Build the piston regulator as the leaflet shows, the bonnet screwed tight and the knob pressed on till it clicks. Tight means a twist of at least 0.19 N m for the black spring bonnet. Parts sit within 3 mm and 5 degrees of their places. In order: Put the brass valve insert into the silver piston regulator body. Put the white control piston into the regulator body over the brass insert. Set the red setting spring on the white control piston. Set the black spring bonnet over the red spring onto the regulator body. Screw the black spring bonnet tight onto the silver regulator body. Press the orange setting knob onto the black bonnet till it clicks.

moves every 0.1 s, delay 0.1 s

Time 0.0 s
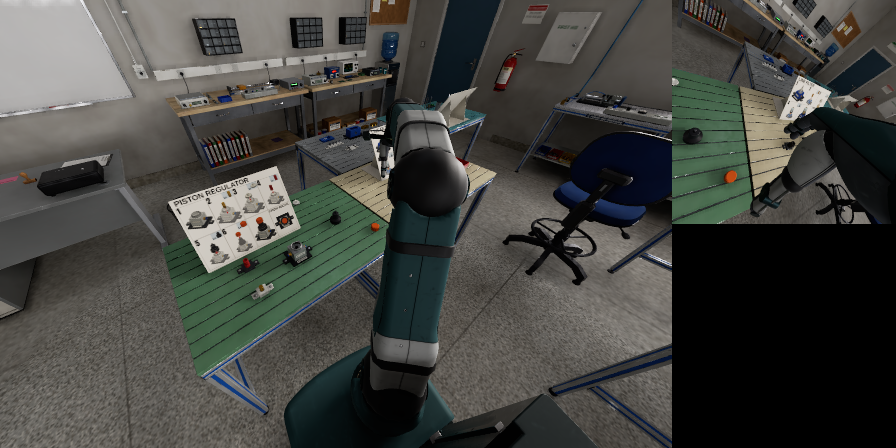C544 R541598431500600500513500599096t515488623i521606624m504606625e530542314

hold
B500500498
B500500492
B500500483
B500500474
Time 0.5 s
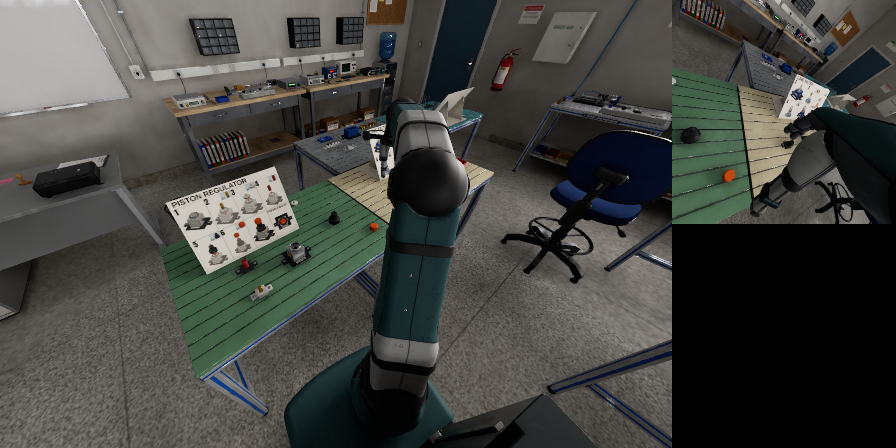C544 R541598431500600500513500599096t515488623i521606624m504606625e530542314

R501500500 B500500466
R501500500 B500500458
B500500451
B500500445
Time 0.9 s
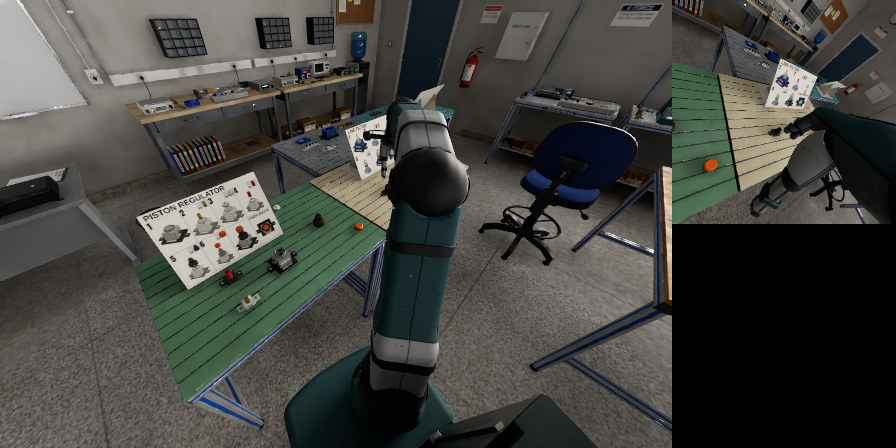C544 R541598431500600500513500599096t515488623i521606624m504606625e530542314

R501500500 B500500440
B500500434
B500500429
B500500426
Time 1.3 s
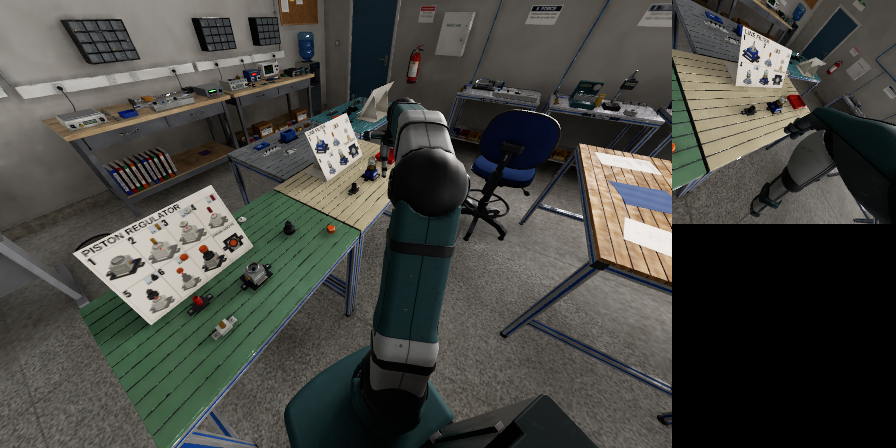C544 R541598431500600500513500599096t515488623i521606624m504606625e530542314

B500500423
B500500420
B500500419
R501500500 B500500419
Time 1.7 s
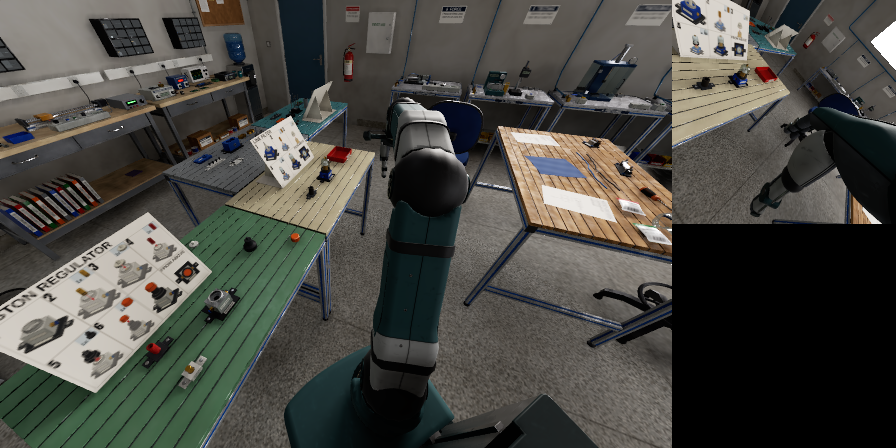C544 R541598431500600500513500599096t515488623i521606624m504606625e530542314

B500500419
B500500420
B500500422
B500500426
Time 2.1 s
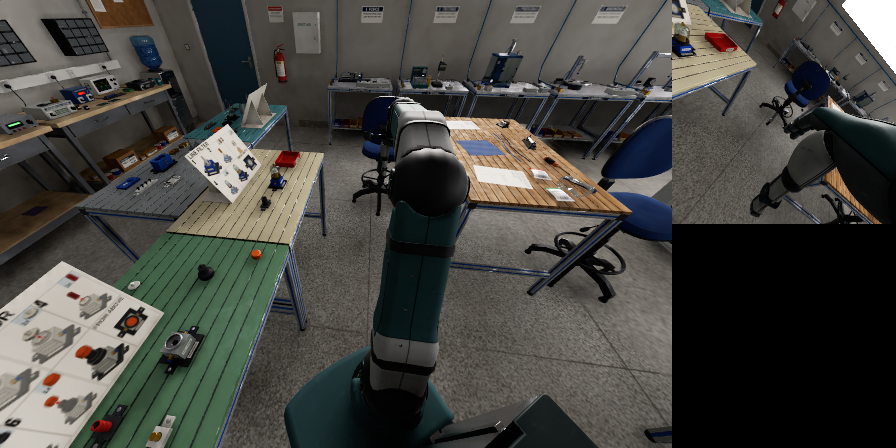C544 R541598431500600500513500599096t515488623i521606624m504606625e528542314

B500500430
B500500435
B500500440
B500500446
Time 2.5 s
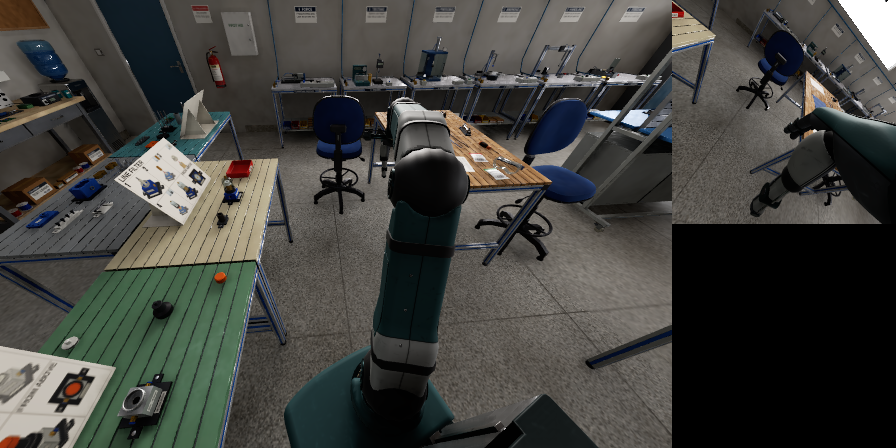C544 R541598431500600500513500599096t515488623i521606624m504606625e529542314

R499500500 B500500453
B500500460
B500500468
B500500476
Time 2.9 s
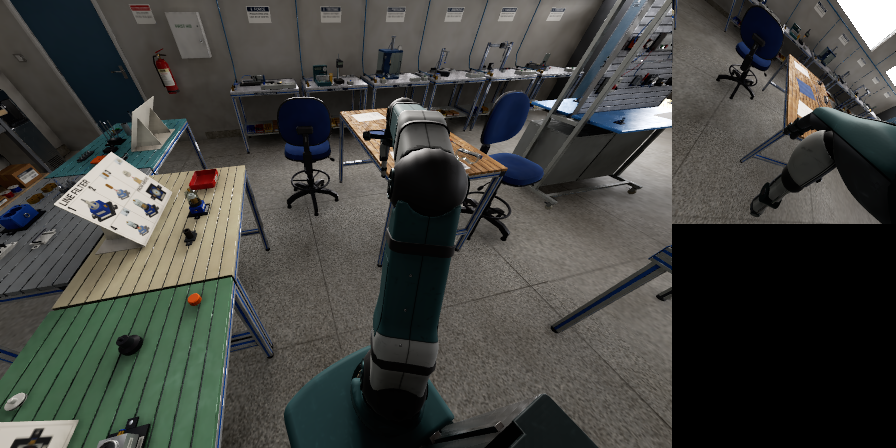C544 R541598431500600500513500599096t515488623i521606624m504606625e529542314

B500500484
R499499500 B500500492
B504500498
B514500501
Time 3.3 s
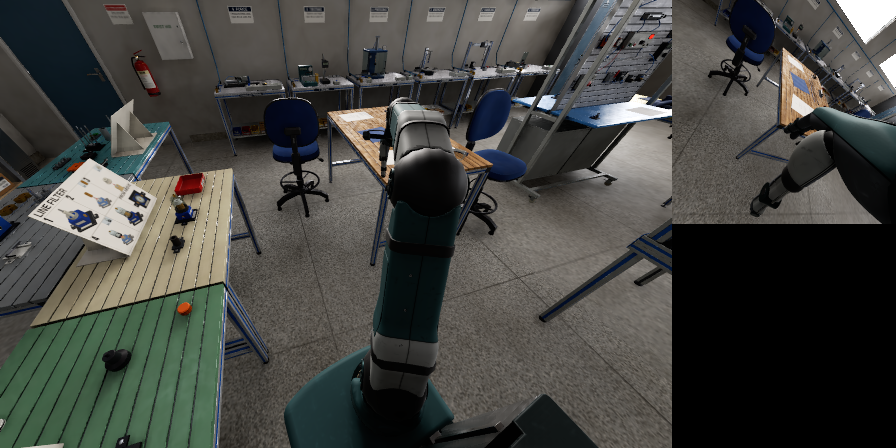C544 R541598431500600500513500599096t515488623i521606624m504606625e529542315

R499501501 B527500501
B539500501
B549500500
B556500500
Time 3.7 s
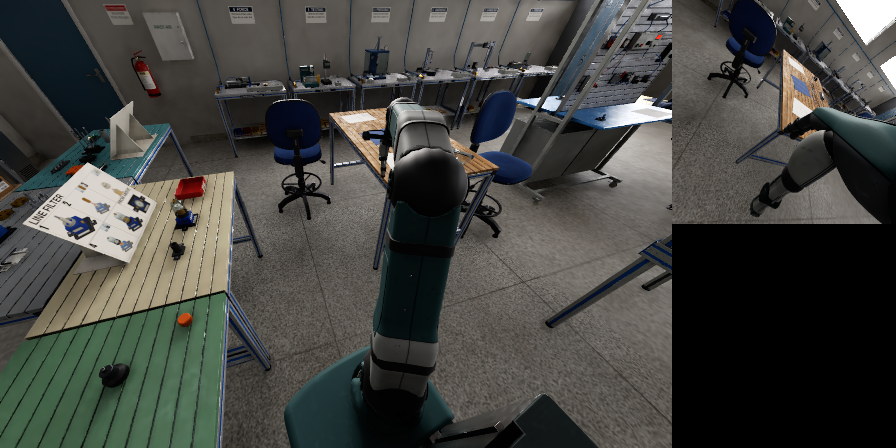C544 R541598431500600500513500599096t515488623i521606624m504606625e529542314

B560500500
B562500500
B562500500
B558500500
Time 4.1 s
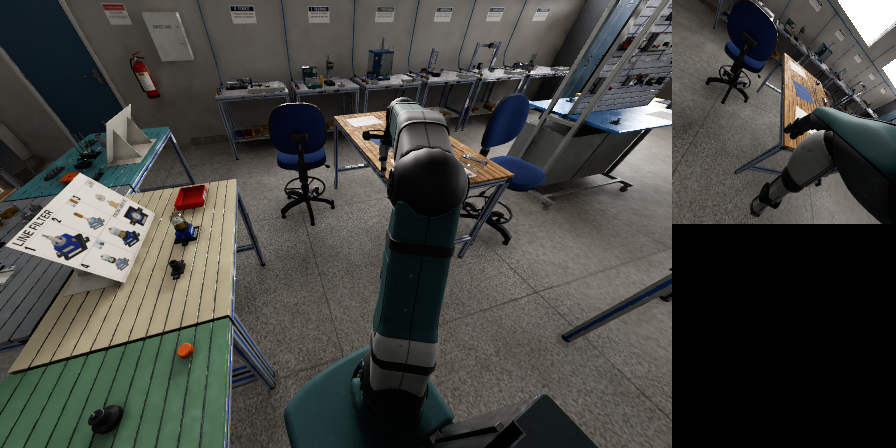C544 R541598431500600500513500599096t515488623i521606624m504606625e531542311

B551500500
B543500500
R501499498 B532500500
B520500500
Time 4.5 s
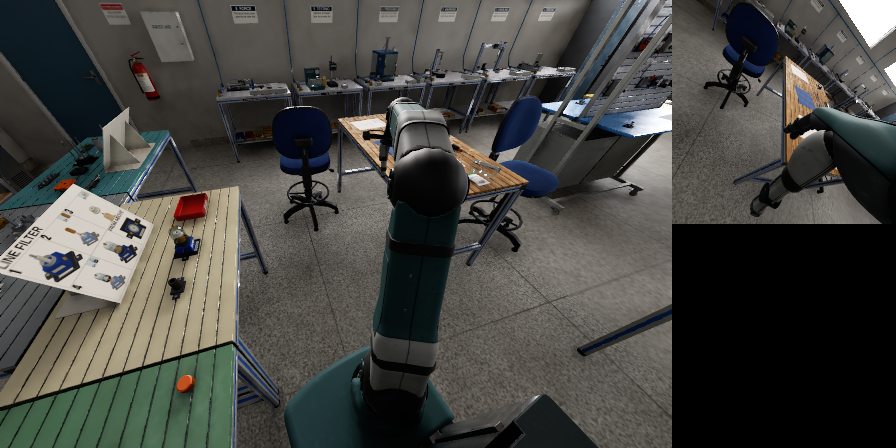C544 R541598431500600500513500599096t515488623i521606624m504606625e530542313

hold
B501500504
B499500510
B499500518
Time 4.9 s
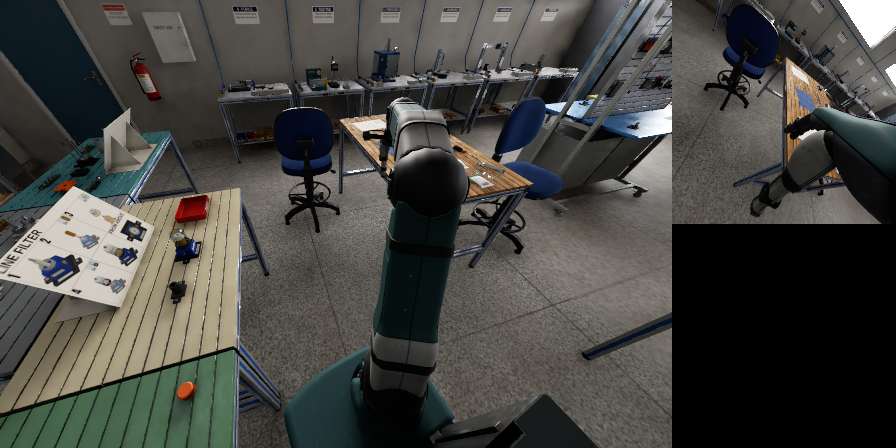C544 R541598431500600500513500599096t515488623i521606624m504606625e529542314

B500500524
B500500531
R499500500 B500500537
B500500543
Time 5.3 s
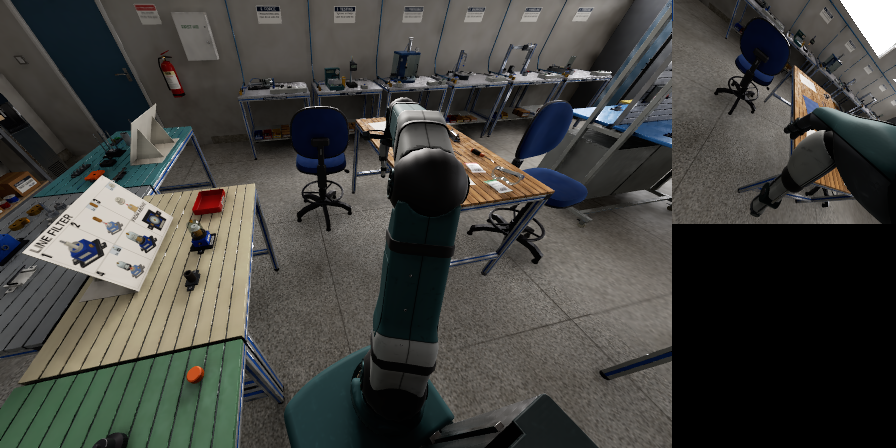C544 R540598431500600500513500599096t515488623i521606624m504606625e530542314

B500500548
B500500554
B500500559
R499500500 B500500564
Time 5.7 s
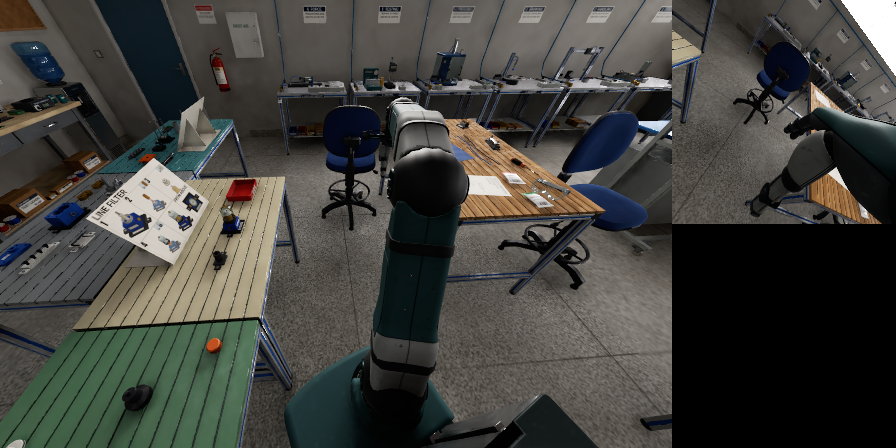C544 R540598431500600500513500599096t515488623i521606624m504606625e529542314

B500500568
B500500571
B500500574
B500500578
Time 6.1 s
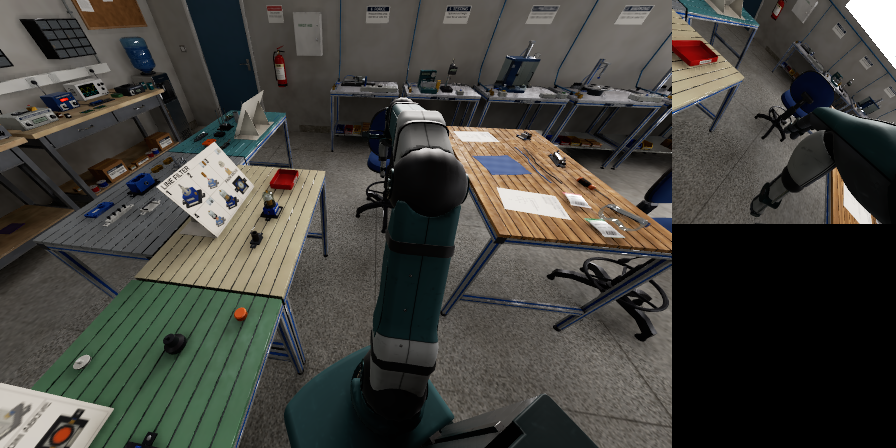C544 R540598431500600500513500599096t515488623i521606624m504606625e531542314

B500500580
R499499500 B500500582
B500500582
B500500583
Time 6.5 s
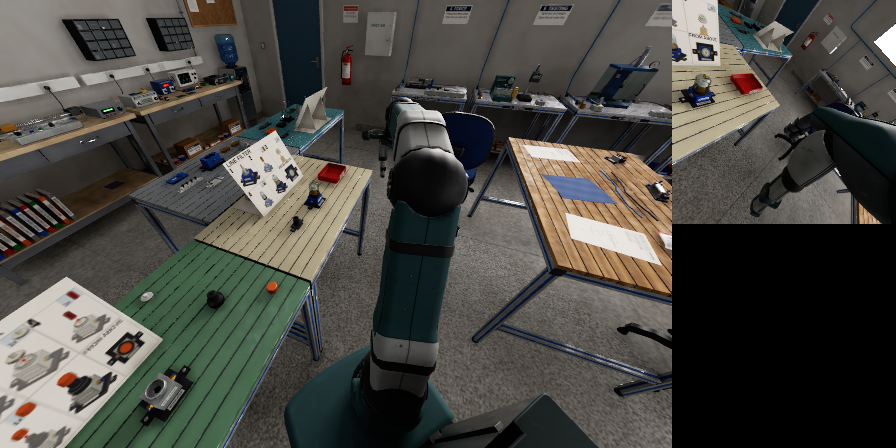C544 R540598431500600500513500599096t515488623i521606624m504606625e529542314

B500500583
B500500583
B500500582
B500500580
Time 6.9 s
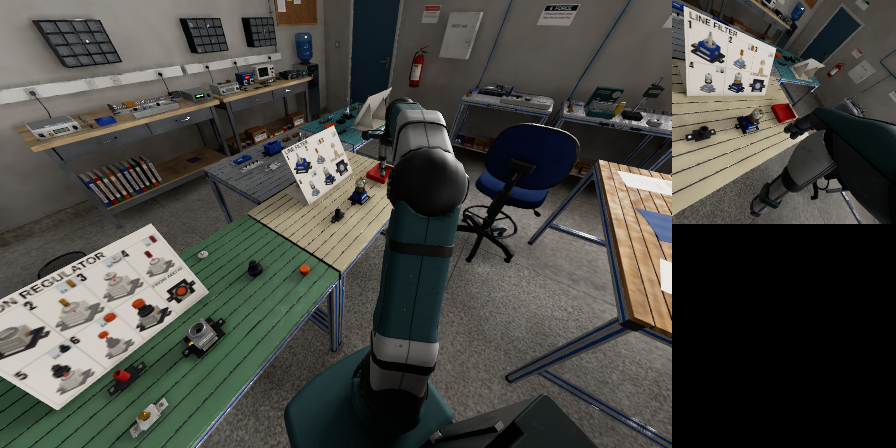C544 R540598431500600500513500599096t515488623i521606624m504606625e531542314

B500500577
B500500574
R500500500 B500500571
B500500568
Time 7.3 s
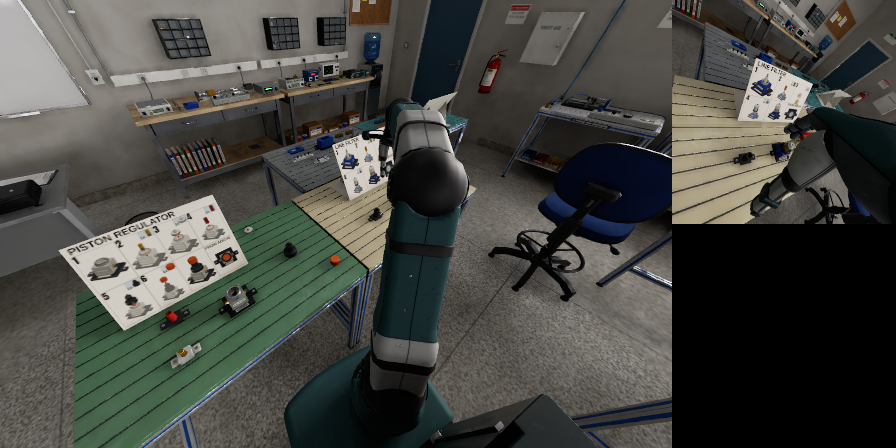C544 R540598431500600500513500599096t515488623i521606624m504606625e529542314

B500500564
R500500500 B500500559
B500500553
B500500548
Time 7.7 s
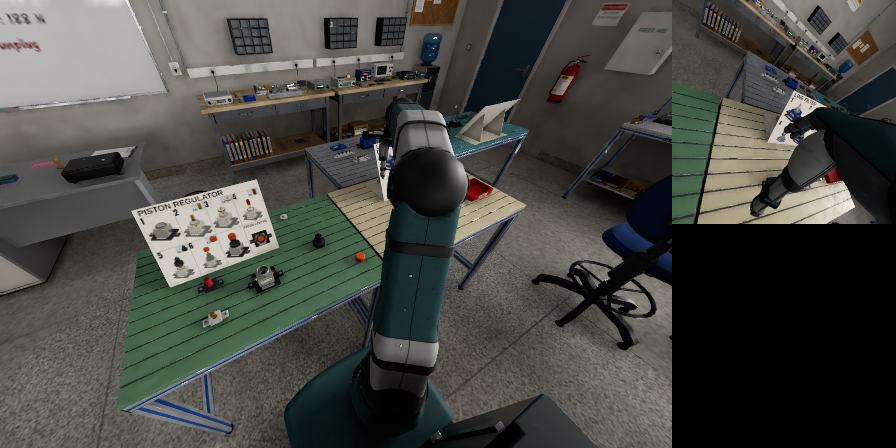C544 R540598431500600500513500599096t515488623i521606624m504606625e529542314

R500500500 B500500543
B500500536
R501500500 B500500530
B500500523
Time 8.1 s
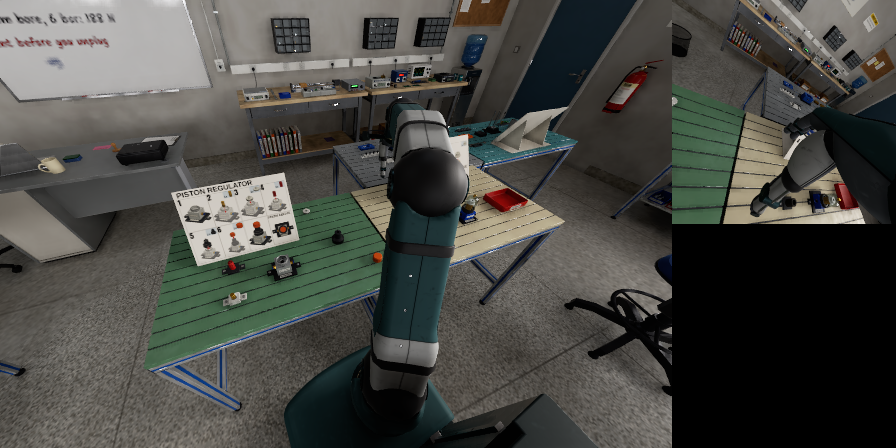C544 R541598431500600500513500599096t515488623i521606624m504606625e530542314

B500500517
R501500500 B500500510
hold
R500500500
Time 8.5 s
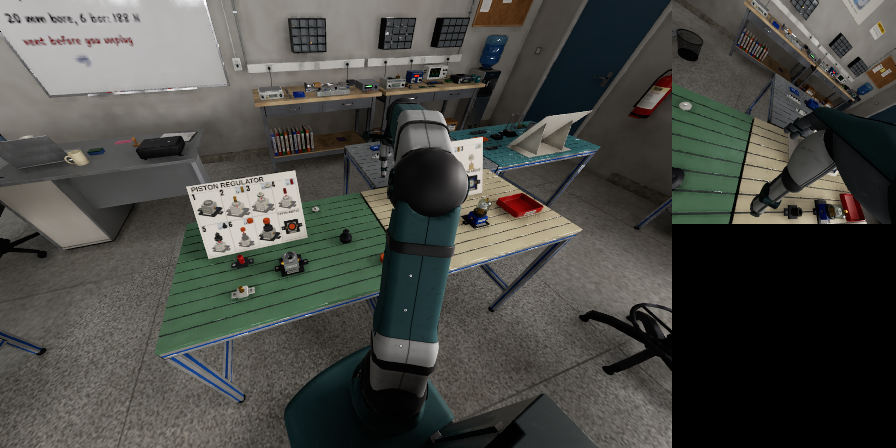C544 R541598431500600500513500599096t515488623i521606624m504606625e530542314

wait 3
Ri499500500m500491500
Ri497500500m500470494
Ri495500500m501448474
Ri495500500m502450454
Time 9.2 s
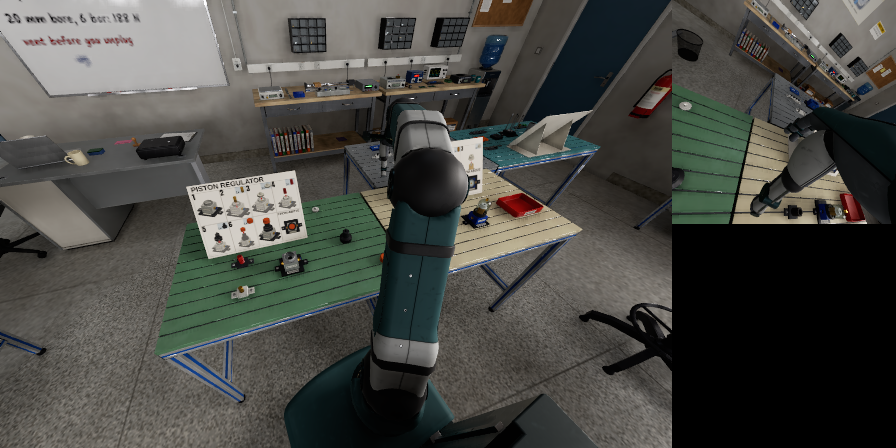C544 R541598431500600500513500599092t515488623i519606624m504584622e530542314

Rm502471458
Rm501490475
Rm500499492
Rm500499497
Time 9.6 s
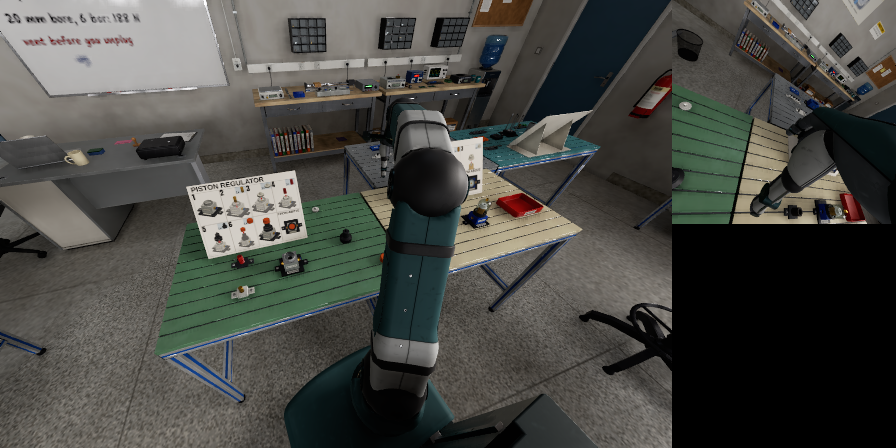C544 R541598431500600500513500599072t515488623i515605624m506544576e530542314

Rm500500499
hold
R497502498t500511502i500483502
R492504496
R484509491500499501500t500513501i500486501
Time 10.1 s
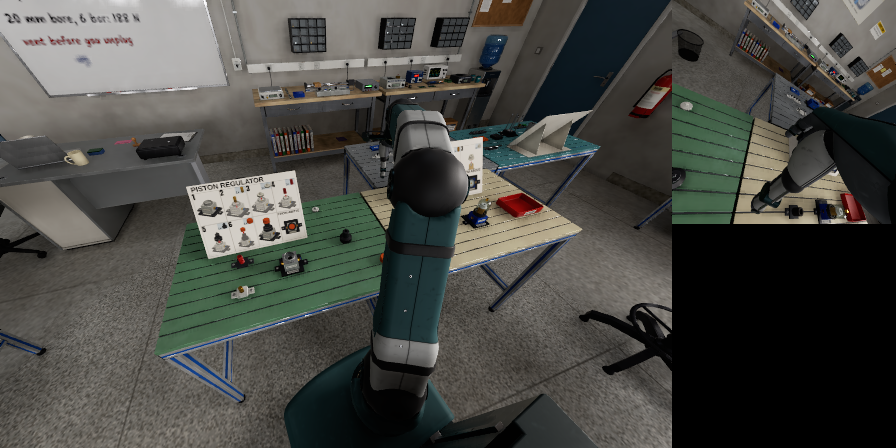C544 R538600430499600500512500599054t515498625i515590626m506544574e529542313

R474515484500499503500t500510500i500490500
R466519479501499504500t500509500i500490500
R461521476501499504500t500509500i500490500
R459523475500499505500t500509500i500489500
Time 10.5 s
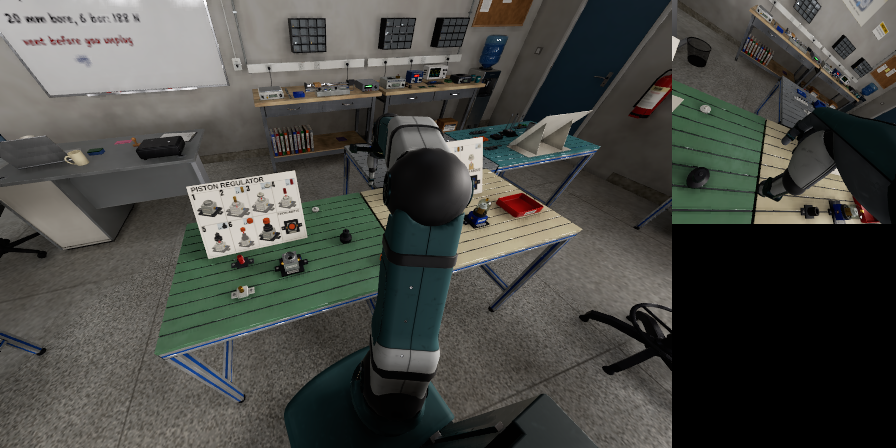C544 R526607422495600501511499599039t515508625i515579626m506544574e526538305

R459524475500500506500t500509500i500488500
R459524476500500506500t500508499i500494499
R458523476500499506500t500509499i500495499
R458523475500499506500t500510500
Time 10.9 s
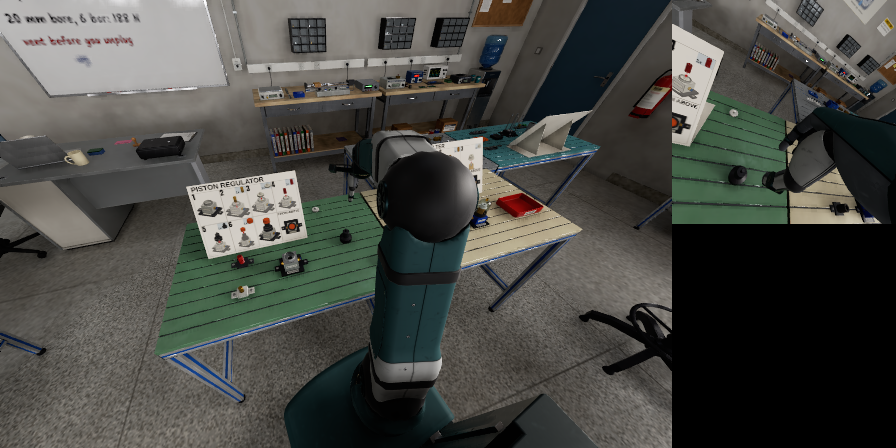C544 R508618411486599501510500599023t515518624i515569625m506544574e523536298

R458523475501499507500t500506499i501490498m500500499
R458524475501499507500t500502500i500499500m500500501
R458524475500499507500t500507498i500495499m500500499
R458524475500499507500t501520495i502485495m500500497
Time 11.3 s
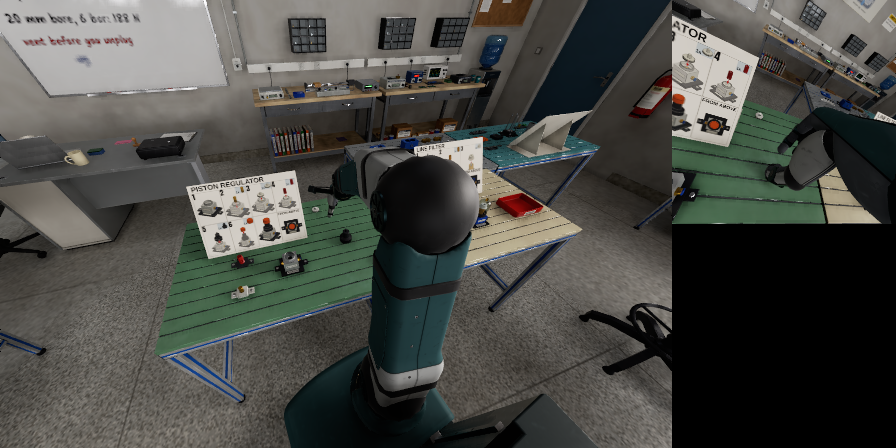C544 R490628400476597502509500600014t515525624i516565624m506544574e520535294

R458523475500498507500t500502500i500499500m501500500
R457523475500497507500t501507499i501494499m500500499
R457524475500497507500t499490503i498512504m500500502
R457524475500497508500
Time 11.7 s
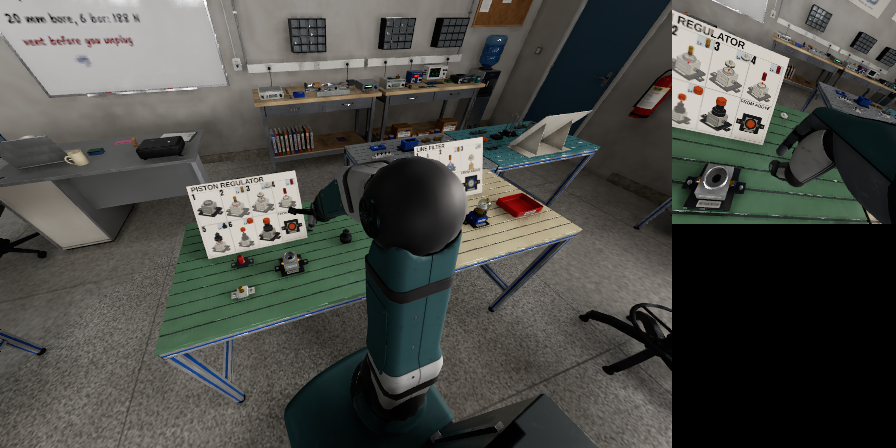C544 R472639389466594502505500600002t516534623i516559624m506544573e517535295

R458524475500496507500
R458524474500495507500
R457524475500495507500
R457524475500495507500
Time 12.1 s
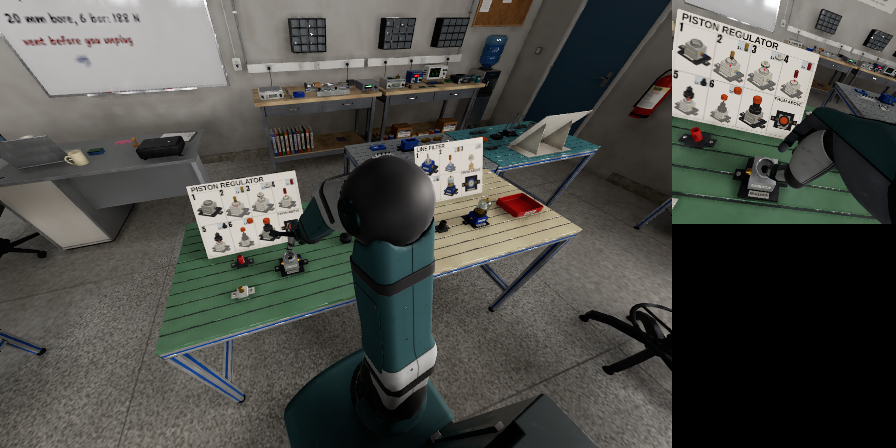C544 R454649378457590499498500600014t515526624i515567626m506544574e511537299

R457524475500494506500
R457524475500494506500
R458524475499494506500
R460523476499494505500
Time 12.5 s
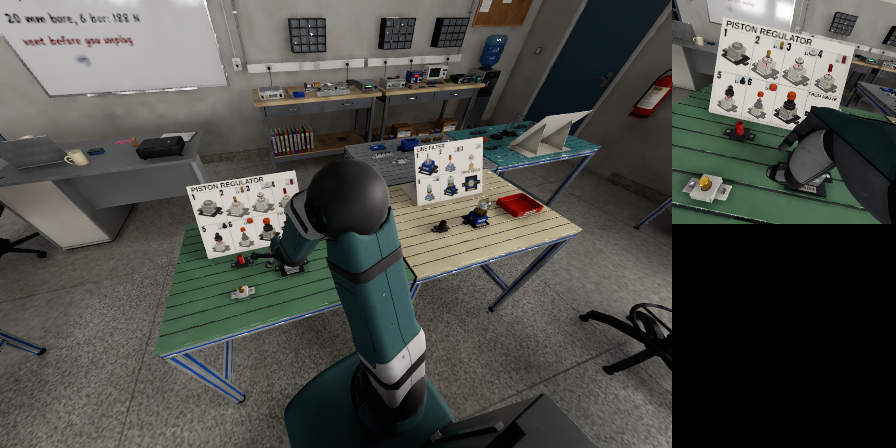C544 R436660367449586494489500599014t515526624i515567626m506544574e500542305

R463520478500494505500
R469517482500495504500
R477513487499496502500
R485508491500497501500
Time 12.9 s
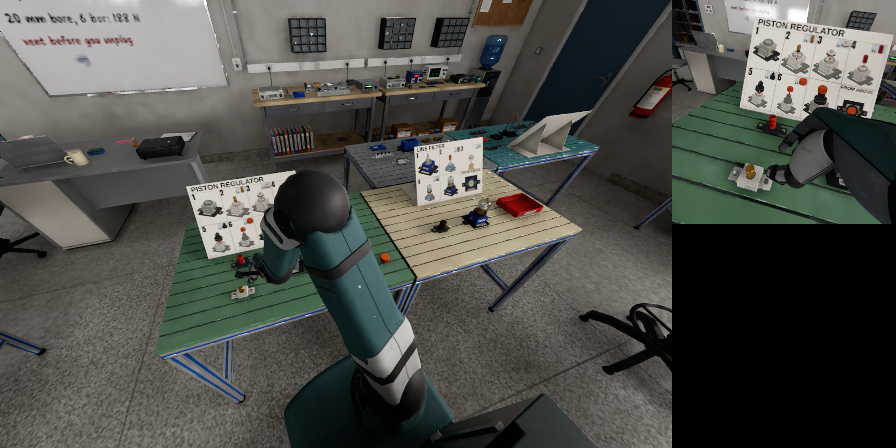C544 R422667359446583490481500598014t515526625i515567626m506544574e490547309

R492503494
R496501497
hold
hold
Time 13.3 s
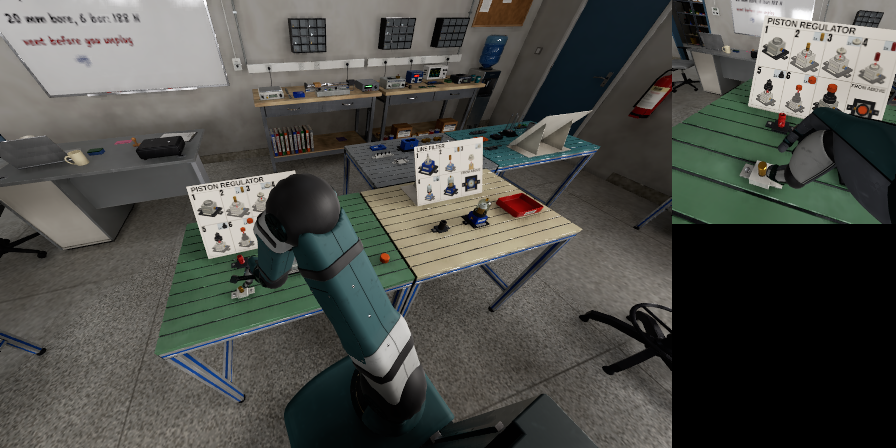C544 R421668358445583489480500598014t515526625i515567626m506544574e488548309

R500500500
R500500500500500500500
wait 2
R498503500
R495508499
R492514498500499500500
R489518498500498500500
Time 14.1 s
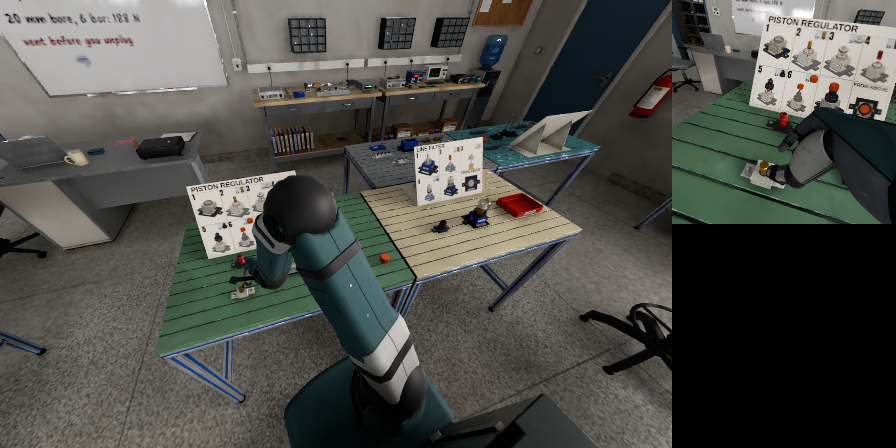C544 R419671358445583488480500598014t515526625i515567626m506544574e485551310

R490515498
R493511498500499500500t500506500i500493500
R496507498
R498505499t500506500i501492500
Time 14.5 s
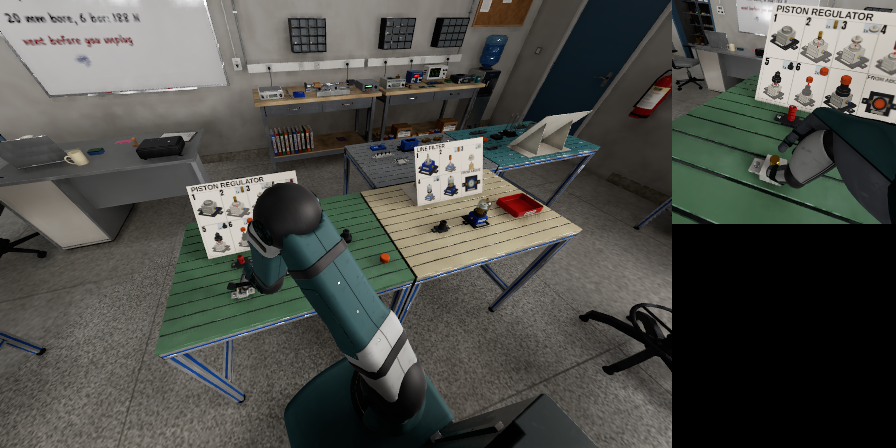C544 R415677357446583487477500597010t515529625i515564626m506544574e481555313

Rt500505500i501492500
R499500500t500505500i501492500
Rt501503499i501494498
R500500500500500500500t501509497i502490496m500500498
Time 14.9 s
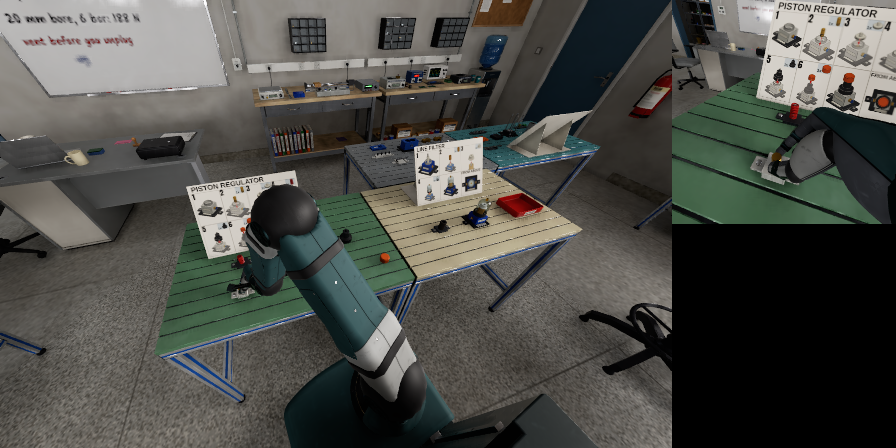C544 R415677357445583487477500597004t515532625i516558627m506544574e480555313

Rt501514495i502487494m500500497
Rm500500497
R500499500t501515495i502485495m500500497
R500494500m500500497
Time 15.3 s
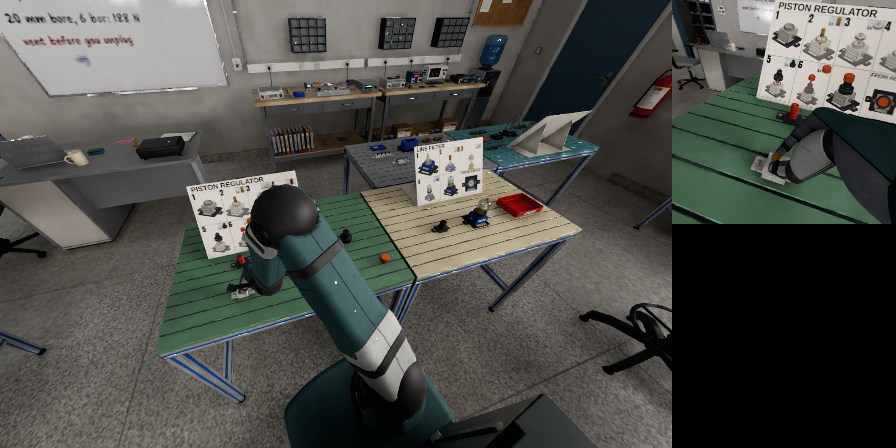C544 R415677357446583487477500597002t515533624i516558626m506544571e481555313

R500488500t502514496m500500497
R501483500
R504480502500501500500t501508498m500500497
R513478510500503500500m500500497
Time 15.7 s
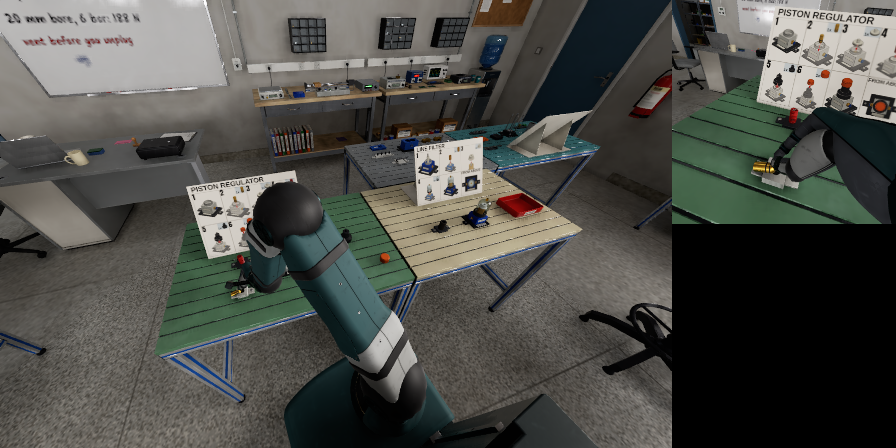C544 R415672357445583487478500597000t515540623i517550624m506544568e485551310

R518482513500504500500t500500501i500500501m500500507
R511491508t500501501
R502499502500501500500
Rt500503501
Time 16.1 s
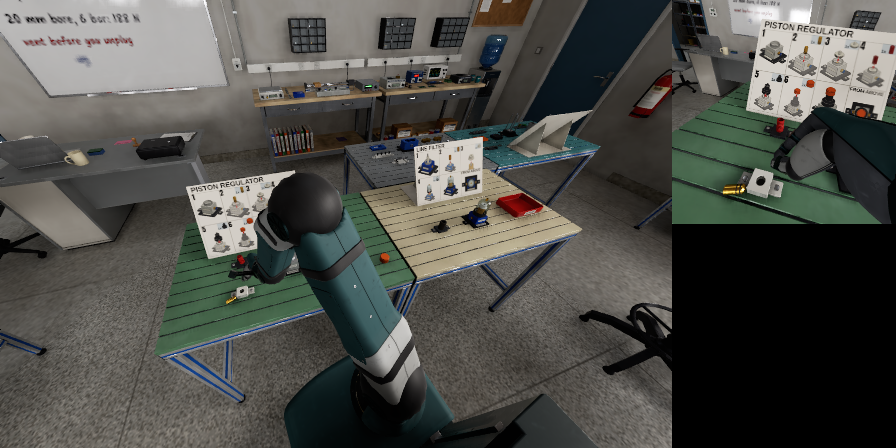C544 R420666361445583490482500598000t515539624i517552626m506544574e489548309

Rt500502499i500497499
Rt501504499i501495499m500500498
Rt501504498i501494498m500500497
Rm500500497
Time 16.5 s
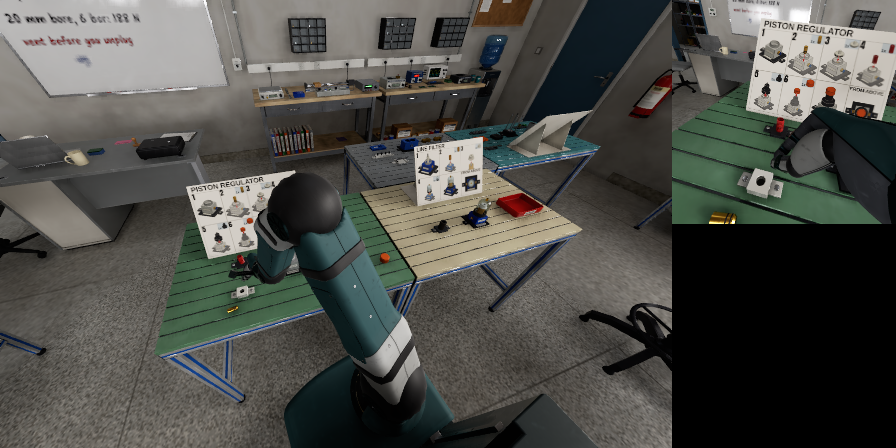C544 R420666361445583490482500598000t515540624i517551626m506544573e489548309

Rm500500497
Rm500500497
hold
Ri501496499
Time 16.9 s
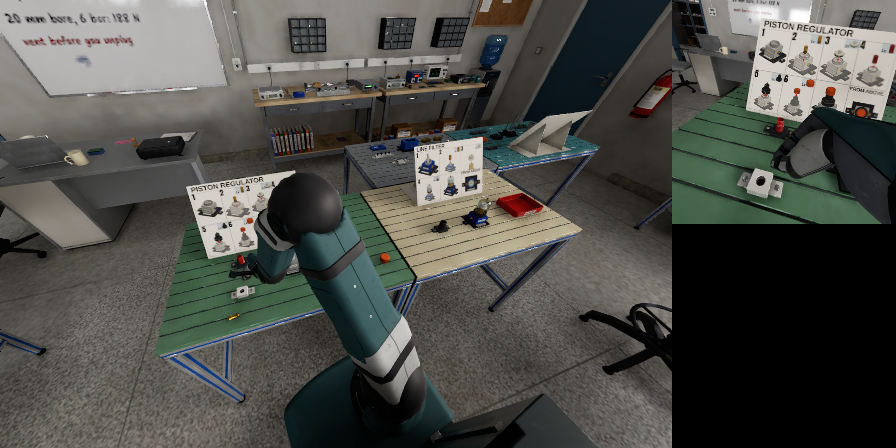C544 R420666361445583490482500598000t515539624i517550625m507544569e489548309

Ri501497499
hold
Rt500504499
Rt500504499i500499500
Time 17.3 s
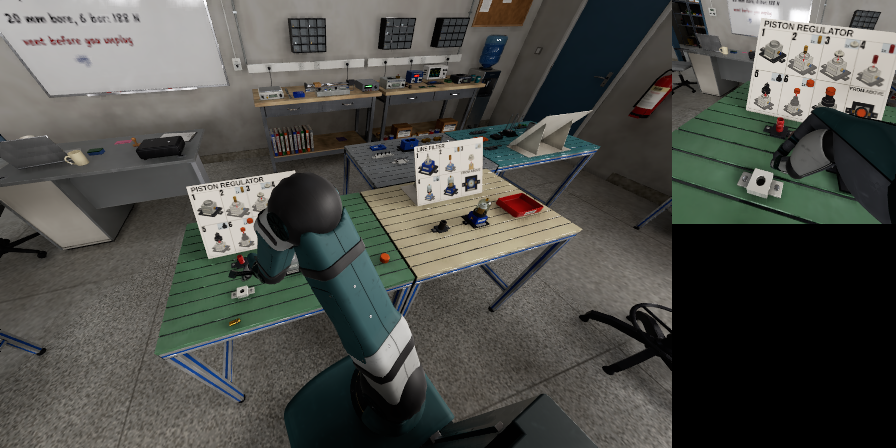C544 R420666361445583490482500598000t515539624i518549625m507544569e489548309

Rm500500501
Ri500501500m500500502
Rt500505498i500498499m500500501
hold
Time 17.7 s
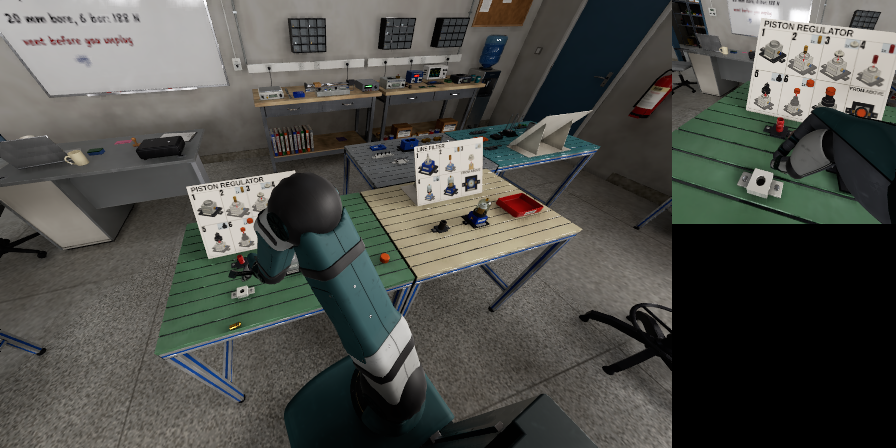C544 R420666361445583490482500598000t515539624i517550625m506544570e489548309

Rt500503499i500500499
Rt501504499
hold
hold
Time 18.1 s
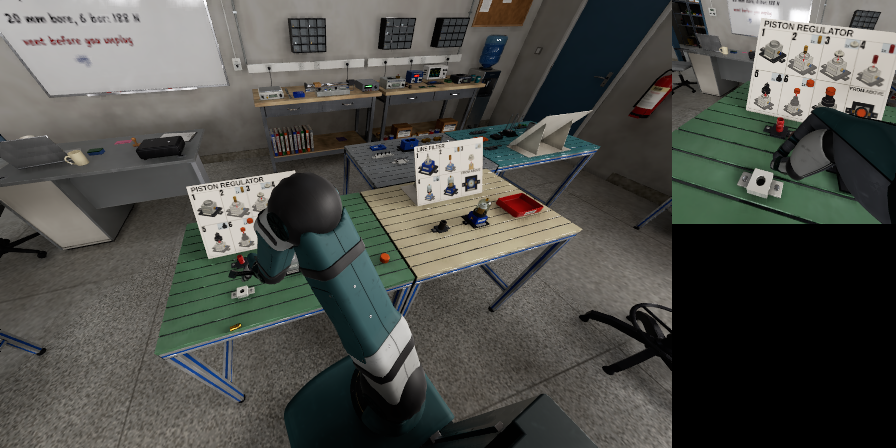C544 R420666361445583490482500598000t514538624i518549625m506544570e489548309

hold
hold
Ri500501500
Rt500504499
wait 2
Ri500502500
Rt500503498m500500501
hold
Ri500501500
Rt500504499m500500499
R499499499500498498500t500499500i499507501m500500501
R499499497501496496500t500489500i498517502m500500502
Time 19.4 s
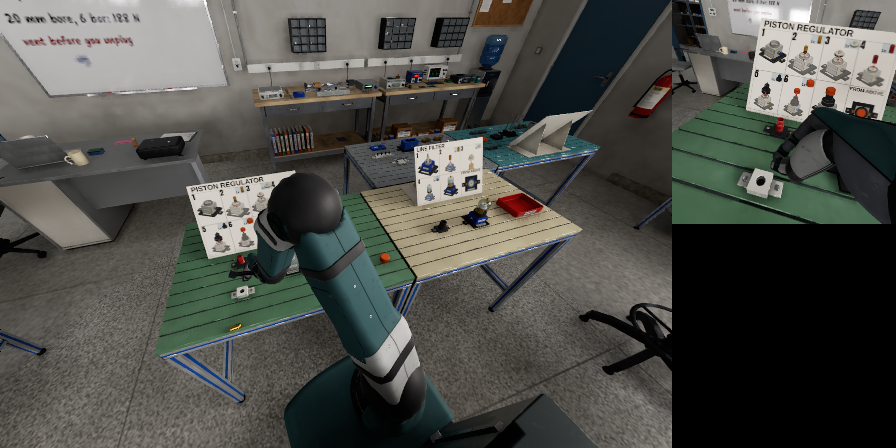C544 R420666361445583489482500598000t514537624i518549625m506544570e489548308

R498499494501494493500t500483500i498522502m500500504
R496498493501491490500i499520500
R495497492502488488500t500492500i499510499
R494498491502487487500t501498500
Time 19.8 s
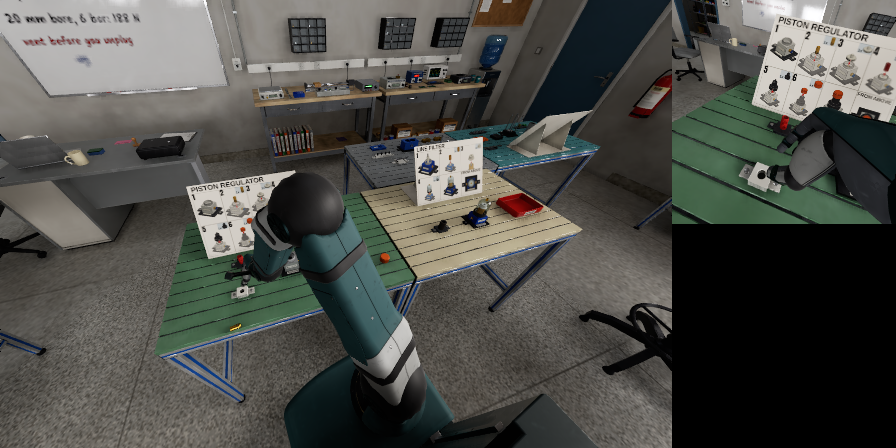C544 R419666357460590485468502595021t514522624i516572626m507544574e490546306

R494498491501487487500
R495499491501486487500t501501500
R495498491501486488500
R495498492501486488500
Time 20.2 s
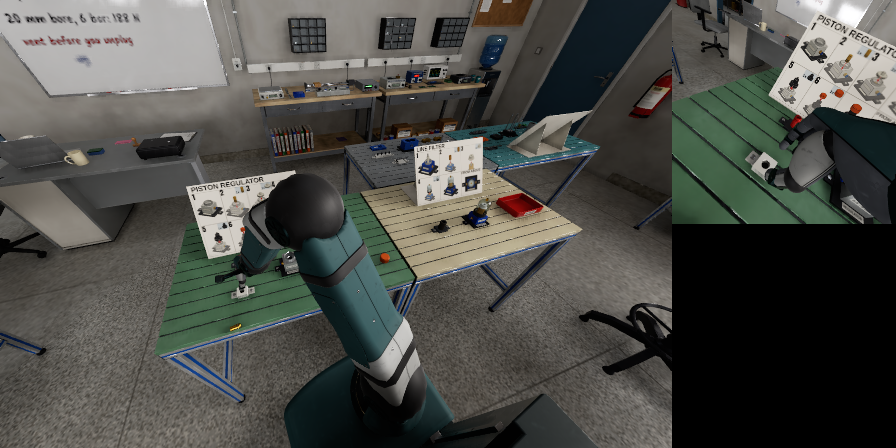C544 R418665354479596481452507587021t515522624i515572626m507544574e489546304

R495499492501486488500
R495500492500485489500t500501501
R494499492500485489500
R494499492500485489500
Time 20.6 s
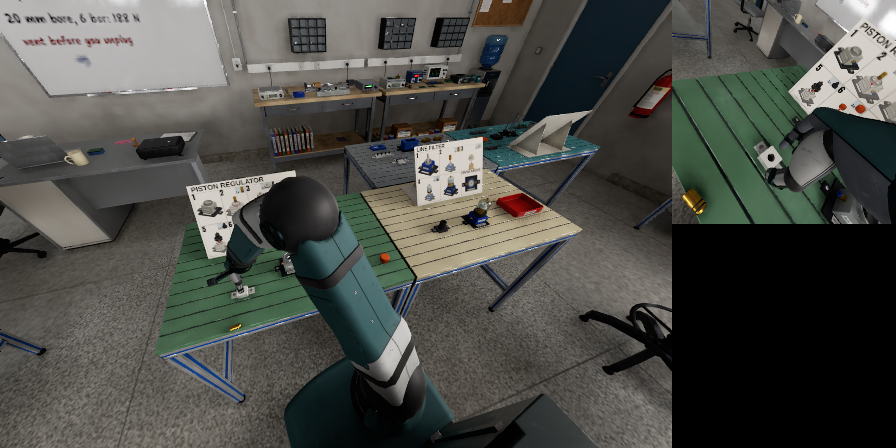C544 R417665351501598480436516575021t515522624i515572626m507544574e487547304

R495499492500485490500
R496500491500485490500
R496500492499484490500
R495500492499484490500
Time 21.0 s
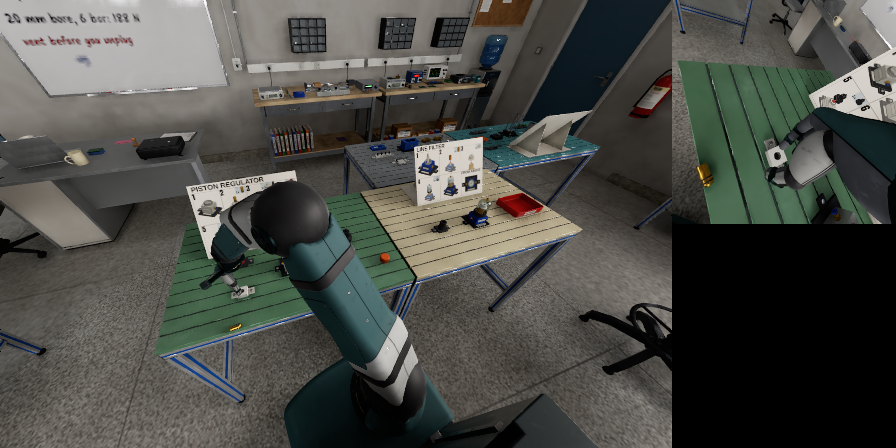C544 R415665347521596482423527558020t515523625i515572626m507544574e483549304

R495500492499484491500
R496500492499484491500
R496500492498484491500
R496501492498484491500
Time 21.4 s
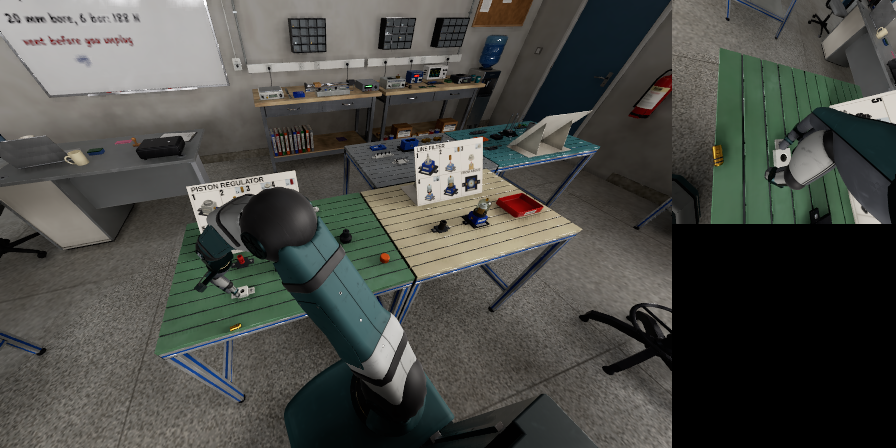C544 R414665344538592488416540537020t515523625i515572626m507544574e479552305

R496501492498484492500
R496501492497484492500
R497501492497484492500
R497502492497484492500
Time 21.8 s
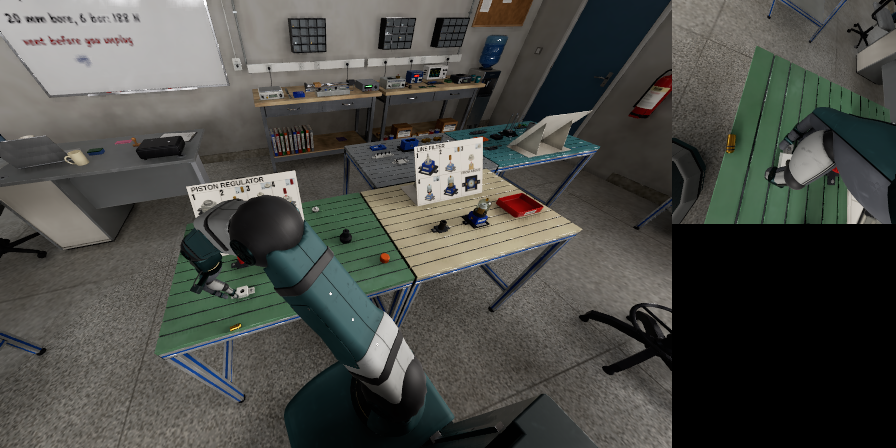C544 R413665340553585498416553511020t515523625i515572626m507544574e474556305

R497502492496484492500
R497502492496484492500
R497502492496483493500
R498502492496483493500
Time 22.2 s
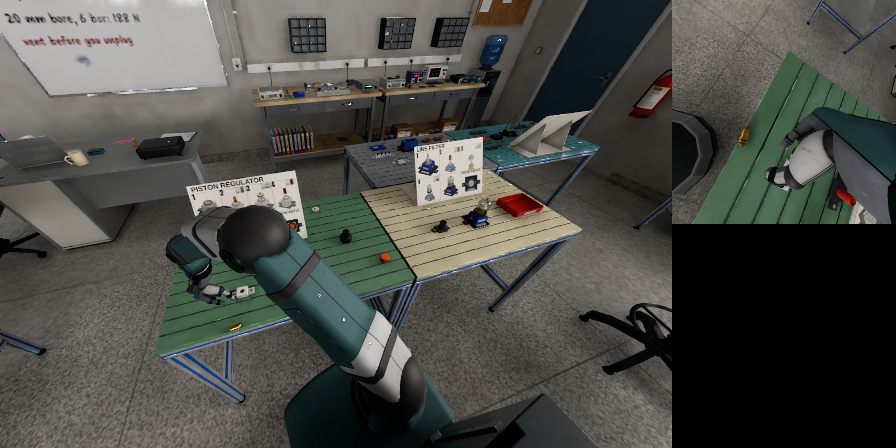C544 R412665338561579506422561490020t515523625i515572626m507544574e469561305

R499502492495484493500
R498503493495484493500
R498503493495484493500
R498503492494484493500
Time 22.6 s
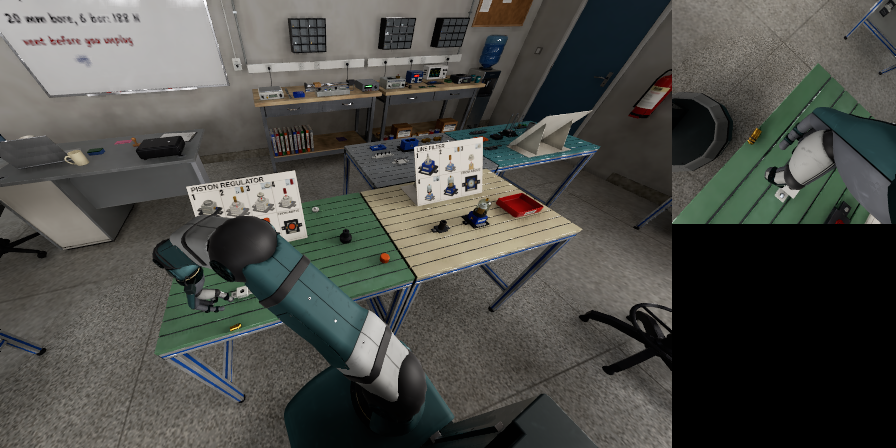C544 R412666335566573517434567467020t515523625i515572626m507544574e464566305

R498502492494484493500
R498503493494484494500
R499503493493484494500
R499503492493484493500
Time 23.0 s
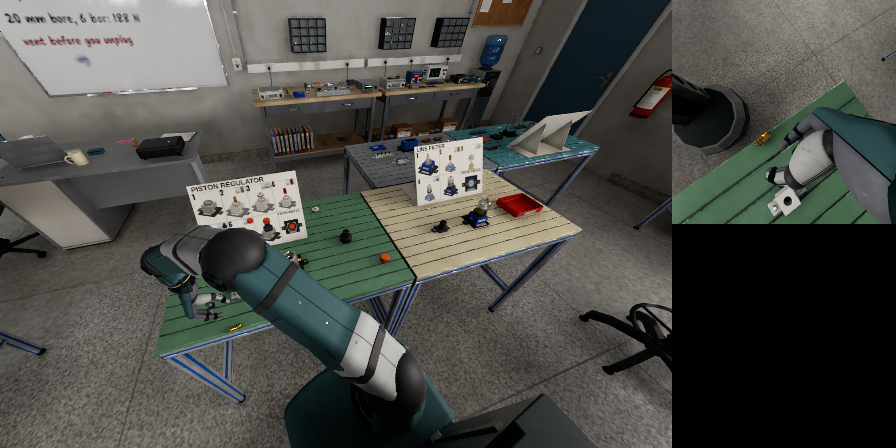C544 R411667331568568528454569444020t515523625i515572626m507544574e459572304

R499504492492484494500
R499504493492485494500
R499504493492485494500
R499504492491485494500
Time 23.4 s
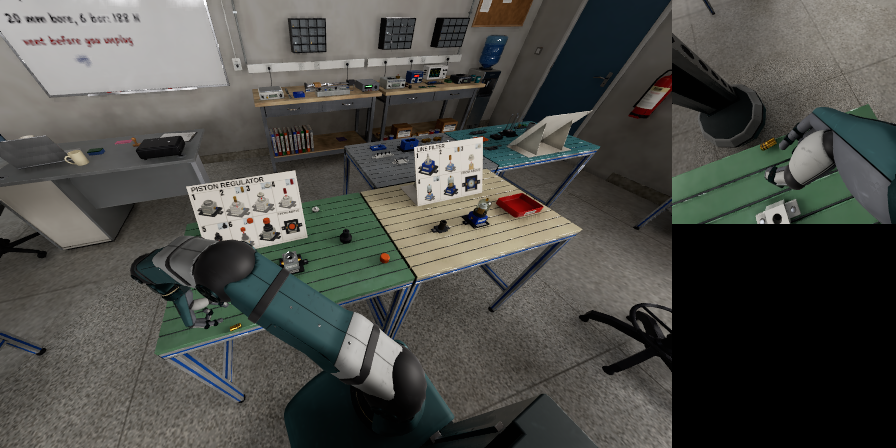C544 R410669329566566535473565429020t515523625i515572626m507544574e454578303

R499504492491485494500
R499504493491485494500
R499505493490486494500
R499505493490486494500
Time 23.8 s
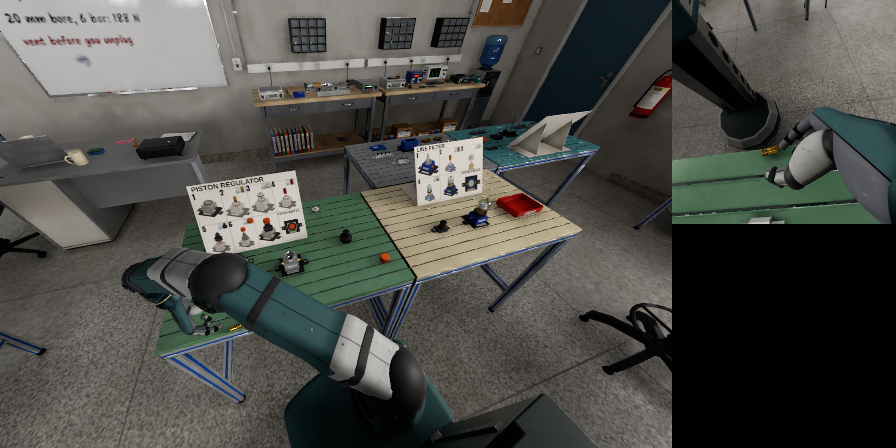C544 R410671326563566541497555417020t515523625i515572626m507544574e450586302

R499505493489486494500
R499505493489486494500
R499506492489487495500
R499506492489487495500
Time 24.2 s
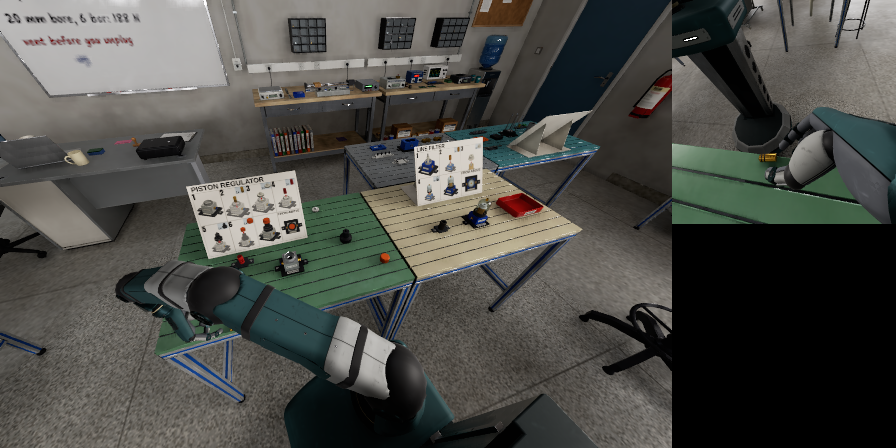C544 R409673323560567543520540410020t515523625i515572626m507544574e447594301

R499505493489488495500
R499505494491490495500
R499504495493493496500
R499503496495495498500
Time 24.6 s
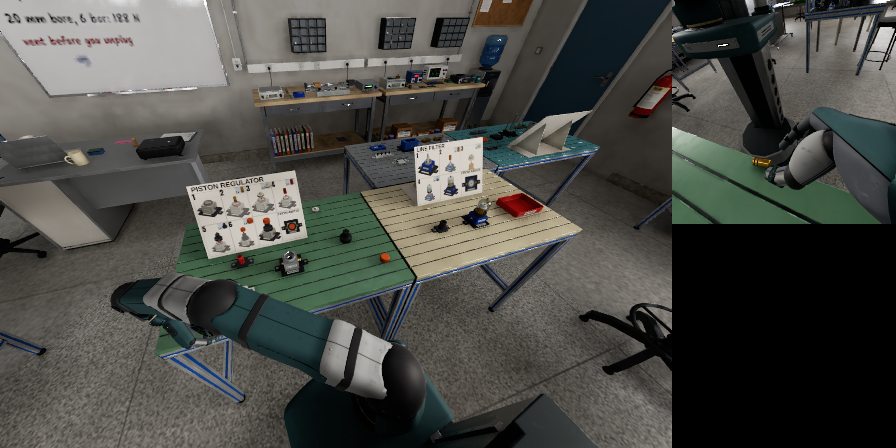C544 R408676319558570542538522410020t515523625i515572626m507544574e444602299

R500501498497497499500
R500501499
hold
hold
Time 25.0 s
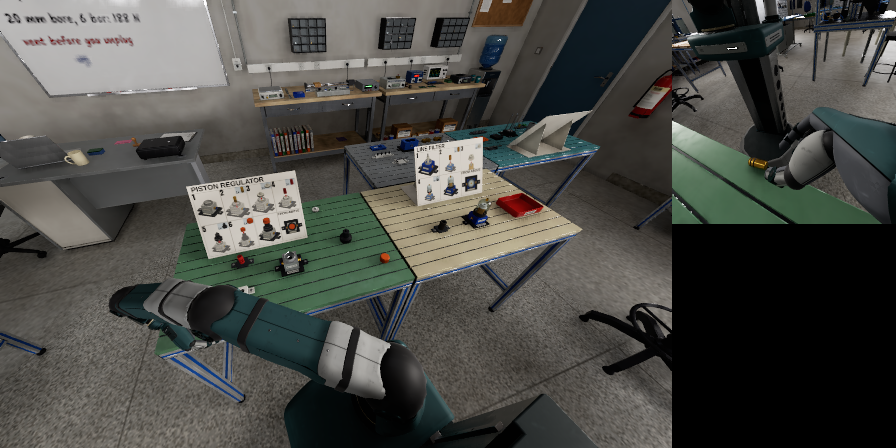C544 R408676319557571542541520411020t515523625i515572626m507544574e444603299

hold
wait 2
R504503502
R507508505500501500500
R509512508500503500500
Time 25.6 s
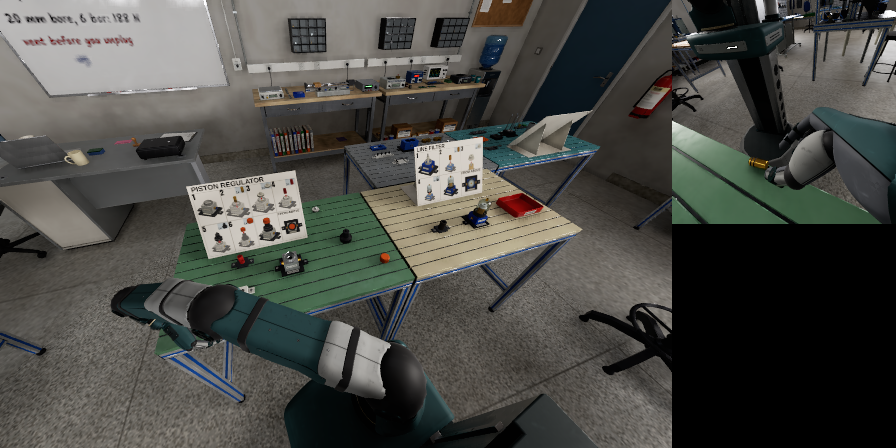C544 R409678320557571541540520411020t515523625i515572626m507544574e444603300

R511514509500503500500
R510512507500503500500
R507508505
R504506504500501500500
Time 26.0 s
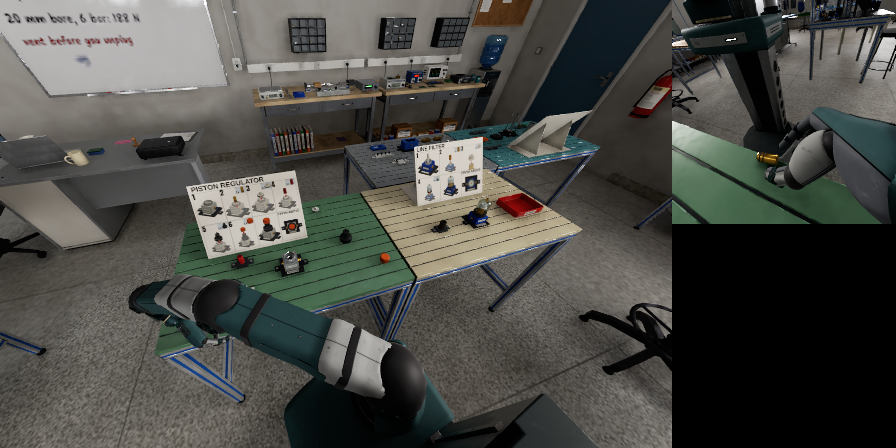C544 R414683323559570539537520409020t515523625i515572626m507544574e445603302

R503504503500501500500
hold
hold
Rt500506500i500494500
hold
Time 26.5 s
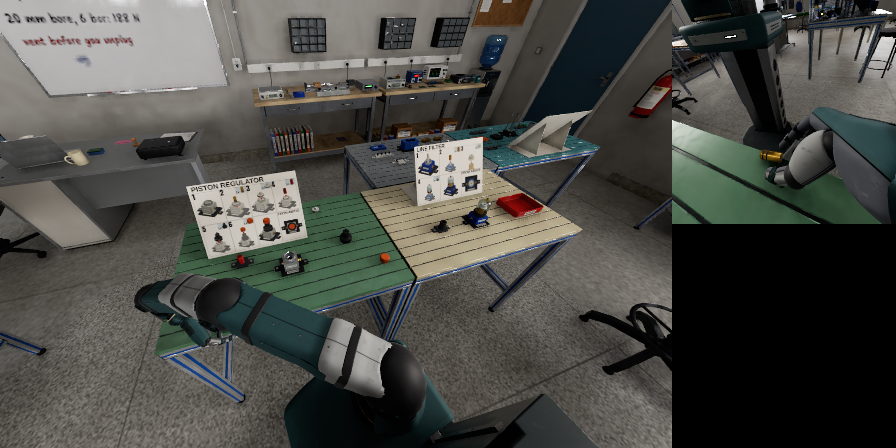C544 R414684324560570539536520409020t515523625i515572626m507544574e445603303

Rt500506500i500494500
Rt500505500i500494500
Rt500505500i500494500
Rt500505500i501494500
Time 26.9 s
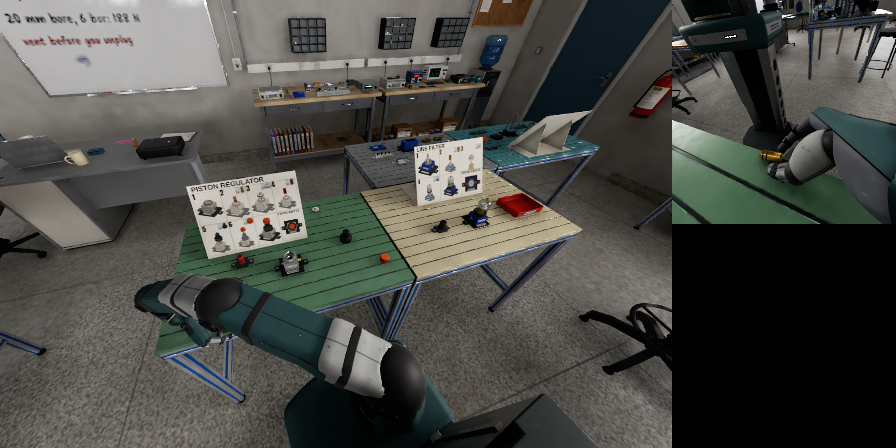C544 R414684324560570539536520409007t515531625i515563626m507544574e445603303

Rt500505500i501493500
hold
Rt500505498i501494498m500500499
Rt501511496i502490495m500500497
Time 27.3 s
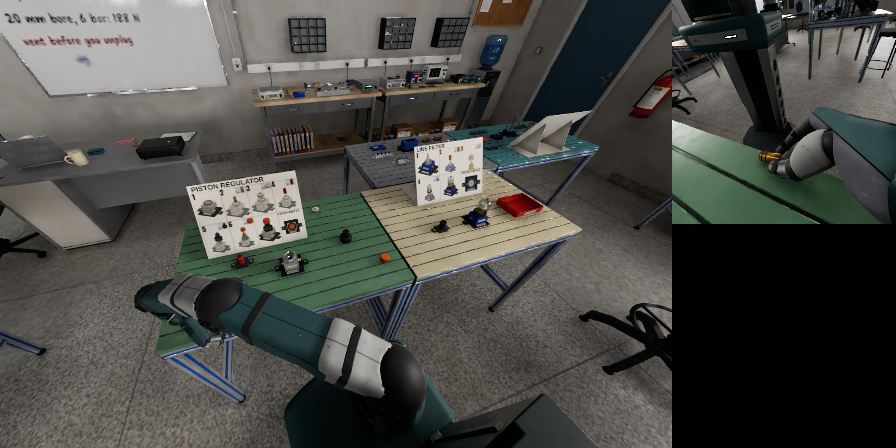C544 R414684324560570539536520409003t515533625i516559627m507544574e445603303

Rt501515495i502486494
Rm500500497
Rm500500497
Rm500500497
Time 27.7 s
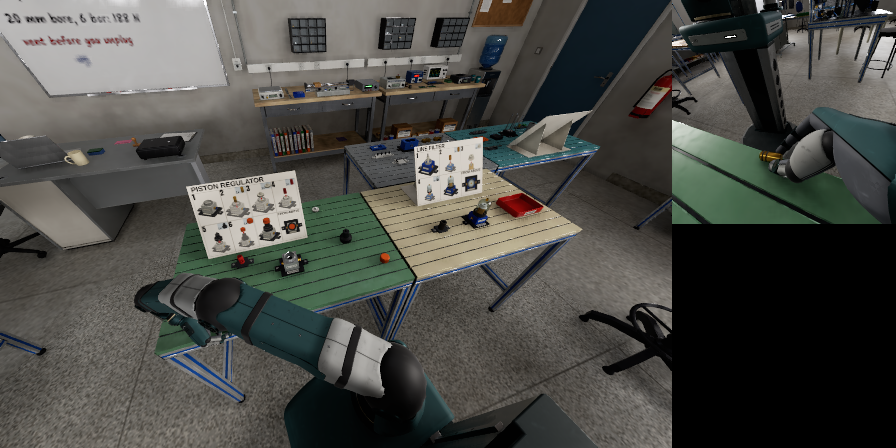C544 R414684324560570539536520409002t515534624i516559625m507544571e445603303

Rm500500497
R500499500
R500496501t502514495m500500497
R500492502500501500500
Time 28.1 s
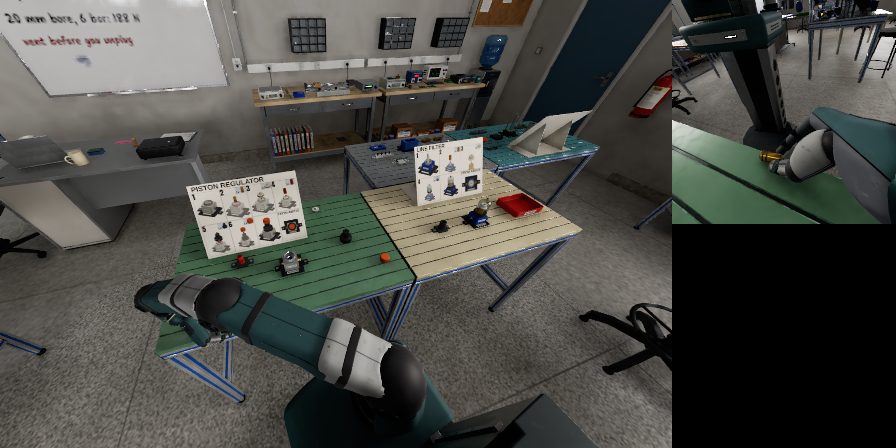C544 R414683324560570539536520409002t515534624i516559625m507544567e445603303

R501487504502502502500m500500497
R502483506504504504500
R504481509506506507500t502513496m500501497
R506481512507507509500
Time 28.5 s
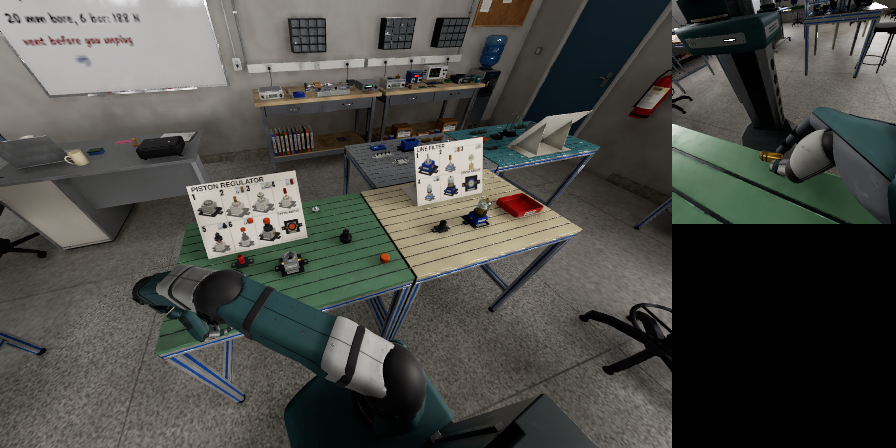C544 R415676327557572540528529408002t515535624i516559625m507545563e448593304

R508483514508509510500
R509486515509510510500
R509488515509510510500
R509490515508510511500
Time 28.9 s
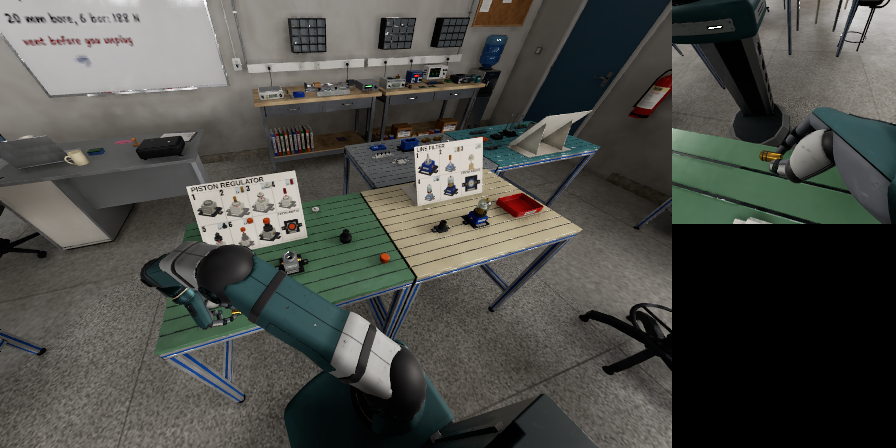C544 R418671333552575541511542410003t515534624i516559625m507545563e456577306

R510492515508510510500
R510493515508510510500
R510494514508510510500
R510494514508510510500
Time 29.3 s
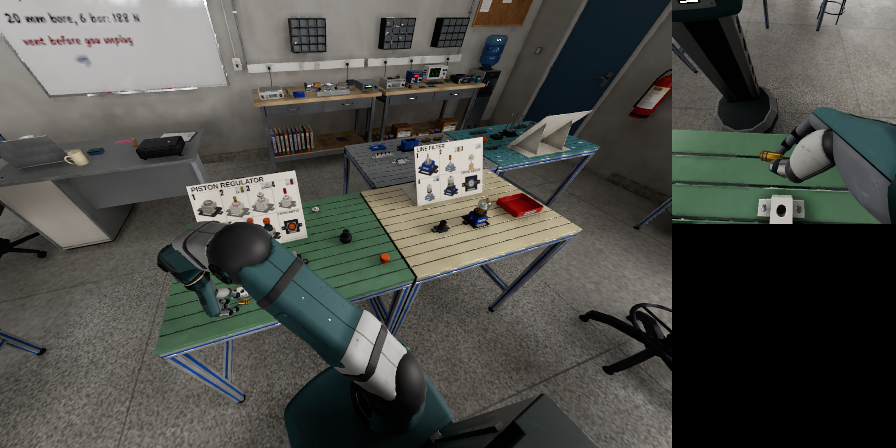C544 R422668339547577543489553416003t515534624i516559625m507545563e465566307

R510494514508511510500
R510495514508511510500
R509495513508510510500
R509495513508510511500
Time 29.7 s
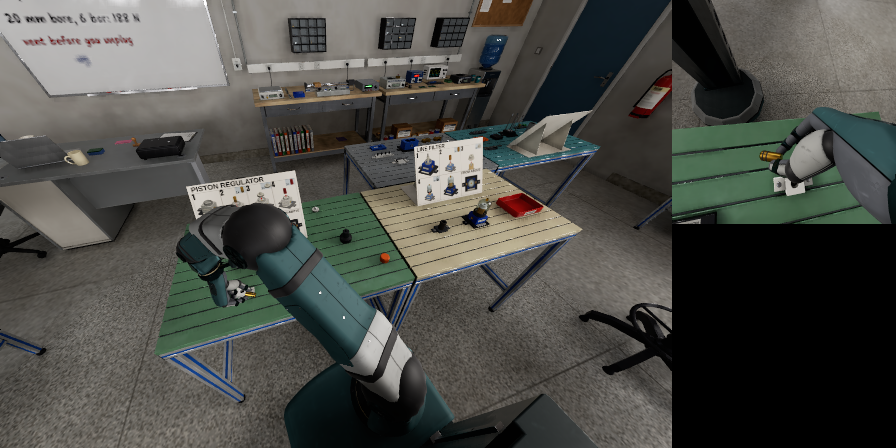C544 R426666346542579545467559426003t515534624i516559625m507545563e473558307

R510496513508511510500
R510495513507511510500
R509495513507510510500
R509495513507510511500
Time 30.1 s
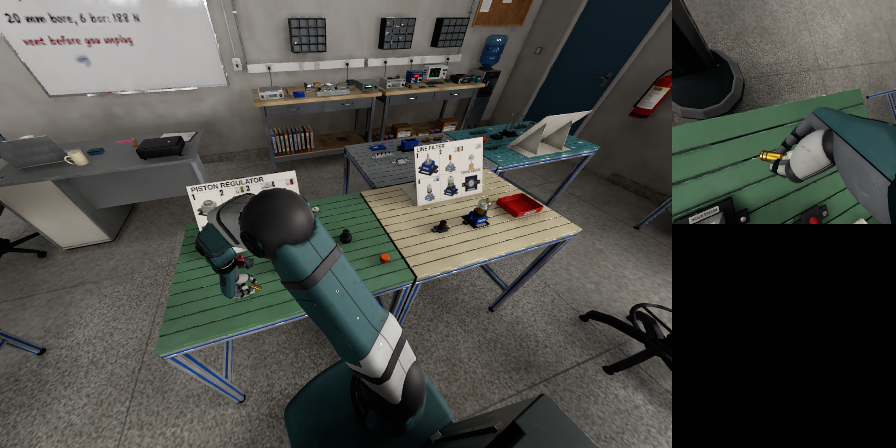C544 R430664352537580547447560440003t515534624i516559625m507545563e482551306

R509496513507511511500
R510496513507511511500
R510495513507510511500
R510495513507510511500
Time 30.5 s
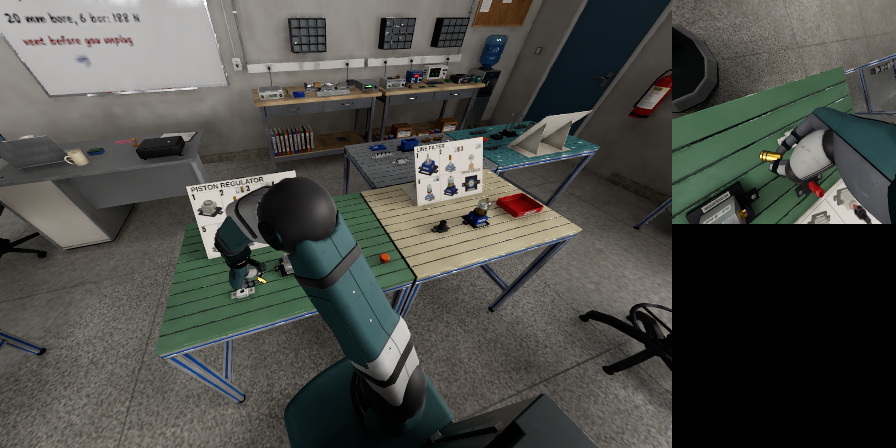C544 R435662358531580551426554459003t515534624i516559625m507545563e489546304

R510496513506510511500
R510496514506511511500
R510496514506511511500
R511495514507510511500
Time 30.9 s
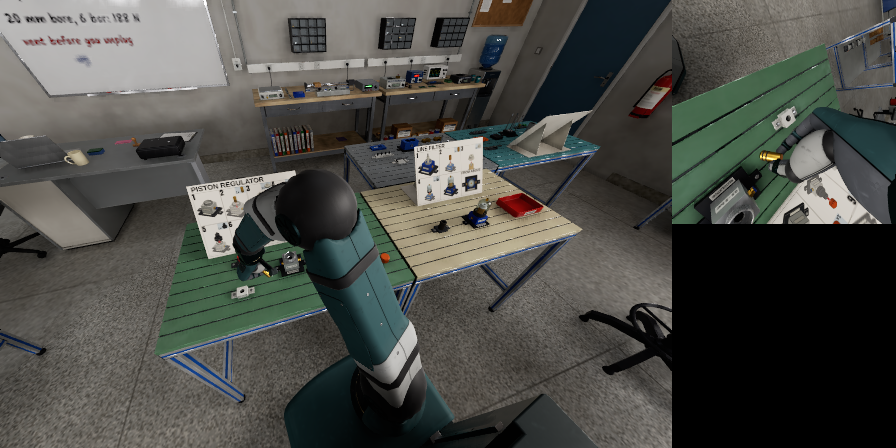C544 R438660363527580553414545475003t515534624i516559625m507545563e495543303

R511495514507510511500
R511496514507510511500
R511496515507510512500
R511495515507510512500
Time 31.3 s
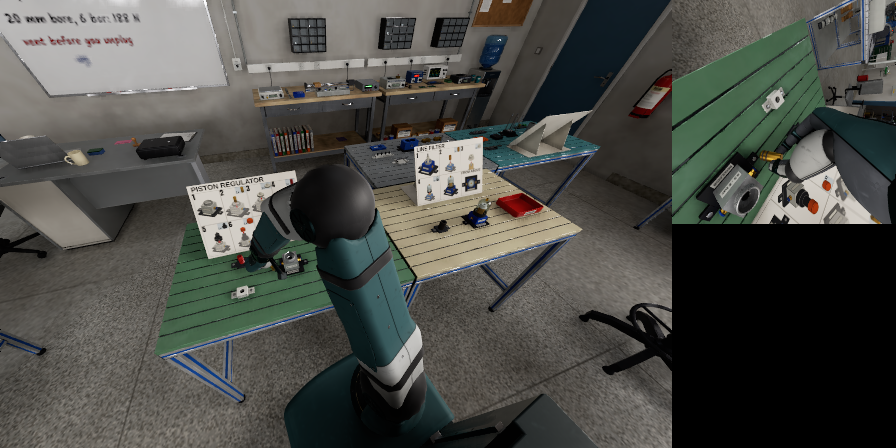C544 R443658371520579558404528495003t515534624i516559625m507545563e500541302

R512495515507509511500
R512496516507509511500
R513496517507510512500
R513497517506510512500
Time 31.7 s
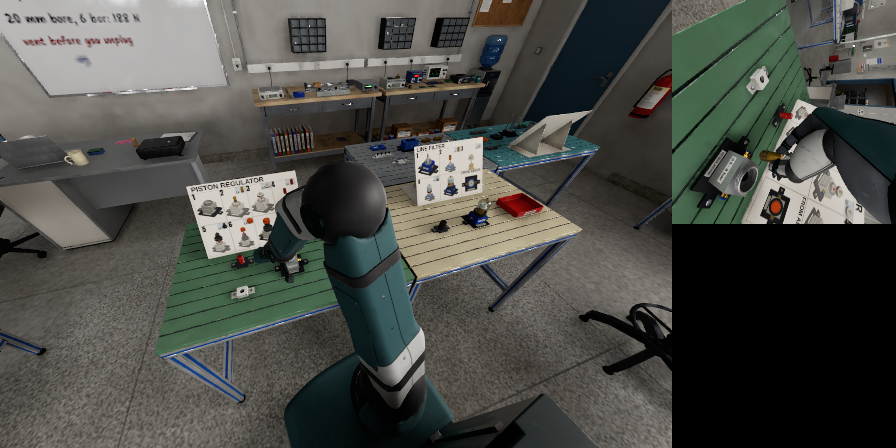C544 R447656377516576563401512510003t515534624i516559625m507545563e502540303

R513499517506508510500
R511501516506507509500
R510504514505506507500
R509506512503505505500
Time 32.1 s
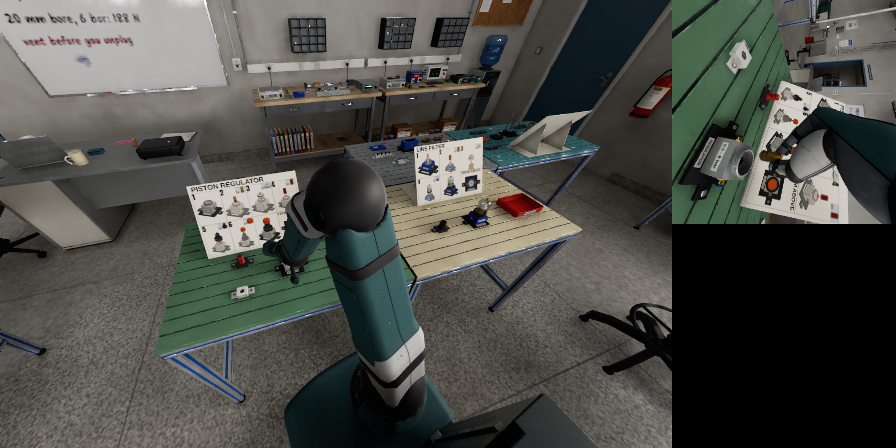C544 R452656384513573567402497521003t515534624i516559625m507545563e502542307

R507510509502503503500
R504514505
R502512502
R501507501500500500500
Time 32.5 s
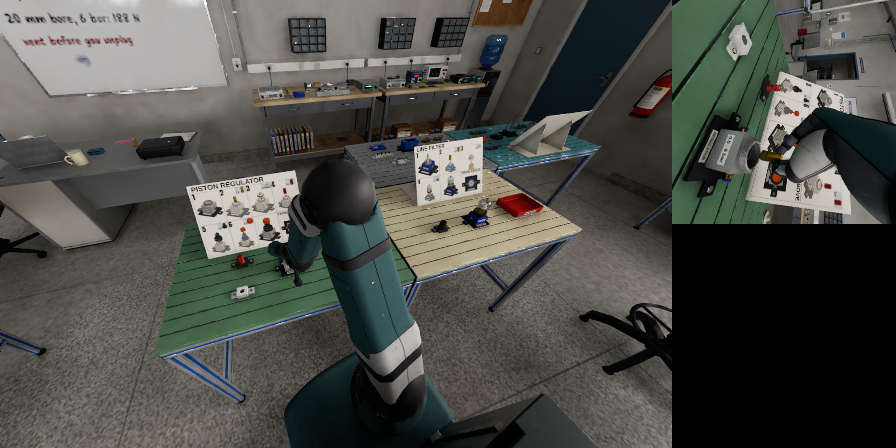C544 R453661386513572568403494524003t515534624i516559625m507545563e500545311

hold
hold
Rt503514496i502487496
hold
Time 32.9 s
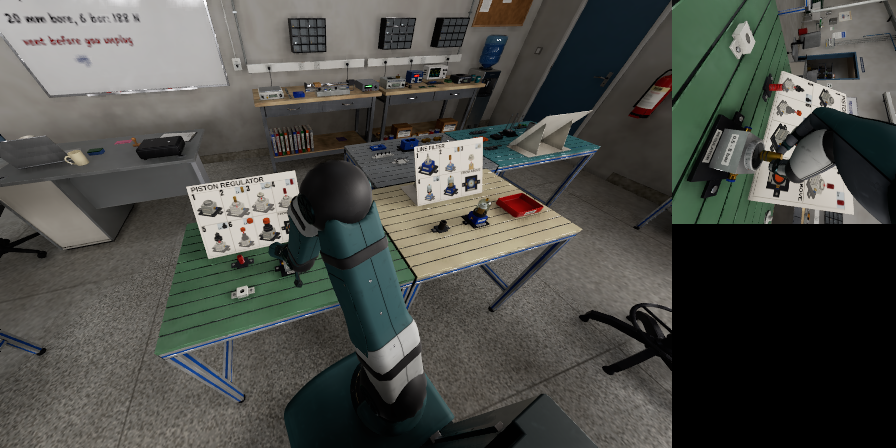C544 R454662386513572568403494524003t516534624i516559626m507545563e499545312

hold
hold
R500500500
R500502500499500499500
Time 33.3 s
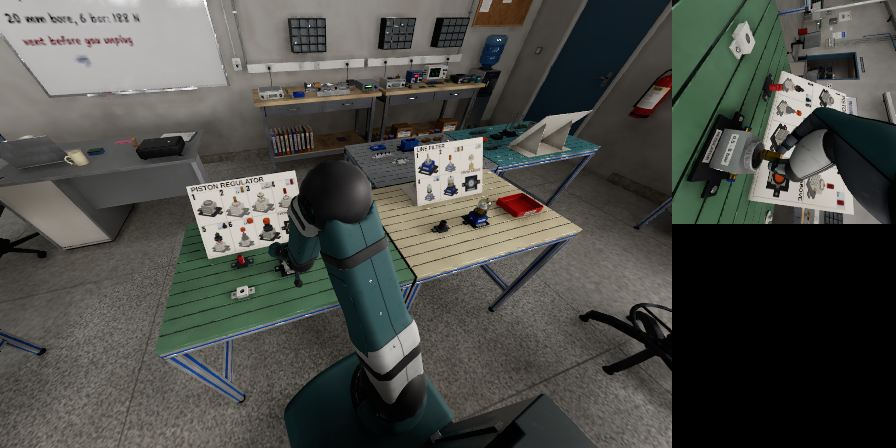C544 R454662386513572568403494524002t517535624i516559626m507545563e499545312

R500504500
R500505500499499499500t500513495i502486495
R500505500
R500505499500500499500
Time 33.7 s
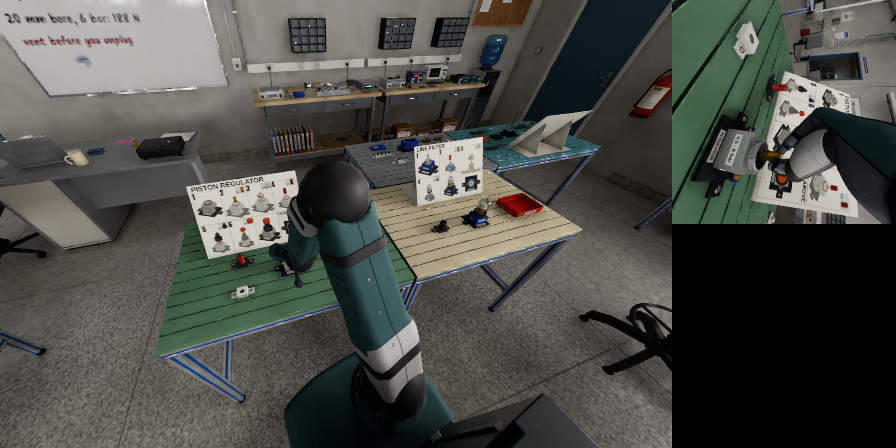C544 R454664386514573567403496524002t516535624i516559626m507545563e499546313

R501505500
R500505500
R500505500500500500500
R500504500
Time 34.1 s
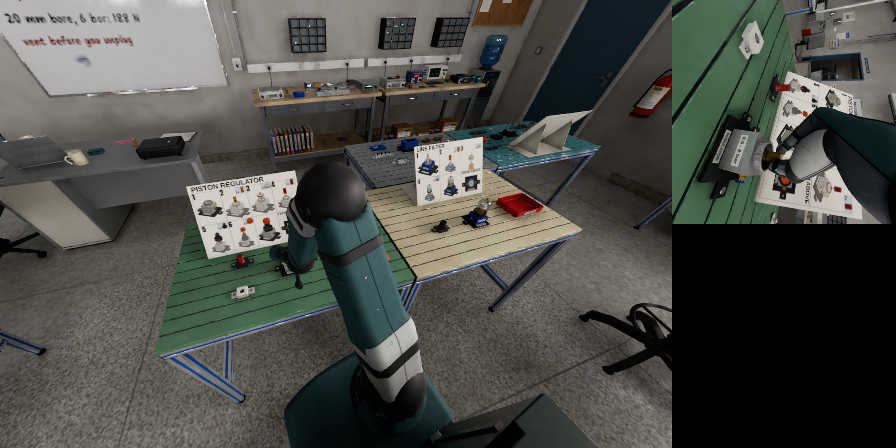C544 R454666386514573567403497524002t516535624i516559626m507545563e497547315

R500504500
hold
hold
R500500499
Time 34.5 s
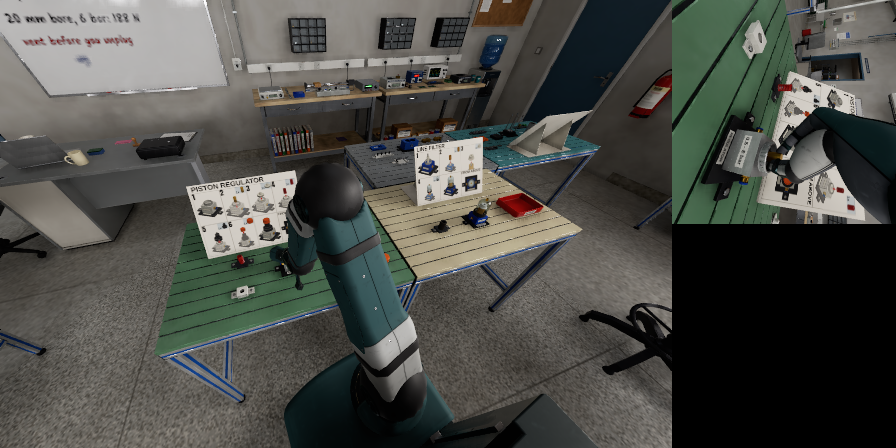C544 R454668386514573567403497524003t516535624i516559626m507545563e497548316

hold
R500500500t501510497i502490497
Rt500503499i500496499
R500499500t500499500i500501500
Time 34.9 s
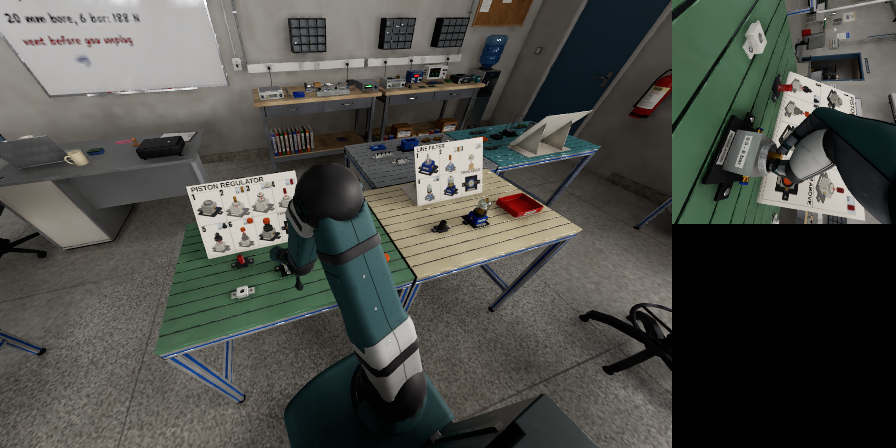C544 R454668386514573567403497524004t516534624i516559626m507545563e497548316

Rt500497500i499503500
Rt500495500i499505500
hold
Rt500498500m500499503
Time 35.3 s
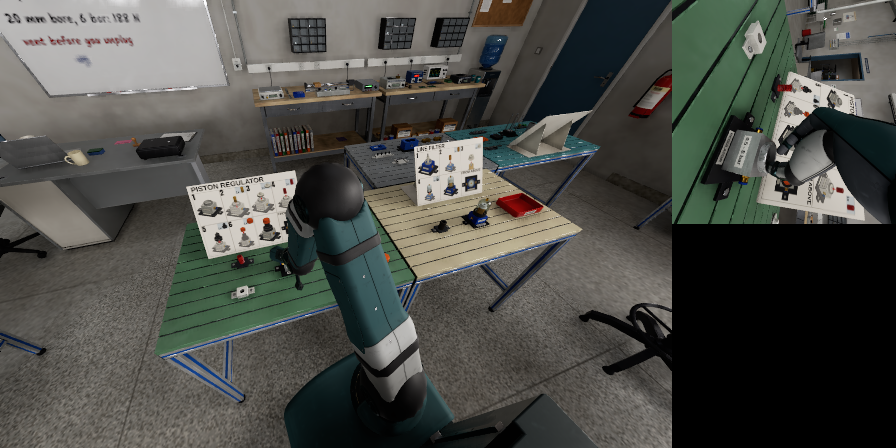C544 R454667386514573567403497524010t515529624i515564626m507545563e497548315

Rm500499504
Rm500499508
Ri500500499
hold
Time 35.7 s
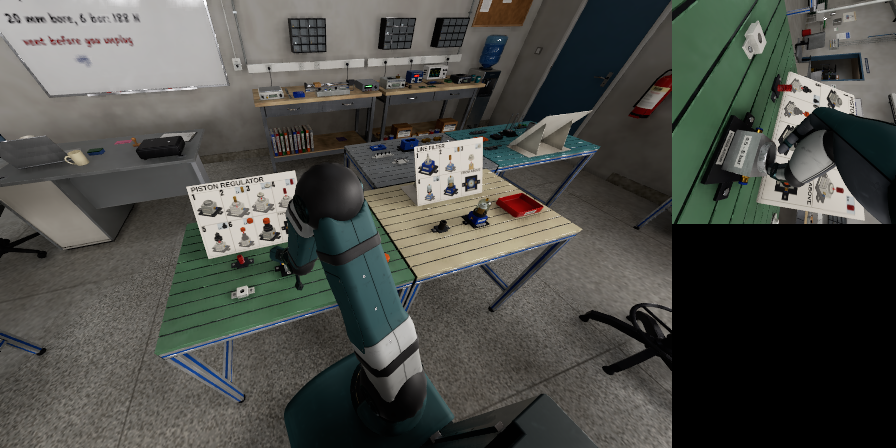C544 R454667386514573567403497524010t515529624i515565626m507544570e497548315

R500499500t499499500m499500502
R501494501499501500500t500499500m499500502
R502488503498502501500m500500502
R506485509495505502500m500500502
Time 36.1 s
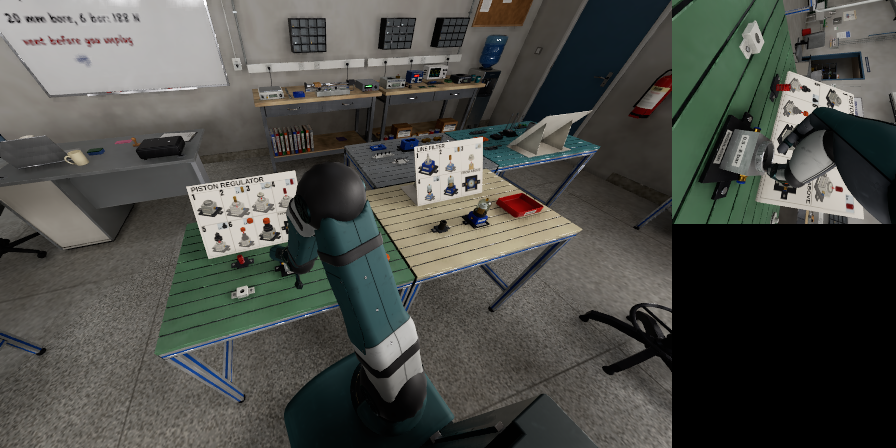C544 R454664387515574565404496526011t515528624i515565625m506544573e499546314

R510486517492509502500m500500502
R513491523490511503500
R515496525489513504500
R515499525490514505500
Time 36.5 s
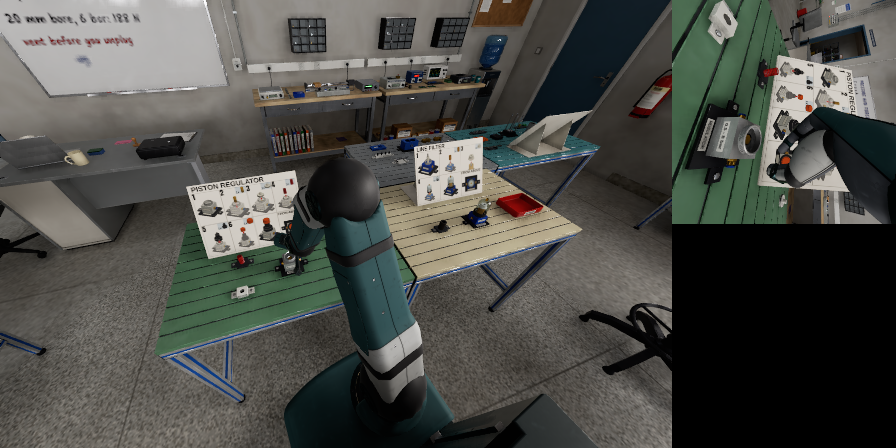C544 R459661395521583552409497541011t515528624i515565625m506543574e502545314

R515500524490514505500
R514501523490514506500
R513501522491514506500
R512501521492514507500
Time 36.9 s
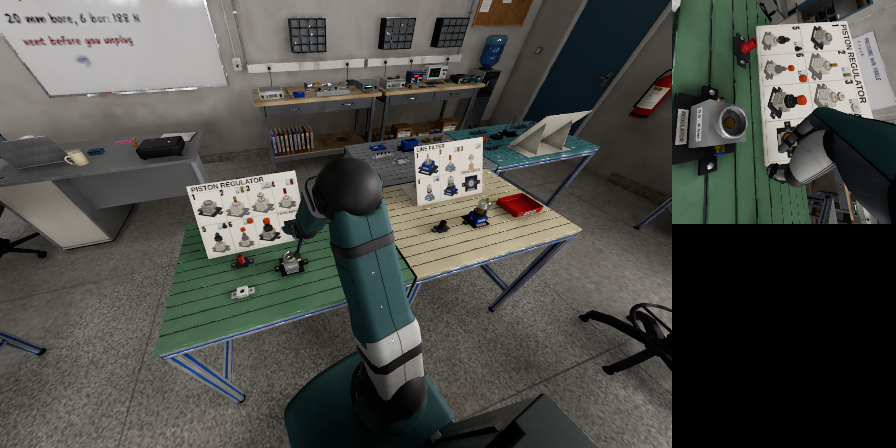C544 R465662404522591534420497560011t515528624i515565625m506543574e504547319

R511502520492515507500
R510502520492515507500
R509502520493515507500
R508502519494514508500
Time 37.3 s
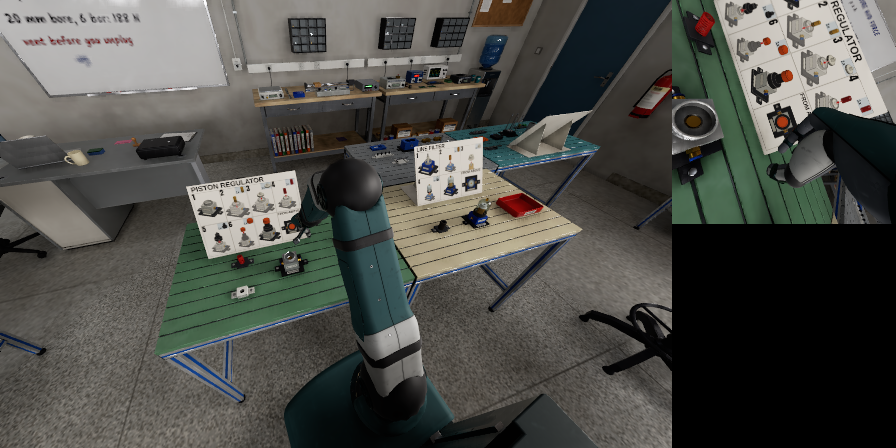C544 R469663413516597516439498579011t515528624i515565625m506543574e505551324

R509502519495515508500
R508501518495515508500
R508502518495515508500
R507502518496515509500
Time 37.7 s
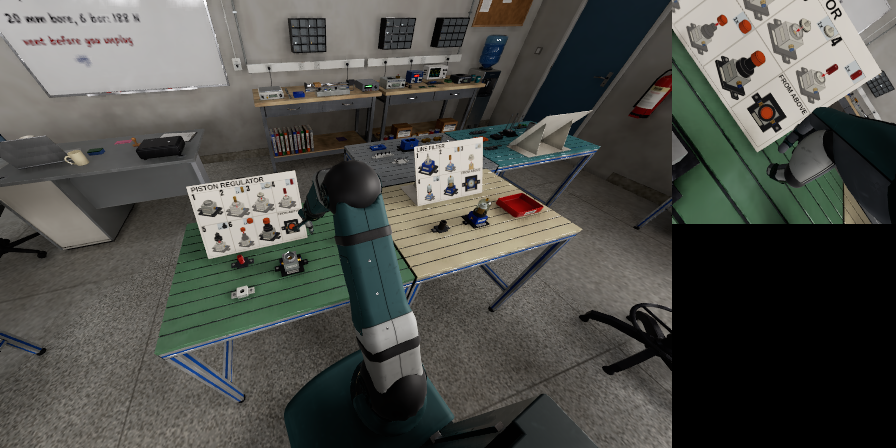C544 R472664420508600506456498590011t515528624i515565625m506543574e506555330

R507503517497515509500
R507502517498515509500
R507502517498515509500
R506503517498515510500
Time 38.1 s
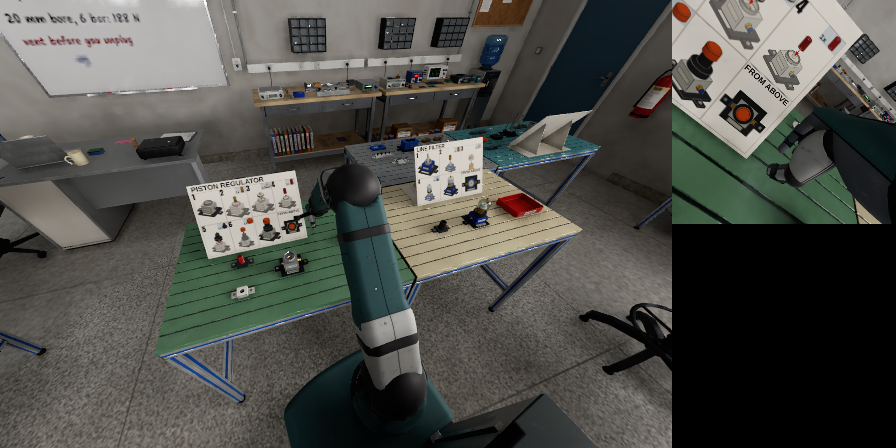C544 R474665429492600501481498598011t515528624i515565625m506543574e507558334

R506503517498515510500
R507503518499515510500
R507504518500515510500
R506503518501514511500
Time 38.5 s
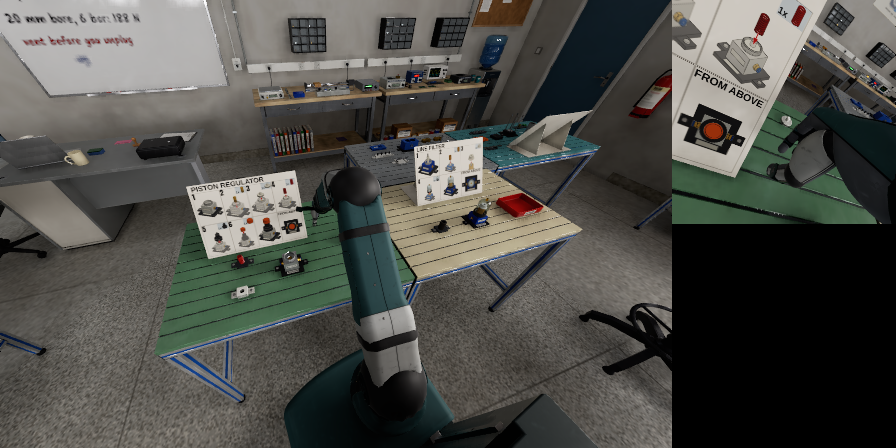C544 R476667435479598502501499600011t515528624i515565625m506543574e508562338

R506503519501514511500
R506504520501514511500
R506505520502514511500
R506505522503513512500
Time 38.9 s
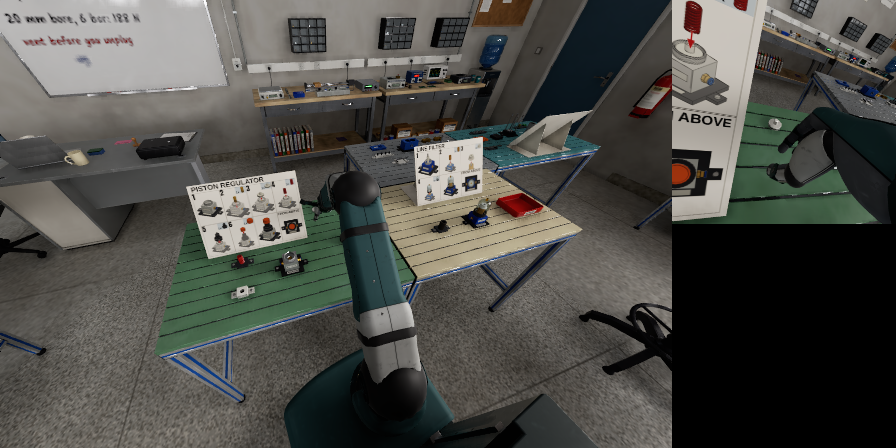C544 R478668446462592511526499597011t515528624i515565625m506543574e509567342

R506504524504513512500
R505505526505513512500
R505507527505512512500
R505507530506511512500
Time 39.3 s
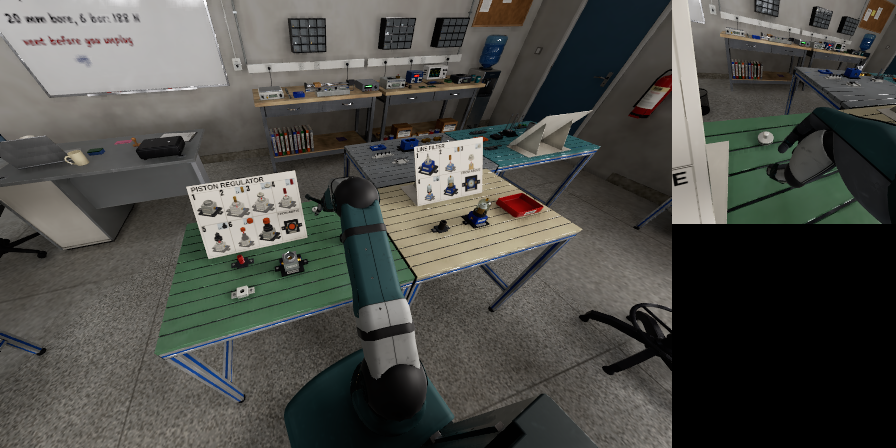C544 R479670456450584523541500591011t515528624i515565625m506543574e510575348

R505506531506510511500
R504506529504507507500
R503505524502503504500
R502503516
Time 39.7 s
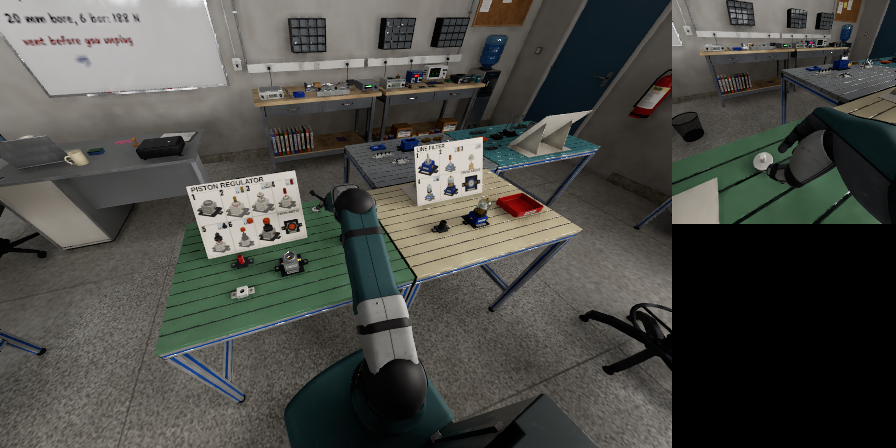C544 R480673470444576533551500586011t515528624i515565625m506543574e510586353

R501501509501501500500
hold
hold
hold
R501500500500500500500
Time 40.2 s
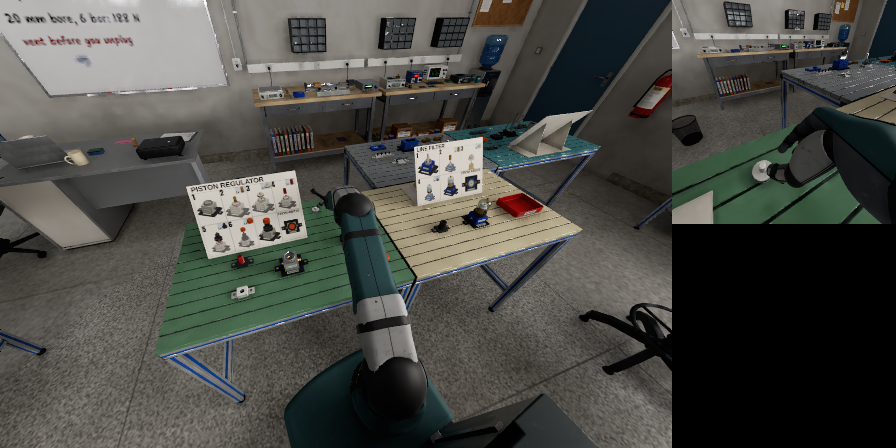C544 R480673471444575534551500586011t515528624i515565625m506543574e510588354

hold
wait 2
R497503501
R494507503500499500500
R491512506
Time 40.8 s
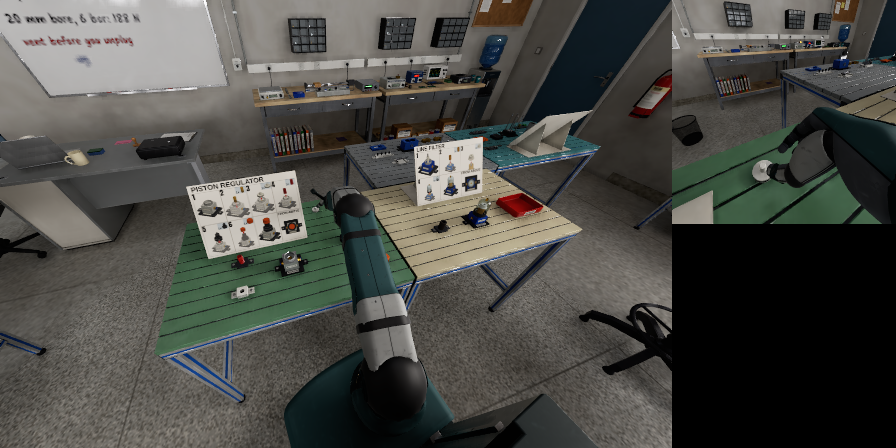C544 R479674472443576533551500586011t515528624i515565625m506543574e510590355

R489516507500499500500
R490515506500499500500
R492510504501499500500t500505500i501496500
R495506503
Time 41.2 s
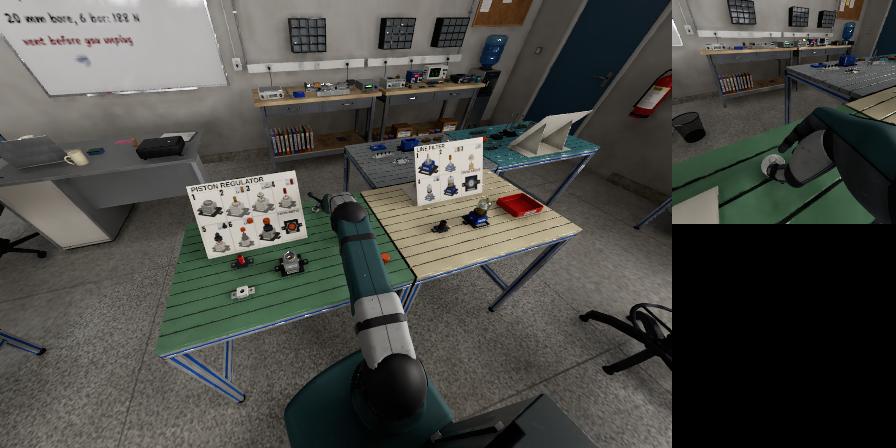C544 R474680475443575532549500587010t515529624i515564625m506543574e508598357

R498504502i500496500
R499501501500500500500t500504500i500496500
Rt500504500i500496500
Ri500496500
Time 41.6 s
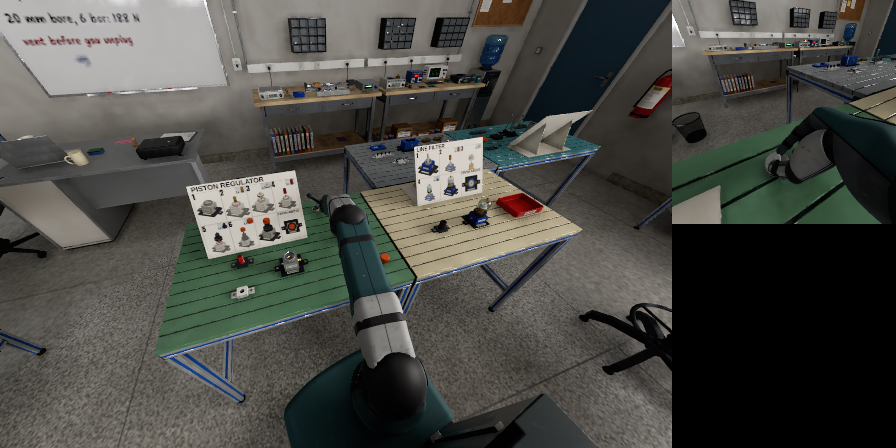C544 R474681475443575532549500587002t516534624i516560625m506543574e508599357

Rt499500500i500499500
Rt500504498i501496498m500500499
Rt501509497i502491497m500500497
Rt501512496i502490496
R500494499t501511497m500500497
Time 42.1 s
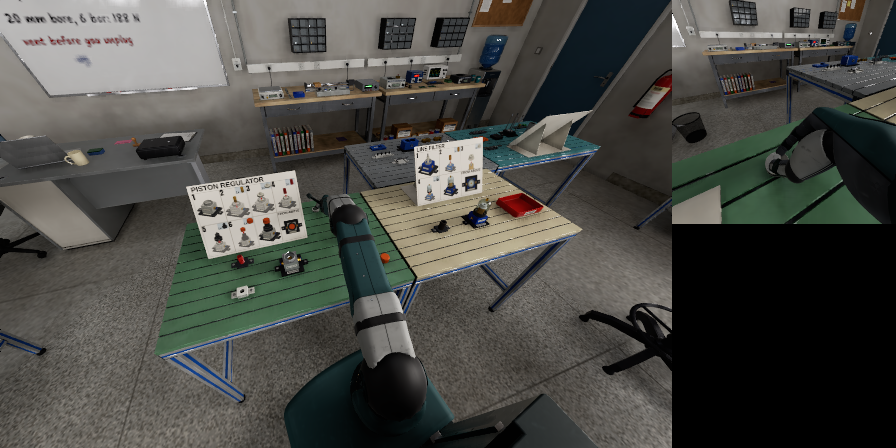C544 R474681475443575532549500587000t515536624i516558625m506544572e508599357

R501486496m500500497
R504477485m500500497
R507474472i501490497m500500497
R509475460m500500497
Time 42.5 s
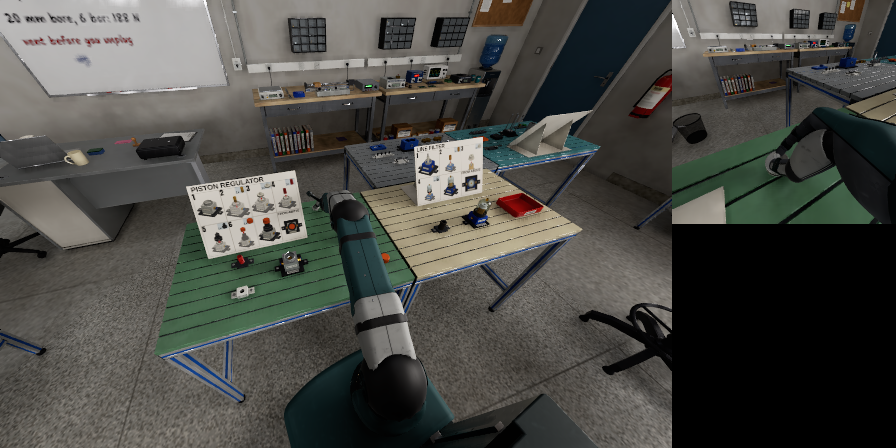C544 R475673468443575533549500587000t515536624i516558625m506544568e509586353

R509480452
R505484449m500500497
R500486448499498500500
R494488447499497500500m500500497
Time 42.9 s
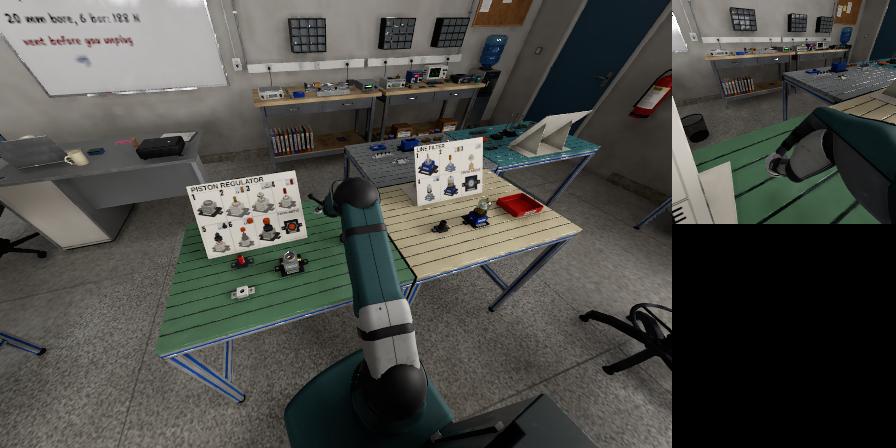C544 R478666450442575533549499587000t515536624i516558625m506544565e510566342

R489489447499496500500
R485491448499495500500
R481493449500494500500
R477494450500493500500
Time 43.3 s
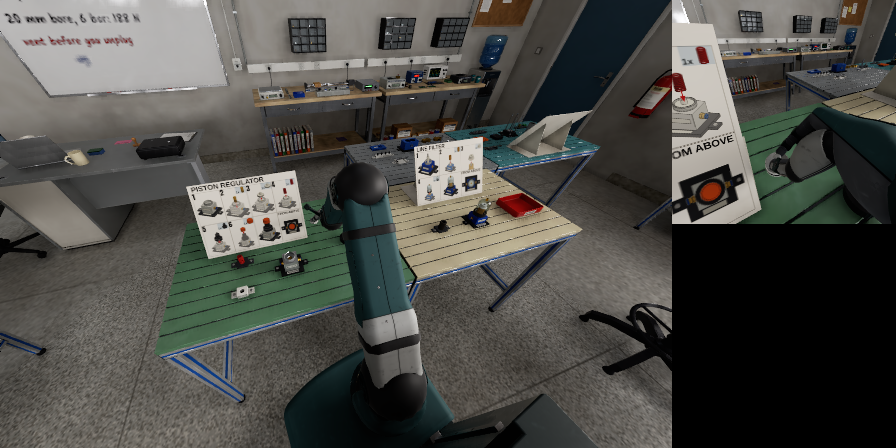C544 R474661427441575529544499590000t515536624i516558625m507544563e509554330

R475495451499493500500
R474495451499492500500
R473496451499492500500
R474498454499492500500
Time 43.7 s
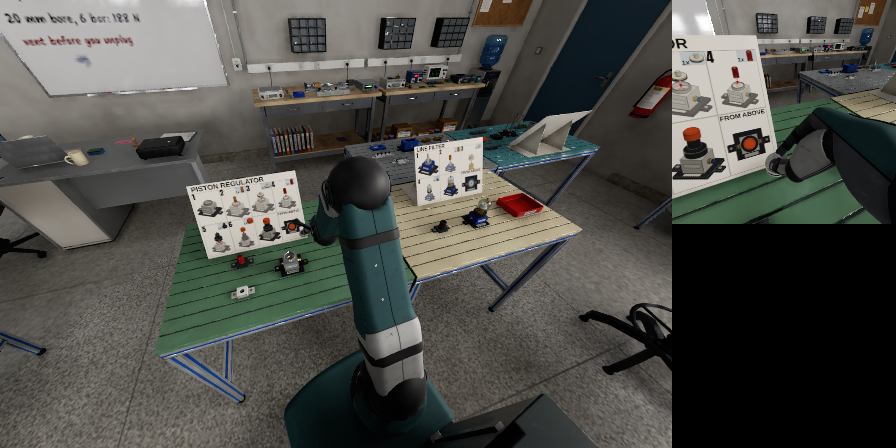C544 R465659405438575523534499594000t515536624i516558625m507544563e507547319

R476502458500492500500
R481508468500493500500
R487512479
R492511489499498500500t501508497i501492497m500501499
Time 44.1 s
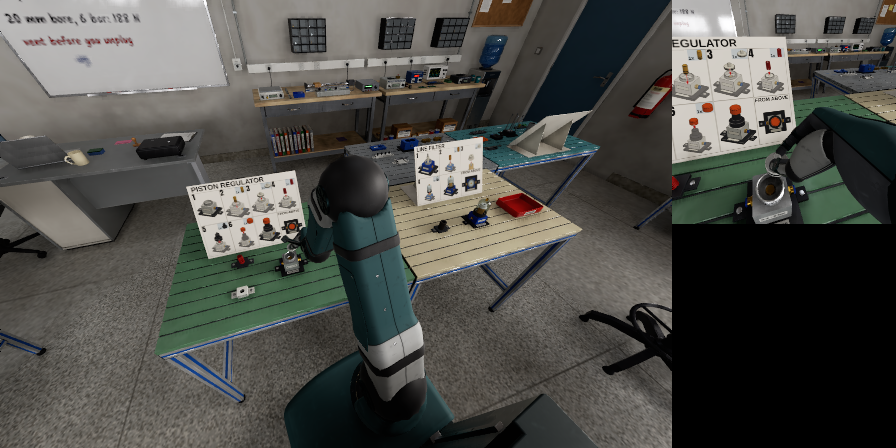C544 R456661389436575516524499597000t515536624i516558625m507544563e504546316

R495507495t501504499i501496499
R498503498500499500500t501503499i501497499m500500501
Rm500500502
Ri500496499m500500503
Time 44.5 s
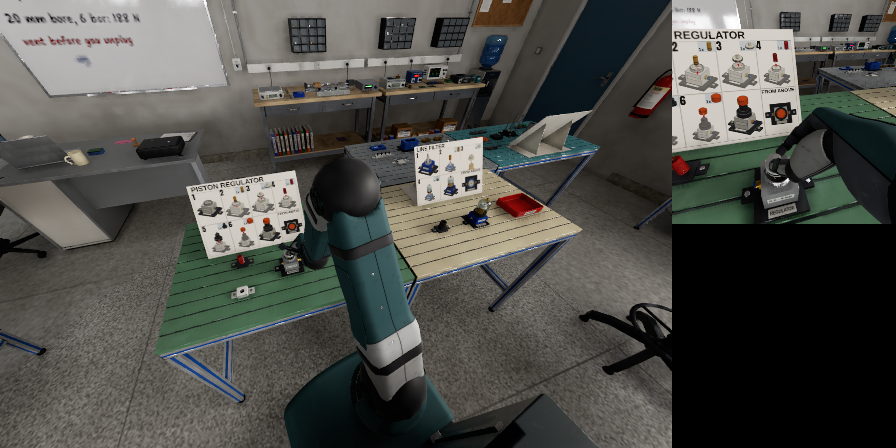C544 R455663387436575515523499597001t516535624i516558625m507545563e503547317

R500500500t500505499m500500502
hold
hold
R500500500
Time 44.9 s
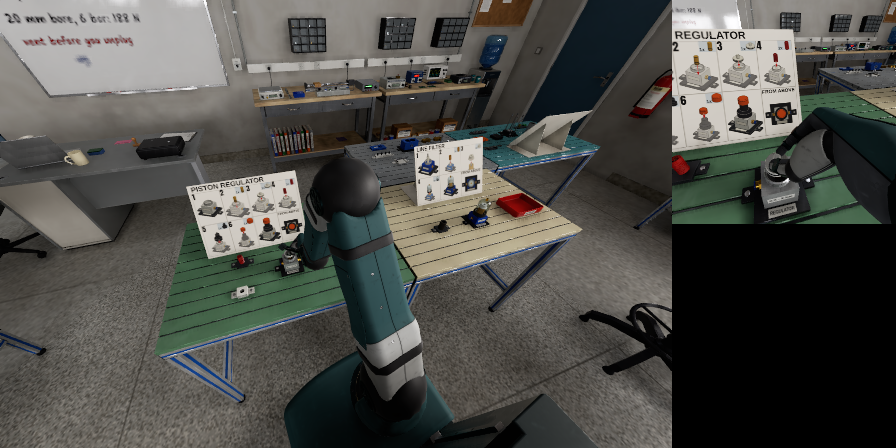C544 R455663387436575515523499597001t516536624i516559625m507544565e503547317

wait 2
R501502499
R501504499501500501500
R501504499502500501500
R501505499
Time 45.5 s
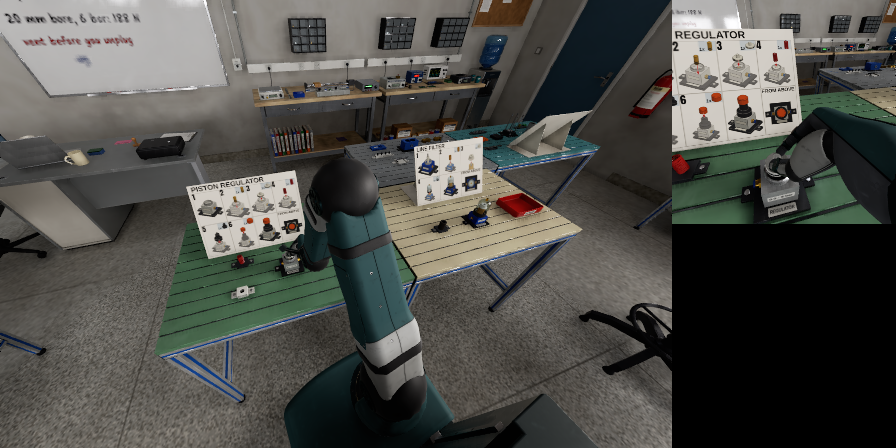C544 R455665387435575516523498597001t516536624i516559625m507544565e502548318

R501505499
R500505500
R500504500
R500504500
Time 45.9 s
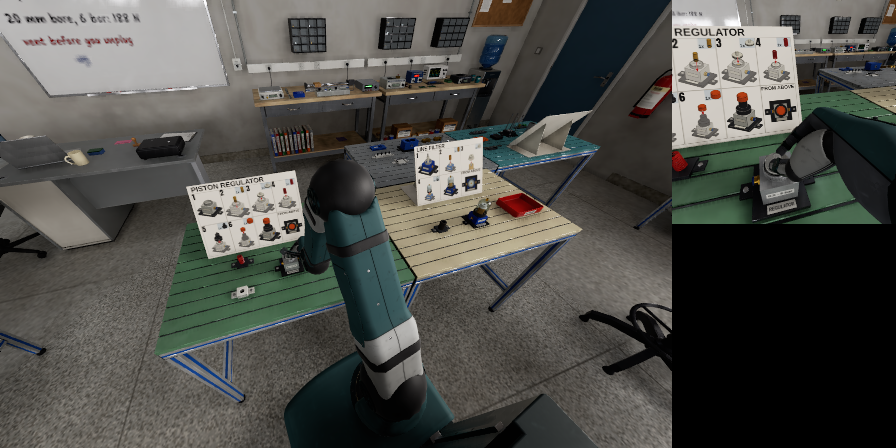C544 R456667387435575517523498597001t516536624i516559625m507544565e501549320

R500505500
R500504500
R500502500
hold
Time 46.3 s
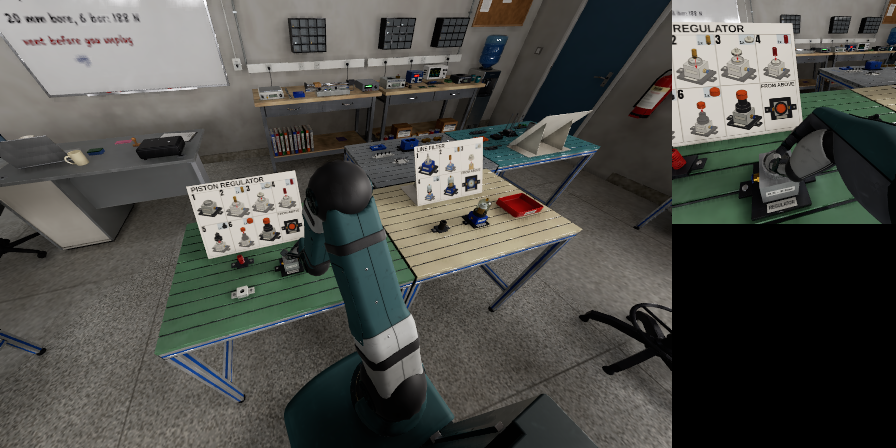C544 R456668387435575517523498597001t516536624i516559625m507544565e501550321

Ri501494498
hold
Rt500504499i500496499
Rt500501500i500499500
R500500500t500499500i500501500
Rt500497500i500503500
Rt500496500i500504500
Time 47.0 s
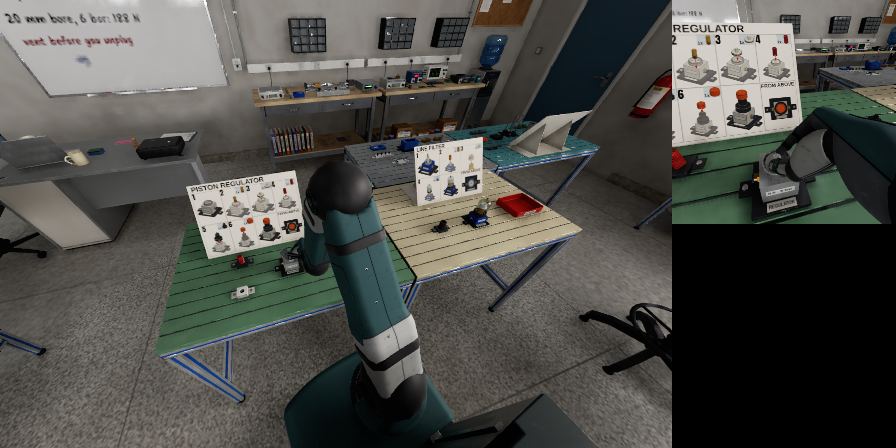C544 R456668387435575516523498597003t516534624i516560625m507545566e501550321

hold
R500499500t499494500i499505500m500500501
R500494500t499488500i499508500m500498503
R500489500t499487500m500499505
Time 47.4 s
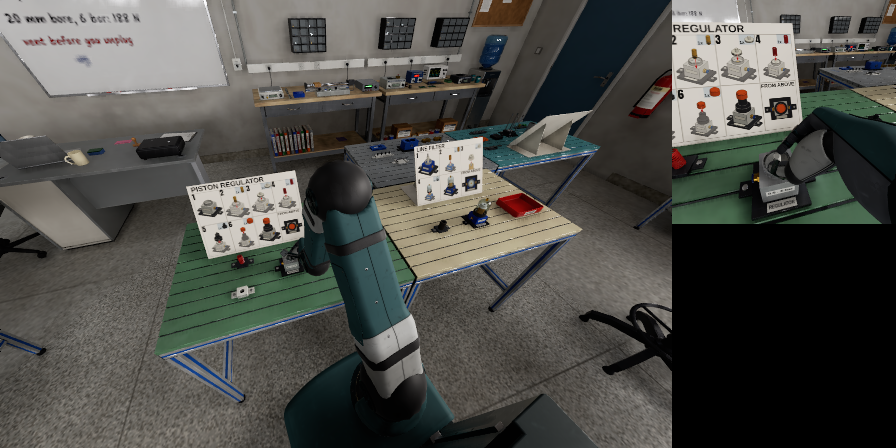C544 R456668387435575516523498597009t516530624i515565626m507544566e501549320

R498484500500499500500t500493500m500500505
R493481501500498499500t500499500m500500505
R480486502500496499500t500502500m500500502
R468493504499494498500m499500502
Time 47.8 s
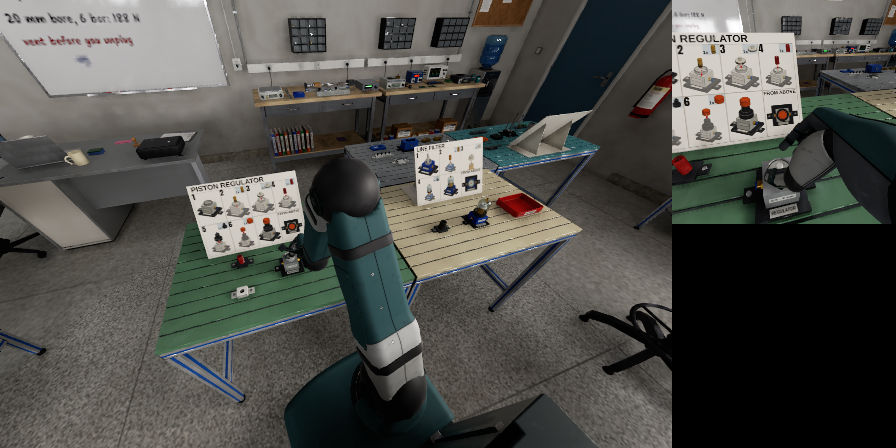C544 R451660387435575515519498598020t515522624i515571626m507543573e502546315

R459501505499492497500
R453507505499491497500m500500502
R451509505499491497500
R452509505499491497500
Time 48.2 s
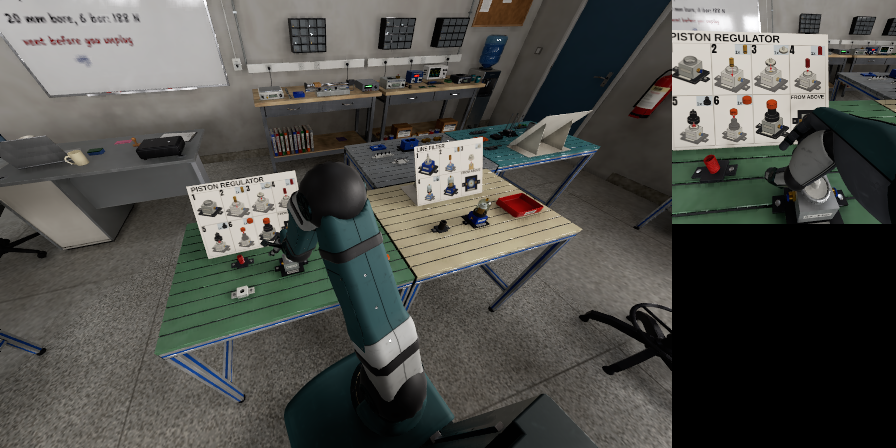C544 R435662389438578506508499600020t515522624i515571626m506543574e494551318

R456509504499492497500
R461508503500493498500
R469506502500495499500
R477505502500497500500
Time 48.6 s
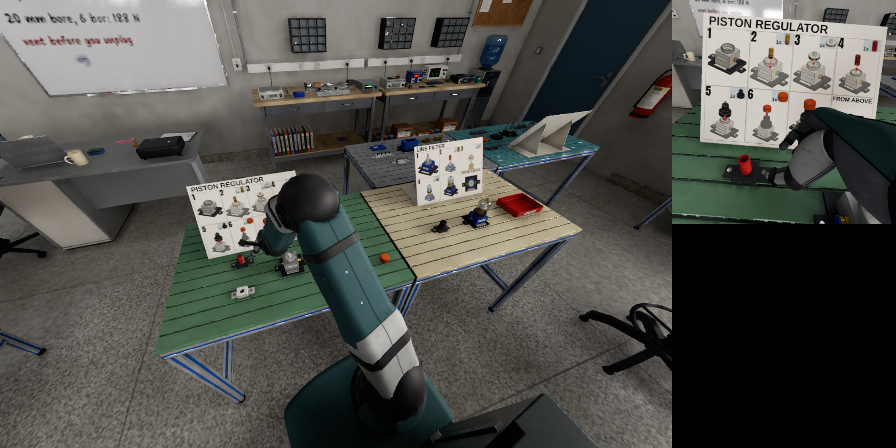C544 R415666391441581498496500600020t515523624i515571626m507543574e486557321

R486503501500498500500
R493502500
R497500500
hold
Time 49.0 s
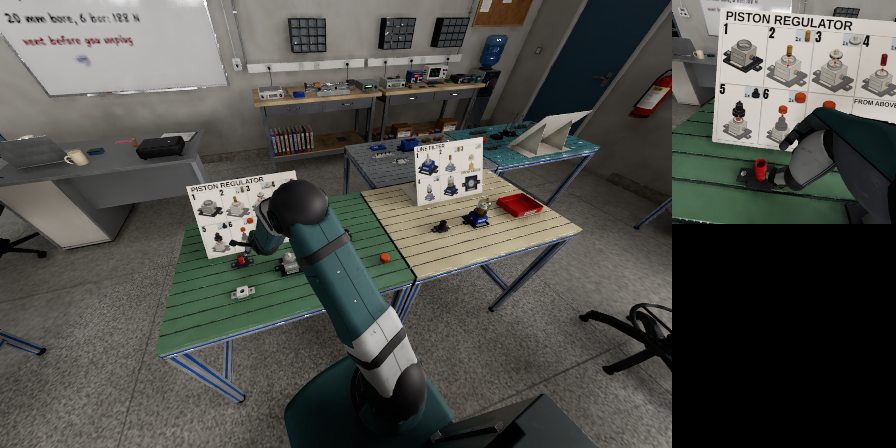C544 R411667391441581496494500600020t515523624i515571626m507543574e484559322

hold
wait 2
R498503500
R494508500500499500500
R490513499500498500500
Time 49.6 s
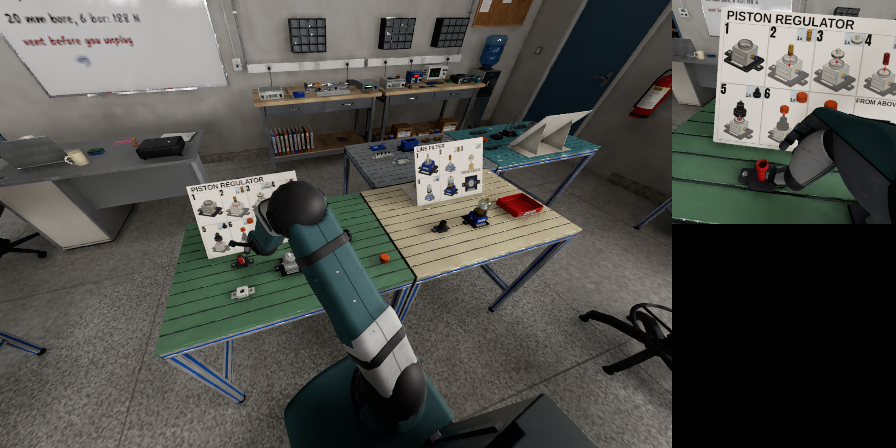C544 R410669391441581496493500600020t515523624i515571626m507543574e483560323

R488516499500498500500
R490515499
R492511500500499500500t500505500i500494500
R495507499
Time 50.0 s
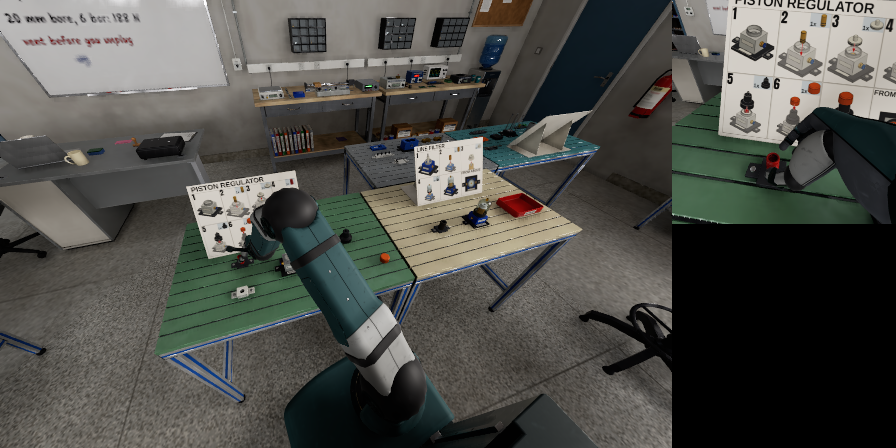C544 R405675390442581495491500600018t515524624i515570626m507543574e479565325

R497504499t500505500i500494500
Rt500504500i501493500
Rt500504500i501494500
Rt500504500i501493500
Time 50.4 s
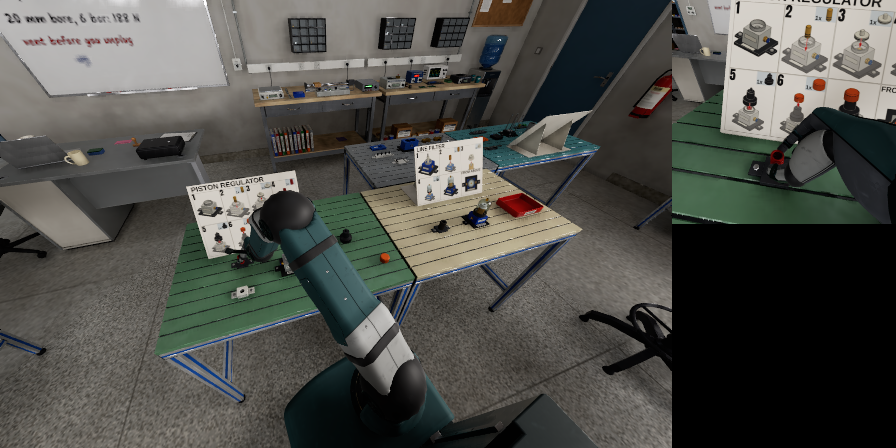C544 R405676390441581494491500600008t515529624i516562626m507543574e478566325

Rt500501500i500497499
Rt500505499i500493498m500500499
Rt501510497i502490496m500500497
R500499500t501513496i502488496
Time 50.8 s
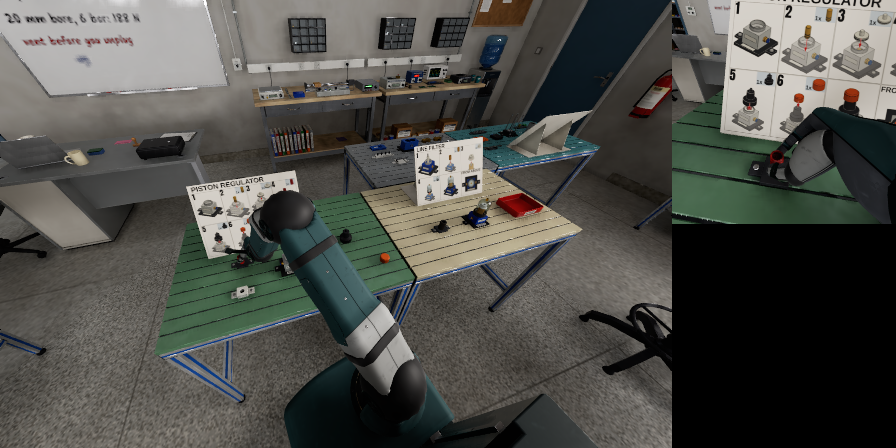C544 R405676390441581494491500600007t515529625i516560626m507543573e478566325

R500495500i502489496m500500497
R500489500t501513496i502488496m500500497
R500483500m500500497
R502479500t501512497m500500497
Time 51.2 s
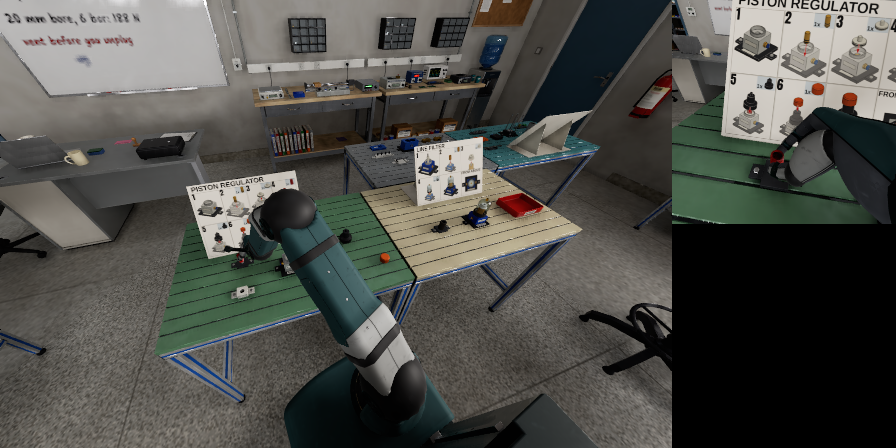C544 R405672390441581495491500600006t515530624i516559626m507543570e480564324

R510477499500501500500
R521476499500502500500m500500497
R534479498500504500500
R544484497500506500500m500500497
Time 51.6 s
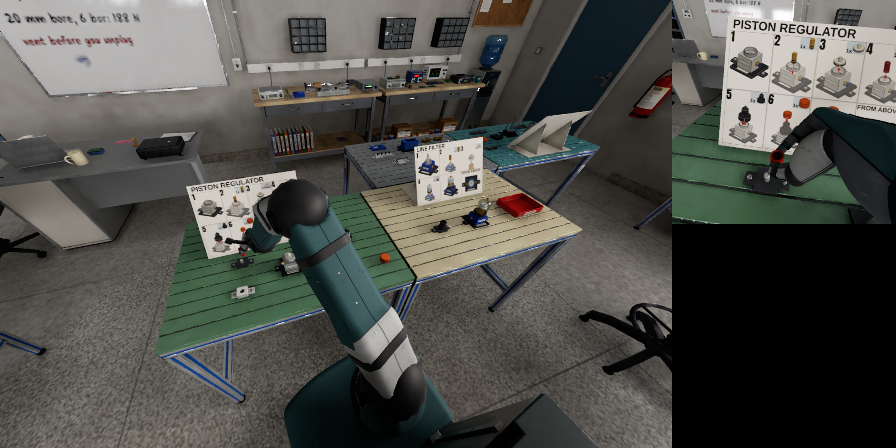C544 R416661390441581498496500600006t515530624i516559626m507543566e487555319

R548487496500507500500
R549489497500507500500t502513497m500501498
R550490497500507499500
R550491497499508499500
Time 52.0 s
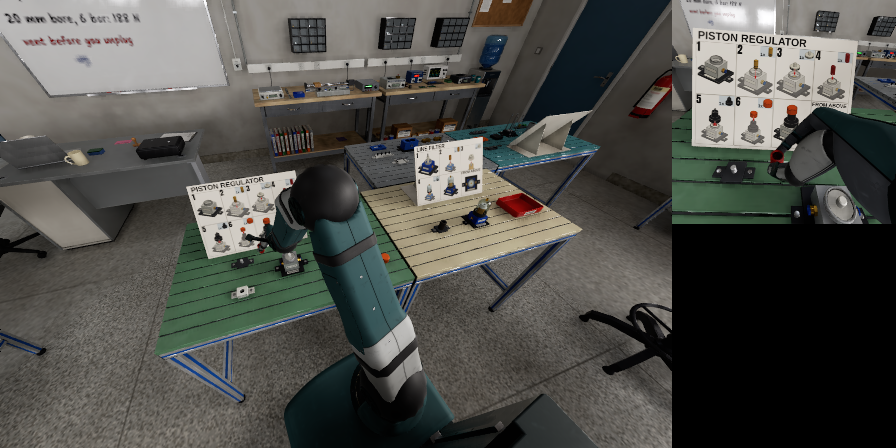C544 R435657388441581503505500600007t515530624i516559626m507544564e498547314

R546494497499508500500
R541497498500507500500
R531503499500505499500
R521507500500504499500
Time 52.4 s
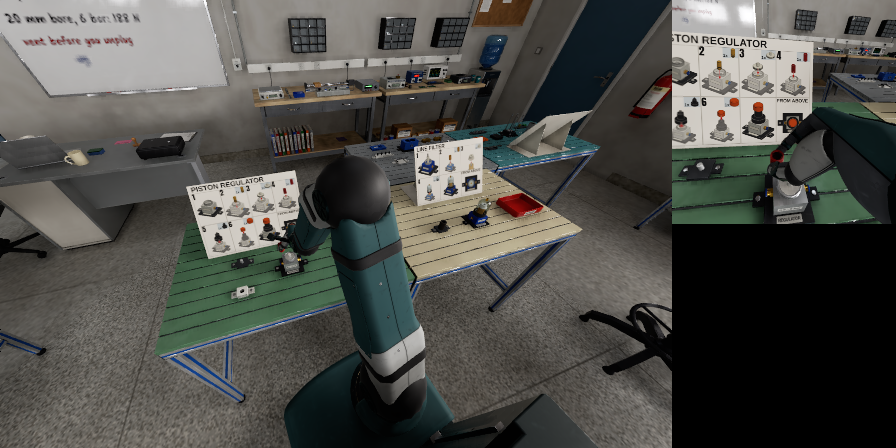C544 R452655387442581509515500599007t515530625i516559626m507544564e505543310

R512507500
R505505500
R501503500
hold
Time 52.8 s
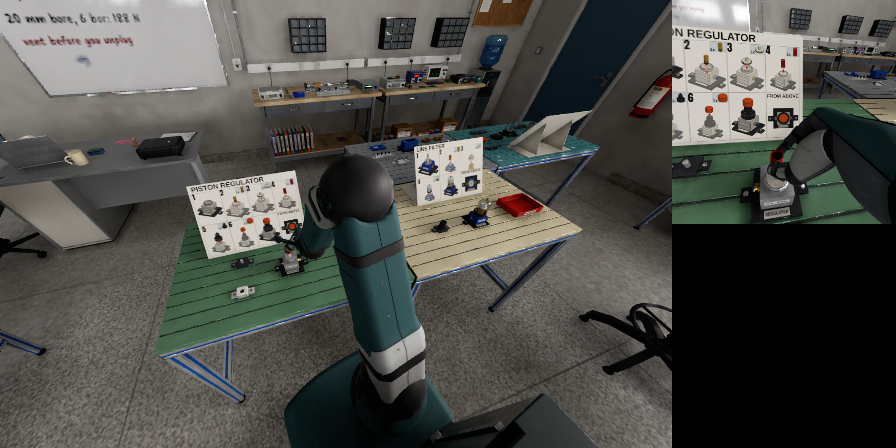C544 R455658387442581510517500599007t515530625i516559626m507544564e506543311

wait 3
R501501500
R501503500500501501500
R501505500
R500505500
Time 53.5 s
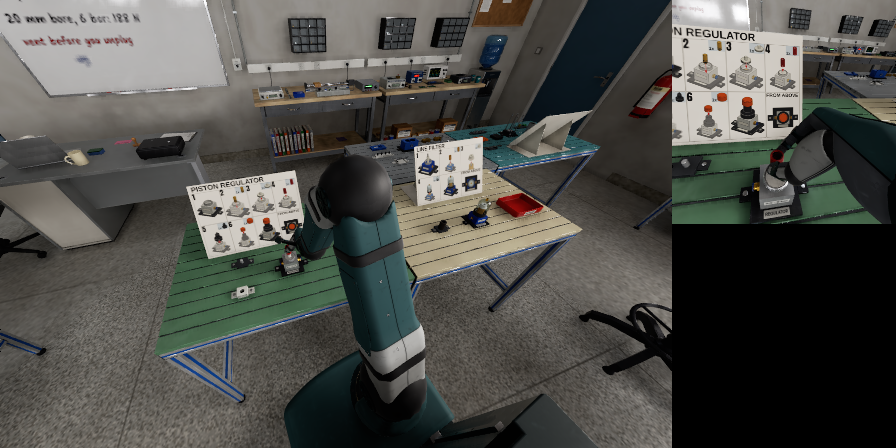C544 R455659387441580511518500598007t515530625i516559626m507544564e505544312

R500504500
R500504500
R501505500t503513496i501488496m500501499
R500505501
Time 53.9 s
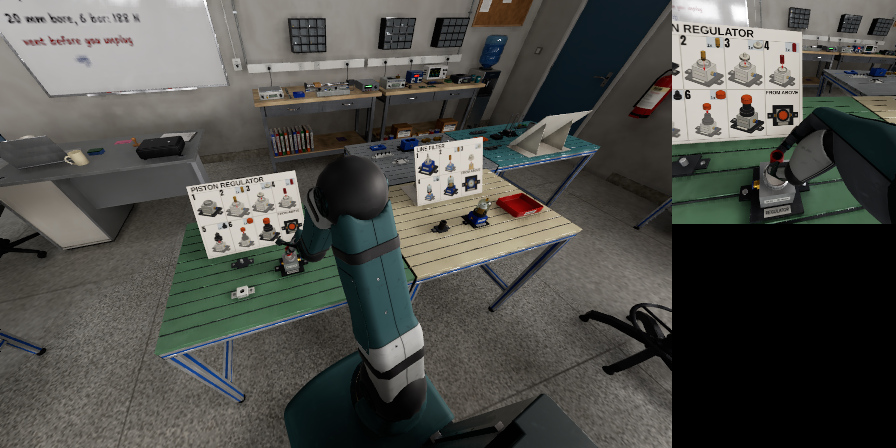C544 R455661387441580511518500598007t515530625i516559626m507545564e504545314

R500505500
R500505500
R500503500
R500501500
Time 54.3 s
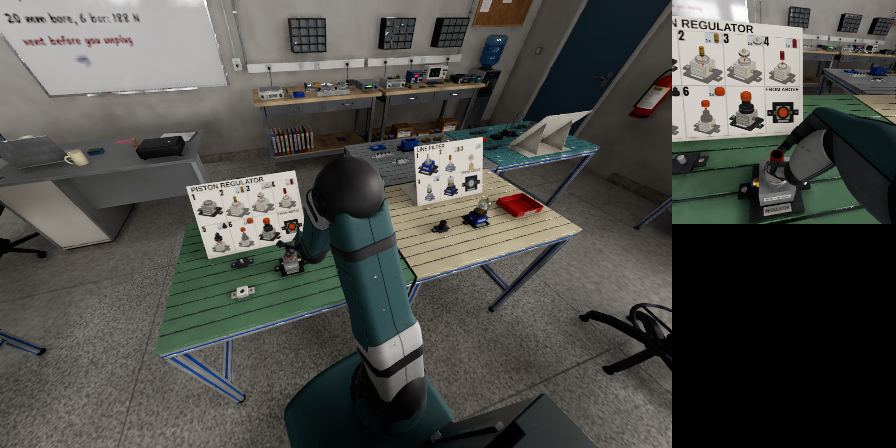C544 R455663388442580511518500598007t517531624i516560626m507545563e504546316

hold
hold
Rt500509497i501491497
R500499500t500503499i500497499
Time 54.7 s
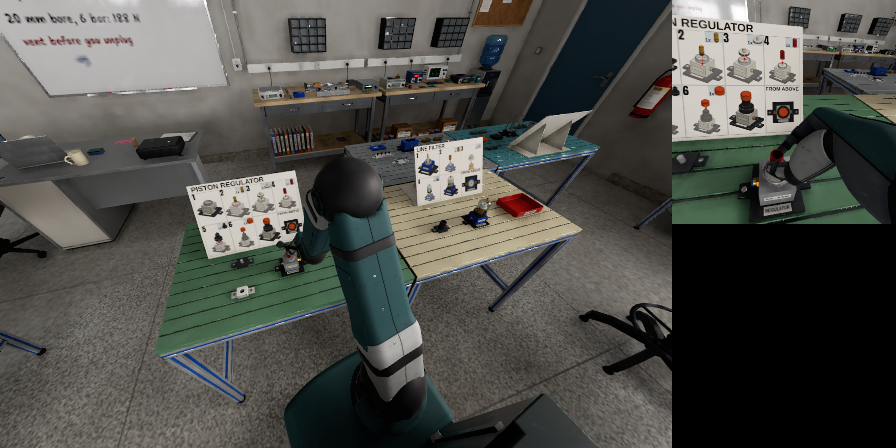C544 R455663388441580511518500598007t517531624i516560626m507545563e504546316

Rt500499500i500501500
Rt500497500i499503500
Rt501495500i500505500
R500499500t500499500i500503500m500500502
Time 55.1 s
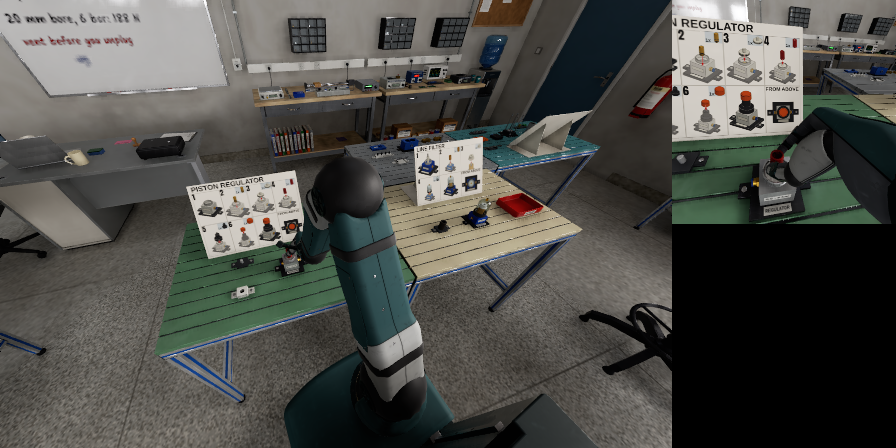C544 R455663388441580511518500598011t517528624i515562626m507545563e504546315

R501494500t499493500i500509500m500500503
R501488500t499492500i500511500m500498506
R502481501t499492500m500499504
R505478503500500498500t499496500m499499507
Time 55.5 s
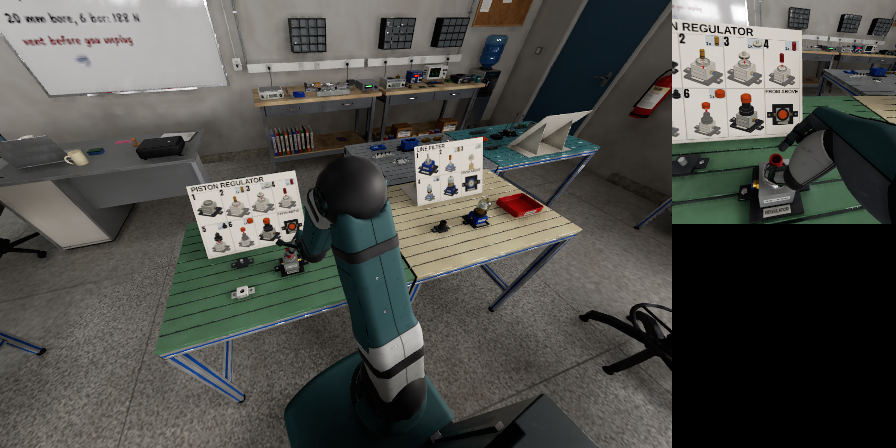C544 R456659388442580511518500598023t516521624i515573626m507544567e506543312

R514482510499500495500
R525490518498501492500m500500504
R534498525498501489500m500500502
R540505528498499487500
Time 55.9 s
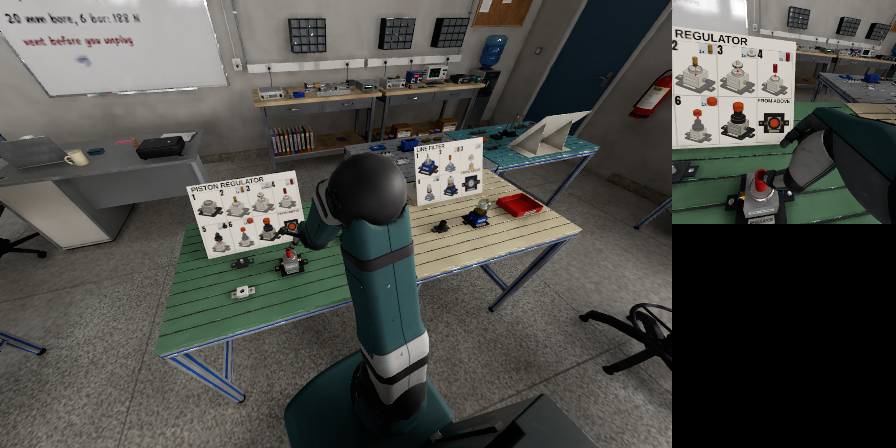C544 R466653395451587509519500598027t515518624i515576626m506544573e511541310

R541508529498497485500
R542508529497495484500
R541509528498493484500
R540509528499492485500
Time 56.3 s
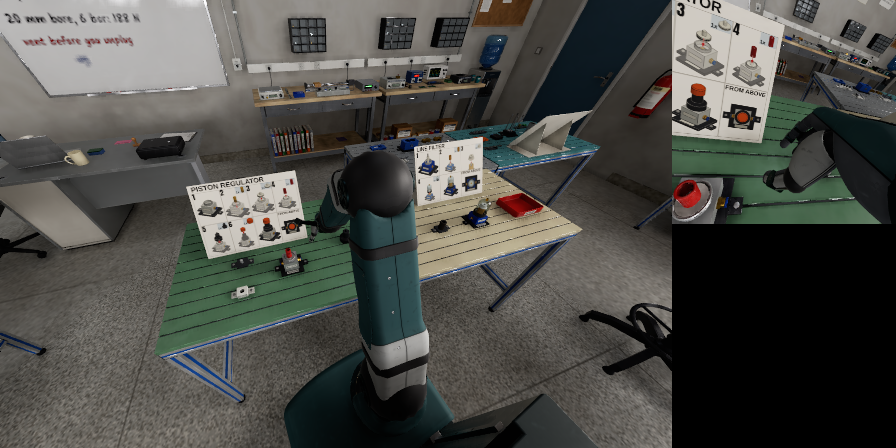C544 R481657405469595504513500599027t515518624i515576626m506544574e514544317

R541509528499491485500
R541509527500491486500
R538508525500492488500
R534507522500493490500
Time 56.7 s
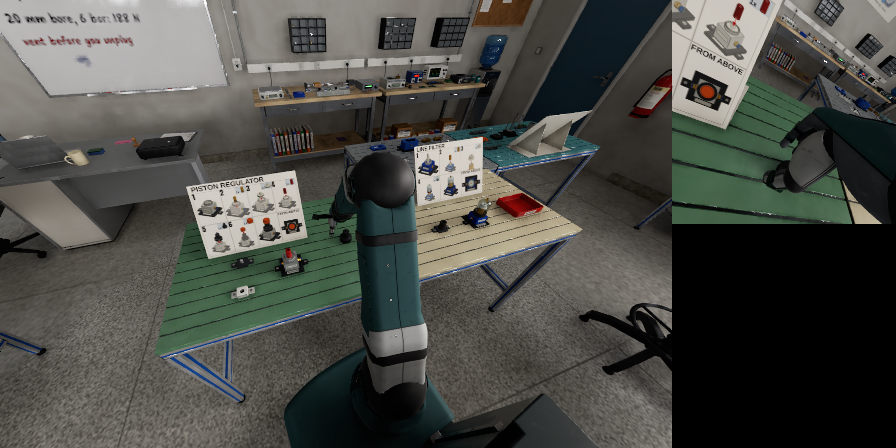C544 R499661417490599500499500600027t515518624i515576626m506544574e518549326

R526506517501496493500
R519504512501498496500
R512502506501499497500
R506501503
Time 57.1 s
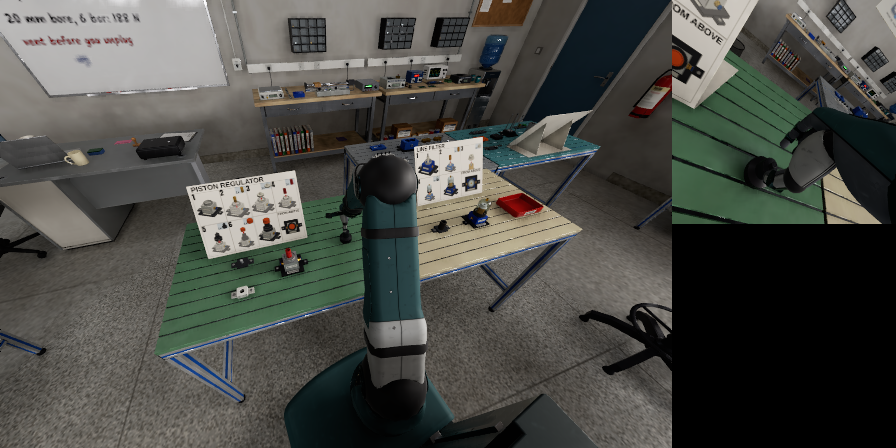C544 R509663424499600500493500600027t515518624i515576626m506544574e520552330

R503501501
hold
hold
hold
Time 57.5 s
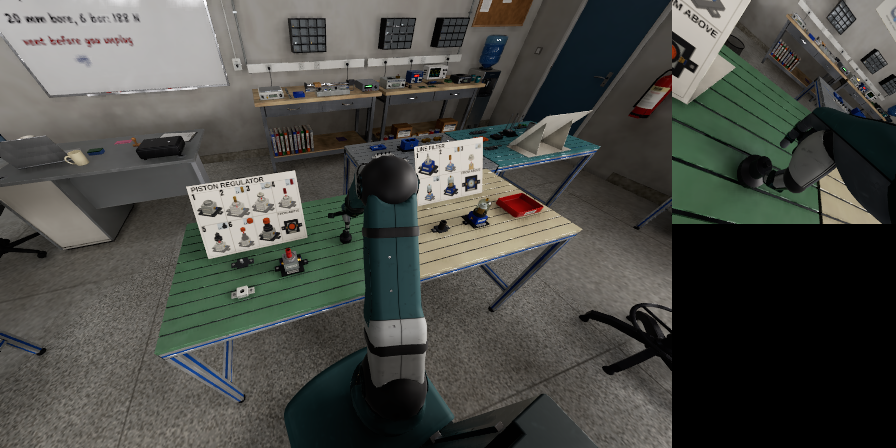C544 R510664424500600500493500600027t515518624i515576626m506544574e521552330

hold
R500504500
R500510500
R500517500
R501520500
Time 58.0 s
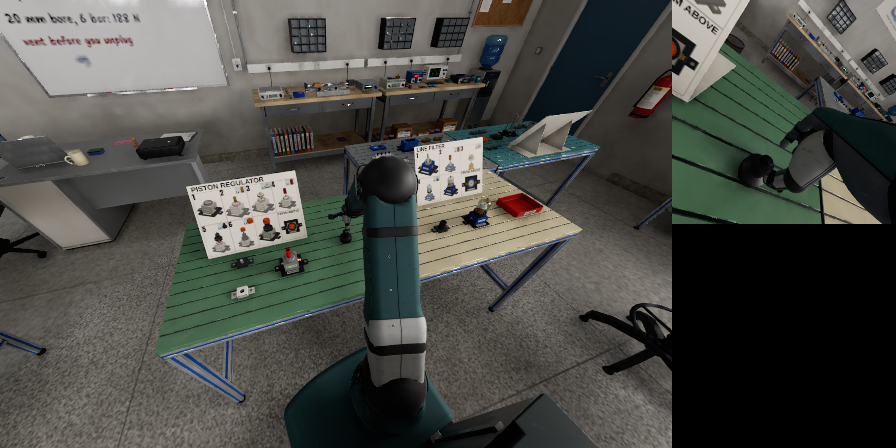C544 R510668424500600500493500600027t515518624i515576626m506544574e521554332

R501518500
R501514500t500505500i500494500
R500509500
R500505500t500505500i500494500
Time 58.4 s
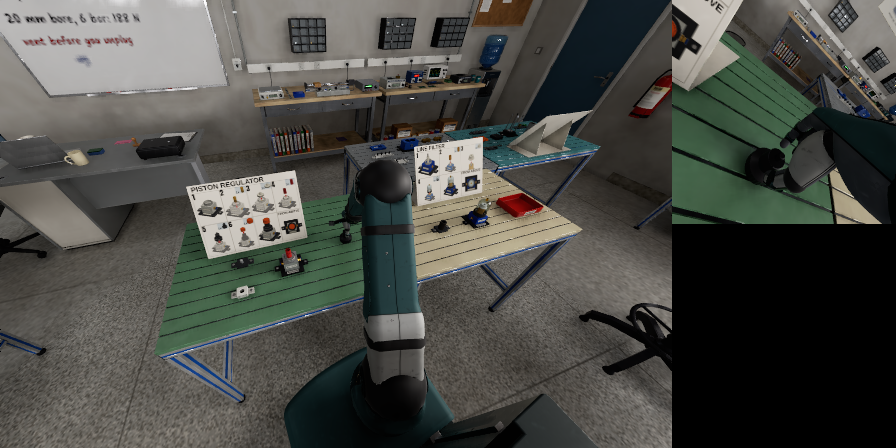C544 R511674424500600500493500600021t516521624i515572626m506544574e520557336

Rt500504500i500493500
Rt500504500i500494500
Rt500504500i500493500
Rt500502500i500495499
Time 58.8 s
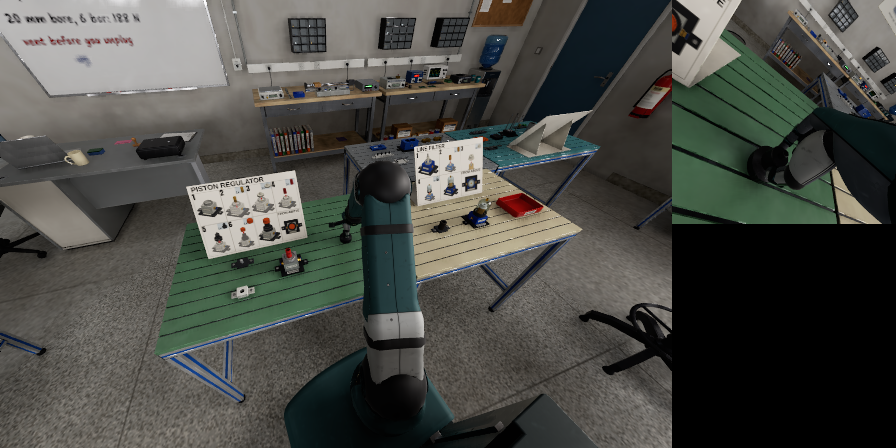C544 R511675424500600500493500600016t516524625i515567626m506544574e520558336

Rt500509498i501489497m500500498
Rt501516495i502483494m500500497
Rt501519495i503482494m500500497
R500495500t501520495i503481494m500500497
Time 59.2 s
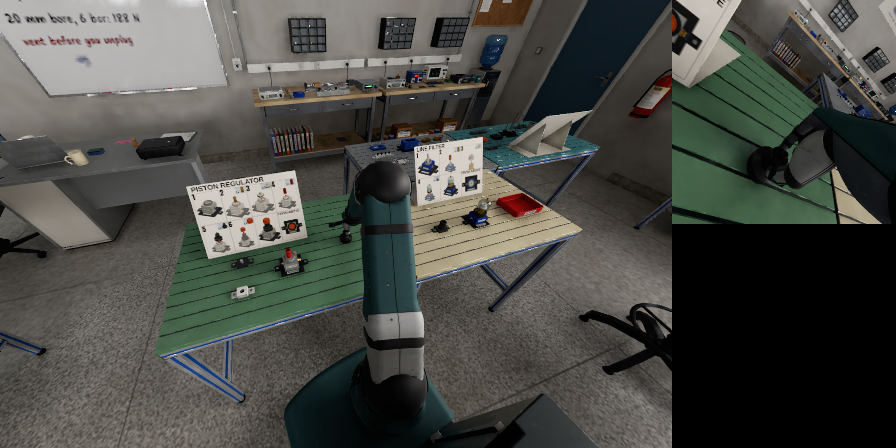C544 R511675424500600500493500600014t516525624i515564625m506544572e520558336

R499487499m500500497
R496475497500499500500m500500497
R491466494500498500500m500500497
R482465488500496500500
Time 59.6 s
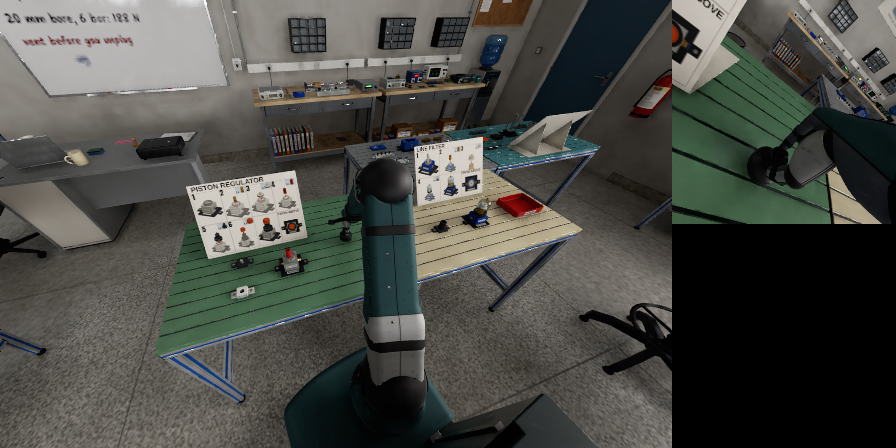C544 R509665423500600500492500600014t515525624i515564626m506544568e520552330

R472468483500494500500m500500497
R464475478499493500500
R460483475499492500500m500500497
R458487474500491500500
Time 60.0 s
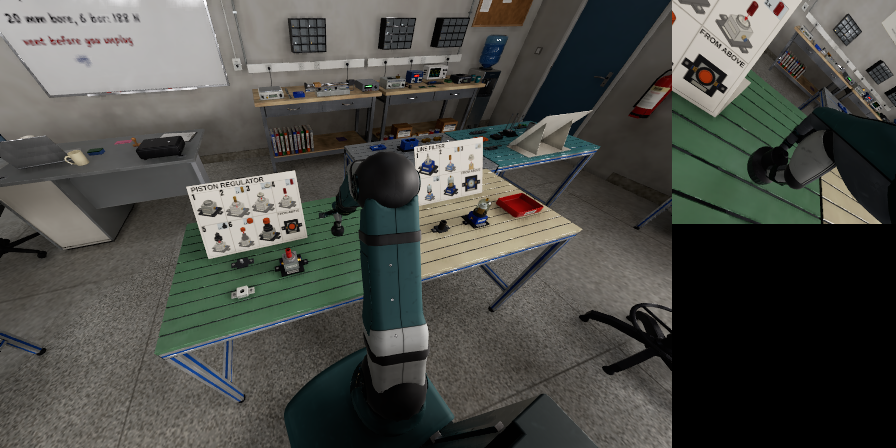C544 R495654414500600500481500598014t515526624i515564626m506544565e516545319

R457489473500490500500
R457489473499490500500m500501499
R456489473499490500500
R456489473500490501500
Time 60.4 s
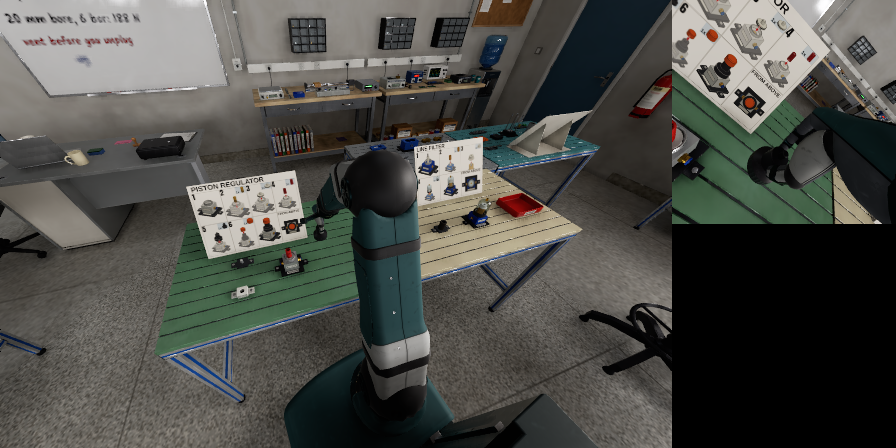C544 R479650404501600500468500595014t515526624i515564626m506545563e512541311

R457490473500490501500
R459492474499490500500
R462495477499491500500
R469502482500493501500
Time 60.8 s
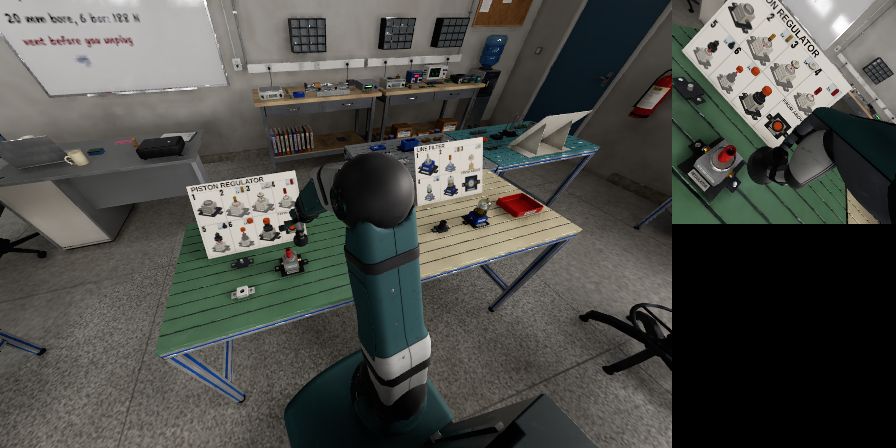C544 R462646393501600500454500589014t515526624i515564626m506545563e509540305

R478508487500495501500
R488515492
R495518497
R498513499
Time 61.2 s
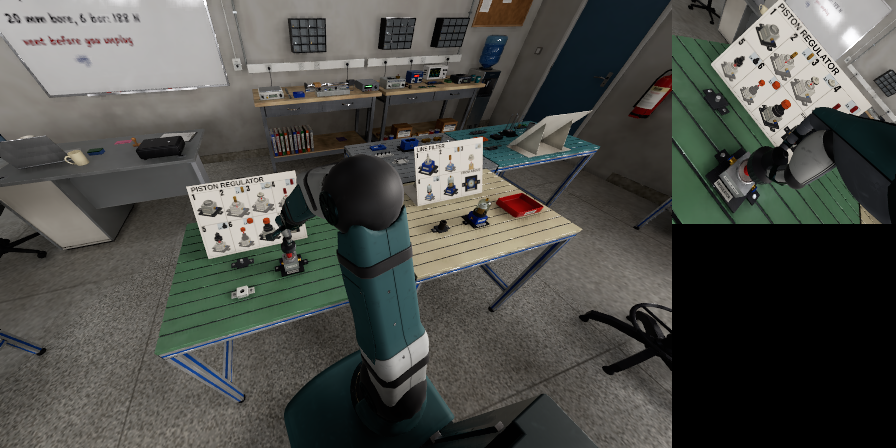C544 R455650388500600500449500586014t515526624i515564626m506545563e506541307

R499507500
hold
hold
R500500500
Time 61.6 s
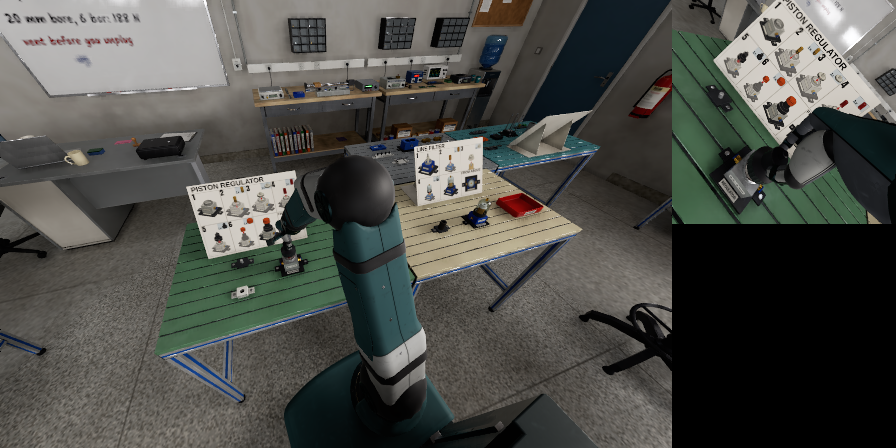C544 R454653388500600500449500586014t515526624i515564626m506545563e505542308

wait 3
R500501500
R500503500500501501500
R500504500
R501504500
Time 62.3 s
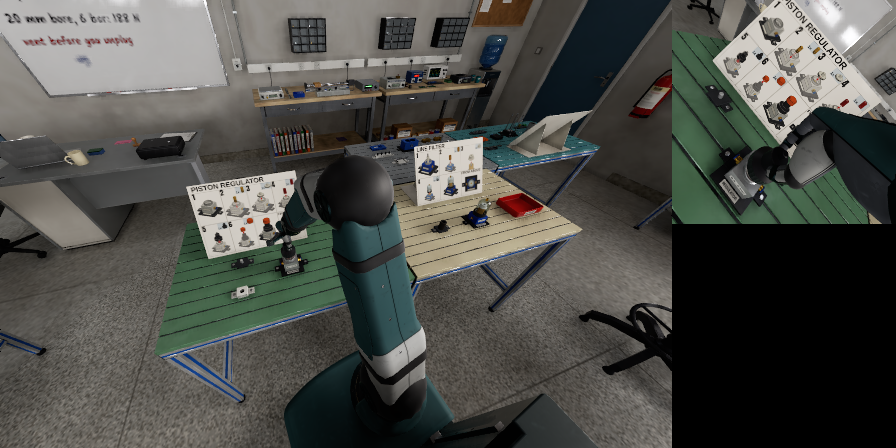C544 R454654388499600500450499587014t515526624i515564626m506545563e505542309

R501505499
R500505499
R500505500
R500505500
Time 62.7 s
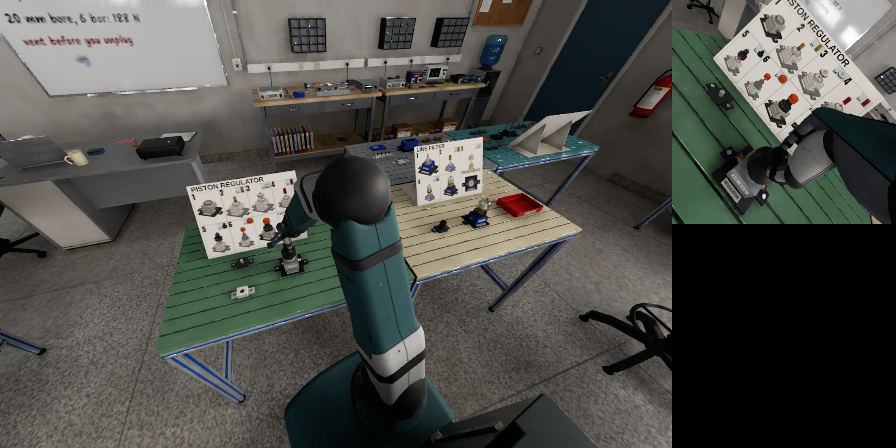C544 R454657388499600500450499587014t515526624i515564626m506545563e504543310

R500504500
R500504500
R500505500
R500505500
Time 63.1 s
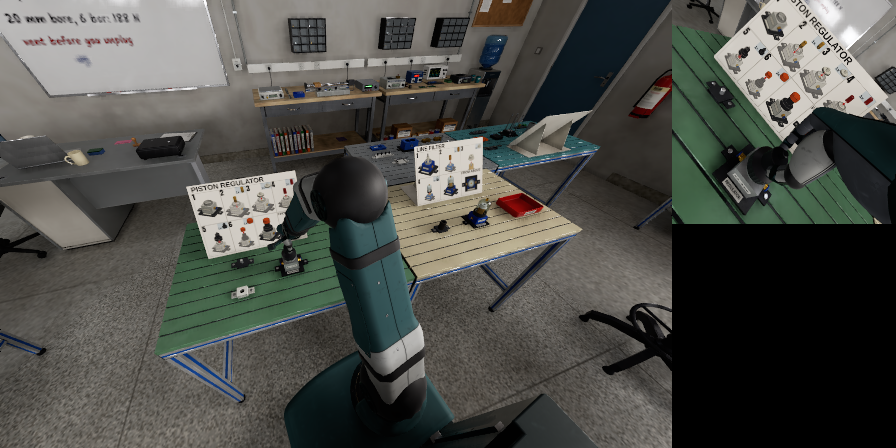C544 R454659388499600500450499587014t515526624i515564626m506545563e504544311

R500505500
R500504500
R500503500
hold
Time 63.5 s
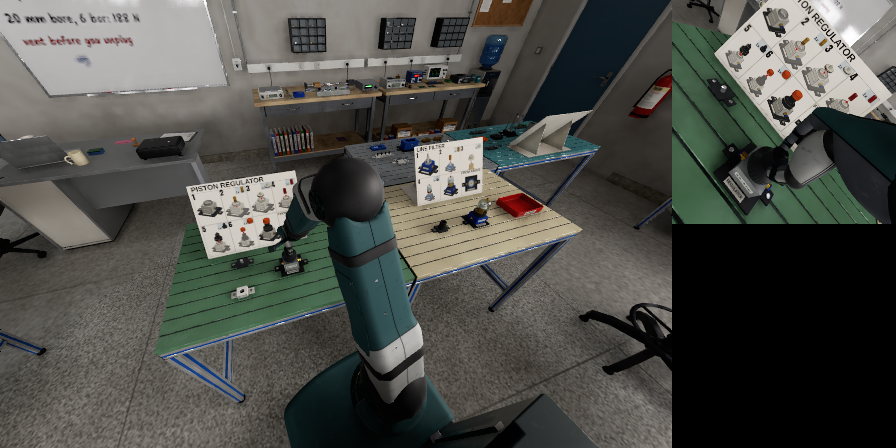C544 R454660388499600500450499587014t515526624i515564626m506545563e503544312

hold
Rt501509498i502492498m500500501
Rt500496500i500504500m500500502
Rt498495500i502505500m500500503
Rt493497500i507502500m500500503
Rt487502500i513498500
Rt484507500i514493500m500500502
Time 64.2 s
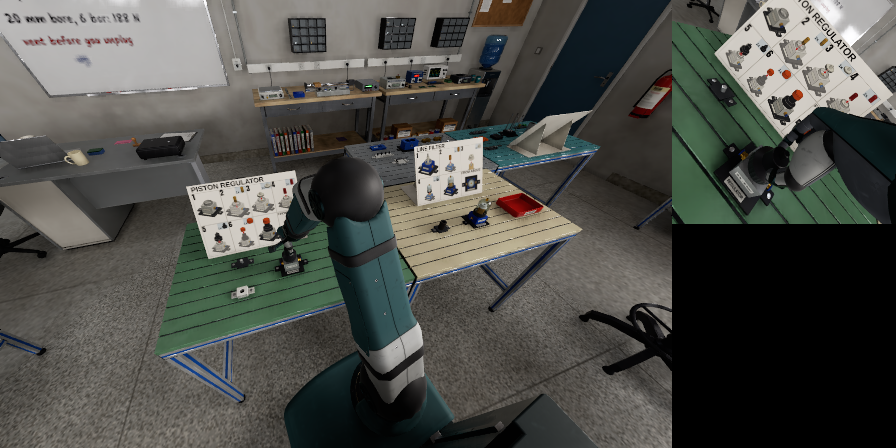C544 R454661388499600500450499587020t511522624i520568626m506545566e503544312

Rt489509500i510492500
R501500500500501500500t499511500i501490499m500500502
Rt509514499i494486496
R500500500t513516498i491483494
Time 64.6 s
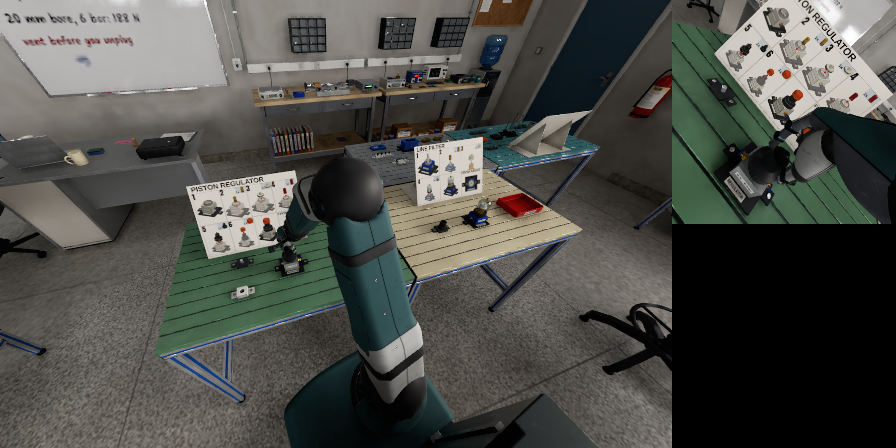C544 R454661388499600500450499587005t499532625i531560626m506545568e503544312

R500500500500500500500t514509499i492486495
Rt514509499i492486495
Ri491487495
Rt514511497i491486494
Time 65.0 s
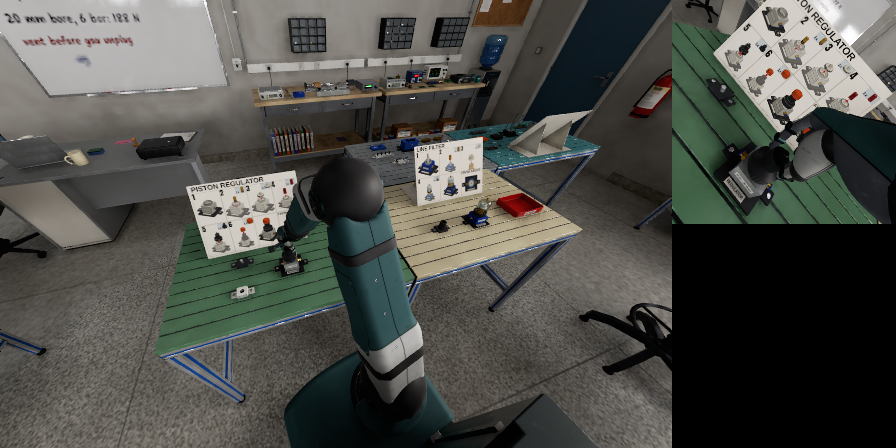C544 R454661388499600500450499587006t502531625i529560626m506545569e503544312

Rt515512497i492486494m500500501
Rt515514496i494485494
Rt514516495i495484494
Rt513517495i496483494
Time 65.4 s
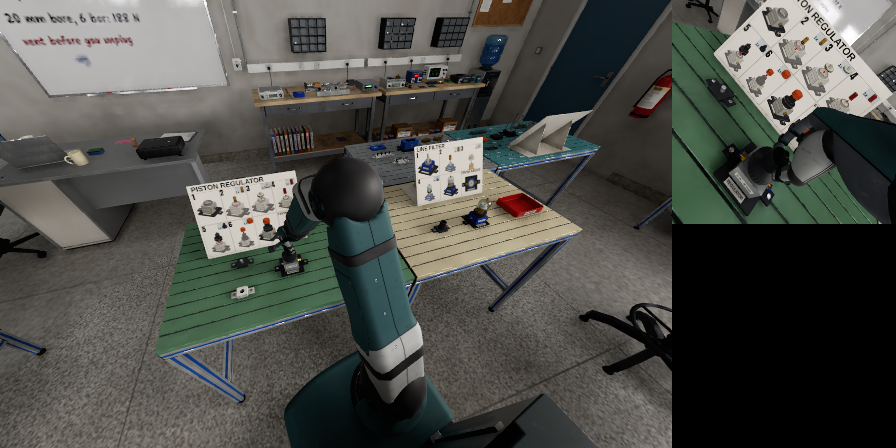C544 R454661388499600500450499587013t508527625i520564626m506545569e503544312

hold
Rt504499500i497501500
Rt502496499i499504499
Rt501496499i500504499
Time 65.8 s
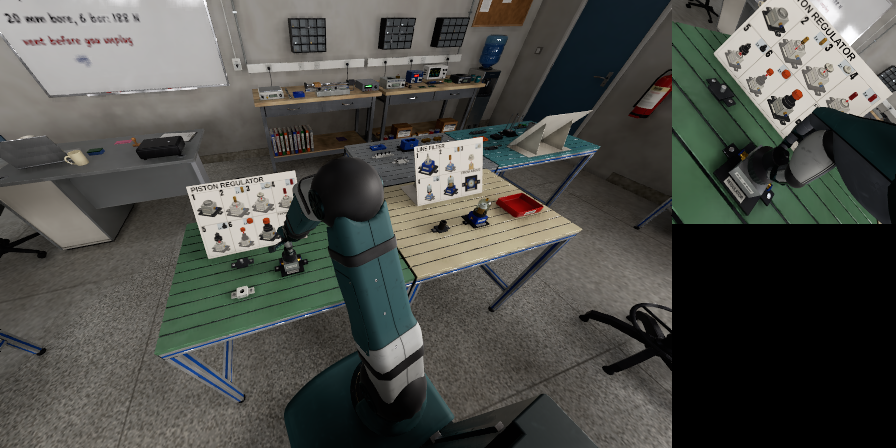C544 R454661388499600500450499587017t514524625i515567626m506545570e503544312

Rt496498500i504502500
Rt489501500i510499500
Rt485506500i515494500
Rt486508500i513492500
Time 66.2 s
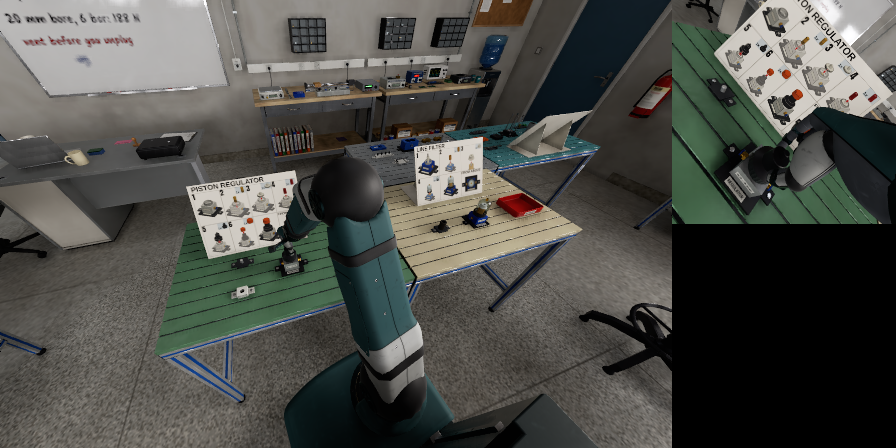C544 R454661388499600500450499587019t507522625i523568626m506545570e503544313

Rt495510500i505491499
Rt505513500i496488498
Rt512516498i491484495
Rt515510499i492486496
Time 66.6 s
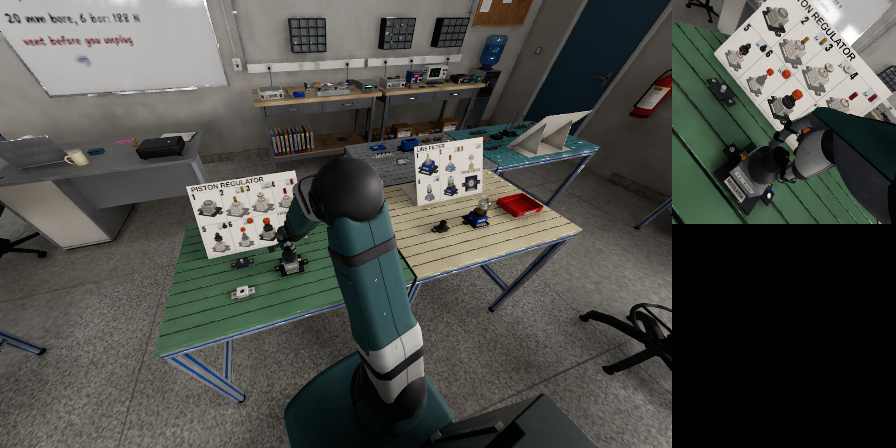C544 R454661388499600500450499587004t500533625i530559626m506545570e503544312

hold
Ri493487495
Rt514511498i492487494
Rt515512497i492486494
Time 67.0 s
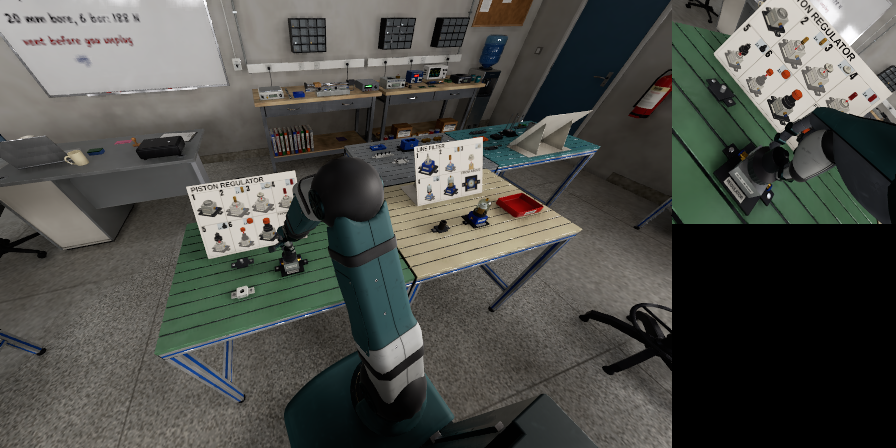C544 R454661388499600500450499587008t503530625i528560626m506545570e503544312

Rt515514496i492486494
Rt515515495i493485494
Rt514516495
Rt512518495i497483494
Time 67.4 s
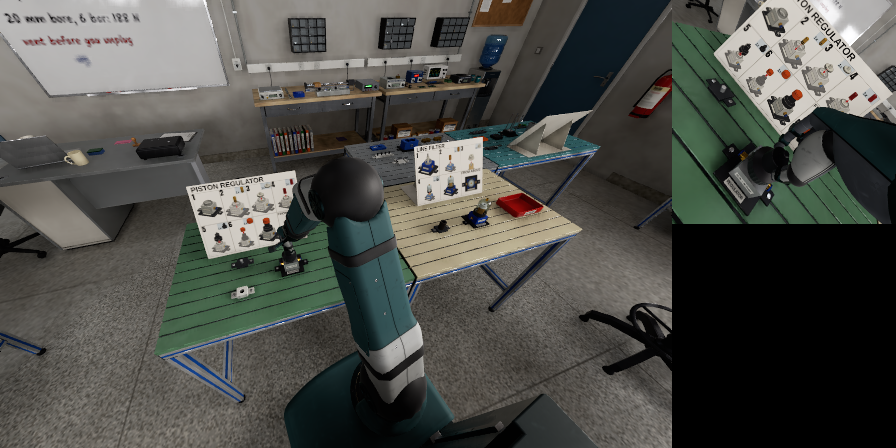C544 R454661388499600500450499587013t509526625i519564626m506545570e503544312

Rt505500500i497500500
Rt503497500i498503500
Rt502496499i500504499
Rt499497499i503503499
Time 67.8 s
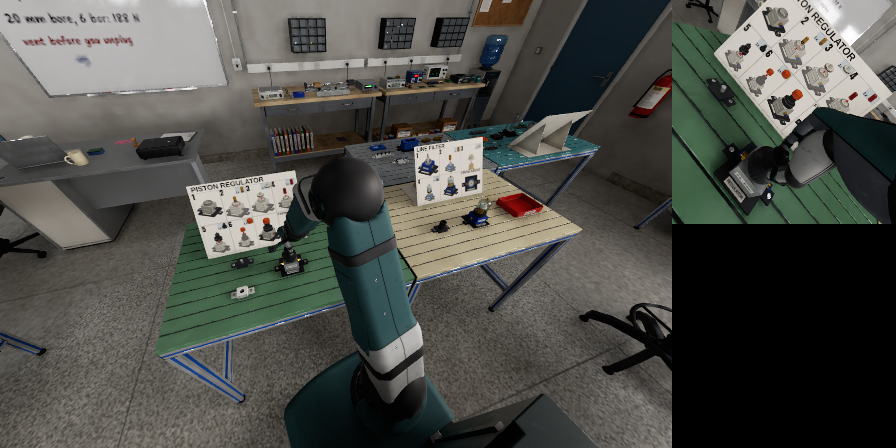C544 R454661388499600500450499587018t514523625i515567626m506545570e503544312

Rt492500500i509500500
Rt486504500i514496500
Rt485508500i514493500
Rt491509500i508492500
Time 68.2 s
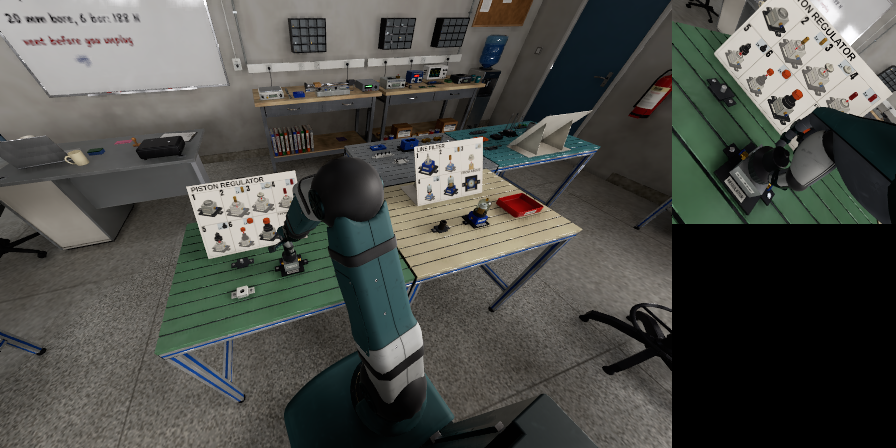C544 R454661388499600500450499587015t501525625i529565626m506545570e503544313

Rt501511500i499489499
Rt510515499i493485496
Rt513515498i491483494
Rt514510499i492487495
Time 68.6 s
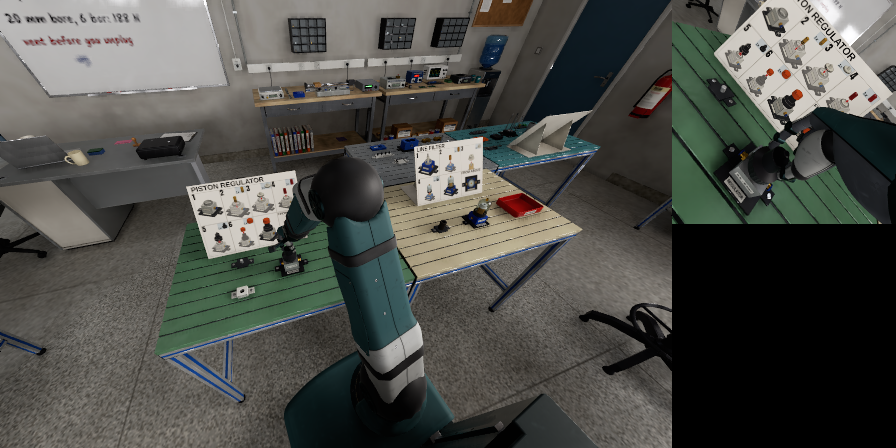C544 R454661388499600500450499587004t500533625i531558626m506545570e503544313

hold
Rt514510498i492487494
Rt514512497i492487494
Rt515513496i492486494
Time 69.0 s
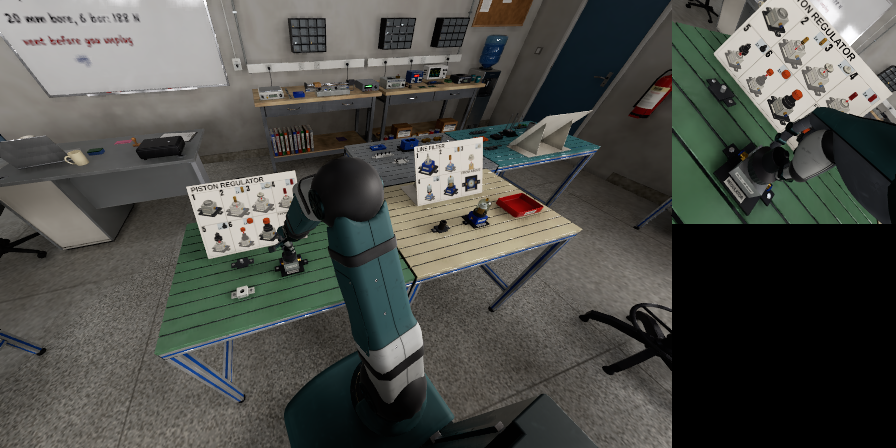C544 R454661388499600500450499587009t504529625i526561626m506545570e503544312

Ri493485494
Rt514516495i495484494
Ri496484494
hold
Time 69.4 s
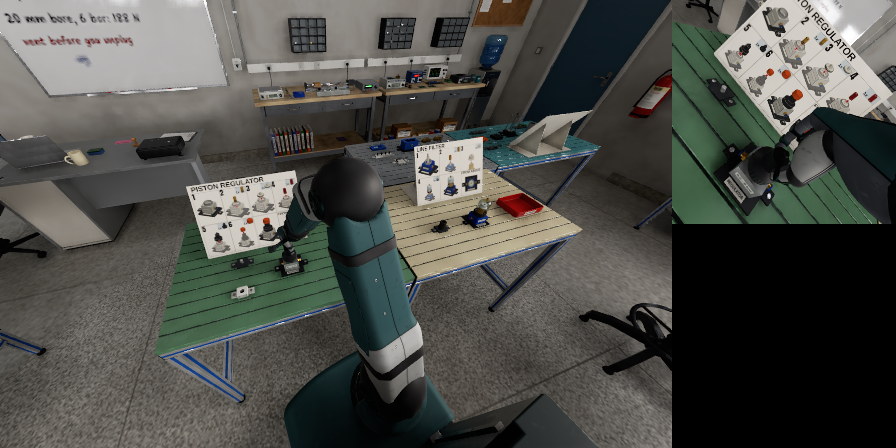C544 R454661388499600500450499587014t510526625i519564626m506545570e503544312

Rt503499500i497502500
Rt502496500i499504500
Rt500496500i501504500
R500500500t495498500i506502500
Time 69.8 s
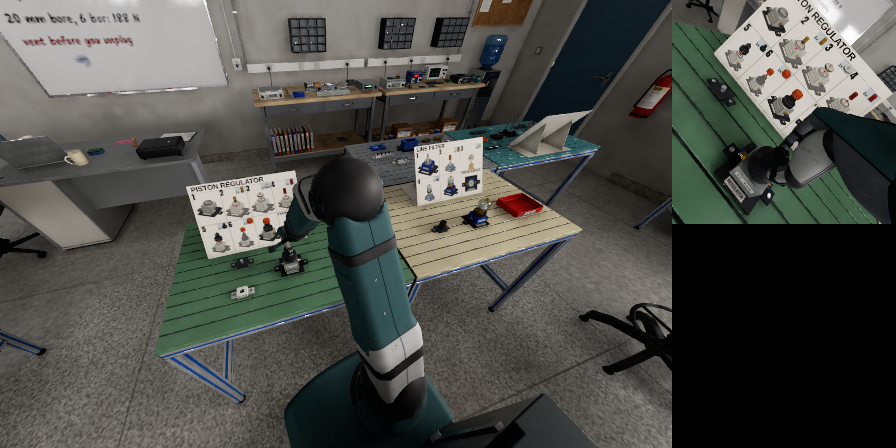C544 R454661388499600500450499587018t514523625i515567626m506545570e503544313

Rt488502500i512498500
Rt485507500i515494500
Rt488509499i511492499
Rt497510499i503490499
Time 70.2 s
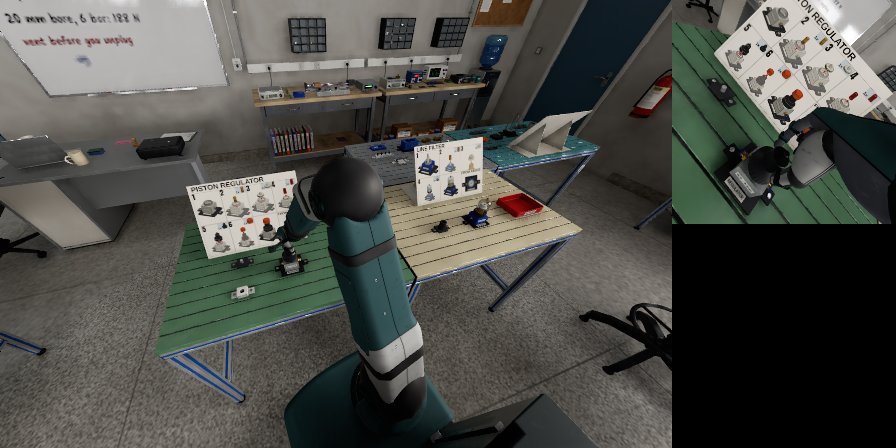C544 R454661388499600500450499587015t501525625i530565626m506545570e503544313

Rt507513499i495487497
Rt512516498i491484495
Rt514510500i492487496
Rt514509499
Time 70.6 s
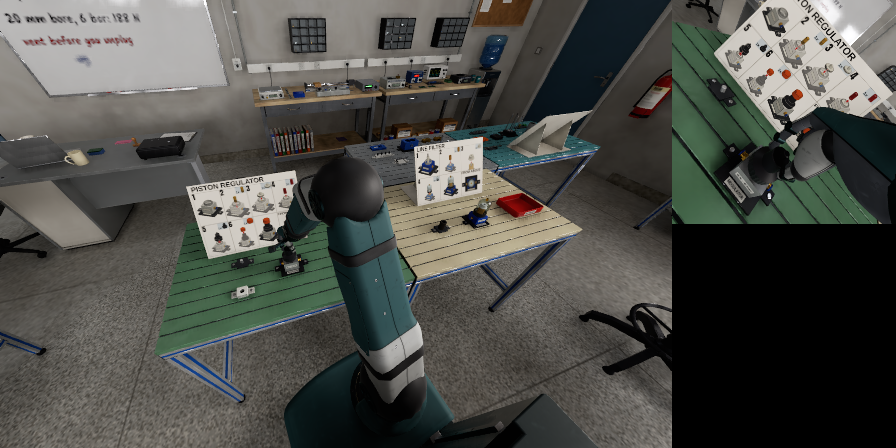C544 R454661388499600500450499587004t500533624i530559626m506545570e503544313

Ri493487495
Rt514511497i492486494
Rt514512496
Rt514514496i492486494
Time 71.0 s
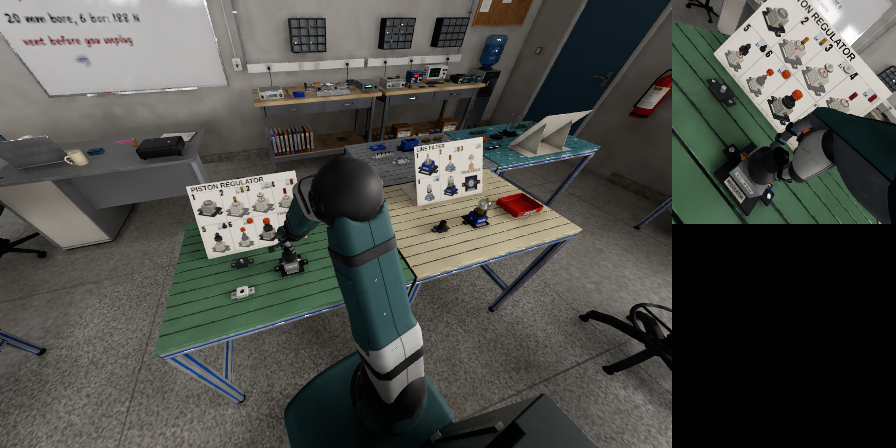C544 R454661388499600500450499587009t504529625i526561626m506545570e503544312

Rt514515496
Rt513517495i495484494
hold
Rt504500499i497501499
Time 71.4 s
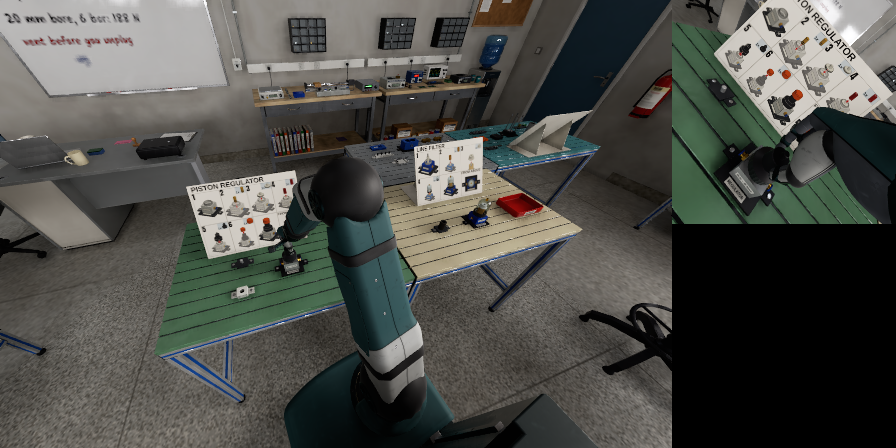C544 R454661388499600500450499587014t512526625i517564626m506545570e503544312

Rt502497499i498504499
Rt501496500i499504500
Rt497497500i503502500
Rt490500500i509499500
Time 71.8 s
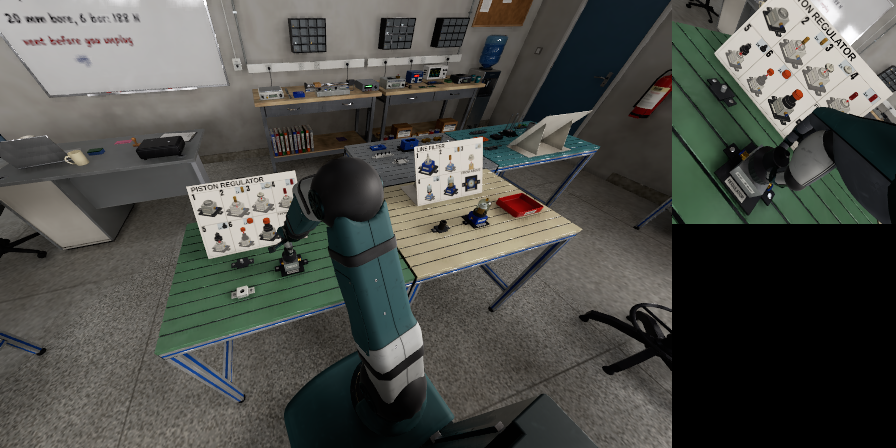C544 R454661388499600500450499587019t514522624i515568626m506545570e503544313

Rt485505500i514495500
Rt486508500i514493500
Rt493509500i507492500
Rt503512500i498489498
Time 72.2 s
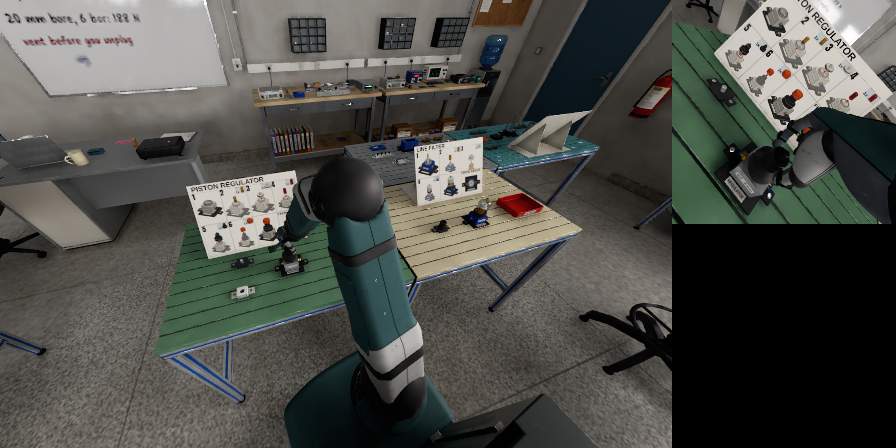C544 R454661388499600500450499587012t498527625i531563626m506545570e503544313

Rt511516499i492484496
Rt513515498i491483494
Rt514509499i492487495
Rt515509499
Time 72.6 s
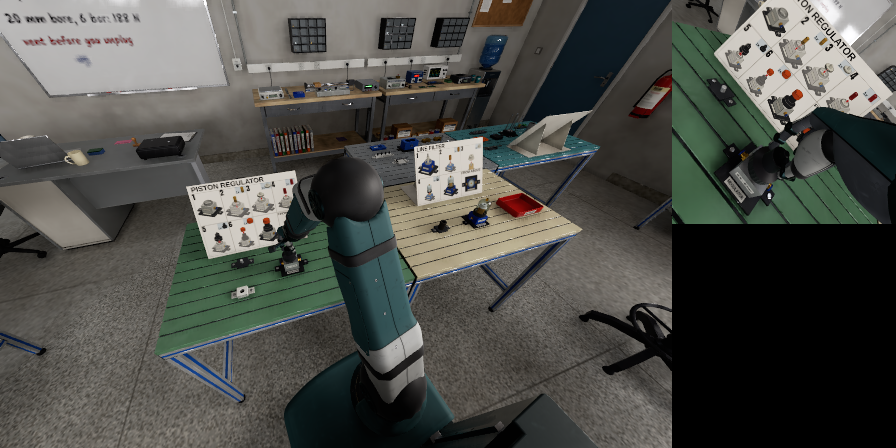C544 R454661388499600500450499587003t500533625i530558626m506545570e503544313

Rt515510498i492487494
Rt514512497i492486494
Rt514513496i492486494
Rt514515496i493485494
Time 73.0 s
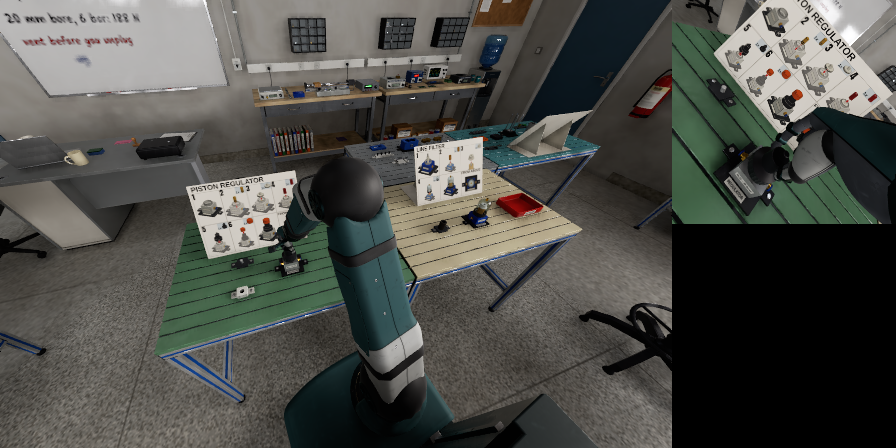C544 R454661388499600500450499587011t506528625i524563626m506545570e503544312

Rt514516495i495484494
Ri497483494
hold
Rt502498499i497502499
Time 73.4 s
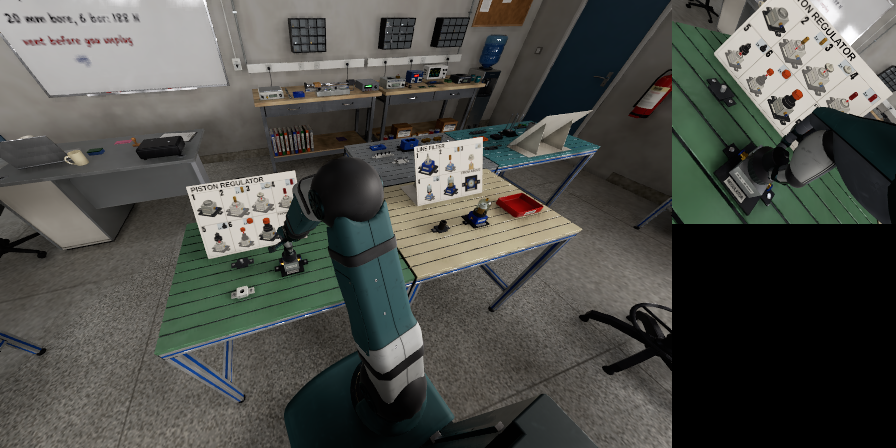C544 R454661388499600500450499587014t514525625i516564626m506545570e503544312

Rt501496500i499505500
Rt499496500i501504500
Rt493499500i507501500
Rt487503500i513497500
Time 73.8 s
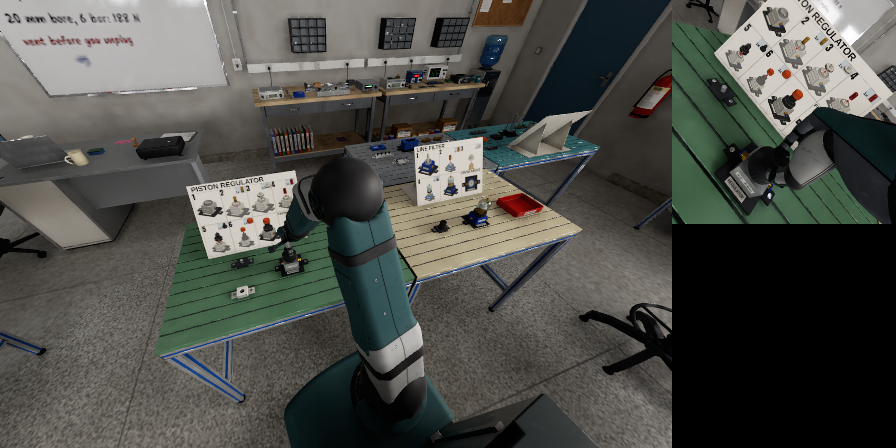C544 R454661388499600500450499587020t514522625i516568626m506545570e503544313

Rt485507500i515493500
Rt489508500i510492500
Rt499511500i501490499
Rt509515499i494486497
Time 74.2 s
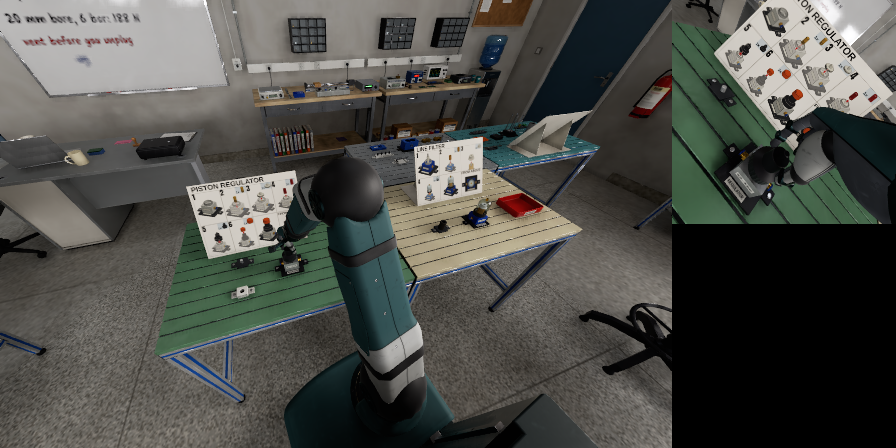C544 R454661388499600500450499587008t498530625i532560626m506545570e503544313

Rt513516497i491483494
Rt514510499i492486495
Rt514509499i492487495
Rt514509498i491487494
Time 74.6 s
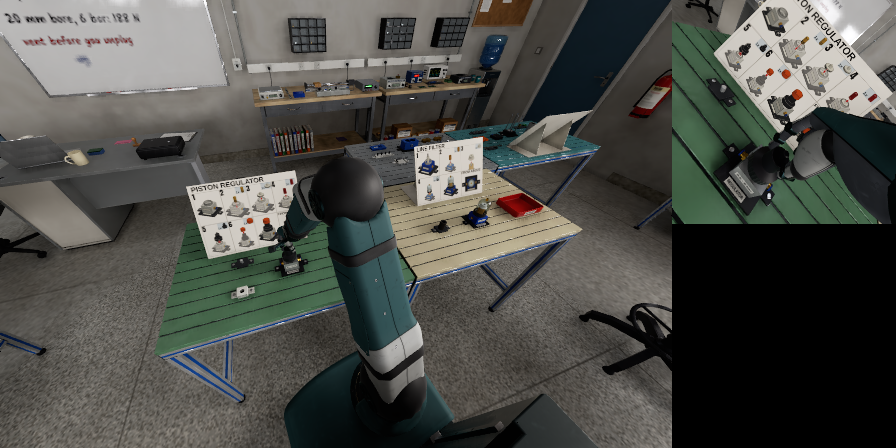C544 R454661388499600500451499587004t501533625i530559626m506545570e503544312

Rt515511498
Rt515512497i492486494
Rt515514496i493485494
Rt515515495
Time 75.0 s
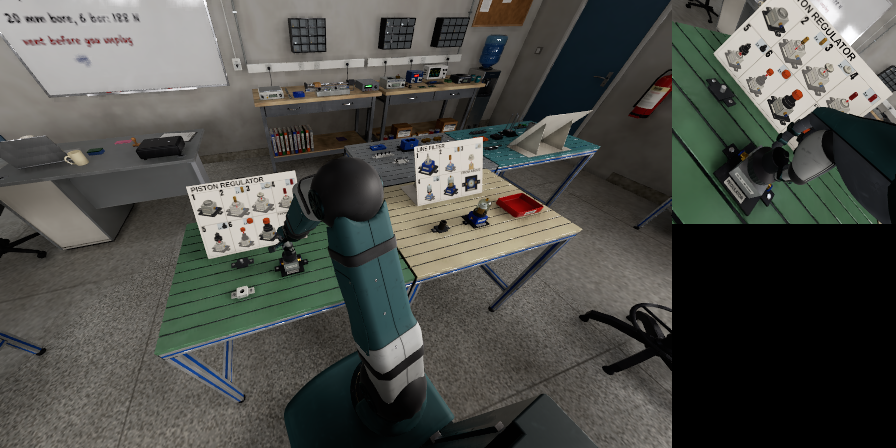C544 R454661388499600500450499587011t505528625i523563626m506545570e503544312

Ri496483494
Rt512518495i498483494
Rt505499500i497501500
Rt502496500i499504500
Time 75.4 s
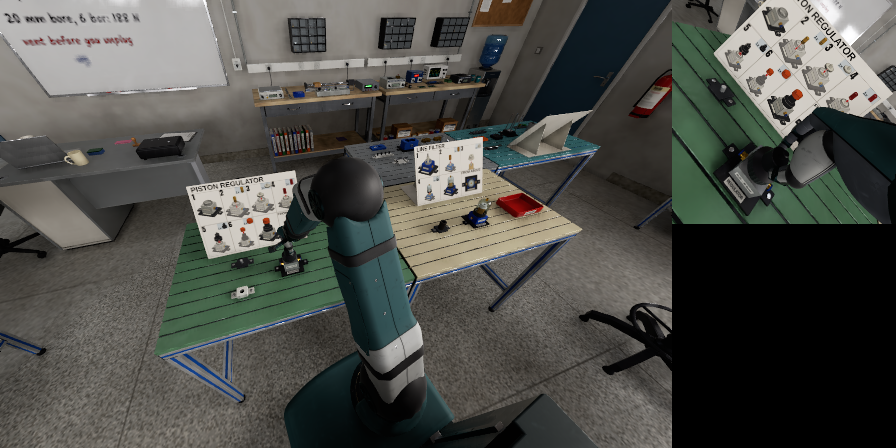C544 R454661388499600500450499587014t514525625i515564626m506545570e503544312

R500500500i500504500
Rt496498499i505502499
Rt489501500i511499500
Rt485505500i515495500
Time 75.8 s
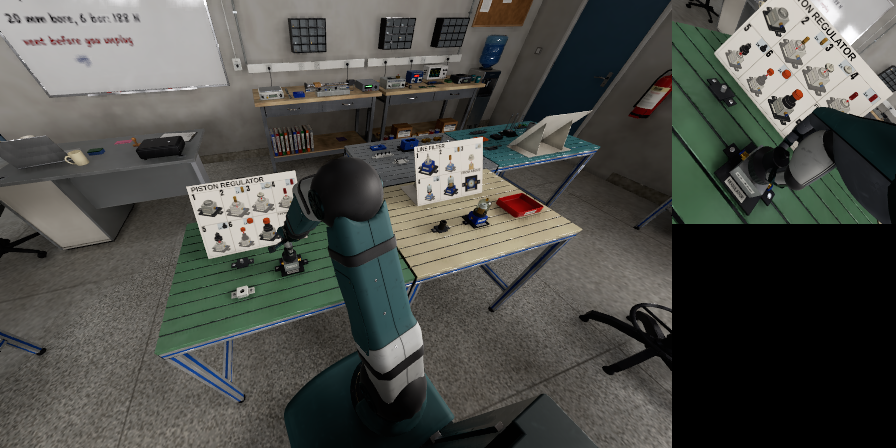C544 R454661388499600500450499587020t512522624i518568626m506545570e503544313

Rt486508500i513493500
Rt495510500i505491499
Rt505513499i496487497
Rt512516498i491484495
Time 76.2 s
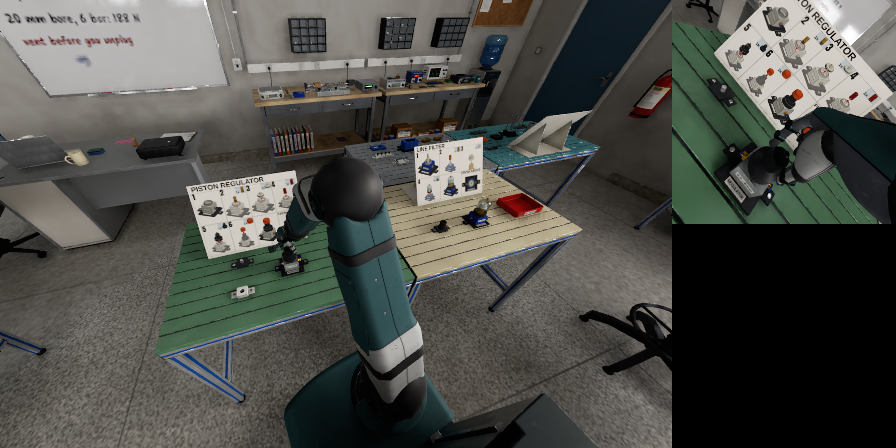C544 R454661388499600500450499587007t498530625i532560626m506545570e503544313

Rt515510499
hold
Ri493487495
Rt514511498i492487495
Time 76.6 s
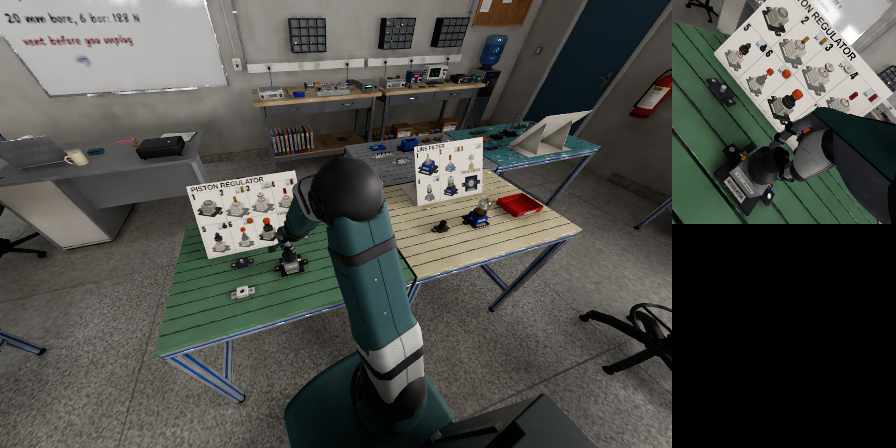C544 R454661388499600500450499587006t501531625i529559626m506545570e503544313

Rt515512497i492486494
Rt515513496i492486494
Rt515515496
Rt514516495i495484494
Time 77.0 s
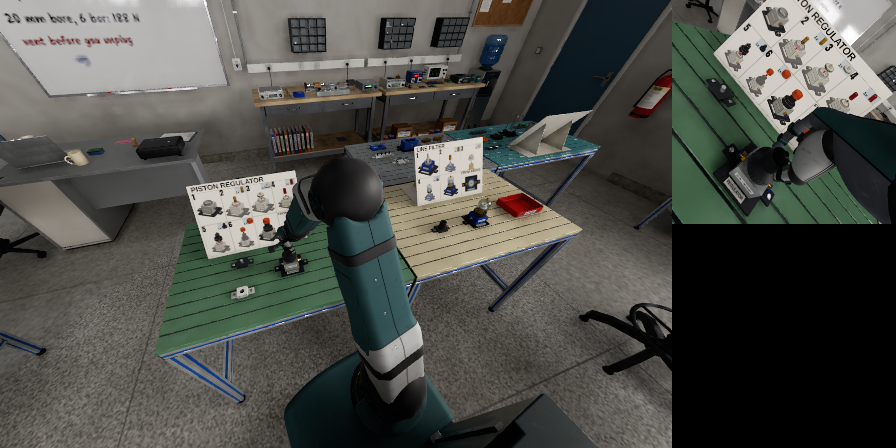C544 R454661388499600500450499587012t507527625i521563626m506545570e503544313

Rt513518495i497484494
Rt506500500i496501500
Rt504497500i498503500
Rt502496500i499504500
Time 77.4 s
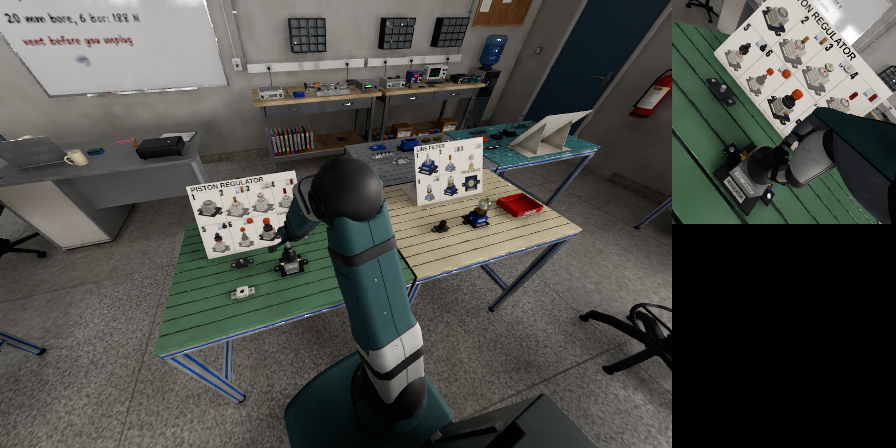C544 R454661388499600500450499587016t513524625i515566626m506545570e503544313

Rt499497499i502503499
Rt492500499i509500499
Rt486504500i514496500
Rt485508500i514493500
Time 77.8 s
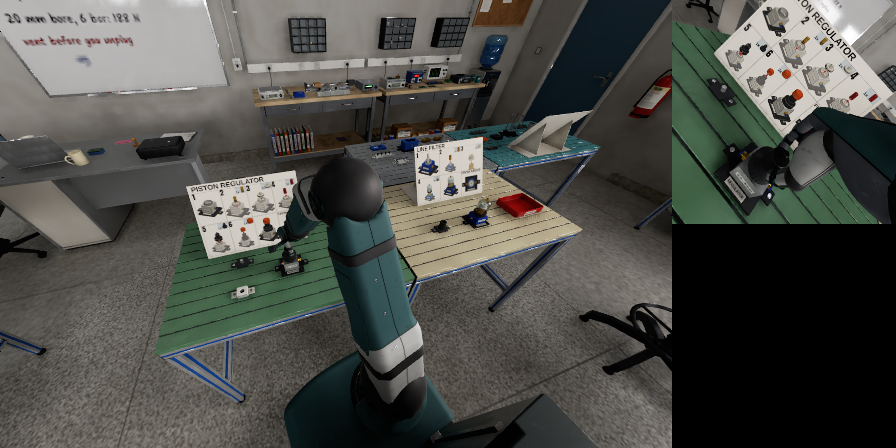C544 R454661388499600500450499587020t509522624i521568625m506545570e503544313

Rt491509500i508492500
Rt501512500i499489499
Rt510515499i493485496
Rt513515498i491484495
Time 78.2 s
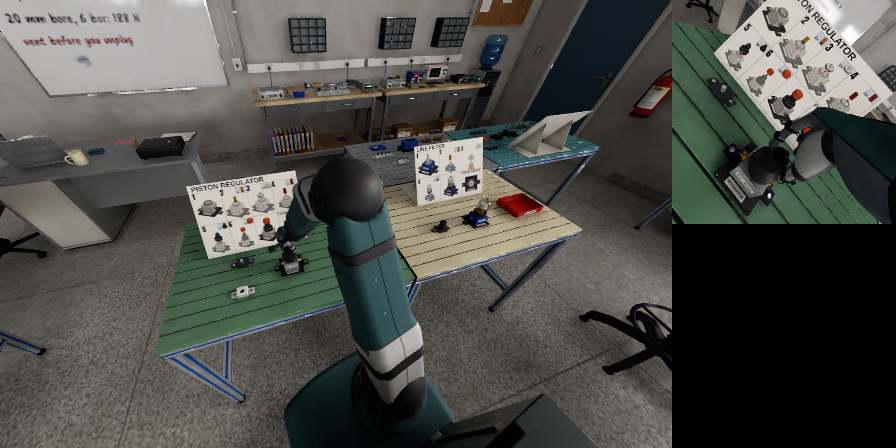C544 R454661388499600500450499587005t499532625i531559626m506545570e503544313

Rt514510499i492487495
Rt514509499
Rt515510498i493487494
Rt515512497i493487494
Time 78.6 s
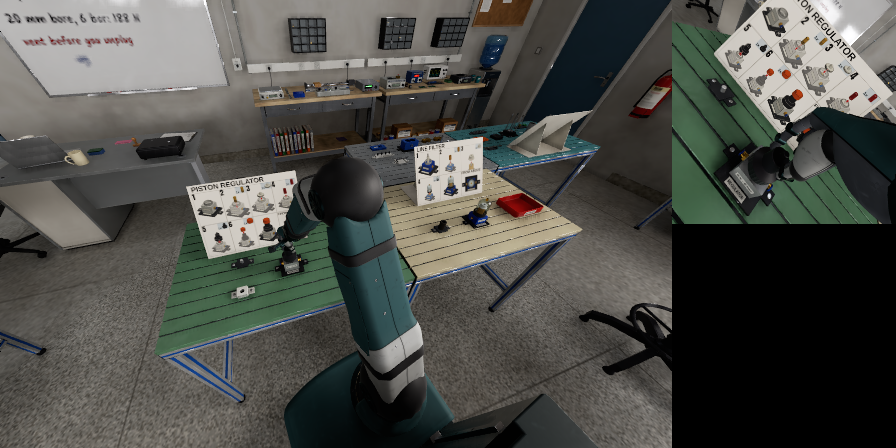C544 R454661388499600500450499587007t503530625i527560626m506545570e503544313

Rt515513496i493486494
Ri493486494
Rt514516495
Ri496484494
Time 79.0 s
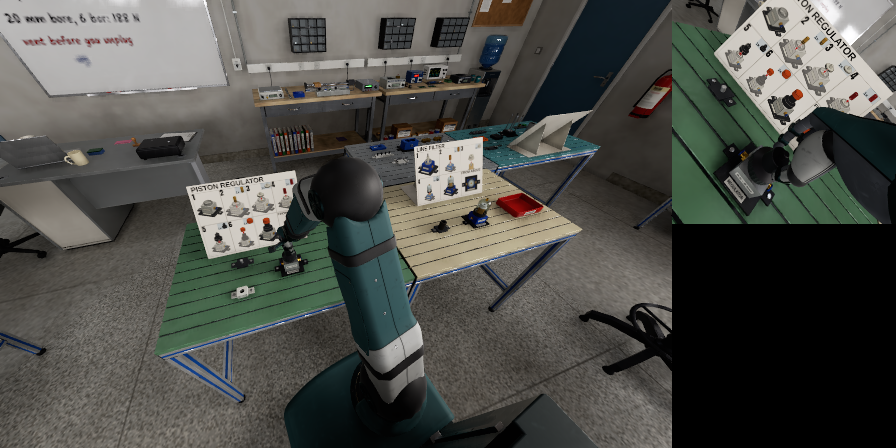C544 R454661388499600500450499587013t508526625i521563626m506545570e503544313

Rt511518495
Rt504499500i497502500
Rt502496500i498505500
Ri500504500
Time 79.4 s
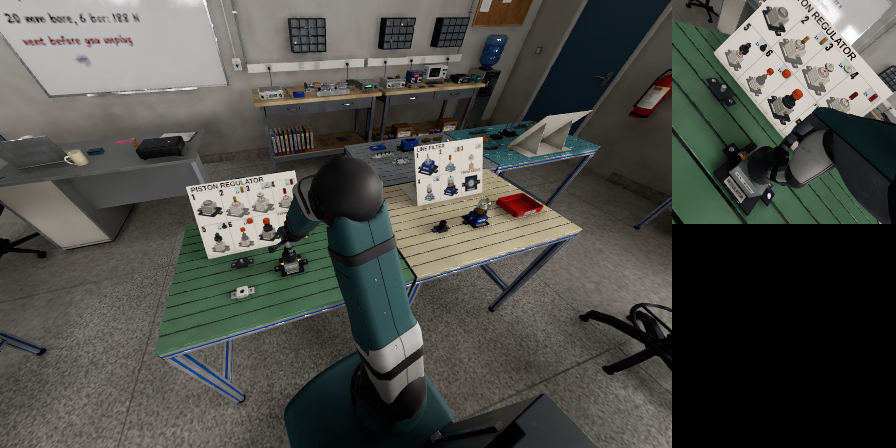C544 R454661388499600500450499587017t514523625i515567626m506545570e503544313

Rt495498500i505502500
Rt488502500i512498500
Rt484507500i515494500
Rt488509500i512492500
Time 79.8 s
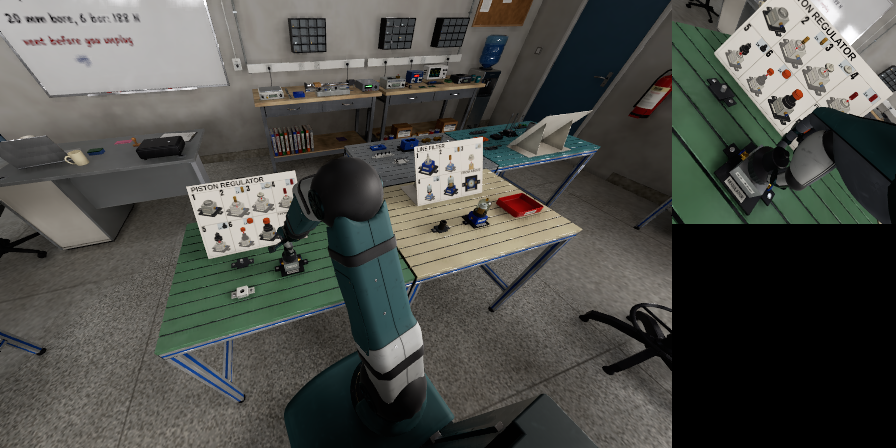C544 R454661388499600500450499587019t506522625i524567626m506545570e503544313

Rt497510499i503490499
Rt508514499i495487497
Rt513516498i491484495
Rt514510499i492487495
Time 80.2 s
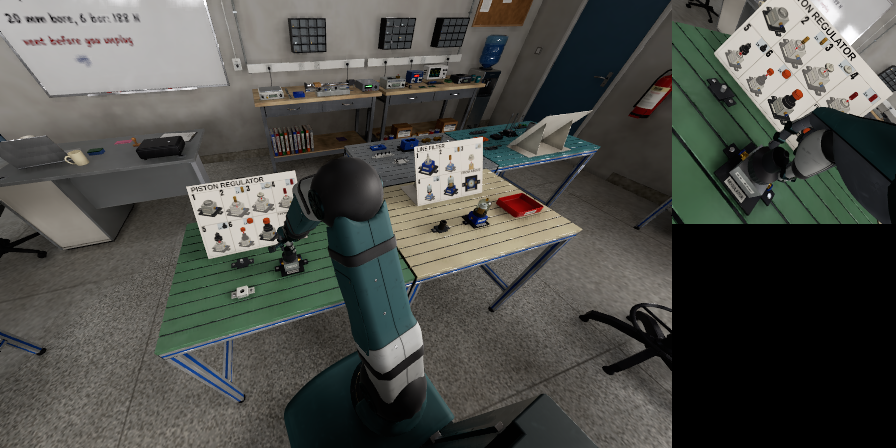C544 R454661388499600500450499587004t500533625i530558626m506545570e503544313

Rt514509499
Ri492487495
Rt514511497
Rt515513496i493487494
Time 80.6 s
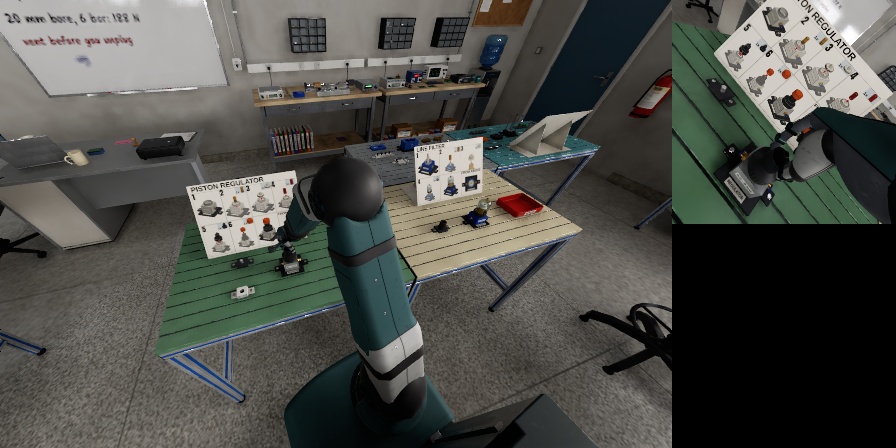C544 R454661388499600500450499587008t503530625i527560626m506545570e503544313

Ri494486494
Rt514515496i494485494
Rt513517495i495484494
Rt512518495
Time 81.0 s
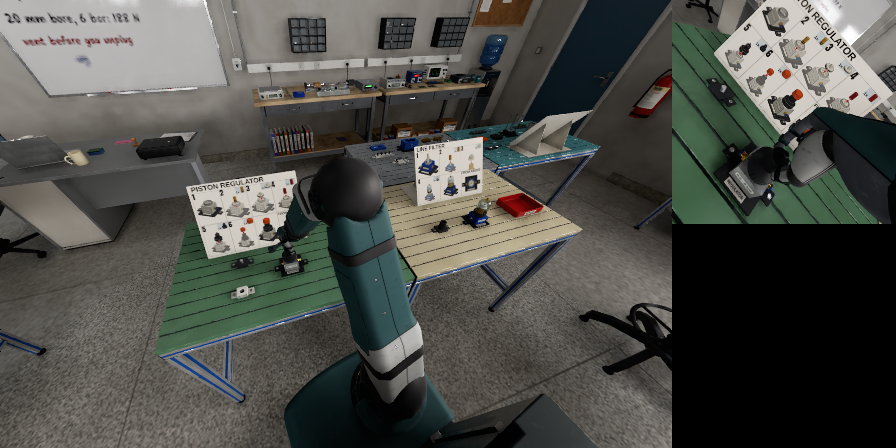C544 R454661388499600500450499587013t509526625i520563626m506545570e503544313

Rt505500500i497501500
Rt503497500i498504500
Rt502496499i499505499
Rt497497499i503503499
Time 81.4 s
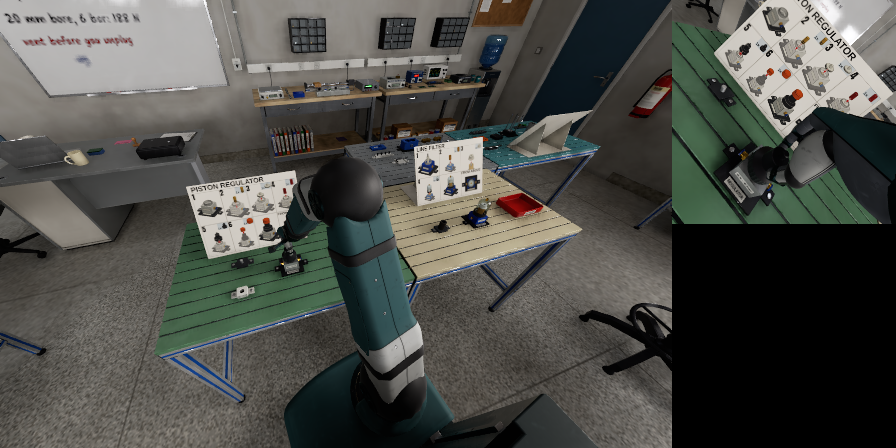C544 R454661388499600500450499587018t514523625i515567626m506545570e503544313

Rt490500500i509500500
Rt485505500i514495500
Rt485508500i513492500
Rt493510500i507491500
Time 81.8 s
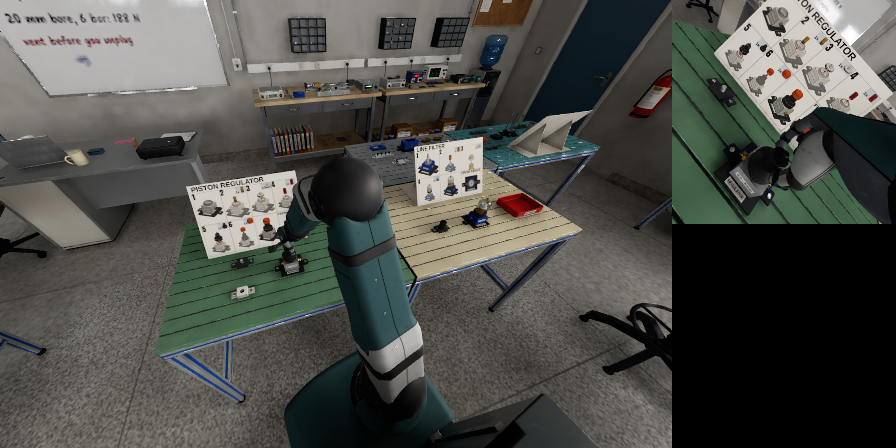C544 R454661388499600500450499587017t503524625i527566626m506545570e503544313

Rt503512499i498489498
Rt511516499i492485496
Rt513515498i491484495
Rt514509500i492487496
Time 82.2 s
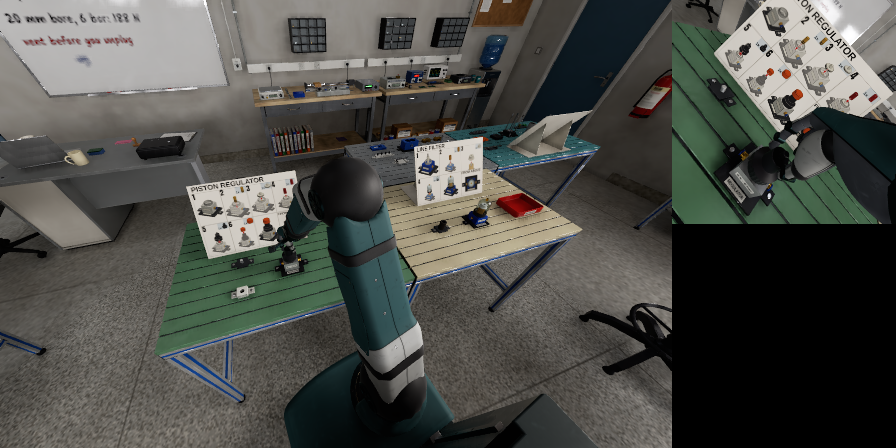C544 R454661388499600500450499587004t500533625i530559626m506545570e503544313

Rt515509499i493487495
Rt515510498i493486494
Rt515512497i493486494
R501501499t515513496i493486494
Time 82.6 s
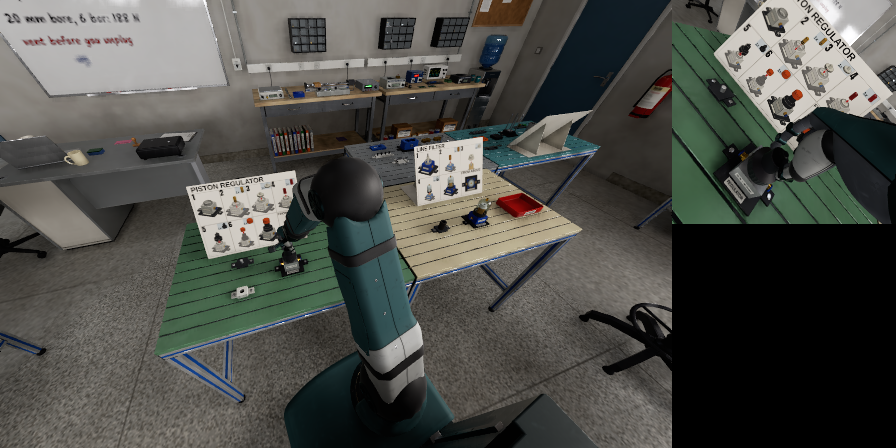C544 R454661388499600500450499587008t503530625i527561626m506545570e503544313

Ri493485494
Rt513516495i494484494
Rt512517495
hold
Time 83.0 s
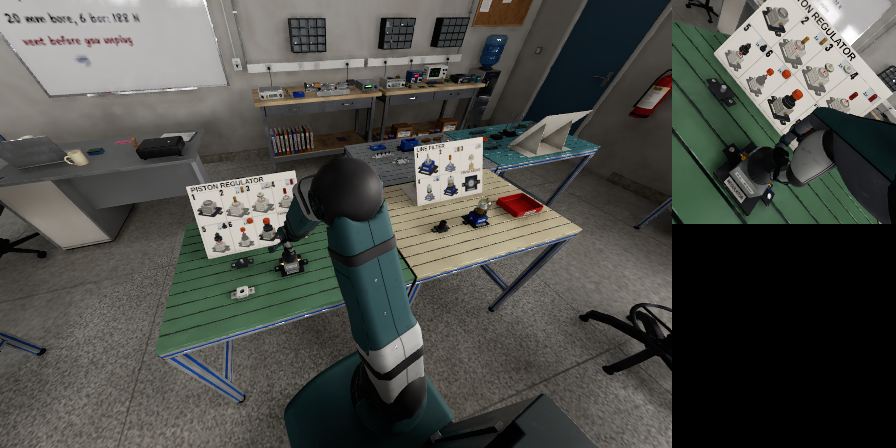C544 R454661388499600500450499587014t511526625i518564626m506545570e503544313

Rt503498499i498502499
Rt501495500i499505500
Rt499496500i501504500
Rt493498500i507501500
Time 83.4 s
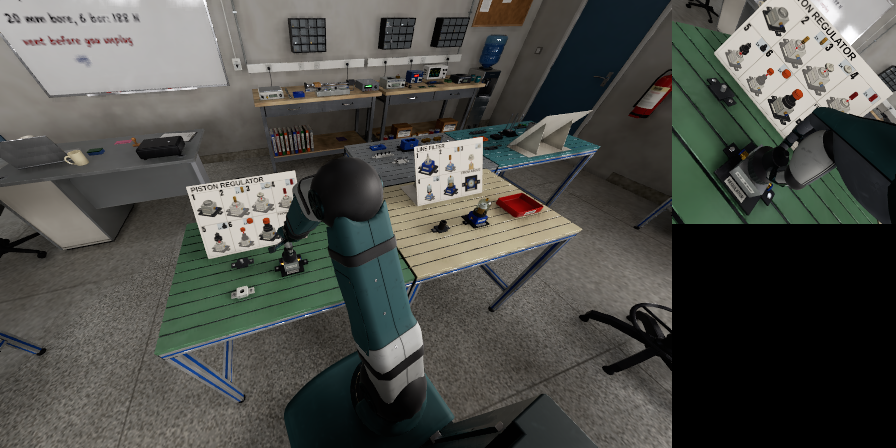C544 R454661388499600500450499587019t514523625i515568626m506545570e503544313

Rt487503500i513497500
Rt485507500i515493500
Rt490509500i510492500
Rt499511500i501490499
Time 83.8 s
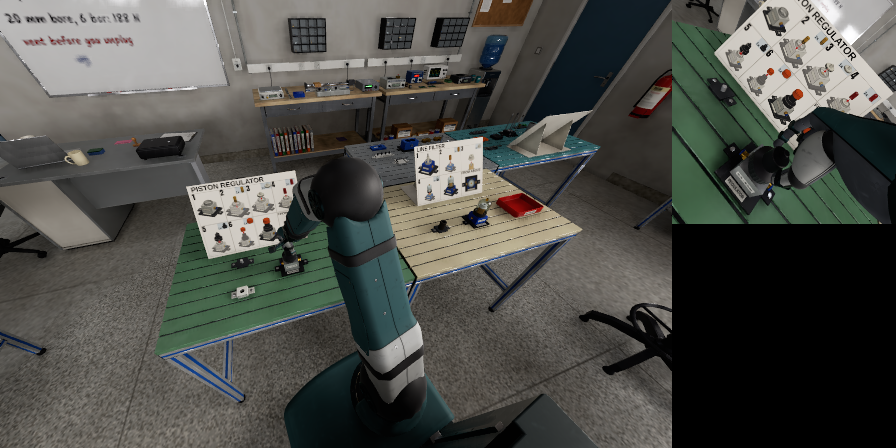C544 R454661388499600500450499587014t500525625i530564626m506545570e503544313

Rt508515499i493486496
Rt513516498i491483494
Rt514510499i492486495
R500500500t514509499
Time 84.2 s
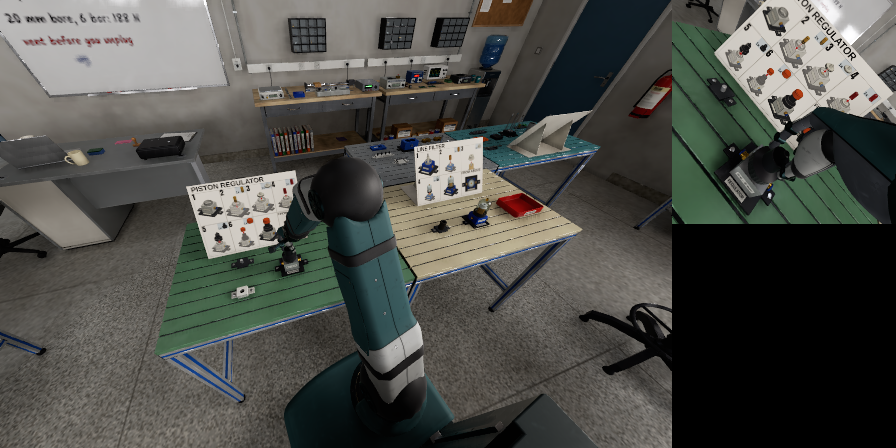C544 R454661388499600500451499587004t500533625i530559626m506545570e503544313

Rt515509498i492486494
Rt515511497i492486494
Ri492486494
Rt515514496i492485494
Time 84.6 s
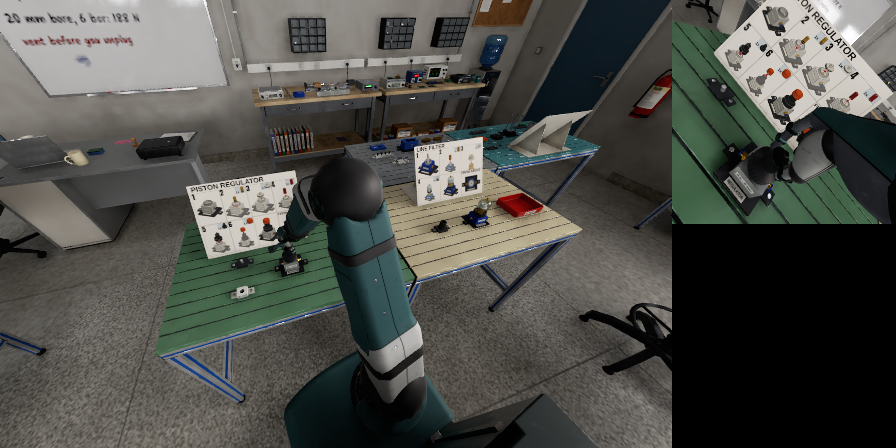C544 R454661388499600500450499587009t504529625i526561626m506545570e503544313

Rt515516495i494485494
Ri496484494
Ri498483494
Rt504499500i497501500
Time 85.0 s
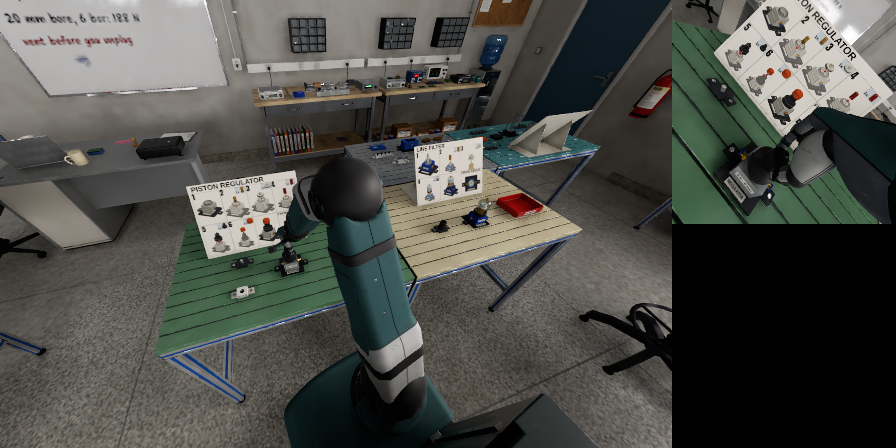C544 R454661388499600500450499587014t512526625i517564626m506545570e503544313

Rt503496500i499504500
Rt501496500i501504500
Rt496498499i505502499
Rt489501500i511499500
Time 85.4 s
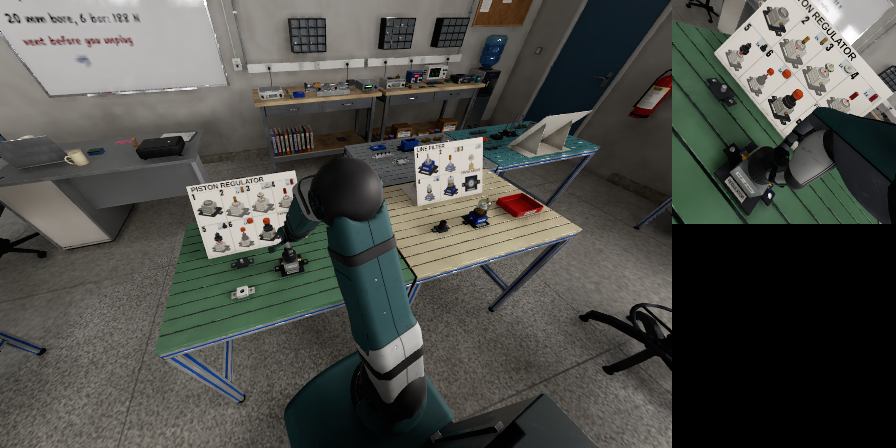C544 R454661388499600500450499587020t514522625i516568626m506545570e503544313

Rt484506500i514494500
Rt486508500i512492500
Rt495510500i505491499
Rt506513499i497488497
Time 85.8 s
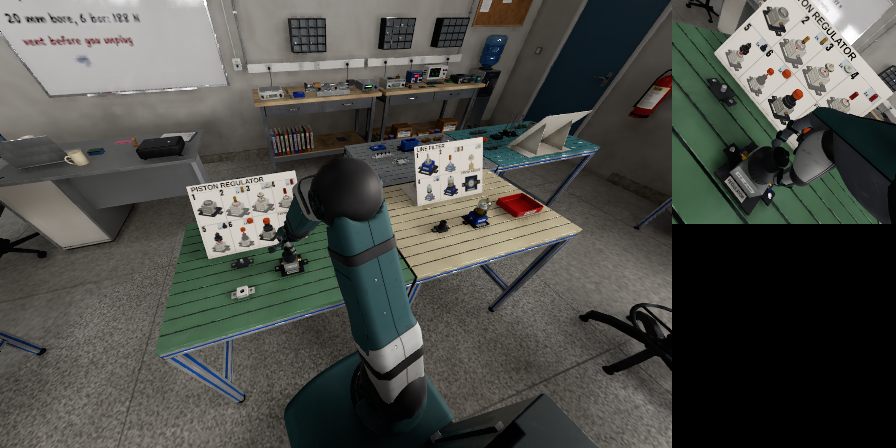C544 R454661388499600500450499587011t497527625i531562626m506545570e503544313

Rt513516498i492484495
Rt515510499i492486496
Ri492487496
Rt514510499i492487495
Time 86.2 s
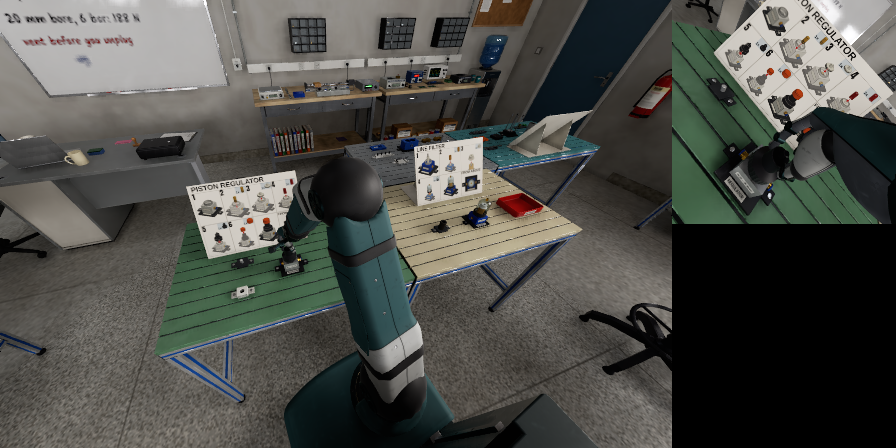C544 R454661388499600500451499587005t501532625i530559626m506545570e503544313

Rt514511497i492487494
Rt515512497i492487494
Rt515514496i492486494
Rt515515495i493485494
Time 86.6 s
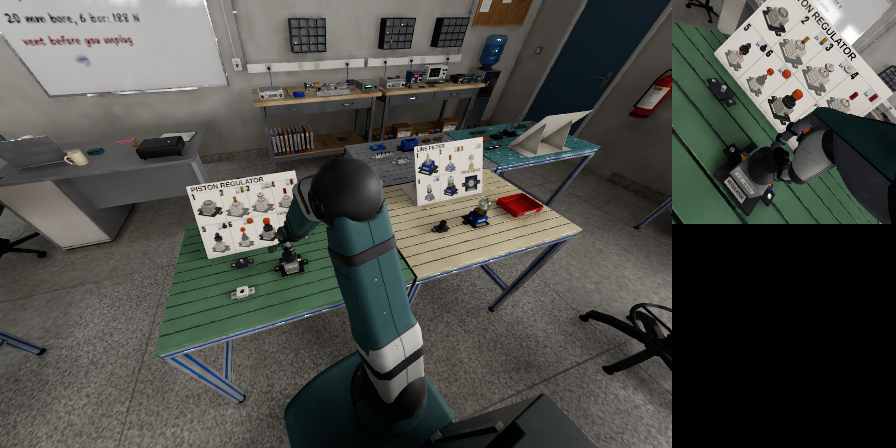C544 R454661388499600500450499587011t506527625i524562626m506545570e503544313

Ri495484494
Rt513518495i497483494
Rt505500500i496501500
Rt503498500i498503500
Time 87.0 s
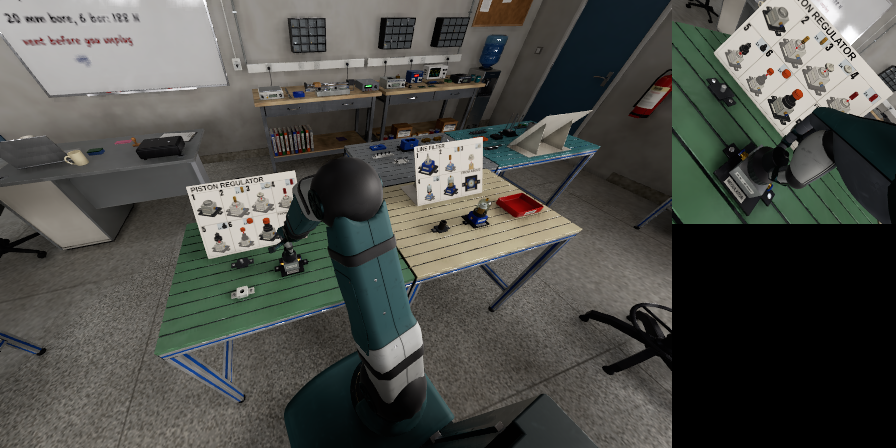C544 R454661388499600500450499587014t513525625i516564626m506545570e503544313

Rt501496500i499504500
Rt499497499i503503499
Rt492500500i508500500
Rt486504500i513496500
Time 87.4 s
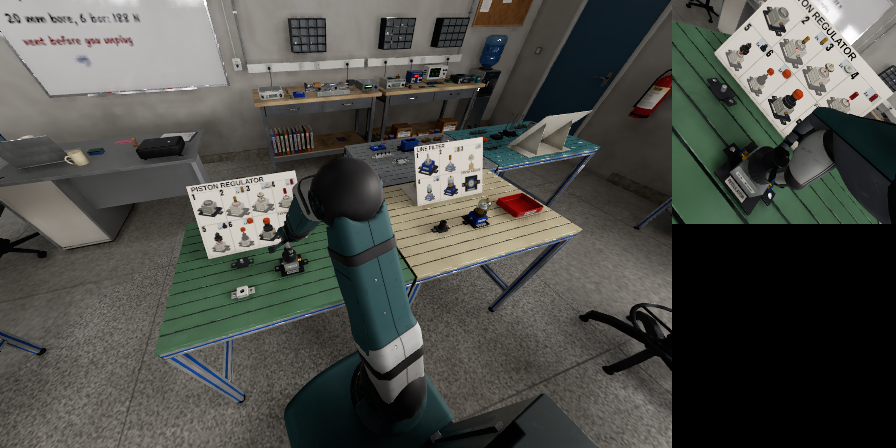C544 R454661388499600500450499587020t513522624i517568626m506545570e503544313

Rt485508500i514493500
Rt491509500i509492500
Rt501511499i500489498
Rt510515499i493485496
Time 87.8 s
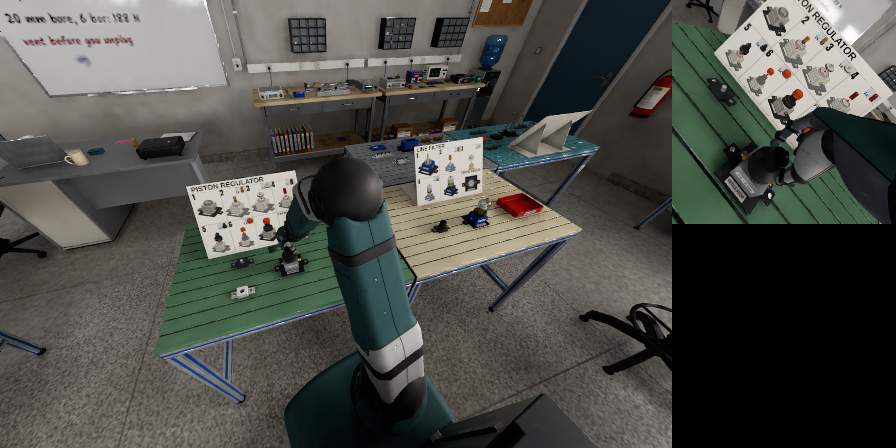C544 R454661388499600500450499587009t497529625i532561626m506545570e503544313

Rt513516498i491484495
Rt514509499i492487495
Rt514509499
Rt514510498i492487494
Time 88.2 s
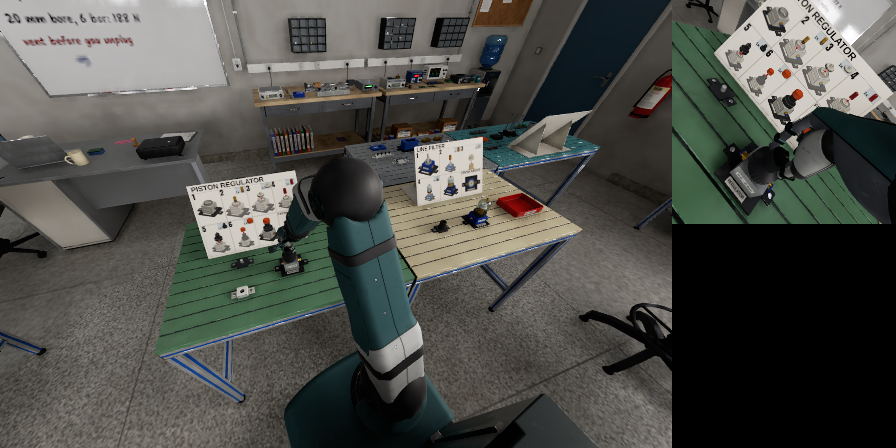C544 R454661388499600500450499587005t501532625i529559626m506545570e503544313

Rt514511497i492487494
Rt515513496i492486494
Rt515514496i494485494
Rt514516495i495484494
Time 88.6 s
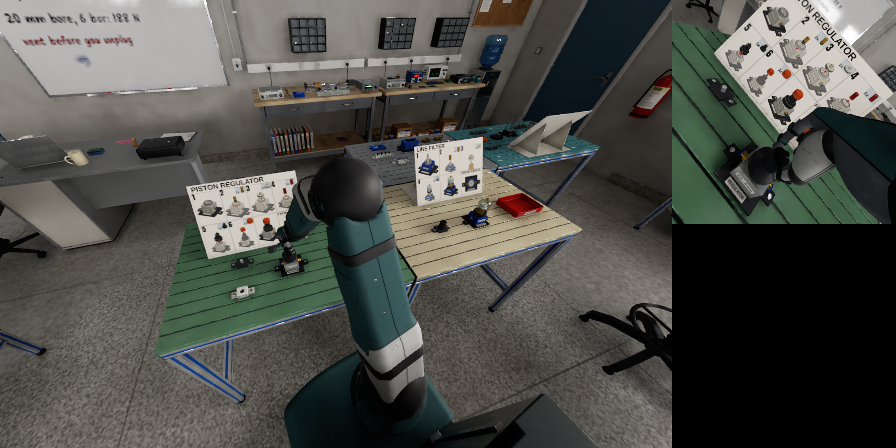C544 R454661388499600500450499587012t508527625i521563626m506545570e503544313

hold
Rt510518495
Rt503499500i498502500
Rt502496500i498505500
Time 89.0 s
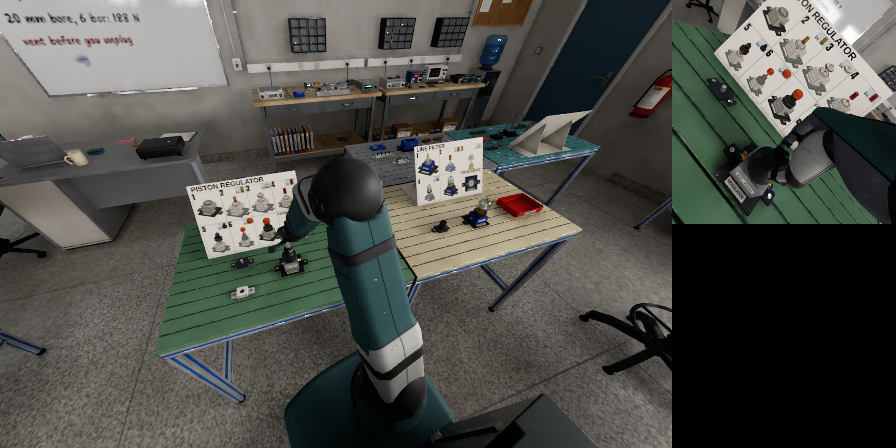C544 R454661388499600500450499587015t513525625i516564626m506545570e503544313

Rt500496500i500504500
Rt495498500i506502500
Rt488502500i512498500
Rt484507500i514494500
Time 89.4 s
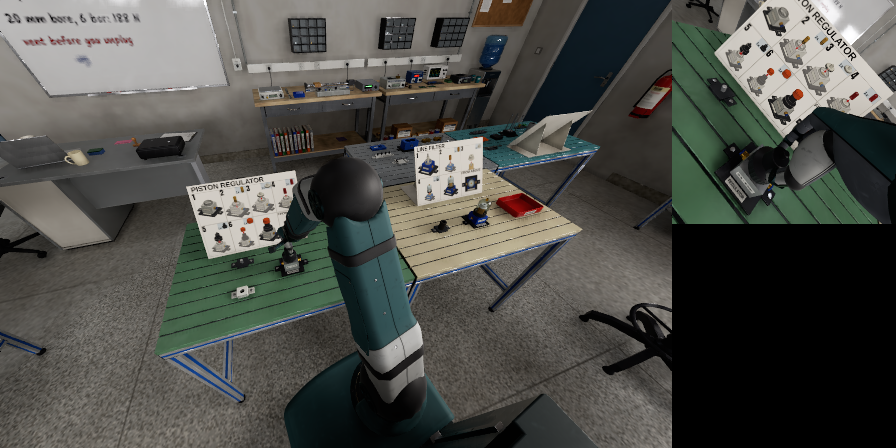C544 R454661388499600500450499587020t511521625i519568626m506545570e503544313

Rt488509499i511492499
Rt497510499i503490498
Rt507514499i495487497
Rt512516498i491484495
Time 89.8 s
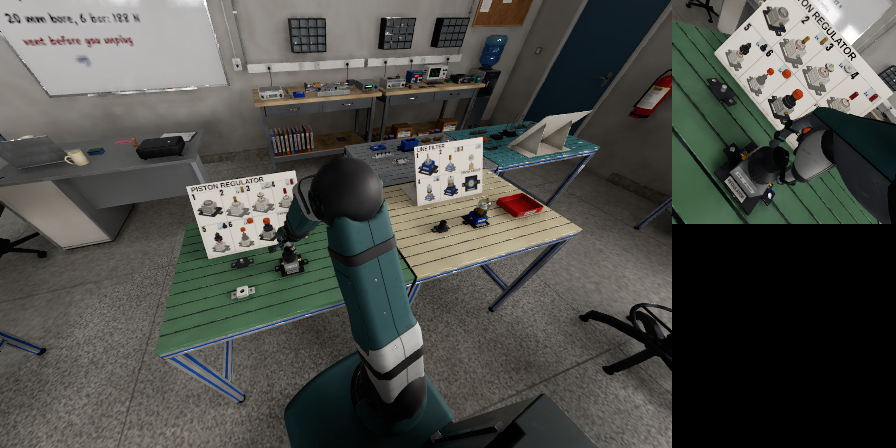C544 R454661388499600500450499587006t499531624i531559625m506545570e503544313

Rt514510499i492487496
Rt514509499
Rt514510499
Rt514511497i493486494
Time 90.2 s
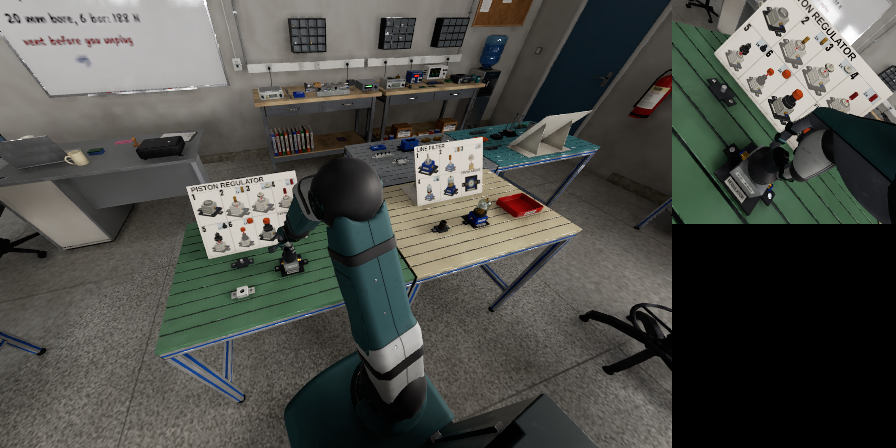C544 R454661388499600500450499587006t502531625i529560626m506545570e503544313

Rt514512497i492486494
Rt515513496i492486494
Ri493485494
Rt513517495i495484494
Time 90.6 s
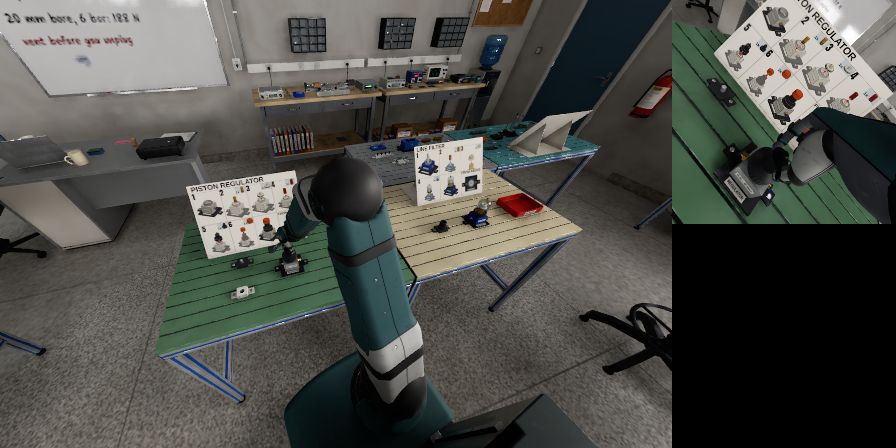C544 R454661388499600500450499587013t509526625i521563626m506545570e503544313

Rt511518495
Rt504500499i496501499
Rt502497500i498504500
Rt501496500i499504500
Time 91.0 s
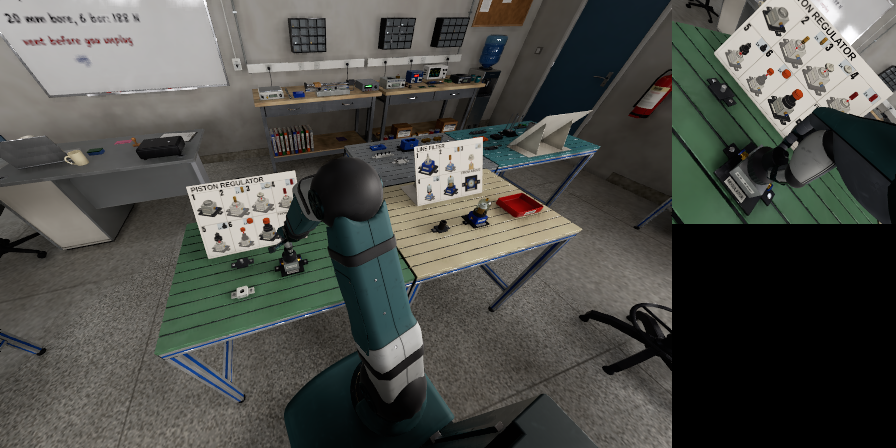C544 R454661388499600500450499587016t514524625i515566626m506545570e503544313

Rt498497500i504503500
Rt491500500i510500500
Rt485505500i514495500
Rt485508500i513492500
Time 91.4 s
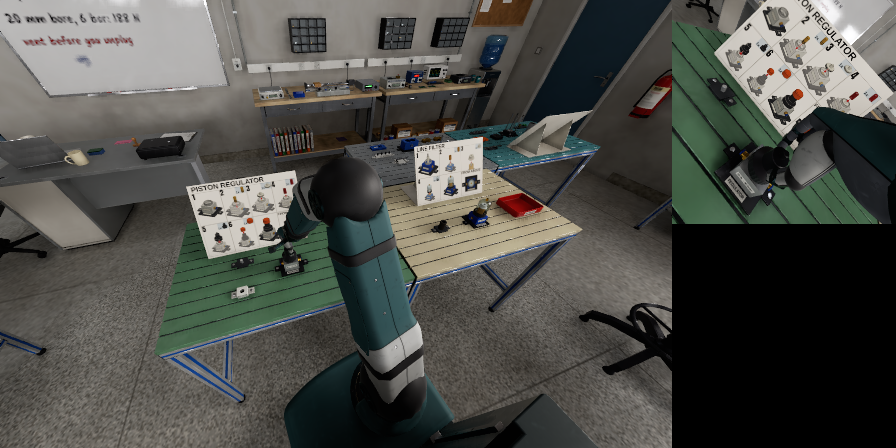C544 R454661388499600500450499587018t506523625i525567626m506545570e503544313

Rt493509499i507491499
Rt503512499i498488498
Rt511516499i492485496
Rt512515498i490484495
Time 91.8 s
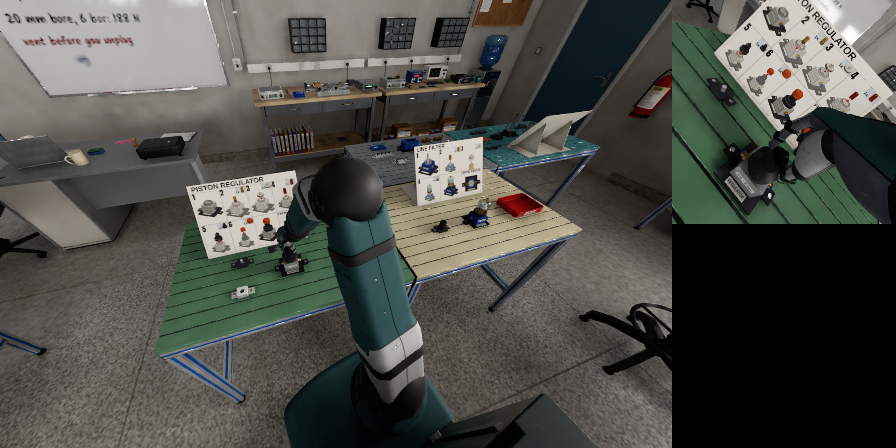C544 R454661388499600500450499587005t499532625i531559626m506545570e503544313

Rt514510499i492487495
Rt514509499
R501501500t515510498i493487494
Rt515511497
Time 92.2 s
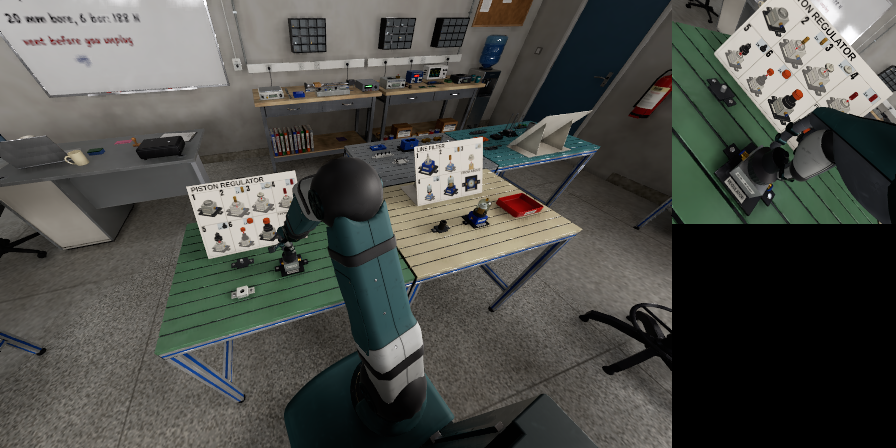C544 R454661388499600500450499587006t502531625i528560626m506545570e503544313

Rt515513496i492486494
Rt515514496
Rt514515495i495484494
Rt512517495i497483494
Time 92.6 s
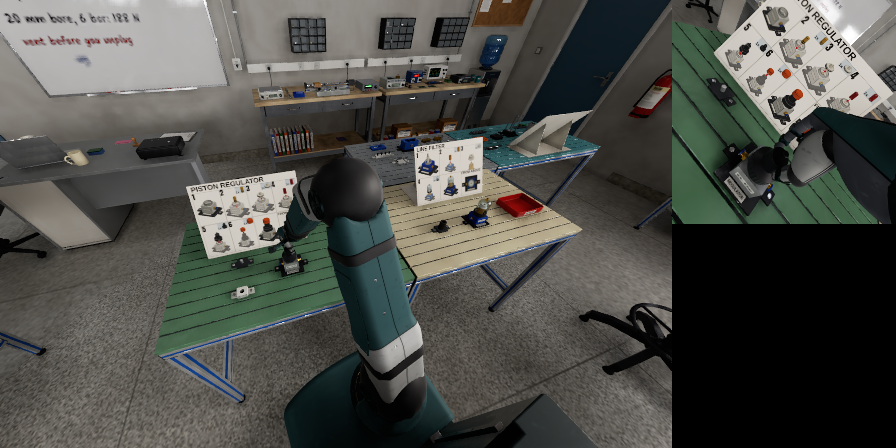C544 R454661388499600500450499587013t509527625i519564626m506545570e503544313

Rt511518495
Rt503498500i498502500
Rt501495500i500504500
Rt498495500i502504500
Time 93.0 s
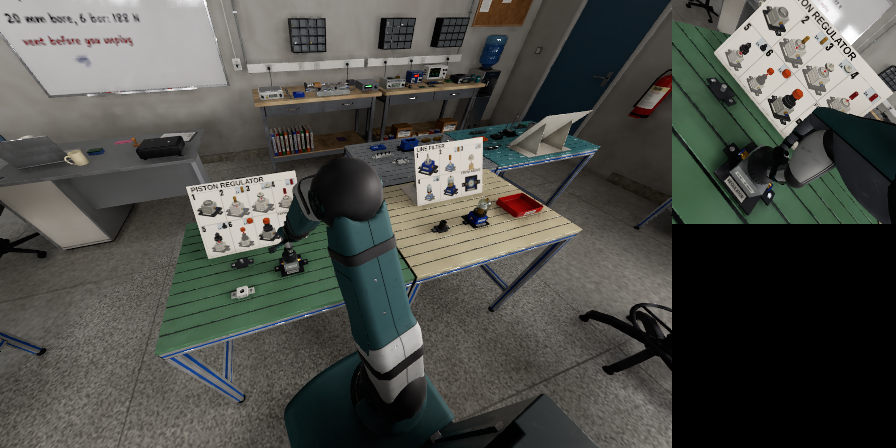C544 R454661388499600500450499587016t515525625i515566626m506545570e503544313

Rt493498500i507501500
Rt487503500i513497500
Rt485507500i515493500
Rt489509499i510492499
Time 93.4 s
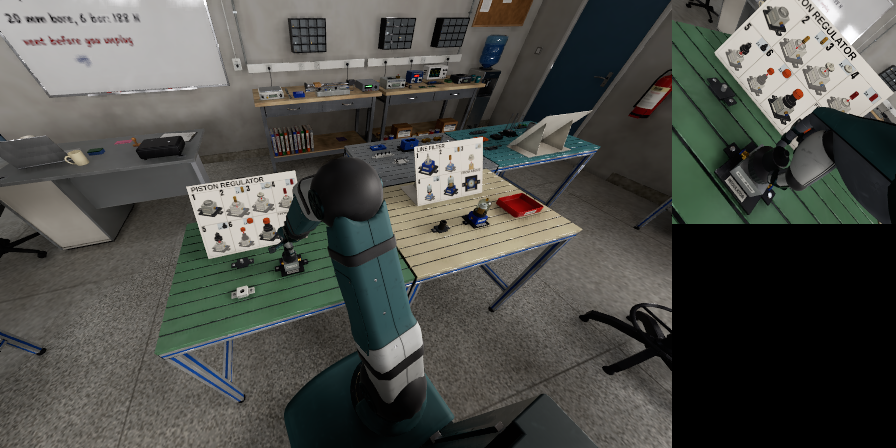C544 R454661388499600500450499587018t505523625i525567626m506545570e503544313

Rt499511499i501490498
Rt508514499i493486497
Rt513516498i491483495
Rt514510500i492486496
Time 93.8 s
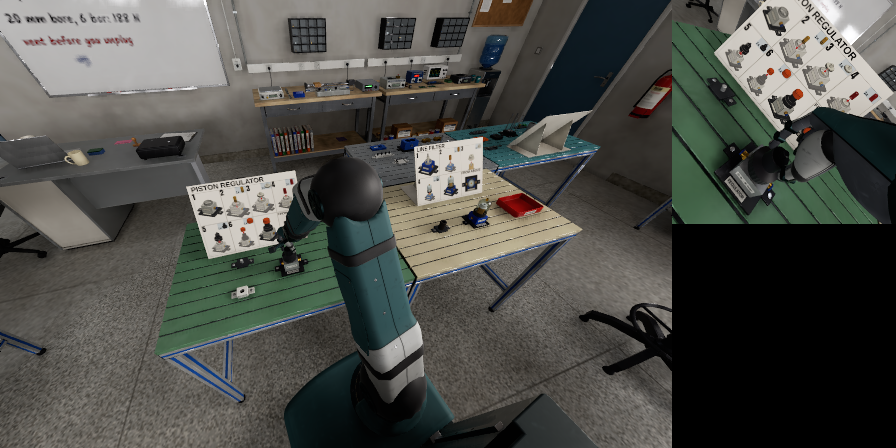C544 R454661388499600500450499587005t500532624i530559626m506545570e503544313

Rt514509499
Rt514510498i492487494
Rt514511497
Rt515512496i492486493
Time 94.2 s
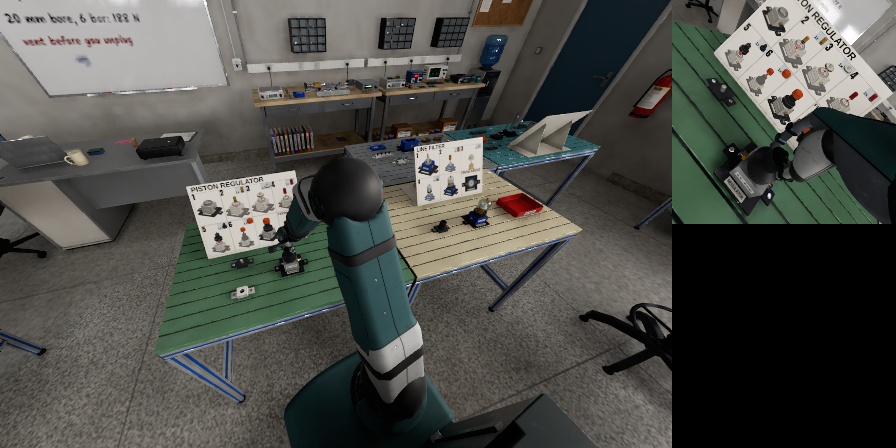C544 R454661388499600500450499587008t503530624i527561626m506545570e503544313

Rt515514496i493485494
Rt515515496i494484494
Ri496483494
hold
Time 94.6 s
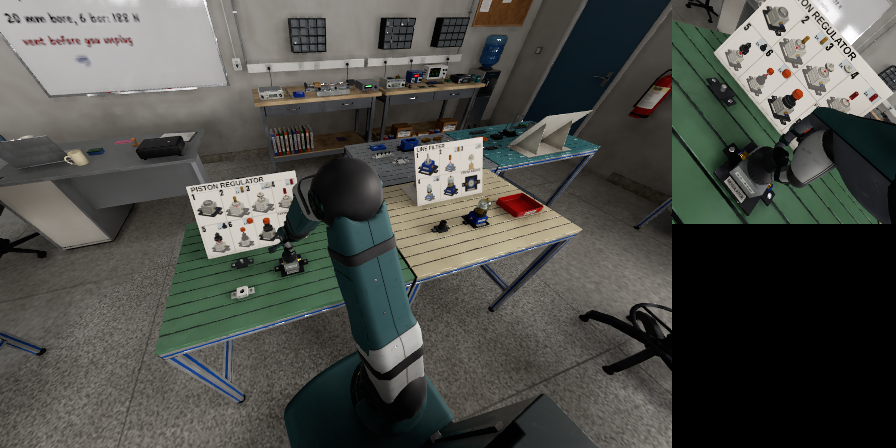C544 R454661388499600500450499587013t510526625i518564626m506545570e503544313

Rt505499500i497501500
Rt503496500i498504500
Rt502495500i500504500
Rt496497499i504502499
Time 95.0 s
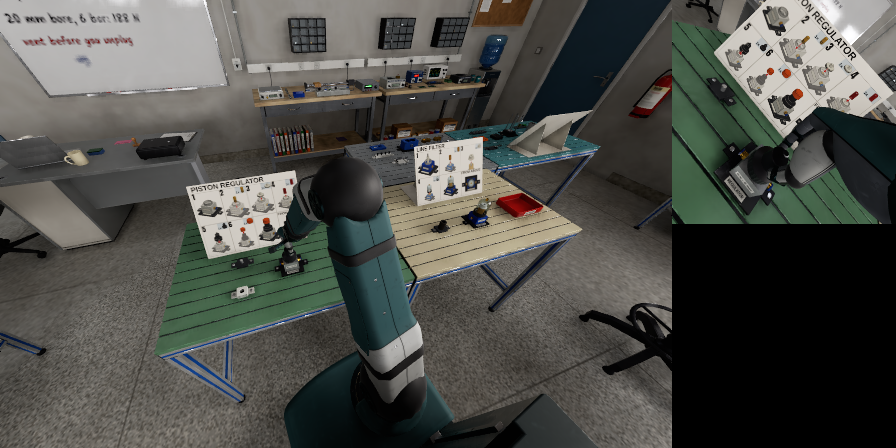C544 R454661388499600500450499587018t514523625i515568626m506545570e503544313

Rt489501500i511498500
Rt485506500i515494500
Rt487508500i513492500
Rt495510499i505491499
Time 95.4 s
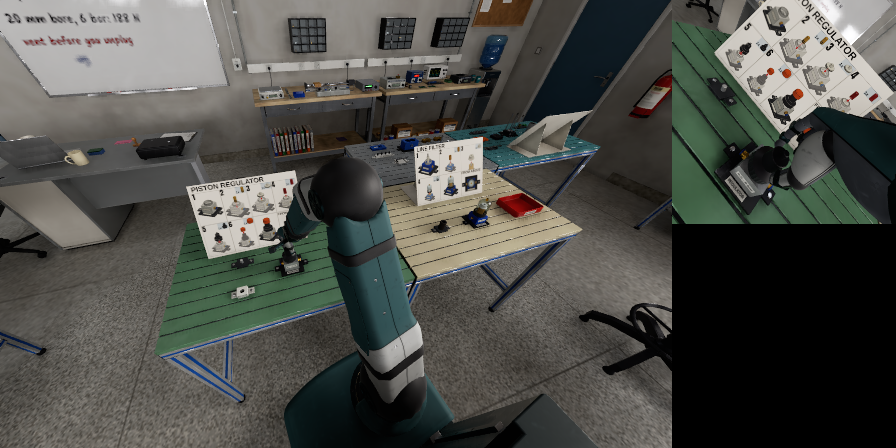C544 R454661388499600500450499587016t501524625i529565626m506545570e503544313

Rt505513499i496488497
Rt512516498i491484495
R500500500t514510500i491486496
Rt514509499
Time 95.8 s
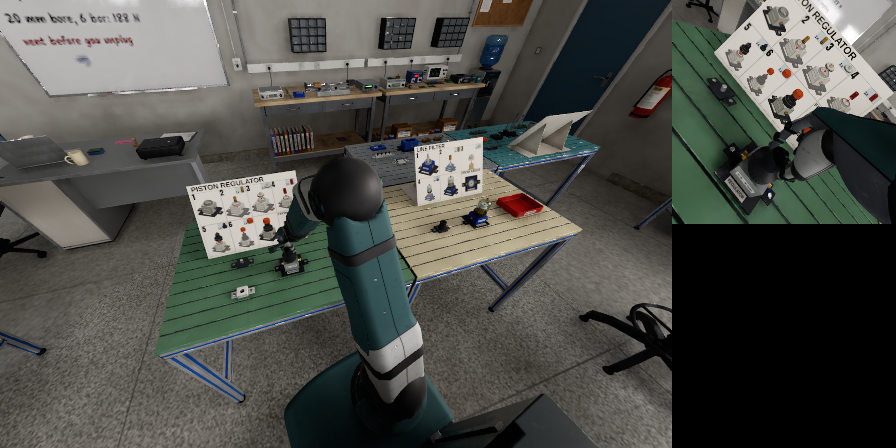C544 R454661388499600500450499587004t501533624i530558626m506545570e503544313

Ri492487495
Rt514511497
Rt514513497i493486494
Rt514514496i493486494
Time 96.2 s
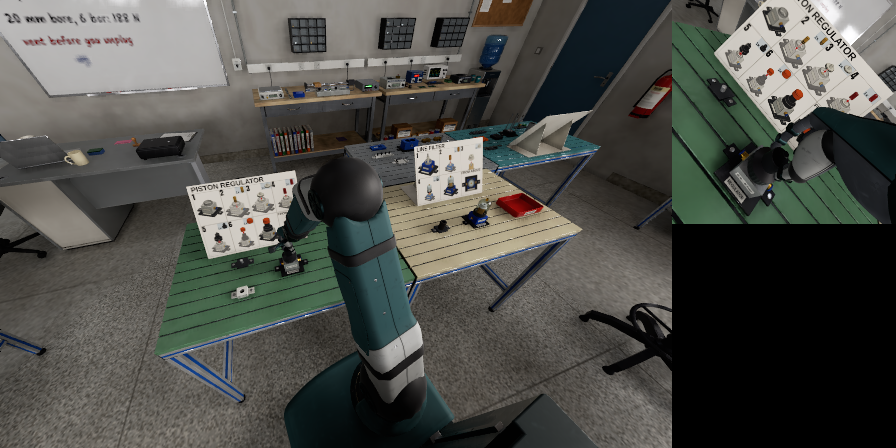C544 R454661388499600500450499587009t504529625i526561627m506545570e503544313

Rt514515495i493485493
Rt513516495i494484494
Rt512518495
Rt505500500i497500500
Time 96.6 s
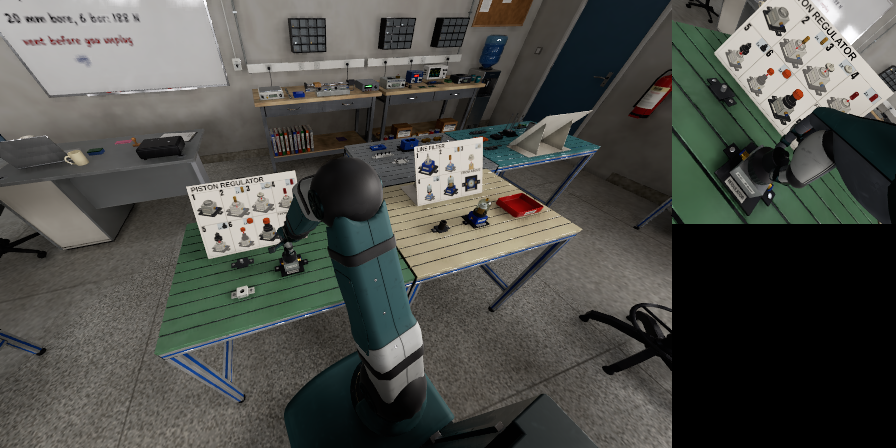C544 R454661388499600500450499587014t512525625i517564626m506545570e503544313

Rt502498500i499503500
Rt501496499i500504499
Rt498497499i502503499
Rt492500500i508500500
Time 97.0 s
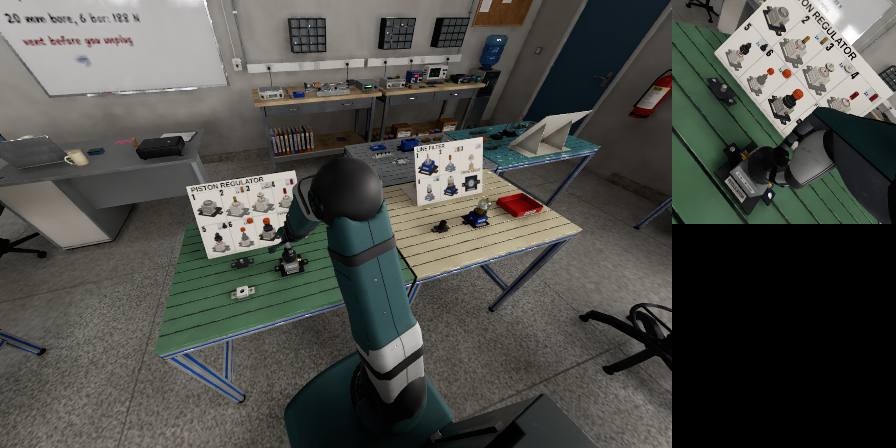C544 R454661388499600500450499587020t514522624i516568626m506545570e503544313

Rt486504500i514496500
Rt485508500i514493500
Rt491509500i508492500
Rt501511500i499489499
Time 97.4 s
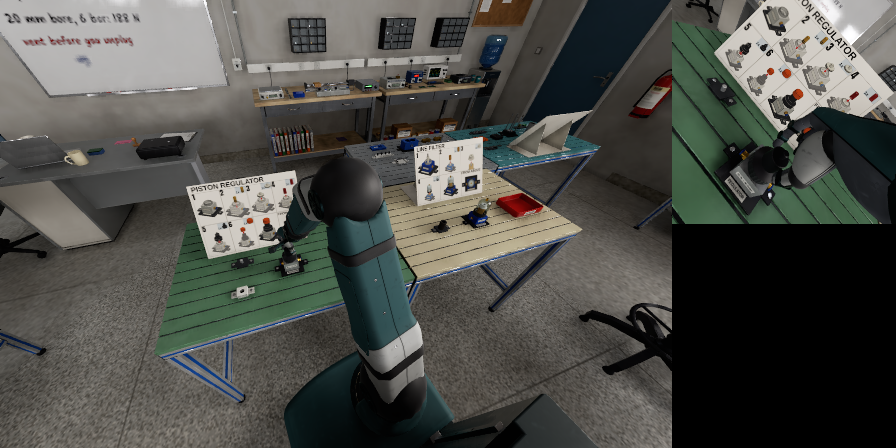C544 R454661388499600500450499587011t498528625i531562626m506545570e503544313

Rt510515499i493485496
Rt513516498i491483494
Rt514509499i493487495
Rt514509499i492487495
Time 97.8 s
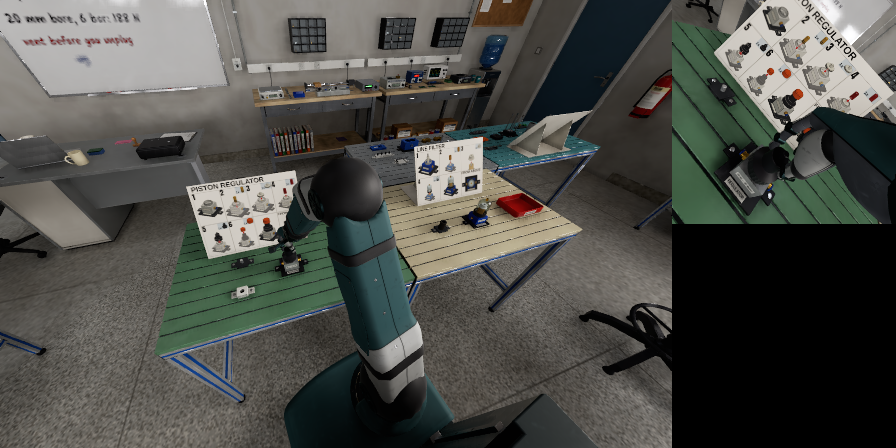C544 R454661388499600500450499587003t500533625i530559626m506545570e503544313

Rt514509498
Rt514511497i492487494
Rt515513496i493486494
Ri494485494
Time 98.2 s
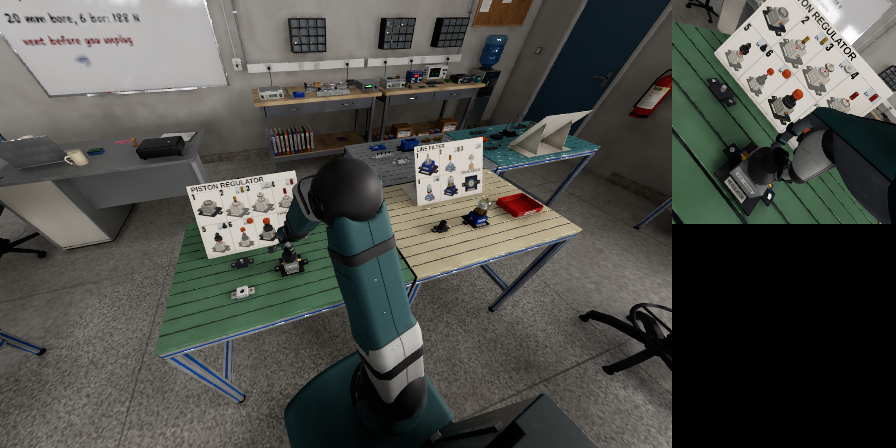C544 R454661388499600500450499587010t504529625i525562626m506545570e503545313

Rt514516495i495484494
Ri496484494
Rt511518495
Rt503499500i497502500
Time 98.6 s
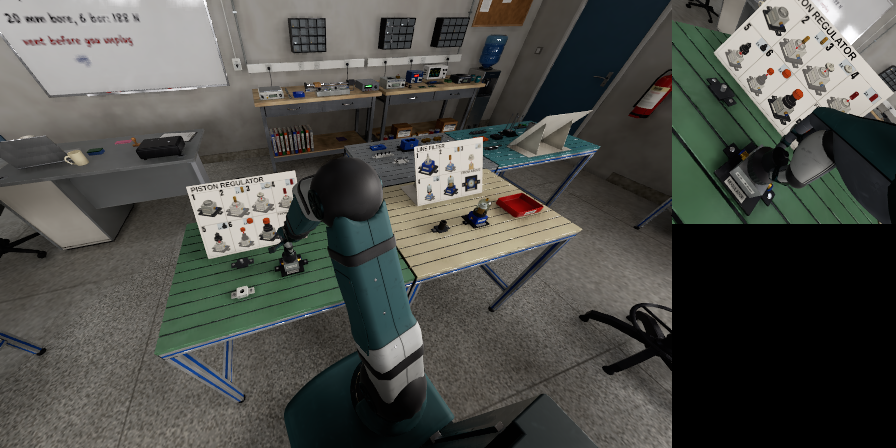C544 R454662388499600500450499587014t512526625i517564626m506545570e503545313

Rt502496500i499504500
R500500500t500496500i500504500
Rt495498500i506502500
Rt488502500i512498500
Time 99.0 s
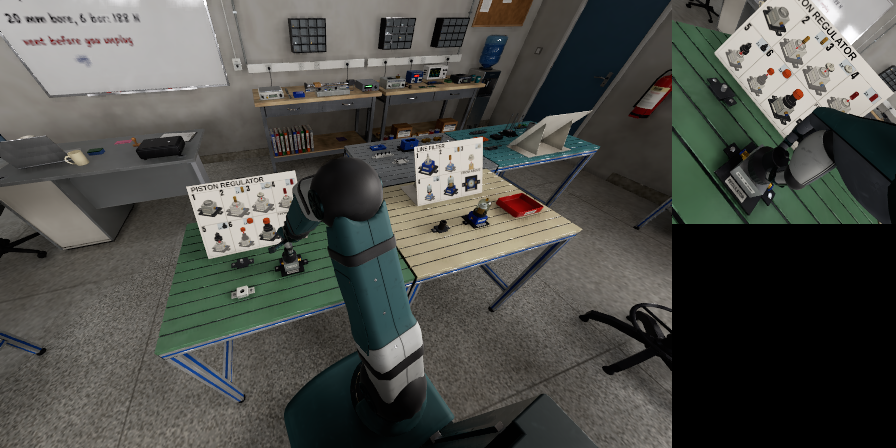C544 R454662388499600500450499587020t514522625i516568626m506545570e503545313

Rt485506500i515494500
Rt488509499i511492499
Rt497510500i503491499
Rt507514499i495487497
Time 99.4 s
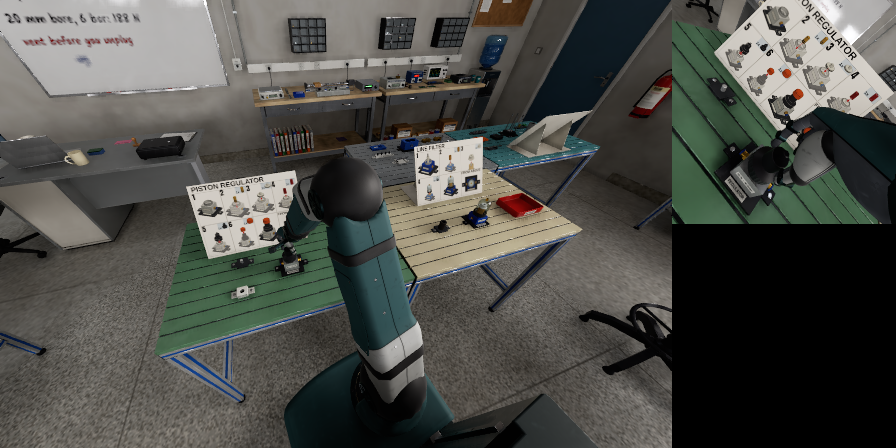C544 R454662388499600500450499587010t498528625i532562626m506545570e503545313

Rt512516498i491484495
Rt514510499i492486495
Rt514509499i492487495
hold
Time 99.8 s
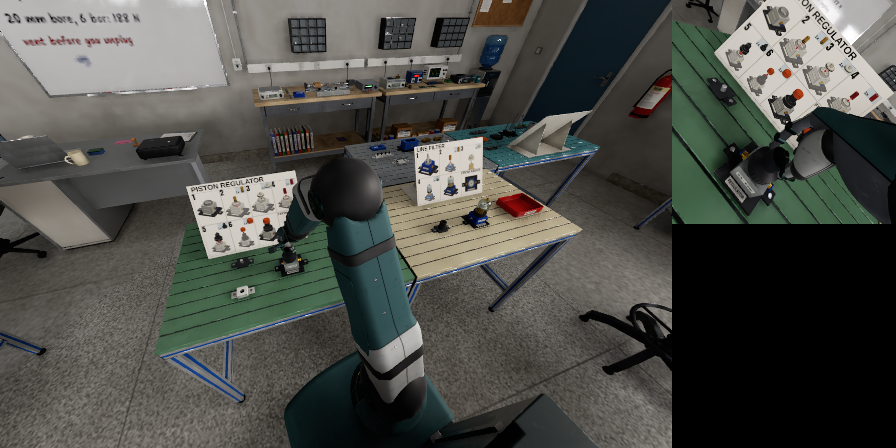C544 R454662388499600500450499587005t501532625i529559626m506545570e503545313

Rt514511497i492486494
Rt514513496i493486494
Rt514514496i493486494
Rt514516495i494485494
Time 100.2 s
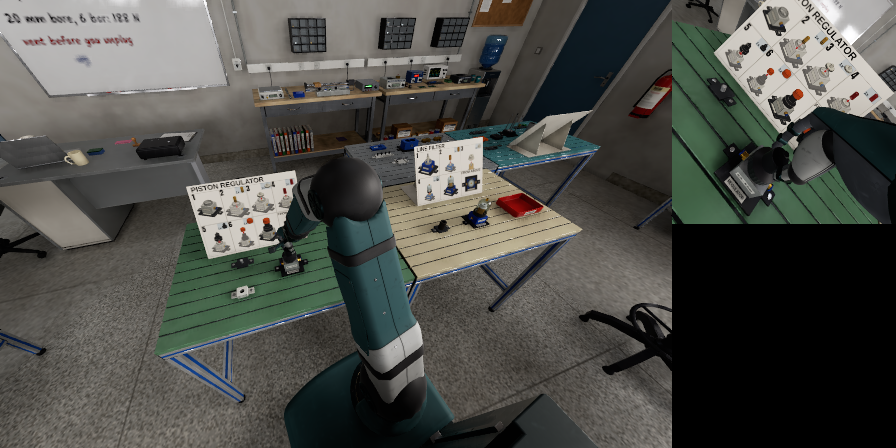C544 R454662388499600500450499587011t506528625i524562626m506545570e503545313

Ri495484494
Rt511518495
Rt503499500i497500500
Rt502497500i499503500
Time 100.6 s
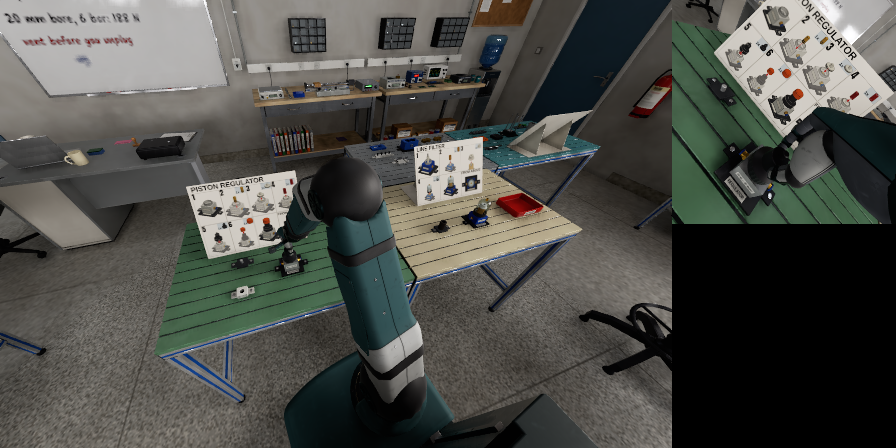C544 R454662388499600500450499587014t514525625i516564626m506545570e503545313

Rt501496500i500504500
Rt497497499i503503499
Rt490500500i509500500
Rt485505500i514496500
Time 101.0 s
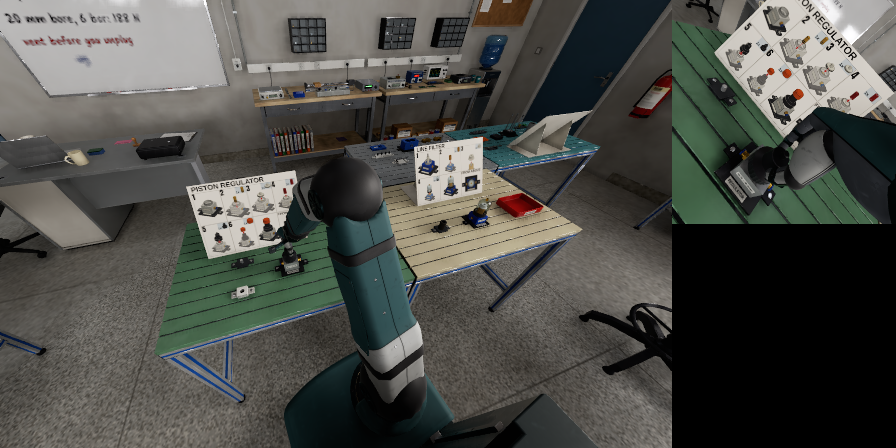C544 R454662388499600500450499587020t513521625i517568626m506545570e503545313

Rt485508500i514492500
Rt493509499i507491499
Rt504512499i498488498
Rt512516499i492485496
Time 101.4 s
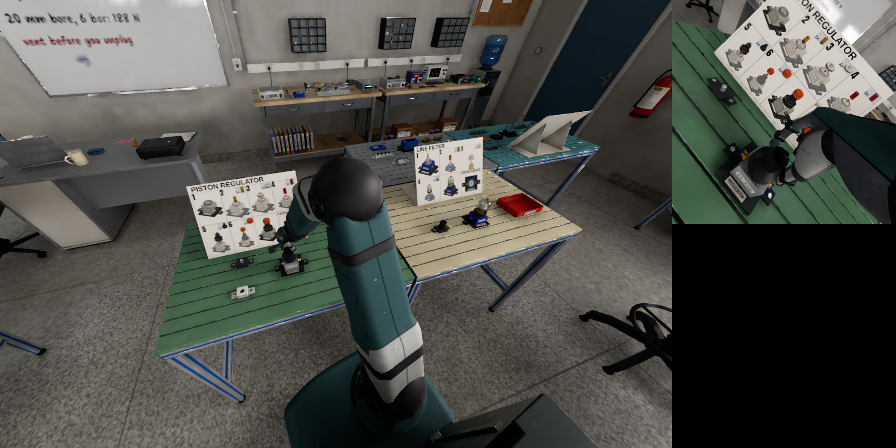C544 R454662388499600500450499587008t498530625i532560626m506545570e503545313

Rt512515498i491484495
Rt514510499i492487495
Ri492487495
Rt515510498i492487494
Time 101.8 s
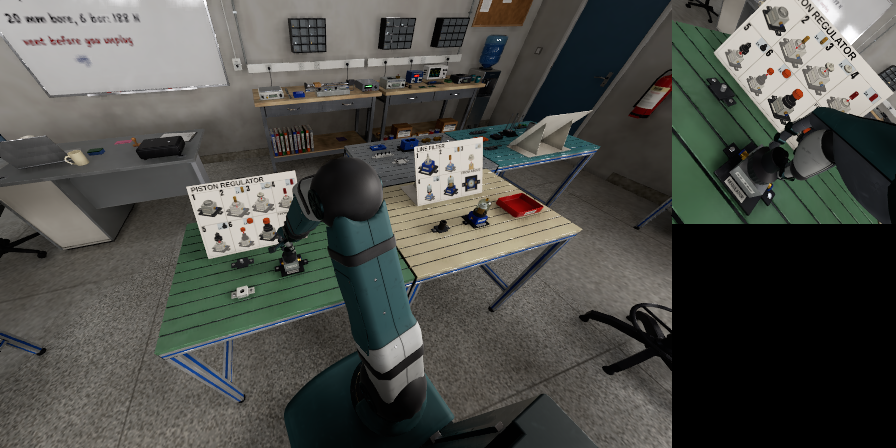C544 R454661388499600500450499587006t501532625i528560626m506545570e503545313

Rt515511497i492486494
Rt515513496
Rt515514496i494485494
Rt514516495i495484494
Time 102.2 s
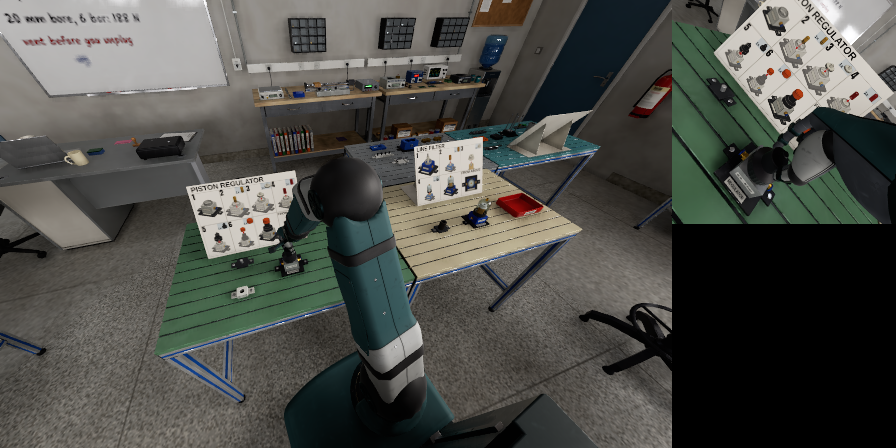C544 R454662388499600500450499587011t506528625i523563626m506545570e503545313

Rt513517495
hold
Rt506497500i498502500
Rt505495500i498505500
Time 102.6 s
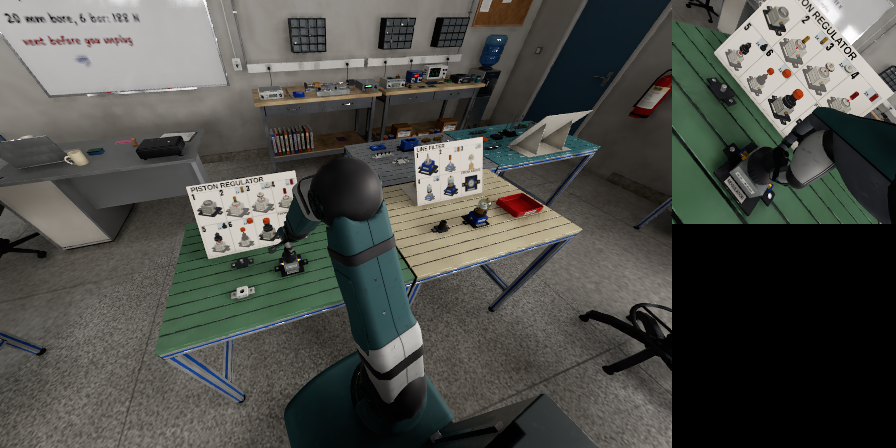C544 R454662388499600500450499587014t510526624i516564626m506545570e503545313

Rt503495500i500505500
Rt495499500i507502500
Rt487503500i513497500
Rt485507500i515493500
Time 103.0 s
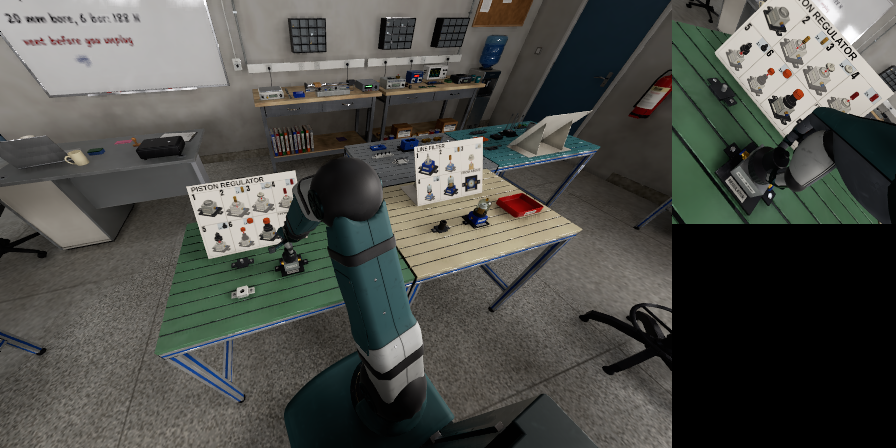C544 R454662388499600500450499587020t510522625i520569626m506545570e503545313

Rt490509500i510492499
Rt499511500i501490499
Rt509514499i494486496
Rt513516498i491483495
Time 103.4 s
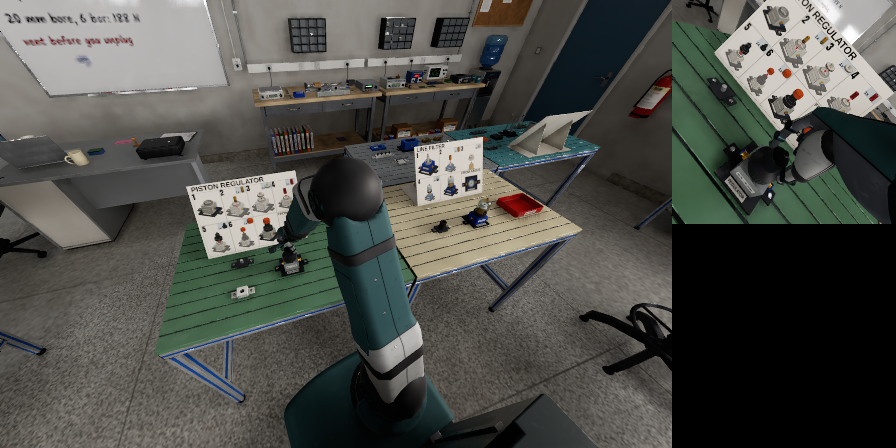C544 R454662388499600500450499587005t499532625i531559626m506545570e503545313

Rt514510499i492487495
hold
Rt514510498i492487494
Rt515510497i492487494
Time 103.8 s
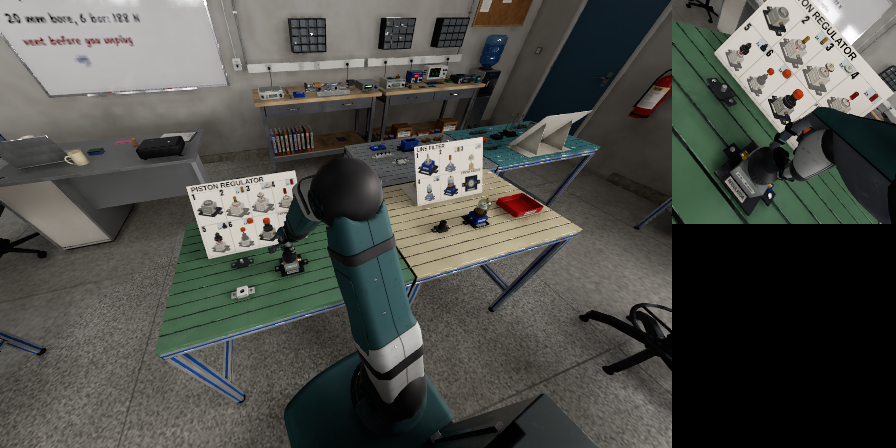C544 R454662388499600500450499587005t501532624i528559626m506545570e503545313

Rt516511497i492487494
Rt517512496i493486494
Rt518514496i494486494
hold
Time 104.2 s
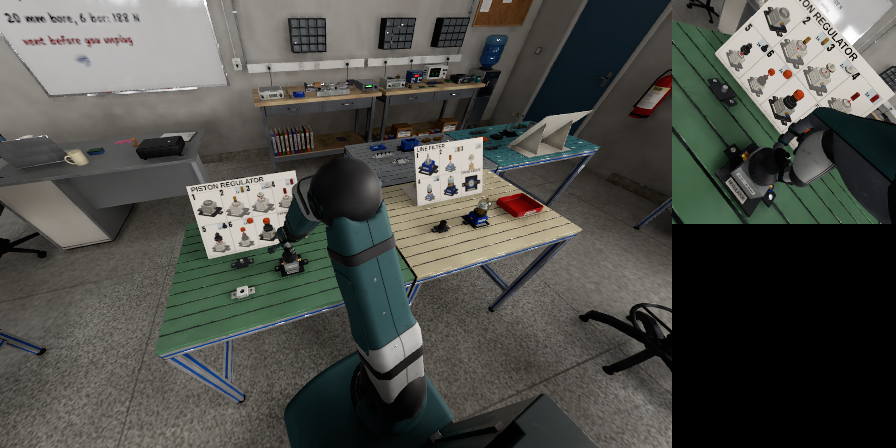C544 R454662388499600500450499587009t502529623i521562626m506545570e502545313

Rt517515497i498485495
Rt513512498i499486496
Rt513503500i499496499
Rt512493501i498505500
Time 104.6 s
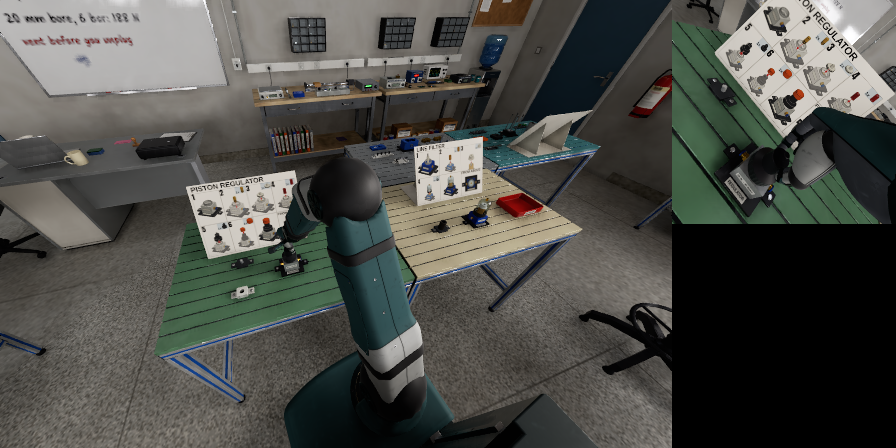C544 R453662388499600500450499587010t502529623i516563626m506545570e502545313

Rt512493502i499506500
Rt508496501
hold
hold
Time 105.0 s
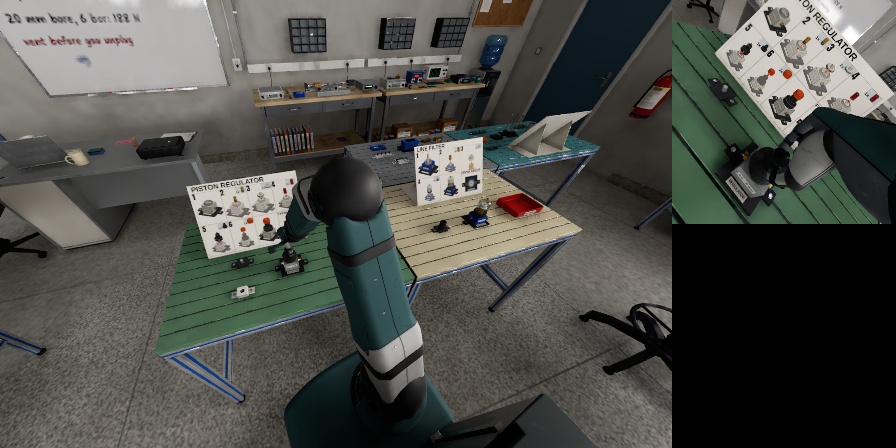C544 R454662388499600500450499587021t514521625i515569626m506545570e503545313

hold
Rm500500501
Rt500501500i500501500m500499504
Ri500502500
Rt500506500i500493500m500499503
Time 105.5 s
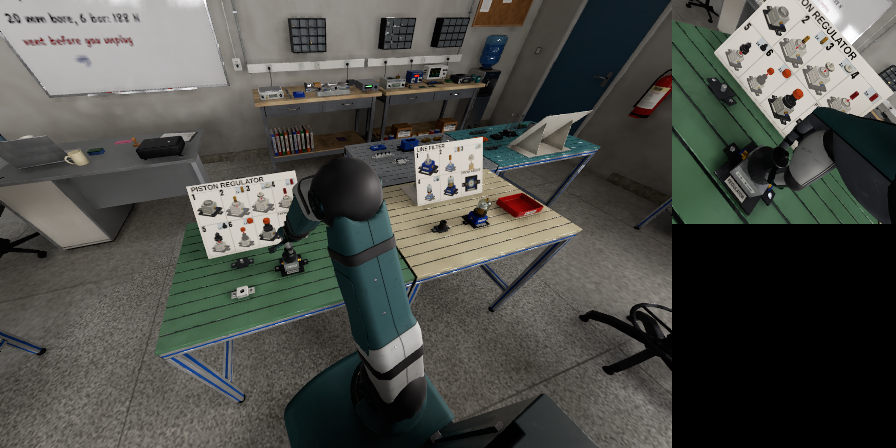C544 R454662388499600500450499587020t515522625i515570626m506544573e503545313

Rt500506500i500493500
Rt500503500i500493500
Rt501508498i501491497
Rt502521493i503479492m500500498
R500501500499501501500t504533488i506468486m500500497
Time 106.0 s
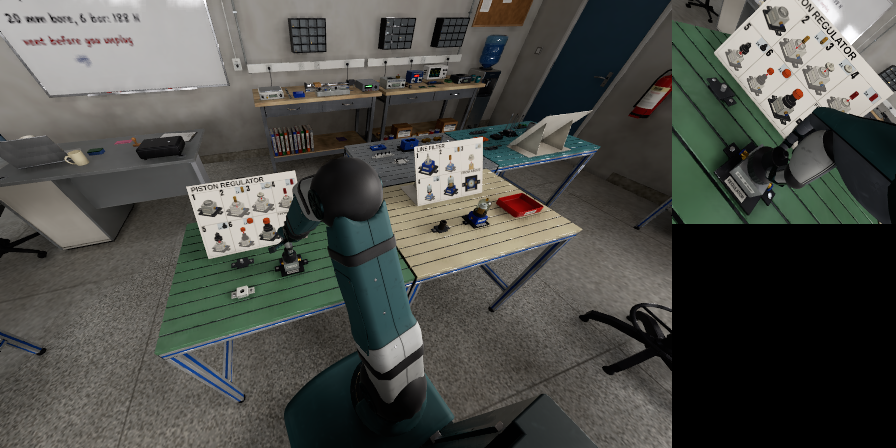C544 R454662388499600500450499587014t515525624i515565625m506543574e503545313

R500500500499503502500t504536486i507467484m500500497
R500500500498506504500t504535486m500500497
R501500500497508505500m500500497
R501500500497510507500m500500497
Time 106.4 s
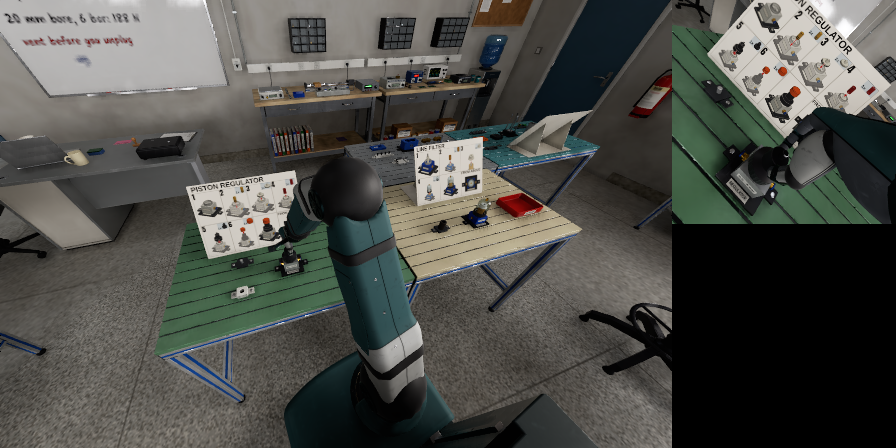C544 R454662388494600497458500591012t513526624i515564625m507544570e503545313

R501500500497511508500t507534486m500500497
R502500500497511508500
R502500500498511508500m500500497
R503501500498511508500
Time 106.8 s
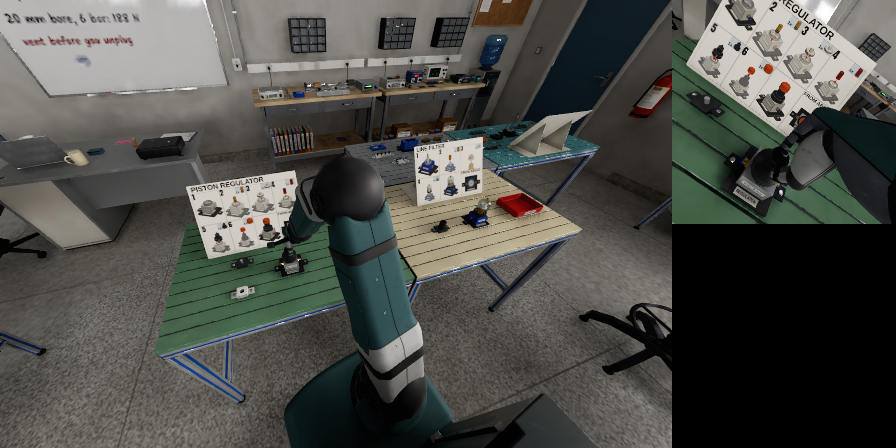C544 R454662388481598496474499596012t509527623i515564625m507544566e504544313

R503501500498511508500t512534487m500500497
R503501500498511509500
R503501500499511509500t515533487i506467485m500501498
R504501500499511509500
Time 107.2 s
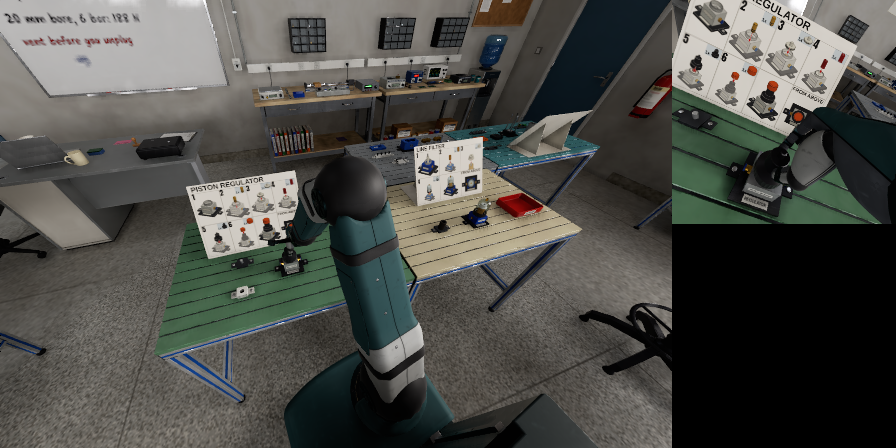C544 R454662388466594498491499600012t508527623i516564625m507544563e504544313

R504502500499511510500
R503502500500510510500
R503502500500510510500t516533487
R503502500501510511500
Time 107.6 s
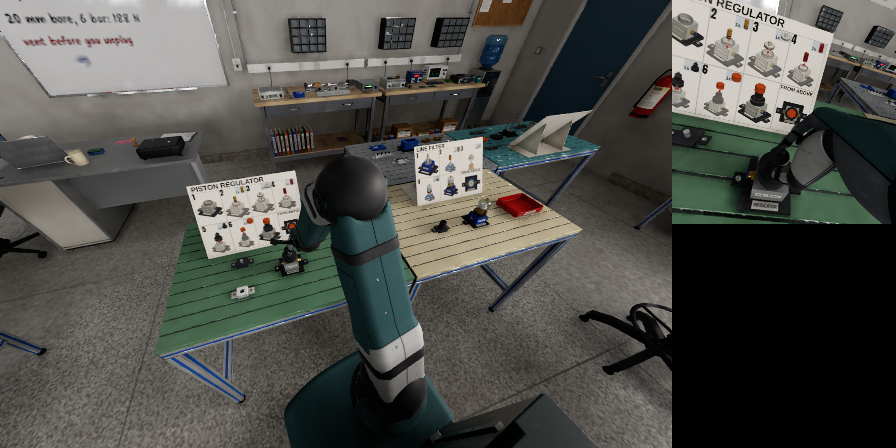C544 R454662387454589502505500600011t508528623i517565626m507545563e504544313

R503502500501509511500
R503502500501509510500t517533487i504466484
R503502500502508510500
R503502500502507509500t518532487
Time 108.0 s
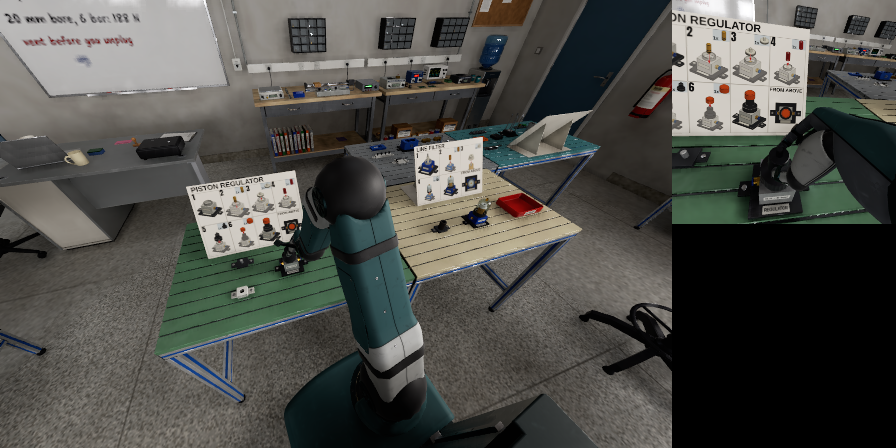C544 R454662387441580511518500598012t509528623i517565626m507545563e504545314

R503502501501505507500
R503502501501504505500
R502501501501503503500t517533486i505466484
R502501501
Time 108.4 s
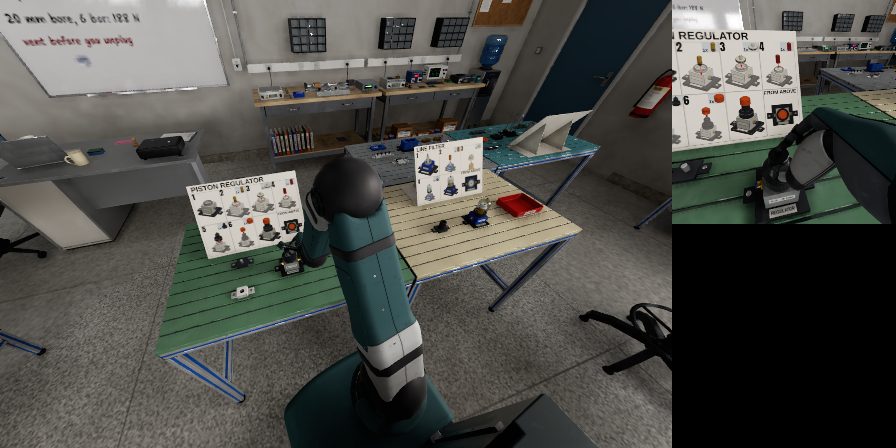C544 R455662387436576514522500598012t511528623i516565626m507545563e503546316

R502501501500501501500
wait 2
Rt512524492i503476491
R502500501t504507498i501493498
Rt500499500i501501500
Rt500497500i501503500
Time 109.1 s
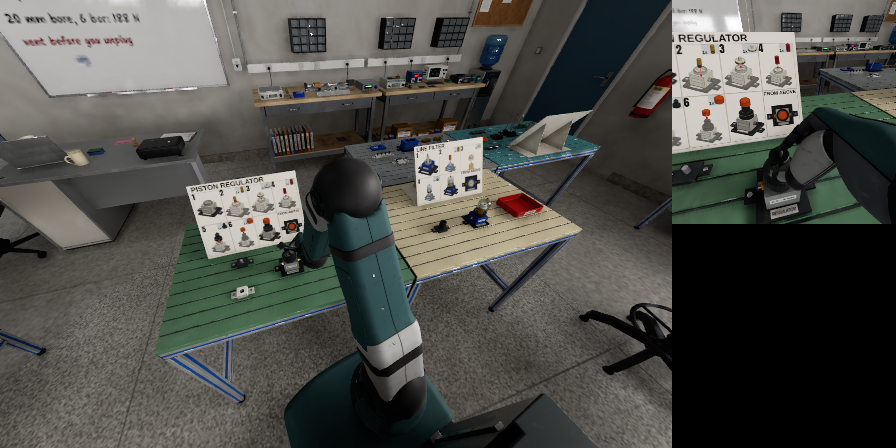C544 R454662387436575515522500598014t511527623i515567626m507545563e503546316

Rt501495500i500505500m500500501
Rt503490500i500510499m500499505
Rt504492501i500507500m500499506
Rt503496501i500503500m500500506
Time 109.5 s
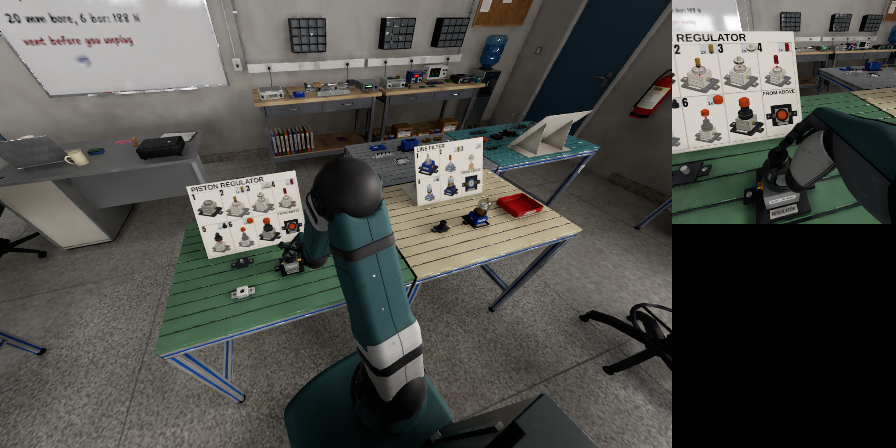C544 R455662387436575515523500597027t514518624i516576625m507544567e503546316

Rm499500506
Rt500501500m499500505
Rt500501500m500500504
Rm500500502
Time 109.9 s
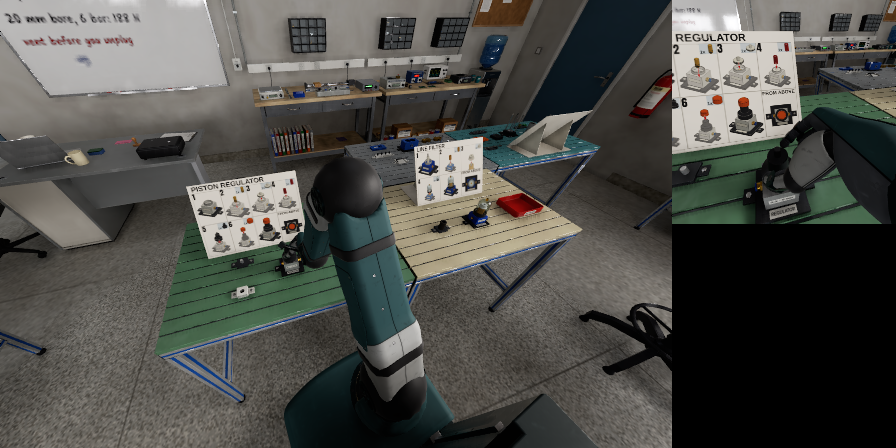C544 R455662387436575515523500597027t515518624i516576626m506544574e503546316

hold
R500500500500499498500
R500499501499497495500
R499498501498495492500
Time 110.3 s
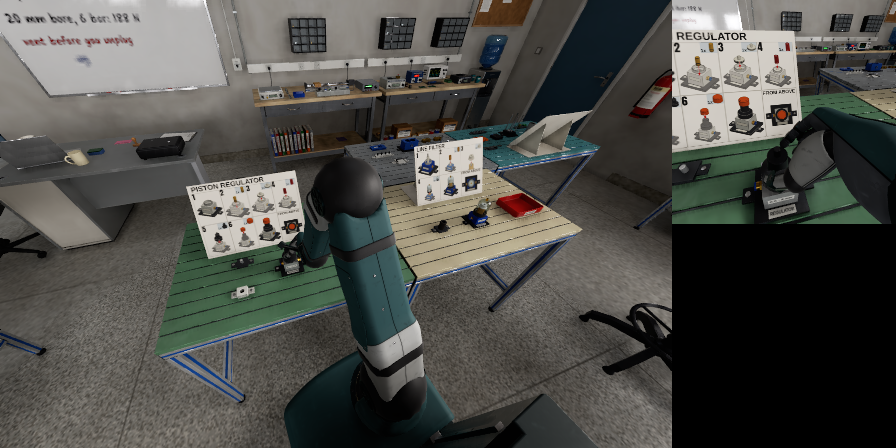C544 R455662387439579512520500598027t515518624i516576626m506544574e504546315

R498498501498492489500
R498499501498490487500
R498499502499490487500
R498499501499489488500
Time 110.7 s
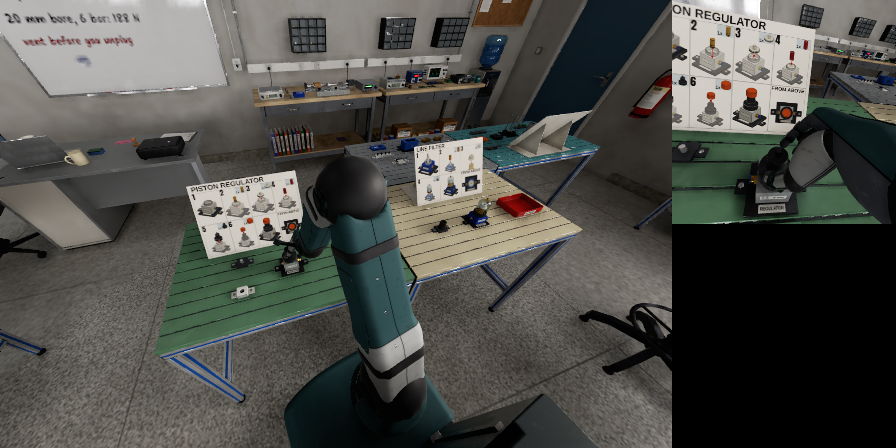C544 R455662388452588504507500600027t515518624i516576626m506544574e504544313

R498498501499489488500
R498498501500488488500
R498499501501487488500
R497499501501487489500
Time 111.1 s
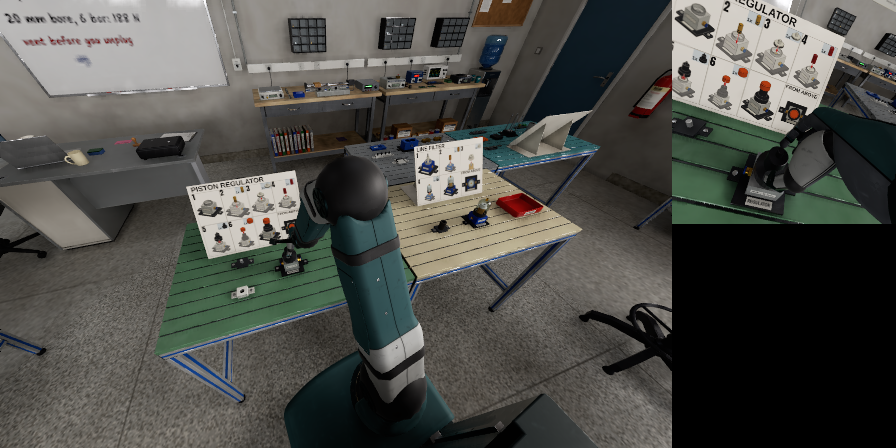C544 R455662388469595497489500599027t515518624i516576626m506544574e504544313

R497500500502487490500
R498500500502487490500
R498499500503487490500
R498499500503487491500
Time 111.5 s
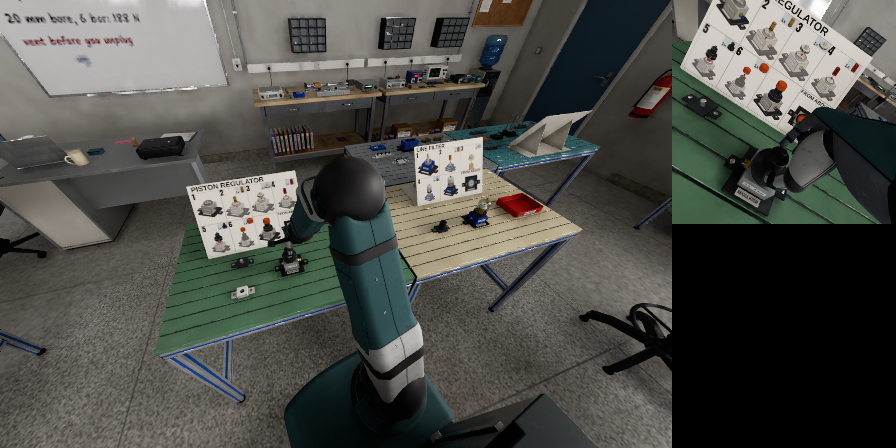C544 R454662388485599495469500595027t515518624i516576626m506544574e503544313

R498500499503487491500
R498500499503488492500
R498500500503490494500
R499500500502494496500
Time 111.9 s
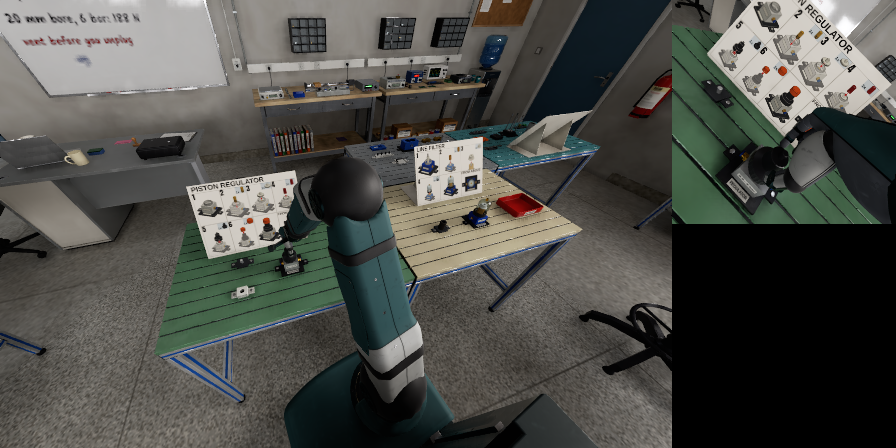C544 R454662388498600499452500588027t515518624i516576626m506544574e503545313

R500500499501496498500
R500500499501498499500
hold
hold
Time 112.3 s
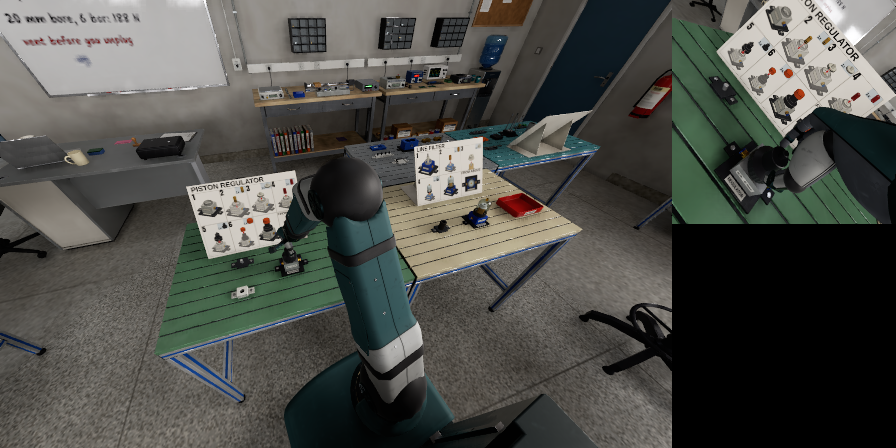C544 R454662388500600500449500586027t515518624i516576626m506544574e503545313

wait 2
Rt500505500i499494500
R499500500
Rt500505500i500494500
Rt500504500i500493500
R501500500499501501500t500504500i500493500
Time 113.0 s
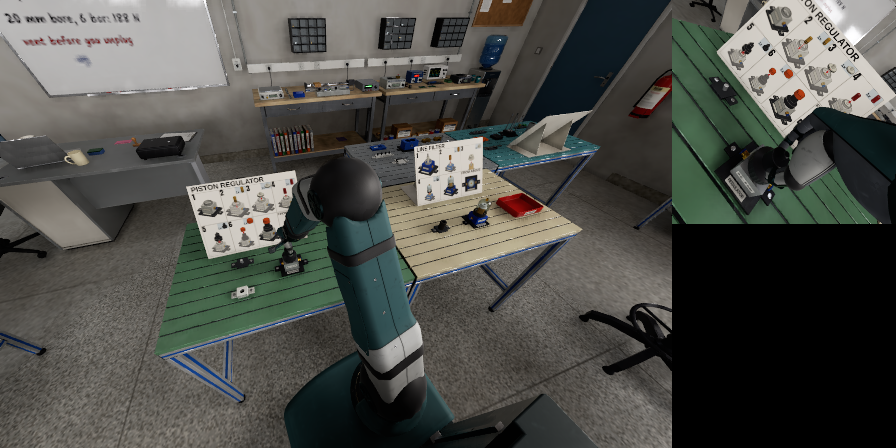C544 R454662388500600500449500586018t515523624i515568626m506544574e503545313

R501500500499503502500t500504500i500493500
R501500501498506504500t500505499i501493498
R501500501497508505500t501518495i503480493m500500498
R502500500497510506500t503531489i505470487m500500497
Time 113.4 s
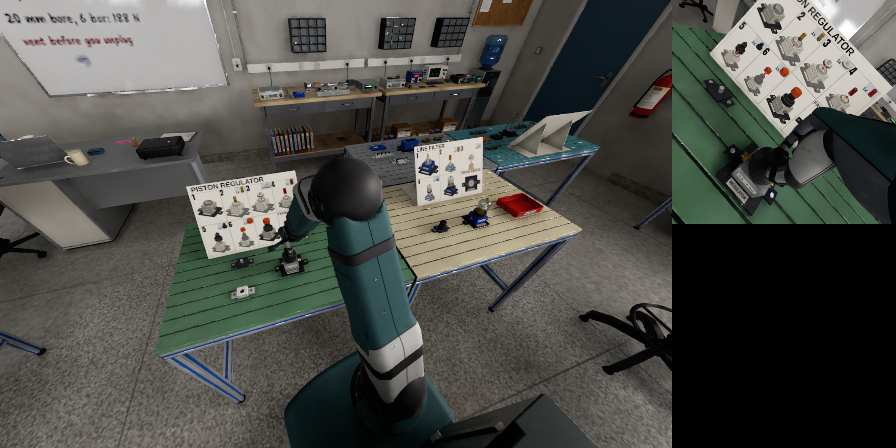C544 R454662388495600497456500590014t514525624i515564626m506544574e503545313

R502500500497511507500t505535486i506467484m500500497
R502500500497512508500t506535486i506466484m500500497
R503500501498512508500m500500497
R503500501498511508500t509534487m500500497
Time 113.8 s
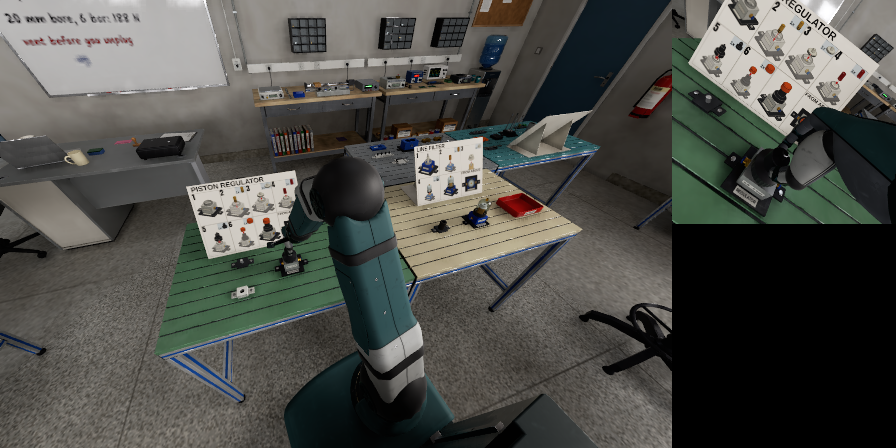C544 R454662388481598495474500597012t510527624i516564626m506544569e504544313

R503501500498511508500m500500497
R504501501498511509500t512534487m500500497
R504501500499511509500
R505501500499511509500t516534487m500500497
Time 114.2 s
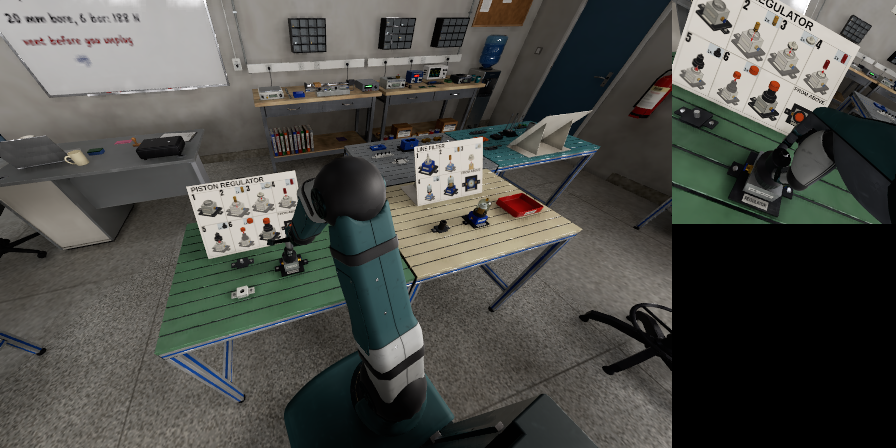C544 R454662388469595496488500599012t506528623i516564626m506544566e504544313

R505501500499511510500
R505502500500511510500
R503502500501510510500t516533487m500501498
R502502500501510511500
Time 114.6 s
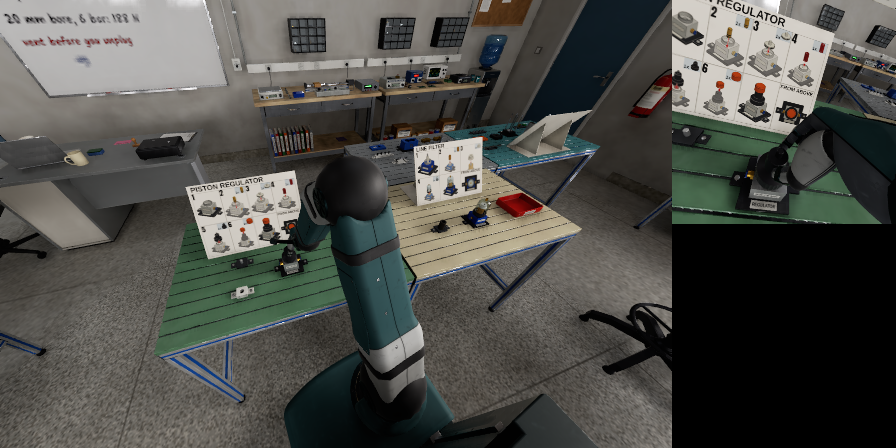C544 R455661388455590502504500600011t508528623i516564626m506544564e504544313

R502503500501510511500t517533487
R502503500501509511500
R501503500502508511500t519532487i506466484
R501503500502507509500
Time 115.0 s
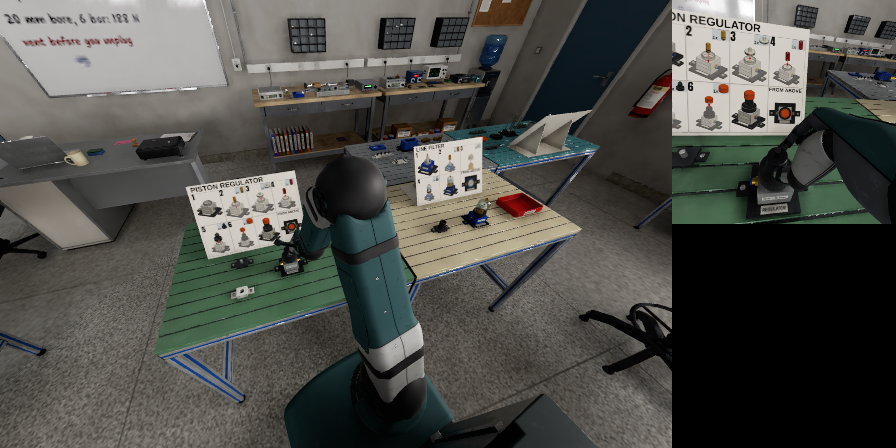C544 R455661387442581510517500599010t506530622i516565626m506545563e504545314

R501503501502506508500t521531487
R501503501501504506500
R501503502501503503500t521531487
hold
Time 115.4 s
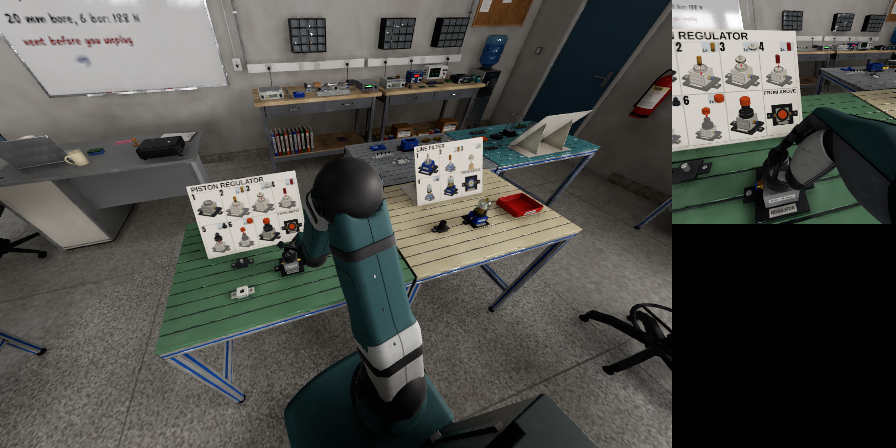C544 R455662387436576514522500598012t512528623i516566626m506545563e503546315

R501502502500501501500
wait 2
R501501502t509517495i502481494
R501500502t499500500i500499500
Rt500498500i500502500
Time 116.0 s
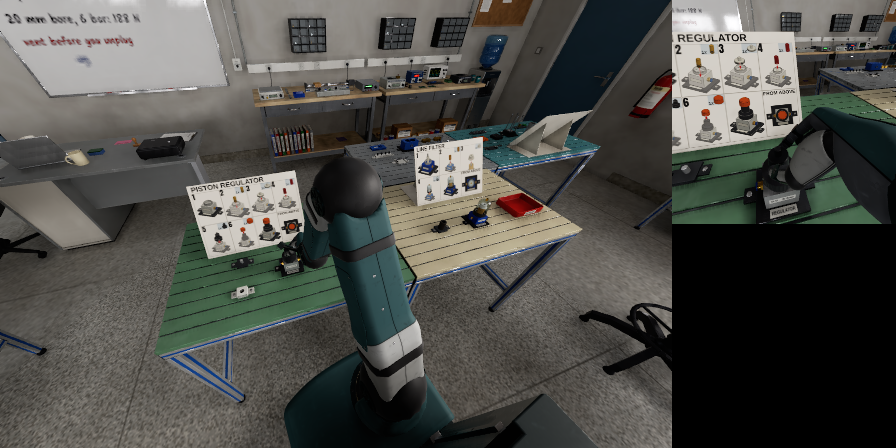C544 R455662387436575515522500597014t512527624i516566626m506545563e503546316

Rt500496500i500504500
Rt502491500i500510499m500499503
Rt503490500m500499507
Rt503494500i499505499m500498507
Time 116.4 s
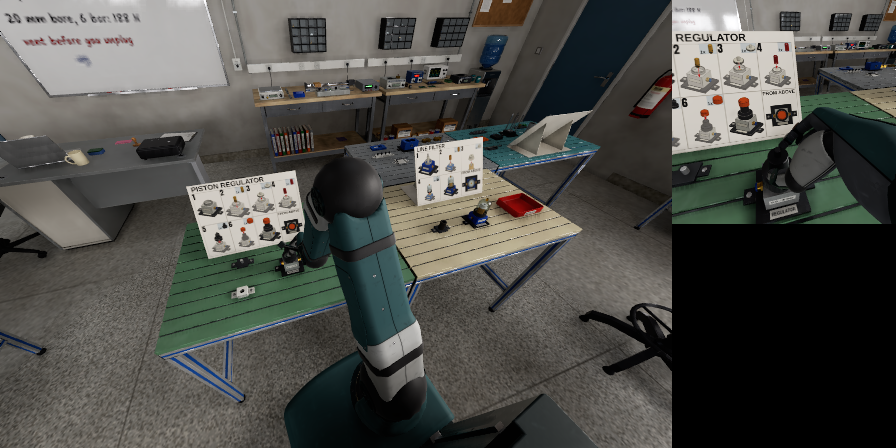C544 R455662387436575515523500597026t513519624i516575626m506544566e503546316

R500500500t502499501m500499507
Rm500500505
Ri500499500
Rt500501500m500501502
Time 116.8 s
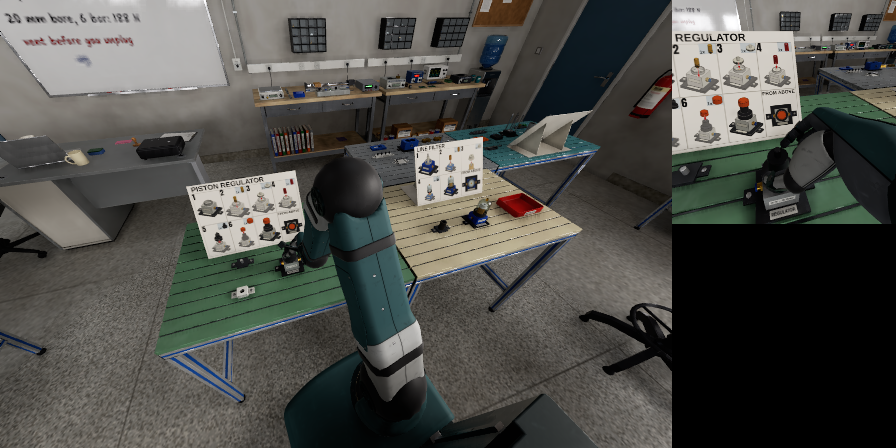C544 R455662388436575515523500597027t515518625i515575625m506543573e503546316

hold
hold
R500500500500499498500
R500499500499497495500
R499499501498495492500
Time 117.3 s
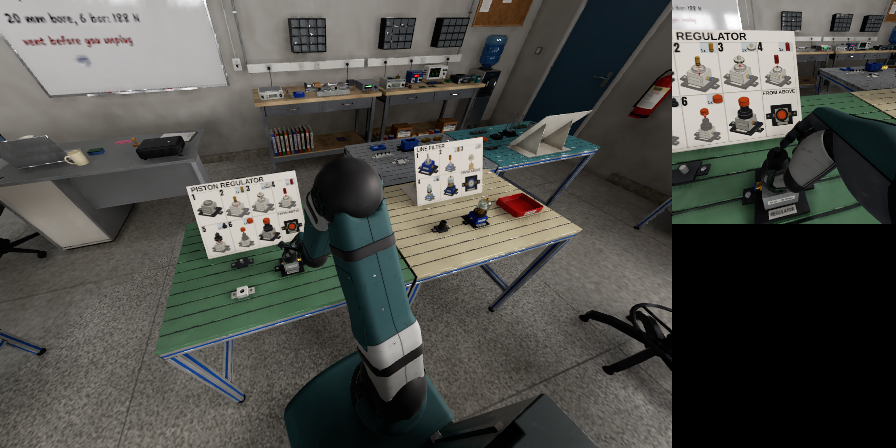C544 R455662387439579512520500598026t515518624i515575625m506544574e504545315

R498499502498492489500
R498499501498490487500
R498498501499490487500
R498498501499489488500
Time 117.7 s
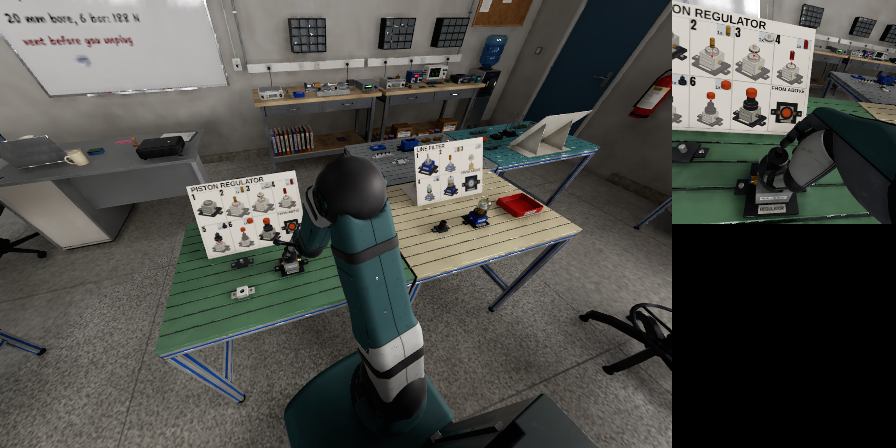C544 R455662388452588504507500600026t515518624i515575625m506544574e504544313

R498498501500488488500
R498499501500488488500
R498499501500488489500
R497499501501487489500
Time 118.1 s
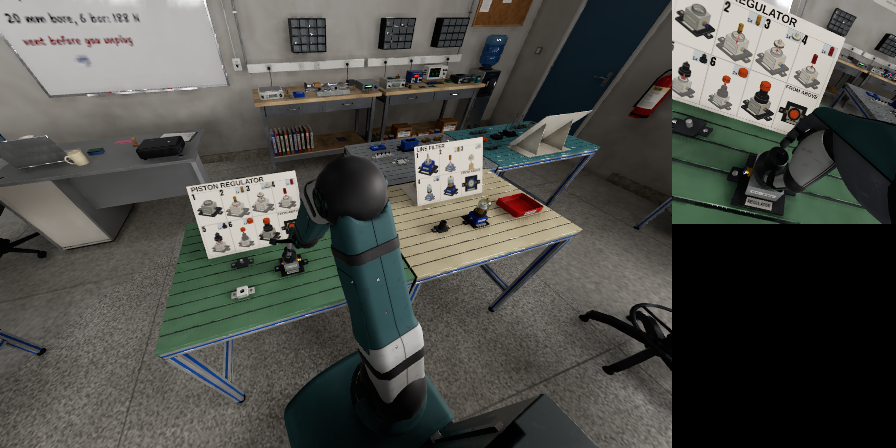C544 R455662388469595496489500599026t515518624i515575625m506544574e504544313

R497500500502487489500
R498500500502487490500
R498499500503487490500
R498499500503487491500
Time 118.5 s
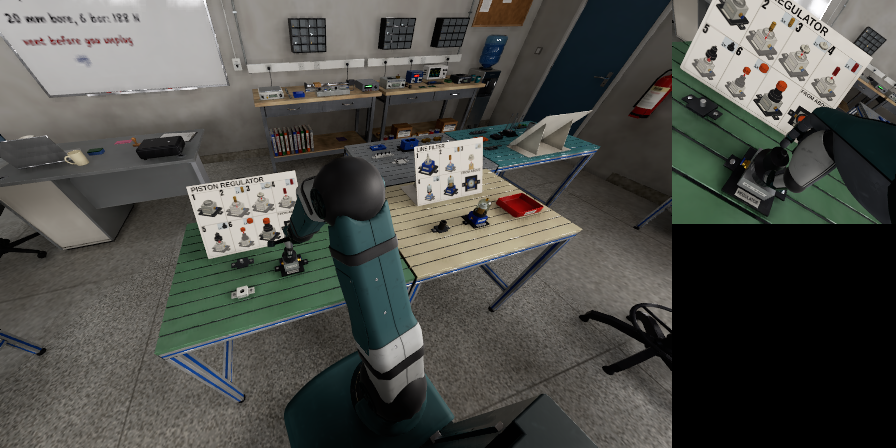C544 R454662388485599495469500595026t515518624i515575625m506544574e503544313

R498500499503487491500
R498500499503488492500
R499500500503490494500
R499500500502493496500
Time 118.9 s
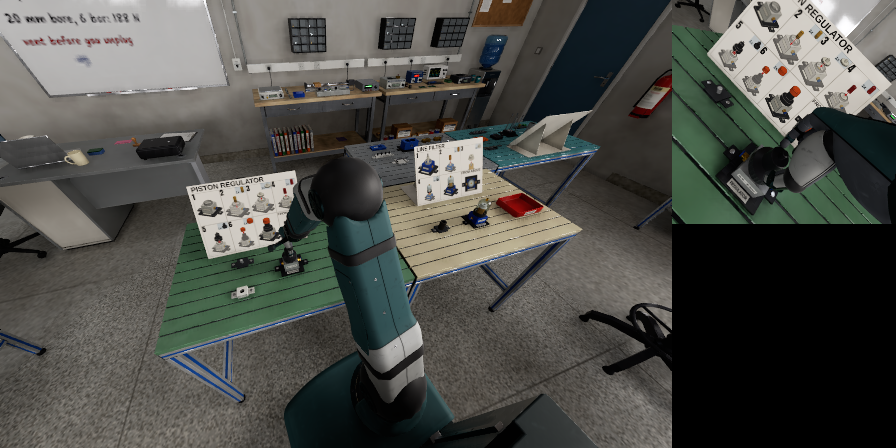C544 R454662388499600499451500587026t515518624i515575625m506544574e503545313

R499500499501496498500
hold
R500500500
R500500500500500500500
hold
R500500500
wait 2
Rt500505500i500496500
hold
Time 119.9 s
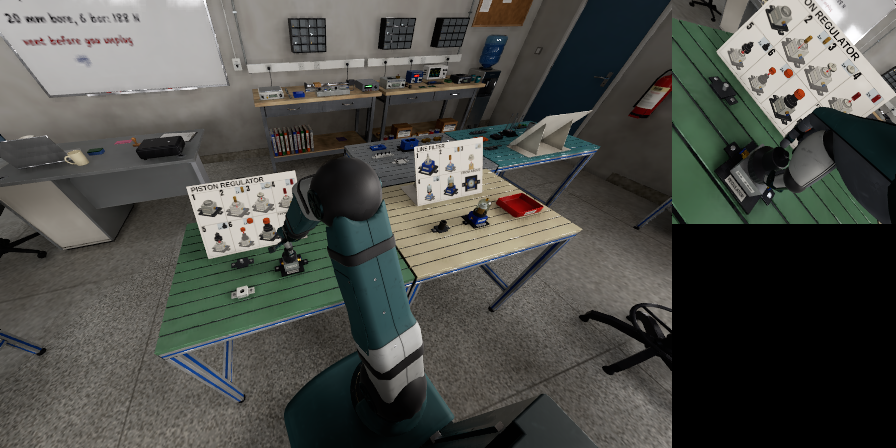C544 R454662388500600500449500586025t515519624i515574625m506544574e503545313

Rt500505500i500495500
Rt500504500i500496500
Rt500504500i500496500
Rt500501500i500495500
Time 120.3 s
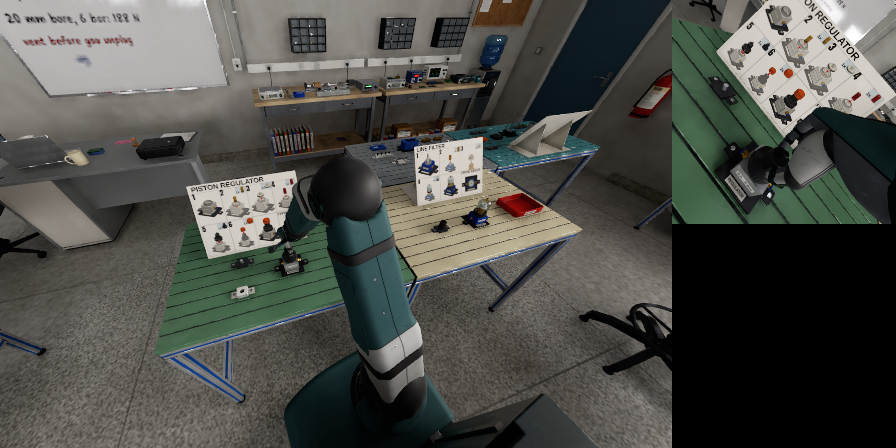C544 R454662388500600500449500586018t515524625i516570625m506544574e503545313

Rt500499500i500495500
Ri500495500
Rt500507499i500495499
Rt501521495i502483494m500500498
Rt503532489i505472488m500500497
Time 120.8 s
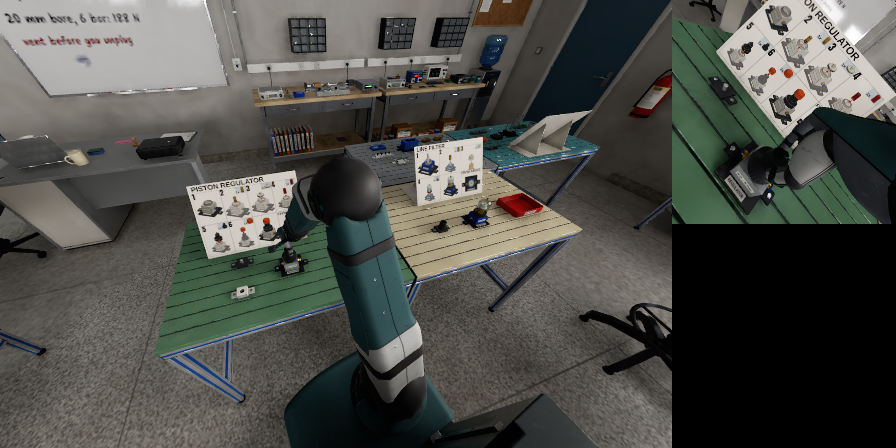C544 R454662388500600500449500586015t515524625i515565626m506544574e503545313

Rt504534486i506468485m500500497
Rt504535486i506468485m500500497
Rm500500497
Rm500500497
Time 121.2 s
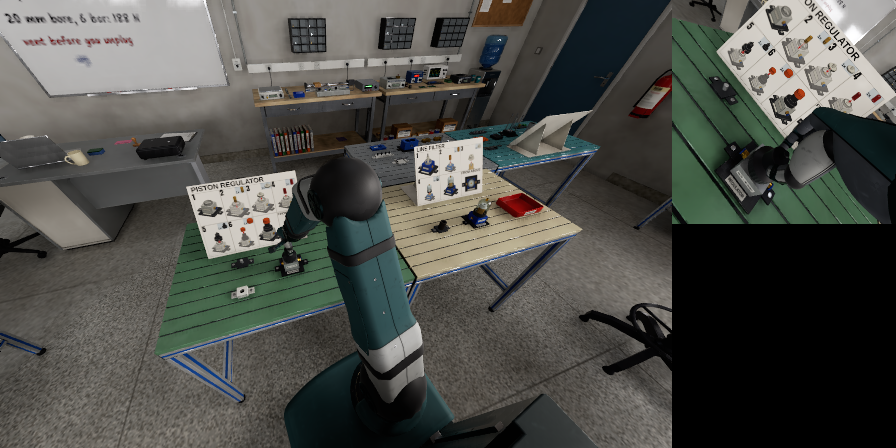C544 R454662388500600500449500586013t515527624i516564625m506544570e503545313

R500500500500502501500m500500497
R501500501499505503500
R501500501498507505500m500500497
R501500501497509506500
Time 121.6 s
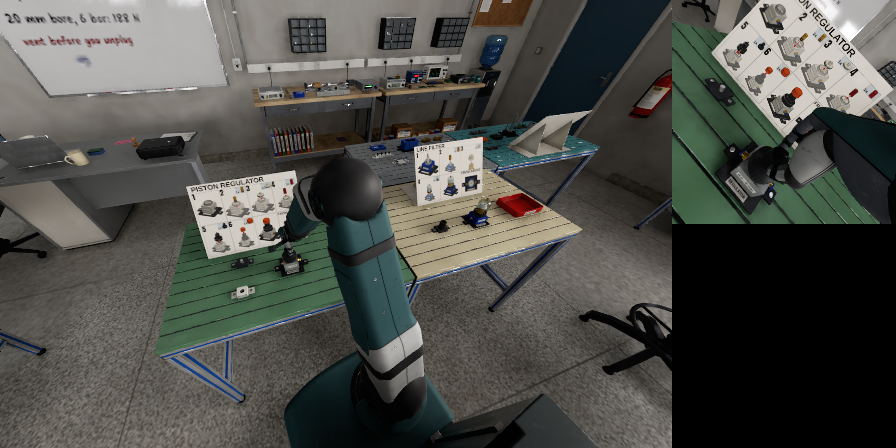C544 R454662388496600498455500589013t514527624i516564625m507544566e503545313

R501500501497511507500m500500497
R502500501497511508500
R502500501497511508500
R503500501497511508500t509534487m500501499
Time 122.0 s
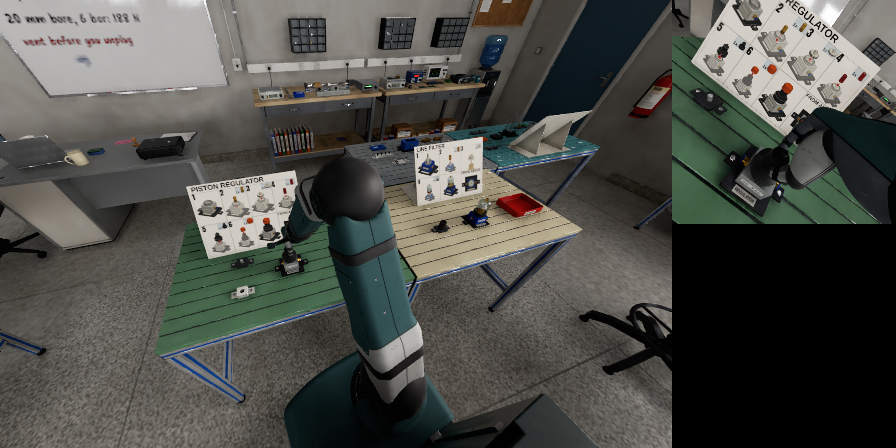C544 R454662388484599495470500596012t510527624i517564625m507544564e503544313

R503500501498511508500
R503501501499511509500t512534487
R504501501499511509500
R504501501499511509500t515534486
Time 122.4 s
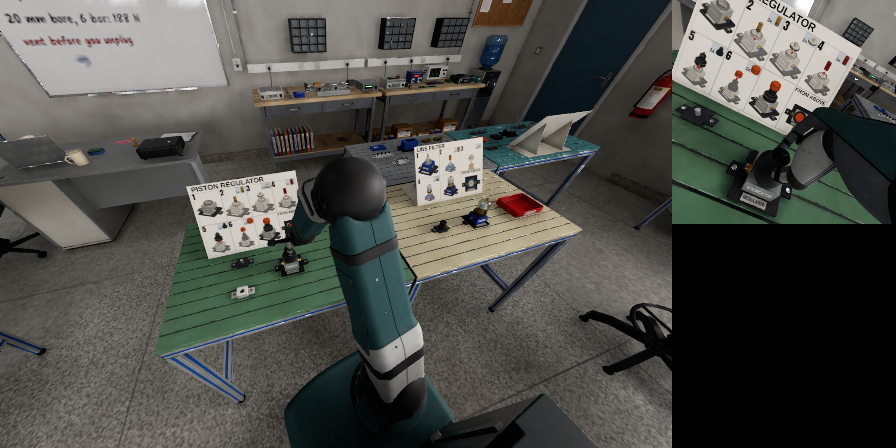C544 R454662388471596496486500599012t507528623i518564625m507545563e504544313

R504501500499511510500
R504501500500511510500t518533487
R504502500500511510500
R502502500501510510500
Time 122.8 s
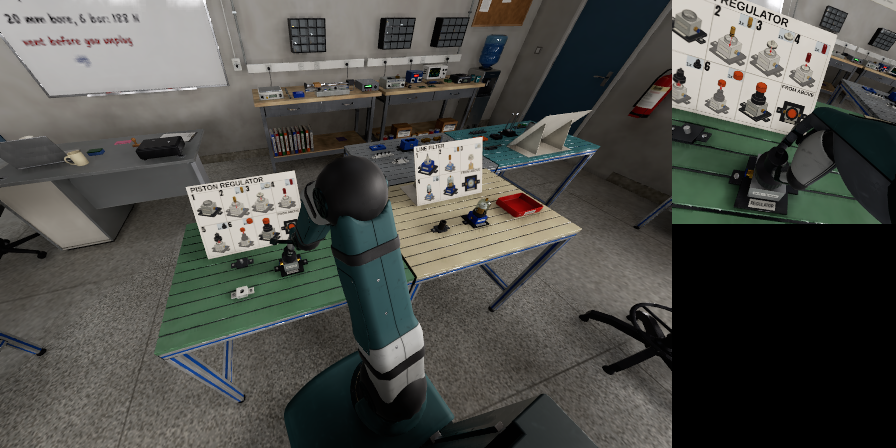C544 R455662387457590501502500600011t508529623i517565625m507545563e504544313

R501502500501509511500
R501502500501509511500t518532487
R501503500502509511500
R501503500502508510500t521532487i504468485
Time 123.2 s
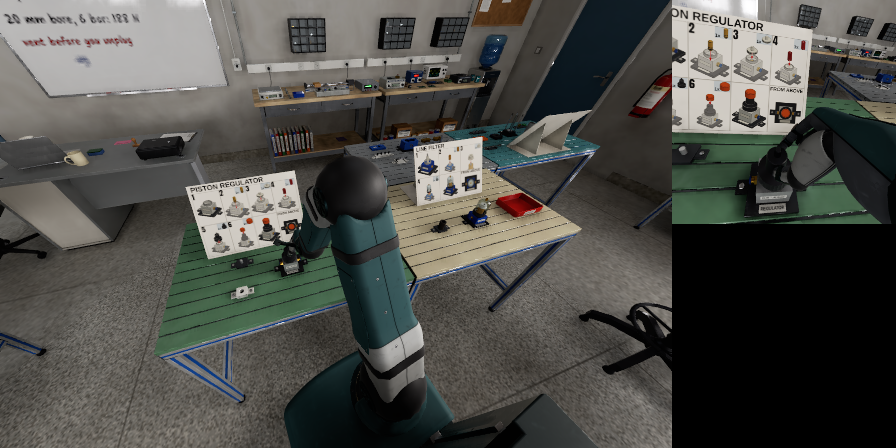C544 R455662387444582509515500599010t506530622i517565626m506545563e504545314

R501503501502506509500
R500503501502505507500
R500503502501503504500t512530488i505466484
R497502503501502502500
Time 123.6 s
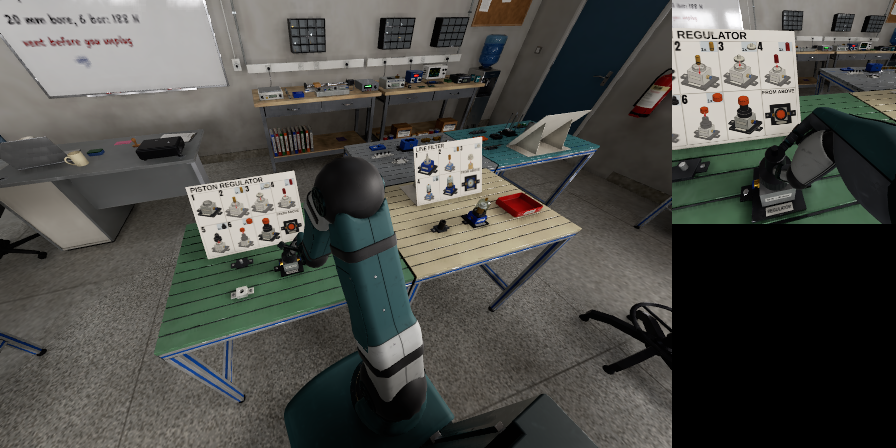C544 R455662387437576514522500598008t507532622i515565625m507545563e503546315

hold
hold
Rt509522492i504475490
R496501502t503508498i501491498
Rt500499500i500501500
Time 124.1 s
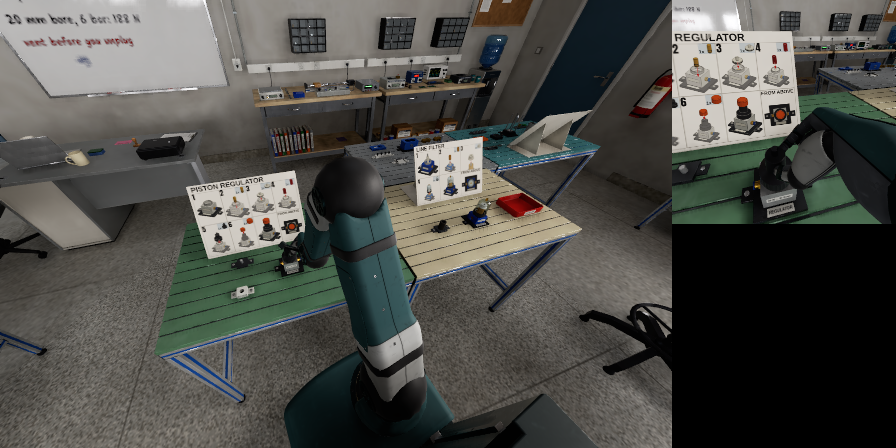C544 R455662387436576515523500597009t506531622i515565625m507545563e503546315

R497501502t501497500i500503500
Rt501496500i500505500
Rt506488502i500510500m500498503
Rt510487502i500508500m500499506
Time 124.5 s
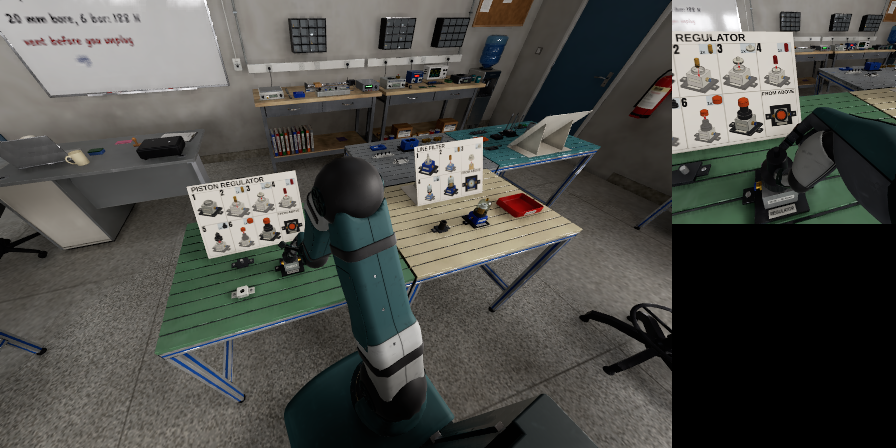C544 R455662387436575515523500597018t506525622i515572625m507544563e504546316

R500500500500500500500t510490502i500504500m500500506
R500500500t505498501m500500506
Rm500500506
hold
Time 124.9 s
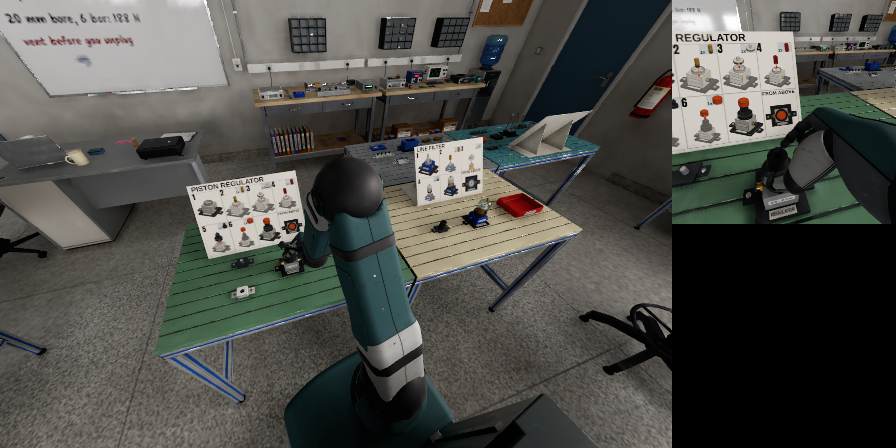C544 R455662388436575515523500597027t515517624i515576625m507544573e504546316

hold
R500494500t500496500i501504500
R500486500t500496500i500504500
R501477499i500503500
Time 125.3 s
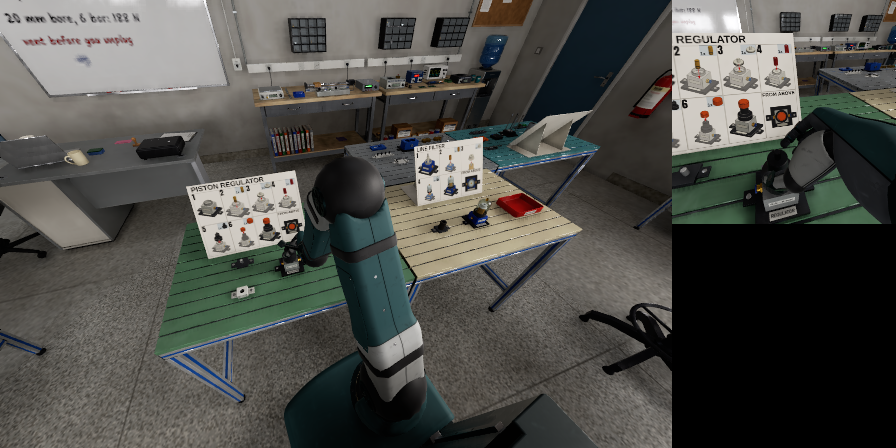C544 R455659388436575515523500597031t515515624i515579625m507544574e505544313

R503473499
R511477500500502500500
R522486501500504499500
R535497501500506499500
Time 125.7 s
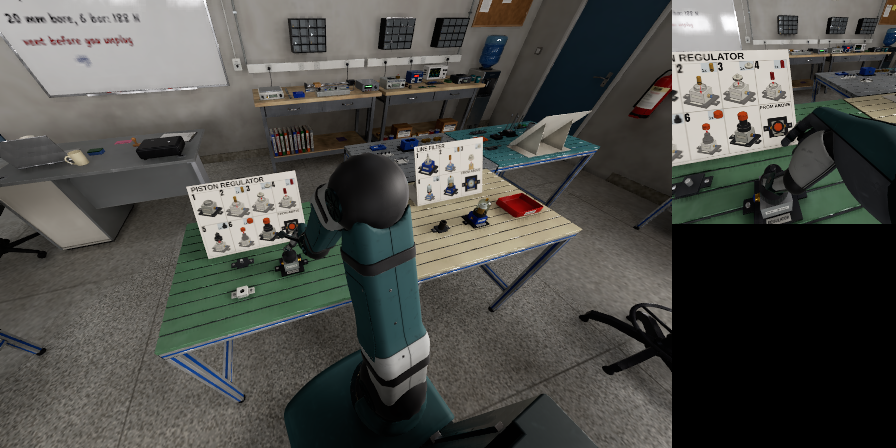C544 R462649388437576518527500596033t515514624i515579625m507544574e510539305

R546505500499509498500
R551510501499510498500
R552513501499510498500
R552514501499511498500
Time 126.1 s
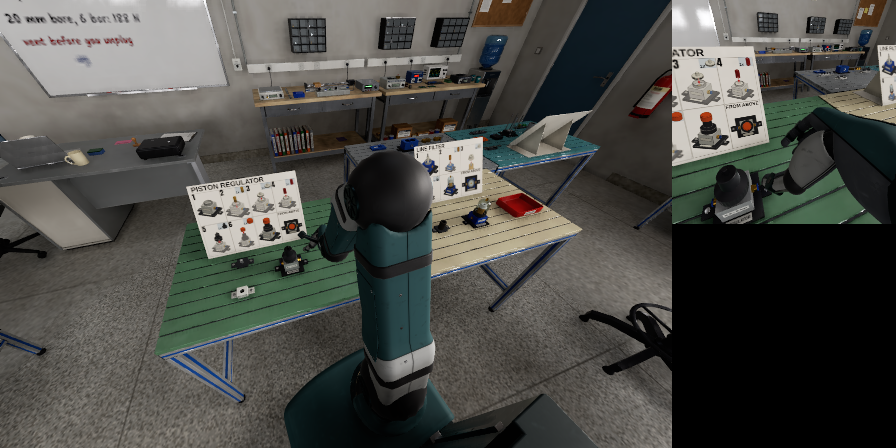C544 R481653388442577525539500592033t515514624i515579625m507544574e516538305

R553514501499511497500
R554514501499511497500
R554514501499511497500
R554514501499512497500
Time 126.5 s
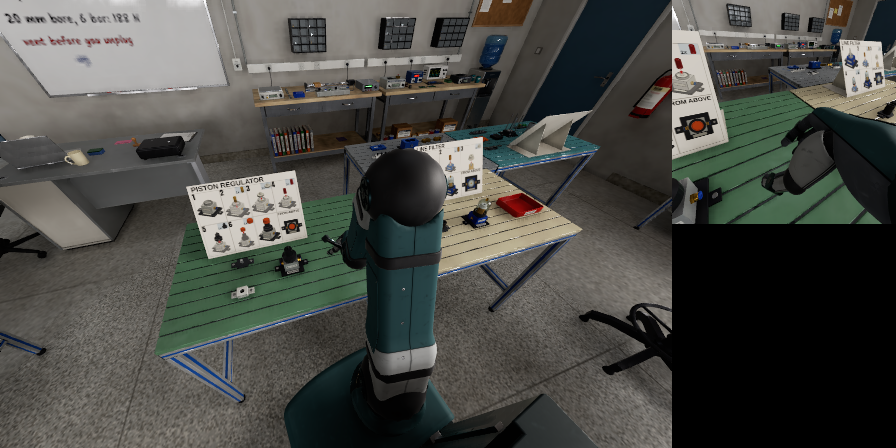C544 R503659388449580532554500584033t515514624i515579625m507544574e521539308

R554514501499512498500
R554514501498512498500
R554514501498512497500
R555514501499512497500
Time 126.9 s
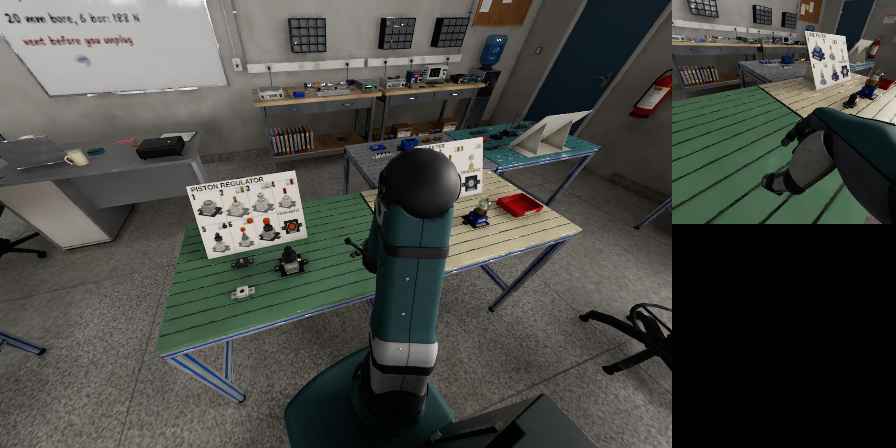C544 R526665389457582539568500574033t515514624i515579625m507544574e528542314

R554514501499512498500
R550513500498511498500
R544511500499509498500
R535509500499507499500
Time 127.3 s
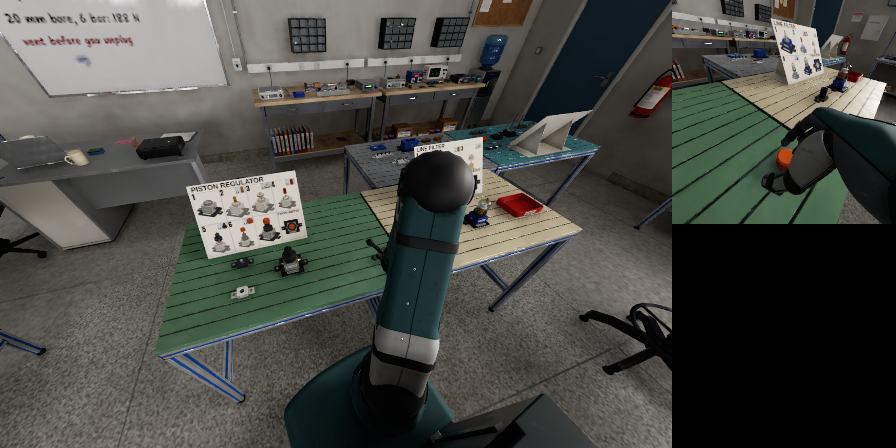C544 R546671390465583543578500562033t515514624i515579625m507544574e536545319

R525506500499505499500
R516504499500503499500
R509502499
hold
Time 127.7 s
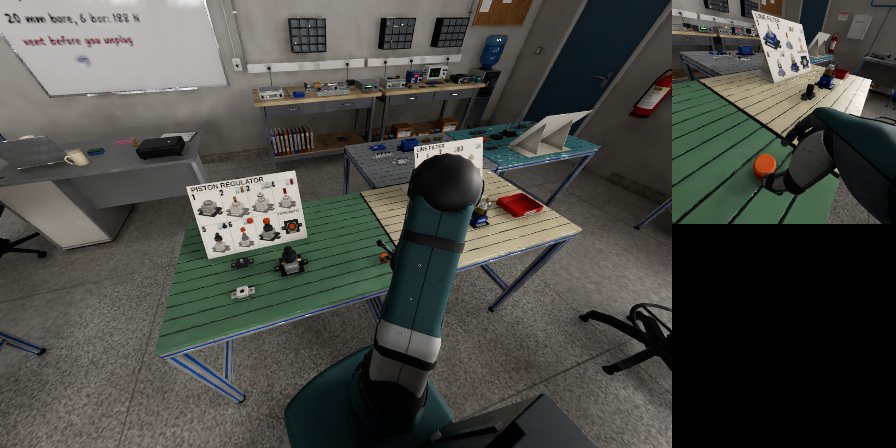C544 R553673390468584545581500558033t515514624i515579625m507544574e539547320

hold
R501500500
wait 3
R499504502
R497508504500499500500
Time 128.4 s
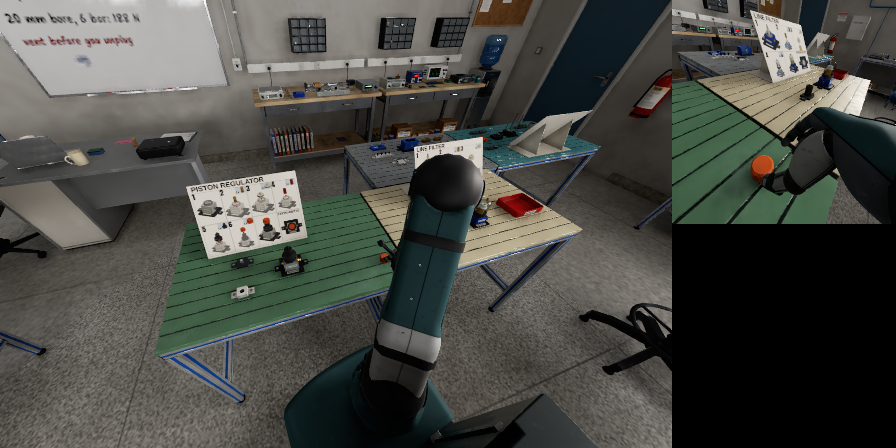C544 R554673390469584545581500558033t515514624i515579625m507544574e540548321

R495514508500498500500
R493517509500498500500
R494516508500498500500
R496512506t500506500i500495500
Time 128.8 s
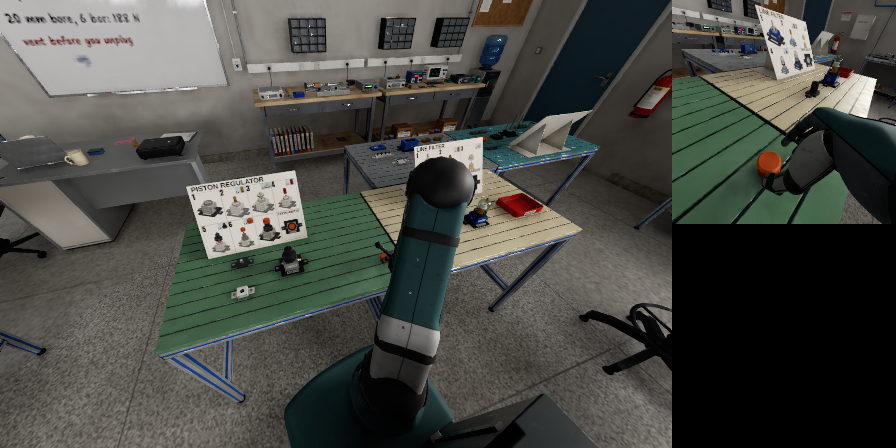C544 R551680394467584544580500561033t515514624i515579625m507544574e541553328

R497507504
R498504503500500500500t500506500i500495500
Rt500504500i500494500
R499500500500500500500t500504500i500494500
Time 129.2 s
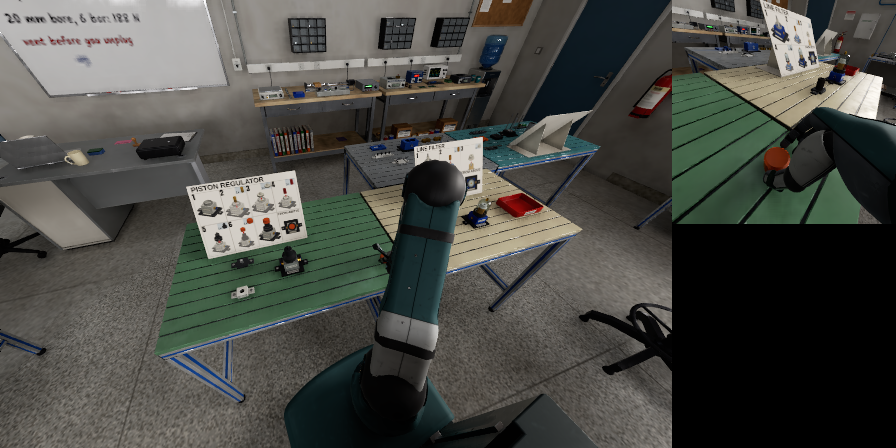C544 R550682395467584543579500561024t515520625i515574626m507544574e541555331

Rt500504500i500494500
Rt500501500i500498500
Rt501515496i502485496m500500499
Rt502529491i504472490m500500497
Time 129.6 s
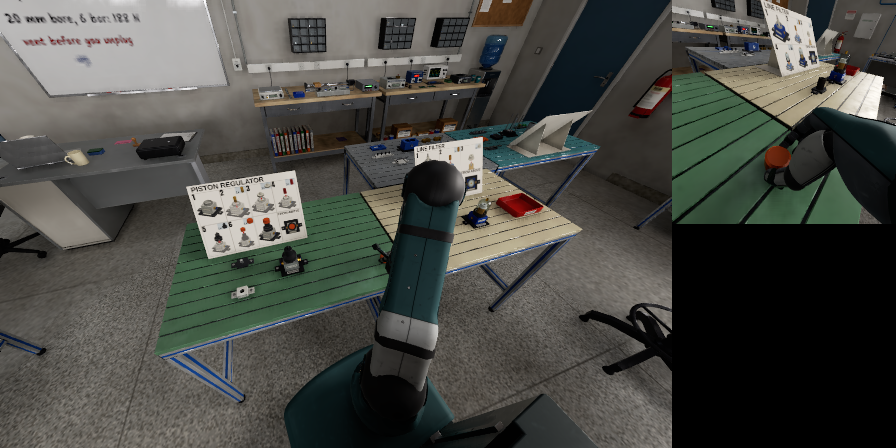C544 R550682395467584543579500561021t515521625i515571626m507544574e541555331

R500499500t504538485i506464484
R500493500m500500497
R500485500t504538485i507463484m500500497
R496472499500499500500t504537485m500500497
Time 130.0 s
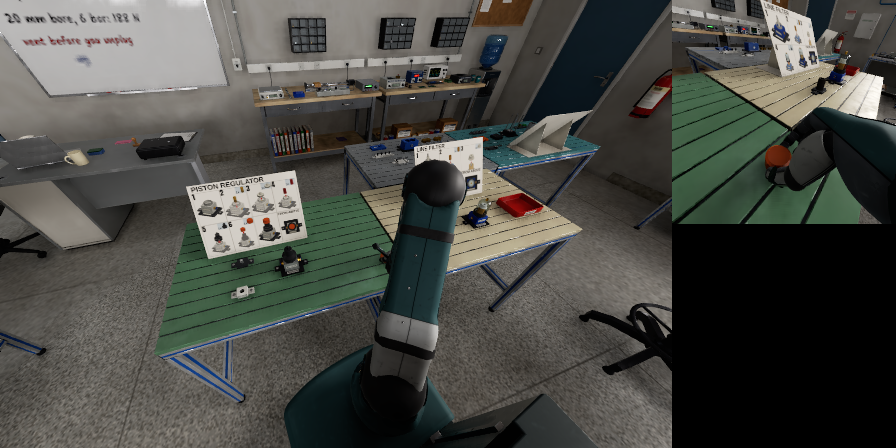C544 R550680395467584543579500561018t515524624i515569625m507544570e540552328

R490461499500498500500m500500497
R479458498500495500500
R468462498500492500500m500500497
R457472498500490500500
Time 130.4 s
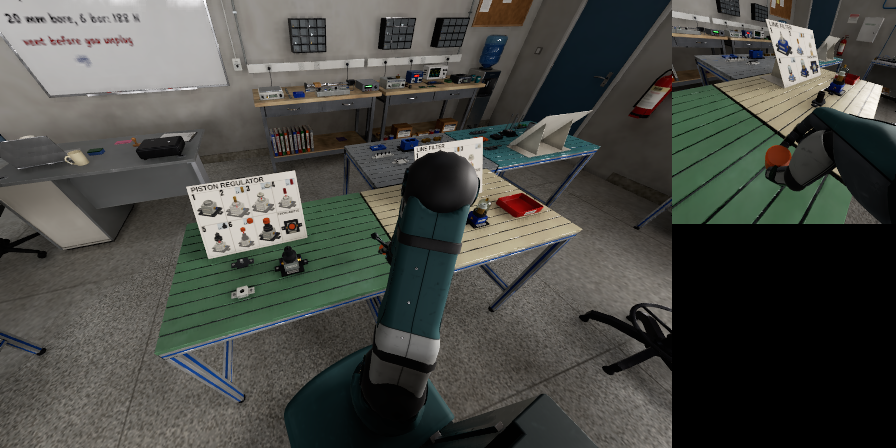C544 R544664394465584542576499565018t515524624i515569625m507544567e533541312

R450483498499488500500m500500497
R446489498499487500500
R444491498500487501500
R444492497500487501500m500501499
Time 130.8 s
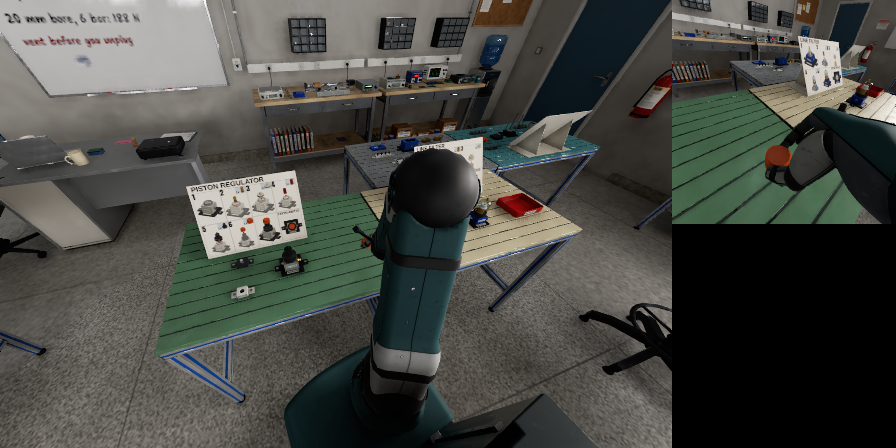C544 R523656393458584534563500578018t515524624i515569625m507544564e526538305

R444492497500486501500
R443491498500486501500
R442491497500486501500
R442492497500487501500
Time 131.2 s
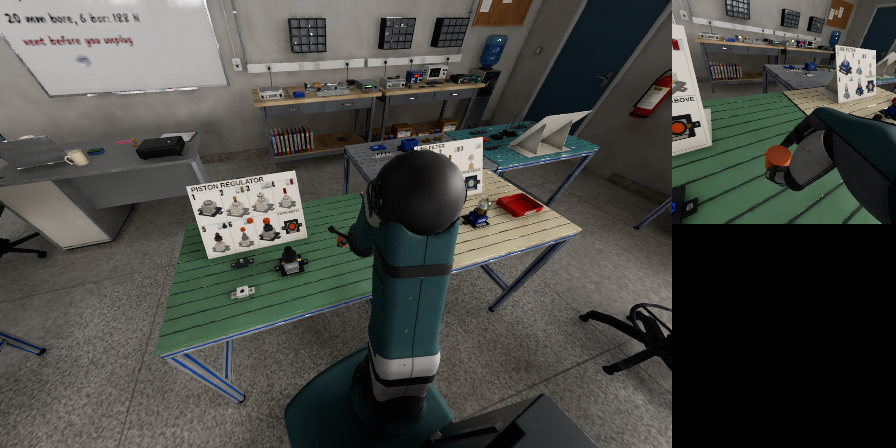C544 R496652391451584524544500590018t515524624i515569625m507545563e520537302

R443492497500487501500
R443493496500487501500
R443493496500487501500
R446494496500488500500
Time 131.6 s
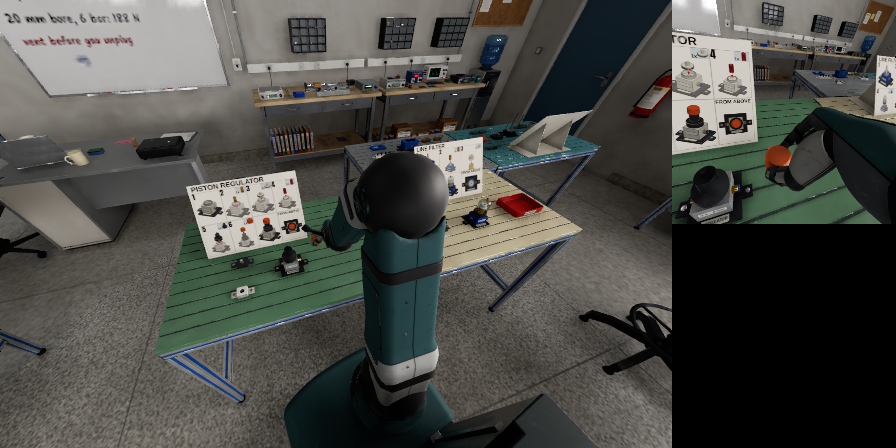C544 R476649389448584516528500596018t515524624i515569625m507545563e515537301

R451497497500490501500
R461503497500492501500
R472507498500494501500
R484507499
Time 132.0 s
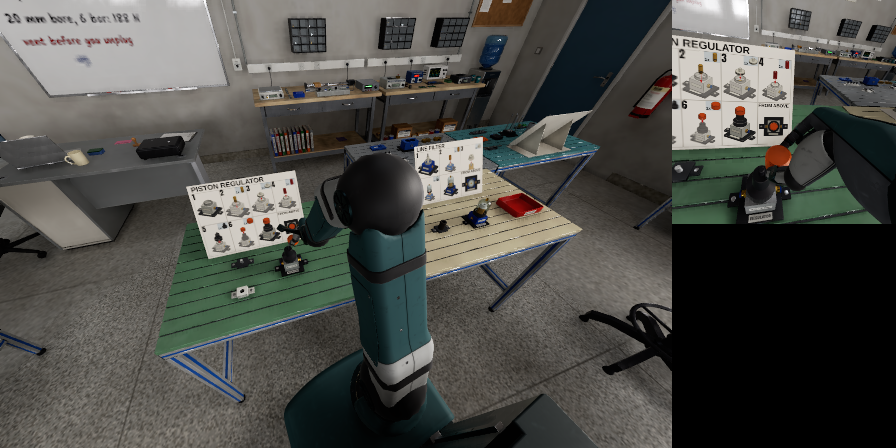C544 R458649388446584508515500599018t515524624i515569625m507545563e510539304

R493506499
R498504499
hold
hold
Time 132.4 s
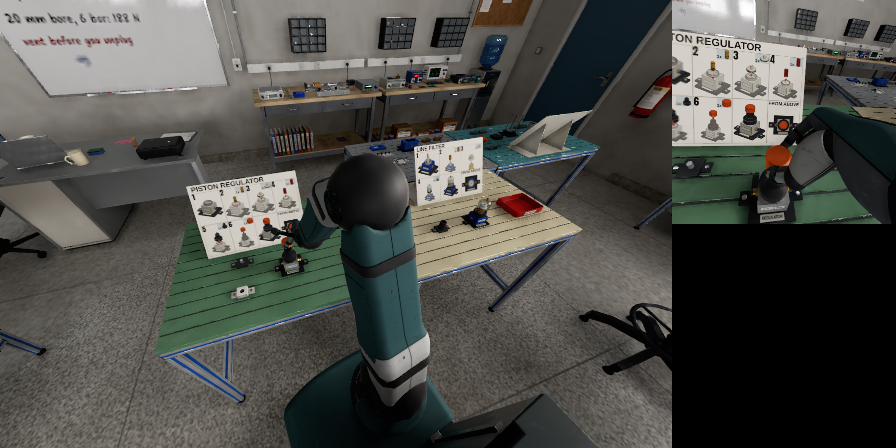C544 R455651388446584508514500599018t515524624i515569625m507545563e509540306

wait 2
R500501500
R500503499
R500504499499500500500
R500504499
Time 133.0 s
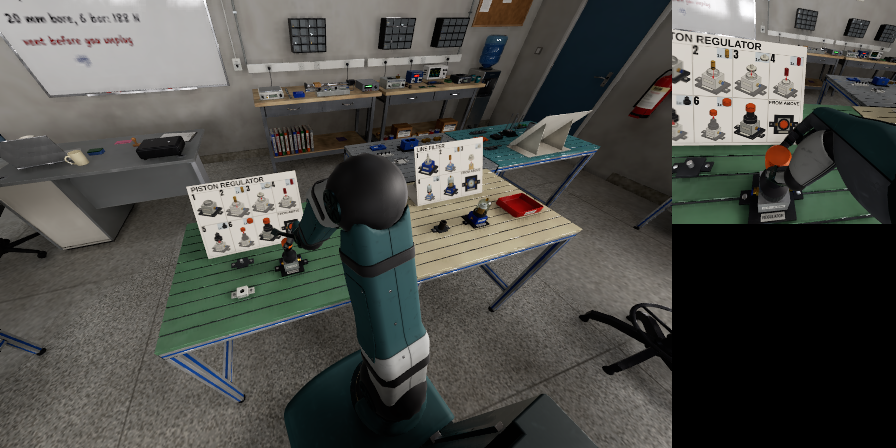C544 R455652387446584507514500599018t515524624i515569625m507545563e508540307

R500504500
R500505500
R500505500
R500505500
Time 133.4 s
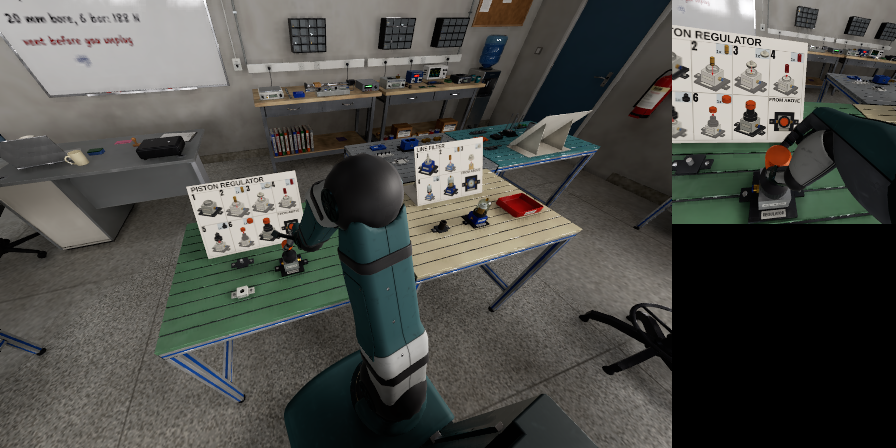C544 R455654387446584507514501599018t515524624i515569625m507545563e507541308

R500504500
R500504500
R500503500
hold
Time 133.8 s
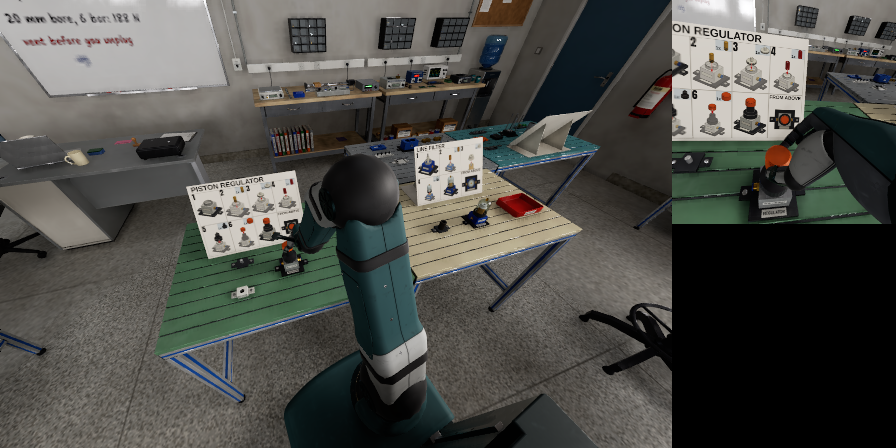C544 R455656387446584507514501599018t515524624i515569625m507545563e507542309

R501501500
hold
hold
R500503500t502537485i507462483
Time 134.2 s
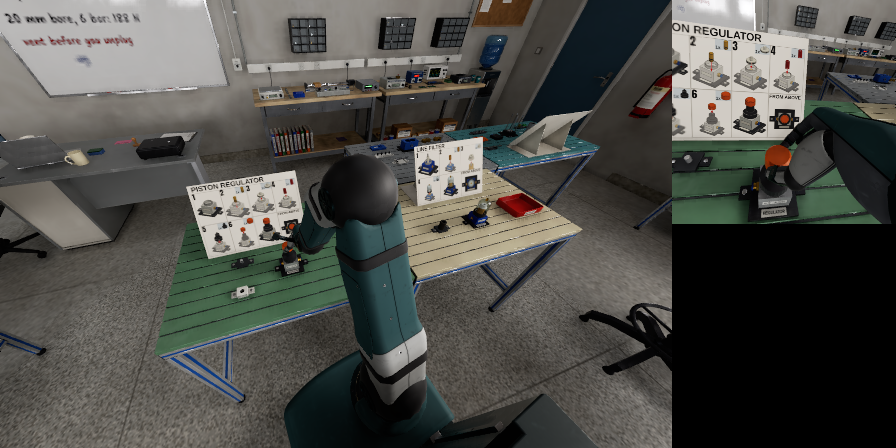C544 R455656387446584507514501599018t516524624i515569625m507545563e507542309

R500505500
R500506500
R500508500
R500509500
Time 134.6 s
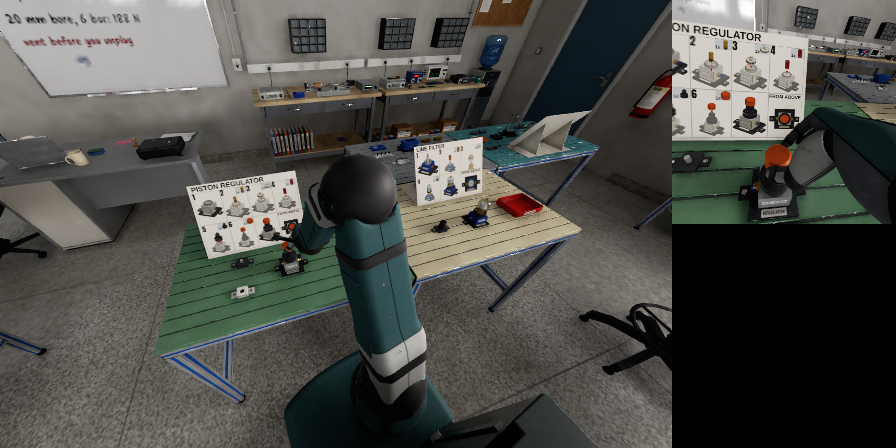C544 R455656388445583508514500599018t516524624i515569625m507545563e506542310

R500511500
hold
Rt503537485i506463484
hold
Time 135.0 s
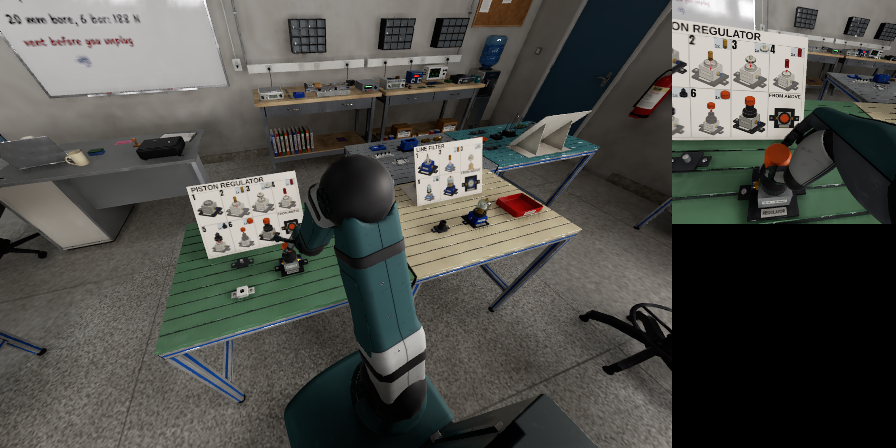C544 R455657388445583508514500599018t517524624i515569625m507545563e506543311

hold
R499504500
R499501500
R499499500499500499500
R500497500
R500497500
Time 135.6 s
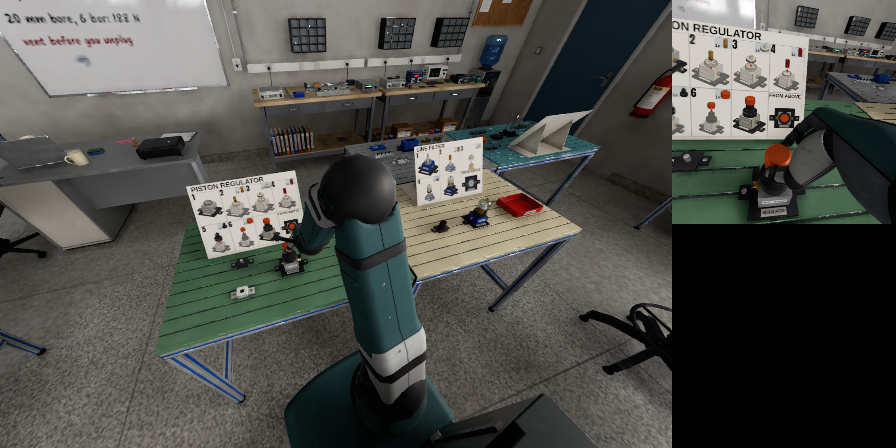C544 R455656387446584507514501599018t516524624i515569625m507545563e507542310

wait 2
Rt501520494i503480494
Rt500501500i500500501
R499499499t500498500i500502500
Rt500497500i500504500
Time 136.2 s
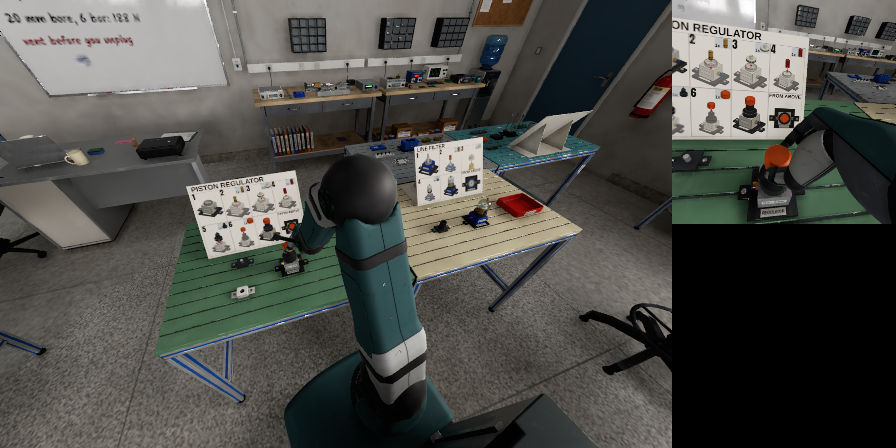C544 R455656387446584507514501599021t516521625i514571626m507545563e507542310

Rt500490499i500510499m500499503
Rt500484499i501517499m500499507
R500500500t500489500i501511500m500498507
R501499500t500496500i501504500m499500506
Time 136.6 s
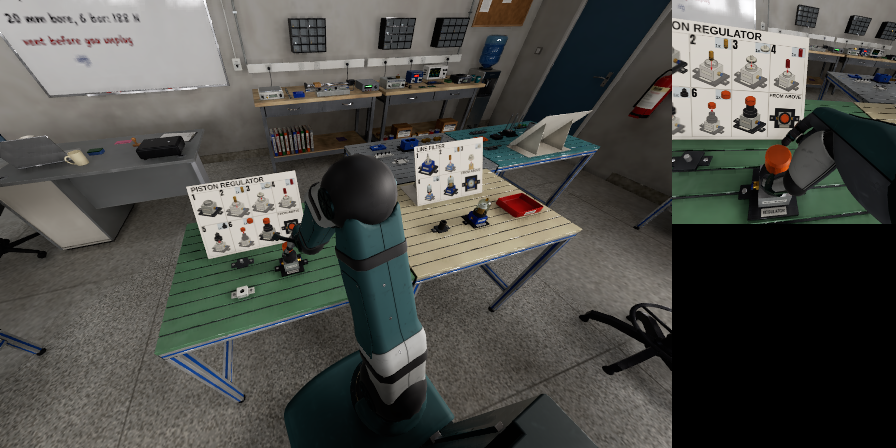C544 R455656387446584507514501599041t515508624i515585625m507543569e506542310

R503495500m499500505
R506489499500501500500
R513480497500502500500m500500502
R519474495500503500500
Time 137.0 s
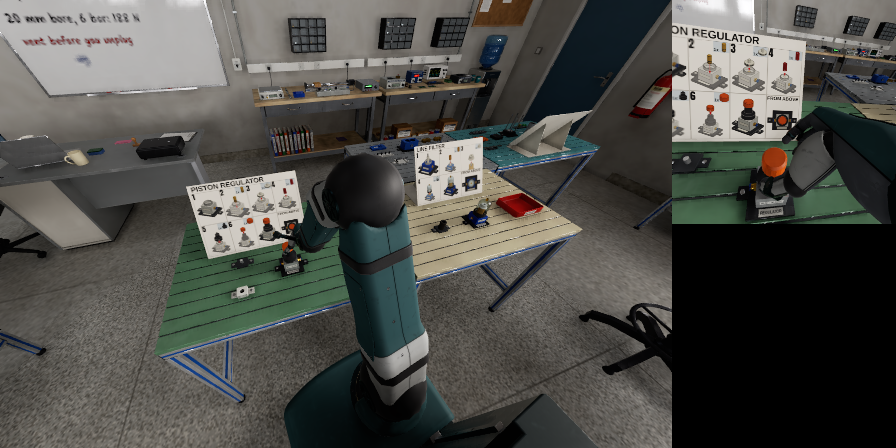C544 R459650386446584508516501599040t516509624i515585625m506543574e510539305

R523471490500504500500
R525472486500504500500
R523477486500503500500
R518483488499503500500
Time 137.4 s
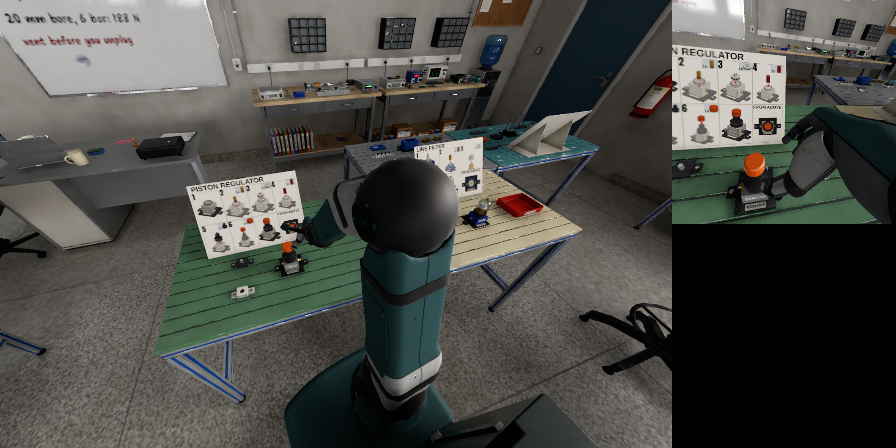C544 R468639382446584511521500598040t516509624i515585625m506543574e518534291

R512489493
R507493496500501499500
hold
R501500500500500500500
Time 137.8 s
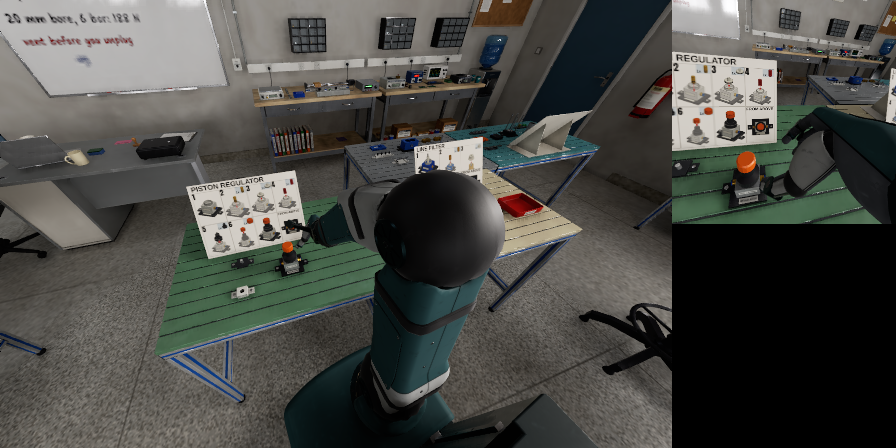C544 R472636379447584512523501597040t516509624i515585625m506543574e521533285

hold
R500500500
hold
hold
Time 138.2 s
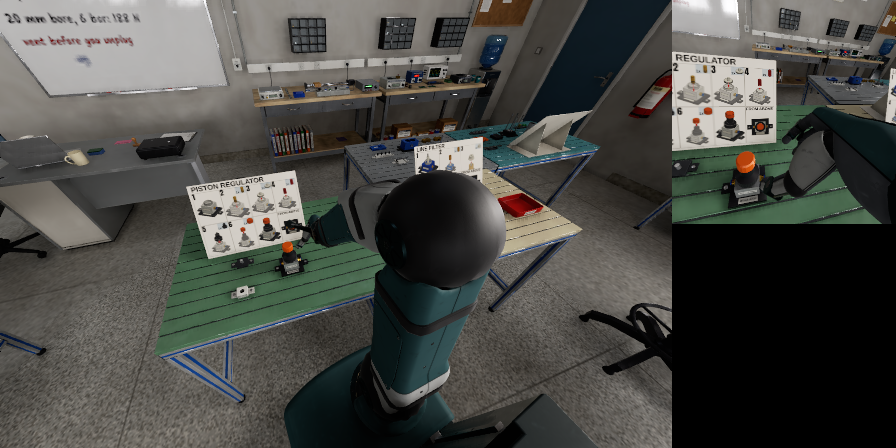C544 R472636379447584512523501597040t516509624i515585625m506543574e521533285

hold
hold
hold
hold
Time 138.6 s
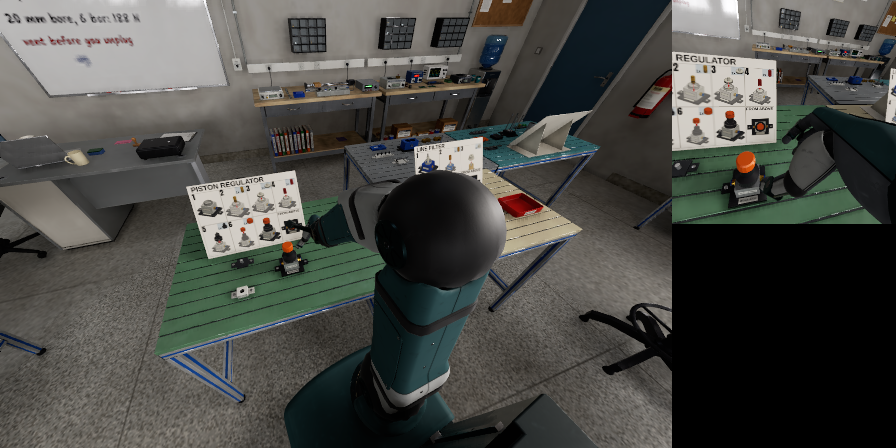C544 R472636379447584512523501597040t516509624i515585625m506543574e521533285

done
